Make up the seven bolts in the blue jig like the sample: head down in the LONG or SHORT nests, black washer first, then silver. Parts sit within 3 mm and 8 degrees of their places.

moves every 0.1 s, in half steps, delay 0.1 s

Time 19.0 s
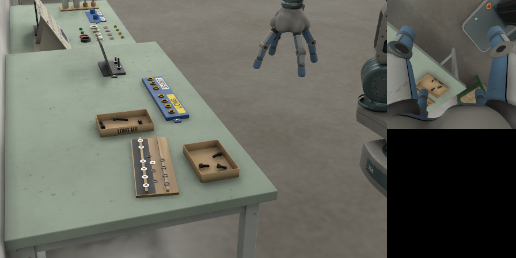C528 R570628603500600500531500405160t500407658i593500658m500593658r407500658e640572594

hold
Ri503500499r497500499
Ri511500495r489500495
Ri518500490r482500490
Ri523500486r477500486
Ri515500490r485500490
Ri514500490r486500490
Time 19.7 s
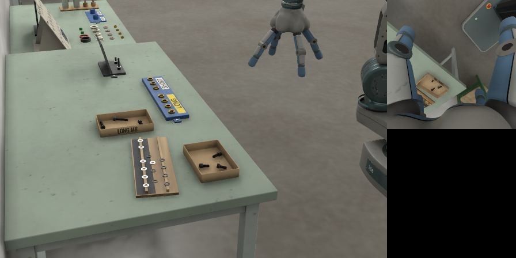C528 R570628603500600500531500405160t500407658i613500647m500593658r387500647e640572594

Ri509500492r491500492
hold
hold
R500494500
R500480500e500482500
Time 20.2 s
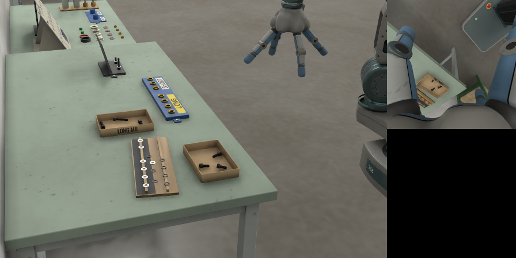C528 R570628603500600500531500405160t500407658i624500638m500593658r376500638e640572594

R500464500e500464500
R500456500e500454500
R500464500e500460500
R499478498e500476500
hold
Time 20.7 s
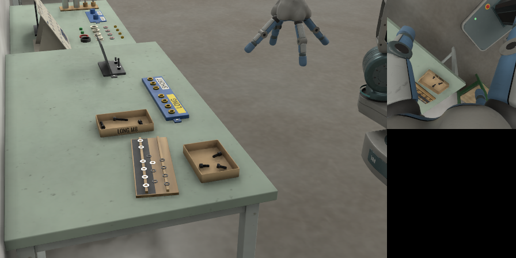C528 R570620603500600500531500405160t500407658i624500638m500593658r376500638e640564594

hold
hold
B500500498
B500500492
B500500483
B500500474
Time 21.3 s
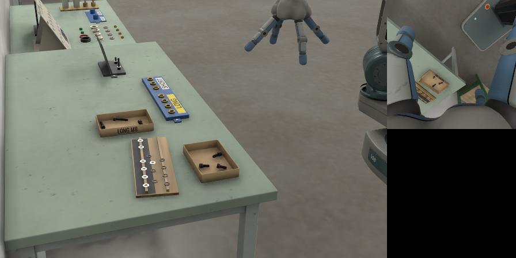C528 R570619604500600500530500405160t500407658i624500638m500593658r376500638e640563594

R501500502 B500500467
B500500460
R501500502 B500500452
B500500446
B500500440
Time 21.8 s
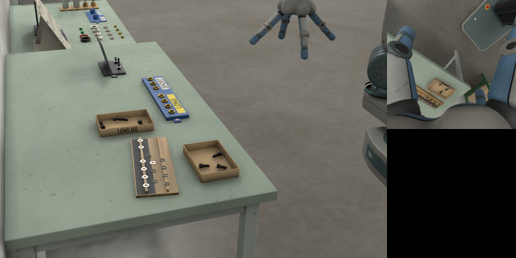C528 R577619617500600500517500402160t500407658i624500638m500593658r376500638e645563598

B500500435
B500500430
B500500426
R503500501 B500500422
B500500420
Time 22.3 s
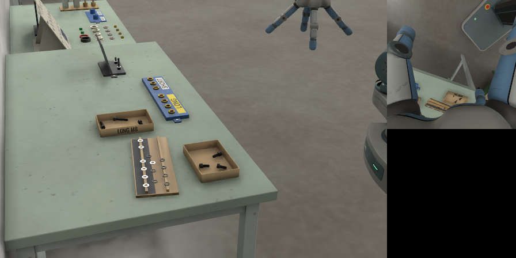C528 R594619638500600500492500400160t500407658i624500638m500593658r376500638e655563603

B500500418
B500500417
B500500416
B500500417
B500500419
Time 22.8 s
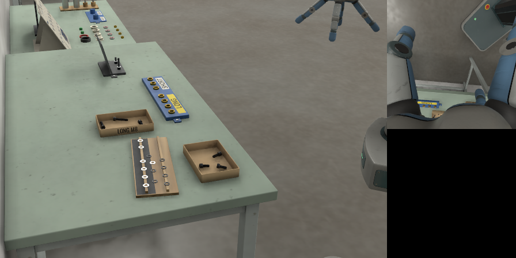C528 R622619658500600500462500407160t500407658i624500638m500593658r376500638e669563605

B500500421
B500500424
B500500428
B500500433
B500500438
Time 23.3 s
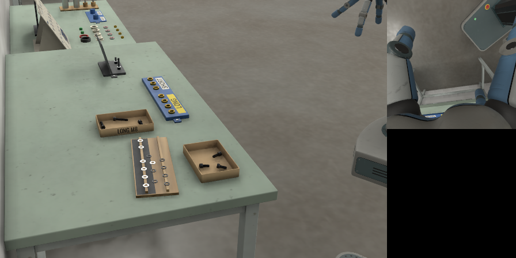C528 R652619668500600500437500423160t500407658i624500638m500593658r376500638e682563603

R498498501 B500500444
B500500451
B500500458
R497500499 B500500465
B500500472
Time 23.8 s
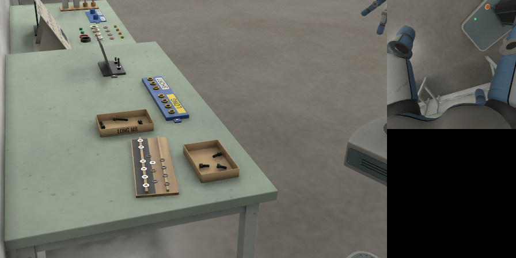C528 R674619669500600500422500437160t500407658i624500638m500593658r376500638e690563600

B500500480
B500500489
B501500496
B507500500
B517500501
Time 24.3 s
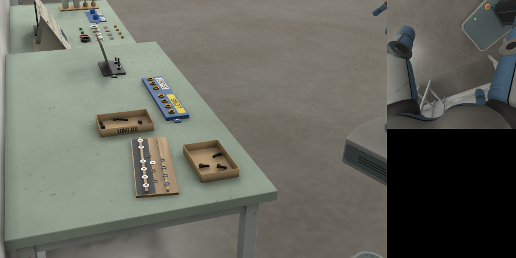C528 R681619668500600500418500442160t500407658i624500638m500593658r376500638e693563599

R497500503 B529500501
B539500500
B547500500
B554500500
B560500500
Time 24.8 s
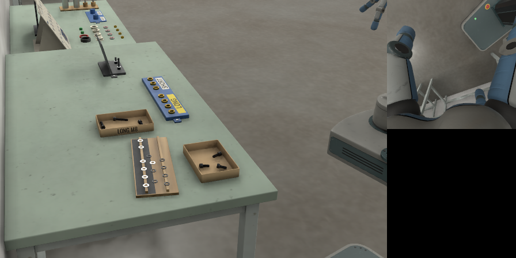C528 R671619682500600500418500442160t500407658i624500638m500593658r376500638e683563612

B564500500
B566500500
B566500500
B565500500
B561500500
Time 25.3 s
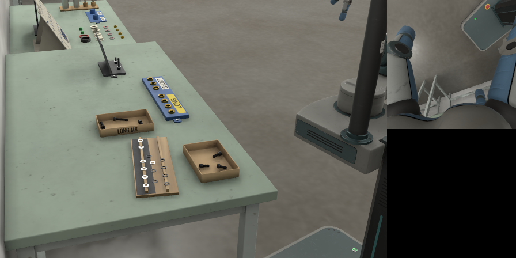C528 R651619711500600500418500442160t500407658i624500638m500593658r376500638e663563641

B556500500
B549500500
B541500500
B531500500
B521500500
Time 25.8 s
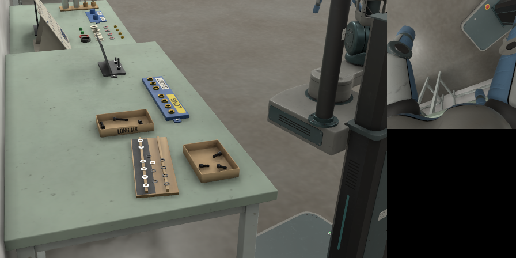C528 R634619734500600500418500442160t500407658i624500638m500593658r376500638e646563665

B510500500
B503500503
B501500510
B502500519
B504500529
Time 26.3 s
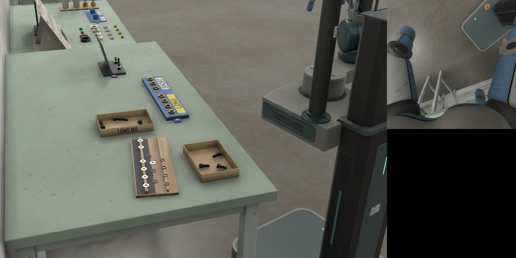C528 R630619739500600500419500441160t500407658i624500638m500593658r376500638e642563670

R498500501 B505500538
B506500546
B507500553
R497498499 B509500559
B509501565
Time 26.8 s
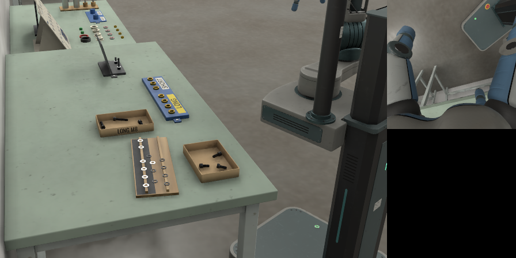C528 R612619742500600500429500430160t500407658i624500638m500593658r376500638e634563675

B510501571
B510501575
R498500501 B511501578
B512501580
B512501581
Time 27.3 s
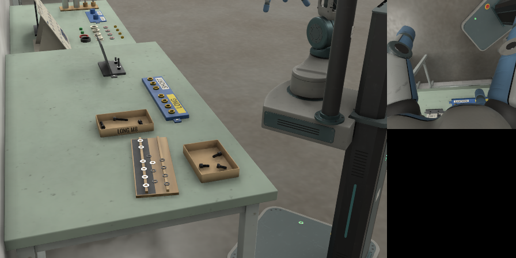C528 R578619739500600500450500413160t500407658i624500638m500593658r376500638e618563681

B511501582
B511501581
B511501579
B511501576
B510501572
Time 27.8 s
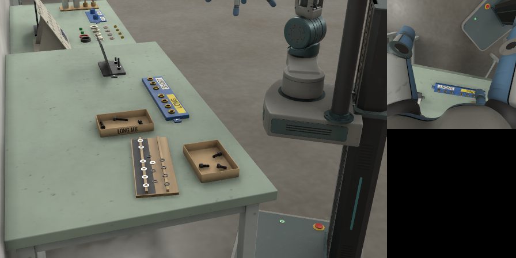C528 R543619726500600500479500402160t500407658i624500638m500593658r376500638e599563683

B509501567
B509501561
B508501554
B507501547
R503500501 B505501539
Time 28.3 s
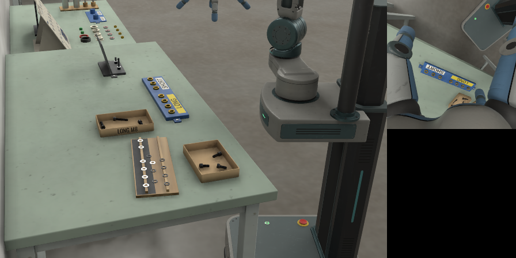C528 R518619708500600500503500400160t500407658i624500638m500593658r376500638e583563680

B504500531
B503500522
B502500514
R501500502
hold
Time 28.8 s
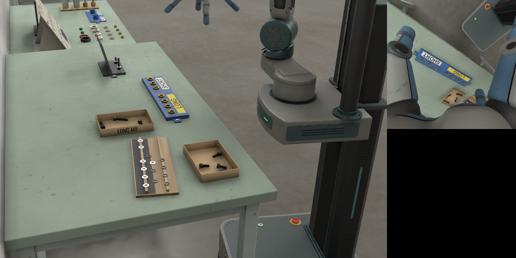C528 R509619699500600500514500401160t500407658i624500638m500593658r376500638e577563677

hold
hold
R498500496t500501500m500499500
R494500476t500512500m500488500
R486500452
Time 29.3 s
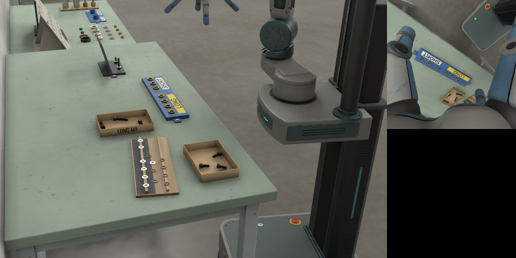C528 R509619698500600500514500401160t500408658i624500638m500592658r376500638e577563677

R475500413t500511499m500489499
R465500385t500511499m500490499
R460502369t500512500m500489500
R462504367t500513500m500488500
R462506367t500513500m500488500
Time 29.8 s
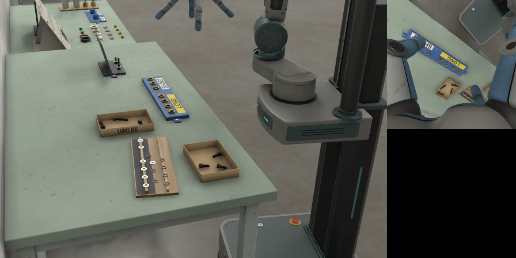C528 R502618672500600500514500401126t500428657i624500638m500574658r376500638e574563675

R463506366t500512500m500488500
R476506365t500512500m500488500
R496506365t500512500m500488500
R526508370t500512500m500488500
R550512375t500512500m500488500
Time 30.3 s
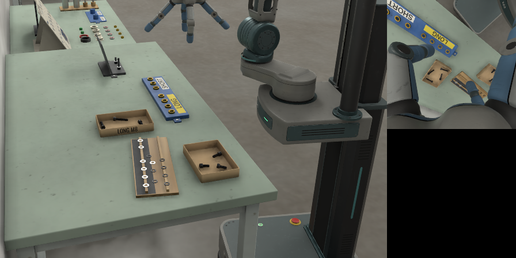C528 R498619637500600500514500401089t500448657i624500638m500556658r376500638e562563669

R549528384t500512500m500488500
R537546391t500512500m500488500
R518566393t500512500m500488500
R504580394t500512500m500487500
R496588393t500512500m500487500
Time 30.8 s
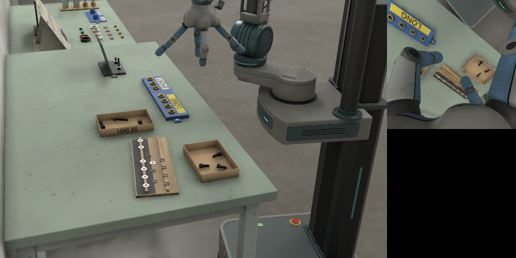C528 R507630607500600501514501401053t500466658i624500638m500539658r376500638e554563664

R495590394t500512500m500487500
R495590394t500505500m500487500
R495590394t500505500m500492500
R495590394t500503500m500494500
R494588396t500503499m500496498
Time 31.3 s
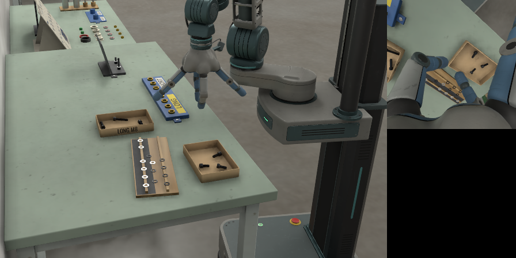C528 R507653579500600501514501401024t500479658i624500638m500522658r376500638e541564641

R493572416t500507497i498500502m500490495r502500502
R495552441t500502499i499500500m500497499r501500500
R498528468t500504499i498500501m500494498r501500501
Rt500505498i496500504m500492497r504500504
R497500499t500497502i501500499m500503502r501500500
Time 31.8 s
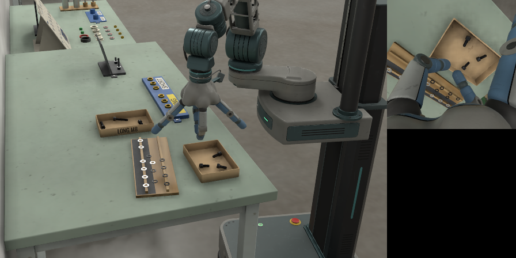C528 R506667563500600501514501401010t500485656i622500640m500515655r377500639e533569621

Rr498500498
Rt500495502r497500497
hold
hold
hold
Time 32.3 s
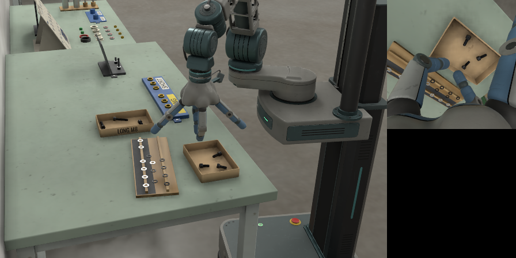C528 R506667563500600500514500401017t500482657i624500639m500518657r376500638e533569621

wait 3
R500516485500498500500
R501534467500496500500
R502552447500494500500
R503560440500492500500e484524426
R503556455
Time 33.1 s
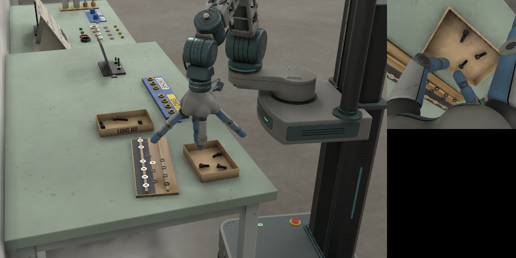C528 R506673557500600500516500401017t500482657i624500639m500518657r376500638e531572614

R503546475500496500500
R501530493
R504520498
R504510500
R505504502t500504500m500496500
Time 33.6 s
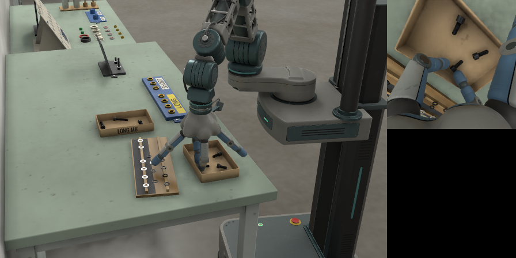C528 R507684550500600500520500402017t500482657i624500639m500518657r376500638e529576603

R505504502
R505504502500500500500t500504501
Rt500504501m500496501
R503506501t500501499m500498499r501500501
Rt500501498i497500502m500496497r505500504
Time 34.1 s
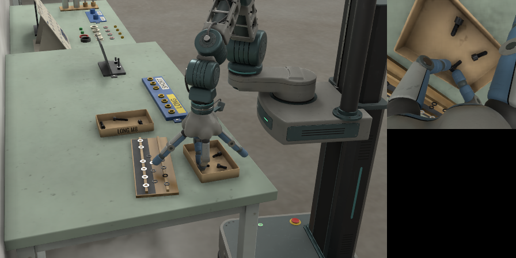C528 R507683550500600500519500402009t500486658i624500639m500515658r376500638e529576604

Rt500504498i496500504m500493497r506500505
Ri495500505m500494498r506500505
Ri493500505r505500504
Ri496500503r505500504
R501504502i497500502r505500504
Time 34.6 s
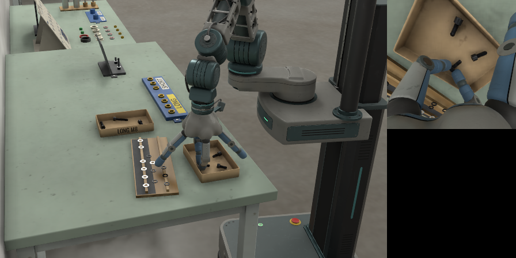C528 R508684550500600500520500402008t500487657i618500643m500514657r382500643e530576604

R501498502i496500503r505500503
R503486501
R502468499
R500454500
R498450501i499500501r500500501
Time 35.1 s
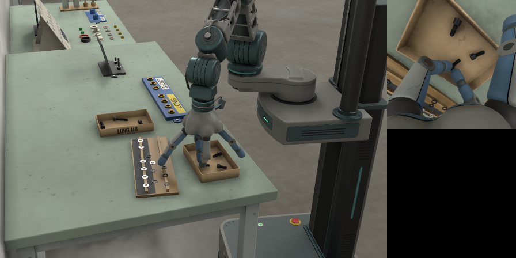C528 R508681550500600500520500402001t500490656i613500647m500510656r389500647e530575605

R500462500
R500482500t500502501i512500490m500499502r487500490
Ri512500490
Rt500503501
Rt500501500m500499500r496500496
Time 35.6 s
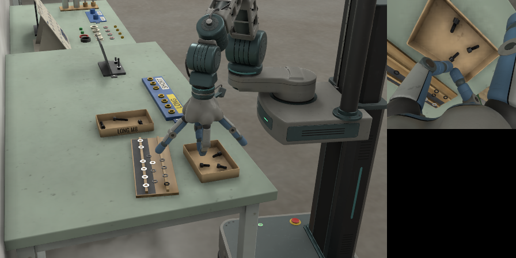C528 R508673550500600500520500402000t500491657i620500642m500509657r380500642e531572608

Rt500502499i501500500m500497498r499500500
R500496500t500499499m500500499
R497492499t500494500m500506500
Rt500491500i500500499m500510500r500500499
Rt500492501m500509501
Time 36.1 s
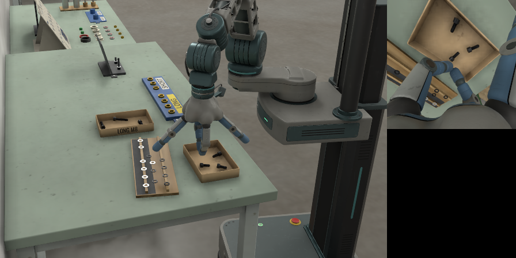C528 R508672550500600500520500402001t500490657i623500639m500509657r376500638e531572608

Rt500495500
hold
Rm500501500
R498510501500502500500
R499530503500506500500
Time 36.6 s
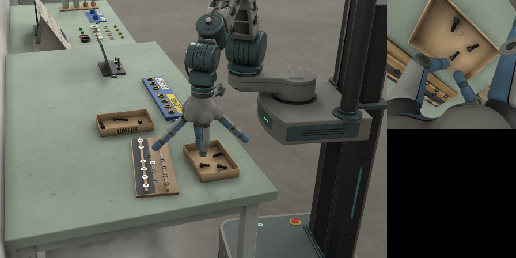C528 R507672550500600500520500402017t500482657i624500638m500518658r376500638e531572608

R497546503500510500500
R499550503500508500500
R499542503500504500500
R503528501
R503514501
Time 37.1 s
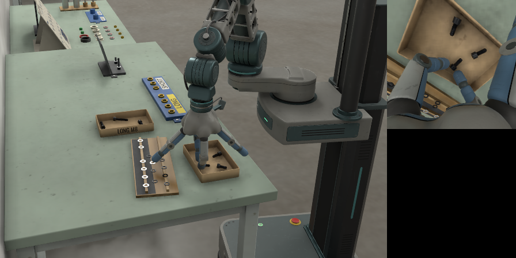C528 R507683551500600500514500401018t500482657i624500638m500518658r376500638e530575604

R504504500
R505504502500500500500t500504500m500496500
R505504502
R505502502t500504500m500496500
Rt500504500m500496500
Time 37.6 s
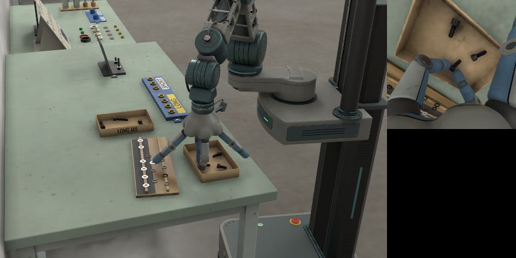C528 R508684551500600500514500401011t500485657i624500638m500515657r376500638e530575604

Rt500501500m500499500
Rt500502499i498500502m500496498r502500502
Ri496500503r504500504
Rt500503499i495500504m500495498r505500504
Rt500503499i495500504r504500504
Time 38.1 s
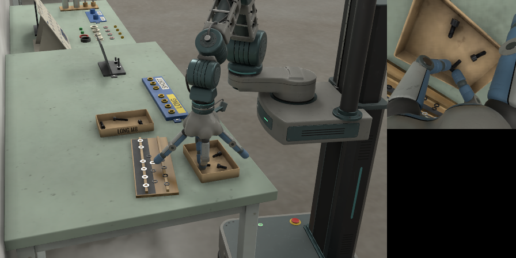C528 R508684551500600500514500401008t500486657i621500641m500514657r378500640e530575604

Ri493500505r504500503
Rr505500504
Ri494500504r504500503
Rr504500503
R502500499
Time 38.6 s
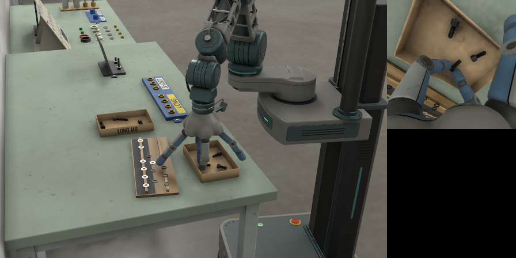C528 R508684551500600500514500401008t500486657i613500646m500514657r385500645e530575604

R502494499
R500476500i499500501r502500501
R500456500
R500452500r502500501
R500458500
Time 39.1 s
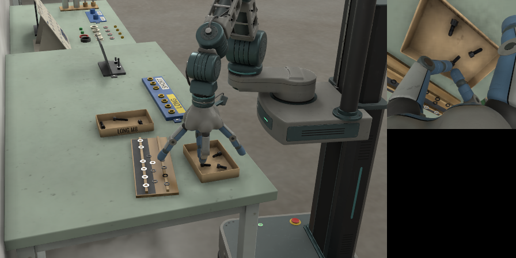C528 R508678551500600500514500401002t500489656i611500648m500510656r388500647e531574606

R500474500t500503501i513500490m500499502r488500490
hold
R500498500t500503501m500498502
Rt500501500m500499500
Rt500503498i499500501m500495497r499500500
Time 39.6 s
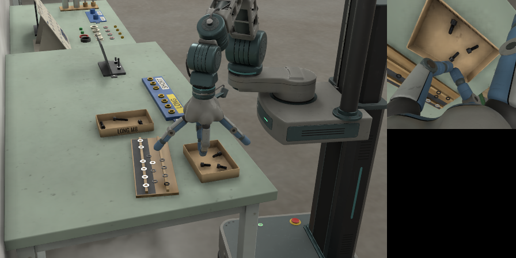C528 R508673551500600500514500401000t500491658i623500639m500509658r377500639e532572609

Rt500504498i497500503m500494497r502500502
Ri495500504r504500504
Ri496500504r506500505
R498496501t500501499i498500501m500498498r504500503
R498494501t500495500i502500498m500504499r499500499
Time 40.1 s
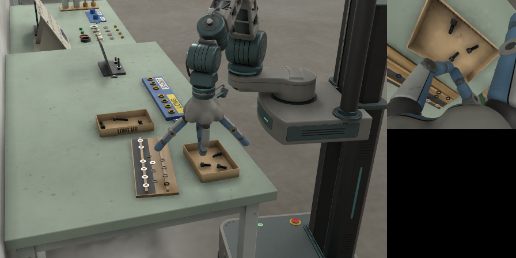C528 R508673551500600500514500401000t500492657i619500642m500508657r381500642e532572609

R498494501t500490500i505500496m500509500r495500496
Rt500490501m500510501r494500495
Ri503500497
hold
R500500500
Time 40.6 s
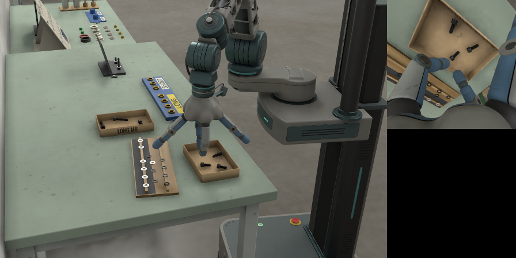C528 R508672551500600500514500401017t500482658i623500639m500518658r376500638e532572609

R504504500500506500500
R519512499500518500500
R535524496500530500500
R550534494500542500500
R550538494500544500500
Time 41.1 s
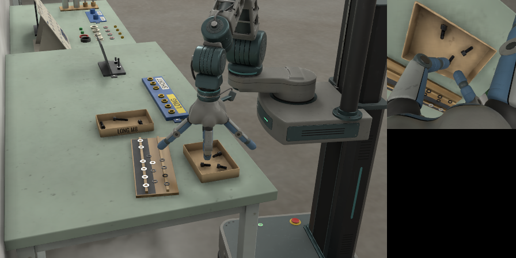C528 R513676550500600500498500400018t500481658i624500638m500519658r375500638e533572608

R533536497500530500500
R515532500500514500500
R507524501
R504514500
R504504498
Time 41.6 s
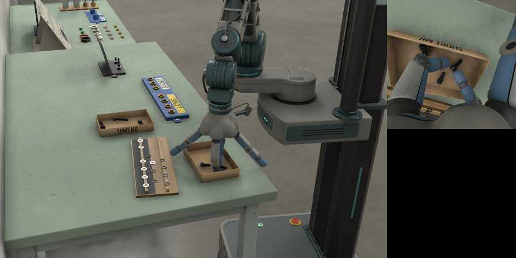C528 R519683550500600500479500402018t500481658i624500638m500518658r375500638e535573604

R504504498t500506500m500495500
R506504498
Rm500495500
Rt500503500
Rt500503498i499500501m500495497r502500501
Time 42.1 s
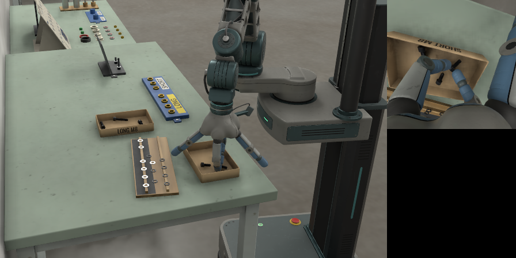C528 R520683550500600500479500402009t500486658i624500638m500515658r375500638e535573603

Ri497500503r504500504
Rt500505498i495500504m500494497r506500505
Ri495500504r507500506
Rt500504499i496500503r506500505
Ri494500505r506500505
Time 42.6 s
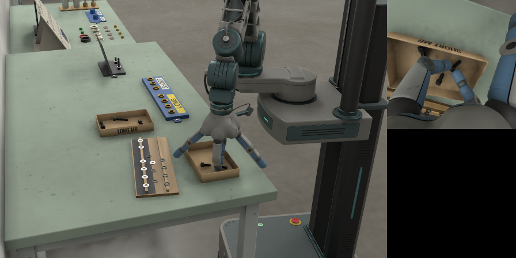C528 R520683550500600500479500402008t500488658i619500643m500514657r382500643e535573603

Ri494500505
Rr502500501
Ri499500500r498500499
R500500500i502500498r498500499
R500494500i502500498r501500500
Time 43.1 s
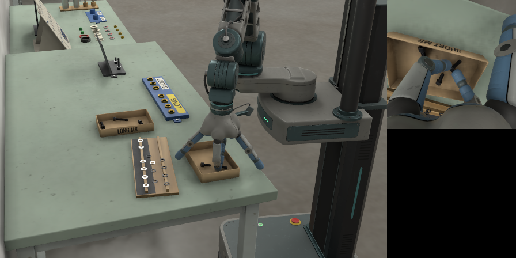C528 R520683550500600500479500402008t500488658i613500647m500514658r385500646e535573603

R500476500i498500501r500500499
R500458500
R500452500r502500502
R500456500
R500472500
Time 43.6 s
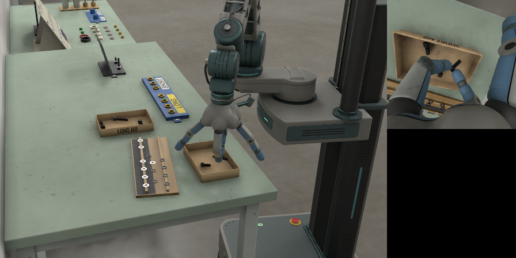C528 R520675550500600500480500402008t500487658i612500647m500514658r386500646e536571607

Rr499500499
Rr496500497
hold
Rr499500499
R499494507500504500500r499500499
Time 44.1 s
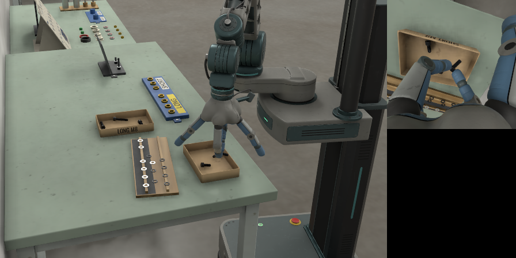C528 R520673550500600500480500402008t500487658i612500647m500514658r384500645e536570609

R493482520500512500500
R485478543500526500500r502500501
R475486571500542500500
R469494591500554500500r504500503
R463498604500560500500
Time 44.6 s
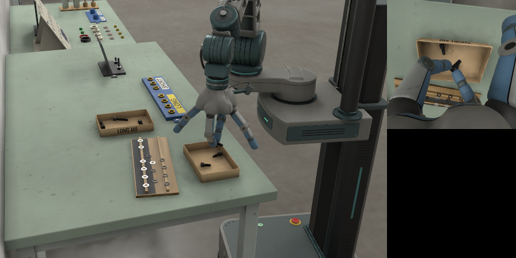C528 R516670560500600500458500409008t500487658i612500647m500514658r386500646e537567617

R461500609500564500500
R461500609502564499500
R461500609502564499500
R462500607500564500500
R463500609500564500500
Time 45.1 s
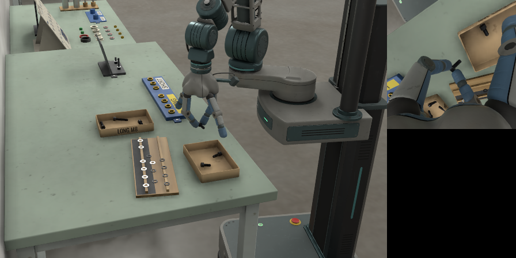C528 R506670589500600500415500447008t500487658i612500648m500514658r388500648e539564637

R466500610502564499500
R470500610502564499500
R473500611500566500500
R475498612500566500500
R478500613502564499500e519500546
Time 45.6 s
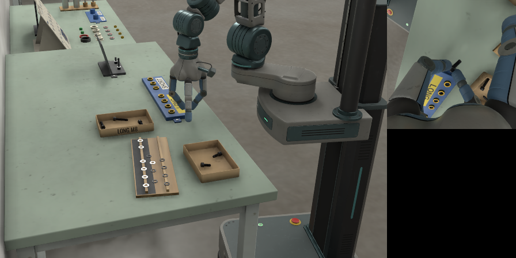C528 R497670617500600499400500504008t500487658i612500648m500514658r388500648e544563652

R482500612502564499500
R484500613503564501500
R487500614501564502500
R489500613500564500500
R490500615502564499500
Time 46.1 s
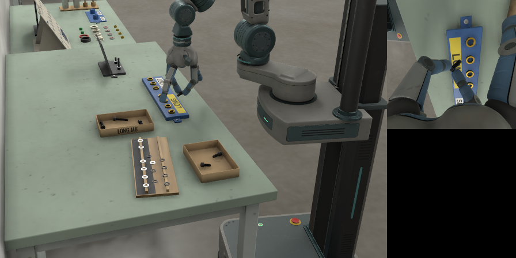C528 R492670647500600499419500559008t500487658i612500648m500514658r388500648e549563662

R489500613502564499500
R487506609503560501500
R486518601501556502500
R487530579500544500500
R491540545502526499500
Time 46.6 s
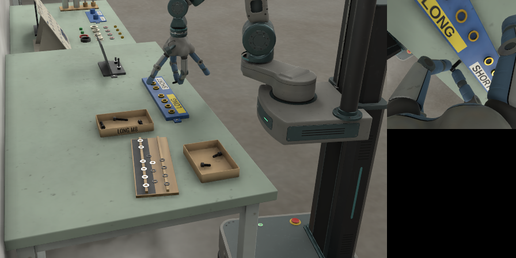C528 R489672675500600499462501592008t500487658i612500648m500514658r388500648e548564668

R497536519503510501500
hold
R502504499
R501500497500500500500
R499500498
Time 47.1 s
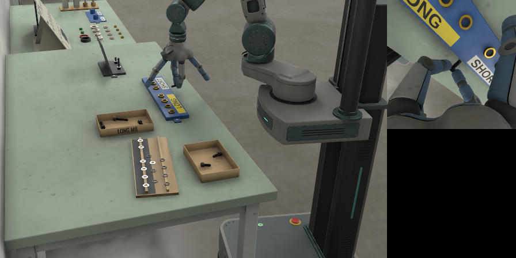C528 R488678679500600500469500595008t500487658i612500648m500514658r388500648e542565671

R497500499
R494510496
R490522491
R490528491
R497526497
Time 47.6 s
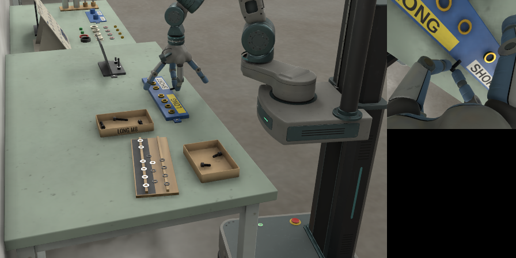C528 R487681678500600500469500595008t500487658i612500648m500514658r388500648e539566670

R499518498
R495512498
hold
R493502499m500497499
Rt500501500m500499500
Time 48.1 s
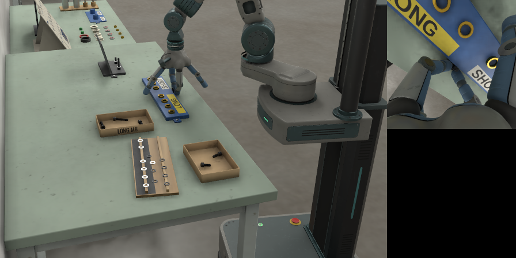C528 R487684678501600500469500595005t500488657i612500648m500513657r388500648e535567671

Rt500499500m500501500
R495500498t500497500m500503500
Rt500495499m500505499
Rt500493499i505500496m500506499r495500496
Ri509500494m500506500r491500493
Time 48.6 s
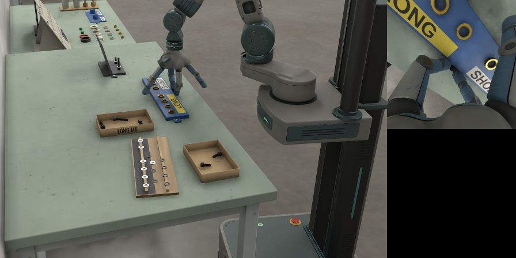C528 R486684677500600500469500595013t500484657i612500647m500517657r388500648e535567670

Rm500505501r490500492
Rt500499501i508500493m500502501r492500493
Rt500502500i503500497m500497499r497500497
Ri499500500m500495498r503500503
Rt500503499i496500503r506500505
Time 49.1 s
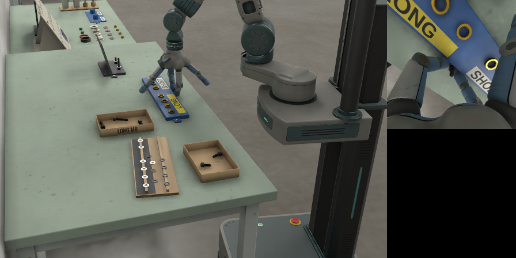C528 R486684677500600500469500595020t500481657i622500640m500520657r378500639e535567670

Ri493500505r506500505
Ri496500504r505500504
Ri496500503r505500504
Ri496500503m500499500
R500494500
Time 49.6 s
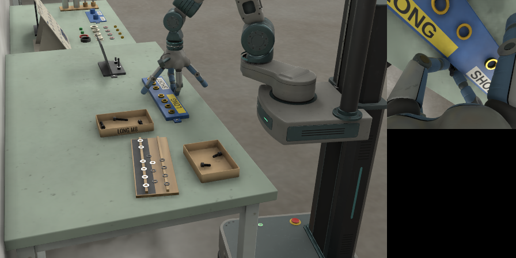C528 R486684677500600500469500595015t500483657i616500645m500517655r386500646e535567670

R500484500i497500502
R500482500t500501500m500498500
R500490500t500502499i497500502m500497499
Rt500503498i494500504m500495498r502500501
Rt500502501i512500491m500499502r489500490
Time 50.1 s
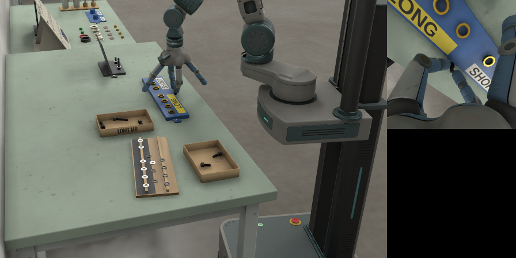C528 R486682677500600500469500595011t500484656i611500648m500514655r387500648e537566670

Rr488500490
Rt500501502m500500503
Rt500504501m500497501
Rt500505500i502500498m500496500
Rt500505500m500495500
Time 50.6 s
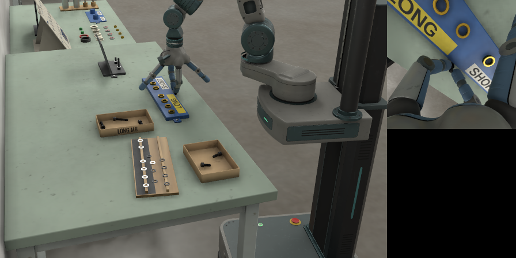C528 R486682677500600500469500595006t500487658i623500639m500513658r376500638e537566670

Rt500502499m500496498
Rt500505497i498500502m500491495r504500503
Rt500504498m500493496
Rt500501500i499500500m500499500r500500501
Rt500502499i501500499m500496498r498500498
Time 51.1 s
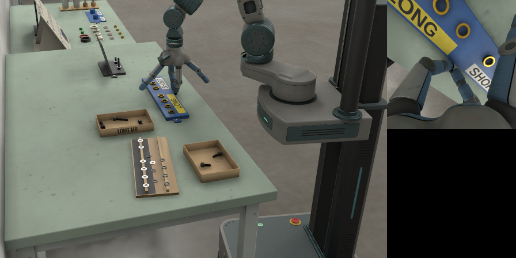C528 R486682677500600500469500595003t500489658i622500640m500511658r379500640e537566670

Rt500506496i499500500m500491495r501500501
Rt500510495i496500504m500485492r507500506
Rt500510495i493500506m500485492
Ri493500505m500485492r507500505
Rt500508495i493500505m500486492r507500505
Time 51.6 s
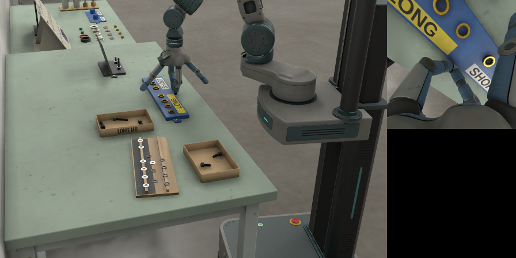C528 R486682677500600500469500595002t500490657i618500643m500511658r383500644e537566670

Rt500505497i493500505m500490495r507500505
Rt500503498i493500505m500493496r507500505
Ri493500505r507500504
Ri495500503r503500502
R499484503i498500501r502500501
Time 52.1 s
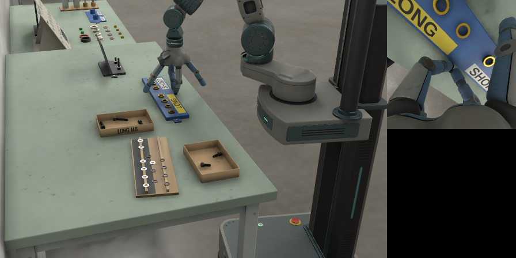C528 R486682677500600500469500595003t500489657i608500651m500511657r393500651e537566670

R497464503
R484448518
R465442536t500505498
R444456558t500506498i498500501m500491496r501500500
R431478572t500507497i496500502m500490495r503500502
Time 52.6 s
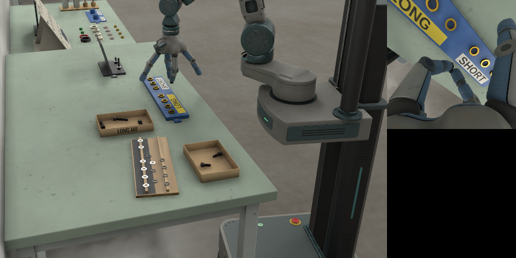C528 R481671683500600500469500595003t500489657i607500651m500511657r394500652e540565670

R425496581i495500503m500488494r505500503
R425500581t500508496i494500503m500486493r506500503
R438504565t500509495i495500503m500485492r504500502
R458508544i496500502r503500501
R477506523r502500501
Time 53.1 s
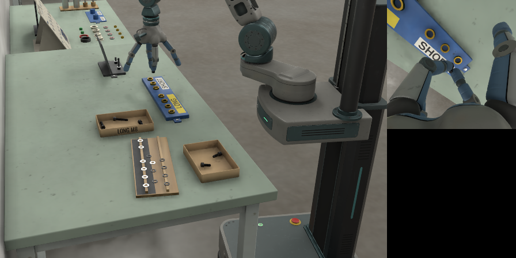C528 R463670701501600499469501595002t500490657i600500655m500511658r400500655e525573679

R491502510i498500501m500486492r502500501
Rt500505497m500490495r502500501
R502500499501502502500t500503498i502500499m500493496r498500499
Ri505500497r495500498
Rt500504498i506500496r494500497
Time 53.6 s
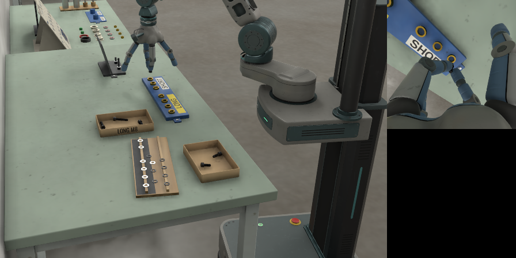C528 R461670703500600500470500595003t500489657i598500656m500511658r401500655e522574680

R500504500i506500497r494500497
R497516499
R496528500
R497530499
R500524500
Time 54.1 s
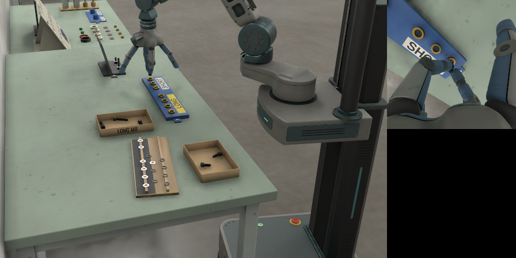C528 R461674703500600500470500595003t500489657i606500652m500511657r395500652e521575680

R503518501
R500514500i501500499m500493497r499500499
R500508500
hold
hold
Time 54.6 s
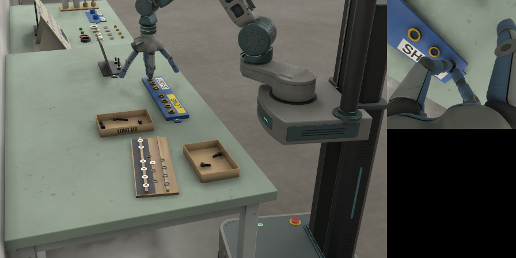C528 R461678703500600500470500595003t500489657i606500651m500511658r394500651e519577681

Rm500494497
Rt500502499m500497498
Rt500499500m500501500
Rt500497500m500503500
Rt500495500m500504500
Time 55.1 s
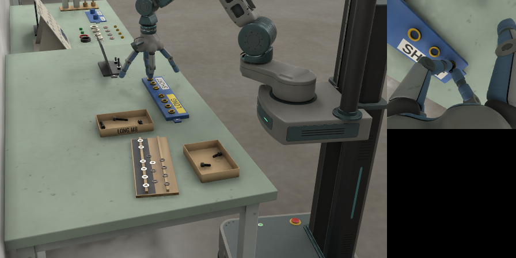C528 R461678703500600500470500595005t500488658i606500651m500512658r394500651e519576681

Rt500493500i506500496m500507500r493500496
Rt500495500i511500492m500505500r488500492
Rt500498500i512500492r487500491
Ri509500493r489500491
R500492500i507500494
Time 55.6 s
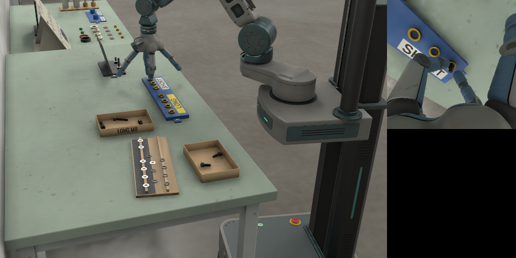C528 R461678703500600500470500595018t500481657i617500644m500519658r382500644e519576681

R500480500i505500495r495500496
R500472500
R500472500
R500480500i501500500
Ri500500501
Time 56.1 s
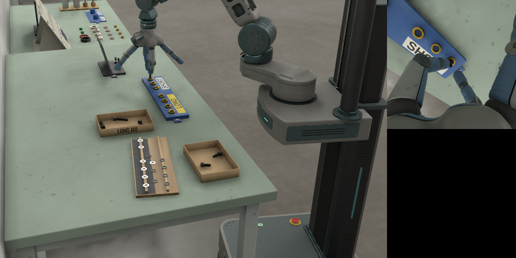C528 R461673703500600500470500595018t500482657i623500638m500519658r376500638e521575680

Ri501500500
hold
hold
R505490485
R511482463
R523484425500502500500e532476467
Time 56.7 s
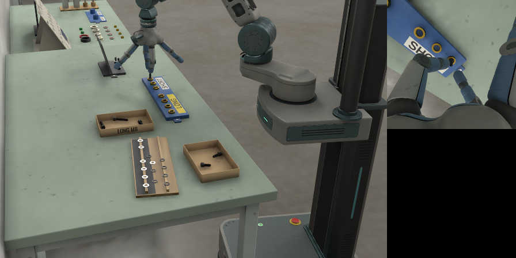C528 R461671702500600500470500595018t500482657i624500638m500519658r376500638e522574679

R534494395500504500500e538472456
R542500378500506500500e541472448
R543500369499506498500e540474444
R542500367499506498500e537480448
R542500367499504498500
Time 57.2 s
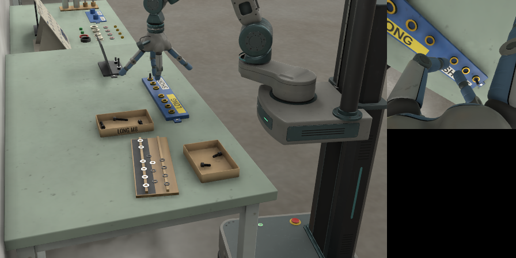C528 R470670676499600500474499596018t500482657i624500638m500519658r376500638e532567668

R543500369499504498500
R545500369499506498500
R544500367
R542498367498504501500
R542500367497506499500
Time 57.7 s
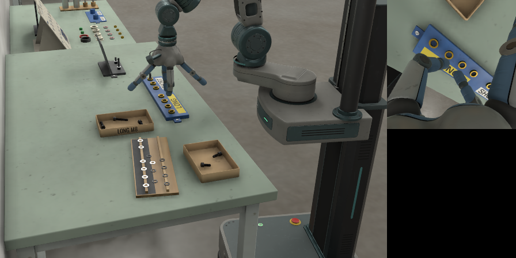C528 R482670641500600501478499598018t500482657i624500638m500519658r376500638e540564655

R543500369499506498500
R543500369499506498500
R545500369e491500452
R543500369498504501500e485502448
R543500369498506501500
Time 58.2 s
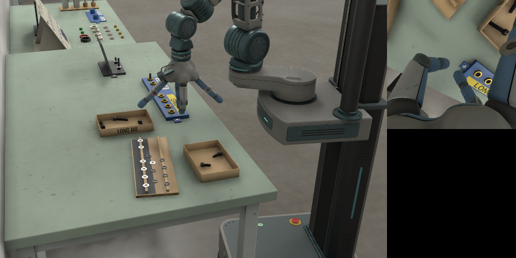C528 R494670607500600501483499599018t500482657i624500638m500519658r376500638e541563643

R542500367499506498500
R542500367499506498500
R540500373498506501500
R539502382498504501500
R529508410
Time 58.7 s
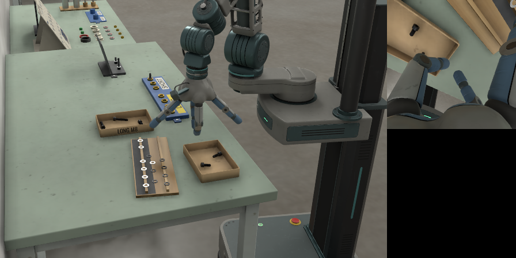C528 R505670573500600501489499599018t500482657i624500638m500519658r376500638e538564623

R519516442498502501500
R509514475498502501500
hold
R500500500
hold
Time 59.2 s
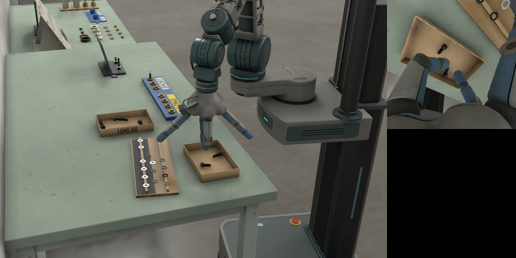C528 R510672559500600500490500600018t500482657i624500638m500519658r376500638e537566612

hold
R491520478
R485540459500498500500
R483550455
R488546470500498500500
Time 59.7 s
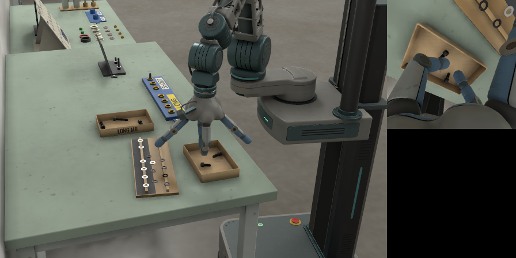C528 R509676555500600500490500599018t500482657i624500638m500519658r376500638e535568606

R495534487
R500520496
R504508500
Rt500505500m500494500
R504504500m500495500
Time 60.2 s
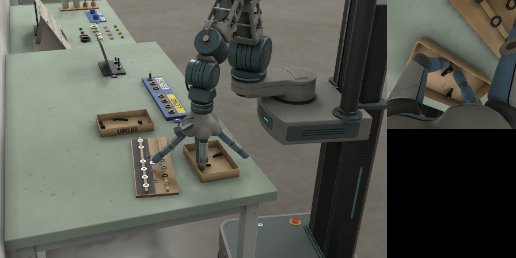C528 R507684551500600500489500599017t500482657i624500638m500518658r376500638e532571599

R507504501t500505500m500495500
Rt500505500m500495500
Rt500502499i499500501m500496498
R503504501t500502498i497500503m500495497r503500503
Ri495500504r505500504
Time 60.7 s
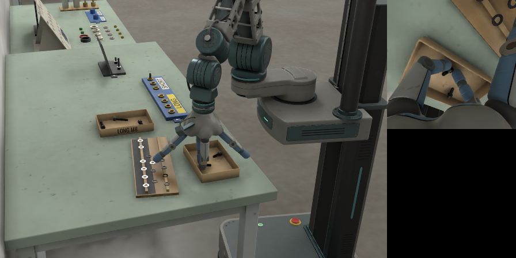C528 R508683551500600500489500599008t500487658i624500638m500514658r376500638e532570599

Ri495500504r505500504
Ri496500504m500496498r504500504
Ri493500505r507500505
R501500502
R501496502i497500503r503500502
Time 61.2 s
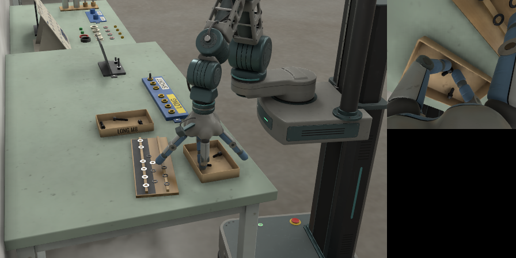C528 R508684551500600500489500599008t500486657i617500644m500514657r383500644e532571599

R501482502i497500502r503500502
R500462500
R500452500i499500500
R500454500i499500500
R500468500
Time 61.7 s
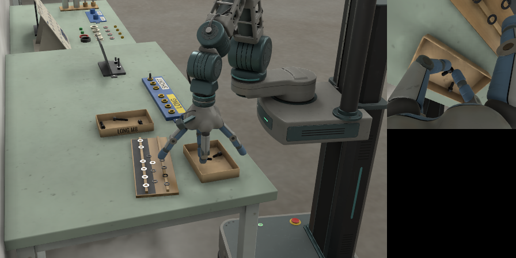C528 R508677551500600500489500599008t500486657i612500648m500514657r388500648e534569602

R500484500
hold
hold
hold
R498488512500490500500
R495478530500476500500
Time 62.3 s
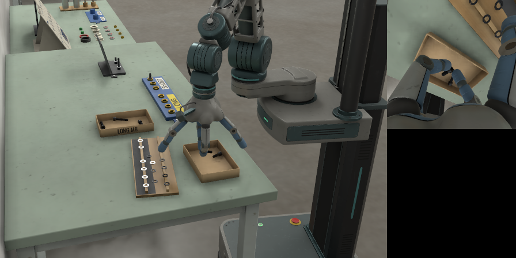C528 R508673551500600500489500599008t500486657i611500648m500514657r388500648e535568604

R490480558500458500500
R486492582500442500500
R485498593500430500500
R485500599500424500500
R484500602502424499500
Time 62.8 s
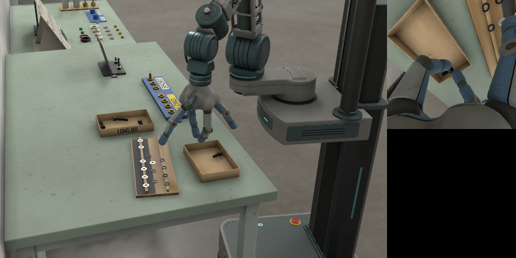C528 R505670567499600500450500586008t500486657i611500648m500514657r388500648e537565619

R484500602502424499500
R484500602501424497500
R484500602501422497500
R484500602502422499500
R486500601500424500500
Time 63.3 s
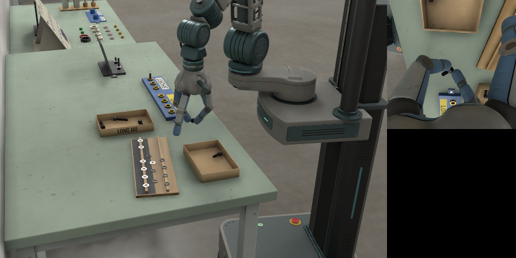C528 R501670593500600500406500534008t500486657i611500648m500514657r388500648e540564638

R485498599500424500500
R483498600502422499500
R483500600503422501500
R484502602501424502500
R484500602500424500500
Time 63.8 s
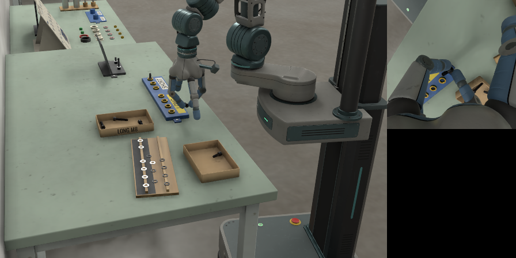C528 R497670619500600500406500465008t500486657i611500648m500514657r388500648e546563653

R484500602502424499500
R483500600502422499500
R485500599503422501500
R483498600501424502500
R483500600501424502500
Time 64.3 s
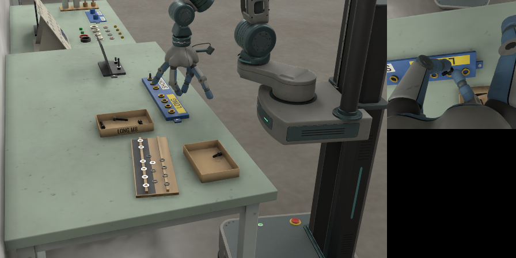C528 R492670646500600500450500413008t500486657i611500648m500514657r388500648e549564663

R484502602500422500500
R485506599502424499500
R487520588503432501500
R489536572501444502500
R493546544501466502500
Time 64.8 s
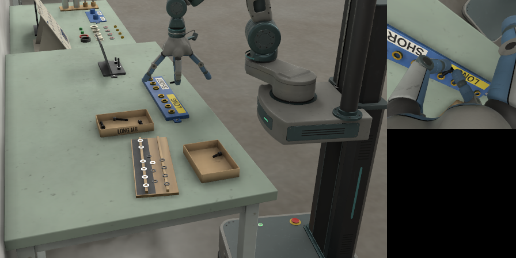C528 R488671672501600500515500401008t500486657i611500648m500514657r388500648e547565671

R495544519501484502500
R499526503
R500510500
hold
hold
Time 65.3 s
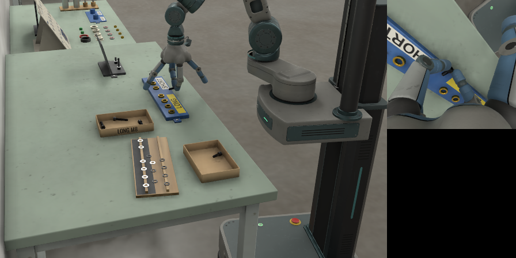C528 R487680678500600500531500405008t500486657i611500648m500514657r388500648e541567674

hold
R502510499e498506505
R502522499
R500522500
R495516498
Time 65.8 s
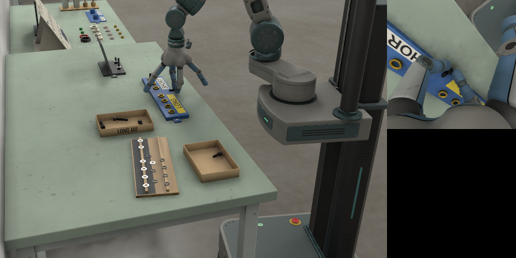C528 R487683678500600500530500405008t500486657i611500648m500514657r388500648e540568675

R495508498m500497499
Rm500499499
Rt500501500m500499500
Rt500499500m500501500
R497498499t500497500m500503500
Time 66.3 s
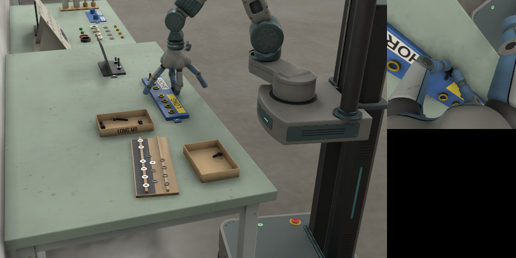C528 R486684678500600500530500405008t500487657i611500648m500513657r388500648e538569675

Rt500496500m500504500
hold
Rt500498500i505500497m500503500r495500497
Rt500498500i508500495r492500494
R500500500i510500493m500502500r491500493
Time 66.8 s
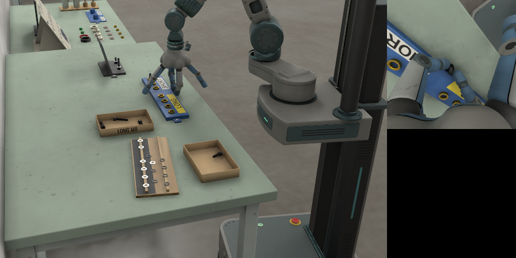C528 R486684678500600500531500405016t500482657i614500646m500518657r386500646e538569675

Ri508500494r493500494
Rr495500495
Ri503500497
Rr498500498
hold
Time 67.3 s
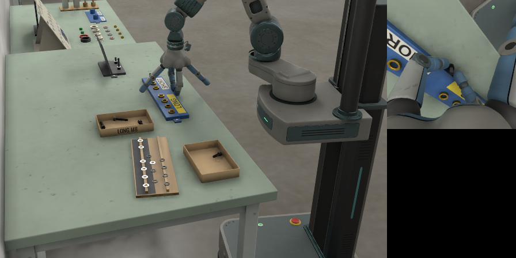C528 R486684678500600500531500405019t500481657i623500639m500519657r377500639e538569675

Ri501500499
hold
R500494500
R500484500
R500482500t500504501m500496501
hold
Rt500504500m500496500
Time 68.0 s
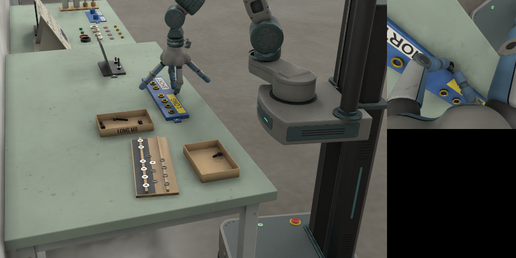C528 R486681678500600500531500405016t500483658i624500638m500518657r376500638e540568674

Rt500506500m500494500
Rt500506500m500494500
Rt500505500m500495500
Rt500502499m500498499
Rt500505497i499500501m500493496r502500502
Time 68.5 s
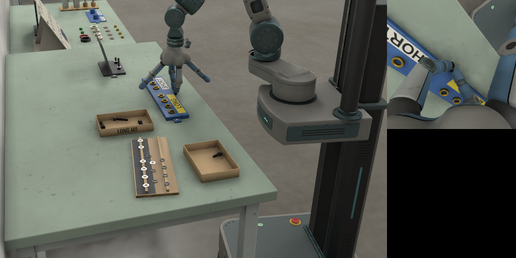C528 R486681678500600500531500405005t500489658i624500638m500513659r376500638e540568674

Rt500508495i496500504m500488492r507500506
Rt500509494i493500506m500485491
Rt500508495i493500506m500486492r507500505
Rt500508496i493500506r507500505
Ri493500505r507500505
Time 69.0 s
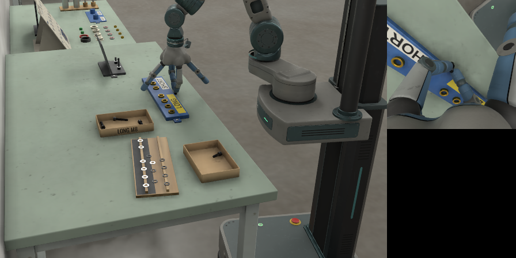C528 R486681678500600500531500405002t500490657i617500644m500511657r384500644e540568674

Ri493500505r507500505
Ri494500504r507500505
R500496500i493500504r507500504
R498478501i494500504r507500504
R492456506i494500503r508500504
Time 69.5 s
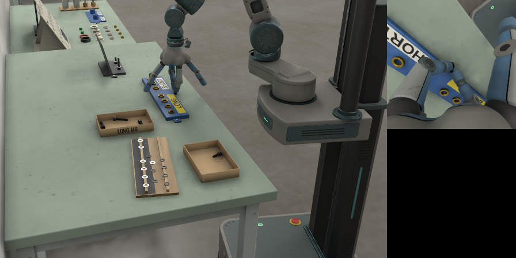C528 R486681678500600500531500405002t500490657i607500651m500511657r394500651e540568674

R470444521i495500503r507500504
R445444538
R423466554i496500502r504500502
R414488560
R430504551
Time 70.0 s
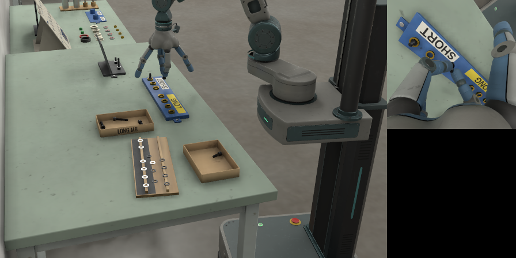C528 R473669686500600500531500405002t500490657i601500655m500511657r402500656e538568676

R451508533
R476506516i498500500
hold
hold
hold
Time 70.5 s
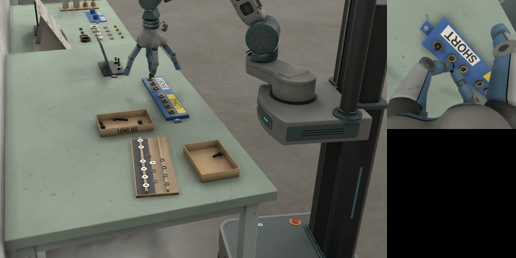C528 R465670692500600500531500405002t500490657i598500655m500511657r403500656e528573679

R500512500
R501526502
R503530501
R503526501
R502520499
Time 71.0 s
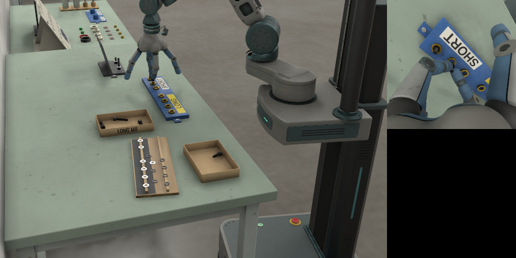C528 R465675693500600500531500405002t500490657i597500655m500511657r403500656e527574679

R500516500
hold
R500502500
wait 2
Rt500504498m500493497
Rt500499500m500499500
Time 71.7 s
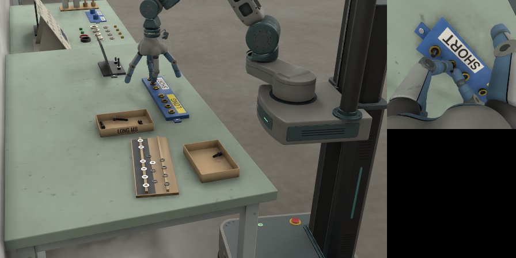C528 R465678693500600500531500405002t500490657i597500655m500511657r403500656e525575680

Rt500498500m500502500
Rt500496500m500504500
Rt500494499i508500496m500506499r492500496
Rt500494500i517500491r485500492
Ri516500491m500503500r483500489
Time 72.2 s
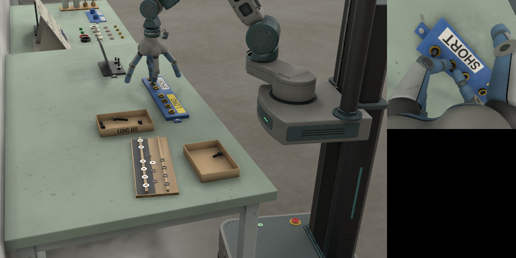C528 R465678693500600500531500405011t500485657i599500655m500515657r402500655e525575680

Ri516500489r486500490
R500488500i512500491r487500490
R500466500i509500492r492500494
R500462500
R500478500r496500497
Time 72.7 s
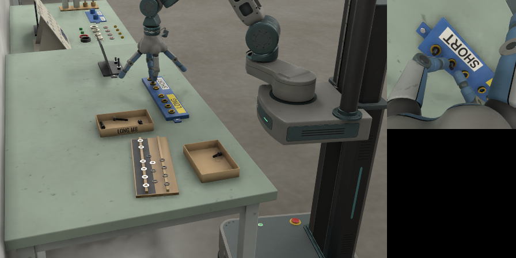C528 R465675693500600500531500405018t500482657i621500641m500518657r380500642e527574679

R500496500i501500499
hold
Rr499500499
R501498497
R505490485
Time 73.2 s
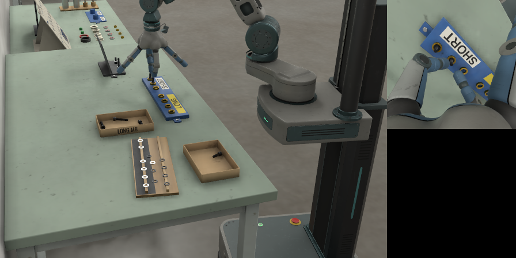C528 R465672693500600500531500405018t500482657i624500639m500518657r376500638e528573679

R514484466
R528486432
R539494401501498497500
R546498383
R550500375501498497500
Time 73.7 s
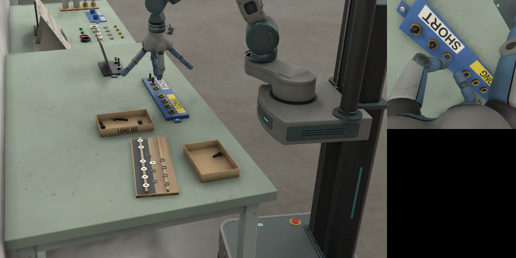C528 R472670676500600500531500405018t500481657i624500639m500518657r376500638e533569673

R552500374499498498500
R552500374499498498500e528490469
R552500374499498498500
R552500374498498496500
R551500373498496496500
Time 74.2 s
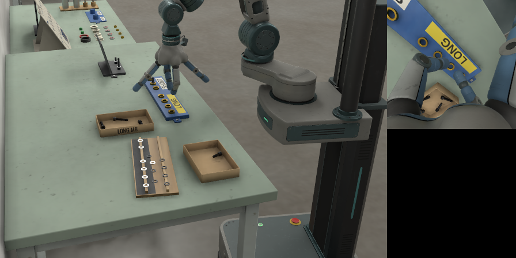C528 R486670644501600501532501405018t500481657i624500639m500518657r376500638e542565663

R551500373
R552500374499498498500
R552500374499498498500
R550500375
R550500375499498498500
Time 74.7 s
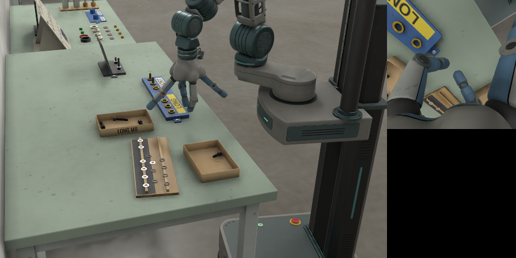C528 R499670611502600502534501406018t500481657i624500639m500518657r376500638e542564652

R552500374499498498500
R552500374498496496500
R549500378
R544502388499498498500
R534510416
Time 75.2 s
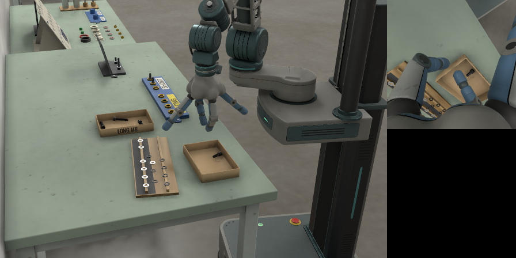C528 R513670579504600502536500407018t500481657i624500639m500518657r376500638e538565634

R523516445
R512512476
R503504492
hold
hold
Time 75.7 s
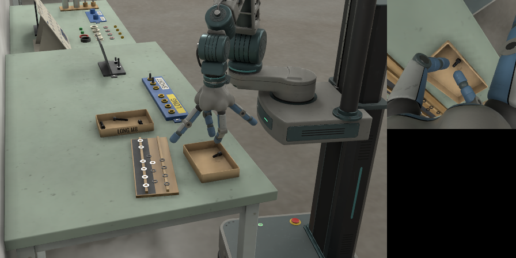C528 R517672569504600502536500407018t500481657i624500639m500518657r376500638e536567624

hold
R511520489500502500500
R519542477500504500500
R520552476
R515546483500502500500
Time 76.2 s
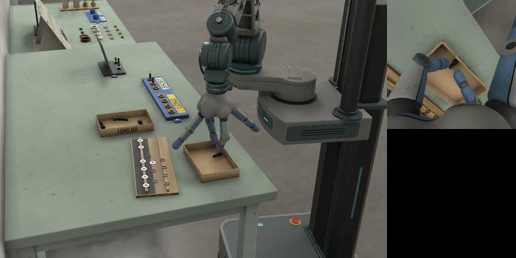C528 R520678566504600502535500406018t500481657i624500639m500518657r376500638e536568620

R508534494e495516483
R504520500
R503508503
R503504503t500504500m500496500
R503504503
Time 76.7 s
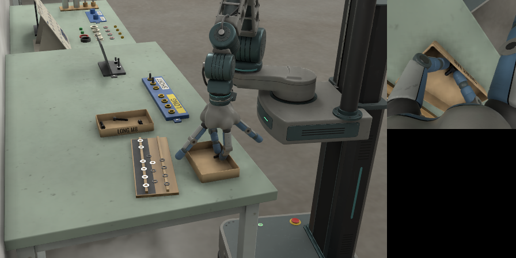C528 R521684565504600501534500406017t500482657i624500639m500518657r376500638e535571615

R504504505t500504500m500496500
R503504503t500504500m500496500
Rt500504500m500498500
Rt500501499m500497498r501500501
Rt500501499i497500503m500496498r503500503
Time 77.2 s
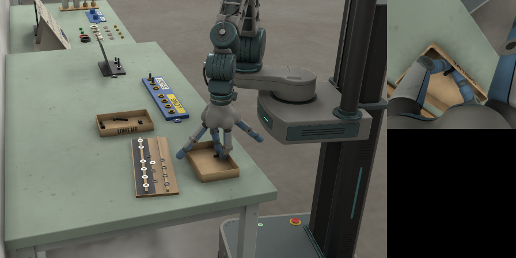C528 R522683565504600501534500406009t500487658i624500639m500514658r376500638e535571616

Rt500503499i496500504m500494498r505500504
Ri495500504r505500504
Rt500503499i496500503r504500503
R501502502i497500502r506500505
R501498502i495500504r506500505
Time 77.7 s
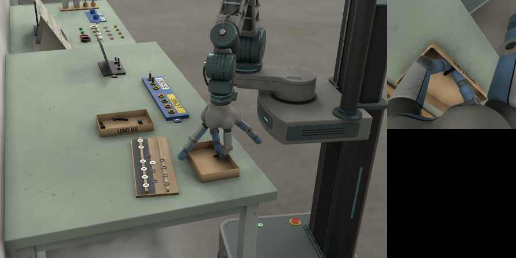C528 R522683565504600501534500406008t500487657i618500643m500514657r382500643e535571616

R501484502i494500504
R501464502i495500504r501500500
R500452500
R500454500t500501500r499500499
R500468500t500502501i512500490m500499501r489500491
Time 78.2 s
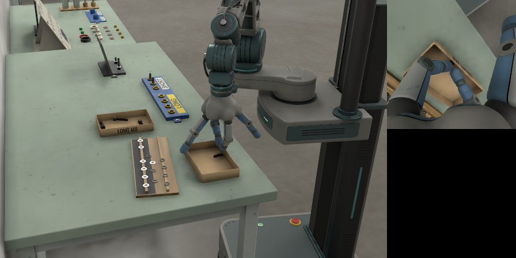C528 R522676565504600501534500406001t500489656i612500648m500509656r387500646e536569619

R500484500i512500490m500499502
Rt500503501m500498502
hold
Rt500504498i499500501m500495497r501500501
Rt500505498i495500504m500494497r506500505
Ri494500505r507500506
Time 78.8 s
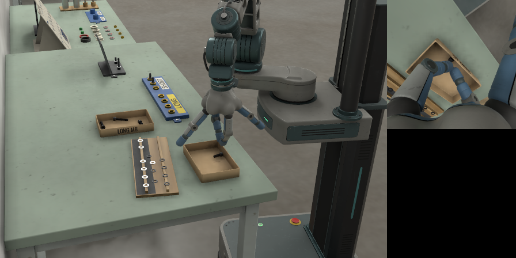C528 R522673565504600501534500406000t500492658i623500639m500508658r376500638e537568621

Ri494500505r506500505
R496496495500492500500t500502499i497500502m500496498r502500502
R492492490499484503500t500497499i502500498m500502499r497500498
R488492486498476505500t500493500i506500495m500507500r494500495
R488496481496472506500t500492500m500508500r494500494
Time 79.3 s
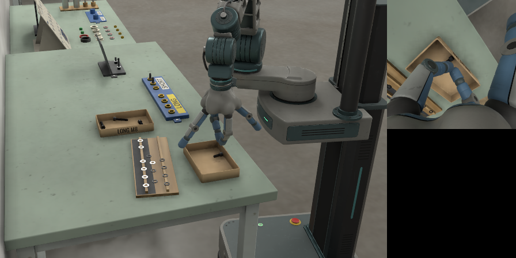C528 R521672564503600502539500408000t500492658i617500643m500508658r382500643e537568621

R490498487498480505500i504500497
R495500493499490503500i503500498
hold
hold
R498516505500512500500
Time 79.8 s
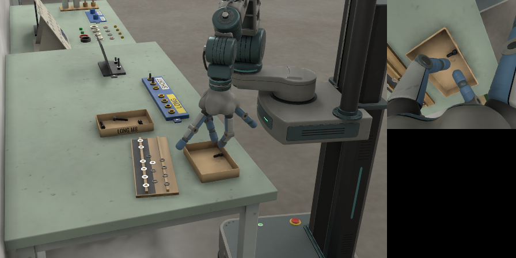C528 R519672561500600500553500415013t500484658i624500638m500516658r376500638e537568620

R498532510500524500500
R496544512500528500500
R496544510500526500500
R499538507500516500500
R500526504
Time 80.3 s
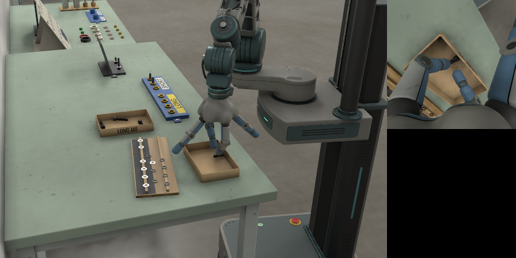C528 R519680563500600500537500407013t500484658i624500638m500516658r376500638e536570617

R501514502
hold
hold
Rt500505500m500495500
hold
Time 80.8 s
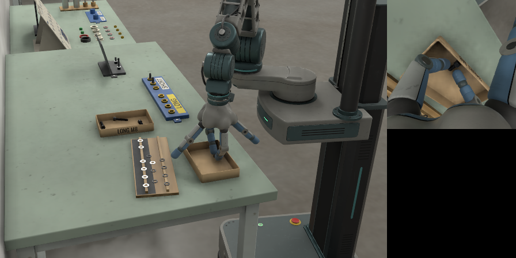C528 R519683564500600500534500406013t500484658i624500638m500516658r376500638e535570615

Rt500505500m500495500
Rt500505500m500494500
Rt500505500m500494500
Rt500501499m500498499
R498500501t500501498i498500501m500497497r501500501
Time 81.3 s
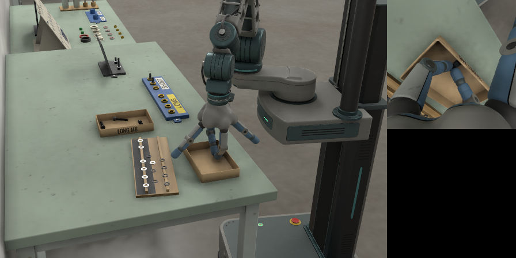C528 R519683564500600500534500406001t500490658i624500638m500510659r376500638e535570615

R493502503i497500502r502500502
R487500505i498500502m500498499
R489500505t500500501i501500500m500500501r500500499
Rt500498501i502500498m500502502
Rt500496501m500505501
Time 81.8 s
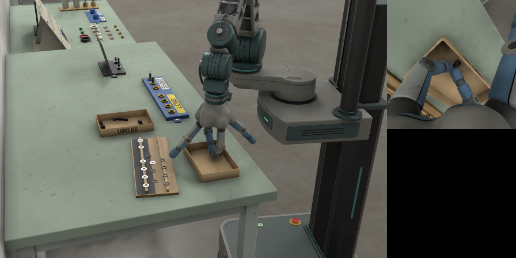C528 R517683565500600500534500406000t500490657i622500640m500509657r378500640e535571616

Rt500494500m500506500
Rt500494500m500508500
Rt500497500m500505500
Rm500502500
hold
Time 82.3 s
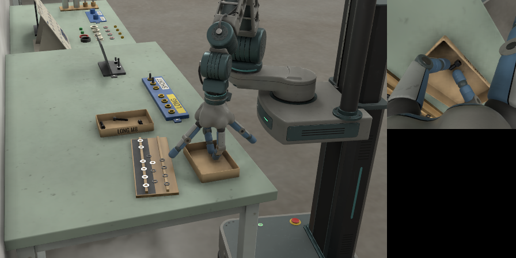C528 R517683565500600500534500406014t500483658i624500638m500517658r377500639e535571616

hold
R501486502
R505476502500502500500t500498500m500502500
R517480504500504500500
R529494507500506500500
R526510506500506500500
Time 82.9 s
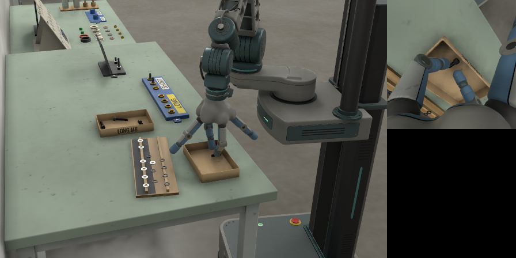C528 R518680565500600500533500406017t500482658i624500638m500518658r376500639e536569618

R514518503
R503520501
R497516499
R496508500
R496504500t500506500m500494500
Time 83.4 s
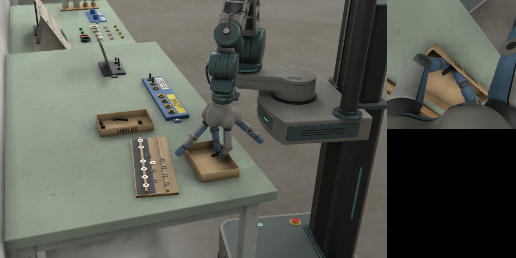C528 R522683566500600500531500405018t500482658i624500638m500518658r376500639e537570617

R495504498
R495504498
Rm500499499
Rt500504498i499500501m500495497r501500501
Ri496500503r503500503
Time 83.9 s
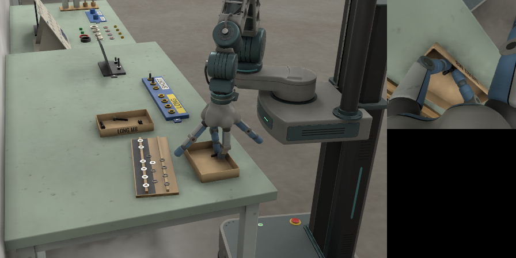C528 R521683566500600500531500405009t500486658i624500638m500514658r376500639e536570617

Ri495500504m500494497r504500504
Ri495500505m500494498r504500504
Ri493500505r504500503
Ri493500505
R498502501
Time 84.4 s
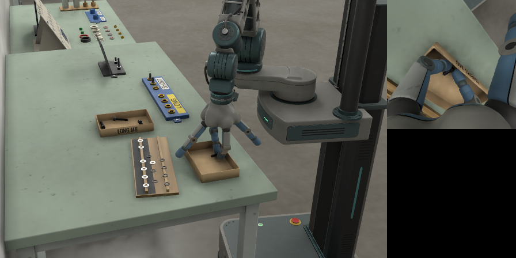C528 R521684565500600500531500405008t500487657i618500643m500514658r381500643e536570616

R498498501i497500502r504500503
R498484501r506500504
R500464500
R500452500
R500454500
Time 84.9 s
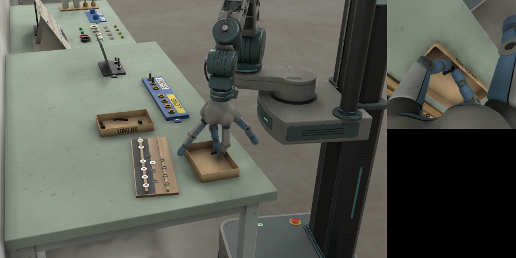C528 R521680565500600500531500405008t500487658i612500647m500514658r388500647e537569619

R500466500
R500484500
hold
hold
hold
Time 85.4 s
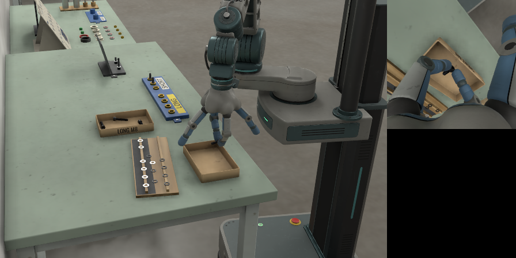C528 R521673565500600500531500405008t500487658i612500647m500514658r389500648e538567622

R494486516
R485476537
R468480568
R454492593
R443498613
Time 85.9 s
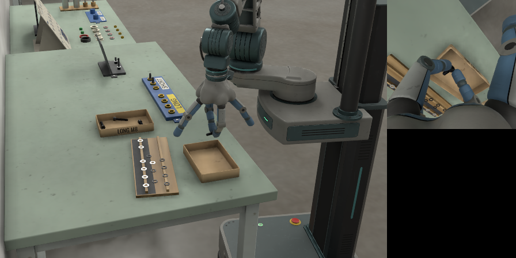C528 R516670575500600500531500405008t500487658i612500647m500514658r389500648e539566630

R442500622
R445500627
R449500627
R454500630
R460500632
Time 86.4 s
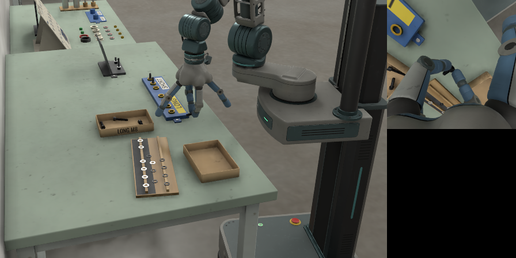C528 R501670607500600499531499405008t500487658i612500647m500514658r389500648e542564649

R467500633
R472500635
R476498636
R481498636
R483500635
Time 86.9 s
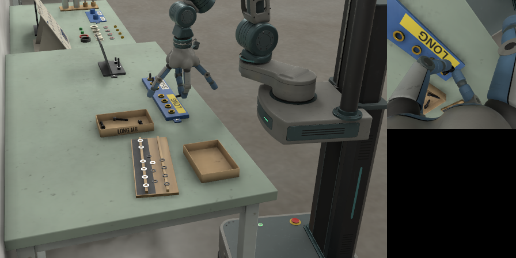C528 R493669642500600499531499405008t500487658i612500647m500514658r389500648e548564663

R485502634e504506542
R483512626
R482524614
R484544576
R489558541
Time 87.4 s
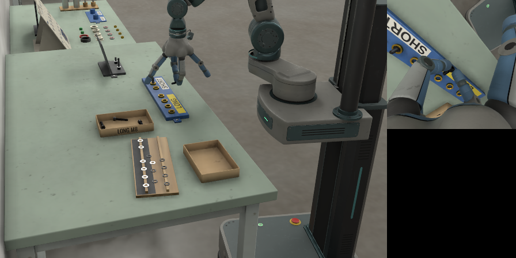C528 R488673675500600499531499405008t500487658i612500647m500514658r389500648e547565673

R495554515
R497540503
R497524497
R494512496i499500501
R495506498
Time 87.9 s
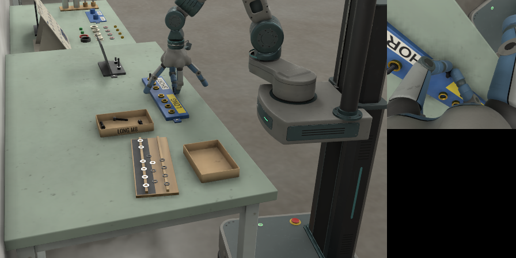C528 R487684678500600500531500405001t500489656i612500647m500510656r389500648e539568675

hold
R497500499i500500499m500499500
Rt500499500i501500499m500501500
Rt500496500m500504500
Rt500494500m500506500
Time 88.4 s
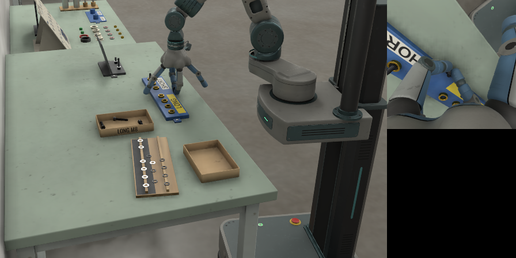C528 R487684678500600500531500405002t500489656i612500647m500511656r389500648e538569675

Rt500492501i506500496m500508501r494500496
Ri508500494r491500494
R500498500t500497501i508500494r491500493
Ri507500494r493500494
Rr495500496
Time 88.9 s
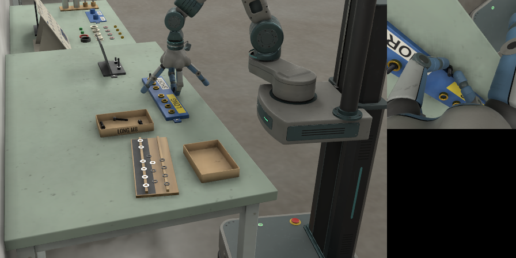C528 R486684678500600500531500405019t500481657i620500642m500519657r380500642e538569675

hold
Ri502500499r498500498
hold
hold
R495490498
R492480497t500505500m500495500
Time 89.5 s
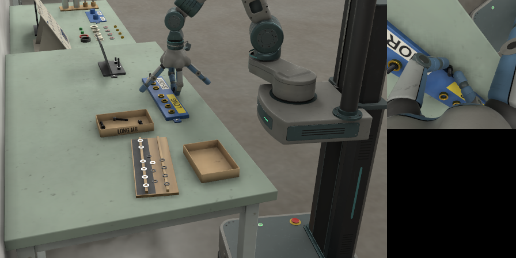C528 R486684678500600500531500405019t500481657i624500638m500519657r376500639e538569675

R495484498
Rt500505500
Rt500505500m500495500
Rt500505500m500495500
R500500500t500505500m500495500
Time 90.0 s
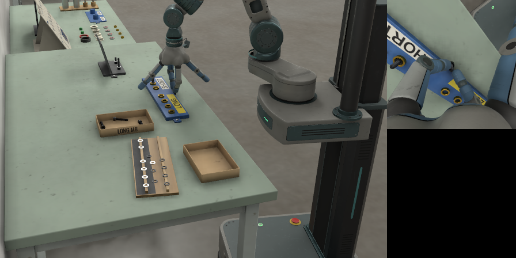C528 R485681678500600500531500405008t500487658i624500638m500514657r376500638e539568674

Rt500502499m500498499
Rt500504497i498500501m500493496r501500501
Rt500507495i495500505m500488492r505500504
Rt500509495i493500506m500486492r507500506
Ri493500505r507500506
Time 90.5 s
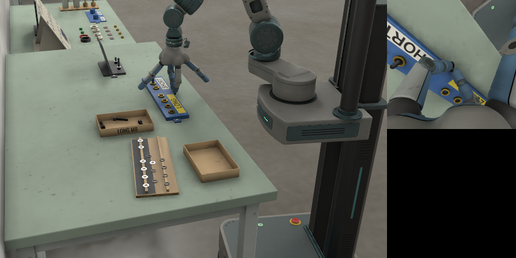C528 R485681678500600500531500405003t500489657i622500640m500511657r378500640e539568674

Ri493500505r507500505
Ri493500505r507500505
Ri493500505r507500505
Ri493500505r507500505
Ri493500505r507500505
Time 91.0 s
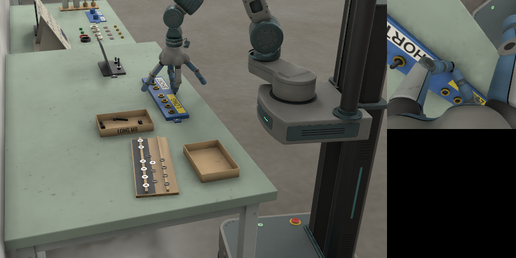C528 R485681678500600500531500405002t500490657i612500648m500511657r388500648e539568674

R498486501i493500504r506500504
R494464502i493500504r503500502
R474448506i496500502r500500499
R443446513i496500502r499500499
R423462519i496500502r501500500
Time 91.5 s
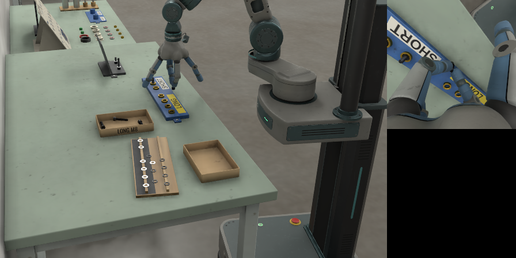C528 R483675678500600500531500405002t500490657i602500654m500511657r395500653e541567674

R426482520r505500502
R448496515
R474500506i498500501r505500503
Rr504500502
hold
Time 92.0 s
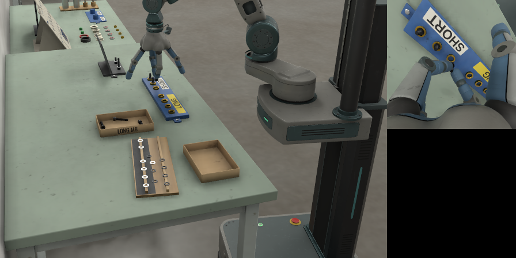C528 R468670682501600500531500405002t500490657i598500656m500511657r400500654e531570674

hold
R500514500
R500528500
R500532500
R500526500
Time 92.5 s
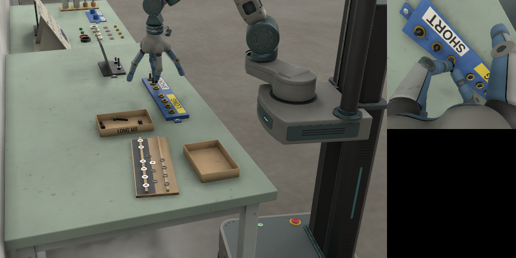C528 R468673682500600500531500405002t500490657i598500656m500511657r403500656e530571674

R500520500
R500516500
R500510500
hold
hold
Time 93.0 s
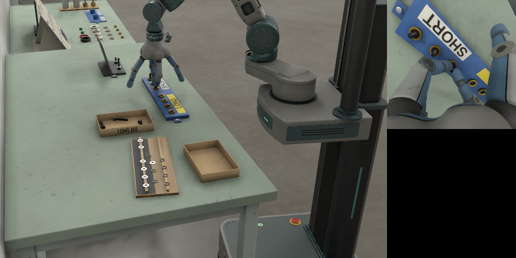C528 R468678682500600500531500405002t500490657i598500656m500511657r403500656e528572675

Rt500506497m500490495
Rt500502499m500497498
Rt500499500m500501500
Rt500497500m500503500
Rt500495500m500505500
Rt500493500i513500493m500506500r487500493
Rt500495500i515500491m500504500r485500492
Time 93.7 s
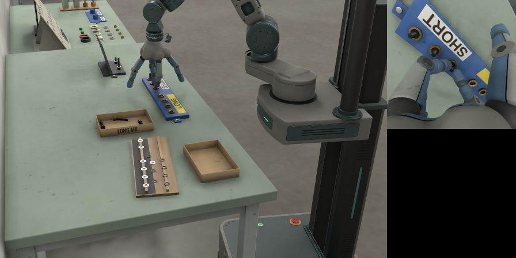C528 R468678682500600500531500405009t500486657i598500656m500514657r403500656e528572675

Ri515500491r482500489
R500496500i513500491r486500490
R500478500i512500490r489500491
R500460500r492500493
R502468499i506500495r495500495
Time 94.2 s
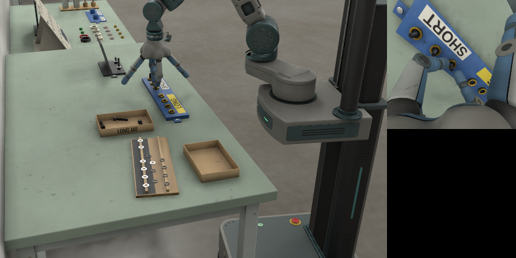C528 R468676682500600500531500405017t500482657i618500644m500518657r382500643e529572675

Ri503500497r497500497
hold
hold
hold
R489478485
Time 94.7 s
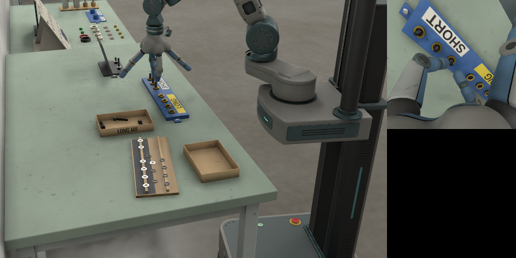C528 R468672682500600500531500405017t500482657i624500639m500518657r377500638e530571674

R479456465
R460446430
R441450401
R428468380
R425488373e435524443
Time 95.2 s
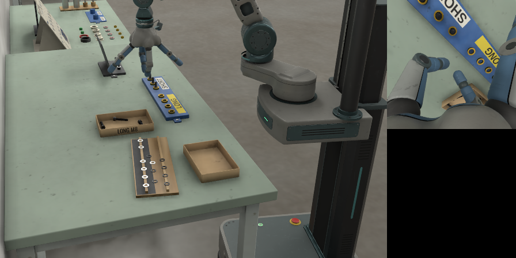C528 R459661665500600500531500405017t500482657i624500638m500518657r376500638e528570668

R425500373
R425502373
R424502371
R427502377
R441500401
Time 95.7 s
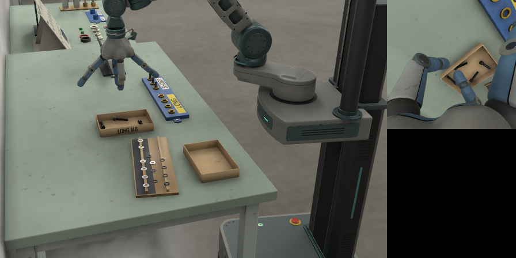C528 R440661632501600500531500405017t500482657i624500638m500518657r376500638e509578650

R460500430
R479500465
hold
hold
hold
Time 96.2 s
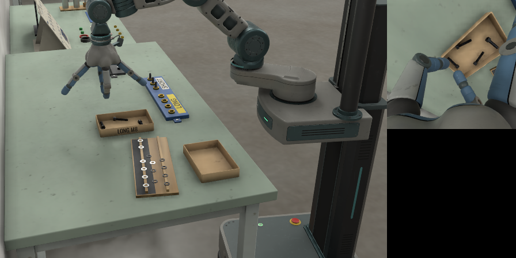C528 R432661619500600500531500405017t500482657i624500638m500518657r376500638e501584639

hold
R517500478
R536504450
R557522418
R568542402
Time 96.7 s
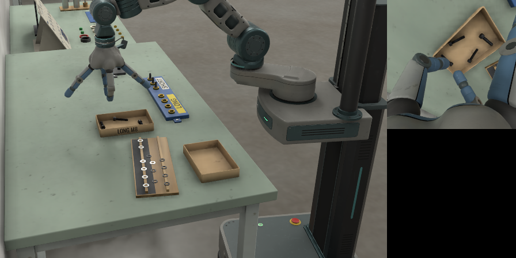C528 R437662613500600500531500405018t500482657i624500638m500518657r376500638e503582637

R559550417
R540544446
R520526476
R506510493
hold
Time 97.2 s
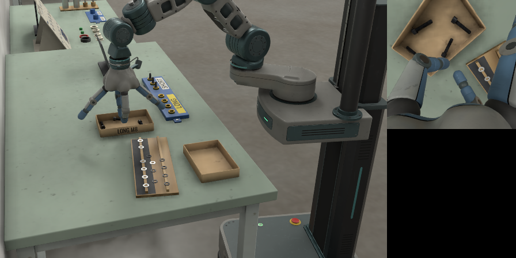C528 R449672597500600500530500405018t500482657i624500638m500518657r376500638e507580630

hold
R500500500
R503502501
R518520506
R534536509
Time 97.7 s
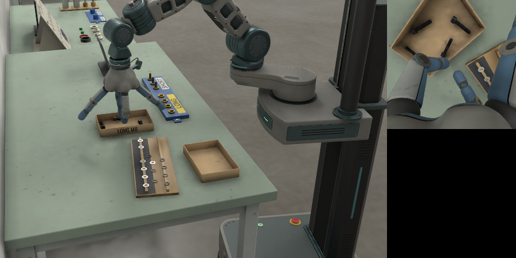C528 R449672597500600500531500405018t500482657i624500638m500518657r376500638e507580630

R537542511
R527538508500502500500
R515532505
R505524502
R498512505
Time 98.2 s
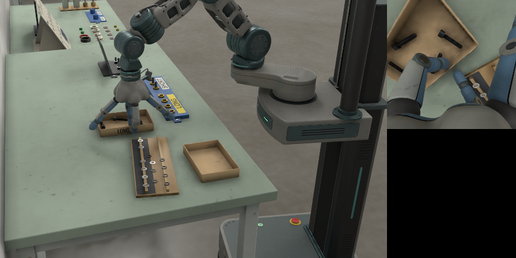C528 R456682599500600500530500405018t500482657i624500638m500518657r376500638e509580631

R493506509
R491502510
R491500510e498508510
hold
hold
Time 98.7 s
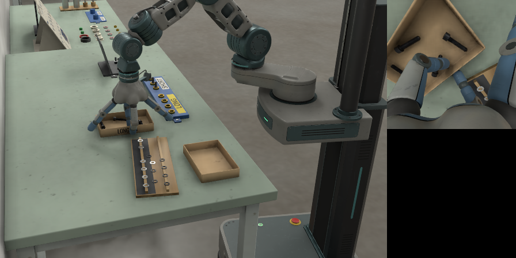C528 R454683602500600500530500405017t500482657i624500638m500518657r376500638e508581632

hold
hold
hold
R500480500
R498460501500502500500
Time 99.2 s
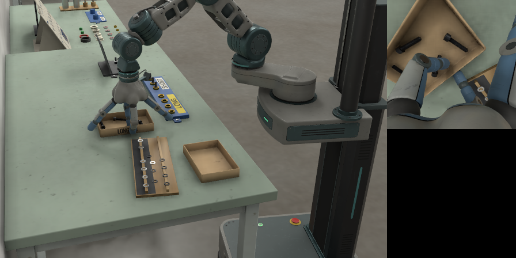C528 R454683602500600500530500405017t500482657i624500638m500518657r376500638e508582632

R497452503500516500500
R494456507500534500500t500493500m500507500
R489464511500562500500t500491500m500509500
R485470517497586499500
R484482520494600500500
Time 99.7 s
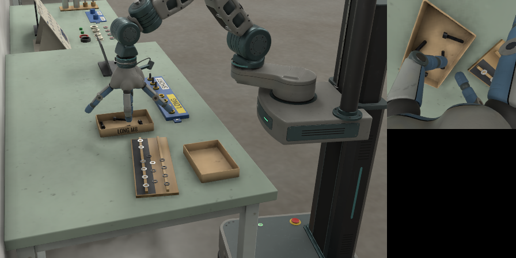C528 R452672603500600500497500400030t500475657i624500638m500524657r376500638e511578634

R483494522493602503500
R485500521492602506500
R484500520492598506500
R489500515493578505500
R493500509497552503500
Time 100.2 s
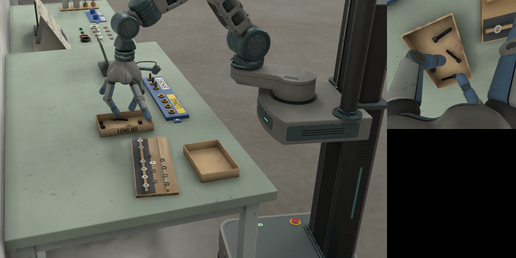C528 R448670608494600495420492440035t500473657i624500638m500527657r376500638e512575638

R495500504499526503500
hold
hold
hold
R504514494505484502500
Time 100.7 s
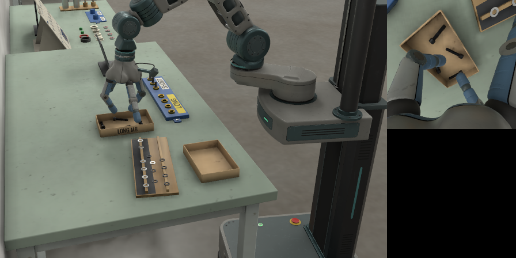C528 R447670609491600495411490455035t500473657i624500638m500527657r376500638e512575638

R506528489508468503500
R506540482509460505500
R506542484507462506500
R505538491504476505500
R503528497t500504500m500496500e494512500
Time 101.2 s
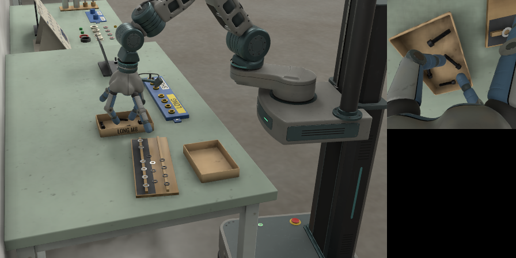C528 R448679606489599498428491432035t500473657i624500638m500527657r376500638e511576634

R502518499
R500508500m500496500
Rm500496500
Rt500499500m500496500
Rm500495500
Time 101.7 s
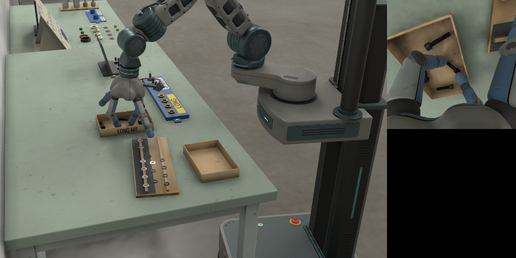C528 R448681606488599498429490431030t500475658i624500638m500524657r376500638e510578634

Rm500495500
Rm500495500
Rm500494500
Rm500493500
R502506504m500498499
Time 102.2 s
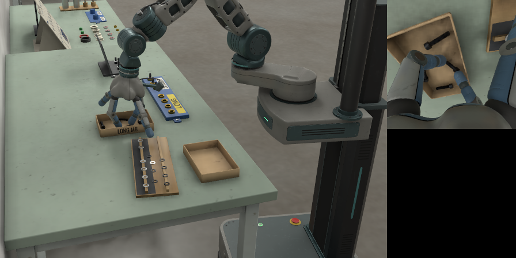C528 R448681606487599498429489430028t500473658i624500638m500520658r376500638e511578634

Rt500505498i499500501m500493496r501500501
Rt500508497i496500503m500488494r503500503
Rt500510496i493500506m500485493r506500505
R502502504i493500506m500485493r507500505
Ri493500505r507500505
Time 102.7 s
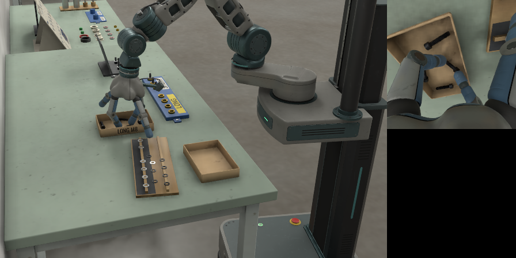C528 R448681606487599498429489430027t500473658i619500642m500520658r380500641e511578634

Ri493500505r507500505
Ri493500505r506500504
R501500502i493500505r506500504
R501498502i493500505r506500504
R500496500i493500504r505500503
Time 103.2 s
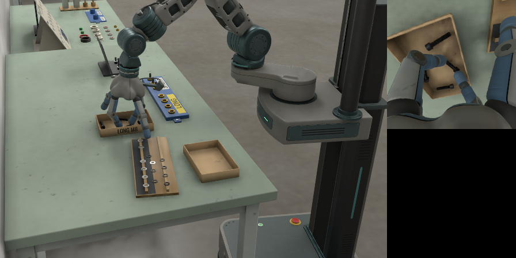C528 R448681606488599498429490431027t500473658i609500650m500520658r390500648e511578635

R498486501r505500503
R498472501r505500503
R500462500i497500502
R500460500i496500502r504500502
R502470499r504500502
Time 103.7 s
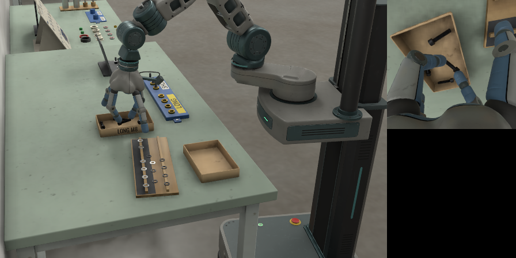C528 R448675606488599498429490431027t500473658i602500654m500520658r396500652e512576635

R500484500i499500500r504500502
Ri499500500
Ri498500501r502500502
hold
R503498501500502500500r503500502
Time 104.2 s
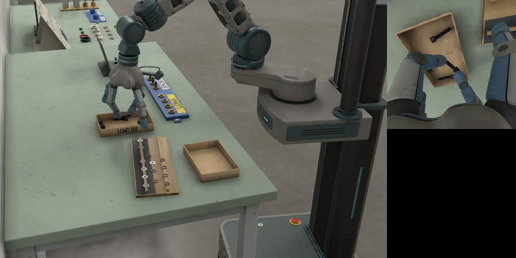C528 R448672606488599498428490431027t500473658i599500655m500520658r400500654e514575636

R506490508500514500500
R513482521501532497500
R523484540503556492500
R531494554504578488500
R533498564503592486500
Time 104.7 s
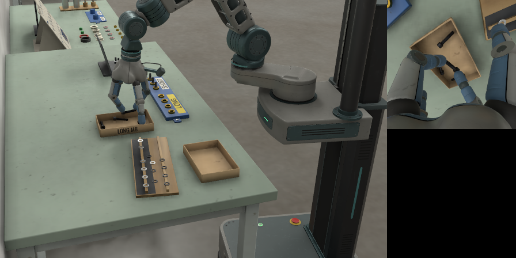C528 R452669612492600503411494455027t500473658i598500656m500520658r403500656e516573637

R537500567500596485500
R537500569498598486500
R538500571496598484500
R538500571492598486500
R538500571491598489500
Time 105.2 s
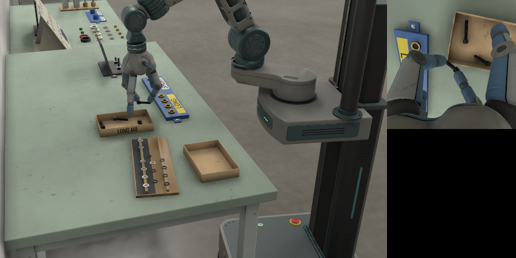C528 R462669630508600501408507539027t500473658i598500656m500520658r403500656e518571645

R538500571489598489500e527490560
R540500570487598490500e534490561
R541500572484598494500
R542500569484598498500
R542500569485598500500
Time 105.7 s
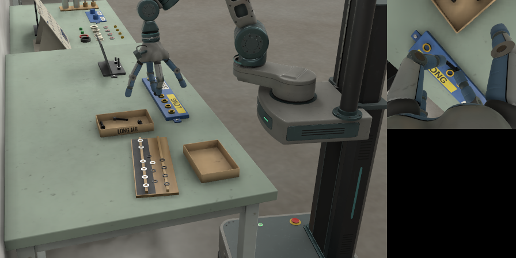C528 R472670648508598481473520594027t500473658i598500656m500520658r403500656e526568659

R542500569486598502500
R542500569486596504500
R544500568488596507500
R543500567489596509500e588490502
R541502563491594510500e585494495
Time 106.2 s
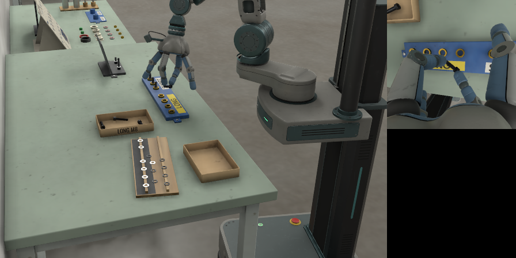C528 R482670666482594473554533578027t500473658i598500656m500520658r403500656e544564667

R532508551494574507500e570498512
R524514536499552503500e552500537
R518518527500542500500e541500546
R516522524500536500500e524500538
R511536515500524500500e496504532
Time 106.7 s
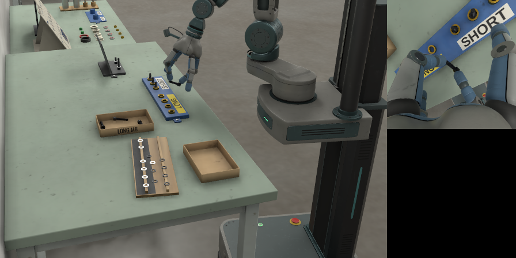C528 R489673677465593485585538535027t500473658i598500656m500520658r403500656e561563673

R505544507500512500500e476506525
R502536504e473506518
R500520500i501500499r499500499e482504510
R500508500t500506497i509500495m500493495r491500495e493502505
Rt500500499i520500487m500504498r485500492
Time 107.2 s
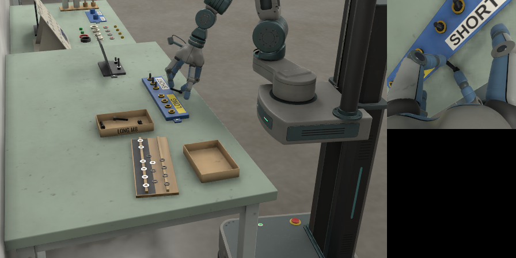C528 R489681679464592488588538528027t500473658i598500656m500520658r403500656e557564678

R500502500500500500500t500497500i520500487m500510500r479500487
Rm500511501r483500488
Ri509500493m500510502r487500490
Ri507500494m500504500r492500493
Rm500501500
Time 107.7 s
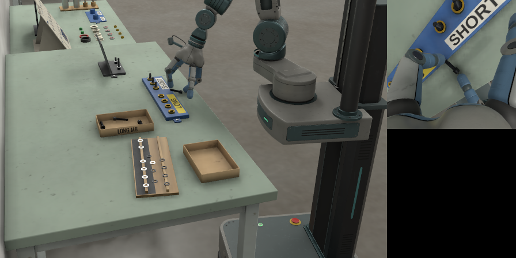C528 R489681679464592488588538528041t500470657i620500641m500531658r379500641e557564679

Rm500499500
hold
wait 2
R500488500502500495500
R499476498502498490500t500505500m500495500
R497474499504486490500e510500502
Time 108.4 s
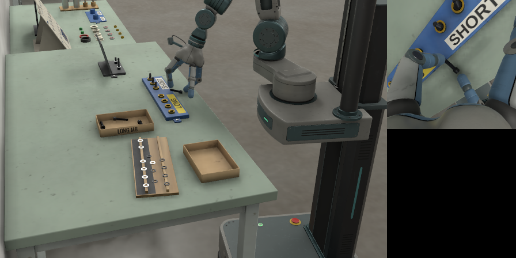C528 R490680679465593489589537528041t500470658i624500638m500530658r376500638e558564678

R498480501504468490500t500505500m500495500
R501490502505436491500t500505500m500495500
R498496501504406494500t500502500m500497500
R499500503504388494500t500504499i498500502m500494498r502500501
R499500503507382495500t500502500i501500500m500497500r501500500
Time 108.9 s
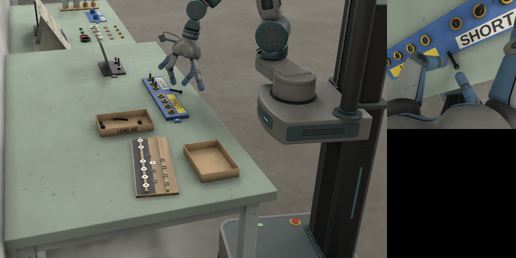C528 R490676679479596481570528565027t500478658i624500638m500523658r376500638e555565681

R498500501507382497500t500503499i499500501m500496498r502500501
R499500498508380499500t500499500i501500499m500501500r499500499
R500500500509380501500t500500501m500500501r500500501
R499500498507380501500t500500501m500501501r499500499e473516492
R499500498506382504500
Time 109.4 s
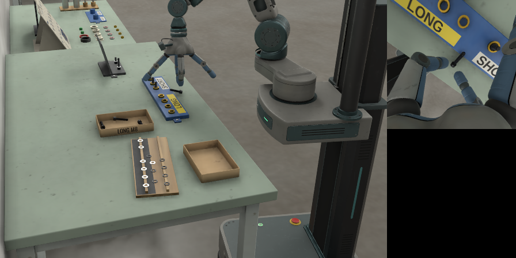C528 R490676679505598480476521595022t500479657i624500638m500521657r377500638e544569683

R502500499507382506500
R501500497505380507500
R500500496505380507500
R502500499503380507500
R504500498501380508500
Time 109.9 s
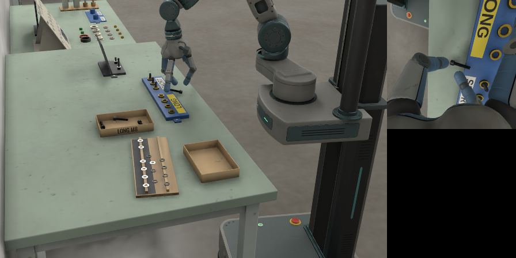C528 R491676679514599496404514523022t500480658i624500638m500521657r376500638e541571678

R504500498499380509500
R504500500497380508500
R503498501496380506500
R503500501493380505500
R503500501493380503500
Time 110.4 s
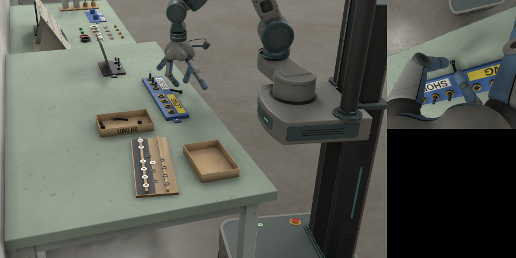C528 R491676679505600505434507425022t500480658i624500638m500521657r376500638e547569676

R503500501493384503500e520504511
R502502499494400500500
R503506501496422500500
R500522500497454499500
R500538500498480501500
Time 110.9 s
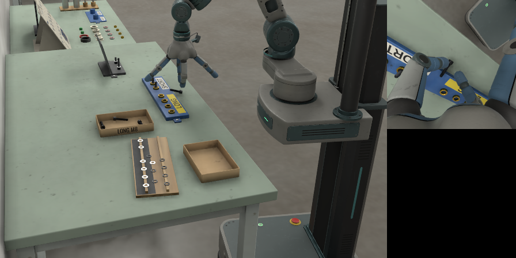C528 R492676679500600501522501402022t500480658i624500638m500521657r376500638e550569678

R500540500
R500530500500500500500t500506500m500495500
R502516499
Rt500506500m500495500
Rt500506500m500495500
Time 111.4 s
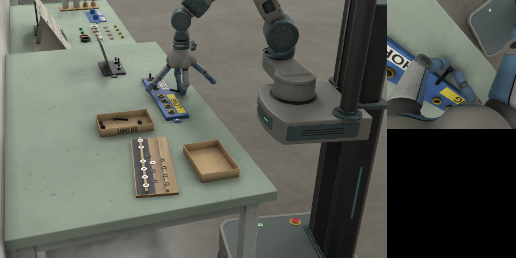C528 R492684679500600500531500405014t500484658i624500638m500518657r376500638e546571679

Rt500506500m500495500
Rt500502499m500499499
Rt500503497i497500503m500494496r502500501
Rt500504497i494500505m500493496r505500504
R498500501i493500506r507500506
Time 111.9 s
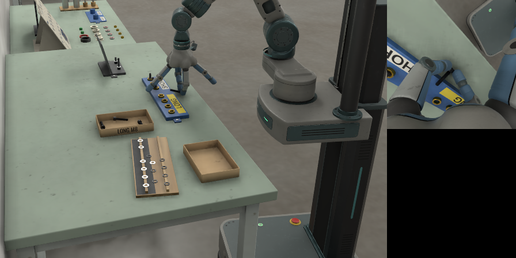C528 R492684679500600500531500405008t500488658i624500638m500515658r376500638e546571678

R493498499t500503499i493500505m500495498r506500505
R488498496i493500505r506500505
R485500495i494500504r506500505
R483500496
R483500496
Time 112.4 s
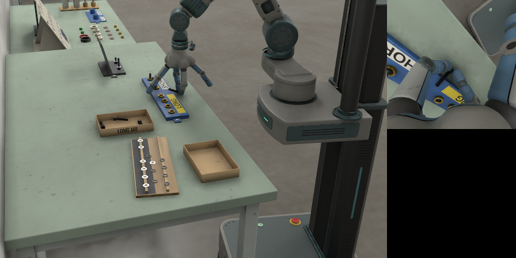C528 R490684679500600500531500405007t500488657i614500646m500514657r385500646e544572678

R485500495i499500501r498500498
Rr496500497
hold
R497498499t500502499
hold
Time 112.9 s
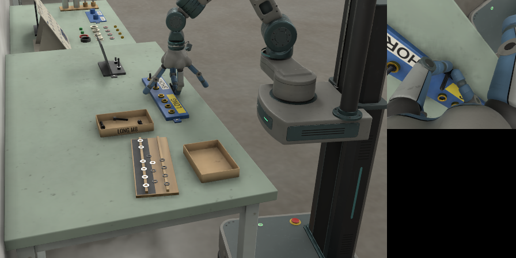C528 R487684678500600500530500405003t500490657i612500648m500512656r384500645e542572678

hold
R500500500t500501500m500499500
R500498500t500499500m500499500
Rt500498500m500502500
Rt500495500m500504500
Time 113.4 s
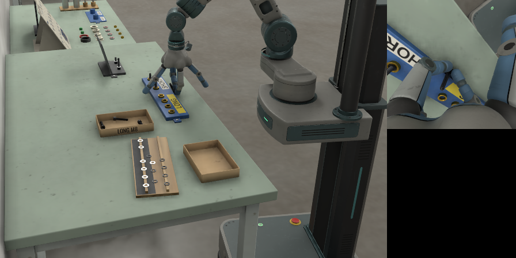C528 R487684678500600500530500405004t500490657i612500648m500512657r384500645e542572678

Rt500492500i503500498m500507500r498500498
Ri508500494r495500496
Ri509500493m500503501r494500495
Ri508500493m500501501r495500495
Ri506500495m500501501
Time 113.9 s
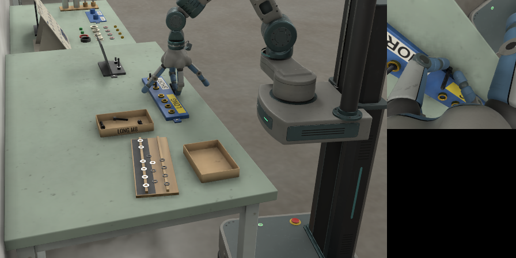C528 R487684678500600500531500405018t500481657i618500643m500519657r380500642e542572678

R500496500501500497500r498500498
R497486499503500492500
R490476496505500485500r499500499
R484476494505500481500
R479480491507500480500
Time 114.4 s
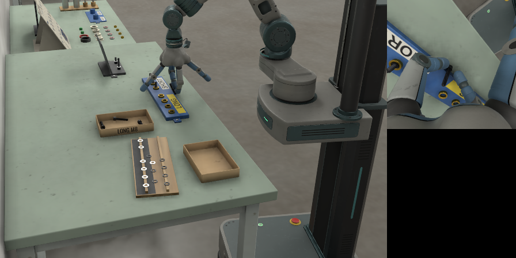C528 R487681678505600502531500405019t500481657i624500638m500519658r377500639e540572677

R476486490506500482500
R479492491504500488500
hold
hold
hold
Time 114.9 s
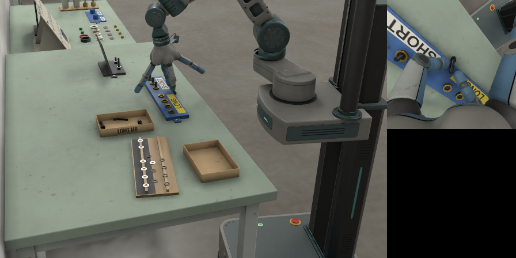C528 R482678676518598505530500405019t500481657i624500638m500519658r376500639e531575673

Rt500504500m500495500
hold
Rt500504501m500495500
Rt500504501m500495500
Rt500505500m500495500
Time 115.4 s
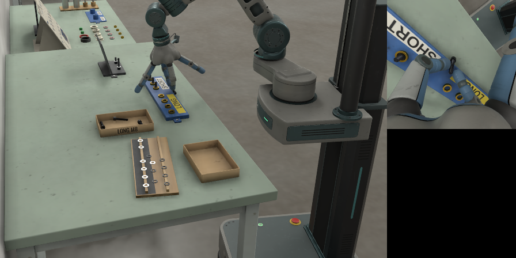C528 R482678676518598506530500405011t500485657i624500638m500515658r376500639e531575674

Rt500506500m500495500
hold
Rt500504498i499500501m500494497
Rt500506495i494500505m500488492r503500503
Rt500508494i493500506m500484490r507500506
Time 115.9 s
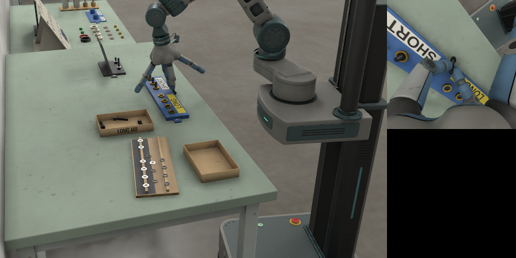C528 R482678676518598506530500405004t500489659i624500638m500512659r376500639e531575674

Ri493500506m500486491r507500506
Rt500509495i493500505r507500506
Ri493500505m500487493r507500505
Ri493500505r507500505
Ri493500505r506500505
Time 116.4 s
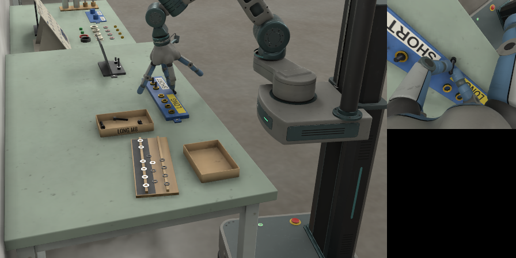C528 R482678676518598506530500405002t500489657i614500647m500511657r385500646e531575674

R500496500t500509496i493500505r507500505
R499480498i493500504
R501460491m500486492r501500500
R501444471501500502500
R503442449500500504500i496500502
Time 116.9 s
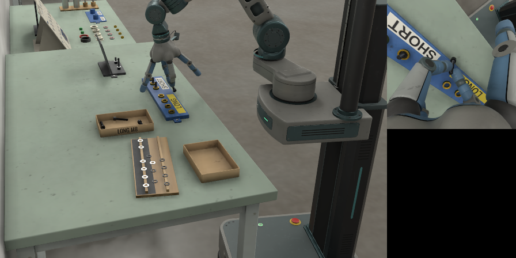C528 R482674675518598506530500405002t500490657i604500653m500511657r394500652e533574673

R504460431496500510500i496500502r504500502
R506484422492500518500i496500502r507500504
R507496419492500523500
R507498417493500525500i497500501r505500503
R505500418491500525500
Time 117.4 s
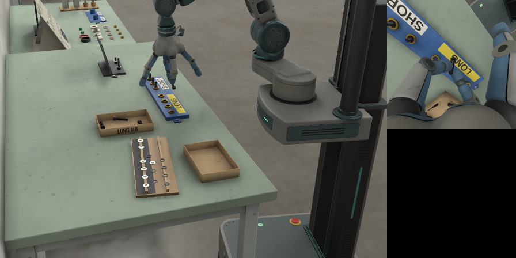C528 R483666658506600502530500405002t500490657i599500655m500511657r398500654e543568670

R505500418490500524500
R506500422492500523500
R505500424492500523500
R504504442494500516500
R503506462497500508500e508506492
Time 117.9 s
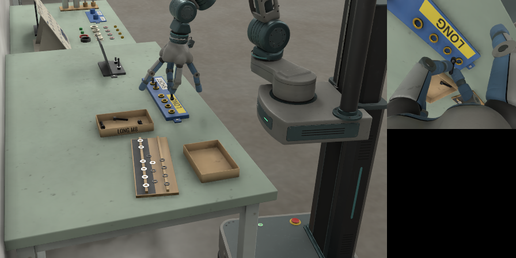C528 R484666637484599495530500405002t500490657i597500656m500511657r400500655e551565667

R501506482
R502502495499500503500
hold
hold
hold
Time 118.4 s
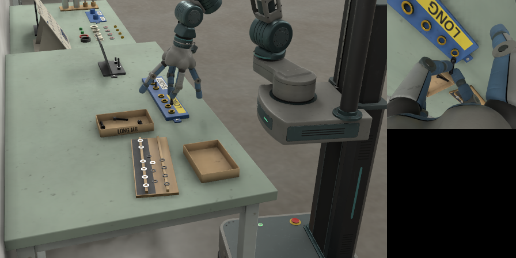C528 R485667632480598494530500405002t500490657i597500656m500511657r400500655e552566666

R499512503
R499526503
R501530502
R500526500
R500520500
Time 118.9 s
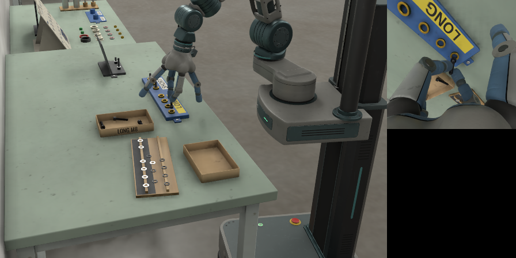C528 R485671632480598494530500405002t500490657i597500656m500511657r400500655e550567665

R500516500
R500508500
hold
hold
Rt500506497m500489494
Rt500502499m500496498
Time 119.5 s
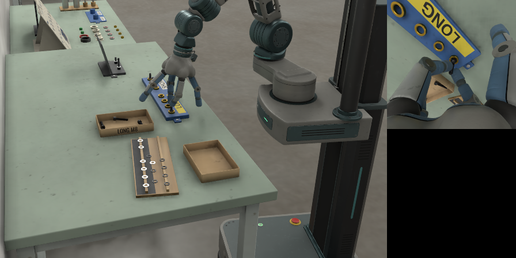C528 R485674632480598494530500405003t500489657i597500656m500511657r400500655e549567664

Rt500499500m500501500
Rt500497500m500503500
Rt500495500m500505500
Rt500493500i513500493m500507500r488500493
Rt500495500i515500492m500505500r482500488
Ri519500488r483500488
R500498500i516500488r486500489
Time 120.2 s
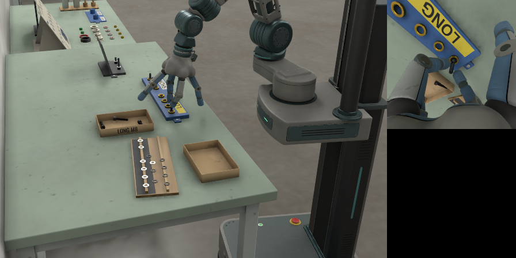C528 R485674632480598494530500405017t500482658i606500652m500518658r392500650e549567664

R500486500i512500491r491500493
R500474500r494500495
R500466500i504500496
R500468500i502500498
R499480498
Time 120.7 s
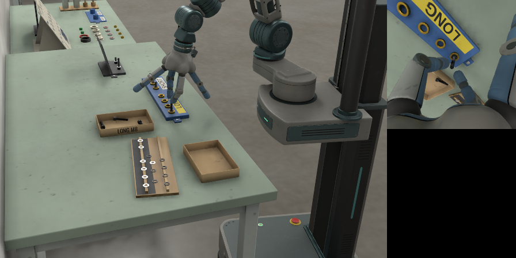C528 R485670632479598494530500405018t500481658i622500640m500519657r377500639e551566665

hold
R500500500
hold
hold
R484500498502504495500
R465500495502510490500
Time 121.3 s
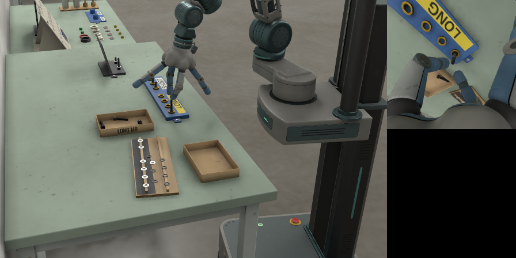C528 R485667632480598494530500405018t500481658i624500638m500519657r376500638e552566666

R438500491504518483500
R419500488503526477500
R414506486503528477500
R419514488503526481500
R438520491502520488500
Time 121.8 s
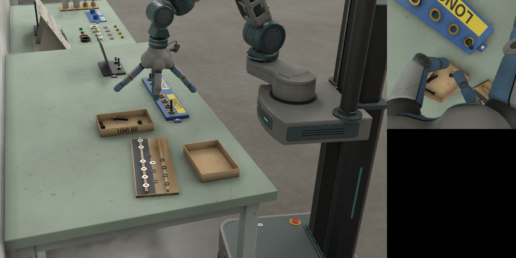C528 R469667629495600499513500401018t500481658i624500638m500519657r376500638e532572657

R455524495500514496500
R477518497
hold
hold
R500498500
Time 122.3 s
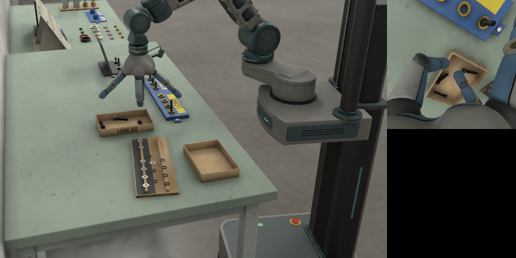C528 R459672628501600500502500400018t500481658i624500638m500519657r376500638e520577653

hold
R485502500
R461508499
R444520500500502500500e454532489
R439532499e450540489
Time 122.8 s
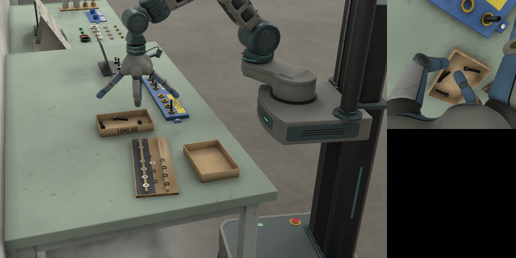C528 R456672628500600500502500400018t500481658i624500638m500519657r376500638e517579652

R454538500e459534489
R478538498e475524493
R495534498
R502524499
R501516497
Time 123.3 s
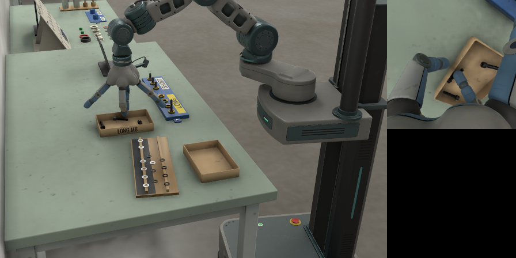C528 R446681627500600500502500400018t500481658i624500638m500519657r376500638e508587650

R499506492
R498500490
hold
hold
hold
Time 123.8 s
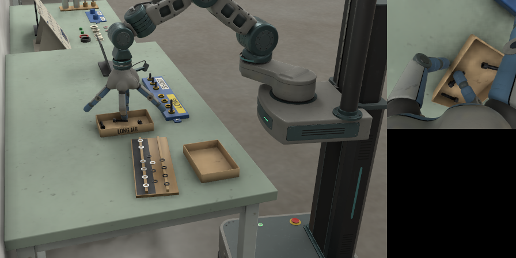C528 R446683626500600500502500400018t500481658i624500638m500519657r376500638e507587649

hold
hold
R500478500
R500458500500504500500
R499452498500518500500
R500458496500540500500t500494500m500506500
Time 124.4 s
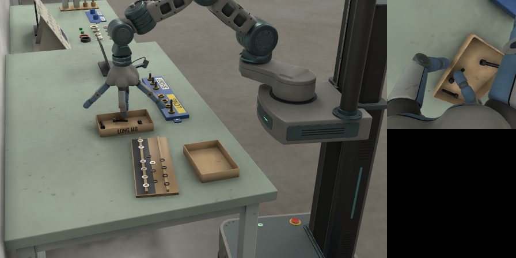C528 R446679626500600500500500400018t500481658i624500638m500519657r376500638e509586649

R499464492500570500500t500492500m500508500
R499470487498594501500
R499484487496606502500
R501494487493608505500e512494504
R502500488494608507500
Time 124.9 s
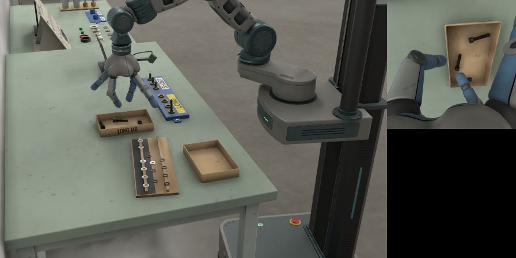C528 R446670624498600499439498421033t500474658i624500638m500526657r376500638e511581648

R500500489495604509500
R500500489497582508500
R501500491498556505500
R500498496499530503500
hold
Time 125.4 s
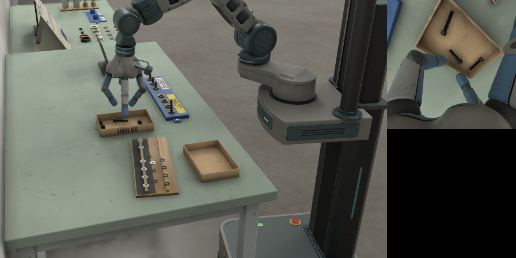C528 R446670621491600499401491488034t500473658i624500638m500527657r376500638e514579647

hold
hold
R495516498
R491532493500500500500
R489546489
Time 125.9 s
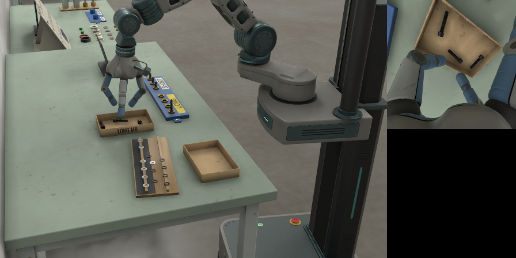C528 R445671621491600499401491493034t500473658i624500638m500527657r376500638e513580647

R492548490
R495538493
R497524497t500505500m500495500
R500512500
R500506500t500505500m500495500
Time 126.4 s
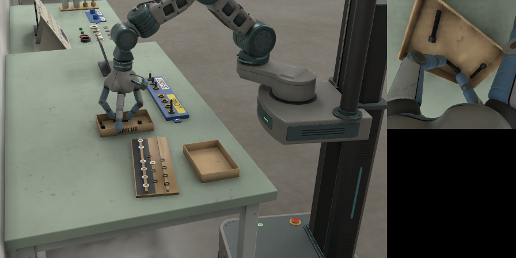C528 R443681619491600500401491493033t500474658i624500638m500526657r376500638e509584644

Rt500501500m500495500
Rt500503499m500498499
Rt500507497i497500503m500492496r501500501
Rt500510495i494500505m500488494r505500505
Rt500511495i493500506m500486493r507500506
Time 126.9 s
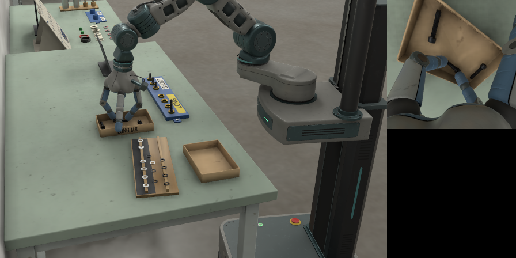C528 R443681619490600499401490493028t500477658i623500639m500523657r377500639e509584644

Ri493500505r507500506
Ri493500505r507500506
Ri493500505r507500505
R501502502i493500505r506500504
Ri493500505r505500503
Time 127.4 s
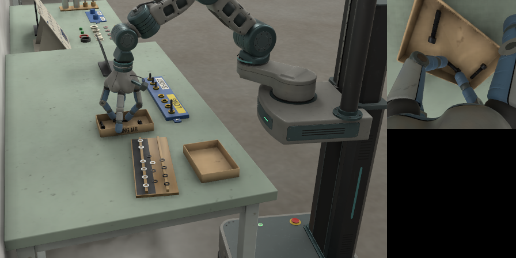C528 R443681619490600499401490493028t500477658i612500647m500523657r387500648e509584644

Ri493500504r507500504
R500500500i493500504r507500504
Ri492500504r507500504
R500498500i493500504r507500504
R500494500
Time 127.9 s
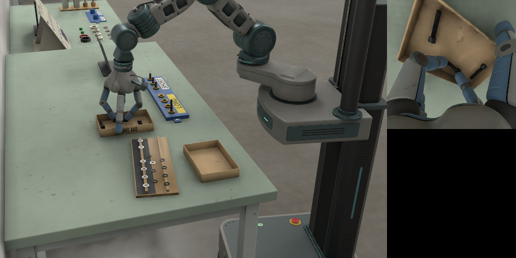C528 R444681619491600499401491493028t500477658i602500654m500523657r397500653e509584644

R500486500
R500474500t500504498m500492497r502500501
R500464500t500501500i499500500
R500460500t500497504i526500482m500507506r476500483
R500470500m500507506r475500483
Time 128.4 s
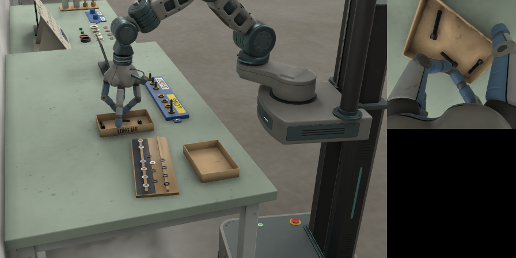C528 R443675619490600499401490493004t500487654i598500655m500510652r400500655e510582644

R500484500t500499503m500504505
R500496500t500503501m500499502
Rt500504500m500496500
R500500500t500505500m500495500
Rt500505500m500495500
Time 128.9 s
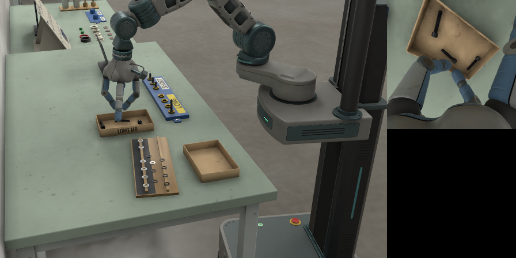C528 R444672619491600499401491493007t500487657i624500638m500513657r376500638e511581645

Rt500505500m500495500
Rt500497500m500505500
Rt500482500m500517500
hold
hold
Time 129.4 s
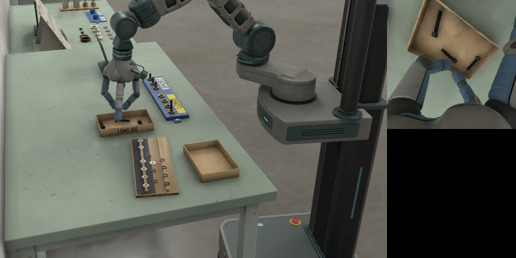C528 R444672619491600499401491493018t500481658i624500638m500519658r376500638e511581645

hold
hold
hold
hold
R506524500
R511546500
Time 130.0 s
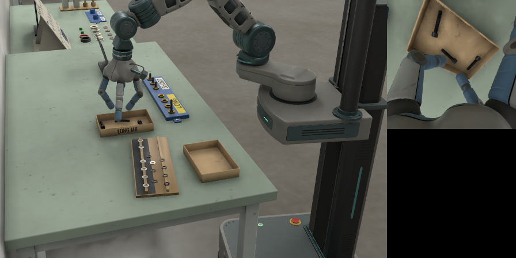C528 R444673619490600499401490493034t500473658i624500638m500527658r376500638e511581645

R509548501
R503534501t500505500m500495500
R503520501
R500508500t500505500m500495500
Rt500501500m500495500
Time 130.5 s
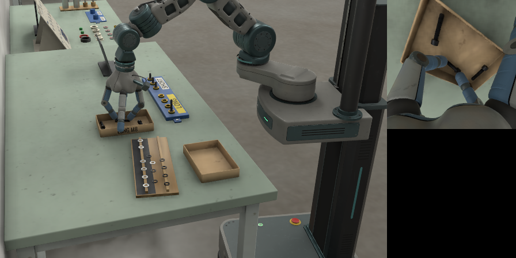C528 R445681619490600499401490493029t500476658i624500638m500524658r376500638e510583644

R500506500m500495500
R500506500t500505498i499500501m500495498
Rt500509496i496500504m500491495r503500503
Rt500512495i493500506m500486493r507500506
Rr507500506
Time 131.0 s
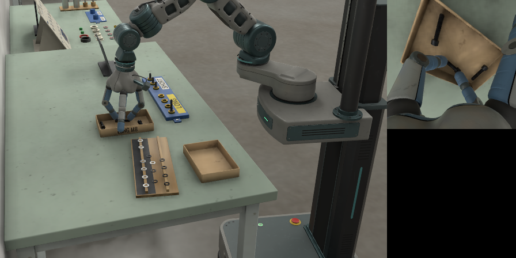C528 R445681619490600499401490493027t500476658i622500640m500523657r377500639e510583644

Ri493500505r507500506
Ri493500505r507500505
R500504500i493500505r507500505
R500502500i493500505r507500505
Ri493500505r507500505
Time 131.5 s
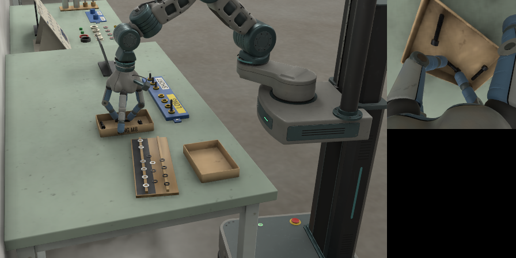C528 R445681619490600499401490493027t500476658i612500648m500523657r388500648e510583644

Ri493500504r507500504
R500500500i493500504r503500502
R500498500i494500503
R498496501i494500503r502500501
R498486501i495500503r501500500
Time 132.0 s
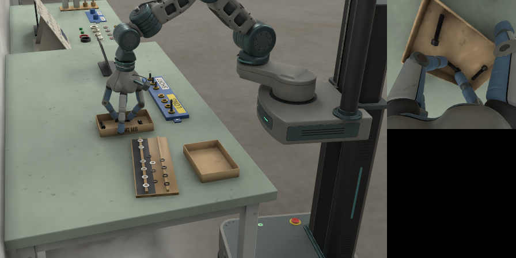C528 R445681619491600499401491493027t500477658i602500654m500523658r394500652e510583644

R500472500
R500462500r502500501
R500460500i499500500r504500502
R500470500
R502486499
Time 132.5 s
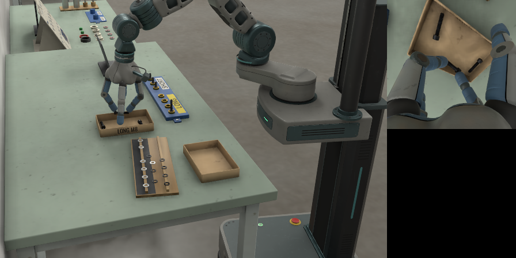C528 R445673619490600499401490493027t500477658i598500656m500523658r398500654e512580645

Rr503500501
hold
Rr503500501
R501498502500504500500
R506490508500514500500
R514482518499528498500
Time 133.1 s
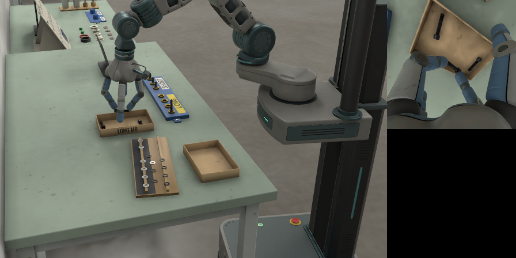C528 R445672619491600500401491495027t500477658i598500656m500523658r402500656e513580645

R526484537499548492500
R534492551497568488500
R543500560496582484500
R546500563494586485500
R546500563490588487500e522490552
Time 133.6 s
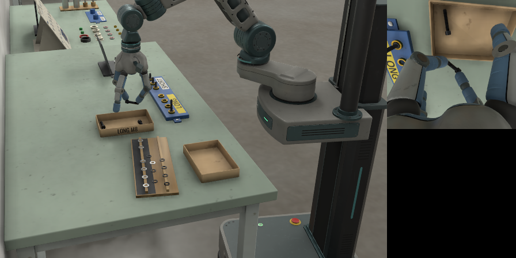C528 R454670630499600500412499548027t500477658i598500656m500523658r403500656e516576650

R545500566488588488500e529490559
R547498565485588489500
R547498565484588492500
R549500564482588494500
R549500564483588496500
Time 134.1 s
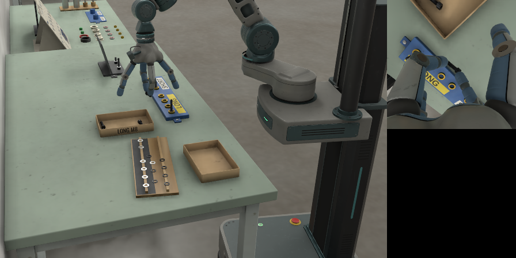C528 R466670647503599486474514595027t500477658i598500656m500523658r403500656e525572665

R549500564482588499500
R549500564484588502500
R550500563484588504500
R550500562486588508500
R550502562487588510500e595486519
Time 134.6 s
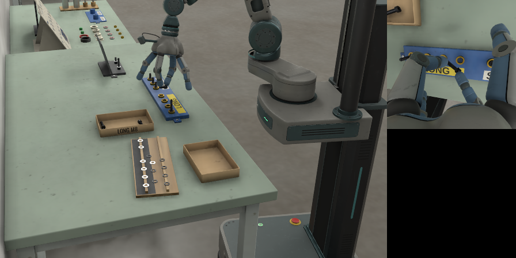C528 R478670664485596475549529582027t500477658i598500656m500524658r403500656e543566676

R550504562489586511500
R547514554492578508500
R536526544497564503500e541496500
R520542526500540500500e504502509
R510546513502516499500e479506513
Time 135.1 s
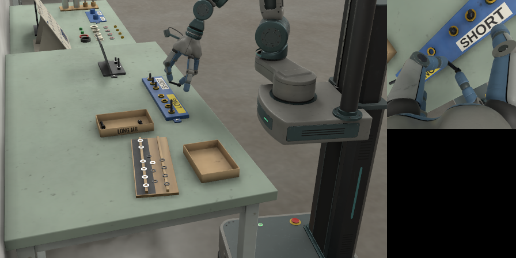C528 R488674678464592486587538532027t500477658i598500656m500524658r403500656e562564678

R503538503502504499500e474508511
R499524498m500485493e483506507
Rt500506497i507500497m500490495r493500497
R500504500500500500500t500499498i518500490m500500498r482500490
R500504500t500494499i520500487m500506500r480500487
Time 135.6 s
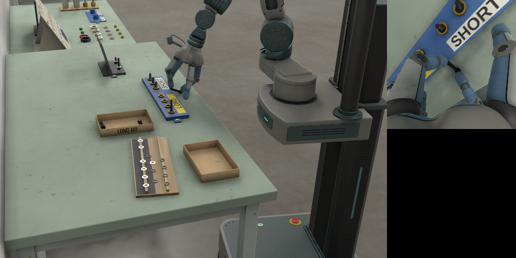C528 R489680678464592489588538528028t500476658i601500654m500523657r399500654e558565680

Rt500494500i518500487m500508501r484500489
Ri512500490m500509502r488500490
Ri506500494m500505501r492500493
Ri504500496m500501500
Ri502500498
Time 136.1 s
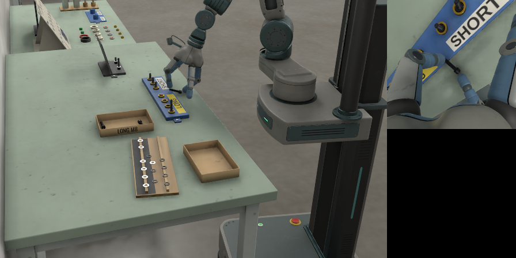C528 R489681679464592488588538528042t500470658i622500639m500531658r378500639e558565681

hold
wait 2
R500488500502500495500
R500476500502498490500t500505500m500495500
R498474501504486488500
R498482501504468490500t500505500m500495500
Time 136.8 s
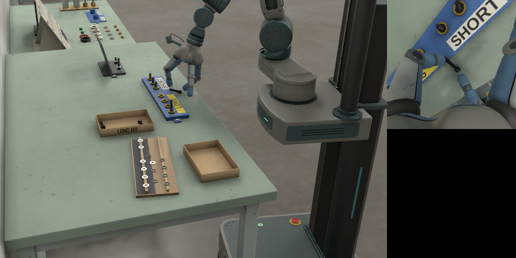C528 R489678679467594489589535529040t500471658i624500638m500530658r376500638e559565680

R498492501505436491500t500505500m500495500
R499496503504406494500t500505500m500495500
R499500503504388494500t500503499i498500502m500495498r501500501
R499500503507382495500t500502500i500500501m500497500r500500501
R498500501507382497500t500503499i498500502m500495498r501500501
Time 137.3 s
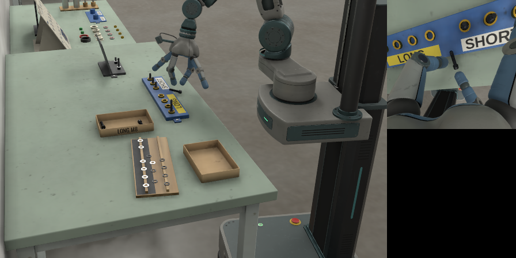C528 R489676679485596478556527579024t500479657i624500638m500522657r376500638e553567683

R498500501508380499500t500499500i501500499m500501500r499500500
R500502500507380501500t500499500m500501500e465518499
R499500498507380501500i501500499
R502500499508382503500m500500501
R500500496507382506500
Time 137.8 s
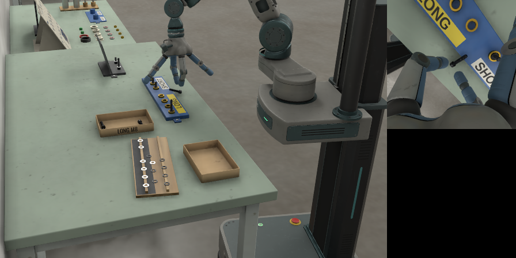C528 R490676679509598482456520587022t500479657i624500638m500521657r376500638e542571684

R502500495505380507500
R502498499503380507500
R502500499503380507500
R502500499501380508500e522498484
R504500498499380509500
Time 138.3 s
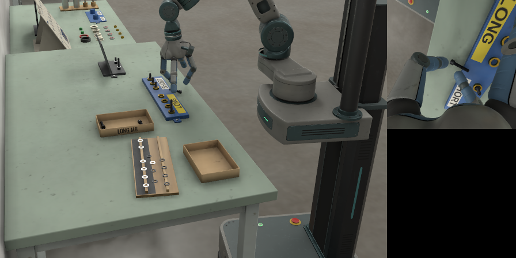C528 R490676679513599499401513502022t500479657i624500638m500520658r376500638e542571678

R504500500497380508500
R504500500496380506500
R503500501493380505500
R503498501493382505500
R503500501493384503500
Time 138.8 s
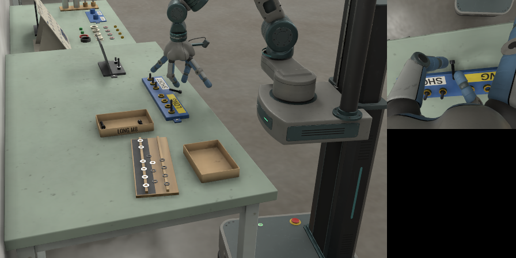C528 R491676679503600504452505413022t500479657i624500638m500520658r376500638e548570677

R503502501494400500500
R503508501496422500500
R500522500497454499500
R500538500498480501500e484514504
R500538500500494500500e484516502
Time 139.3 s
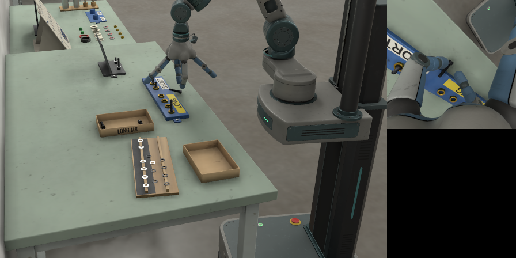C528 R491678679500600500528500404022t500479657i624500638m500520658r376500638e549570678

R503530501t500504500m500495500e487512501
hold
R500506500t500504500m500495500
R500500500t500505500m500495500
Rm500495500
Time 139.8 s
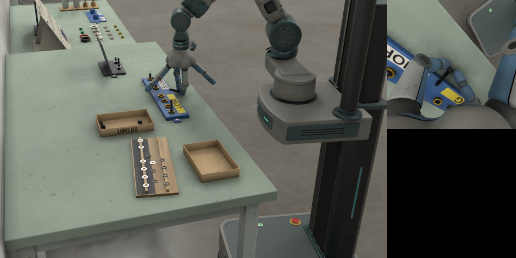C528 R491684679500600500531500405014t500483657i624500638m500516658r376500638e546572679

Rt500505500m500495500
Rt500501500m500498499
Rt500504498i496500503m500494496r503500502
R498502501i493500506r505500505
R490500498m500494497r507500506
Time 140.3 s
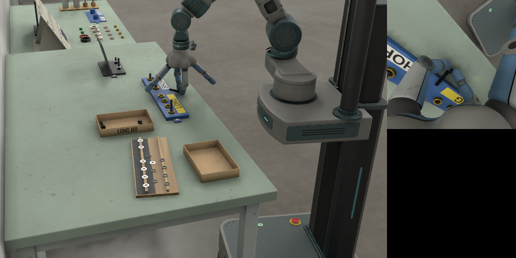C528 R491684679500600500530500405008t500486658i623500639m500513658r376500638e546572679

R482498494i494500505m500494498r507500505
R480498493i493500505r505500504
R482500494r505500504
R488500496
Rr504500502
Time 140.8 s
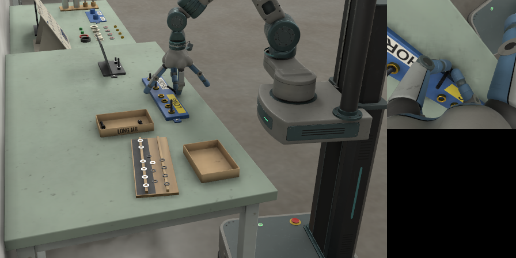C528 R488684678500600500530500405003t500488657i613500646m500510657r385500645e543573678

Ri499500501r501500500
Rr501500500
hold
Rt500501500m500499500
R500498500t500499500m500501500
Rt500498500m500502500
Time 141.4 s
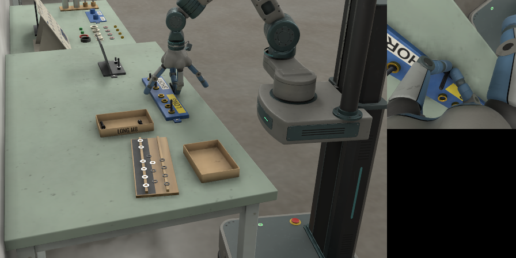C528 R487684678500600500530500405002t500488657i612500648m500509657r388500647e543573678

Rt500495500m500504500
Rt500493500i504500497m500508500r496500498
Rt500495501i508500494m500508501r493500495
Ri510500493r491500493
Ri508500493r492500494
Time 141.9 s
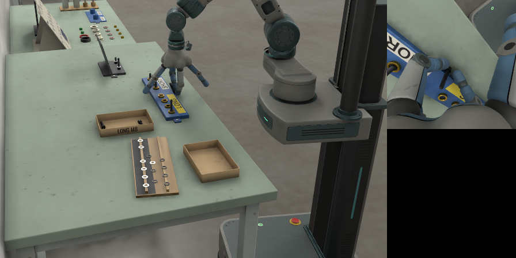C528 R487684678500600500530500405017t500481657i616500644m500517657r384500645e543573678

Rt500499500r494500495
R500498500i503500497m500501500
R497490499502500495500
R495480498504500488500
R488476496506500482500
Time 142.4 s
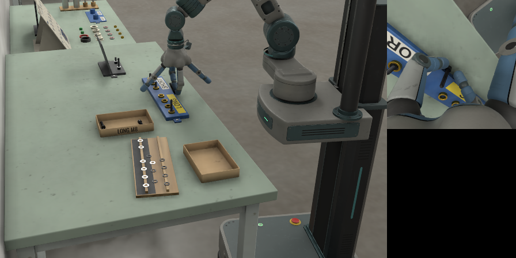C528 R487683678502600501530500405020t500480657i623500639m500519657r376500638e543573678

R480478493505500481500
R474484494505500481500
R475490493505500485500
R485494495505500491500
R495498498
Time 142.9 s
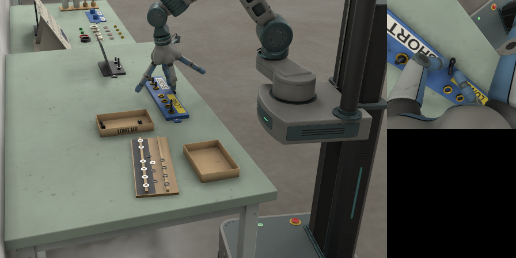C528 R482678677517598505530500405020t500480657i624500638m500519657r376500638e533576675

hold
Rt500504500m500495500
hold
Rt500505500m500495500
Rt500505500m500495500
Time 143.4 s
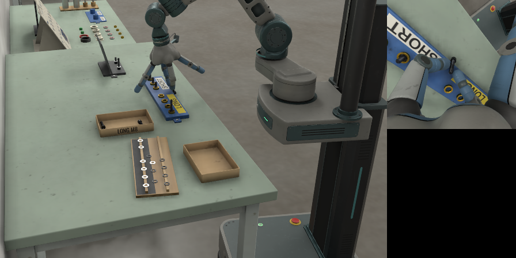C528 R482678677518598506530501405013t500484657i624500638m500516657r376500638e532576674

Rt500505500m500495500
Rt500505500m500495500
Rt500501500m500499500
Rt500503498m500494497
Rt500506496i496500503m500489493r504500503
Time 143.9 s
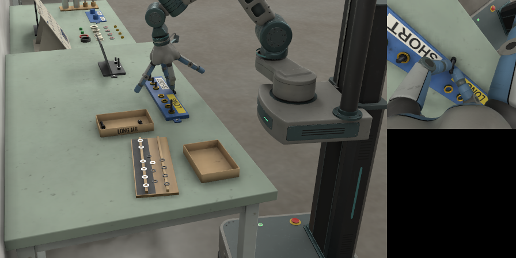C528 R482678677518598506530501405005t500488658i624500638m500512658r376500638e532576674

Rt500509495i493500506m500486492r507500506
hold
Ri493500505r507500505
Ri493500505r507500505
Ri493500505r507500505
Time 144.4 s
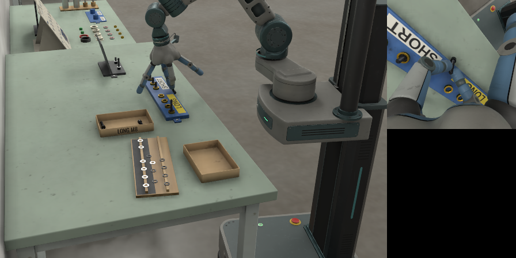C528 R482678677518598506530501405002t500489657i616500645m500511657r384500645e532576674

Ri493500505r507500505
Ri493500505r507500505
R499486498i493500504r507500504
R500464496i493500504r507500504
R499448481498496501500
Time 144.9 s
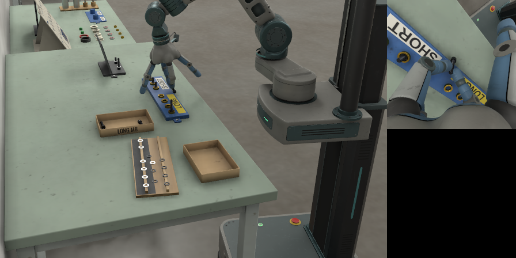C528 R482676677518598506530501405002t500489657i605500652m500511657r395500652e532576674

R499442457497490503500i495500503r505500503
R500454437496486510500
R500476428491484521500
R500492428487484527500
R500498428486484530500
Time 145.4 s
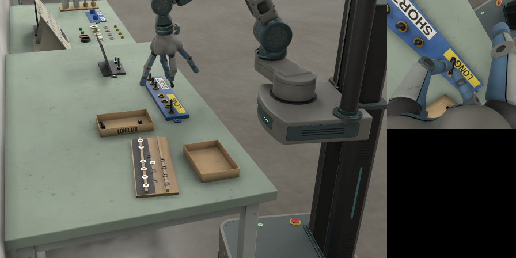C528 R482666663507600503540500408002t500489657i600500655m500511657r400500655e540570671

R500500426486484528500
R500500426486484528500
R501504439486486523500
R501506456489490515500
R500506474494494507500
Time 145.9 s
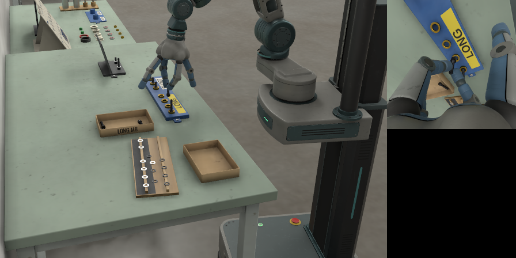C528 R481666645484598491552500415002t500489657i599500656m500511657r401500655e551567670

R499504487
hold
hold
hold
R500514500
R500528500e491510499
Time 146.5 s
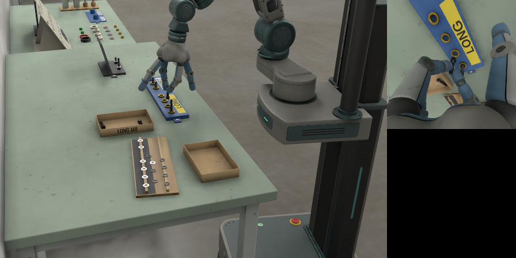C528 R481667643482598489554500416002t500489657i599500656m500511657r401500655e551567670

R500530500e488510498
R500524500e490508498
R500520500e490504498
R500516500e493504499
R500508500e496502500
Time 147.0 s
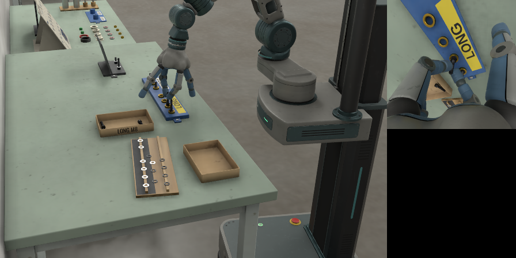C528 R481673643483598489554500416002t500489657i599500656m500511657r401500655e549569669

Re498500501
hold
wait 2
Rt500504498m500493497
Rt500501500m500500499
Rt500498500m500502500
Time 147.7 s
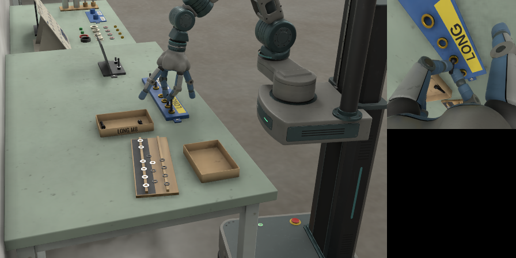C528 R481674643482598489554500416003t500489657i599500656m500511657r401500655e548569669

Rt500496500m500504500
Rt500493500i507500496m500506500r493500496
Ri514500492r486500492
Rt500497500i518500488r482500488
Ri516500488r484500488
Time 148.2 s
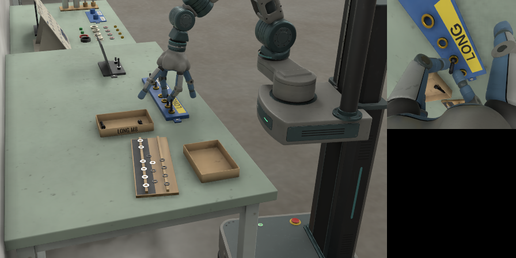C528 R481674643482598489554500416015t500482657i605500653m500517657r395500652e548569669

R500494500i511500491r489500491
R500480500
R500468500i504500496r496500496
R500464500i503500497r497500497
R500472500
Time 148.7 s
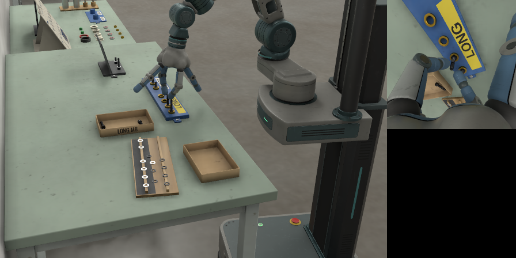C528 R481671643482598489554500416017t500482657i622500640m500518657r378500640e550568670

R500486500
hold
hold
R483502490501502497500t500504500m500495500
R460500476503504497500
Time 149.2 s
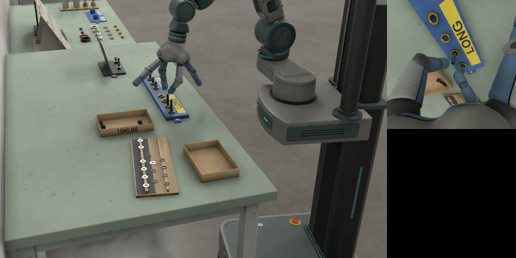C528 R481667643482598489554500416017t500482657i624500638m500518657r376500638e552567670

R428500457504510494500t500504500m500495500
R405500444506514489500t500504500m500495500
R393502436506516489500t500504500m500495500e384542440
R390502433506516489500t500504500m500495500e385552438
R392500434506516489500t500505500m500495500
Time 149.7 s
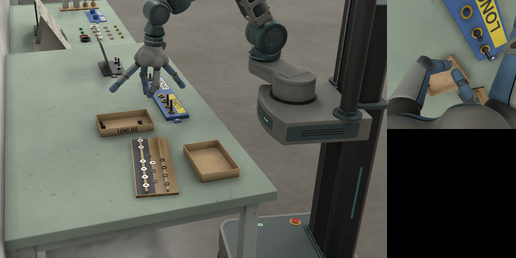C528 R462667631489599494546500411004t500488657i624500638m500511658r376500638e531573660

R391500435504516490500t500505500m500496500
R393504436505514491500t500501500m500497499
R404506442503514492500t500502499i497500503m500495498r503500503
R428516457503510497500t500503498i496500504m500494497r505500504
R449524471502506499500i495500504r506500505
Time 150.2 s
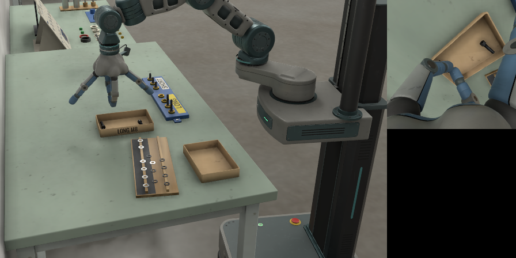C528 R436668615500600499533500406000t500491658i623500638m500508658r377500639e502589641

R475516487t500503499i496500504
R492504497499502503500r503500503
Ri497500502
Ri499500500
Rr499500499
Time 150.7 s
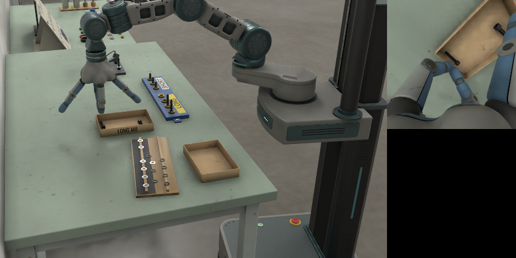C528 R429671611500600500530500405000t500492658i618500644m500507658r383500644e496595636

R499514498i499500501r498500498
R499536498500498500500i499500501
R499548498m500496498
R499542498500498500500t500502499r499500499
R501526497
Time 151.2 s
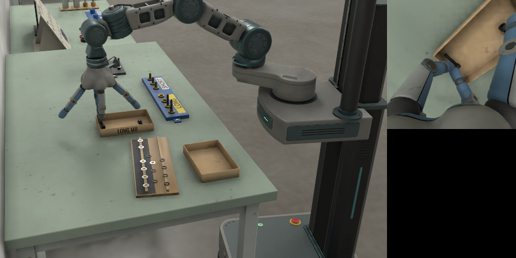C528 R429677610500600500531500405000t500492658i616500645m500507658r381500643e495597636

R503514492
R504506488
R506502482
R506498482m500497498
R505490485e505502496
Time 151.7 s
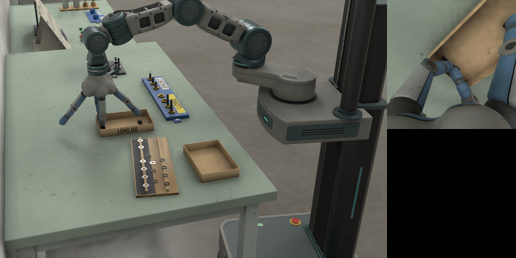C528 R430681608500600500531500405000t500491658i616500645m500507658r381500642e494598634

R497480497t500500499i501500499m500498499
R483470511t500492500i504500497m500507500r498500498
R482474514t500485500i507500494m500516500r496500496
R488486507t500483500i507500494m500519500r495500496
hold
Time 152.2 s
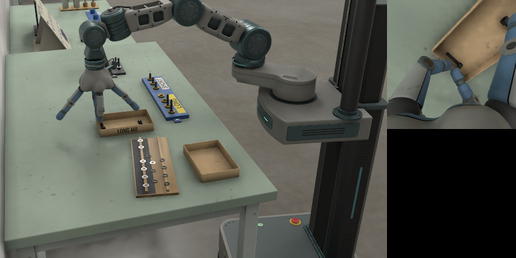C528 R428676608500600500531500405009t500485658i619500642m500513658r379500641e494598634

hold
hold
hold
hold
R505502502493500499500
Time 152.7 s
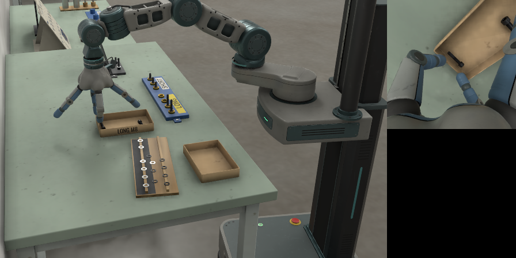C528 R428675608500600500531500405035t500473658i623500638m500527658r376500638e494598634

R512506502488500496500
R513516505486500497500
R510524502490498496500
R504526500
R502522499497500499500t500505500m500494500
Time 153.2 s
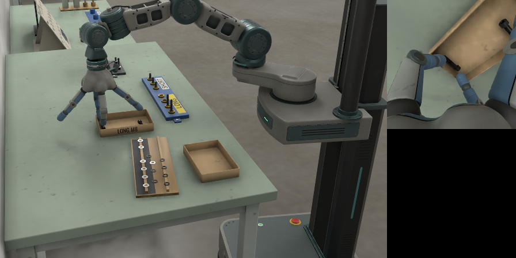C528 R430679609503600492532491406035t500473658i624500638m500527658r376500638e493598639

R502516499
R501508502t500505500m500494500
Rt500500499m500494499
Rt500500499m500493499
Rm500492499
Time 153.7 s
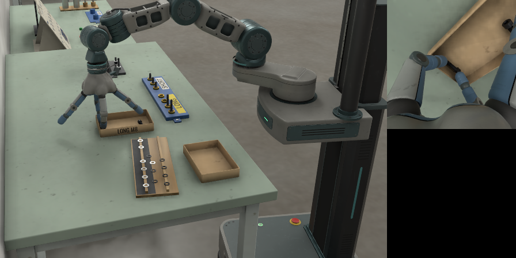C528 R430681608503600491532490406030t500475658i624500638m500524658r376500638e493599640

hold
Rm500493499
Rt500504498m500495497
Rt500508497i497500503m500490495r503500503
Rt500511496i494500505m500485492r507500506
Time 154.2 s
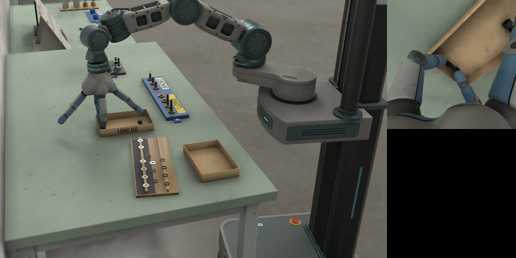C528 R430681608503600491532490406027t500474658i624500638m500520658r376500638e493599640

R500502500t500511496i493500506r507500506
Ri493500505r507500506
Ri493500505r507500505
Ri493500505r507500505
R500500500i493500505r507500505
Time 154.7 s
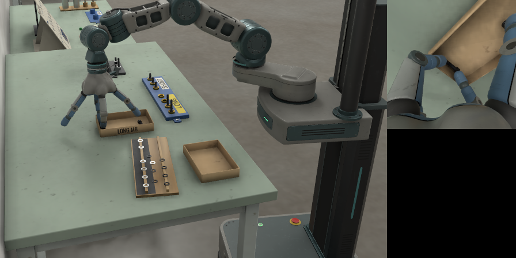C528 R430681609503600491531490406027t500474658i614500646m500520658r386500646e493599640

R500498500i493500505r507500505
R500496500i493500504r507500505
R500486500i493500504r505500503
R500472500i492500504r501500500
R500462500i493500504r498500499
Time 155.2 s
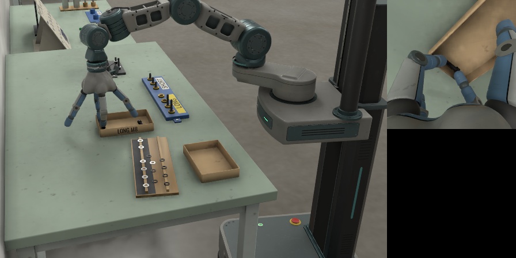C528 R430680609503600491531491406027t500474658i605500652m500521658r394500652e493598640

R500460500r501500500
R501470502
R500484500i498500501r501500501
Rr503500502
hold
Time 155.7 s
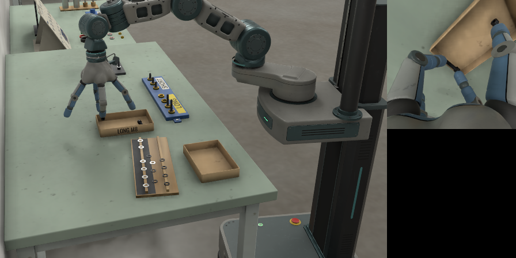C528 R430672609503600491532491406027t500474658i598500656m500521658r395500653e494595640

Rr499500499
R501498502500502500500
R508490508500514500500r499500499
R516484517500532500500r502500501
R526486530504558500500e536468519
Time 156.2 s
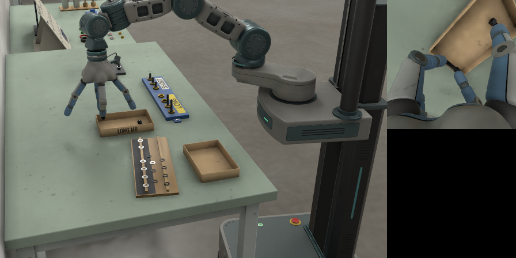C528 R431671609502600491525491404027t500474658i597500656m500521658r396500653e495594640

R534492540509580501500r504500502e544466518
R543498545512592497500e546466516
R544498549511596495500e542468517
R543500551510598494500r503500501
R543500551510600494500
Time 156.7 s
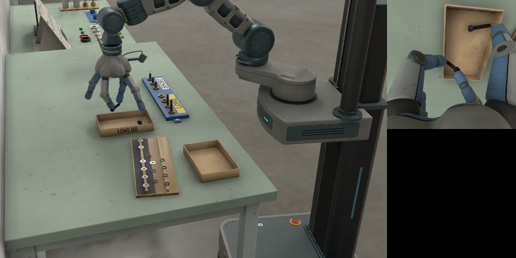C528 R440670621499600498451498413027t500474658i597500656m500521658r399500655e505585645

R544500549509600490500
R544500549506600489500
R541500552504600490500
R541500552502600488500
R543500551499600487500
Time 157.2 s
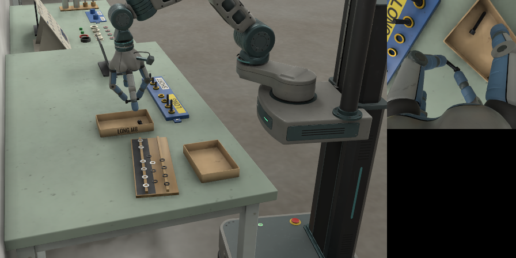C528 R452670634508600501402508485027t500474658i597500656m500521658r402500655e511580651

R544500553499598487500
R542500554497598488500e526486552
R544500553494600490500
R545500555490600491500
R546498552490600491500
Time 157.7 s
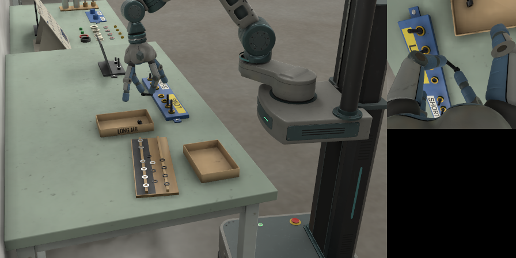C528 R463670648513598487428518567027t500474658i597500656m500521658r402500655e517575663

R546498552489600494500
R546500552488600496500
R547500554488600498500
R546500552488600498500
R547500550487598501500
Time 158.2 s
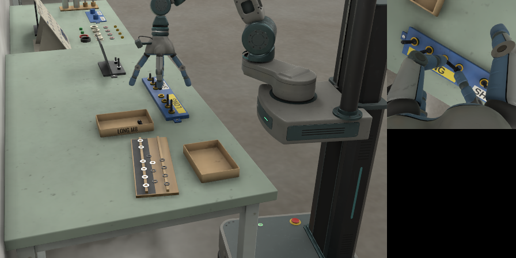C528 R474670661497596471508529595027t500474658i597500656m500521658r402500655e533568674

R547500550489598505500e593482511
R549502551492600506500
R549506549493598505500
R541516541497588503500e570492492
R532526534498572501500e548498506
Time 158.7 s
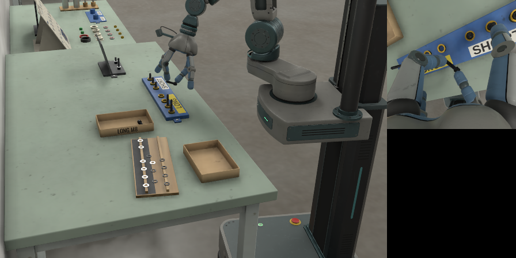C528 R486671675468592479577538551027t500474658i597500656m500521658r402500655e556564675

R523538523500544500500e511502515
R508546510500518500500e478504516
R500538500502504499500e469504513
R500524500r501500500e480504508
Rt500507497i507500496m500490495r494500497
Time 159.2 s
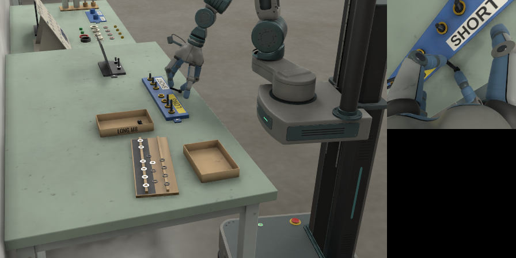C528 R489680679464592488588538528027t500474658i597500656m500521658r402500655e558564678

R502504499500500500500t500501499i515500491m500501498r482500489
Rt500497499i519500488m500509499r481500488
Rt500496499i519500487m500511500r481500487
Rt500496500i515500489m500512501r487500490
Ri508500493m500505501r493500494
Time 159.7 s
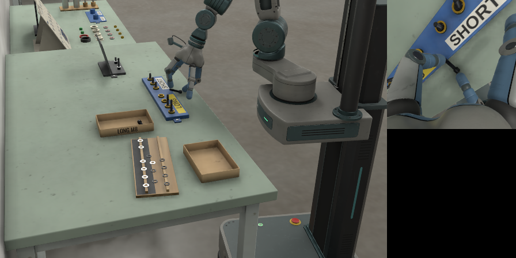C528 R489681679463592488588538528038t500471657i618500643m500528657r381500642e557564678

Rt500500501i504500496m500501500r497500497
Rt500501500m500499500
Rt500501500
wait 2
R498488501502500495500
R498478501502498490500t500505500m500495500
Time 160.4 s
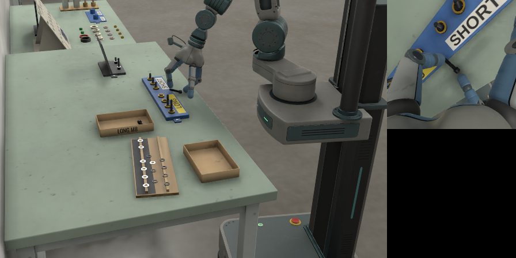C528 R489681679463592488588538528041t500470658i624500638m500530657r376500638e557564678

R499476498504486488500m500490500e510500504
R500480500504468490500t500505500m500496500e502504514
R501490502505436491500t500505500m500495500e484508524
R499496503504406494500t500502499m500498499r500500501e463512526
R497500503504388494500t500504498i498500502m500493497r504500504
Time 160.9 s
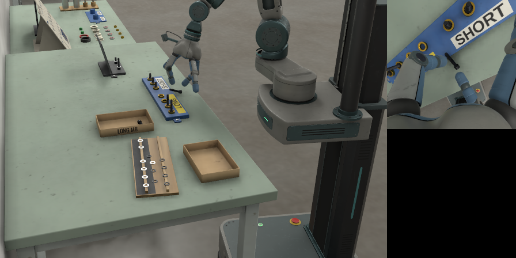C528 R489676679475596485581529550029t500476658i624500638m500524657r376500638e557565680

R496500502507382495500t500502499i500500501m500498499r500500501
R498500501507380497500t500504499i498500502m500496498r503500503
R499500498508380499500i494500505r503500503
R500500500507380501500i493500506r505500505
R499500498508380503500i493500505r505500504
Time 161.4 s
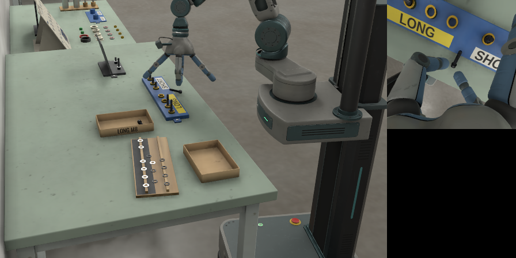C528 R490676679501597478496522597018t500481656i621500640m500519655r379500641e545569684

R501500497508382503500t500498502i505500496m500502503r496500496e483512485
R501500497507382506500t500499501i505500496m500501501r495500495
R502500499505380507500t500501500i500500501m500499500r501500500
R502500499505380507500t500499500i503500497m500501501r497500497
R501500497503380507500t500499501
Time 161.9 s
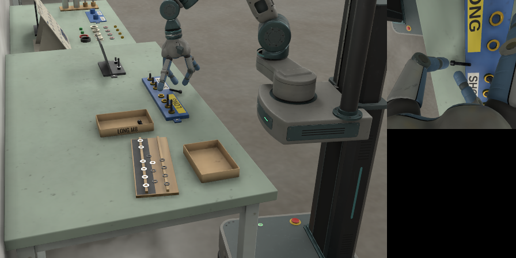C528 R490676679513599492411515543019t500481657i621500641m500519656r379500640e541571680

R504500498501380508500r497500498
R504500500499380509500r498500499
R503500501497380508500
R502500499496380506500
R503500501495380504500
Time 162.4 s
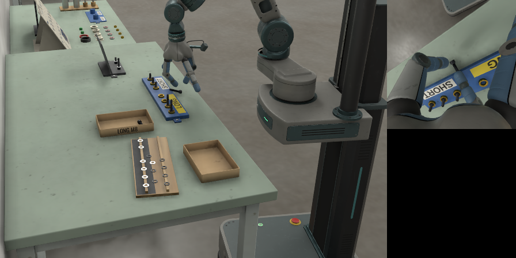C528 R491676679506600504420508441022t500480658i624500638m500520657r376500638e545569676

R503500501493380503500e525500509
R503500501493384503500
R503500501494400500500
R500506500496422500500
R500524500497454499500
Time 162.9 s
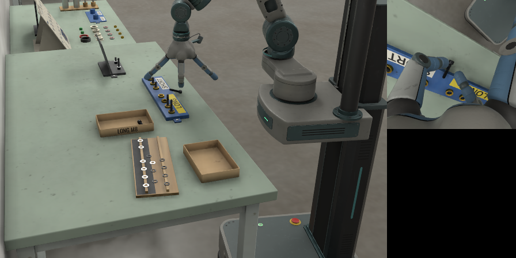C528 R491676680500600502510502400022t500480658i624500638m500520657r376500638e550569678

R503538501498480501500
R500538500
R500530500t500505500m500495500
R500516500500500500500
Rt500506500m500495500
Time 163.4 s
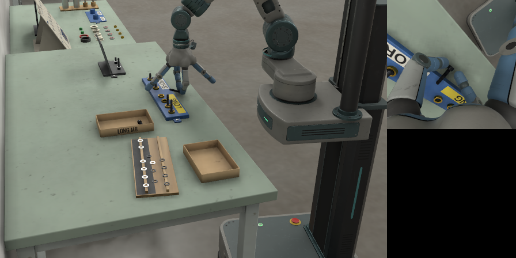C528 R491684680500600500531500405020t500481658i624500638m500520657r376500638e546571679

Rt500505500m500495500
Rt500505500m500495500
Rt500501500m500499500
Rt500503498i499500501m500495497r501500501
R502502499t500504497i496500504m500494496r504500504
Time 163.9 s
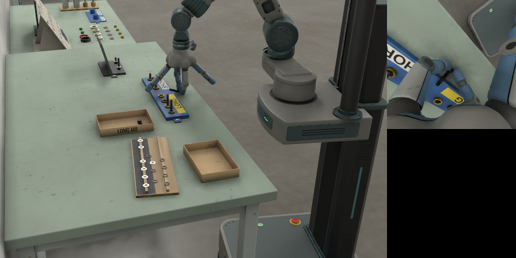C528 R491684680500600500531500405008t500487658i624500638m500515658r376500638e545571679

R499502498t500505497i494500505m500492496r506500505
R492500497t500505498i494500505m500493497r506500506
R482500494i495500504m500494498r505500504
R478500494t500504499i494500504r505500504
R481500495m500495498r501500501
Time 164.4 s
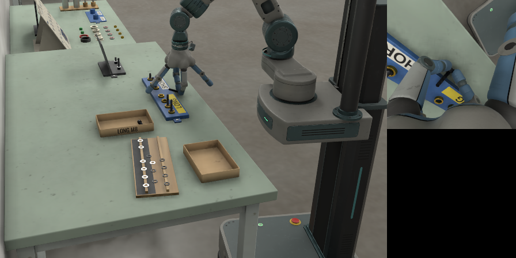C528 R490685679500600500531500405007t500488657i617500644m500514657r383500644e544572678

R488500496i496500503
R495500498i497500502
hold
hold
R496500500
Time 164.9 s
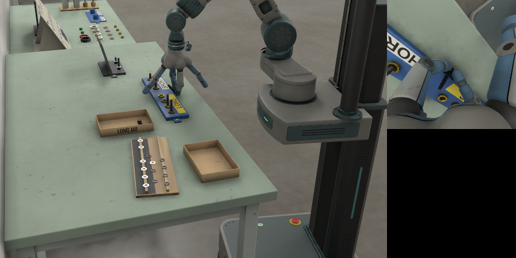C528 R487684678500600500531500405007t500488658i611500648m500514658r384500645e542572678

R493500499
hold
Rt500502499m500496498
R497500499t500501500m500499500
Rt500499500m500501500
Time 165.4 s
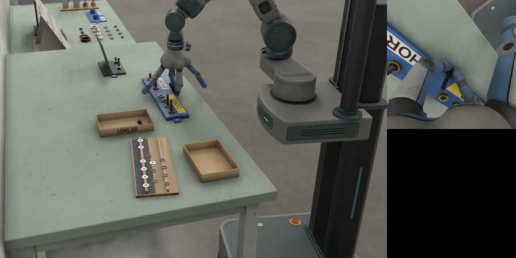C528 R486684678500600500531500405006t500488658i611500649m500514658r384500645e541572678

Rt500497500m500504500
Rt500495500m500505500
Rt500492500i507500495m500506500r496500497
Rt500494500i510500493r494500495
Rt500497500i510500492m500502500r494500495
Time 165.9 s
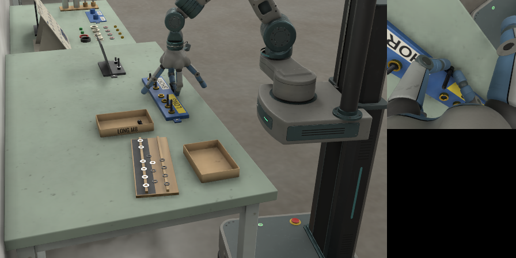C528 R486684678500600500531500405016t500483658i612500648m500518658r383500644e541573678

Ri507500494r496500496
Ri504500496r497500497
hold
Ri502500498
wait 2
R497488499502502495500
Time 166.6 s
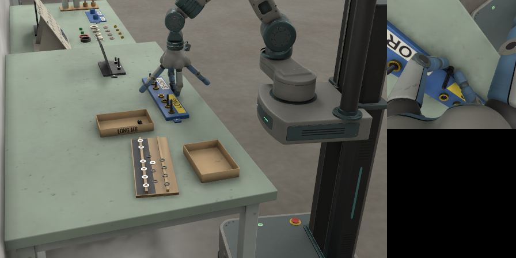C528 R486684678500600500531500405021t500480658i624500638m500520658r376500638e541573678

R495478498504502488500
R489474494506500482500m500499500
R484478494507498480500
R480482493505500481500
R482490492505500485500
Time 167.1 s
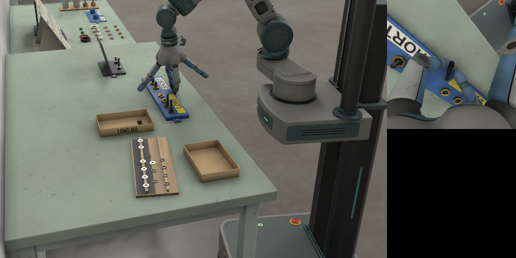C528 R484680677511599504531500405021t500480658i624500638m500520658r376500638e536573675

R488496496503500492500
R497498497
hold
Rt500505500m500495500
hold
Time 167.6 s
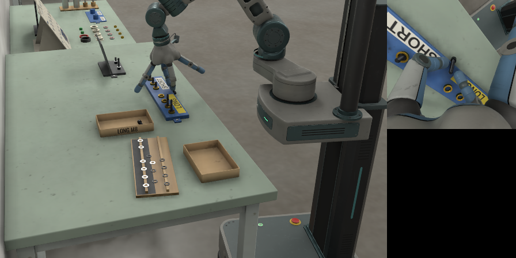C528 R482678676518598506531500405020t500480658i624500638m500520658r376500638e531575674

Rt500506500m500494500
Rt500506500m500494500
Rt500506500m500494500
Rt500506500m500494500
Rt500502499m500496498
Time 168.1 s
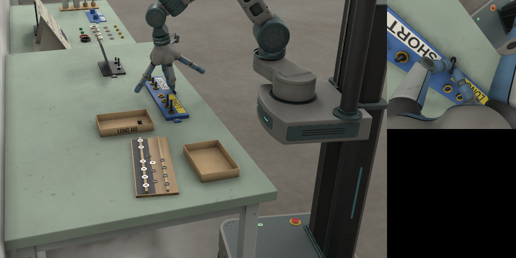C528 R482678676518598506531500405005t500488658i624500638m500512658r376500638e531575674

Rt500505496i498500502m500491494r502500502
Rt500508494i494500505m500485491r506500505
Rt500509494i493500506m500486491r507500506
Rt500509495i493500506m500486492r507500506
Ri493500505r507500505
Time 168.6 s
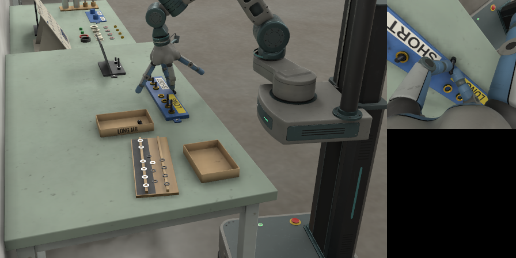C528 R482678676518598506531500405002t500489657i620500642m500511657r381500642e531575674

Ri493500505r507500505
Ri493500505r507500505
Ri493500505r507500505
Ri493500505r507500505
R499488498
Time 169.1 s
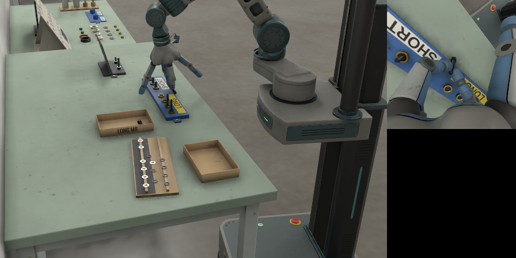C528 R482678676518598506531500405002t500490657i610500650m500511657r391500650e531575674

R498468496i498500501r501500500
R496452486500496500500i501500499r497500498
R495444467499488503500
R491452454496484510500i499500501r502500501
R493472451493484520500i497500502r502500501
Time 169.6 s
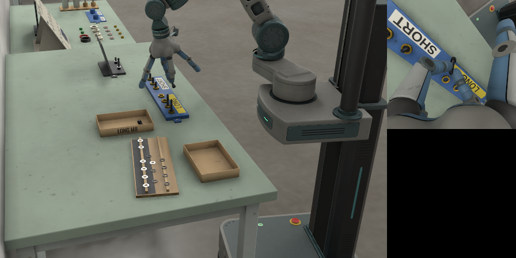C528 R481669673516598506534500406002t500490657i606500652m500511657r392500651e535572672

R493492453489484526500
R493498453484484530500i501500499r502500501
R493500453483484531500
R495500457484486528500i501500499r503500502
R495502463486488523500i498500501
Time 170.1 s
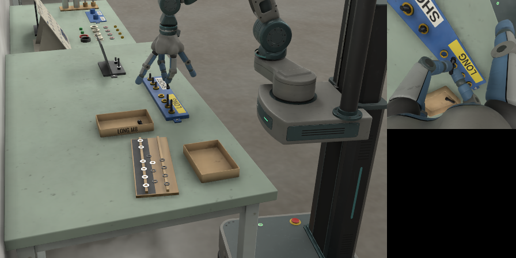C528 R479666660493600497548500412002t500490657i605500652m500511657r396500653e547568672

R495504472491490515500i496500502
R497506482494494507500i496500502r500500499
hold
Ri497500501r500500499
Ri497500501m500486492r504500502
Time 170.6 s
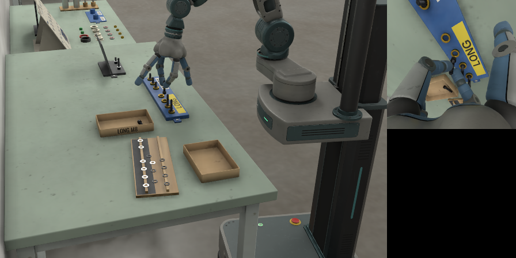C528 R478667653482598488554500416002t500490657i602500654m500511657r398500654e550567673

R500500500
R499502498i497500501r505500502
R499514498e496510502
R499526498
R502528499
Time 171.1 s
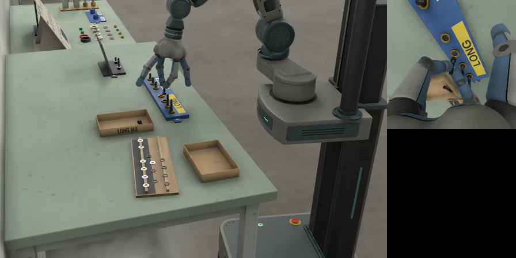C528 R478668653482598488554500416002t500490657i597500656m500511657r403500656e550567673

R499524498
R500520500
R501516502
hold
hold
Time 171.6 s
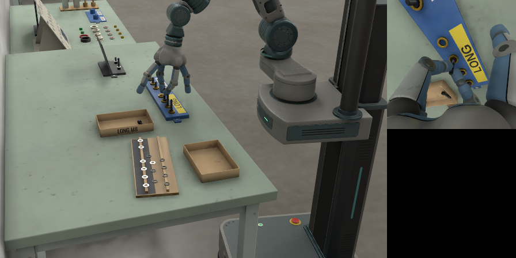C528 R478674653482598488554500416002t500490657i597500656m500511657r403500656e547569673

hold
R500500500t500506497m500489494
Rt500502499m500496498
Rt500499500m500501500
Rt500497500m500503500
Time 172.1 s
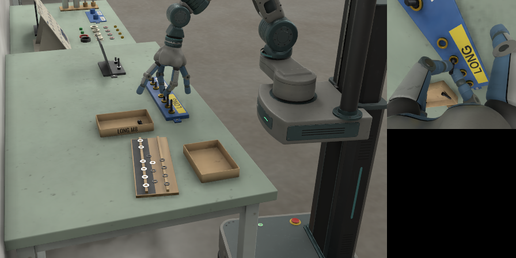C528 R478675653482598488554500416003t500489657i597500656m500511657r403500656e547569673

Rt500495500m500505500
Rt500493500i512500494m500507500r488500494
Rt500495500i518500490m500505500r480500489
Rt500498500r483500490
R500498500i516500488r486500490
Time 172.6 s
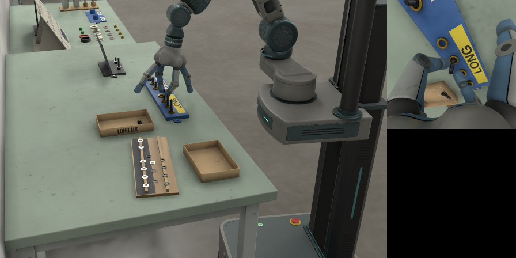C528 R478675653482598488554500416018t500481657i609500650m500518658r390500649e547569673

R500486500i512500491r490500491
R499472498i509500493r492500493
R499466498i505500496
R500468500500498500500
R500480500r498500499
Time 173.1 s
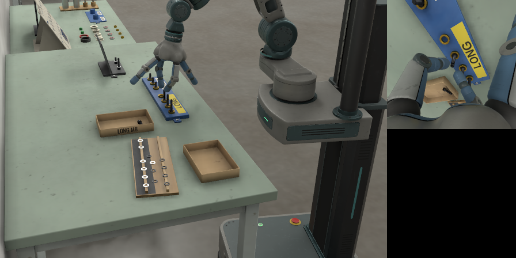C528 R478669653482598488554500416018t500482657i624500639m500519657r377500639e549568673

hold
R500500500
hold
hold
R495492487500516500500
R488486472502534499500t500504500m500495500
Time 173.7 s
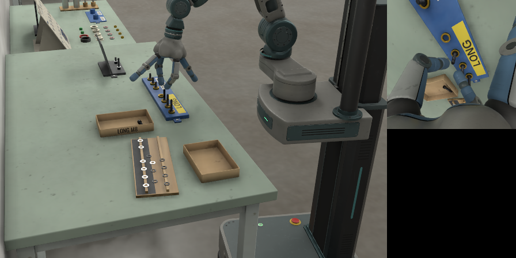C528 R478667653482598488554500416018t500482657i624500638m500519657r376500638e550568673

R481482449504558494500
R473484435504576488500t500505500m500495500
R469490431502582480500t500505500m500495500
R470498432501582476500t500505500m500495500
R471508432498584479500t500505500m500495500
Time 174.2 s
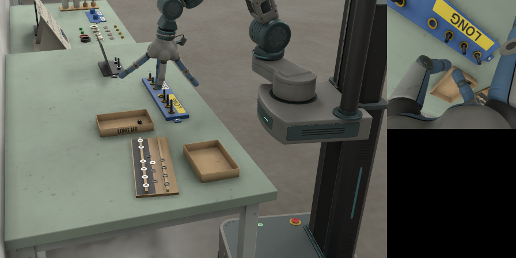C528 R473664641487599499504499400007t500487657i624500638m500513658r376500638e542568665

R471516430496586484500t500505500m500495500
R471526430496588491500t500501500m500498499
R470532432497586497500t500502499i498500502m500496498r502500502e451530460
R477530445498570501500t500503499i497500503m500495498r503500503
R486520462498548501500t500503499i497500503r504500503
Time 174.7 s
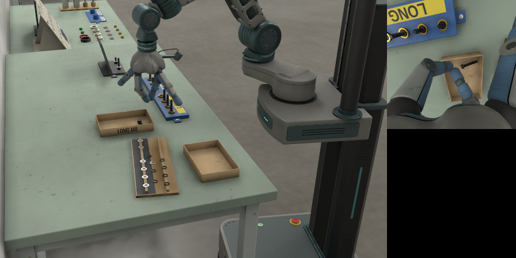C528 R465669623500600501433501426000t500492658i624500638m500509658r376500638e525575652

R492510482498524501500i497500502
Rr502500502
Ri498500501r504500503
R500500500500500500500i496500503r504500503
Ri497500503
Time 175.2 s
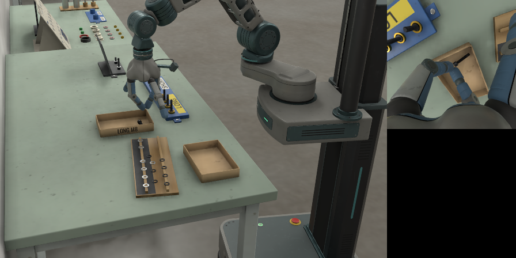C528 R463671618500600500418500443000t500492658i619500642m500508658r381500642e522577649

R500500500
R498508494
R490526482
R483540475i501500499
R484544476
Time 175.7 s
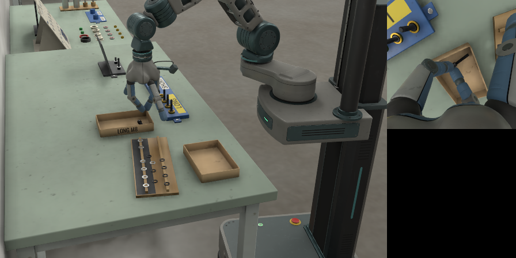C528 R463674616500600500418500443000t500492658i617500645m500508658r384500644e520578647

R490536487
R494526496i499500501
R492514501
R485506506
R480500510i502500499
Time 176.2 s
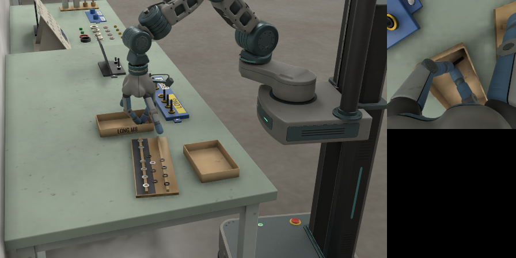C528 R460682613500600500418501443000t500492658i617500644m500508658r384500645e515582643

R477500512i503500497
R477500512m500497498
R478500509
R479500511
R479500511m500497499
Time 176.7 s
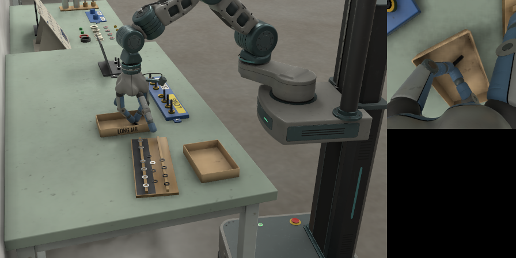C528 R454682615500600500418500443000t500493657i619500643m500506657r384500645e511584644

R484500509
R493500503
hold
hold
R500480500t500502499
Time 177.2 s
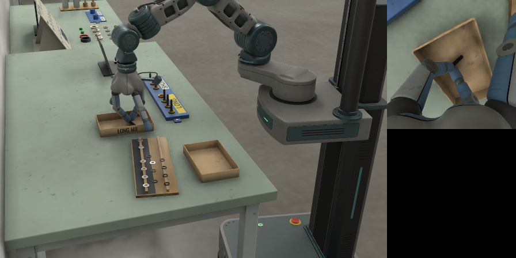C528 R451682617500600500418500443000t500493657i619500642m500506657r384500645e510585644

R500460500500496500500
R501452497500478500500
R502458495500456500500m500497498
R503464492500426500500t500497500i501500499m500502499r498500499
R507470491502404499500t500488500i503500497m500512500r495500496e511498500
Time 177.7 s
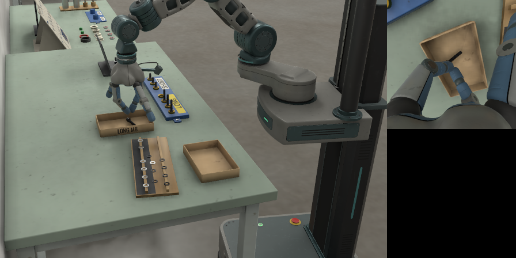C528 R451674617500600500428500431000t500492658i619500642m500508658r384500645e512582645

R507482491506392498500t500482500i504500496m500518500r493500494e505504491
R507494491510388498500t500484500i504500496m500517500r494500495e506504482
R506500489511388500500t500491500
R506500489510394502500
R505500491508416503500
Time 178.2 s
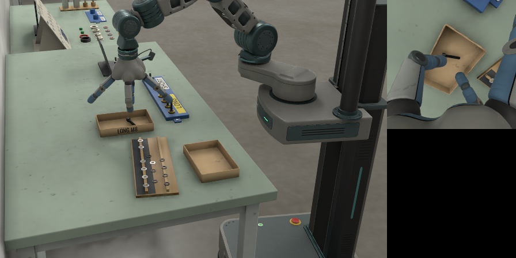C528 R453669614499600505514505401033t500474658i624500638m500525658r376500638e514582642

R505500496505442502500
R503500497503470501500
hold
hold
R499516503500498500500
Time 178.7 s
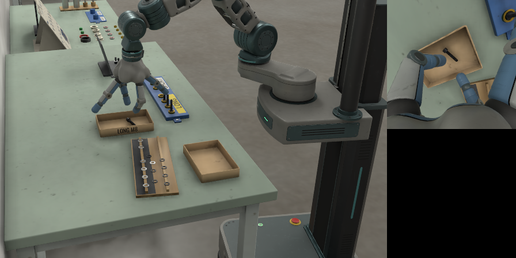C528 R454669613494600507557509418035t500473658i624500638m500527658r376500638e516580641

R496534506
R495550509500496500500
R495552509500496500500
R499542507
R499524503t500505500m500495500
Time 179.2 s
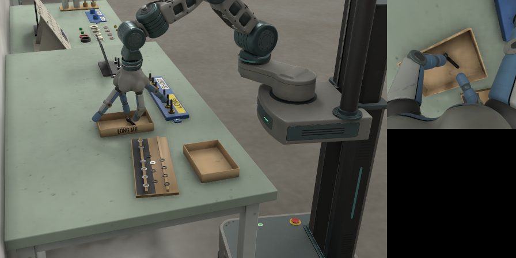C528 R453678614495600508559509420035t500473658i624500638m500527658r376500638e514583640

R500512500
R500506500t500506500m500495500
Rt500506500m500499500
Rt500507499
Rt500502499i500500501m500495498
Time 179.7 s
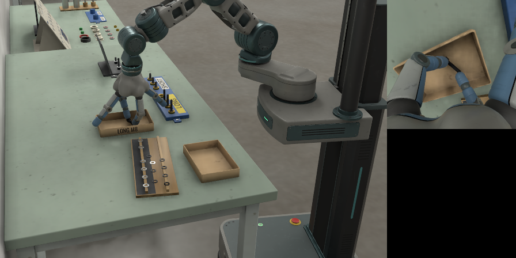C528 R452681615494600507559510420027t500478658i624500638m500525658r376500638e513584640

Rt500504497i497500503m500489496r502500502
Rt500507496i493500506m500483493r506500505
Rt500509496m500483493r507500506
R501506502i493500505r507500506
Ri493500505r507500505
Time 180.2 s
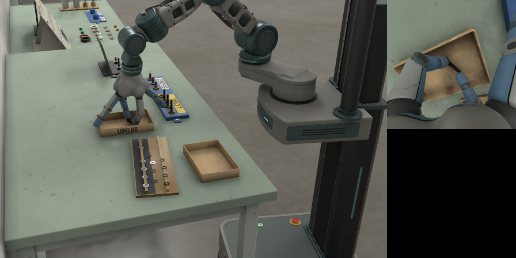C528 R452681615494600507559509420027t500479657i619500642m500525658r381500642e513584640

R501504502i493500505r507500505
Ri493500505r507500505
Ri493500505r507500505
R501502502i493500504r507500505
Ri493500504r507500505
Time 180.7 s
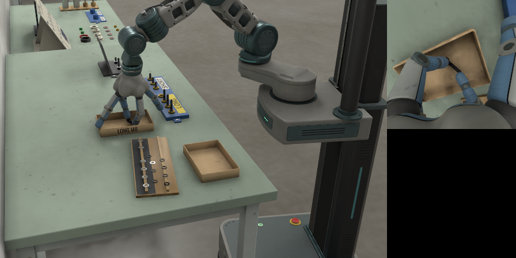C528 R452681615494600507559509420027t500479657i609500649m500525658r386500646e513584640

R501500502i492500504r507500505
R503496501i493500504r507500505
R503488501
R501476502i496500502r503500502
R500464500
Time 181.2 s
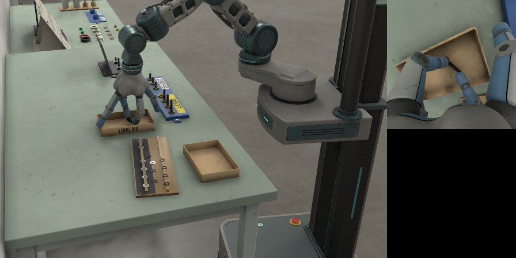C528 R453680615494600507559509420027t500478658i599500655m500525658r391500650e514583641

R500460500
R500468500
hold
R499496498
hold
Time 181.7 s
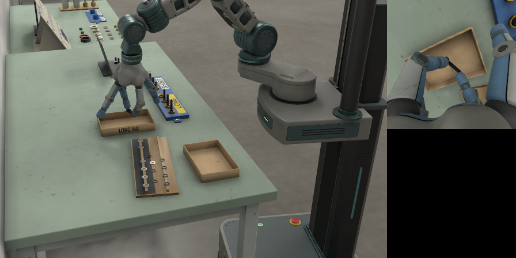C528 R453673615494600507559509420027t500478658i597500656m500525658r392500651e515581641

hold
R509490516500512500500
R518478534500528500500e521490524
R533462558500548500500e537482541
R544452575499562498500
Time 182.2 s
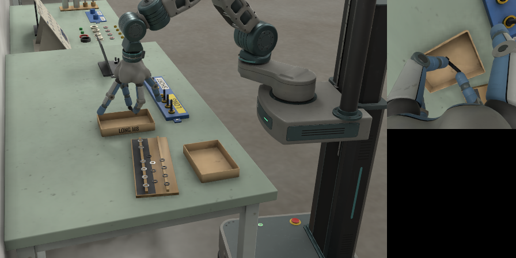C528 R454670618495600508551509415027t500478658i597500656m500525658r392500651e517580643

R547450582493568499500
R547454580486568497500
R542464575478564498500
R537476569470556500500
R531488559462544503500
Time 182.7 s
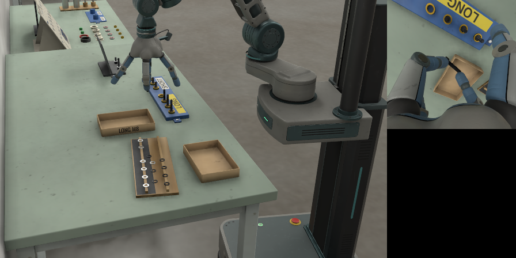C528 R465659637499600500496500400027t500478658i597500656m500525658r392500651e531572660

R528498551458538509500
R533508553462542512500
R541518561466552512500
R545530572476562510500
R549540581488568507500
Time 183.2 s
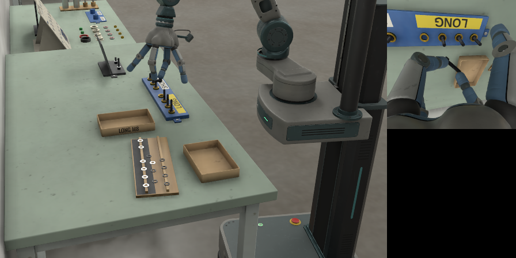C528 R474659652485595472458468415027t500478658i597500656m500525658r392500651e548568677

R553546584495572504500
R554546582498572501500
R547544576500566500500
R540540564502556499500
R525544539502534499500
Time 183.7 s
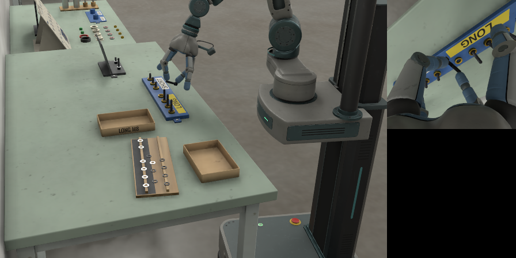C528 R486671673466592482418461458027t500478658i597500656m500525658r392500651e564565681

R511548517502516499500
R502540504
R500522500500500500500r499500499
R500508500t500505497i507500496m500489495r495500497e497508503
Rt500498499i515500492m500498498r494500496
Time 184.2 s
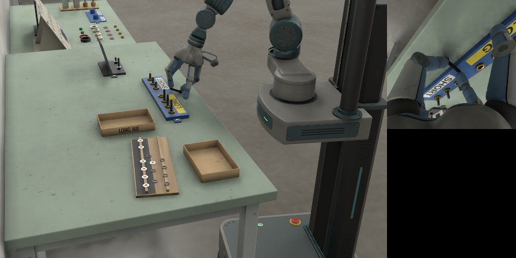C528 R489680679463592488412461472027t500478658i597500656m500525658r392500651e561567682

Rt500492500i524500485m500504499r488500490
Rt500491500i518500488m500505499
Rt500491501i513500490m500506500r491500492
Rt500496500i507500494m500503500
Rt500500501r497500497
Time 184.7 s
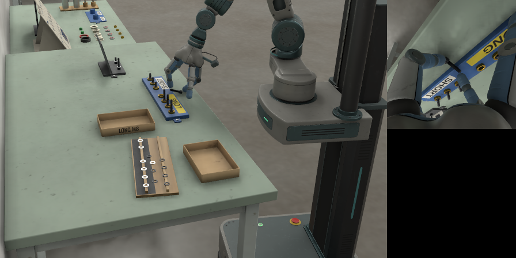C528 R489681679463592488412461472040t500470657i620500642m500529657r379500641e561567682

Rt500501500
hold
Rt500501500
hold
hold
R500490500502500495500
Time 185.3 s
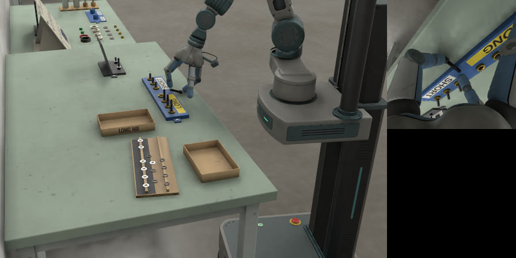C528 R489681679463592488412461472041t500470658i624500638m500530657r376500638e561567682

R500478500504498488500t500505500m500495500
R499476498505484485500m500490500
R498482501507466486500t500506500m500496500
R501492502509436485500t500506500m500495500
R503496501511410485500t500503499m500498499
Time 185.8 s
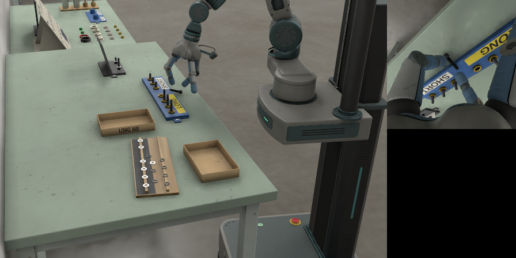C528 R489676679475596488415472455029t500476658i624500638m500524657r376500638e561567682

R503500503515396485500t500504498i497500503m500493498r505500504
R503500501518392486500t500502499i499500500m500498499r500500501
R504500498520392492500t500504499i498500502m500496498r503500503
R504500498522394495500i496500503r505500504
R506502500519408499500t500498501i501500499m500503501r498500498
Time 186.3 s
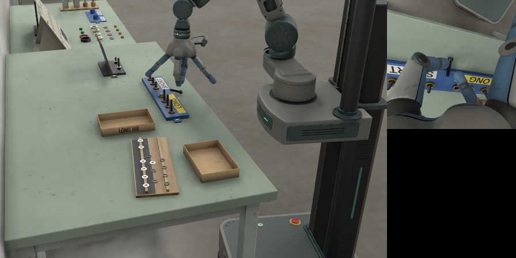C528 R491676679498600490486490401018t500482656i622500640m500519655r378500640e551569682

R504506500515426500500t500499500i501500499m500499500r499500499
R504522498510456502500t500501500i496500503m500498500r503500502e494508492
R502538499505480502500t500502499i493500505r507500505e486514497
R500540500i493500505r507500505e480514500
R500530500t500499501i505500496m500502501r494500496e480510500
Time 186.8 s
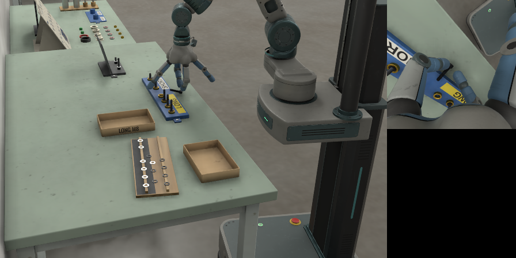C528 R492682679500600500532500405015t500482656i617500644m500517655r383500644e548570679

R500516500t500501500i503500498m500499500r497500498e494506500
Rt500502501i507500494m500500502r493500494
Rt500503501m500499502
Rm500499501r496500497
Rt500504501m500496501
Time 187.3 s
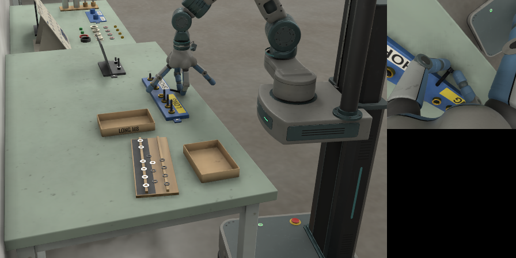C528 R492685679499600500532500405014t500484657i622500640m500517657r378500640e546572679

Rt500504500m500496500
Rt500505500m500496500
Rt500502499m500497499
Rt500504497i498500502m500493496r503500502
Ri496500504r506500505
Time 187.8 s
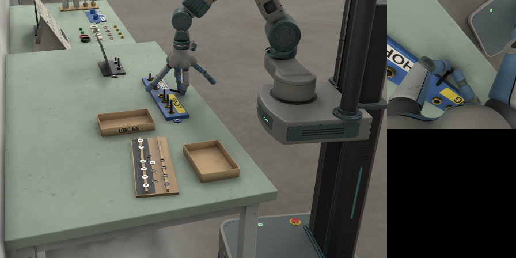C528 R492684679499600500532500405008t500487658i624500638m500515658r376500638e546572679

R492502497t500505498i494500505m500492497r507500506
R482500494t500504499i493500505m500494498r507500505
R475500493500502500500i493500505m500495498r507500505
R478500494i495500504r507500505
R485500495r504500503
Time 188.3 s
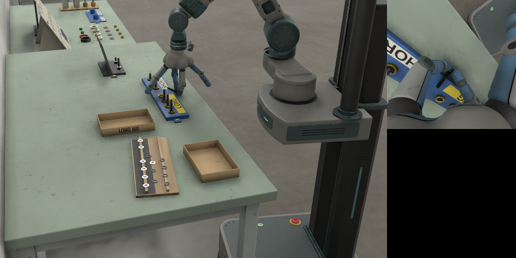C528 R488684678500600500531500405007t500488658i615500645m500514658r386500646e544573678

Ri497500502
hold
hold
R497500499
R493500499
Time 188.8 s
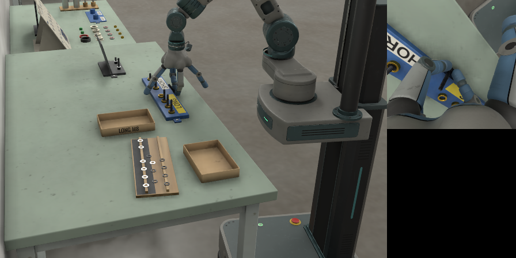C528 R487684678500600500531500405006t500488657i611500648m500514657r389500648e543573678

hold
Rt500502499m500496498
R497500499500500500500t500501500m500499500
Rt500499500m500501500
Rt500496500m500503500
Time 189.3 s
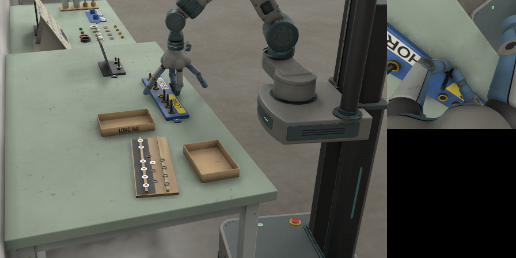C528 R487684678500600500531500405007t500488658i611500648m500514658r389500648e542573678

Rt500494500m500505500
Rt500493500i506500496m500506500r494500496
Ri508500494m500505500r491500493
Ri510500493m500503500r490500492
Rt500499500m500501500r492500494
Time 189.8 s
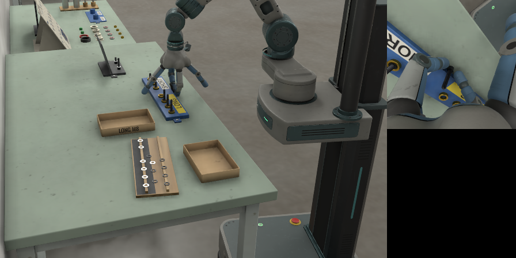C528 R486684678500600500531500405020t500480658i617500644m500520658r383500644e542573678

Ri505500496r495500496
hold
Ri502500498r499500499
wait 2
R497490499502500495500
R495478498504500488500
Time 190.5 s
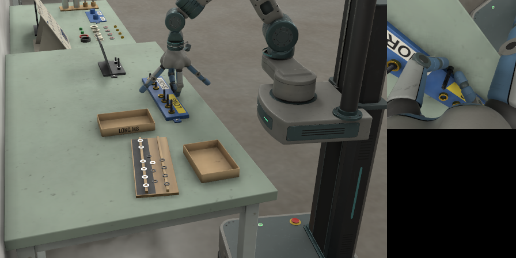C528 R486684678500600500531500405021t500480657i624500638m500520658r376500638e542573678

R488474496506500482500m500499500
R484476494507500480500t500501500
R480482493507500480500
R479490491505500485500
R487496495502500490500
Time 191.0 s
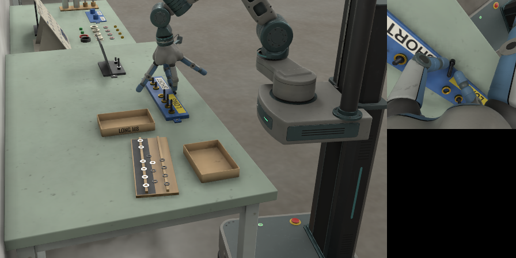C528 R483679677516599505531500405020t500481658i624500638m500520658r376500638e535575675

hold
hold
R500500500t500505500m500495500
hold
Rt500505500m500495500
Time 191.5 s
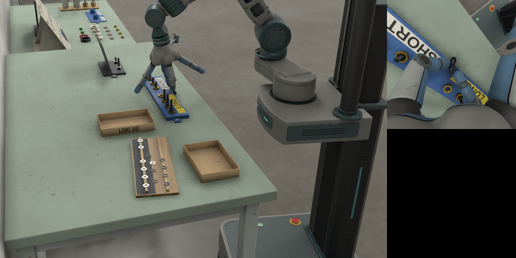C528 R482678676518598506531500405015t500483658i624500638m500518658r376500638e531576674

Rt500505500m500495500
Rt500505500m500495500
Rt500505500m500495500
Rt500502499m500497499
Rt500504497i498500501m500492495r501500501
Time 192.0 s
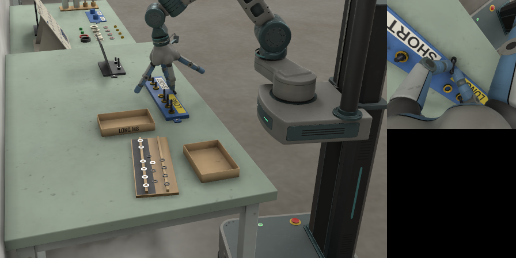C528 R482678676518598506531500405004t500489658i624500638m500513659r376500638e531576674

Rt500507495i495500505m500487492r505500504
Rt500509495i493500506m500486492r507500506
Ri493500505r507500506
Ri493500505r507500505
Ri493500505r507500505
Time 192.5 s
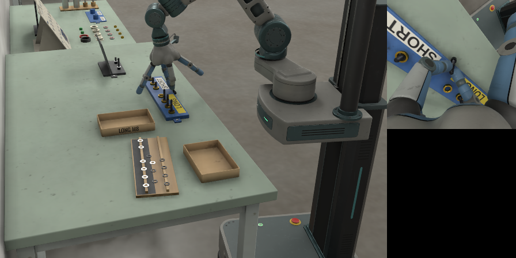C528 R482678676518598506531500405002t500490657i617500644m500511657r383500644e531576674

Ri493500505r507500505
Ri493500505r507500505
Ri493500505r507500505
R499486498i493500504r507500504
R498464496500498500500i493500504r504500502
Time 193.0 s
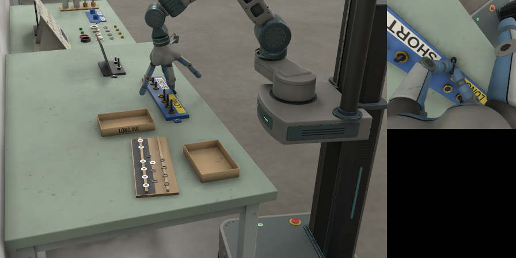C528 R482678676518598506531500405002t500490657i608500651m500511657r392500651e531576674

R493450488499492503500
R483448475499484507500i495500502r503500501
R480460467495480515500r504500502
R481480469489480526500
R485496474483482533500i498500501r504500502
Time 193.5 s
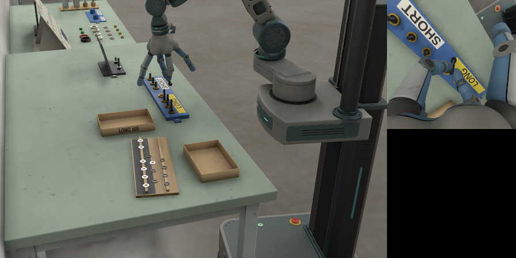C528 R478667671510599505541500409002t500490657i599500655m500511657r399500654e536572672

R485500474482482534500
R486500476483484531500
R490500480485488526500
R494500490489492515500
R498500494494496507500
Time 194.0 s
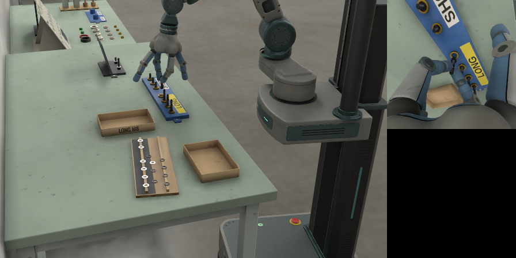C528 R474667664484598490553500415002t500490657i597500656m500511657r402500656e547569676

hold
hold
hold
R500514500
R499528498
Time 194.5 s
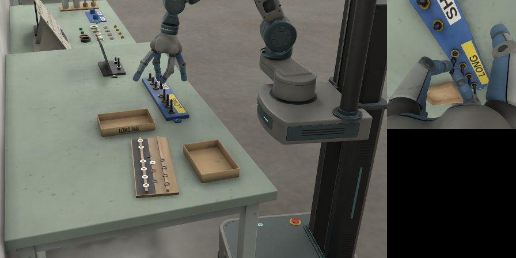C528 R474667664482598489554500416002t500490657i597500656m500511657r402500656e548569676

R499532498
R500526500
R500520500
R500516500
hold
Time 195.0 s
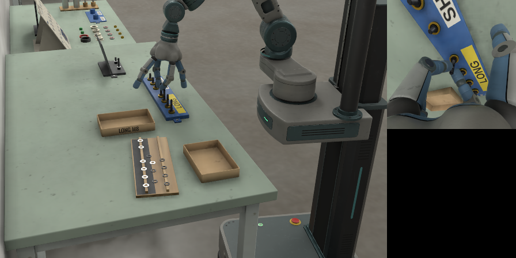C528 R474674664483598489554500416002t500490657i597500656m500511657r402500656e545570676

R500502500
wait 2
Rt500504498m500493497
Rt500499500m500501500
Rt500498500m500502500
Rt500496500m500504500
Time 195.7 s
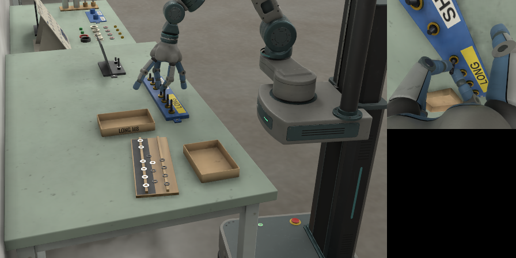C528 R474675664483598489554500416005t500488657i597500656m500512658r402500656e545570676

Rt500494500i508500496m500506500r493500496
Rt500494500i517500490r485500491
Ri520500487r482500489
Ri516500489r483500488
R500492500i511500492r487500491
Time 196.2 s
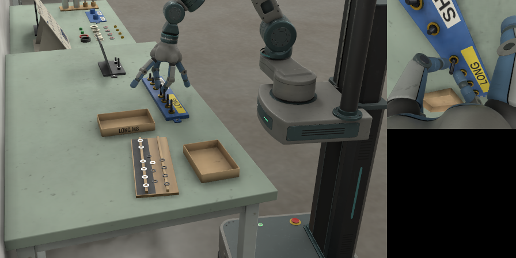C528 R474675664483598489554500416018t500481657i614500646m500518658r387500647e545570676

R500478500i507500495r492500493
R500468500i505500496r495500496
R500466500
R500472500r499500499
R500486500
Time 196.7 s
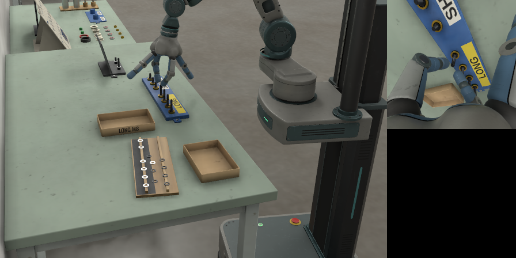C528 R474668664482598489554500416018t500481657i623500639m500519658r376500639e547569676

hold
hold
R500490480500502500500
R503482455500506500500t500501500m500499500
R504482416503510497500t500503499m500495498r501500500
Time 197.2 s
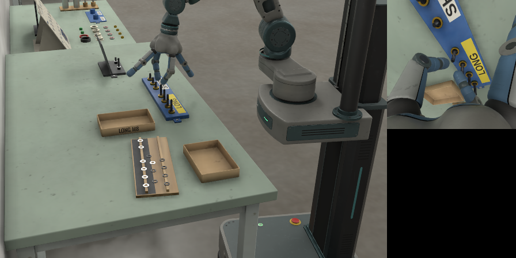C528 R474666661482598489553500415018t500481657i624500639m500519658r376500638e548568676

R503486388504512494500t500503500m500497500r500500499
R503492373503514492500t500502499m500495498r501500500e475504452
R504496370503514492500t500499501m500501501r499500499e470510450
R506500370503514492500t500502499m500496498r499500500
R505500368503514492500t500498501m500502501
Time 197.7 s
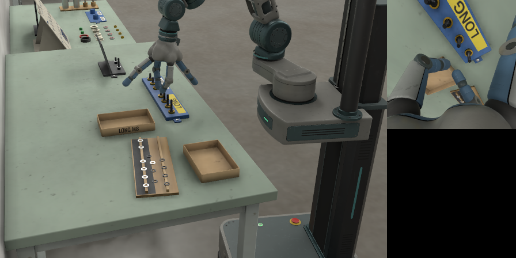C528 R476663632487599494543500410012t500484657i624500639m500515657r377500638e545568665

R504500368505514491500t500502499m500497499r501500501
R506500370502514490500t500500501m500502501r501500500
R506500370502514490500r500500499
R504502370503514492500r499500499
R504504370501514493500r499500500
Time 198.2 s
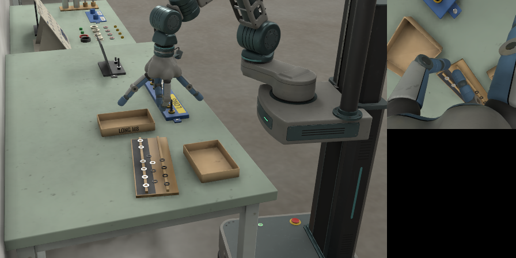C528 R478663598495600499530500405011t500484658i624500639m500515657r377500638e533572646

R504506370501514493500r501500501e460536415
R504518375500514494500r500500501
R504532381500514496500
R503534408499510498500
R502528438498506501500
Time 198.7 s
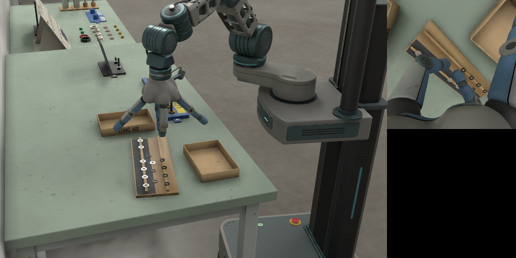C528 R480668565500600501518501402012t500484658i624500639m500515657r376500638e522581622

R502514473498504501500
hold
hold
hold
hold
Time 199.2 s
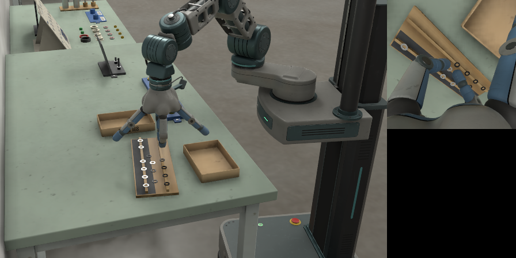C528 R480671560500600500515500401012t500484658i624500639m500515657r376500638e520584615

R499514487
R501528476
R501538471
R499540477
R499532487498502501500
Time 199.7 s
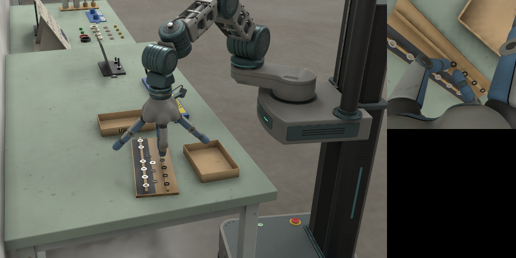C528 R480677555500600500516500401012t500484658i624500639m500515657r376500638e519587612

R500522496
R501512502
R501504502
hold
Rt500504500m500496500
hold
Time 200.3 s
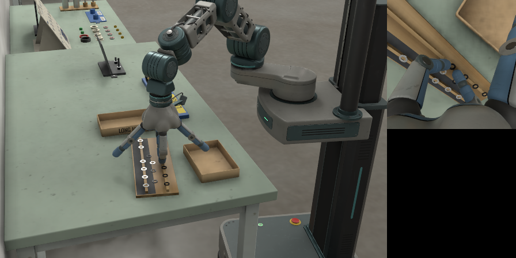C528 R480681554500600500515500401011t500485657i624500639m500515657r376500638e518589610

Rt500504500m500496500
Rt500504500m500496500
Rt500504500m500496500
Rt500504500m500496500
Rt500503500m500496500
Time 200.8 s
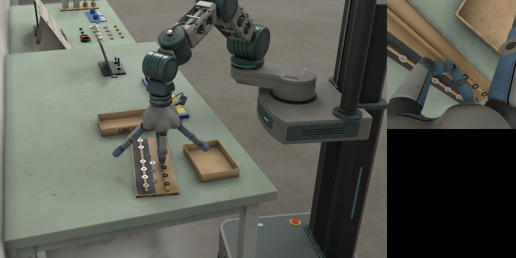C528 R480681554500600500515500401000t500491657i624500639m500510657r376500638e518589610

Rt500503499m500496498
Rt500507496i497500502m500490494r503500503
Rt500510494i493500506m500485491r507500506
R500500500t500509495m500486492r507500506
R500480504i493500505r507500506
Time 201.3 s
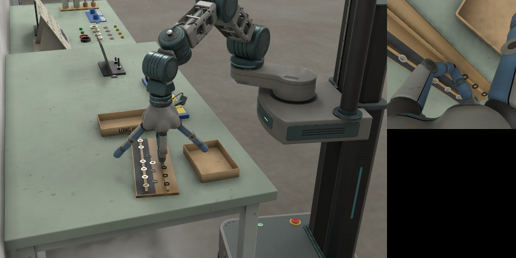C528 R480681554500600500515500401000t500493657i620500642m500508657r380500642e518589610

R498458510i493500505r507500505
R497446523i493500505r507500505
R497450529i493500505r507500505
R498470522i493500505r507500505
Ri493500504r507500504
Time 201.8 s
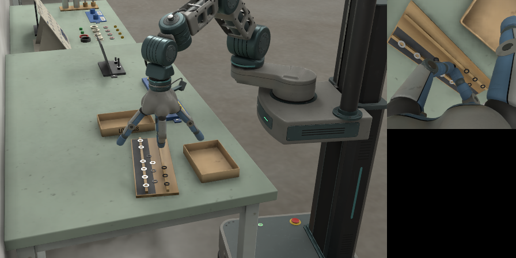C528 R479670559500600499515499401000t500493657i609500649m500508657r390500649e519584614

Ri493500504r503500502
hold
Ri495500503r502500501
R498498512i496500502r501500500
R495494530
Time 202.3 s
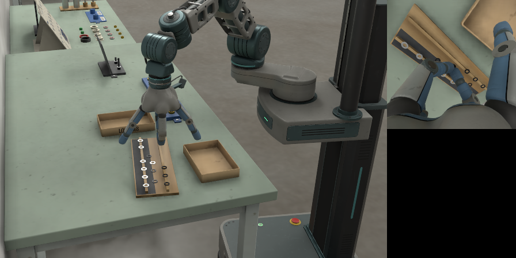C528 R479670559500600500515500401000t500493657i601500655m500508657r395500653e520583615

R492494564r502500501
R489496602i498500500r504500502e515482572
R486498632r505500502e520480589
R483498641i499500500e523476592
R485500641r503500501e523478586
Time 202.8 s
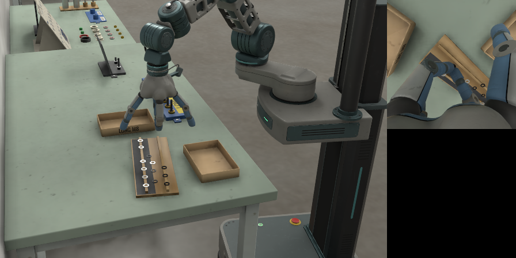C528 R476669583500600499515499401000t500493657i597500655m500508657r400500655e523579629

R485500641r503500501
R484500643502500499500r502500501
R483498641
R483500641
R483500641
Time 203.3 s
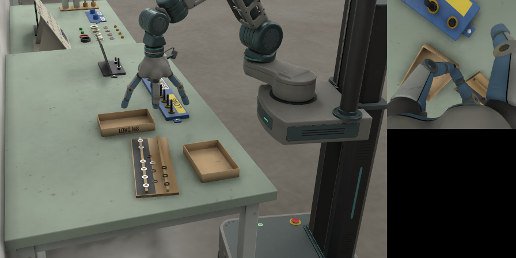C528 R472669620500600499515500401000t500493657i598500655m500508657r403500656e528574651

R483500641
R483500641
R483500641e509508559
R485500641e504512557
R485500641e502512556
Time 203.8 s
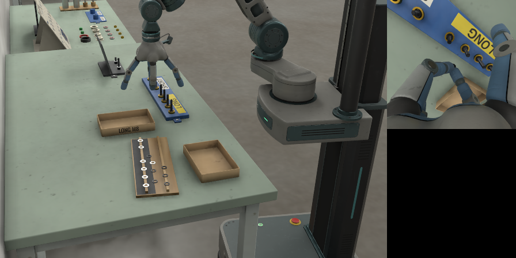C528 R467669657500600500515500401000t500493657i598500655m500508657r403500656e531574667

R482500640e495514554
R483500641e490518554
R485500641e486524556
R486500623
R488500592
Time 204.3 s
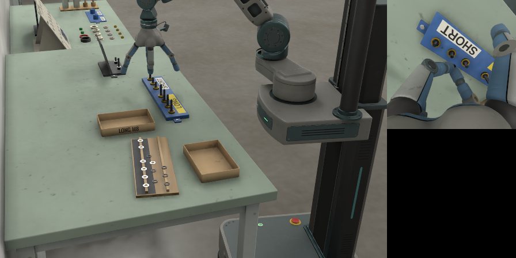C528 R462669693500600500515499401000t500493657i598500655m500508657r403500656e529578682

R494500552
R496500521
hold
hold
hold
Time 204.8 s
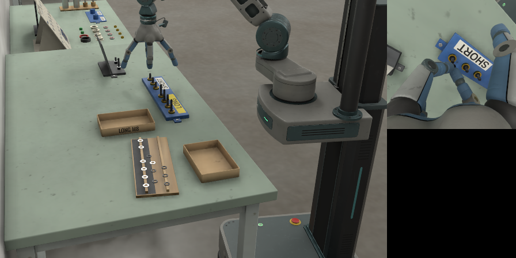C528 R461669704500600500515500401000t500493657i598500655m500508657r403500656e527581687

hold
hold
R499512498
R499522498
R499524498
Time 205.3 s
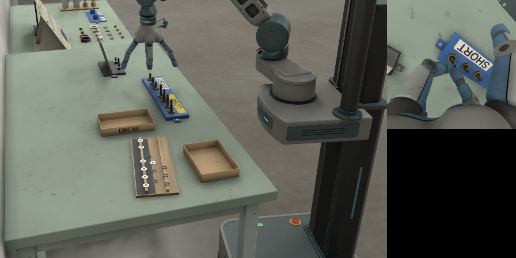C528 R461671703500600500515500401000t500493657i598500655m500508657r403500656e527581687

R502518499
R502514499
R500512500
Rt500504497i507500497m500491495r493500497
Rt500497499i514500492m500501498r485500492
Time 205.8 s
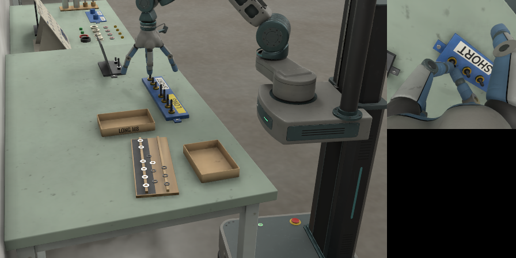C528 R461675703500600500515500401000t500493657i598500655m500508657r403500656e526582687

Rt500491500i520500488m500507500r478500486
Rt500491501i515500490m500508501r482500487
Rt500494501i513500490r487500490
Ri509500492r492500493
hold
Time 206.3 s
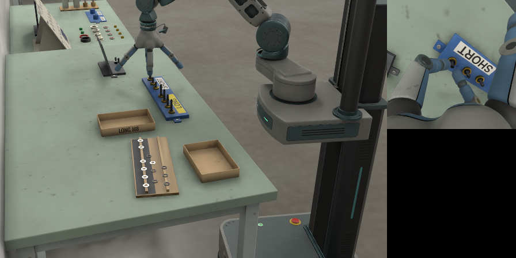C528 R461675703500600500515500401012t500484657i619500642m500515657r379500641e526582687

Rr498500498
Ri501500499
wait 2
R500482496
R501468487
R506472456
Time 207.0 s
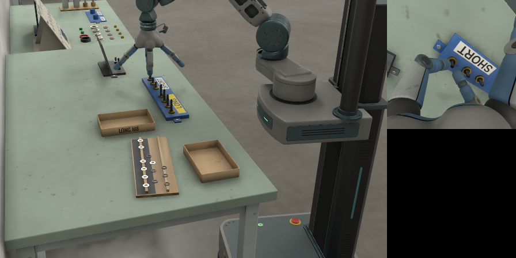C528 R461674703500600500515500401012t500484657i624500638m500516657r376500638e526582687

R508486421
R510496385
R513500365
R516500357
R515500355e507490445
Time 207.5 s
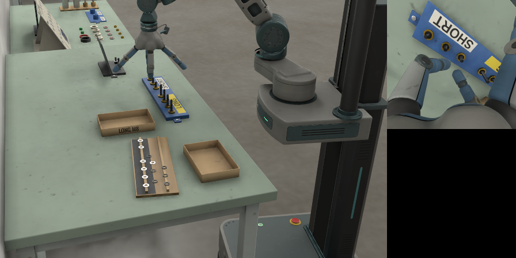C528 R463670681500600500515500401012t500484657i624500638m500516657r376500638e530576677

R515500355
R513500356
R513500356
R515500355
R515500355
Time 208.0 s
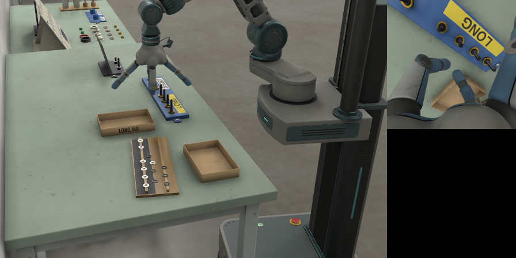C528 R468670643500600501515501401012t500484657i624500638m500516657r376500638e530574662

R515500355
R513500356e478516431
R515500355e479522429
R516500357
R513500356
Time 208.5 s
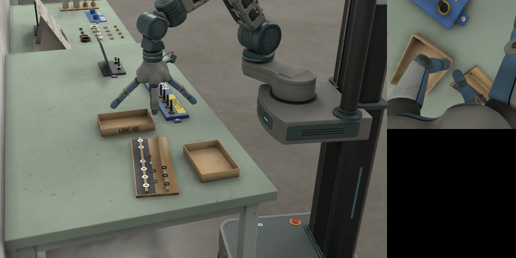C528 R472670605500600501515501401012t500484657i624500638m500516657r376500638e525576644

R513500356
R514500358
R514500358
R513502365
R511504396
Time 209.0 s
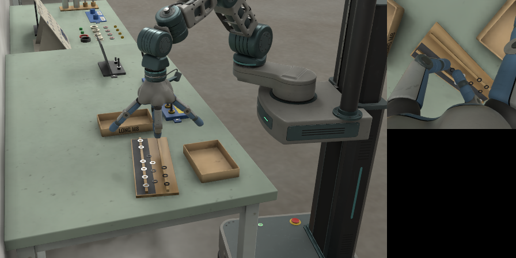C528 R476670567500600500515500401012t500484657i624500638m500516657r376500638e519582620

R507506434e494522455
R503504471e495516478
R501502491
hold
hold
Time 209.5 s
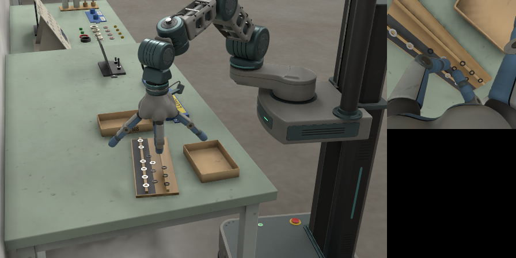C528 R478671551500600500515500401012t500484657i624500638m500516657r376500638e517587609

R500500500
R505506491
R510520478
R516532470
R517540467
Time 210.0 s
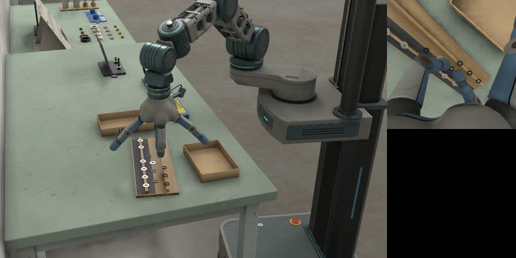C528 R480674548500600500515500401012t500484657i624500638m500516657r376500638e518588607

R512536478
R506530489
R501518497
hold
hold
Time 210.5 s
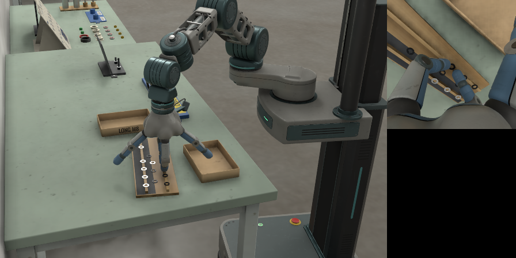C528 R482681544500600500515500401012t500484657i624500638m500515657r376500638e517591602

Rt500504500m500496500
hold
Rt500504500m500496500
Rt500504500m500496500
Rt500504500m500496500
Rt500504500m500496500
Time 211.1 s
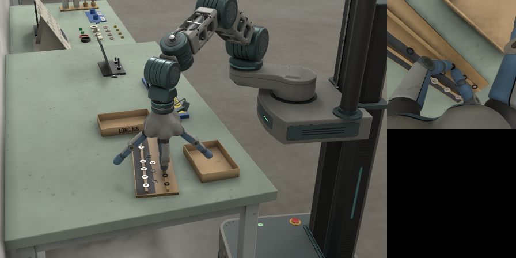C528 R482681544500600500515500401003t500489657i624500638m500511657r376500638e517591602

hold
Rt500503498i499500501m500495497r501500501
Rt500507496i497500503m500489494r505500505
Rt500509495i494500505m500486492r507500506
R499498503i493500505r507500506
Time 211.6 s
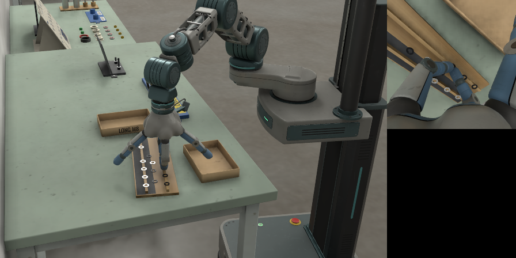C528 R482681544500600500515500401000t500492657i623500639m500508657r377500639e517591602

R500480504i493500505r507500505
R498458512i493500505r507500505
R497446523i493500505r507500505
R495450530i493500504r507500505
R498470520i493500504r507500505
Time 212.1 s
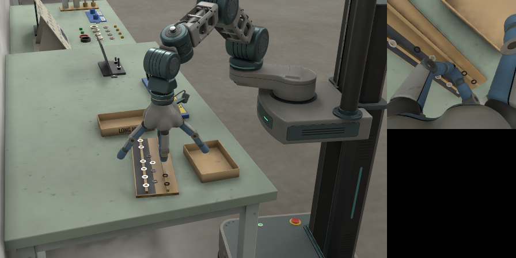C528 R482674546500600500515500401000t500493657i613500646m500508657r388500647e518588605

Ri495500504r507500504
R500500500r506500503
Ri496500503r504500502
Ri492500504r505500502
R500498511r505500502
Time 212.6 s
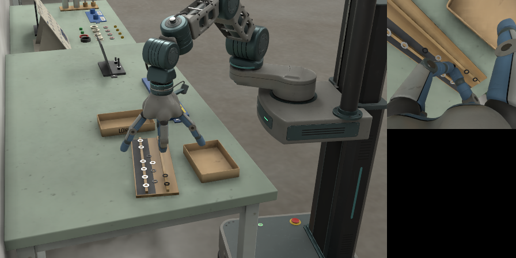C528 R481670549500600500515500401000t500493657i606500652m500508657r397500653e519586608

R498494527i494500503r505500502
R493492561
R490494600e515478576
R487498629e520474596
R485498641e521474597
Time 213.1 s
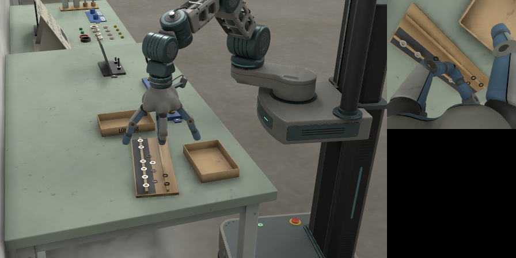C528 R480669561500600500515500401000t500493657i598500655m500508657r402500655e521583617

R485498641
R487500640
R488500642
R486500642
R485500641
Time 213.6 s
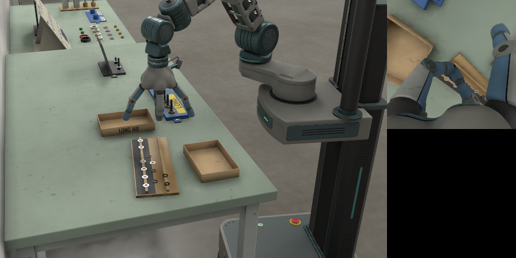C528 R476669598500600499515500401000t500493657i598500656m500508657r402500655e526576641

R485500641
R485500641
R485500641e520498563
R485500641e517504560
R485500641e513504557
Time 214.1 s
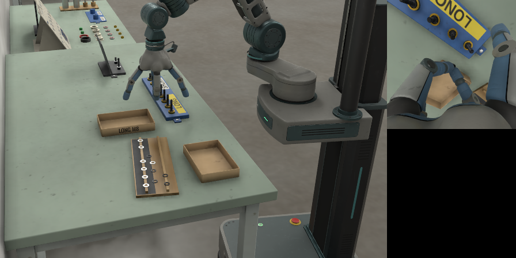C528 R471669635500600499515500401000t500493657i598500656m500508657r403500655e532573660

R485500641e508504555
R485500641e505506554
R487500640e498510553
R485500641e494514552
R486500623e491516547
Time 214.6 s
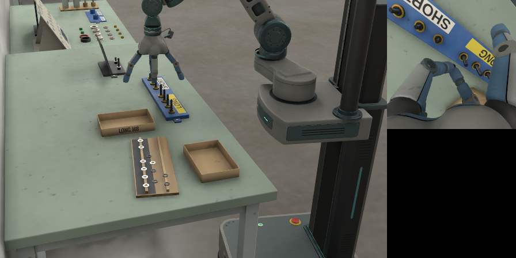C528 R467669672500600500515500401000t500493657i598500656m500508657r403500655e533575675

R490500591
R494498552
R498500520
R500500504
hold
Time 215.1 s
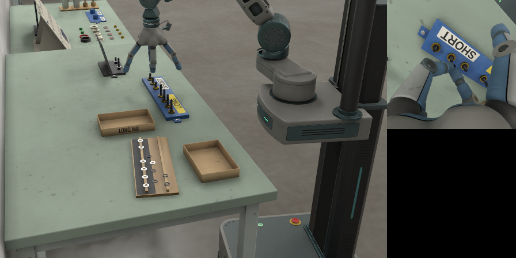C528 R465669692500600500515500401000t500493657i598500656m500507657r403500655e531577683

hold
R497512499
R498524501
R498526501
R500520500
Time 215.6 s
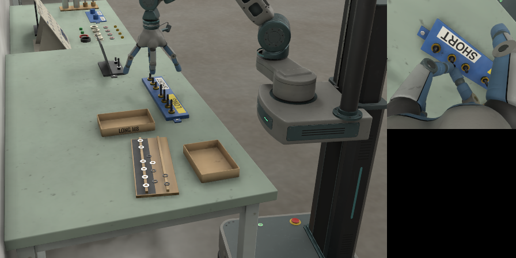C528 R464671692500600500515500401000t500493657i598500656m500507657r403500655e530578683

R500514500
R500512500
R500506500t500504497i507500497m500492495r493500497
Rt500497499i518500490m500501498r486500492
Rt500492501i520500487m500508501r480500488
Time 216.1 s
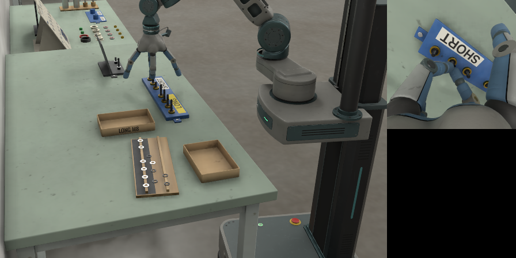C528 R464675692500600500515500401000t500493657i599500655m500508657r401500655e529579683

Rt500492501i519500486r485500490
Ri512500490r487500491
Rr491500492
hold
Rm500501500
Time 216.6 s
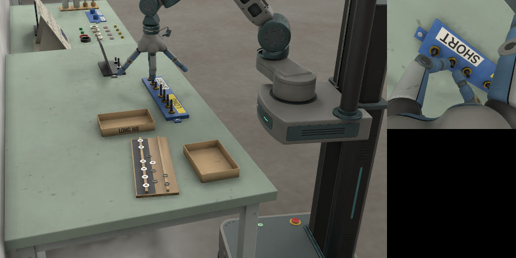C528 R464675692500600500515500401012t500484657i623500639m500515658r379500641e529579683

hold
hold
R500484496
R501468487
R503470455
R507486419
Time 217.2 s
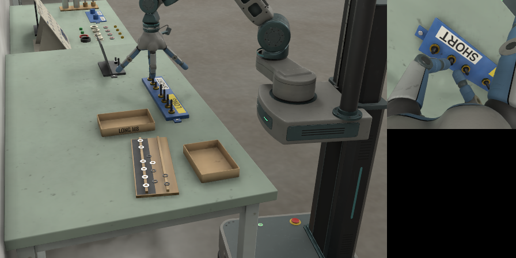C528 R464672691500600500515500401013t500484657i624500638m500516658r376500638e530578682

R510496383
R512500363
R513500354e503492445
R513500354e499500446
R515500355
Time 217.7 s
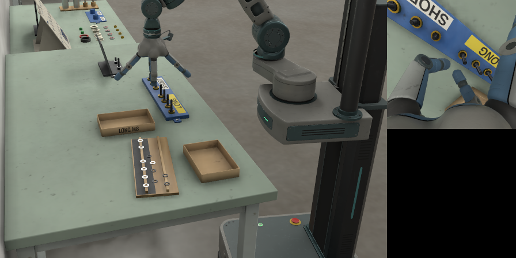C528 R467670662500600500515501401013t500484657i624500638m500516658r376500638e532574670

R513500354
R512500352
R513500354
R513500354
R513500354
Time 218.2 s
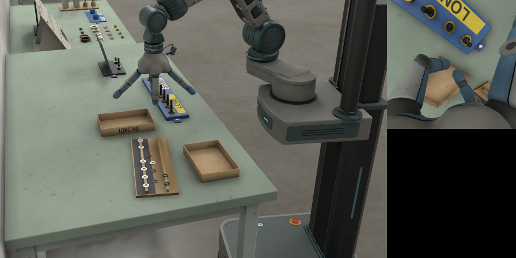C528 R471670624500600501515501401013t500484657i624500638m500516658r376500638e529574654

R513500354
R513500354e475522419
R513500354e475526415
R513500354e476530410
R513500354e475532404
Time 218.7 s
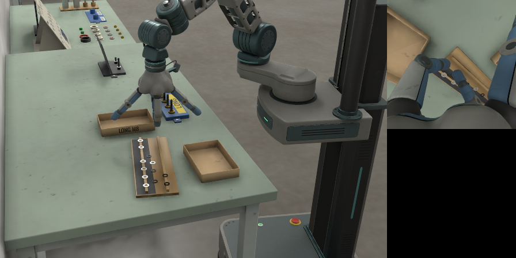C528 R475670585500600501515501401013t500484657i624500638m500516658r376500638e523579633

R513502356e478534401
R512500358e482534401
R513502365e484540398
R508504395
R506508430
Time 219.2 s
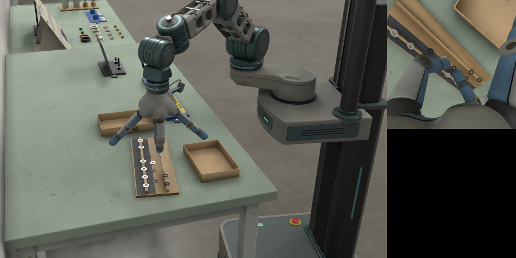C528 R479670548500600501515501401013t500484657i624500638m500516658r376500638e517588606

R502504469
hold
hold
hold
hold
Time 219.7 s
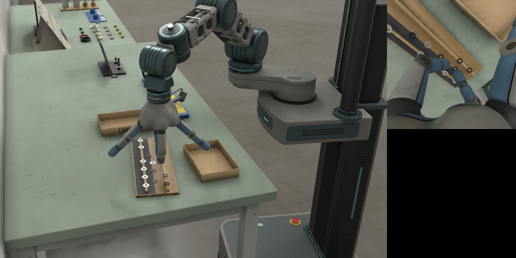C528 R480671539500600500515500401013t500484657i624500638m500516658r376500638e517591599

R505514491
R512528482
R514540477
R513540479
R507532491
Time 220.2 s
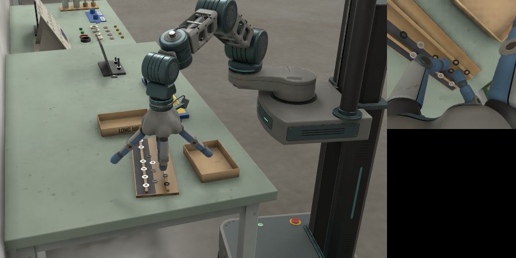C528 R482676536500600500515500401013t500484657i624500638m500516658r376500638e517593596

R503522497
R500512500
hold
hold
Rt500504500m500496500
hold
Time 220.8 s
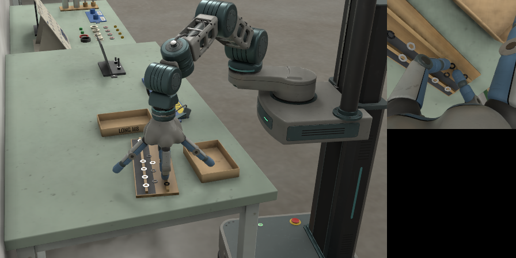C528 R483681534500600500515500401012t500484657i624500638m500515657r376500638e517595594

Rt500504500m500495500
Rt500504500m500495500
R501504502t500504500m500496500
Rt500504500m500495500
Rt500504500
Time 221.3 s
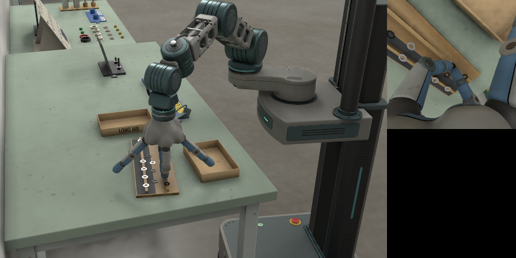C528 R483681534500600500515500401000t500490657i624500638m500509657r376500638e517595595

Rt500503499m500495498
Rt500507496i497500503m500490494r503500503
Rt500510494i493500506m500485491r507500506
R499500503i493500506r507500506
R500480506t500509495i493500506r507500506
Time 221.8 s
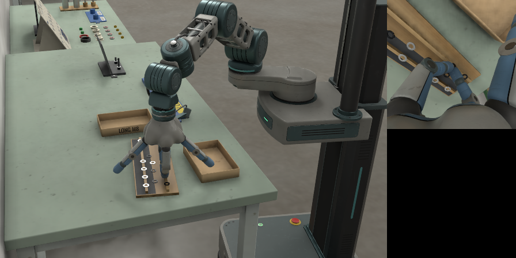C528 R483681534500600500515500401000t500492657i621500641m500507657r378500640e517595595

R500458511i493500505r507500505
R498446520i493500505r507500505
R497452529i493500505r507500505
R498470522i493500505r507500505
Ri494500504r507500504
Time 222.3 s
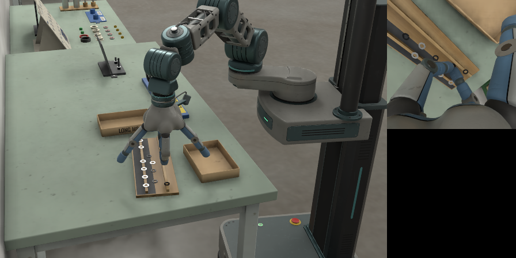C528 R482671538500600500515500401000t500492657i611500649m500507657r389500649e518590599

R500500500i498500501r504500502
Ri501500499
Ri499500500r504500502
R500494511i497500502r505500503
R498484531i496500502r505500503
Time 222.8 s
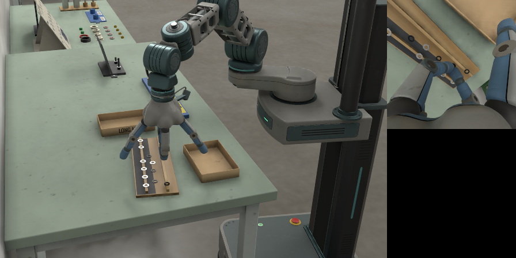C528 R482670539500600500515500401000t500492657i607500651m500507657r396500652e518589600

R494476568i496500502
R490476606i498500501r501500500e515466587
R488482631i497500501e520464604
R487490640i497500501e522466606
R489498639r502500501e525470600
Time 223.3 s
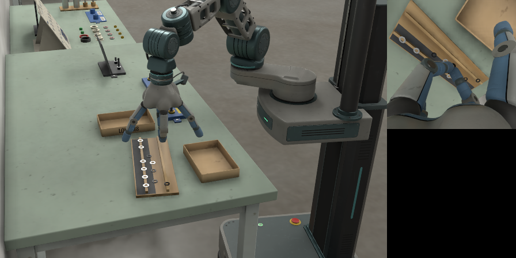C528 R480665559499600500515500401000t500492657i602500654m500507657r400500655e521582617

R489500639i497500501
R488500642
R487500640
R487500640
R489500639
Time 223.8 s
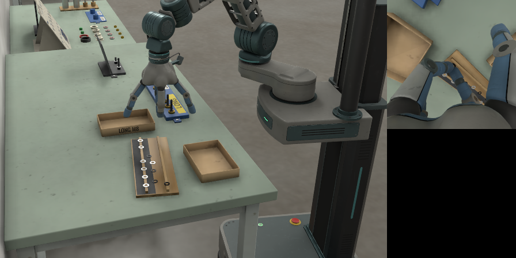C528 R477665596500600499515499401000t500492657i597500656m500507657r402500656e527575641

R489500639
R487500640
R487500640
R487500640e521504561
R487498640
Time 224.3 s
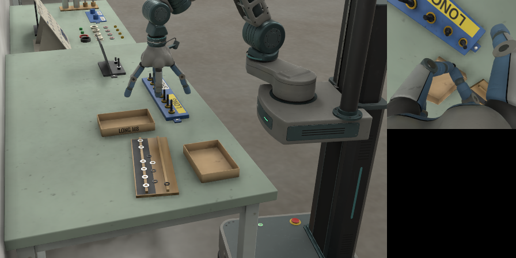C528 R473665633500600499515500401000t500492657i597500656m500507657r402500656e534571659

R489498639
R488504637
R488508637
R489512619
R491518586
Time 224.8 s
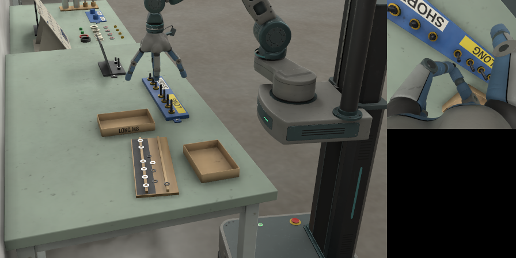C528 R469666669500600500515500401000t500492657i597500656m500507657r402500656e536573674

R495518550
R498510520
hold
hold
hold
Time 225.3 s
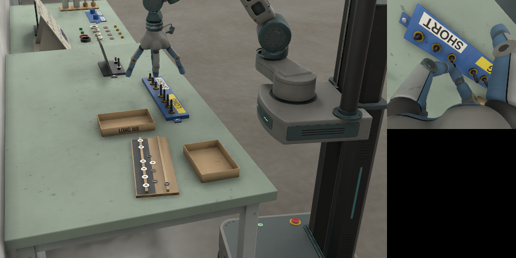C528 R468669682500600500515500401000t500492657i597500656m500507657r402500656e534575678

hold
hold
R497512499
R497524499
R498526501
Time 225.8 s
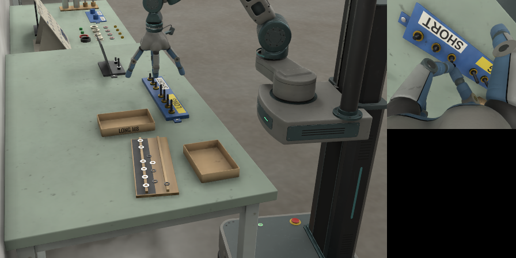C528 R468670682500600500515500401000t500492657i597500656m500507657r402500656e534575678

R500520500
R500514500
R500510500m500486492
R500506500t500505497i507500497m500491495r493500496
Rt500497499i518500490m500501498r482500489
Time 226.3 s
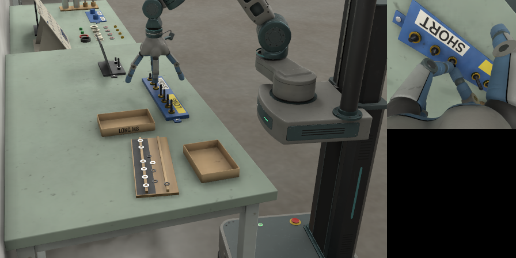C528 R468675682500600500515500401000t500492657i597500656m500507657r402500656e532576678

Rt500492500i521500487m500508500r482500489
Ri517500488m500509501r486500490
Rt500495501i512500490r488500490
Rr491500492
Ri504500496r494500496
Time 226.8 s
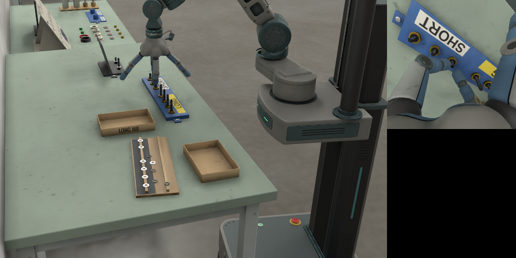C528 R468675682500600500515500401011t500485657i621500641m500515658r381500642e532576678

Ri502500498
Rr499500499
hold
hold
R501482493
R502466478500502500500
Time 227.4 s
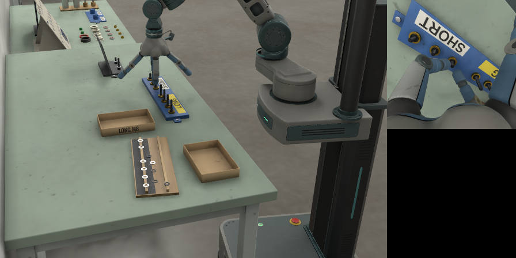C528 R468675682500600500515500401012t500485657i624500638m500516658r376500638e532576678

R502458438500506500500
R502464402500512500500
R503476377500514500500e505490455
R503490367500514500500e497498451
R503498362499514498500e487500447
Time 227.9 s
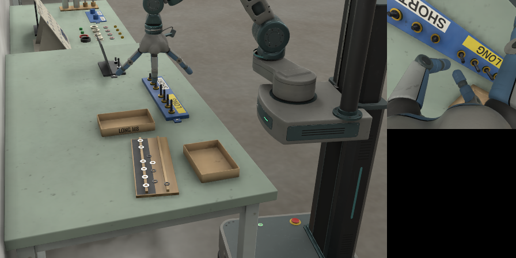C528 R468666663499600500508500400012t500484657i624500638m500516658r376500638e534572671

R504500360499516498500e481500443
R504500360500516500500e480506441
R505498361498514501500
R503500362498514501500
R502502360498516501500
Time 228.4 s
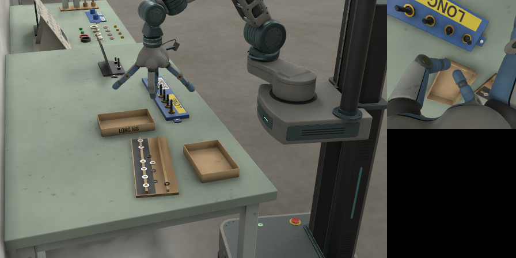C528 R470666627500600501494501400012t500484657i624500638m500516658r376500638e530573656

R505502361500516500500
R505498361500514500500
R503500362498514501500
R503500362497516499500
R503500362498516501500e473534414
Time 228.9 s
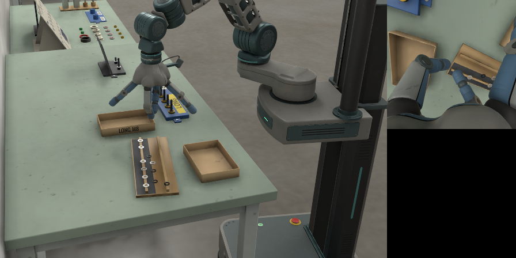C528 R471666591500600501480501402012t500484657i624500638m500516658r376500638e522577636

R503504362500514500500
R504516364500514500500
R503528373498514501500
R502532402498512501500
R503528436
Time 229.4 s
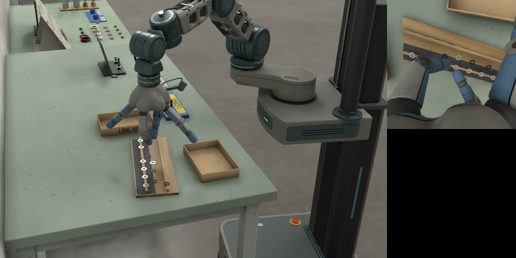C528 R473669555500600501467501406012t500484657i624500638m500516658r376500638e515587610

R500516470498502501500
hold
hold
hold
hold
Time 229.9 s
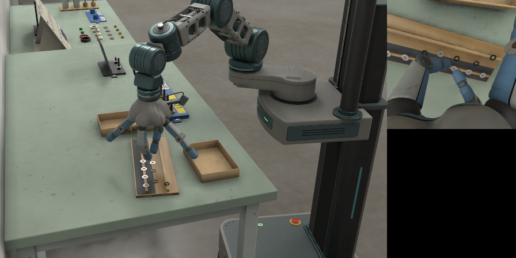C528 R473673546500600500464500407012t500484657i624500638m500516658r376500638e514590603

R504526490
R507550480
R506554482
R501538493
R503520501
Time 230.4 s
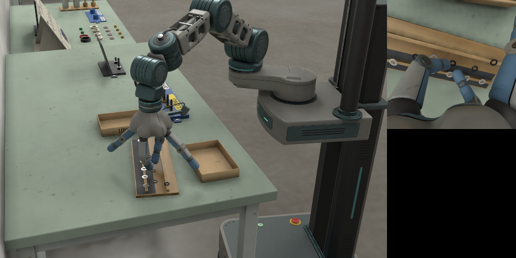C528 R474681543500600500464500407012t500484657i624500638m500516658r376500638e513594600

hold
hold
Rt500504500m500495500
hold
Rt500505500m500495500
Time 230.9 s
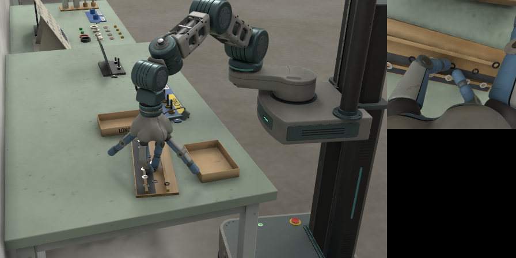C528 R474683543500600500464500407008t500486657i624500638m500514657r376500638e513594600

Rt500505500m500495500
Rm500495500
Rt500504500m500495500
Rt500503498i500500501m500495497r501500501
Rt500507496i498500502m500489494r504500503
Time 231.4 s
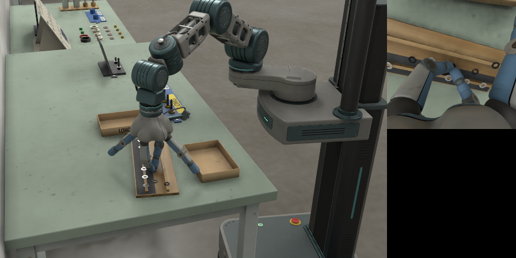C528 R474682543500600500464500407000t500492658i624500638m500508658r376500638e513594600

R499502503t500510494i493500506m500485491r507500506
R500480504r507500506
R500458511i493500505r507500505
R500444522t500509496i493500505r507500505
R499450533i493500505r507500505e510476535
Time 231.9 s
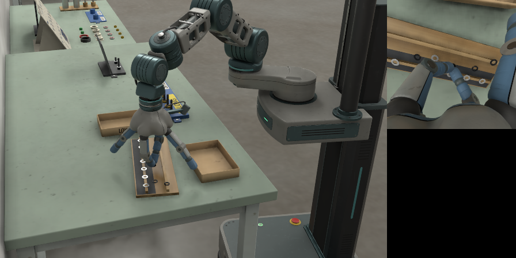C528 R474677545500600500464500407000t500493657i616500644m500507657r385500645e514592601

R497470525i493500505r507500505e506488526
R500490511i493500505r507500505e501496508
Ri493500504r507500504e500500500
Ri493500504r506500504
Ri492500504r505500503
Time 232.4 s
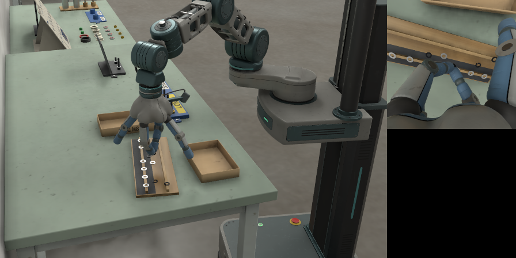C528 R474672549500600500464500407000t500493657i606500651m500507657r395500652e515589606

R499488509r504500502
R501470523i494500503r501500500
R500460556r501500500
R501462595r502500501
R501474627r504500502
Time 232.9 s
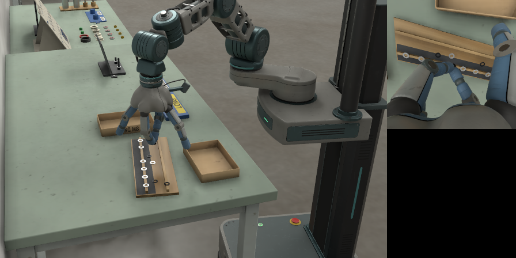C528 R474666557500600500464500407000t500493657i598500655m500507657r399500654e516586611

R502488640
R502498644
R501500643
R500498645e537478593
R502500644e536486587
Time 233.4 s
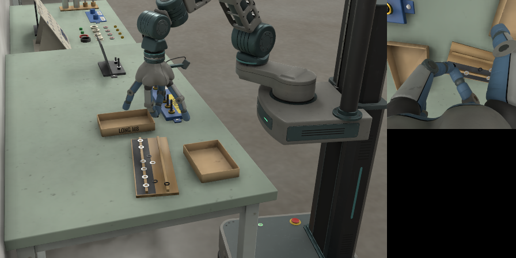C528 R474664593500600499464499407000t500493657i598500655m500507657r402500656e524575636

R502500644
R501500643
R499500643
R502500644
R501500643
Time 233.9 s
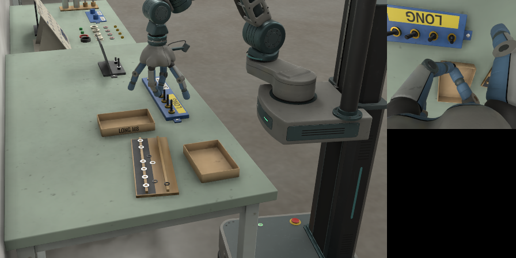C528 R474664631500600499464499407000t500493657i598500655m500507657r402500656e534571658

R501500643
R502500625
R503500594
R499500555
R498500522
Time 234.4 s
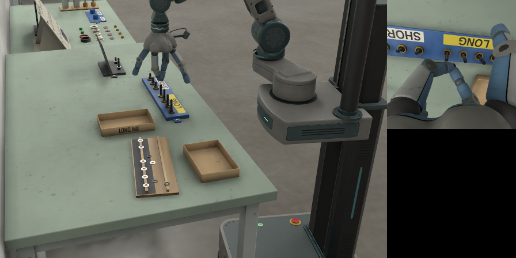C528 R474664662500600499464499407000t500493657i598500656m500507657r402500656e539570671

hold
hold
hold
hold
R498512501
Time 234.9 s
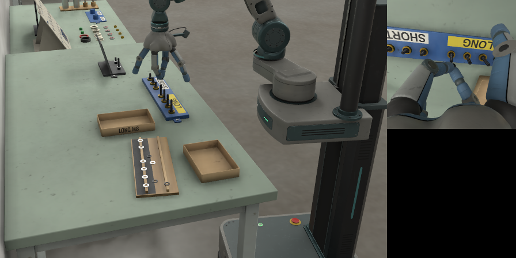C528 R474664664500600500464500407000t500493657i598500656m500507657r402500656e539570672

R499522503
R499526503
R498520501
R500516500
R500512500m500486492e499508503
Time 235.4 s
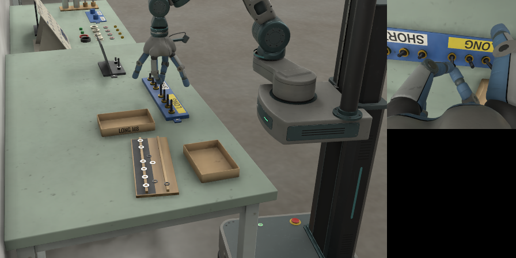C528 R473669664500600500464500407000t500493657i598500656m500507657r402500656e537571672

Rt500504497i507500497m500491495r493500496
Rt500497499i518500490m500501498r482500489
Rt500491500i520500487m500508500r482500488
Ri516500489m500508501r486500490
Rt500494501i511500491m500507501r489500491
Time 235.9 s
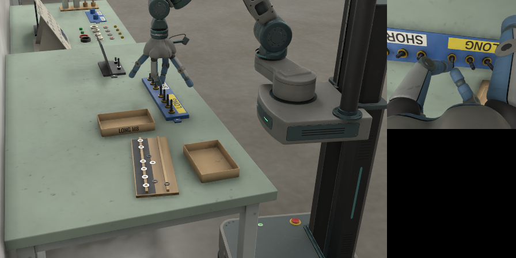C528 R473670664500600500464500407004t500488657i614500646m500511656r387500646e537572672

Ri508500493r493500495
Rr496500497
Rr497500498
Rr497500498
hold
hold
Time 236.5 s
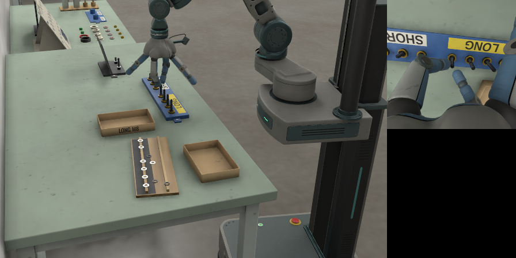C528 R473670664500600500464500407013t500484657i624500638m500516657r376500639e537572672

R500486485
R499474461
R496478424
R495490389
R495500368
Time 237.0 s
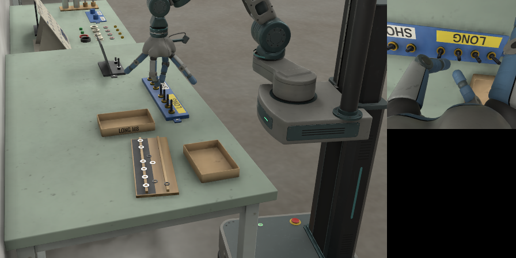C528 R473666653500600500464500407013t500484657i624500638m500516657r376500638e538571669

R494500357
R496500354
R496500354e468516433
R496500356e466522430
R494500357
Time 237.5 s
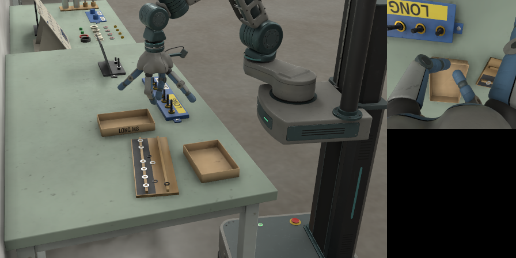C528 R472666616500600500464501407013t500484657i624500638m500516657r376500638e530573652

R494500355
R494500355
R496500354
R496500354
R494502355e467542401
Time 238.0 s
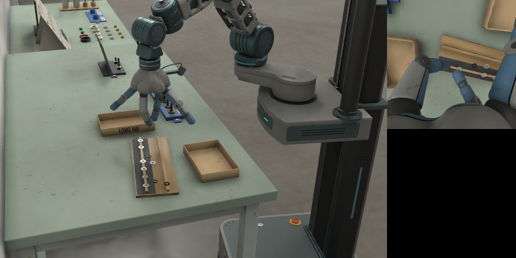C528 R472666578501600500464501407013t500484657i624500638m500516657r376500638e520579630

R494504357
R496516361
R496528365499500503500
R496532393
R497528430
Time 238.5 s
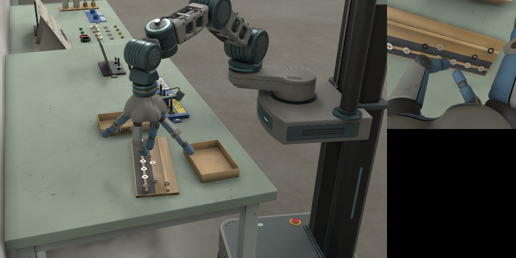C528 R471670542500600501464501407013t500484657i624500638m500516657r376500638e513591601

R498516468
hold
R498500501
hold
hold
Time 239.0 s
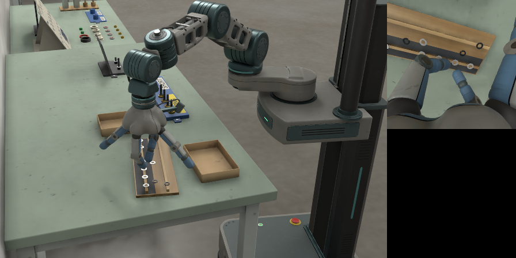C528 R471673535500600500464500407013t500484657i624500638m500516657r376500638e512595593

hold
R511512491
R525526481
R531538476
R526540480
R515534489
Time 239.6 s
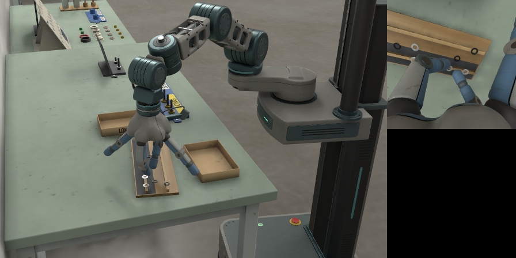C528 R475678532500600500464500407013t500484657i624500638m500516657r376500638e513597591

R507524495
R502512499
hold
hold
Rt500504500m500496500
hold
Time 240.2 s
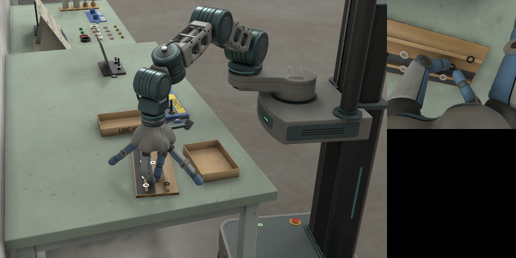C528 R477683530500600500464500407012t500484657i624500638m500516657r376500638e513598590

Rt500505500m500496500
Rt500505500m500496500
Rm500496500
Rt500505500m500496500
Rm500496500
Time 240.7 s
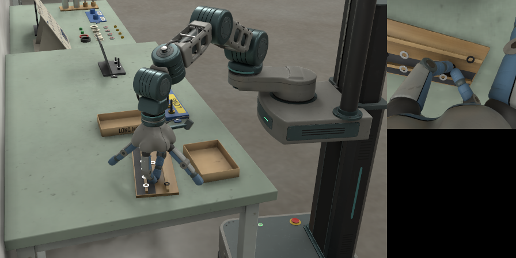C528 R477683530500600500464500407000t500491657i624500638m500510657r376500638e513598590

Rt500502499i499500501m500497498
Rt500506497i497500503m500490495r503500502
Rt500509495i494500505m500485492r507500506
R499490503t500509495i493500506e500504506
R499468507t500509495i493500505m500486492r507500505
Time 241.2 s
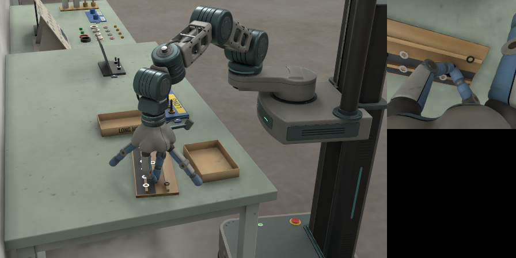C528 R477682530500600500464500407000t500494657i621500641m500508657r380500641e513598590

R498450516i493500505r507500505
R499446529i493500505r507500505
R499462529i493500505r507500505
R498480516i493500505r507500505
R500496504i493500504r507500504
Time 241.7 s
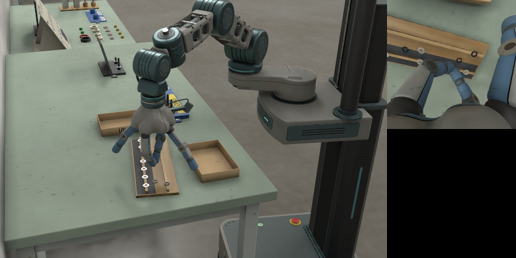C528 R476672536499600500464500407000t500494657i610500649m500508657r390500649e514594595

Ri493500504r507500504
Rt500503498i492500504m500495497r508500504
Rt500502499m500497498
Rt500499499i503500499m500500498r498500499
Rt500494500i516500491m500505500r487500492
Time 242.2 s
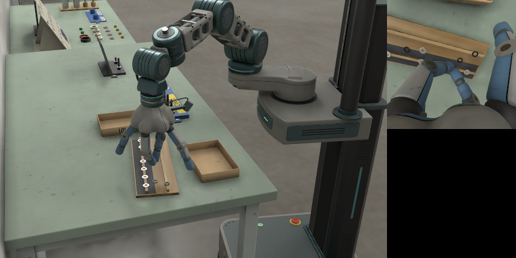C528 R476672536500600500464500407000t500493657i601500654m500509657r399500654e514593596

Rt500490500m500508500r481500488
Ri514500490r483500488
Ri509500493r487500490
Rt500499500i506500494
Ri505500495
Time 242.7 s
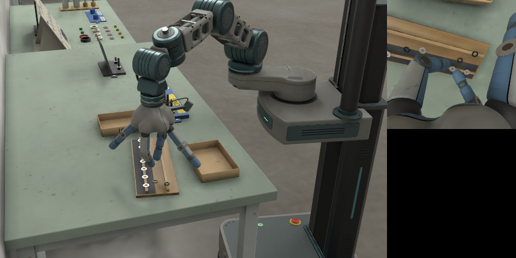C528 R476672536500600500464500407014t500483657i620500642m500516657r378500640e514593595

Rt500501500m500499500
Rm500499500
hold
hold
R502514488500490500500
R502530478500480500500
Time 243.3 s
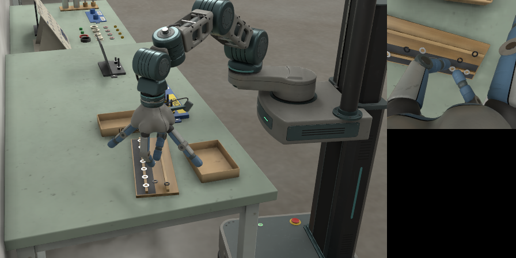C528 R476672536500600500464500407013t500484657i624500639m500516657r376500638e514593595

R502542473500476500500
R501546476500478500500
R500536485500486500500
R500526494
R500512500
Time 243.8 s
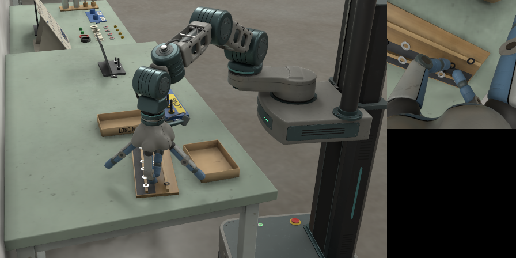C528 R476682530500600501480501402013t500484657i624500639m500516657r376500638e513599590

hold
Rm500501501
R501504502t500504501m500496501
hold
Rt500505500m500495500
Rt500506500m500494500
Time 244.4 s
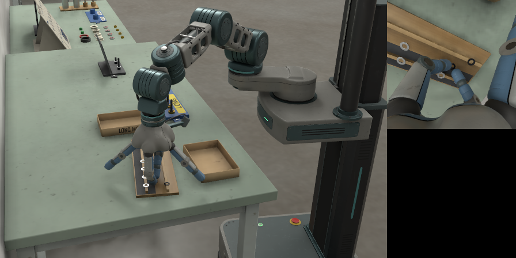C528 R476682530500600500480500402006t500487658i624500639m500513658r376500638e513599589

Rt500506500m500494500
Rt500503500m500497500
Rt500504498m500493497r501500501
Rt500508495i497500503m500488493r504500504
R501502502t500511494i493500506m500484491r507500506
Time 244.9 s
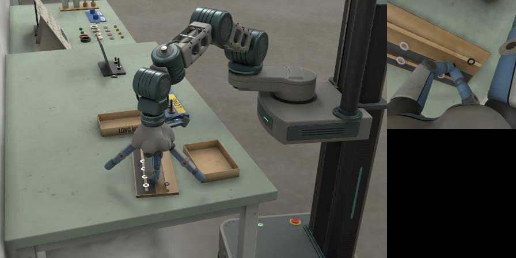C528 R476682530500600500480500402000t500493658i624500639m500508658r376500638e513599589

R502482506t500510495i493500506r507500506
R502458510i493500506r507500505
R504446520i493500505r507500505
R507450527i493500505r507500505
R505470522i493500505r507500505
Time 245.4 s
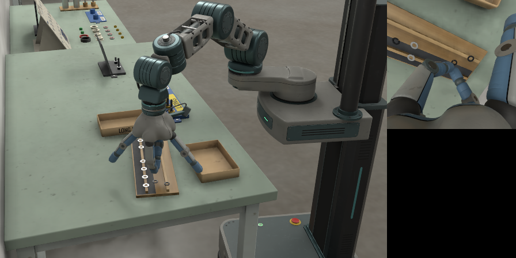C528 R477675533500600500480500402000t500493657i614500647m500507658r386500646e514595592

R504488509i493500505r507500505
Ri494500504r507500504
Ri498500501r506500504
Rt500507496m500489494r506500503
Rt500504497i502500498m500492495r502500501
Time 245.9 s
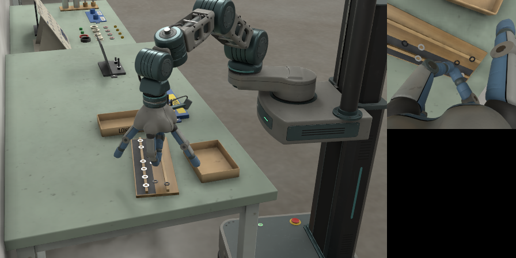C528 R478672535500600500480500402000t500493657i606500652m500507658r396500653e515593595

Rt500498498i509500494m500499497r492500495
Rt500492500i513500490m500507499r486500491
Rt500490500i516500488m500510500r486500490
Rt500492501i508500493r488500491
Rt500496501i506500494m500505501r489500491
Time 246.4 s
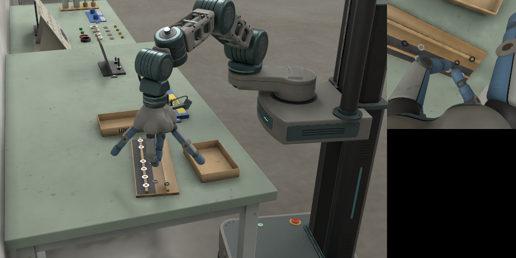C528 R478672535500600500480500402010t500485657i620500642m500514657r385500646e515593595

Ri503500497
Rt500501500
hold
Rm500499500
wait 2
R506506489500490500500
R516512476500476500500
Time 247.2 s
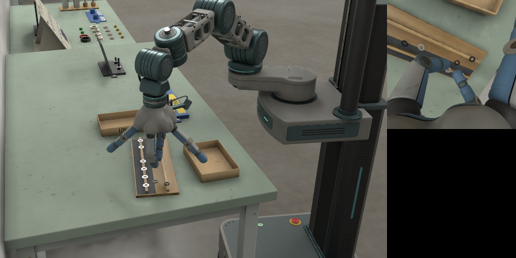C528 R478672535500600500480500402013t500484657i624500638m500516657r376500638e515593595

R526520459500462500500e508522473
R530524453500456500500
R525528461500464500500
R516526476498476501500
R507524491
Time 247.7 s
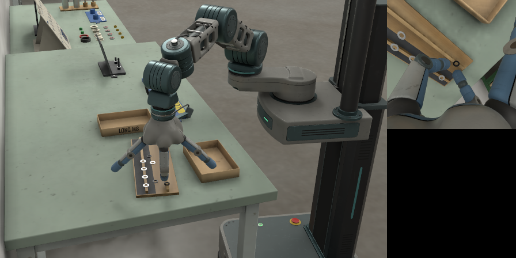C528 R484677526500600501510501401013t500484657i624500638m500516657r376500638e517597588

R503518497t500505500m500496500
R500512500500500500500
Rt500505500m500496500
Rt500505500m500495500
Rt500505500
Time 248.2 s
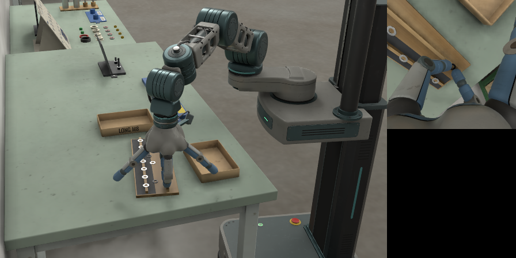C528 R484681525500600500515500401005t500488657i624500638m500513657r376500638e517599587

Rt500505500m500496500
Rt500502500
Rt500503498i498500502m500494497r501500501
Rt500507496i495500505m500488494r504500503
Rt500509495i493500506m500485492r507500506
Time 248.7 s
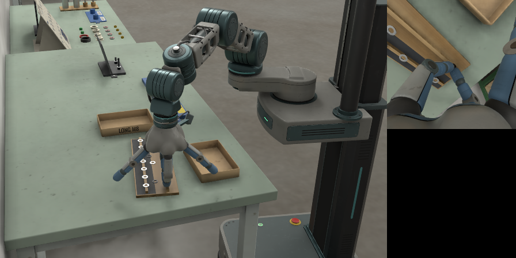C528 R484680524500600500515500401000t500493657i624500638m500509658r376500638e517599587

R501500502i493500506r507500506
R500482504t500509495i493500505r507500505
R499458509i493500505r507500505
R498444520i493500505r507500505
R497450529i493500505r507500505
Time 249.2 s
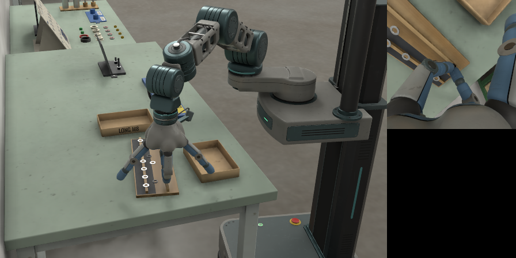C528 R484678525500600500515500401000t500493657i615500645m500508657r385500645e517597588

R498470522i493500505r507500505
Ri493500504r507500504
R500500500i494500503r506500503
Rr504500502
Ri495500502r505500502
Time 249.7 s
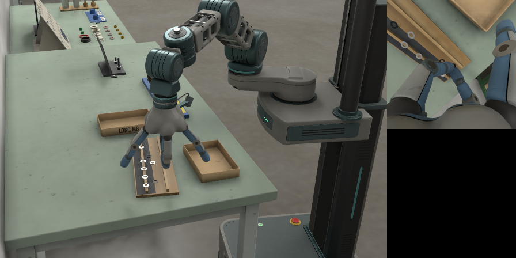C528 R484670529500600500515500401000t500493657i604500653m500508657r396500653e518593592

R499490509i495500502r505500502
R498474522r505500502
R496466554
R497472590
R496484619i499500501e512466597
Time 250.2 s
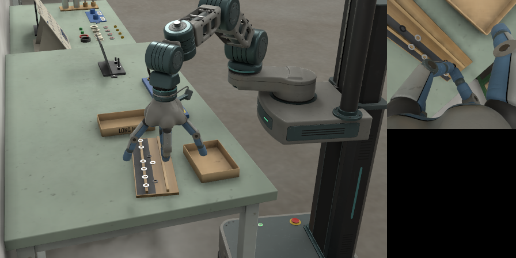C528 R484666534499600500515500401000t500493657i598500655m500508657r402500655e519589597

R495492632
R494498637
R494500637
R495500639
R493500639
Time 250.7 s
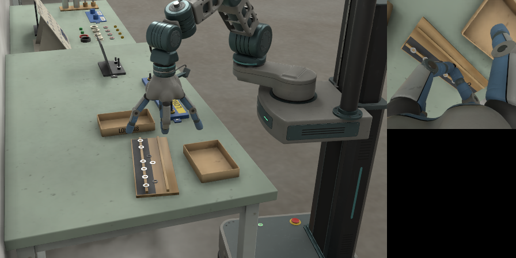C528 R482664568499600499515500401000t500493657i597500656m500508657r403500655e524579624

R493500639
R492500638
R495498639e533484579
R495498639e533490575
R495500639
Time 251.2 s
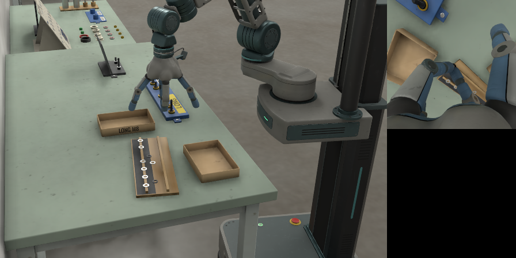C528 R480664604499600499515499401000t500493657i597500656m500508657r403500655e532572647

R494500637
R492500636
R492500638
R496500619
R498500588
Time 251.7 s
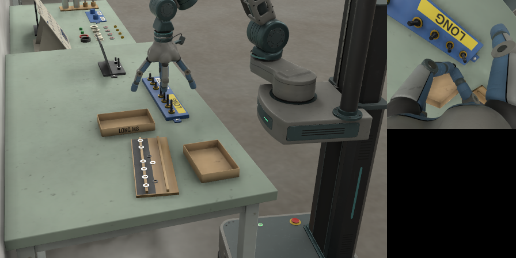C528 R478664640500600499515499401000t500493657i597500656m500508657r403500655e540570664

R497500551
R498500522
hold
hold
hold
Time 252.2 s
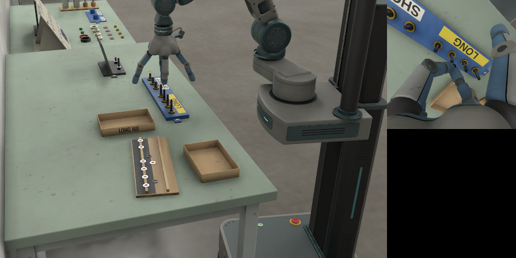C528 R477664653500600500515500401000t500493657i597500656m500508657r403500655e542569669

hold
R497512499
R496522500
R496526502
R500520500
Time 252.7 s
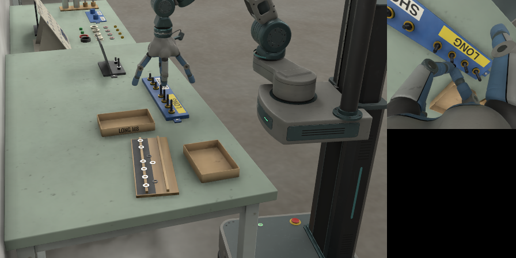C528 R477666653500600500515500401000t500493657i597500656m500508657r403500655e540570668

R502516499
R500510500m500487492
R500506500t500505497i507500496m500492495r493500497
Rt500497499i515500491m500501498r486500492
Rt500491500i520500488m500507500r480500488
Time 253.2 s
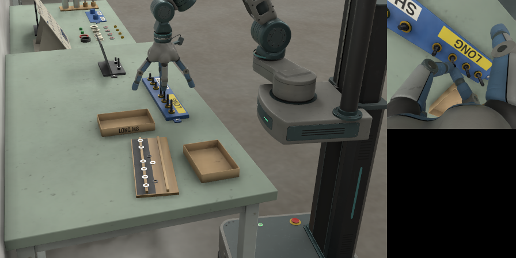C528 R477670653500600500515500401000t500493657i598500655m500508657r401500655e539571668

Ri519500487m500508501r485500490
Rt500494501i514500489r487500491
Rr491500492
hold
hold
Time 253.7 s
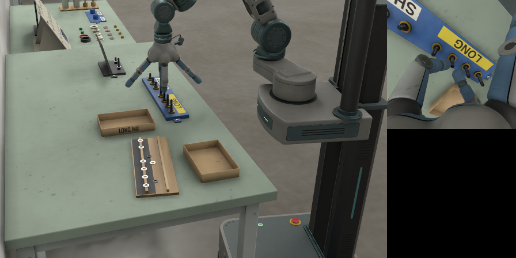C528 R477670653500600500515500401012t500484657i622500640m500516658r379500641e539571668

hold
R499486487
R498474468500502500500
R496478434500504500500
R495492405500506500500e483508464
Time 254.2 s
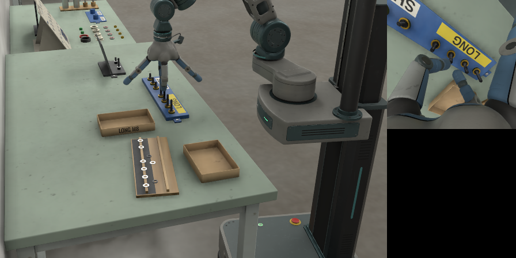C528 R476667650499600500514500401013t500484657i624500639m500516658r376500638e539570667

R493500379500508500500e473514451
R495500370500508500500
R493500364500508500500
R494500366499508498500
R494500366499508498500
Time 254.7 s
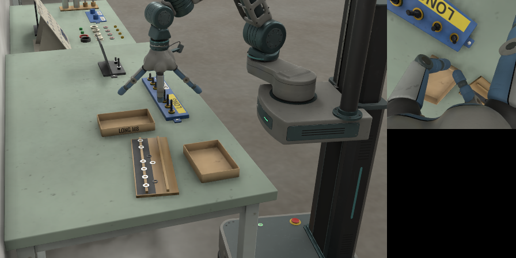C528 R475666620499600500508500400013t500484657i624500638m500516658r376500638e533572654

R494500366498508501500
R494500366498508501500
R492500367498508501500e463532418
R492500367500508500500
R494502366500508500500
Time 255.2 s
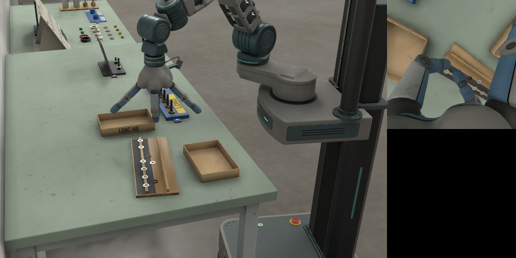C528 R474666585500600500500500400013t500484657i624500638m500516658r376500638e523578633

R494502366499508503500
R494506366499508503500
R494516370498508501500
R494528377498508501500
R496532406498506501500e481552423
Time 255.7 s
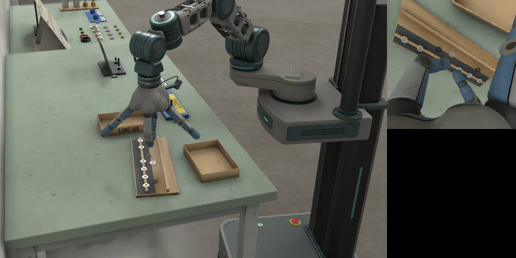C528 R473668550500600500492500400013t500484657i624500638m500516658r376500638e515588607

R496526439499504503500e492538449
R497514473
hold
hold
hold
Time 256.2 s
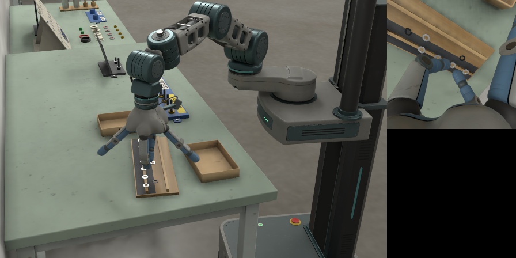C528 R472673535500600500489500401013t500484657i624500638m500516658r376500638e512596594

hold
R507514491
R516528480
R520540474
R519542477
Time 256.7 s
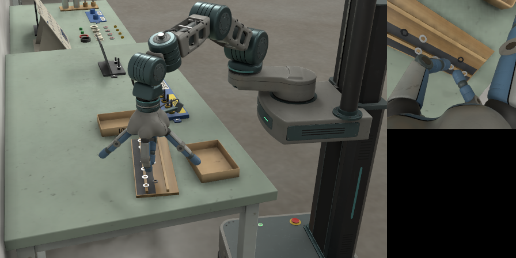C528 R474676533499600500489500401013t500484657i624500638m500516658r376500638e513597593

R512534486
R505524496
R500512500
hold
hold
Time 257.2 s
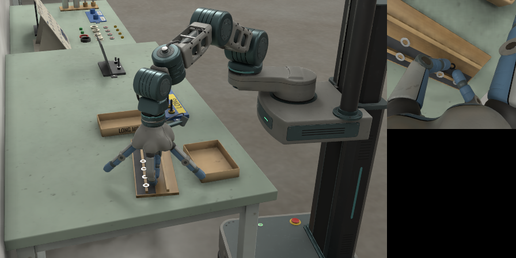C528 R476683530499600500489500401012t500484657i624500638m500515657r376500638e513600590

Rt500504500m500495500
hold
Rt500505500
Rt500505500m500495500
Rm500495500
Rt500504500
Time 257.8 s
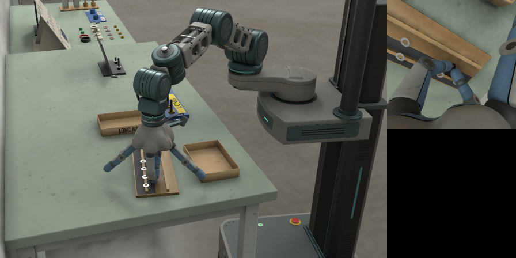C528 R476683530499600500489500401002t500490657i624500638m500510657r376500638e513600590

Rt500502499m500496498
Rt500506497i498500502m500491495r503500502
Rt500510495i494500505m500486492r507500506
Ri493500506m500486492
R499502503i493500506r507500505
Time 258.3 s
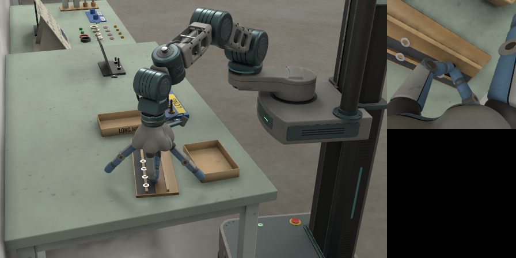C528 R476683530499600500489500401000t500493657i620500641m500507657r380500642e513600590

R500482504i493500505r507500505
R502458510i493500505r507500505
R504444520i493500505r507500505
R507450527i493500505r507500505
R504470520i493500505r507500504
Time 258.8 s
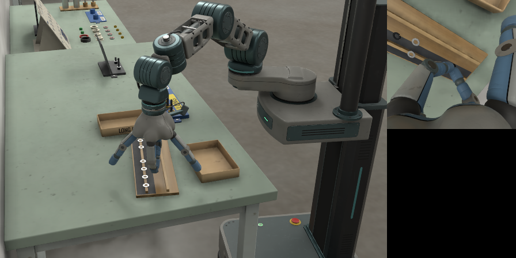C528 R477674533499600500489500401000t500493657i610500649m500507657r390500649e514596592

Ri496500503r507500504
Ri499500500r507500504
R500500500i503500498r507500504
hold
Ri503500498r503500501
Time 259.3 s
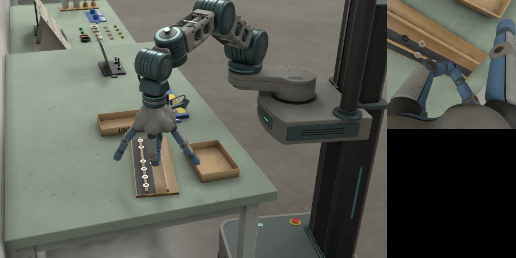C528 R477672535499600500489500401000t500493657i607500652m500507657r400500655e515593595

R501498502
R502482514r501500500
R501466534
R501460571
R504466602e517464586
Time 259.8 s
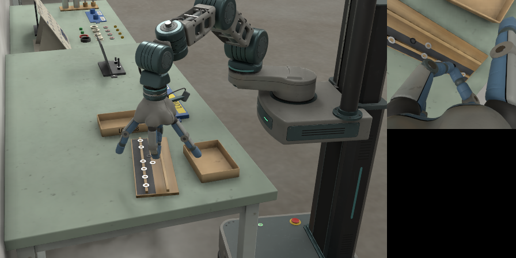C528 R477667540499600500489500401000t500493657i609500650m500507657r403500656e516591598

R505478626
R506492634
R507500636
R507500636501500497500
R505498637
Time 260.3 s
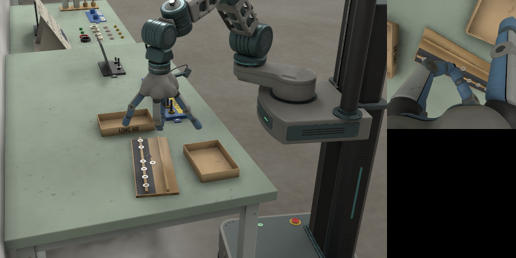C528 R478664573499600500489499401000t500493657i609500650m500507657r403500656e522580624

R505500637
R507500636
R507500636
R505498637
R505500637e542490574
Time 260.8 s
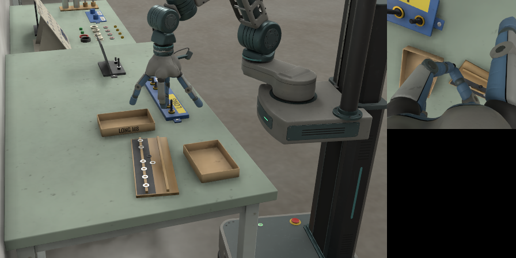C528 R480664609500600499489499401000t500493657i609500650m500507657r403500656e532572647

R504500635
R506500628
R503498601
R503500570
R501500534
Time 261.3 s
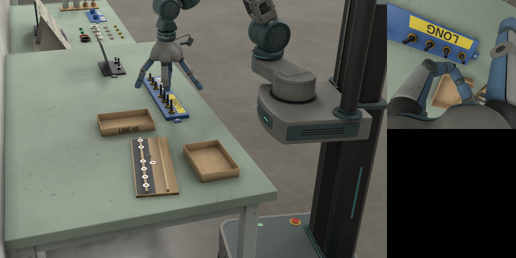C528 R480664640500600499489499401000t500493657i609500650m500507657r403500656e541569664

R500500511
hold
hold
R500512500
R498524501
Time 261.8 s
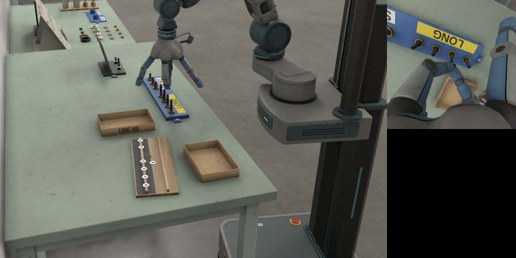C528 R481664642500600500489500401000t500493657i609500650m500507657r403500656e542569665

R498526501
R498520501
R500516500
R500512500t500508495
Rt500504497i504500497m500492495r493500497
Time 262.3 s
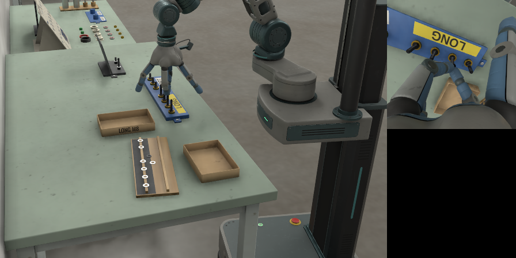C528 R480670643500600500489500401000t500493657i609500650m500507657r403500656e540570665

Rt500496499i510500493m500501498r485500492
Rt500491500m500508500r478500486
Rt500492501m500508501r482500487
Ri506500495r488500490
Ri505500495r492500493
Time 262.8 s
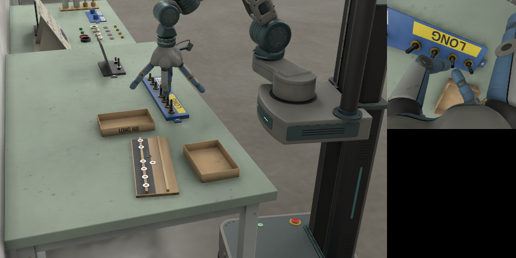C528 R480670643500600500489500401009t500485657i618500644m500514657r382500643e540570664

Ri505500495
Rm500501500
hold
hold
R499494492
R494488476
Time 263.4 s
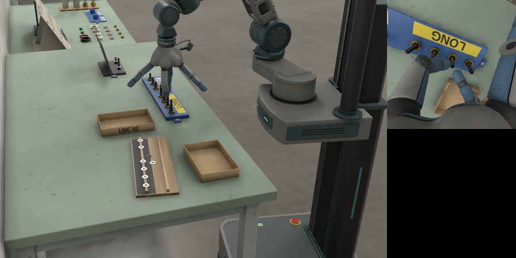C528 R480670643500600500489500401012t500484657i624500639m500516657r376500638e540570664

R483488440
R474496402
R467500375
R465502365
R466500362e446532423
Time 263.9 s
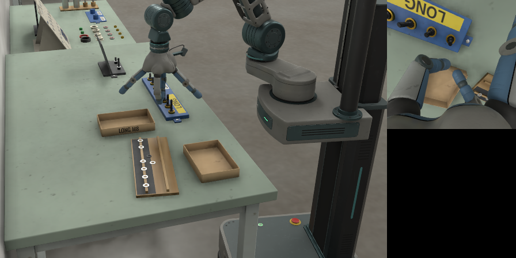C528 R475668621500600500489500401012t500484657i624500638m500516657r376500638e533572655

R464500361
R466500362
R466500367
R473502394
R481500428
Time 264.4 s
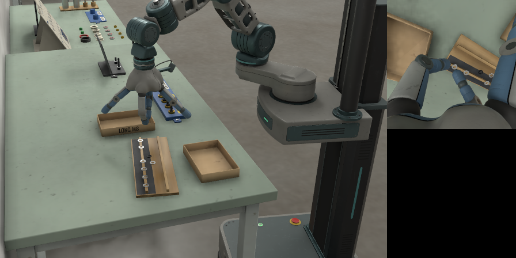C528 R466668585501600501489501401012t500484657i624500638m500516657r376500638e519580633

R490500465
hold
hold
R501498502
hold
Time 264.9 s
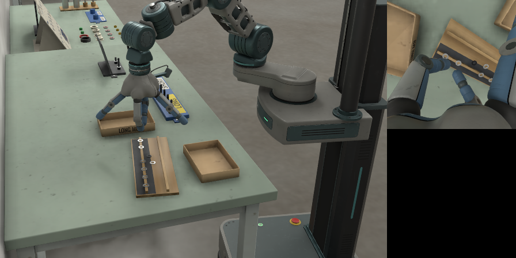C528 R465668579500600500489500401012t500484657i624500638m500516657r376500638e515583626

R503506492499498498500
R507518475498492496500
R511532454499486492500
R516542439500480489500
R518546438500480489500
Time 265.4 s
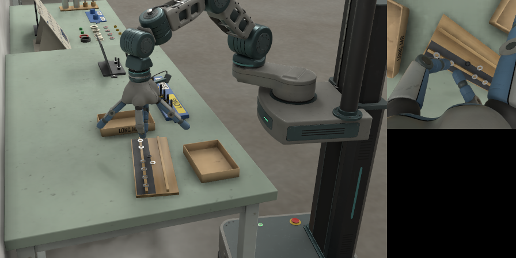C528 R467673572504600500496500400012t500484657i624500638m500516657r376500638e513585622

R515544448500484489500
R509538466500490494500e481536469
R505530485
R504520498
R501508502
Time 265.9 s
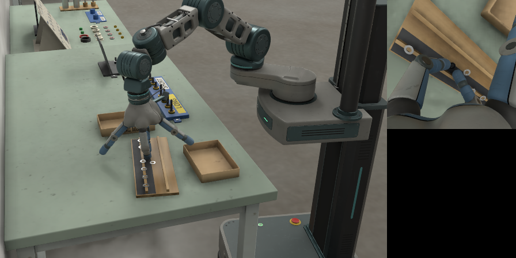C528 R470682562510599501506500400012t500484657i624500638m500516657r376500638e508594613

hold
Rt500505500m500496500
hold
Rt500505500m500496500
Rt500505500m500496500
Rt500505500m500496500
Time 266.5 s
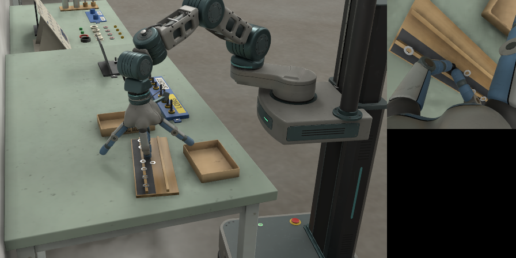C528 R470682562510600501506500400004t500489657i624500638m500512657r376500638e508594613

Rm500496500
Rm500496500
Rt500502499m500497498r501500501
Rt500506497i498500502m500491495r504500504
Rt500510495i494500505m500486492r507500506
R500502500t500510495i493500506
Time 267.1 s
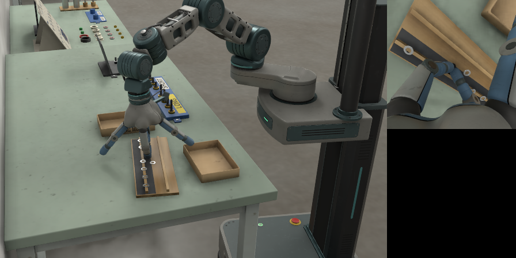C528 R470682562510600501506500400000t500493657i623500639m500509657r377500639e508594613

R499482503i493500506r507500505
R495458509i493500505r507500505
R490446522i493500505r507500505
R484450528i493500505r507500505
R487470521i493500505r507500505
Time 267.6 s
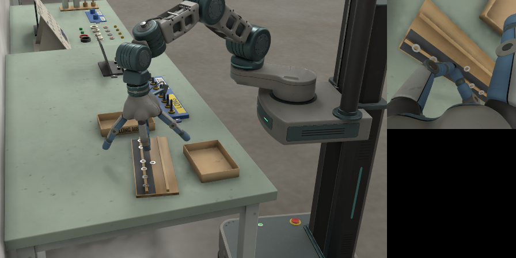C528 R469676564510600501506500400000t500494657i613500647m500509657r387500647e509591615

Ri493500505r507500504
Ri496500503r507500504
Ri499500500r507500504
Ri503500498r507500504
R504490509
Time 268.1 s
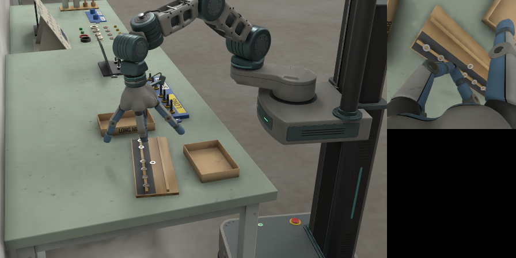C528 R467672567510600501506500400000t500494657i606500652m500509657r397500653e509589617

R507472523i503500498
R513462553
R524462588
R532474617
R535486631
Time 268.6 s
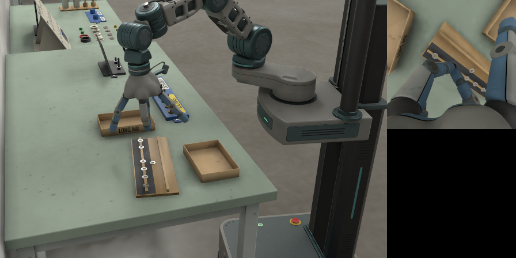C528 R470666577510600501506500400000t500494657i609500650m500509657r402500656e513583626

R536496632
R537500634
R537500634
R537500634e559482579
R531500615
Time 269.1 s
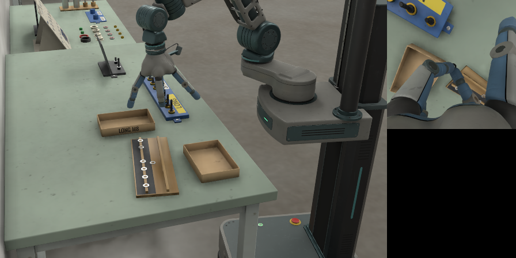C528 R479664612509600500506500400000t500494657i609500650m500509657r402500656e528574650

R525500587
R515500550
R504500520
hold
hold
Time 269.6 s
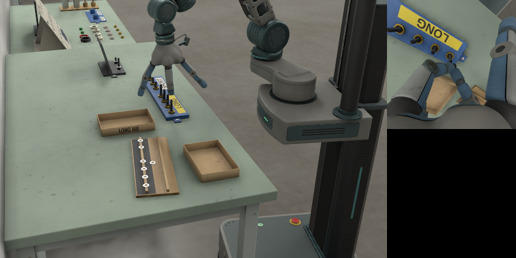C528 R484664632510600500506500400000t500494657i609500650m500509657r402500656e537571661

hold
R496512502
R494524500
R496528500
R498524501
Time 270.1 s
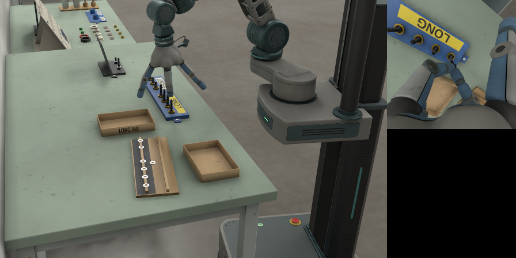C528 R483666632510600501506500400000t500494657i609500650m500509657r402500656e536572660

R500516500
R500510500t500508495
R500506500t500504497i504500497m500491495r493500496
Rt500496499i510500493m500500498r485500491
Rt500490500m500507500r479500486
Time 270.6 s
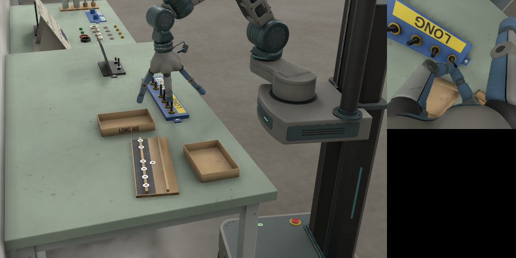C528 R483670632510600501506500400000t500494657i610500650m500509657r401500655e534573659

Rt500491501r482500487
Ri505500495r487500490
Ri505500495m500503501r492500494
Ri505500495
hold
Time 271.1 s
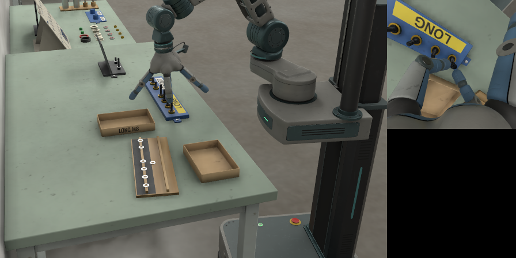C528 R483670632510600501506500400012t500484658i620500641m500515657r377500639e534573659

Ri502500498
hold
hold
R503490501
R505482507
R513486516
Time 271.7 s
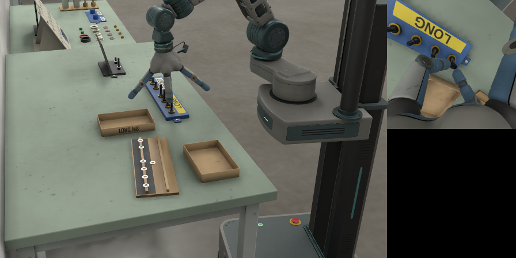C528 R483670632510600501506500400012t500484658i624500638m500516658r376500638e534573659

R518496523
R517504519
R508506508
R503508503
R503508501
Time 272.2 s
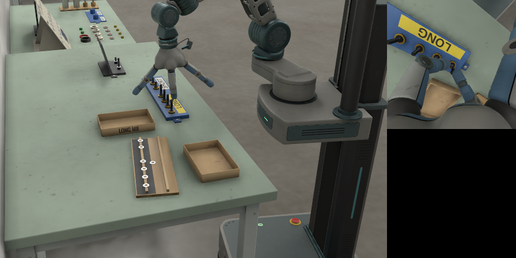C528 R486669636510600501506500400012t500484658i624500638m500516658r376500638e538571662

R504506500
R504506500
R504506500
R503506501
hold
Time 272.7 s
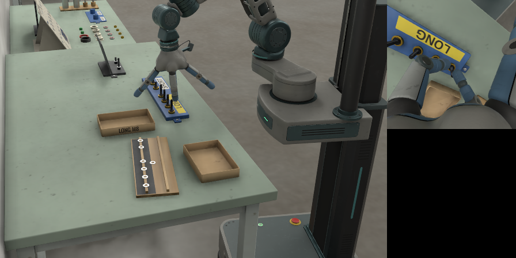C528 R487671636510600501506500400012t500484658i624500638m500516658r376500638e538571662

hold
hold
R500482500
R498468494
R487474473500498500500
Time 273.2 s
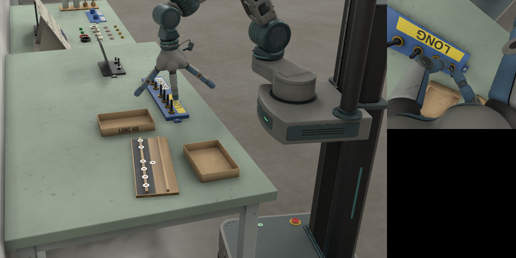C528 R487669636510600501506500400012t500484658i624500638m500516658r376500638e539571662

R474488448499496503500
R456498415500496506500
R444500391499494509500
R436500379499494509500
R435502380499494509500e443534426
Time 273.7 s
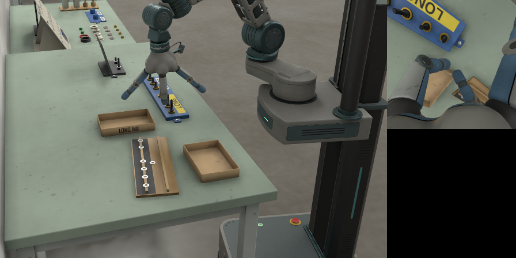C528 R477666616506600501510500400012t500484658i624500638m500516658r376500638e531573654

R436508379499494509500e443538420
R441516386499494507500e446540423
R453522409498496505500e453536435
R468524440
R484514472499498503500
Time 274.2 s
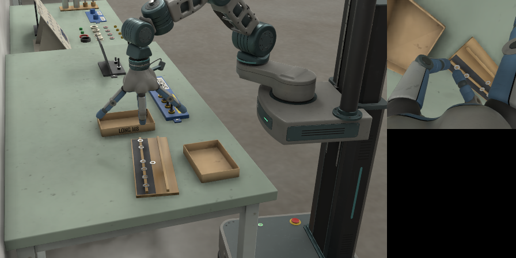C528 R463670589501600501514500401012t500484658i624500638m500516658r376500638e517582634

R494506492
hold
hold
hold
R501514491
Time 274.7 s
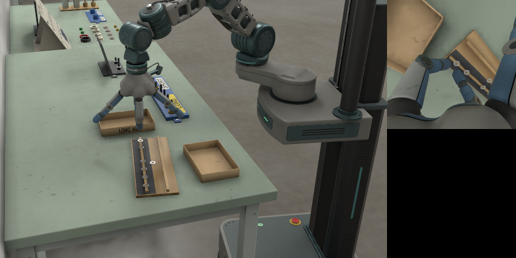C528 R462671586500600500515500401012t500484658i624500638m500516658r376500638e515584630

R501528482
R501540476
R502542480
R502534488
R500522496
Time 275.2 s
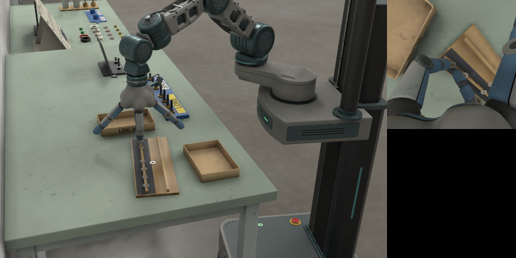C528 R462679582500600500515500401012t500484658i624500638m500516658r376500638e513587627

R500510500
hold
hold
Rt500505500m500495500
hold
R500506500t500505500m500495500
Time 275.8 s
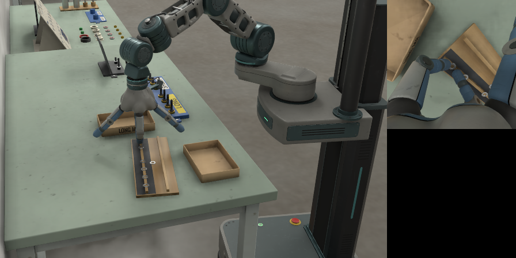C528 R462680582500600500515500401008t500486658i624500638m500514658r376500638e512588626

Rt500505500m500495500
Rt500505500m500495500
Rt500501500m500499500
Rt500504498i498500502m500493497r501500501
Rt500508495i494500506m500488493r504500504
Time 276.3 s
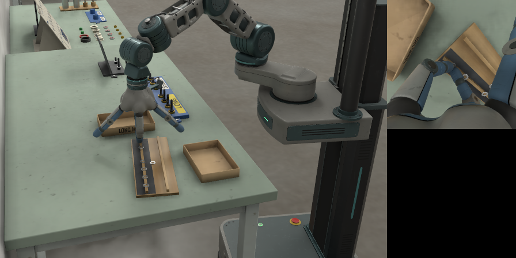C528 R462680582500600500515500401000t500492658i624500638m500509658r376500638e512588626

R501502502t500510495m500485492r507500506
R500482504i493500506r507500506
R500458511i493500505r507500506
R500446520i493500506r507500505
R499450529t500506497i493500505m500490495r507500505
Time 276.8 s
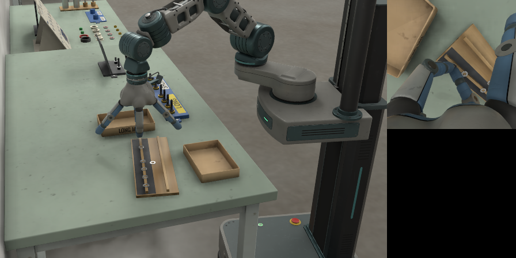C528 R462675583500600500515500401000t500493657i615500646m500507657r384500645e513587627

R496470521t500504498i494500504m500494497
R498488510i499500501r505500503
Ri499500500
Rm500493496
Ri501500499r503500502
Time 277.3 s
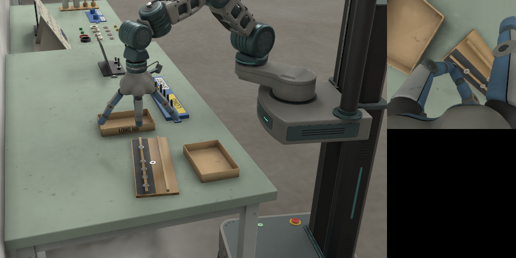C528 R462670586500600500515500401000t500493657i609500650m500508658r392500650e515583631

R501494513i497500502m500492496r503500502
R501484534t500505497i495500503r503500502
R501478571
R500476608m500491495e527478569
R502484634t500506497i496500502r501500500e532482582
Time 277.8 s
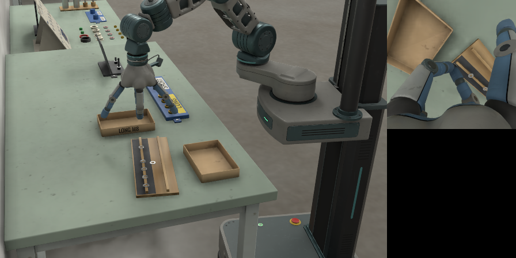C528 R462667597500600500515500401000t500493657i605500652m500508658r396500653e517581635

R501492643i496500502m500490495r502500501
R502498644t500507496i495500502m500489494r503500501
R499500643t500508496i496500502m500488493r504500502
R502500644t500509495i497500502m500486492r504500502
R502500644i498500501r504500502
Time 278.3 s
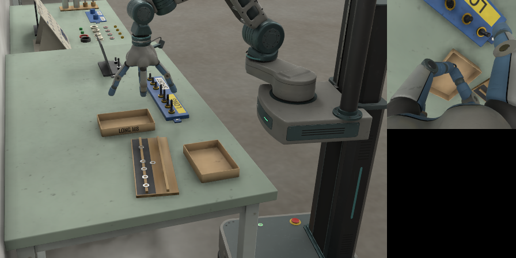C528 R461665634500600500515500401000t500493657i600500655m500507657r399500654e525576656

R501500643i498500501
R501500643e517506560
R501500643e514510559
R502500644e509512559
R499502643
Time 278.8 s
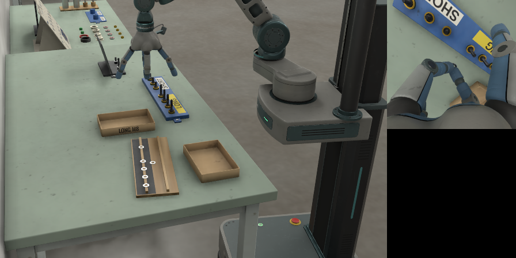C528 R461665671500600500515500401000t500493657i598500656m500507657r402500656e529576673

R500506641
R502512623
R500520589
R500520552
hold
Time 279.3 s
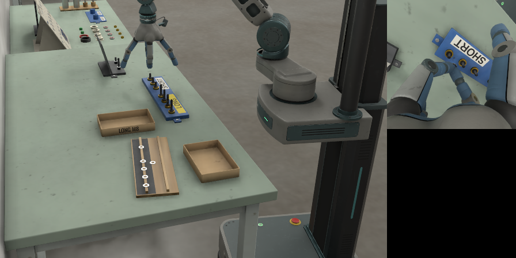C528 R461668702500600499515499401000t500493657i598500656m500507657r402500656e528580686

hold
hold
R500500500
R500502500
R498512501
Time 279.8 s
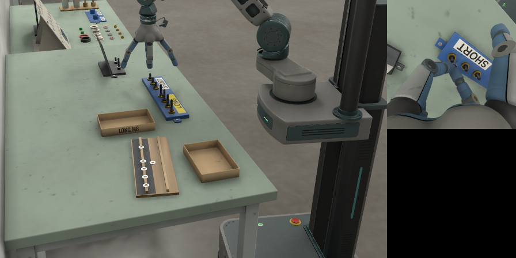C528 R461669703500600500515500401000t500493657i598500656m500507657r402500656e528581687

R497522499
R497524499
R499520498
R500516500
R500512500
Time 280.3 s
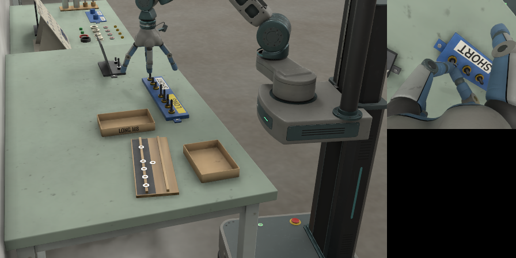C528 R461674703500600500515500401000t500493657i598500656m500507657r402500656e526582687

Rt500505497i507500497m500492495r493500497
Rt500497499i517500490m500501498r483500490
Rt500491501i520500487m500509501r480500487
Rt500491501i516500489m500509501r484500489
Ri513500490r487500490
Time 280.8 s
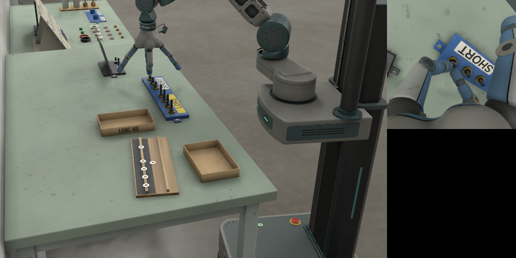C528 R461675703500600500515500401003t500488657i614500646m500511657r386500646e526583687

hold
hold
Ri502500498
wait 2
R499484498
R500470489
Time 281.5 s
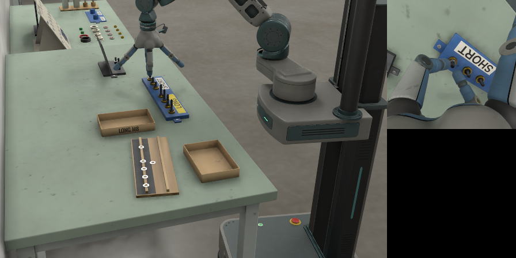C528 R461675703500600500515500401013t500484658i624500638m500516658r376500639e526583687

R500472463
R500486433
R500494400e507490460
R500498376
R502498365
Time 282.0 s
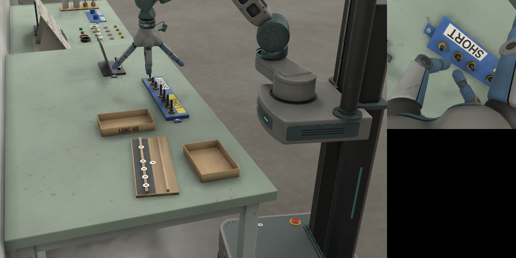C528 R461670690500600500515500401013t500484658i624500638m500516658r376500638e528579682

R500500361
R501500363
R502500365
R502500365
R501500363e484504442
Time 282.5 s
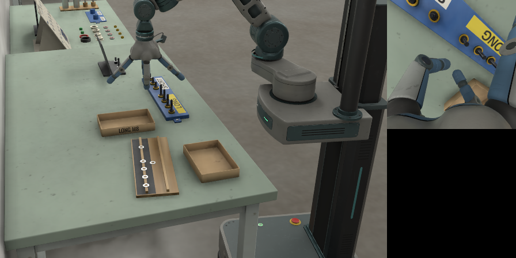C528 R462670655500600501515501401013t500484658i624500638m500516658r376500638e527576667

R499500364e482510440
R500500366e478512438
R500500366e474512433
R501500363e475516430
R501500363
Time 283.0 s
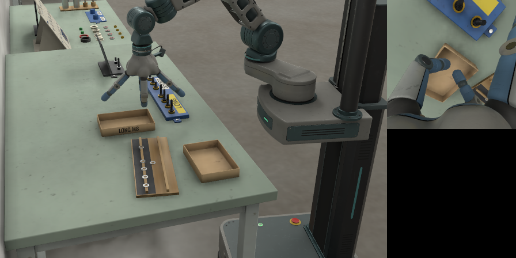C528 R462670619500600501515501401013t500484658i624500638m500516658r376500638e522579650

R502500365
R499500368
R500502376
R502504406
R501506441
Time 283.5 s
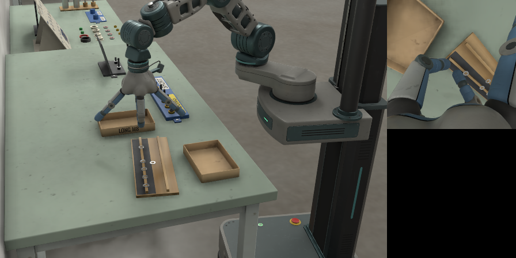C528 R463670584500600501515500401013t500484658i624500638m500516658r376500638e515584629

R500504474
hold
hold
hold
hold
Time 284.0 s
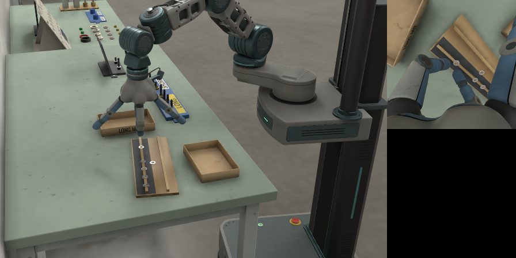C528 R463671576500600500515500401013t500484658i624500638m500516658r376500638e514585624

R501514491
R501530482
R502542478
R500542480e491528484
R502534488e494524490
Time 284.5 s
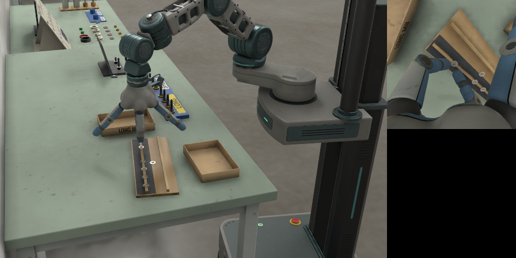C528 R463676573500600500515500401013t500484658i624500638m500516658r376500638e512588621

R501522497e496512495
R500510500
hold
hold
Rt500505500m500495500
hold
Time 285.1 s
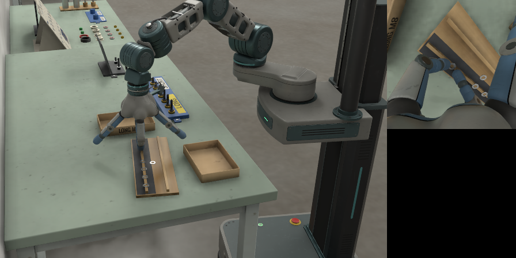C528 R464681572500600500515500401012t500484657i624500638m500515657r376500638e511591620

Rt500505500m500495500
Rt500505500m500495500
Rt500505500m500495500
Rt500505500m500495500
Rt500503498m500495497
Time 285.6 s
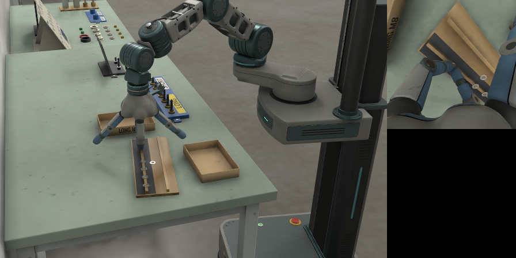C528 R464680572500600500515500401000t500492657i624500638m500509657r376500638e511591620

Rt500507496i497500503m500489494r503500503
Rt500510494i493500506m500484491r507500506
Ri493500506r507500506
R500492504i493500506m500485492r507500506
R501470508i493500505r507500505
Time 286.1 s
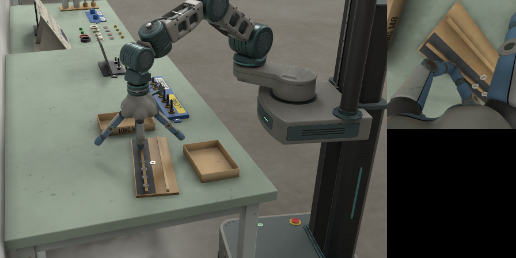C528 R464681572500600500515500401000t500493657i619500643m500507657r381500643e511591620

R500450515i493500505r507500505
R497446525t500507497i493500505m500490495r507500505
R496458526t500505498i493500504m500493496r506500504
Ri496500502r503500502
Ri499500500m500493496r500500499
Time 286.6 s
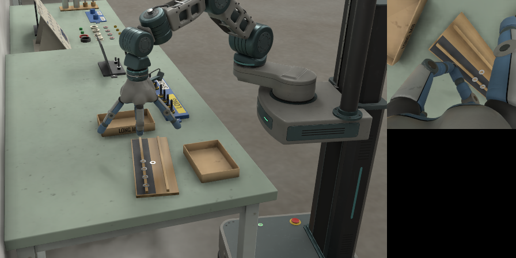C528 R463670576500600500515500401000t500493658i609500650m500507658r391500650e514586624

Ri498500501r499500499
Rm500492496r501500500
R500498504r504500502
R501488523t500506497i498500501m500491495
R501480549i497500501r504500502
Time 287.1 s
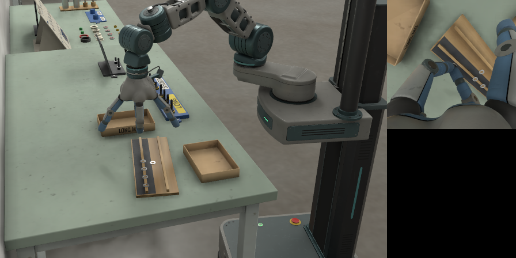C528 R463670577500600500515500401000t500493658i605500652m500508658r393500651e514586624

R503476590i497500502r503500502
R503478622i497500502m500490495r503500502
R504486639i497500502r503500502
R504496644t500507496i497500501m500489494r503500502
R503500642t500508496i497500501m500488493r503500502e537486582
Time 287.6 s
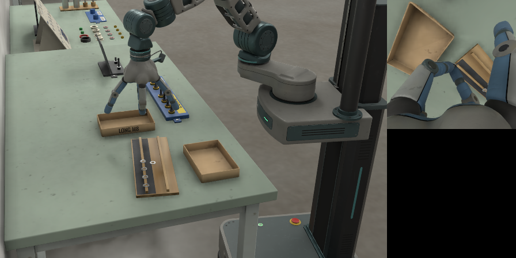C528 R463665601500600500515500401000t500493658i602500654m500507658r398500654e520579641

R504500644t500509495m500487492r503500501
R504500644i498500501m500485492
R503500642t500509495
R503500642r501500500
R506500643
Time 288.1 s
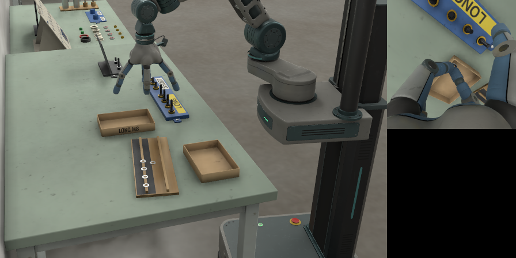C528 R464665638500600500515500401000t500493657i598500655m500507658r402500655e528575661

R504500644t500510495m500485491
R503500642e516510558
R503504642m500486492
R504508635t500509495i501500500m500487492r499500500
R503516605i502500499m500487493r498500499
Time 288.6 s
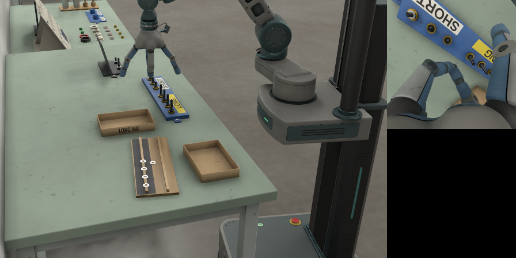C528 R464665676500600500515500401000t500493658i598500656m500507658r403500655e532576676

R501522571i502500499r497500499
R501516534m500487492
Ri501500499
Ri501500499
Ri501500500m500486492
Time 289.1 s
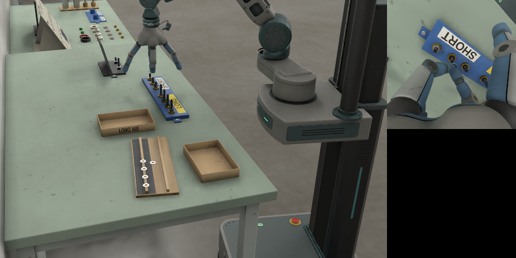C528 R465669693500600500515500401000t500493658i600500655m500507658r400500654e531578683

Rt500510494i499500501m500485491r501500501
R497506499r502500501
R496518500i498500501
R496526500i498500501
R498524501r502500500
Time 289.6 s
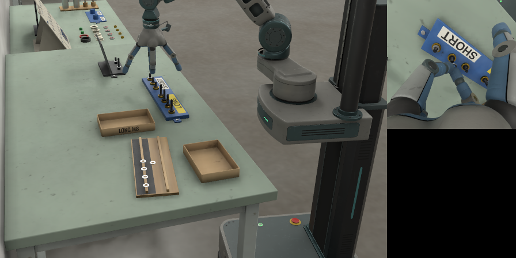C528 R464670692500600500515500401000t500494657i599500655m500507658r401500655e531579683

R500518500
R500514500
R500510500t500508495i502500499m500487492r497500499
Rt500501498i512500493m500495496r487500493
Rt500492500i515500491m500506499r478500487
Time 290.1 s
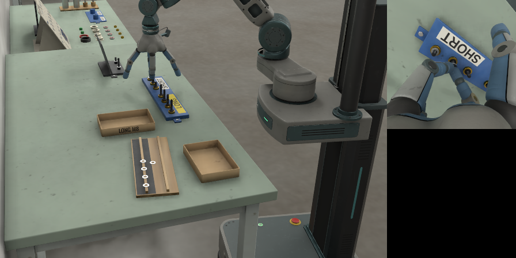C528 R464675692500600500515500401000t500494657i598500656m500506657r402500655e529580683

Rt500490501i519500488m500509501r481500488
Ri517500488r486500490
Ri512500490r491500493
hold
Rm500501500
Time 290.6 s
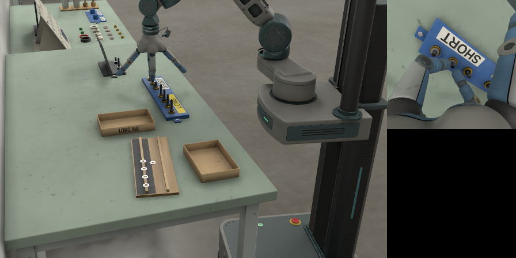C528 R464675692500600500515500401011t500484658i621500641m500515658r379500641e529580683

hold
hold
R500482494
R500466485
R499470457
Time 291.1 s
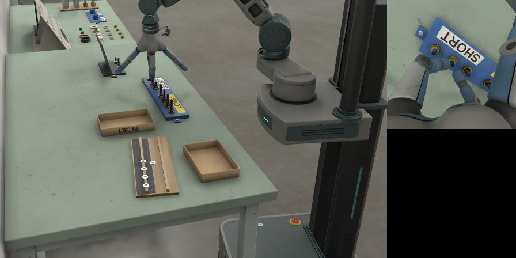C528 R464673692500600500515500401012t500484658i624500638m500516658r376500638e529580683

R500486422
R500496387
R500498366e500494448
R501498357
R501500357
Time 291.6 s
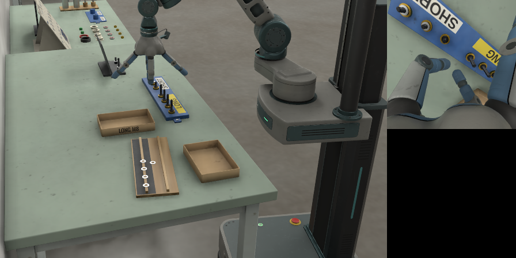C528 R464670666500600501515501401012t500484658i624500638m500516658r376500638e531576673

R501500357
R501500357
R501500357
R500500355
R501500357e476518432
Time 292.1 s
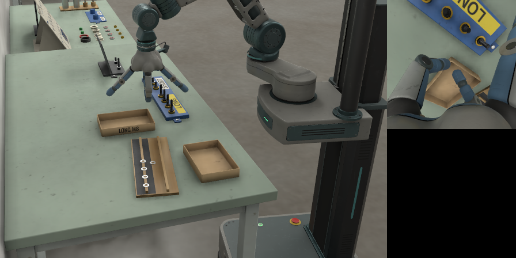C528 R465670629500600501515501401012t500484658i624500638m500516658r376500638e526576657

R501500357
R502500358
R498500356
R501502357
R501500357
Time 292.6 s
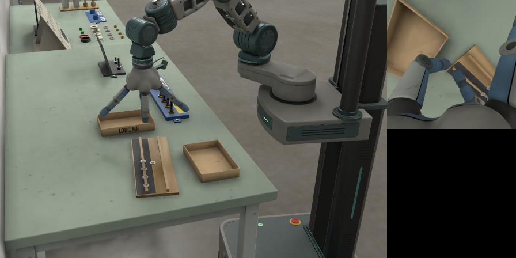C528 R465670591500600501515500401012t500484658i624500638m500516658r376500638e519581637

R500500359e476534410
R498500366e475540409
R501504398
R501508435
R500506470
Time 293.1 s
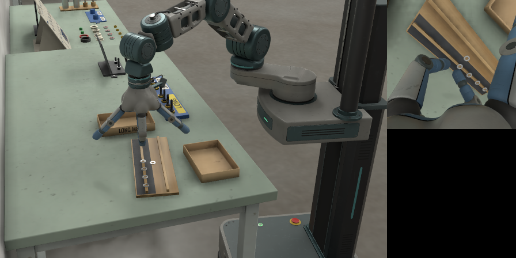C528 R466670559500600501515501401012t500484658i624500638m500516658r376500638e512589613

hold
hold
hold
hold
R501514491
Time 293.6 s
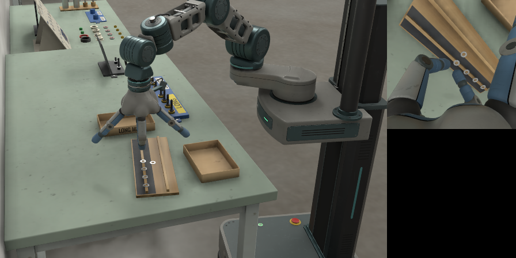C528 R466671556500600500515500401012t500484658i624500638m500516658r376500638e512591610

R501528482
R502540478
R503542481
R502534490
R501522497
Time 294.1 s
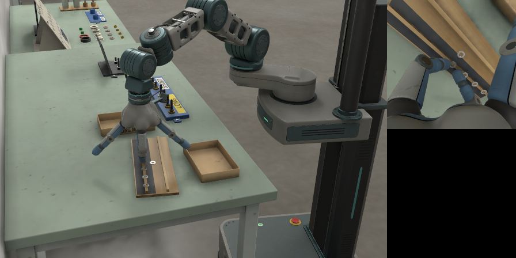C528 R467679552500600500515500401012t500484658i624500638m500516658r376500638e511594606

R500510500
Rm500501500
hold
Rt500505500m500495500
hold
Rt500505500
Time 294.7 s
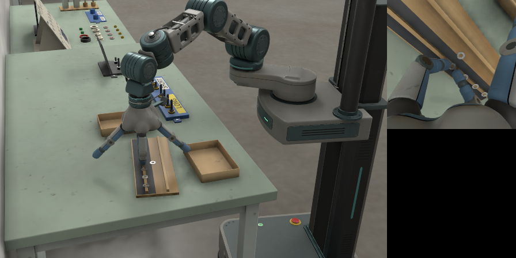C528 R467680552500600500515500401008t500486658i624500638m500514657r376500638e510595606

Rt500505500m500495500
Rt500505500m500495500
Rt500503500m500497500
Rt500504498i499500501m500494497r501500500
Rt500508496i496500503m500488494r504500503
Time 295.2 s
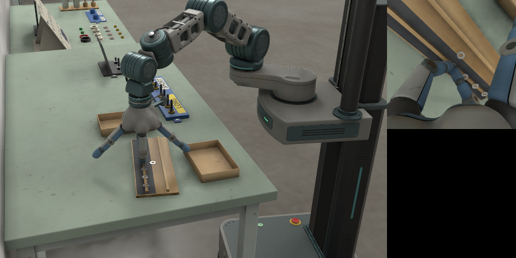C528 R467680552500600500515500401000t500492658i624500638m500509658r376500638e510595606

Rt500510494i493500506m500485491r507500506
Ri493500506r507500505
R500492504t500509495i493500505r507500505
R500470506i493500505m500486492r507500505
R499450513i493500505r507500505
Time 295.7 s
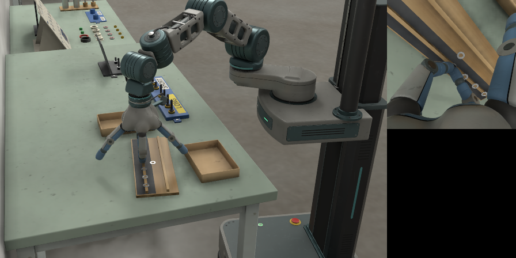C528 R467679552500600500515500401000t500493657i615500645m500507657r385500645e510595606

R497446525t500508496i493500505m500488493r507500505
R496460528t500505498i493500505m500492496r507500505
R498480516t500504498i494500504m500494497r506500504
Ri498500501r505500503
Ri501500499r502500501
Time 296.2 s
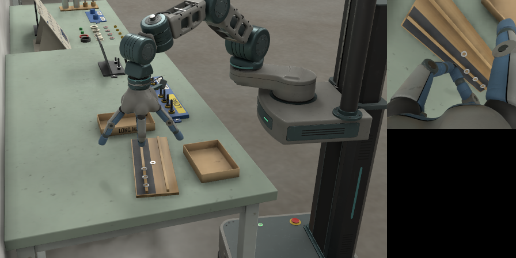C528 R466670557500600500515500401000t500493657i606500652m500508657r394500652e512589611

hold
R499500503i499500500m500492496
R501496517
R501492539i497500502
R503492579t500505497i497500501r501500501e514482559
R502496614i497500502m500491495r502500501e523476586
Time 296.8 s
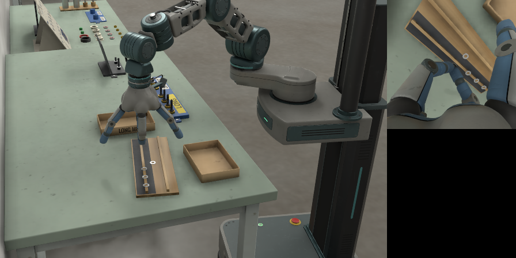C528 R466669560500600500515500401000t500493657i605500652m500508657r396500652e513588613

R504498633t500506497i497500501r503500501
R505500637i498500501r503500501
R505500637i497500501r503500501
R503500637t500507496i497500501m500489494r503500502
R503500637t500508496i497500502m500488493
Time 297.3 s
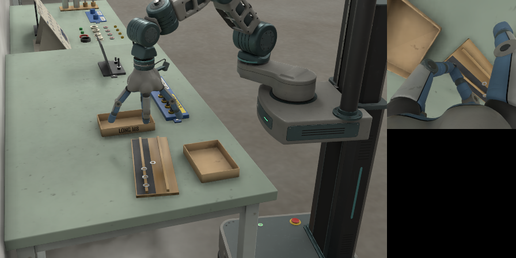C528 R467669593500600500515500401000t500493657i601500654m500507657r399500654e520580637

R503500637t500508495m500487492r502500501
R503498637t500509495m500486492
R504498639e532494571
R503500637i499500500
R506500638
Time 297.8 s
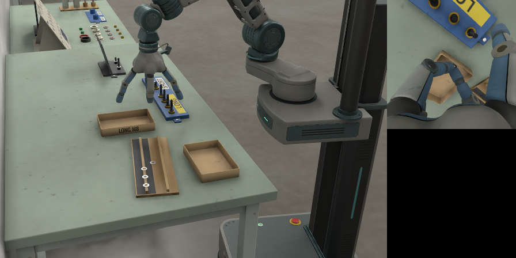C528 R467669629500600500515500401000t500493657i598500656m500507657r402500655e528575657

R503500637
R503500637
R503500637
R503500631
R502500603
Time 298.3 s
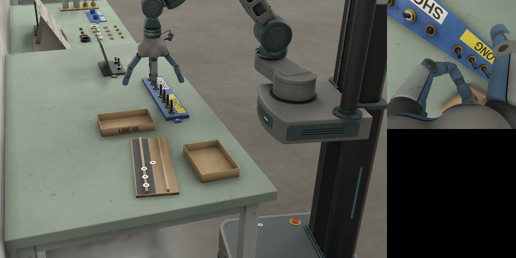C528 R468669665500600500515500401000t500493657i597500656m500507657r402500655e533574672

R503500570
R501500534
Rt500506497m500490495r501500501
Rt500504498i502500499m500494497r498500499
Ri505500498r495500498
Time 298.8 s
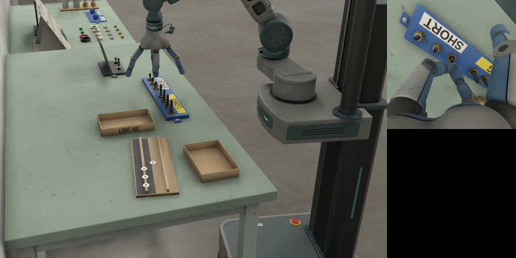C528 R468669682500600500515500401000t500493657i597500656m500507657r402500656e534575679

Ri507500497r494500497
Rm500493496r495500497
R500502500m500492496
R497512499r499500499
R496524500i499500500
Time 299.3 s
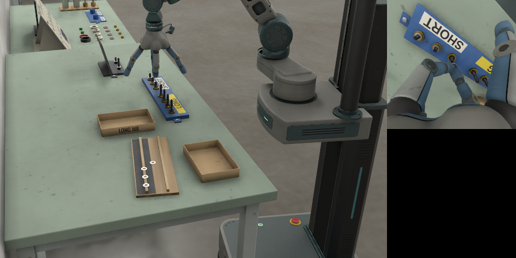C528 R468669682500600500515500401000t500493657i604500653m500508658r397500653e534575679

R496526500t500505497r501500501e490516502
R497522499i498500501m500491495r502500502
R500516500i498500501r503500502
R500510500
R500506500t500502498i505500497m500495496r496500497
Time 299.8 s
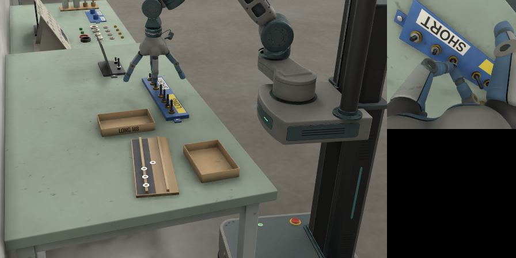C528 R467674682500600500515500401000t500493657i602500654m500507657r398500654e532578679

Rt500496500i515500490m500503499r485500491
Rt500491501i518500488m500509501r482500488
Rt500492501i515500490m500509501r486500490
Ri509500493r490500492
Ri506500495r493500494
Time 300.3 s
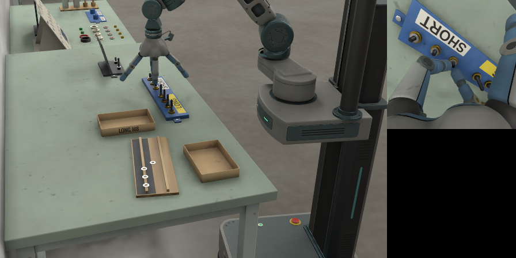C528 R467675682500600500515500401008t500486657i618500643m500513657r383500644e532578679

hold
Ri502500498
hold
hold
R501484491
R500466478
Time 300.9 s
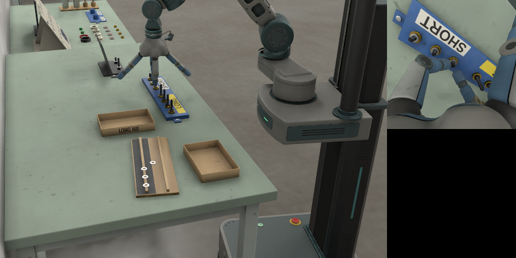C528 R467675682500600500515500401012t500484657i624500638m500516657r376500638e532578679

R499458442
R499462405
R498474377
R498486366
R499496362
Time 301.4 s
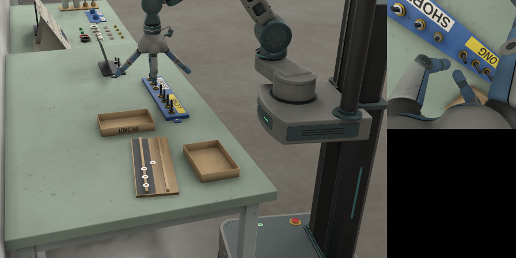C528 R467667664500600500515500401012t500484657i624500638m500516657r376500638e534574671

R498500360e481504443
R498500360e478510442
R499500362e475512439
R499500362e470514434
R499500362
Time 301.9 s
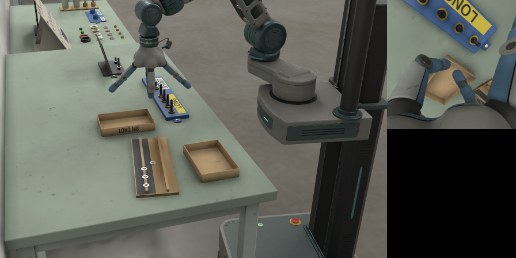C528 R467666628500600501515501401012t500484657i624500638m500516657r376500638e528575656

R499500362
R499500362
R499500362
R499502362
R499502362e469534409
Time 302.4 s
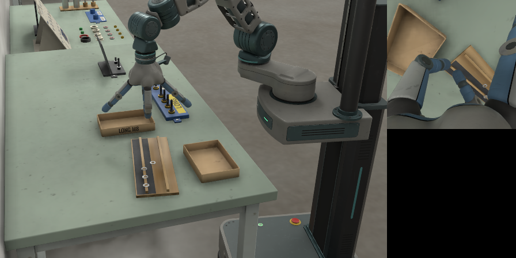C528 R467666591500600501515500401012t500484657i624500638m500516657r376500638e520580635

R499502362e472538408
R499508364e472544403
R498516371
R500522400
R499522435
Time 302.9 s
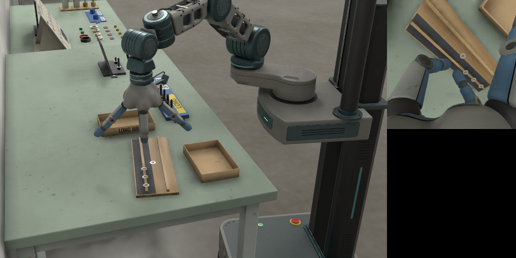C528 R468668556501600501515501401012t500484657i624500638m500516657r376500638e512590610

R498514470
hold
R500500500
hold
hold
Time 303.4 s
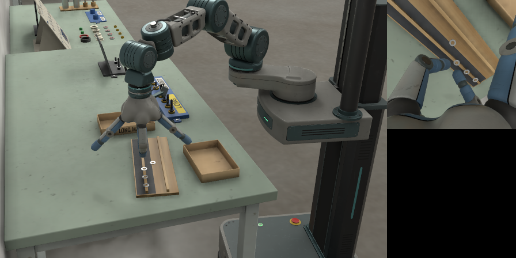C528 R468671547500600500515500401013t500484657i624500638m500516657r376500638e511593603

R501514493
R502530484
R502540480
R503542481
R502534488
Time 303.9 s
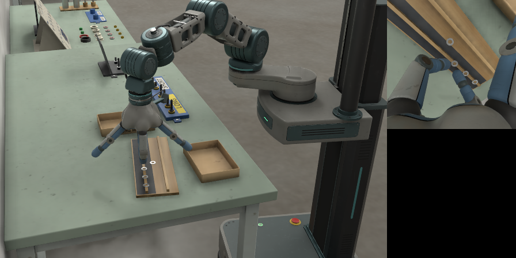C528 R468676544500600500515500401013t500484657i624500638m500516657r376500638e510596600

R500522496
R500510500
hold
hold
Rt500504500m500496500
hold
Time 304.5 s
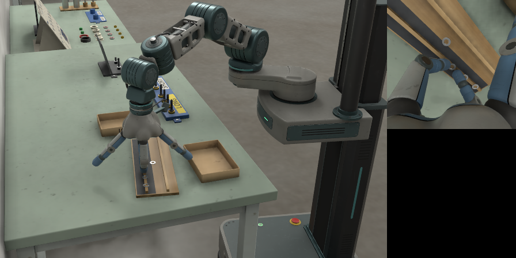C528 R468681542500600500515500401012t500484657i624500638m500516657r376500638e510598598

Rt500504500m500496500
Rt500504500m500496500
Rt500504500m500496500
Rt500504500m500496500
Rt500504500m500496500
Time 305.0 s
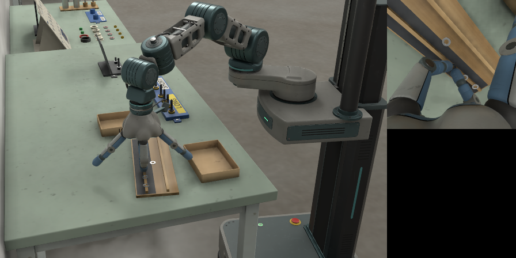C528 R468681542500600500515500401001t500491657i624500638m500510657r376500638e510598599

Rt500501500m500499500
Rt500504497i499500501m500493496r501500501
Rt500508495i495500504m500487493r505500504
R501502502t500509495i493500506m500486492r507500506
R500482504i493500506r507500506
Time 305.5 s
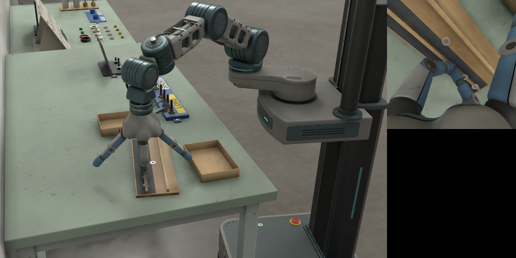C528 R468681542500600500515500401000t500492657i621500641m500508657r379500641e510598599

R499458509i493500505r507500505
R497444519i493500505r507500505
R496450528i493500505r507500505
R496470521i493500505r507500505
Ri493500505r507500505
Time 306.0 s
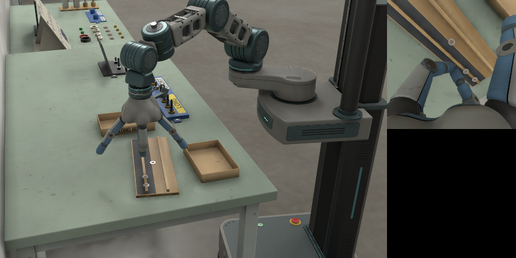C528 R468670546500600500515500401000t500493657i611500649m500508657r389500648e511593602

Ri494500504r507500504
R500500500
Ri499500500
Ri501500499r504500502
R501498502i500500499r504500502
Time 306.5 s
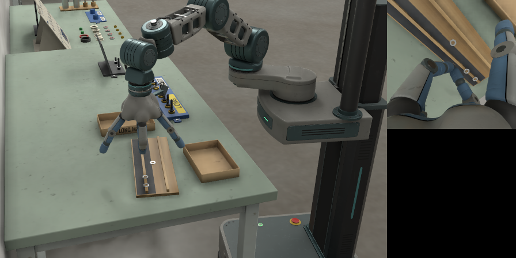C528 R468670547500600500515500401000t500493657i604500653m500508657r397500653e511592603

R501482519i497500501r504500502
R503466542i495500502r503500501
R505468580i494500503r503500501e517472567
R507480614
R508490638
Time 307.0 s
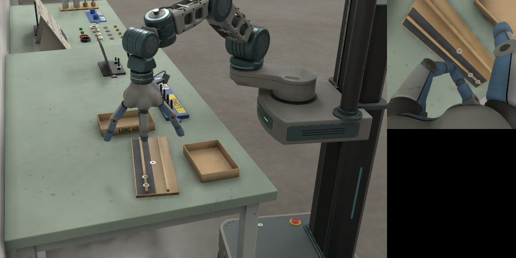C528 R468665558500600500515500401000t500493657i600500654m500508657r402500656e513588611

R510496643
R511500645
R509500646
R509498646
R509500646
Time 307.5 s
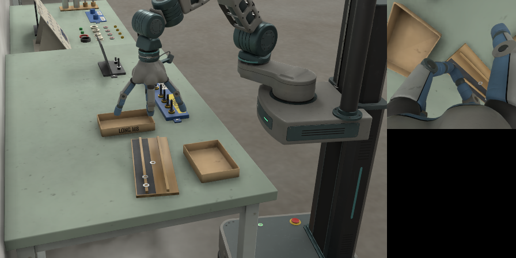C528 R470664596499600500515500401000t500493657i598500655m500508657r403500656e523578638

R509500646e544484584
R509500646
R512498647
R509500646
R508500644
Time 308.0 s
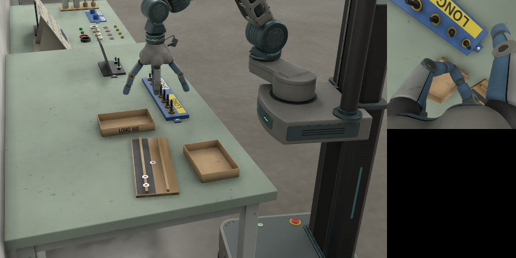C528 R472664635500600500515500401000t500493657i598500655m500508657r403500656e533573659

R508500640
R508500612
R505500578
R503500538
R501500513
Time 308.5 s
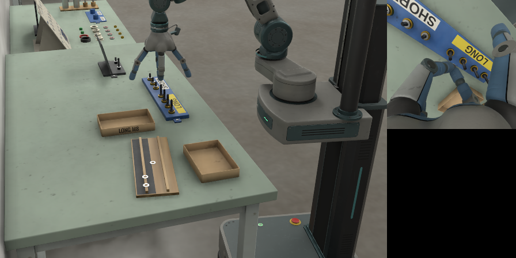C528 R474664663500600500515500401000t500493657i598500655m500508657r403500656e540571672

hold
hold
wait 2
R499512498
R498524501
R498526501
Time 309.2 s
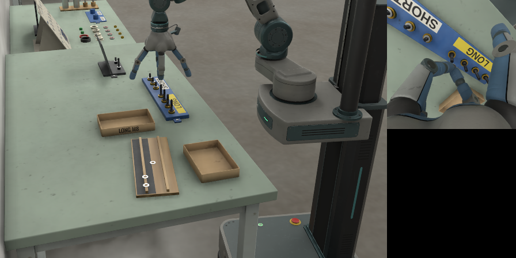C528 R474665664500600500515500401000t500493657i598500655m500508657r403500656e539571672

R500520500
R500514500
R500510500e499512503
R500506500t500505497i506500497m500491495r493500497e501508502
Rt500497499i515500491m500500498r485500492
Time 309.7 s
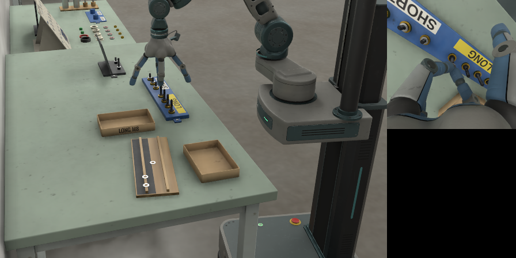C528 R473670664500600500515500401000t500493657i598500655m500508657r403500656e538573672

Rt500492500i524500484m500507500r478500486
Rt500492501m500509501r482500487
Ri513500490m500507501r487500490
Rr492500493
hold
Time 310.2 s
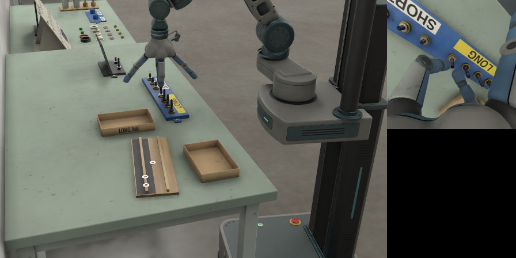C528 R473670664500600500515500401011t500485657i621500640m500515657r380500642e538573672

Rr498500498
hold
hold
R500486485500504500500
R498474464500506500500
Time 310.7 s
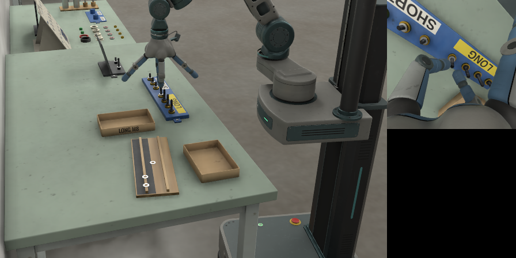C528 R474670664500600500515500401012t500485657i624500639m500516657r376500638e538573672

R497478425500512500500
R494490392500516500500
R495498370500520500500
R494500362500522500500
R495500359500522500500
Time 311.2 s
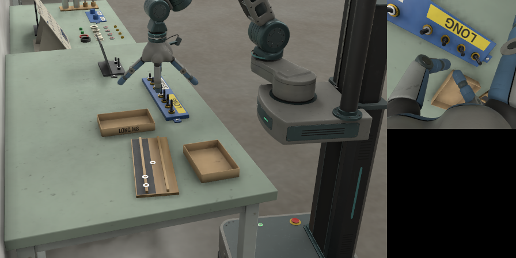C528 R473666639500600500501500400012t500485657i624500638m500516657r376500638e536572664

R493500358500522500500e469518435
R494500357498522501500
R495500359498522501500
R493500358498522501500
R493502358500522500500
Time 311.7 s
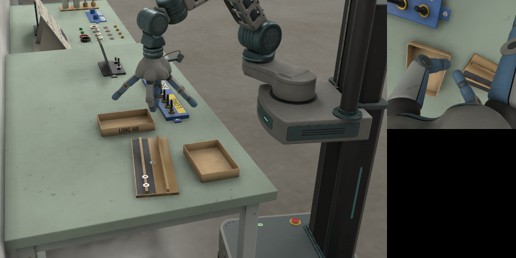C528 R472666602500600501481500402012t500485657i624500638m500516657r376500638e527576645

R494502357498522501500
R495504359498522501500
R494514362498522501500e467542405
R495528368498520501500e469548405
R496532398500516500500e476546421
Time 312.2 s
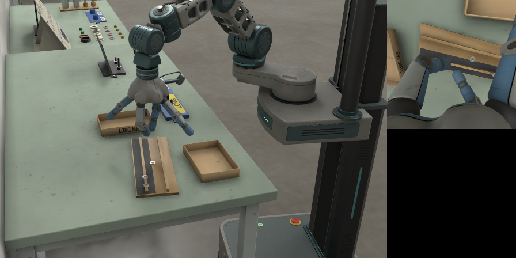C528 R471668565500600500461500408012t500485657i624500638m500516657r376500638e517584621

R497528432498510501500e485530448
R498516468
R498506490498502501500
hold
hold
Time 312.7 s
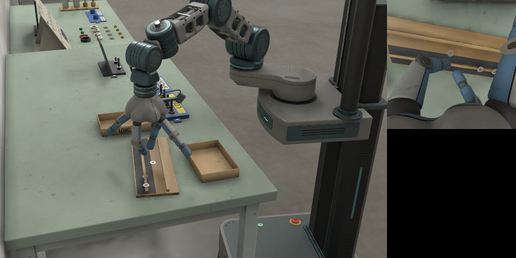C528 R470673552500600500455500411012t500485657i624500638m500516657r376500638e513591608

hold
hold
R507514506
R512528508
R515538509
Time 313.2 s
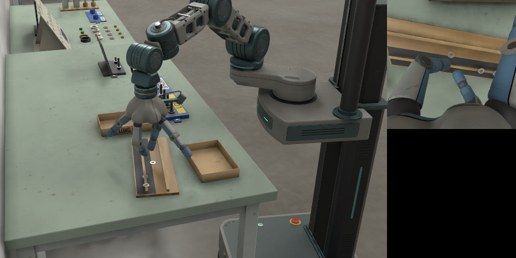C528 R471675553500600500455500411012t500485657i624500638m500516657r376500638e513591608

R514542507
R509534505
R503522501
R500510500
hold
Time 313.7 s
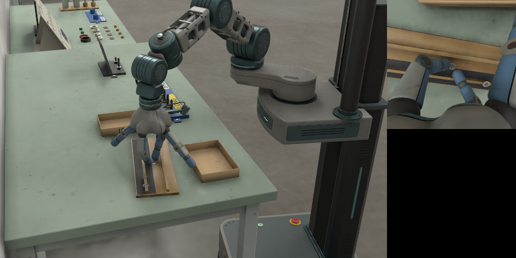C528 R473683554500600500455500411012t500485657i624500638m500516657r376500638e514593608

Rm500500501
Rt500504501m500496501
hold
Rt500505500m500495500
Rt500506500m500494500
Rt500506500m500494500
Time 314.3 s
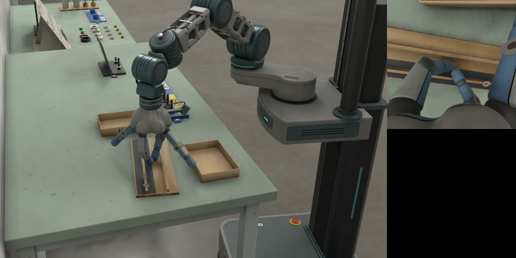C528 R473682554500600500455500411003t500489658i624500638m500512658r376500638e514593608

Rm500495500
Rt500504498i499500500m500494497r501500501
Rt500507496i496500503m500489494r504500503
R501504502t500509495i493500506m500486493r506500505
R500482506t500511494i493500505m500484491r507500505
R500460511i493500505r507500505
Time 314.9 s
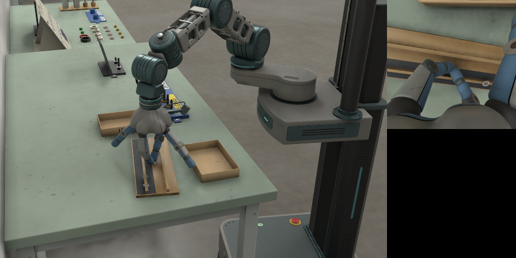C528 R473682554500600500455500411000t500493658i620500641m500508658r379500641e514593608

R500446522i493500505r507500505
R502450532i493500505r506500504
R501470523i493500504r506500504
Rt500508496i493500504m500489494r506500504
Rt500505498i494500503m500492496r504500503
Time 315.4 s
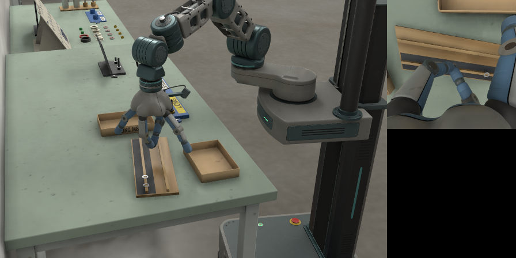C528 R474672559500600500455500411000t500494658i610500649m500508658r389500647e516587614

Ri498500502
Rt500504498m500493497r502500502
R501490508i503500499m500494497r499500500
R500472522i506500497r496500498
R503460553i507500496r494500496
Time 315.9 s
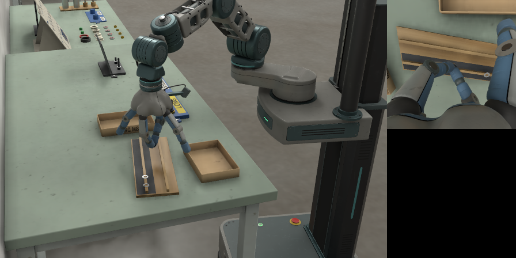C528 R474671560500600500455500411000t500493658i606500651m500508658r393500651e516586614

R505462589i506500496m500493496r495500496e526470572
R506472619r496500497e533466590
R505486632t500505497m500492496r498500499e534468592
R506496634t500506497i499500501m500490495r501500501e539472592
R507500636t500507496i496500503m500489494r505500503
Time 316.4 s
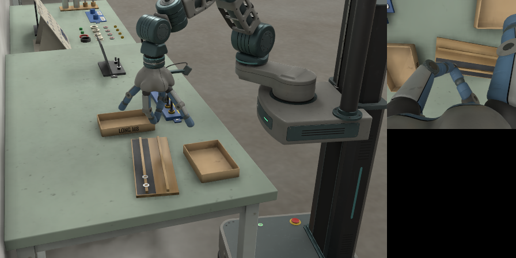C528 R474664583500600500455499411000t500494658i614500647m500508658r386500646e523578633

R508500638t500508496i495500503m500487493r506500504
R508500638i497500502r507500505
R508500638i497500502r506500504
R508500638i495500503r505500503
R507500636i496500502m500488494r502500501
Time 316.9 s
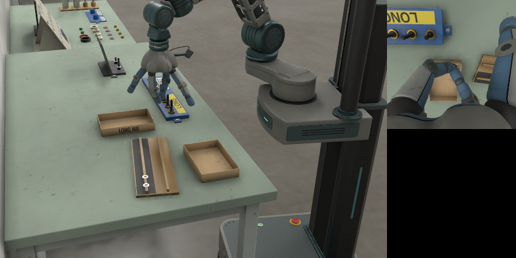C528 R476664619500600499455499411000t500494658i609500650m500508658r393500651e533572654

R506500634i498500501r501500500
R506500619t500507496i498500501
R505500589t500506496i499500500m500490494r499500499
R502500551t500506497i501500499r497500498
R500500520t500507496i503500498m500489494
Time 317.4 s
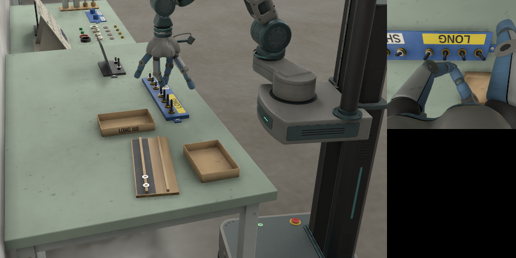C528 R477664651500600499455499411000t500494658i605500652m500508658r396500652e541570668

Rt500509495i501500500m500486492r500500501
Ri497500502r503500502
Ri495500503r504500502
R500502500
R498512501i497500502r503500501
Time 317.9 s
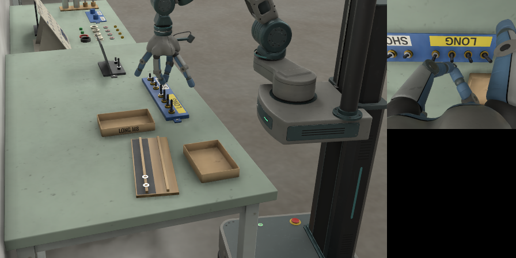C528 R477664653500600500455500411000t500494658i604500653m500508658r396500653e541570669

R496524502i497500501
R496526502r502500501e494510500
R498522501e496512502
R501514502r501500501
R500510500
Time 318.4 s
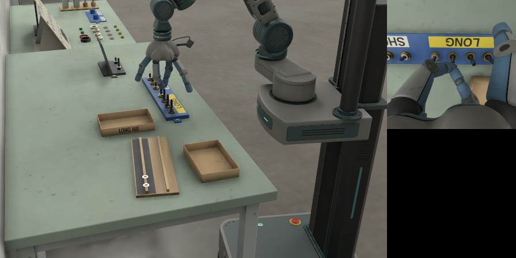C528 R477669654500600500455500411000t500494658i600500654m500508658r399500654e539572669

Rt500504496i506500497m500491494r494500497
R500502500t500496499i513500492m500502498r484500490
Rt500490500i519500488m500508500r482500488
Rt500491501i516500489m500509501r483500488
Rr489500491
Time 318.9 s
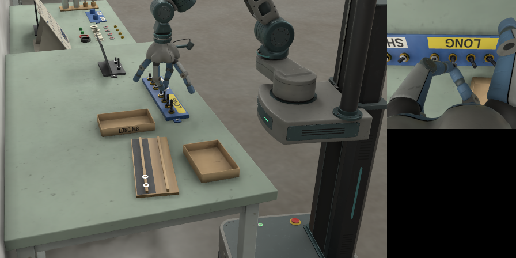C528 R477670654500600500455500411000t500490656i611500648m500509656r388500647e539572669

Ri508500494r493500494
hold
hold
hold
R500486485500498500500
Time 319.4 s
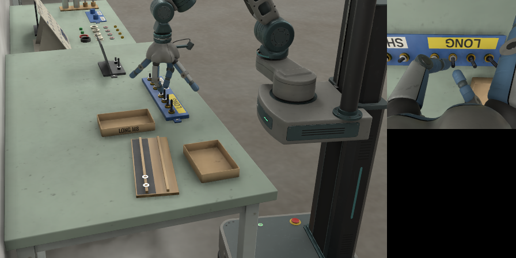C528 R477670654500600500455500411013t500484657i624500638m500516658r376500638e539572669

R498474464500494500500
R495478431500488500500
R491490402500486500500
R489498381500482500500
R489498370500480500500
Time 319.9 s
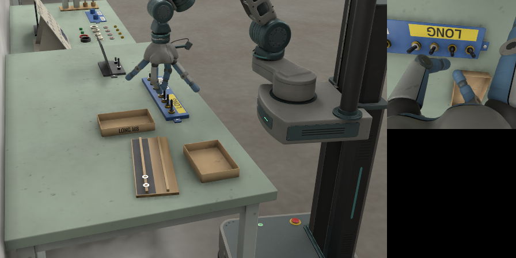C528 R476666641500600500461500408013t500484657i624500638m500516658r376500638e537571664

R490500368500480500500
R490500368500480500500
R491500369500480500500
R491500369498480501500e464528429
R490502368498480501500
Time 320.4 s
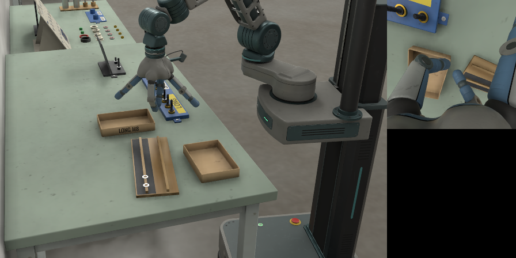C528 R473666603500600501480501402013t500484657i624500638m500516658r376500638e528575646

R491500369498480501500
R490500368500480500500
R490500368500480500500
R490502368498480501500
R489502370499480503500
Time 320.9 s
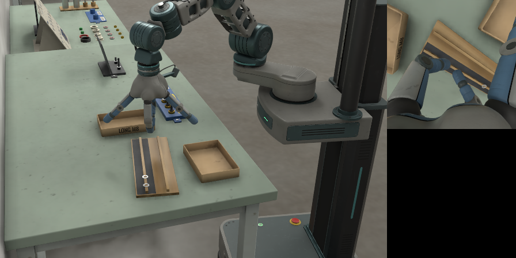C528 R471666569501600501499501400013t500484657i624500638m500516658r376500638e518583623

R490508372499480503500e473550399
R492516378498482501500
R493524405498486501500
R494524440498492501500
R497514473499496503500
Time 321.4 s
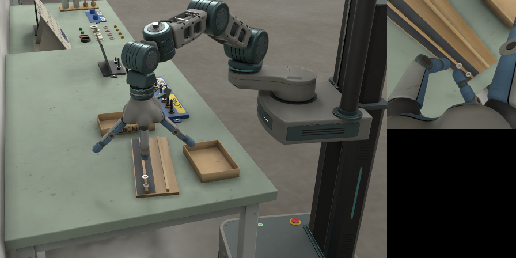C528 R470670539501600501514501401013t500484657i624500638m500516658r376500638e511595598

hold
hold
R500500500
R500500500
R500508496
R501520487
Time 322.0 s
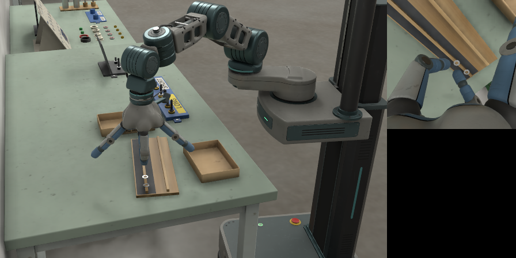C528 R469671537500600500515500401013t500484657i624500638m500516658r376500638e511596595

R502534480
R502542478
R500538485
R501528493
R500516500
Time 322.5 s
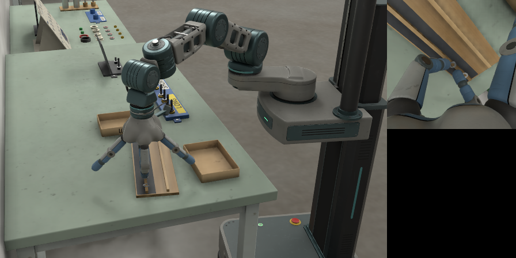C528 R470679533500600500515500401013t500484657i624500638m500516658r376500638e510601591

R501506502
hold
hold
Rt500505500m500495500
hold
Rt500505500m500495500
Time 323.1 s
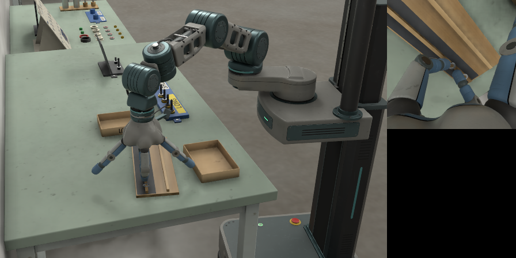C528 R470680532499600500515500401011t500485657i624500638m500515658r376500638e510601591

Rt500505500m500495500
Rt500505500m500495500
Rt500505500m500495500
Rt500503499m500495498r501500500
Rt500507496i497500503m500489494r503500503
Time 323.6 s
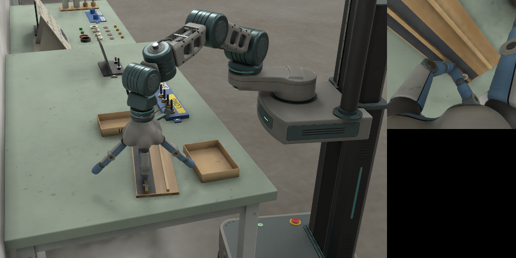C528 R470680532499600500515500401000t500492658i624500638m500509658r376500638e510601591

Rt500510494i493500506m500484491r507500506
Ri493500506
R500494504i493500506r507500505
R499470507i493500505r507500505
R497450514i493500505r507500505
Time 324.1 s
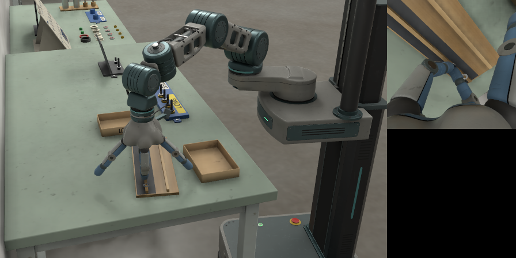C528 R470680532499600500515500401000t500493657i617500644m500507657r383500644e510601591

R498444527t500507496i493500505m500490494r507500505
R498460527t500505498i493500505m500493497r507500505
R500480515i495500503r507500504
Ri499500500r504500502
Ri502500498m500492496
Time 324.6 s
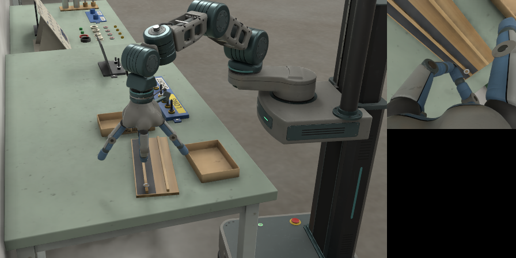C528 R469670537499600500515500401000t500493658i607500651m500508658r393500651e511595595

Ri500500499r499500500
R499496503r498500499
R502484514i499500501e501500513
R503470533t500506497e507486532
R507470569m500491495
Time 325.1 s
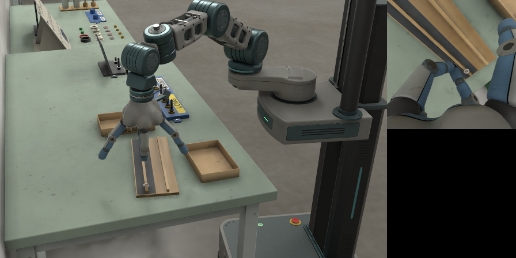C528 R469669538499600500515500401000t500493658i607500650m500508658r394500651e512595596

R511478599i499500501
R515488624i498500501r501500501
R516494632t500507496m500489494r503500501
R517498634t500508496i497500501r504500502
R517500634t500509495i496500502m500487492r504500502
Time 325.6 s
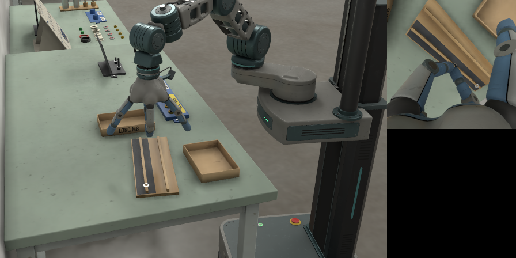C528 R472664564499600500515500401000t500493658i606500652m500507658r394500652e518584618

R517500634i495500502m500486492r504500502
R516500632t500509495i496500502e539476588
R516498632i497500502m500485492r503500502e543482586
R517498634i498500501e543480582
R517500634m500486492r502500501
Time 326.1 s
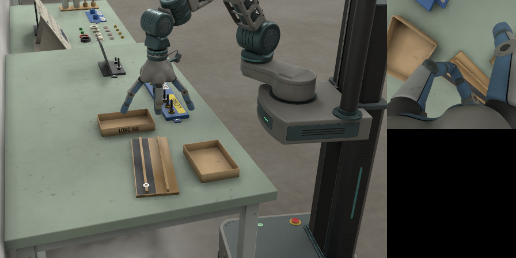C528 R476664599499600500515500401000t500493658i600500654m500507658r400500654e528576643

R514500633m500487493r501500500
R514500633t500508496i501500500r499500499
R515500628i502500499
R511500599i502500499m500488493r498500499
R508500566i502500499r498500499
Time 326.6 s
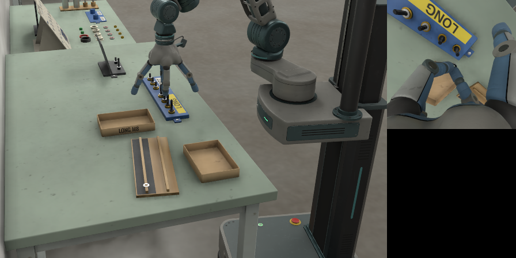C528 R479664633499600500515500401000t500493658i600500655m500507658r400500655e540570662

R504500531i502500499r497500499
Ri502500499
R499498503i502500499r498500499
hold
R500500500
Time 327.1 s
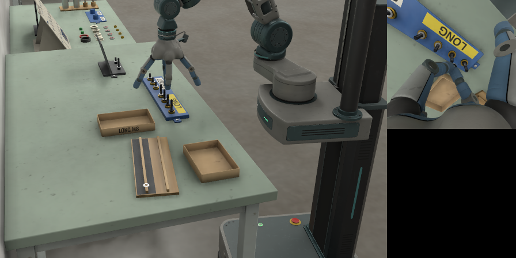C528 R480664643499600500515500401000t500493658i603500653m500507658r397500653e543569666

R499508498
R495520498
R493526499
R496524500
R500518500
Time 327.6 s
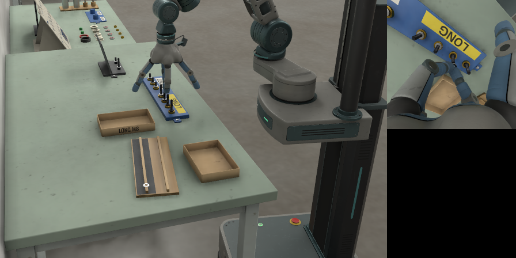C528 R480668642500600500515500401000t500493658i603500653m500507658r397500653e541570665

R502514499
Rt500506496i502500499m500490494r498500499
R500504500t500500498i510500494m500497497r490500494
Rt500492500i514500490m500507499r486500490
Rt500491500i514500490m500509500r486500490
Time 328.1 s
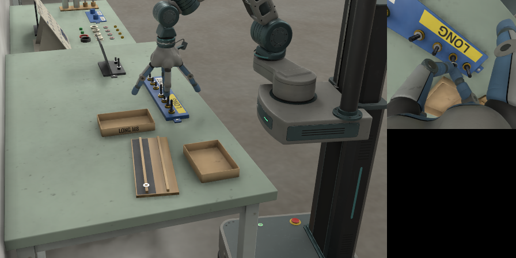C528 R480670642499600500515500401000t500492657i608500650m500507657r392500650e540571664

Ri512500490r487500490
Ri507500494r493500494
Ri505500496r495500496
Ri502500499
hold
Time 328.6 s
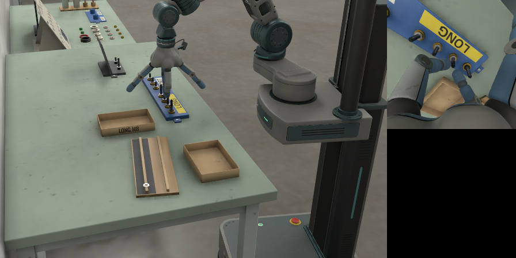C528 R480670642499600500515500401012t500484657i623500639m500515657r377500639e540571664

Ri501500499
hold
hold
R499484481
R496472458
R492478419
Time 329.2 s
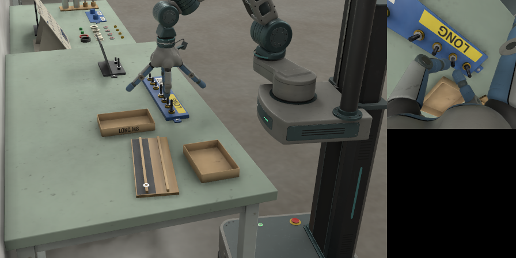C528 R480669641499600500515500401012t500484657i624500638m500516657r376500638e540571664

R490490387
R487498365e459520437
R488500358e457526427
R489500355
R487500354
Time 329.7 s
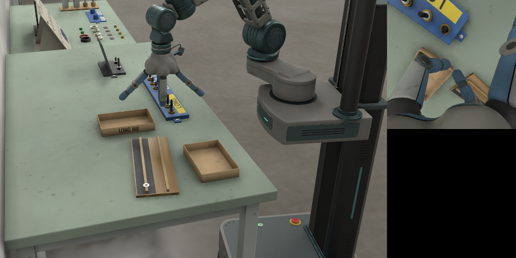C528 R477666612500600501515501401012t500484657i624500638m500516657r376500638e532574650

R487502354
R487502356
R487500356
R487500354e461544397
R487500354e463550392
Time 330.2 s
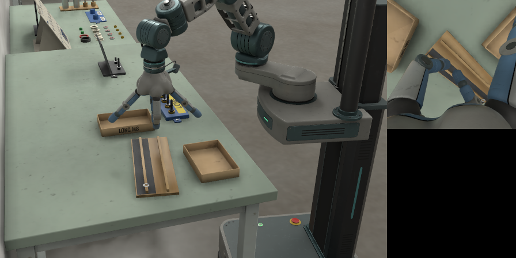C528 R474666574500600501515501401012t500484657i624500638m500516657r376500638e521581626

R487502356e468548388
R487508356498500501500e471550384
R488516362e476556386
R490522394e482552406
R494524429
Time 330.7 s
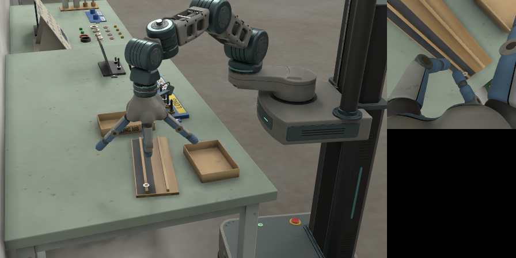C528 R471668537500600501515500401012t500484657i624500638m500516657r376500638e512595596

R496514465
hold
hold
hold
hold
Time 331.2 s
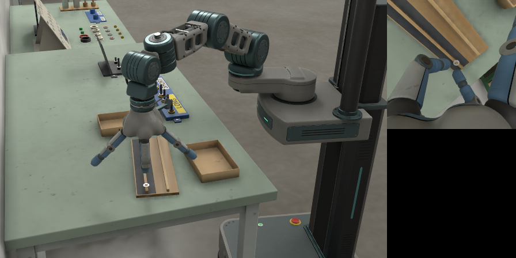C528 R471671527500600500515500401012t500484657i624500638m500516657r376500638e511600587

R501514491
R501530482
R502542478
R501542482
R501534491
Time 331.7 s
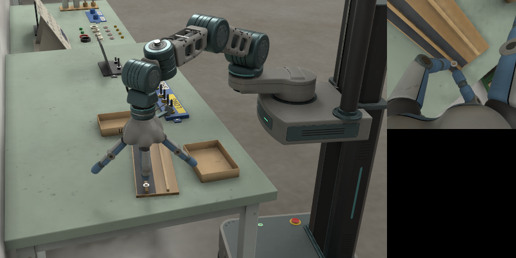C528 R471676524500600500515500401012t500484657i624500638m500516657r376500638e511603584

R500522496
R500510500
R501506502
Rm500501501
Rt500504501m500496501
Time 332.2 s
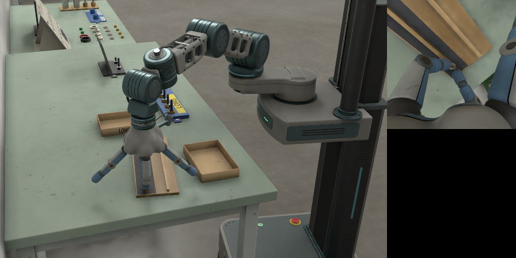C528 R471681523500600500515500401012t500484657i624500638m500515657r376500638e510605582

hold
Rt500505500m500495500
Rt500506500m500494500
Rt500506500m500494500
Rt500502500m500499500
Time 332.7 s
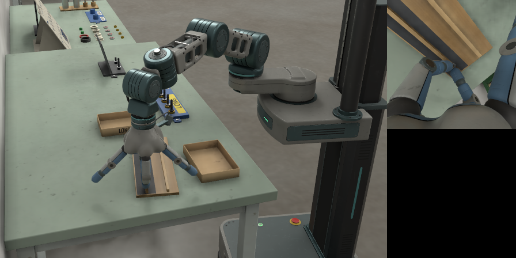C528 R471680523500600500515500401000t500491658i624500638m500509658r376500638e511605583

Rt500505497i499500501m500493496r501500501
Rt500508495i496500504m500487493r504500504
R501504502t500510495i493500506m500484492r507500506
R500482504i493500506r507500506
R499460509i493500506m500485492r507500506
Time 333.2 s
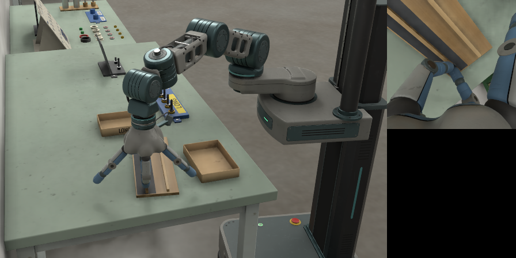C528 R471680523500600500515500401000t500493657i619500642m500507658r381500642e511605583

R498446520i493500505r507500505
R499450529i493500505r507500505
R498468522i494500504r506500504
Ri493500504r507500504
Ri494500504r506500504
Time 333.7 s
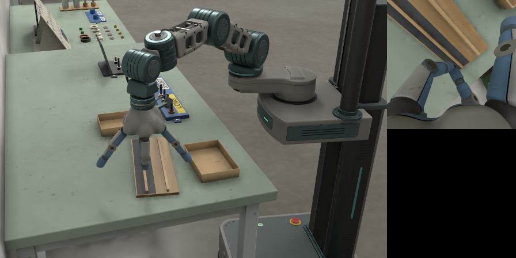C528 R471670527500600500515500401000t500493658i610500649m500507658r390500649e511599587

Ri494500504r506500504
Ri495500503r505500503
R501492508i498500501r502500501
R502476521
R506468550i499500500r501500500e507476547
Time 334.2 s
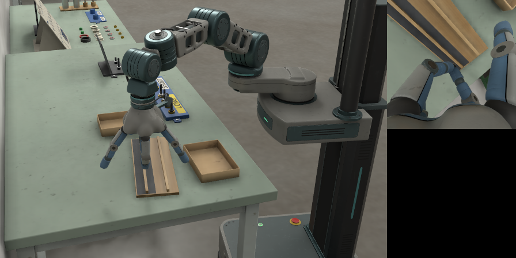C528 R471669528500600500515500401000t500493658i603500654m500507658r397500654e511598587

R509470585
R515482613i498500501r502500501
R518492627i497500501r503500501
R520498630i497500501r503500501
R519498633i497500501r503500501
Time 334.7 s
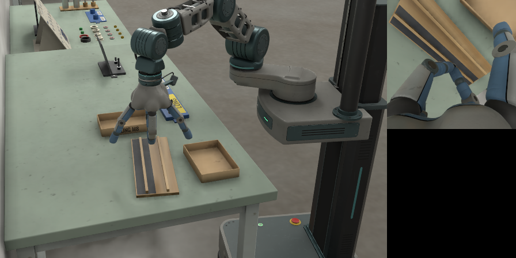C528 R474664554499600500515500401000t500493658i600500655m500507658r400500655e516588608

R520498635i498500501r502500501
R519500633e538466597
R519500633e541472593
R519500633e541472589
R519498633e546472585
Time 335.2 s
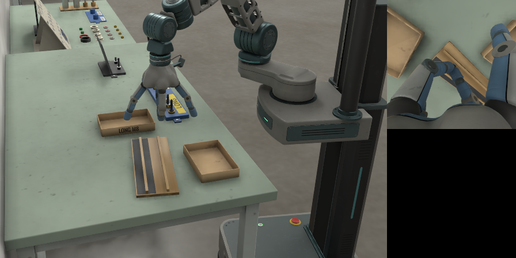C528 R479664589499600499515500401000t500493658i598500656m500507658r402500656e526577635

R518498631e546476578
R518500631e546480574
R517500629
R516500615
R511500584
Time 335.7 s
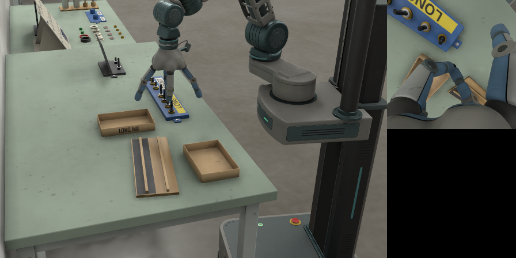C528 R483664623499600499515499401000t500493658i597500656m500507658r402500656e539571656

R507500549
R501500519
hold
hold
hold
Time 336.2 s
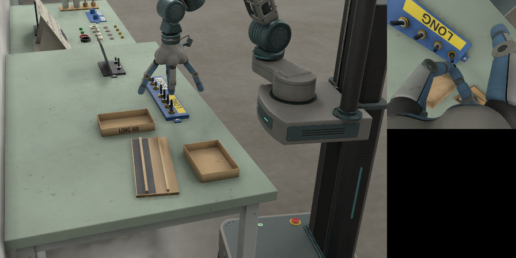C528 R484664632500600500515500401000t500493658i597500656m500507658r403500656e543569662

R500512500
R500524500
R498526501
R500520500
R500514500
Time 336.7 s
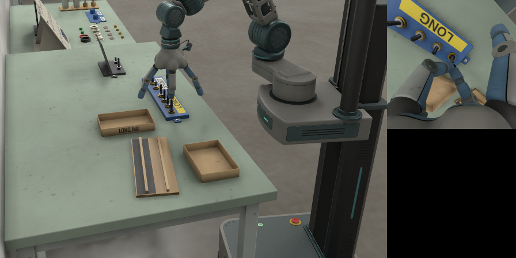C528 R484668632500600500515500401000t500493658i597500656m500507658r402500656e541570661

R500510500
Rt500505496i507500496m500491494r493500497
R500502500t500497499i517500490m500501498r485500491
Rt500492500i520500488m500508500r480500487
Ri515500490m500509500r481500487
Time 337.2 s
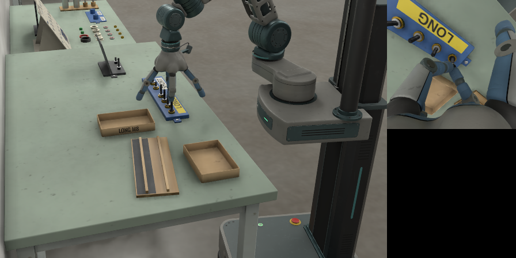C528 R484670632500600500515500401000t500491657i607500650m500508657r393500651e541571661

Rt500494501i513500490m500507501r486500489
Ri508500493
Rt500499500
hold
hold
R500478500
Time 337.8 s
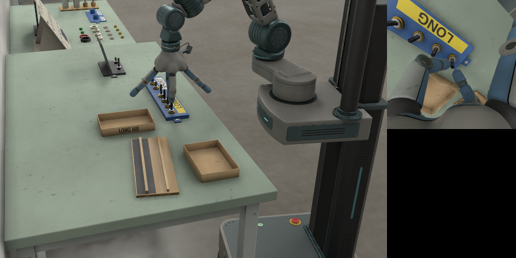C528 R484670632500600500515500401012t500484658i624500639m500516657r376500638e541571661

R500456504t500494500m500506500
R497444525t500482500m500518500
R493442551t500477500m500529500
R489440578t500466500m500536500
R486440597t500463500m500539500
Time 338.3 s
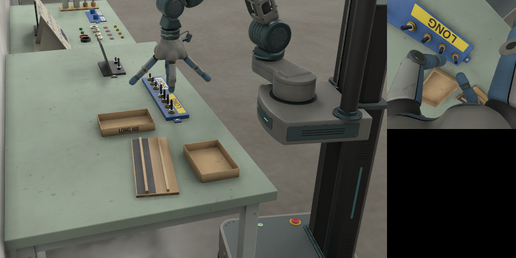C528 R483660637499600500515500401042t500469658i624500638m500530658r376500638e545568665

R486440606t500460499m500540499
R486442601t500461499m500540499
R491452582t500475500
R493468557m500516499
R496484528t500496499
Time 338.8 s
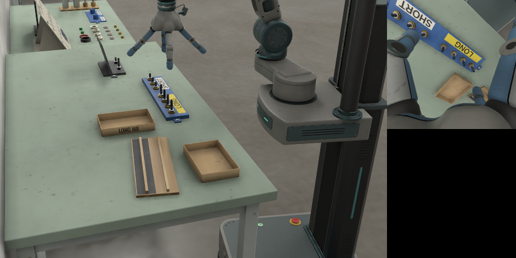C528 R480645662500600499515499401158t500411658i624500638m500588658r376500638e550567673

Rt500498500
hold
R499500498
hold
hold
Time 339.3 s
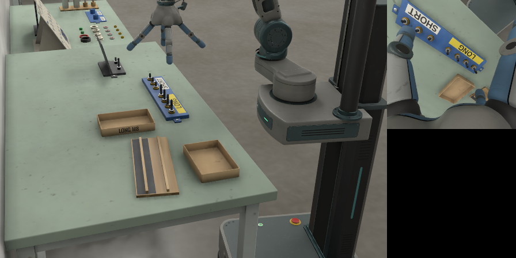C528 R479642665500600500515500401160t500406658i624500638m500593658r376500638e550566674

hold
hold
hold
hold
hold
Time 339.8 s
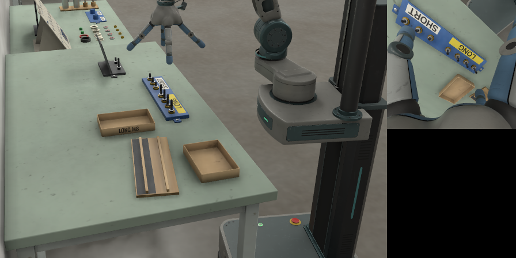C528 R479642665500600500515500401160t500406658i624500638m500593658r376500638e550567674

hold
hold
hold
hold
hold
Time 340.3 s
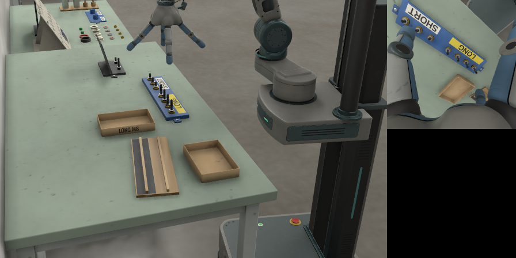C528 R479642665500600500515500401160t500406658i624500638m500593658r376500638e550567673

done
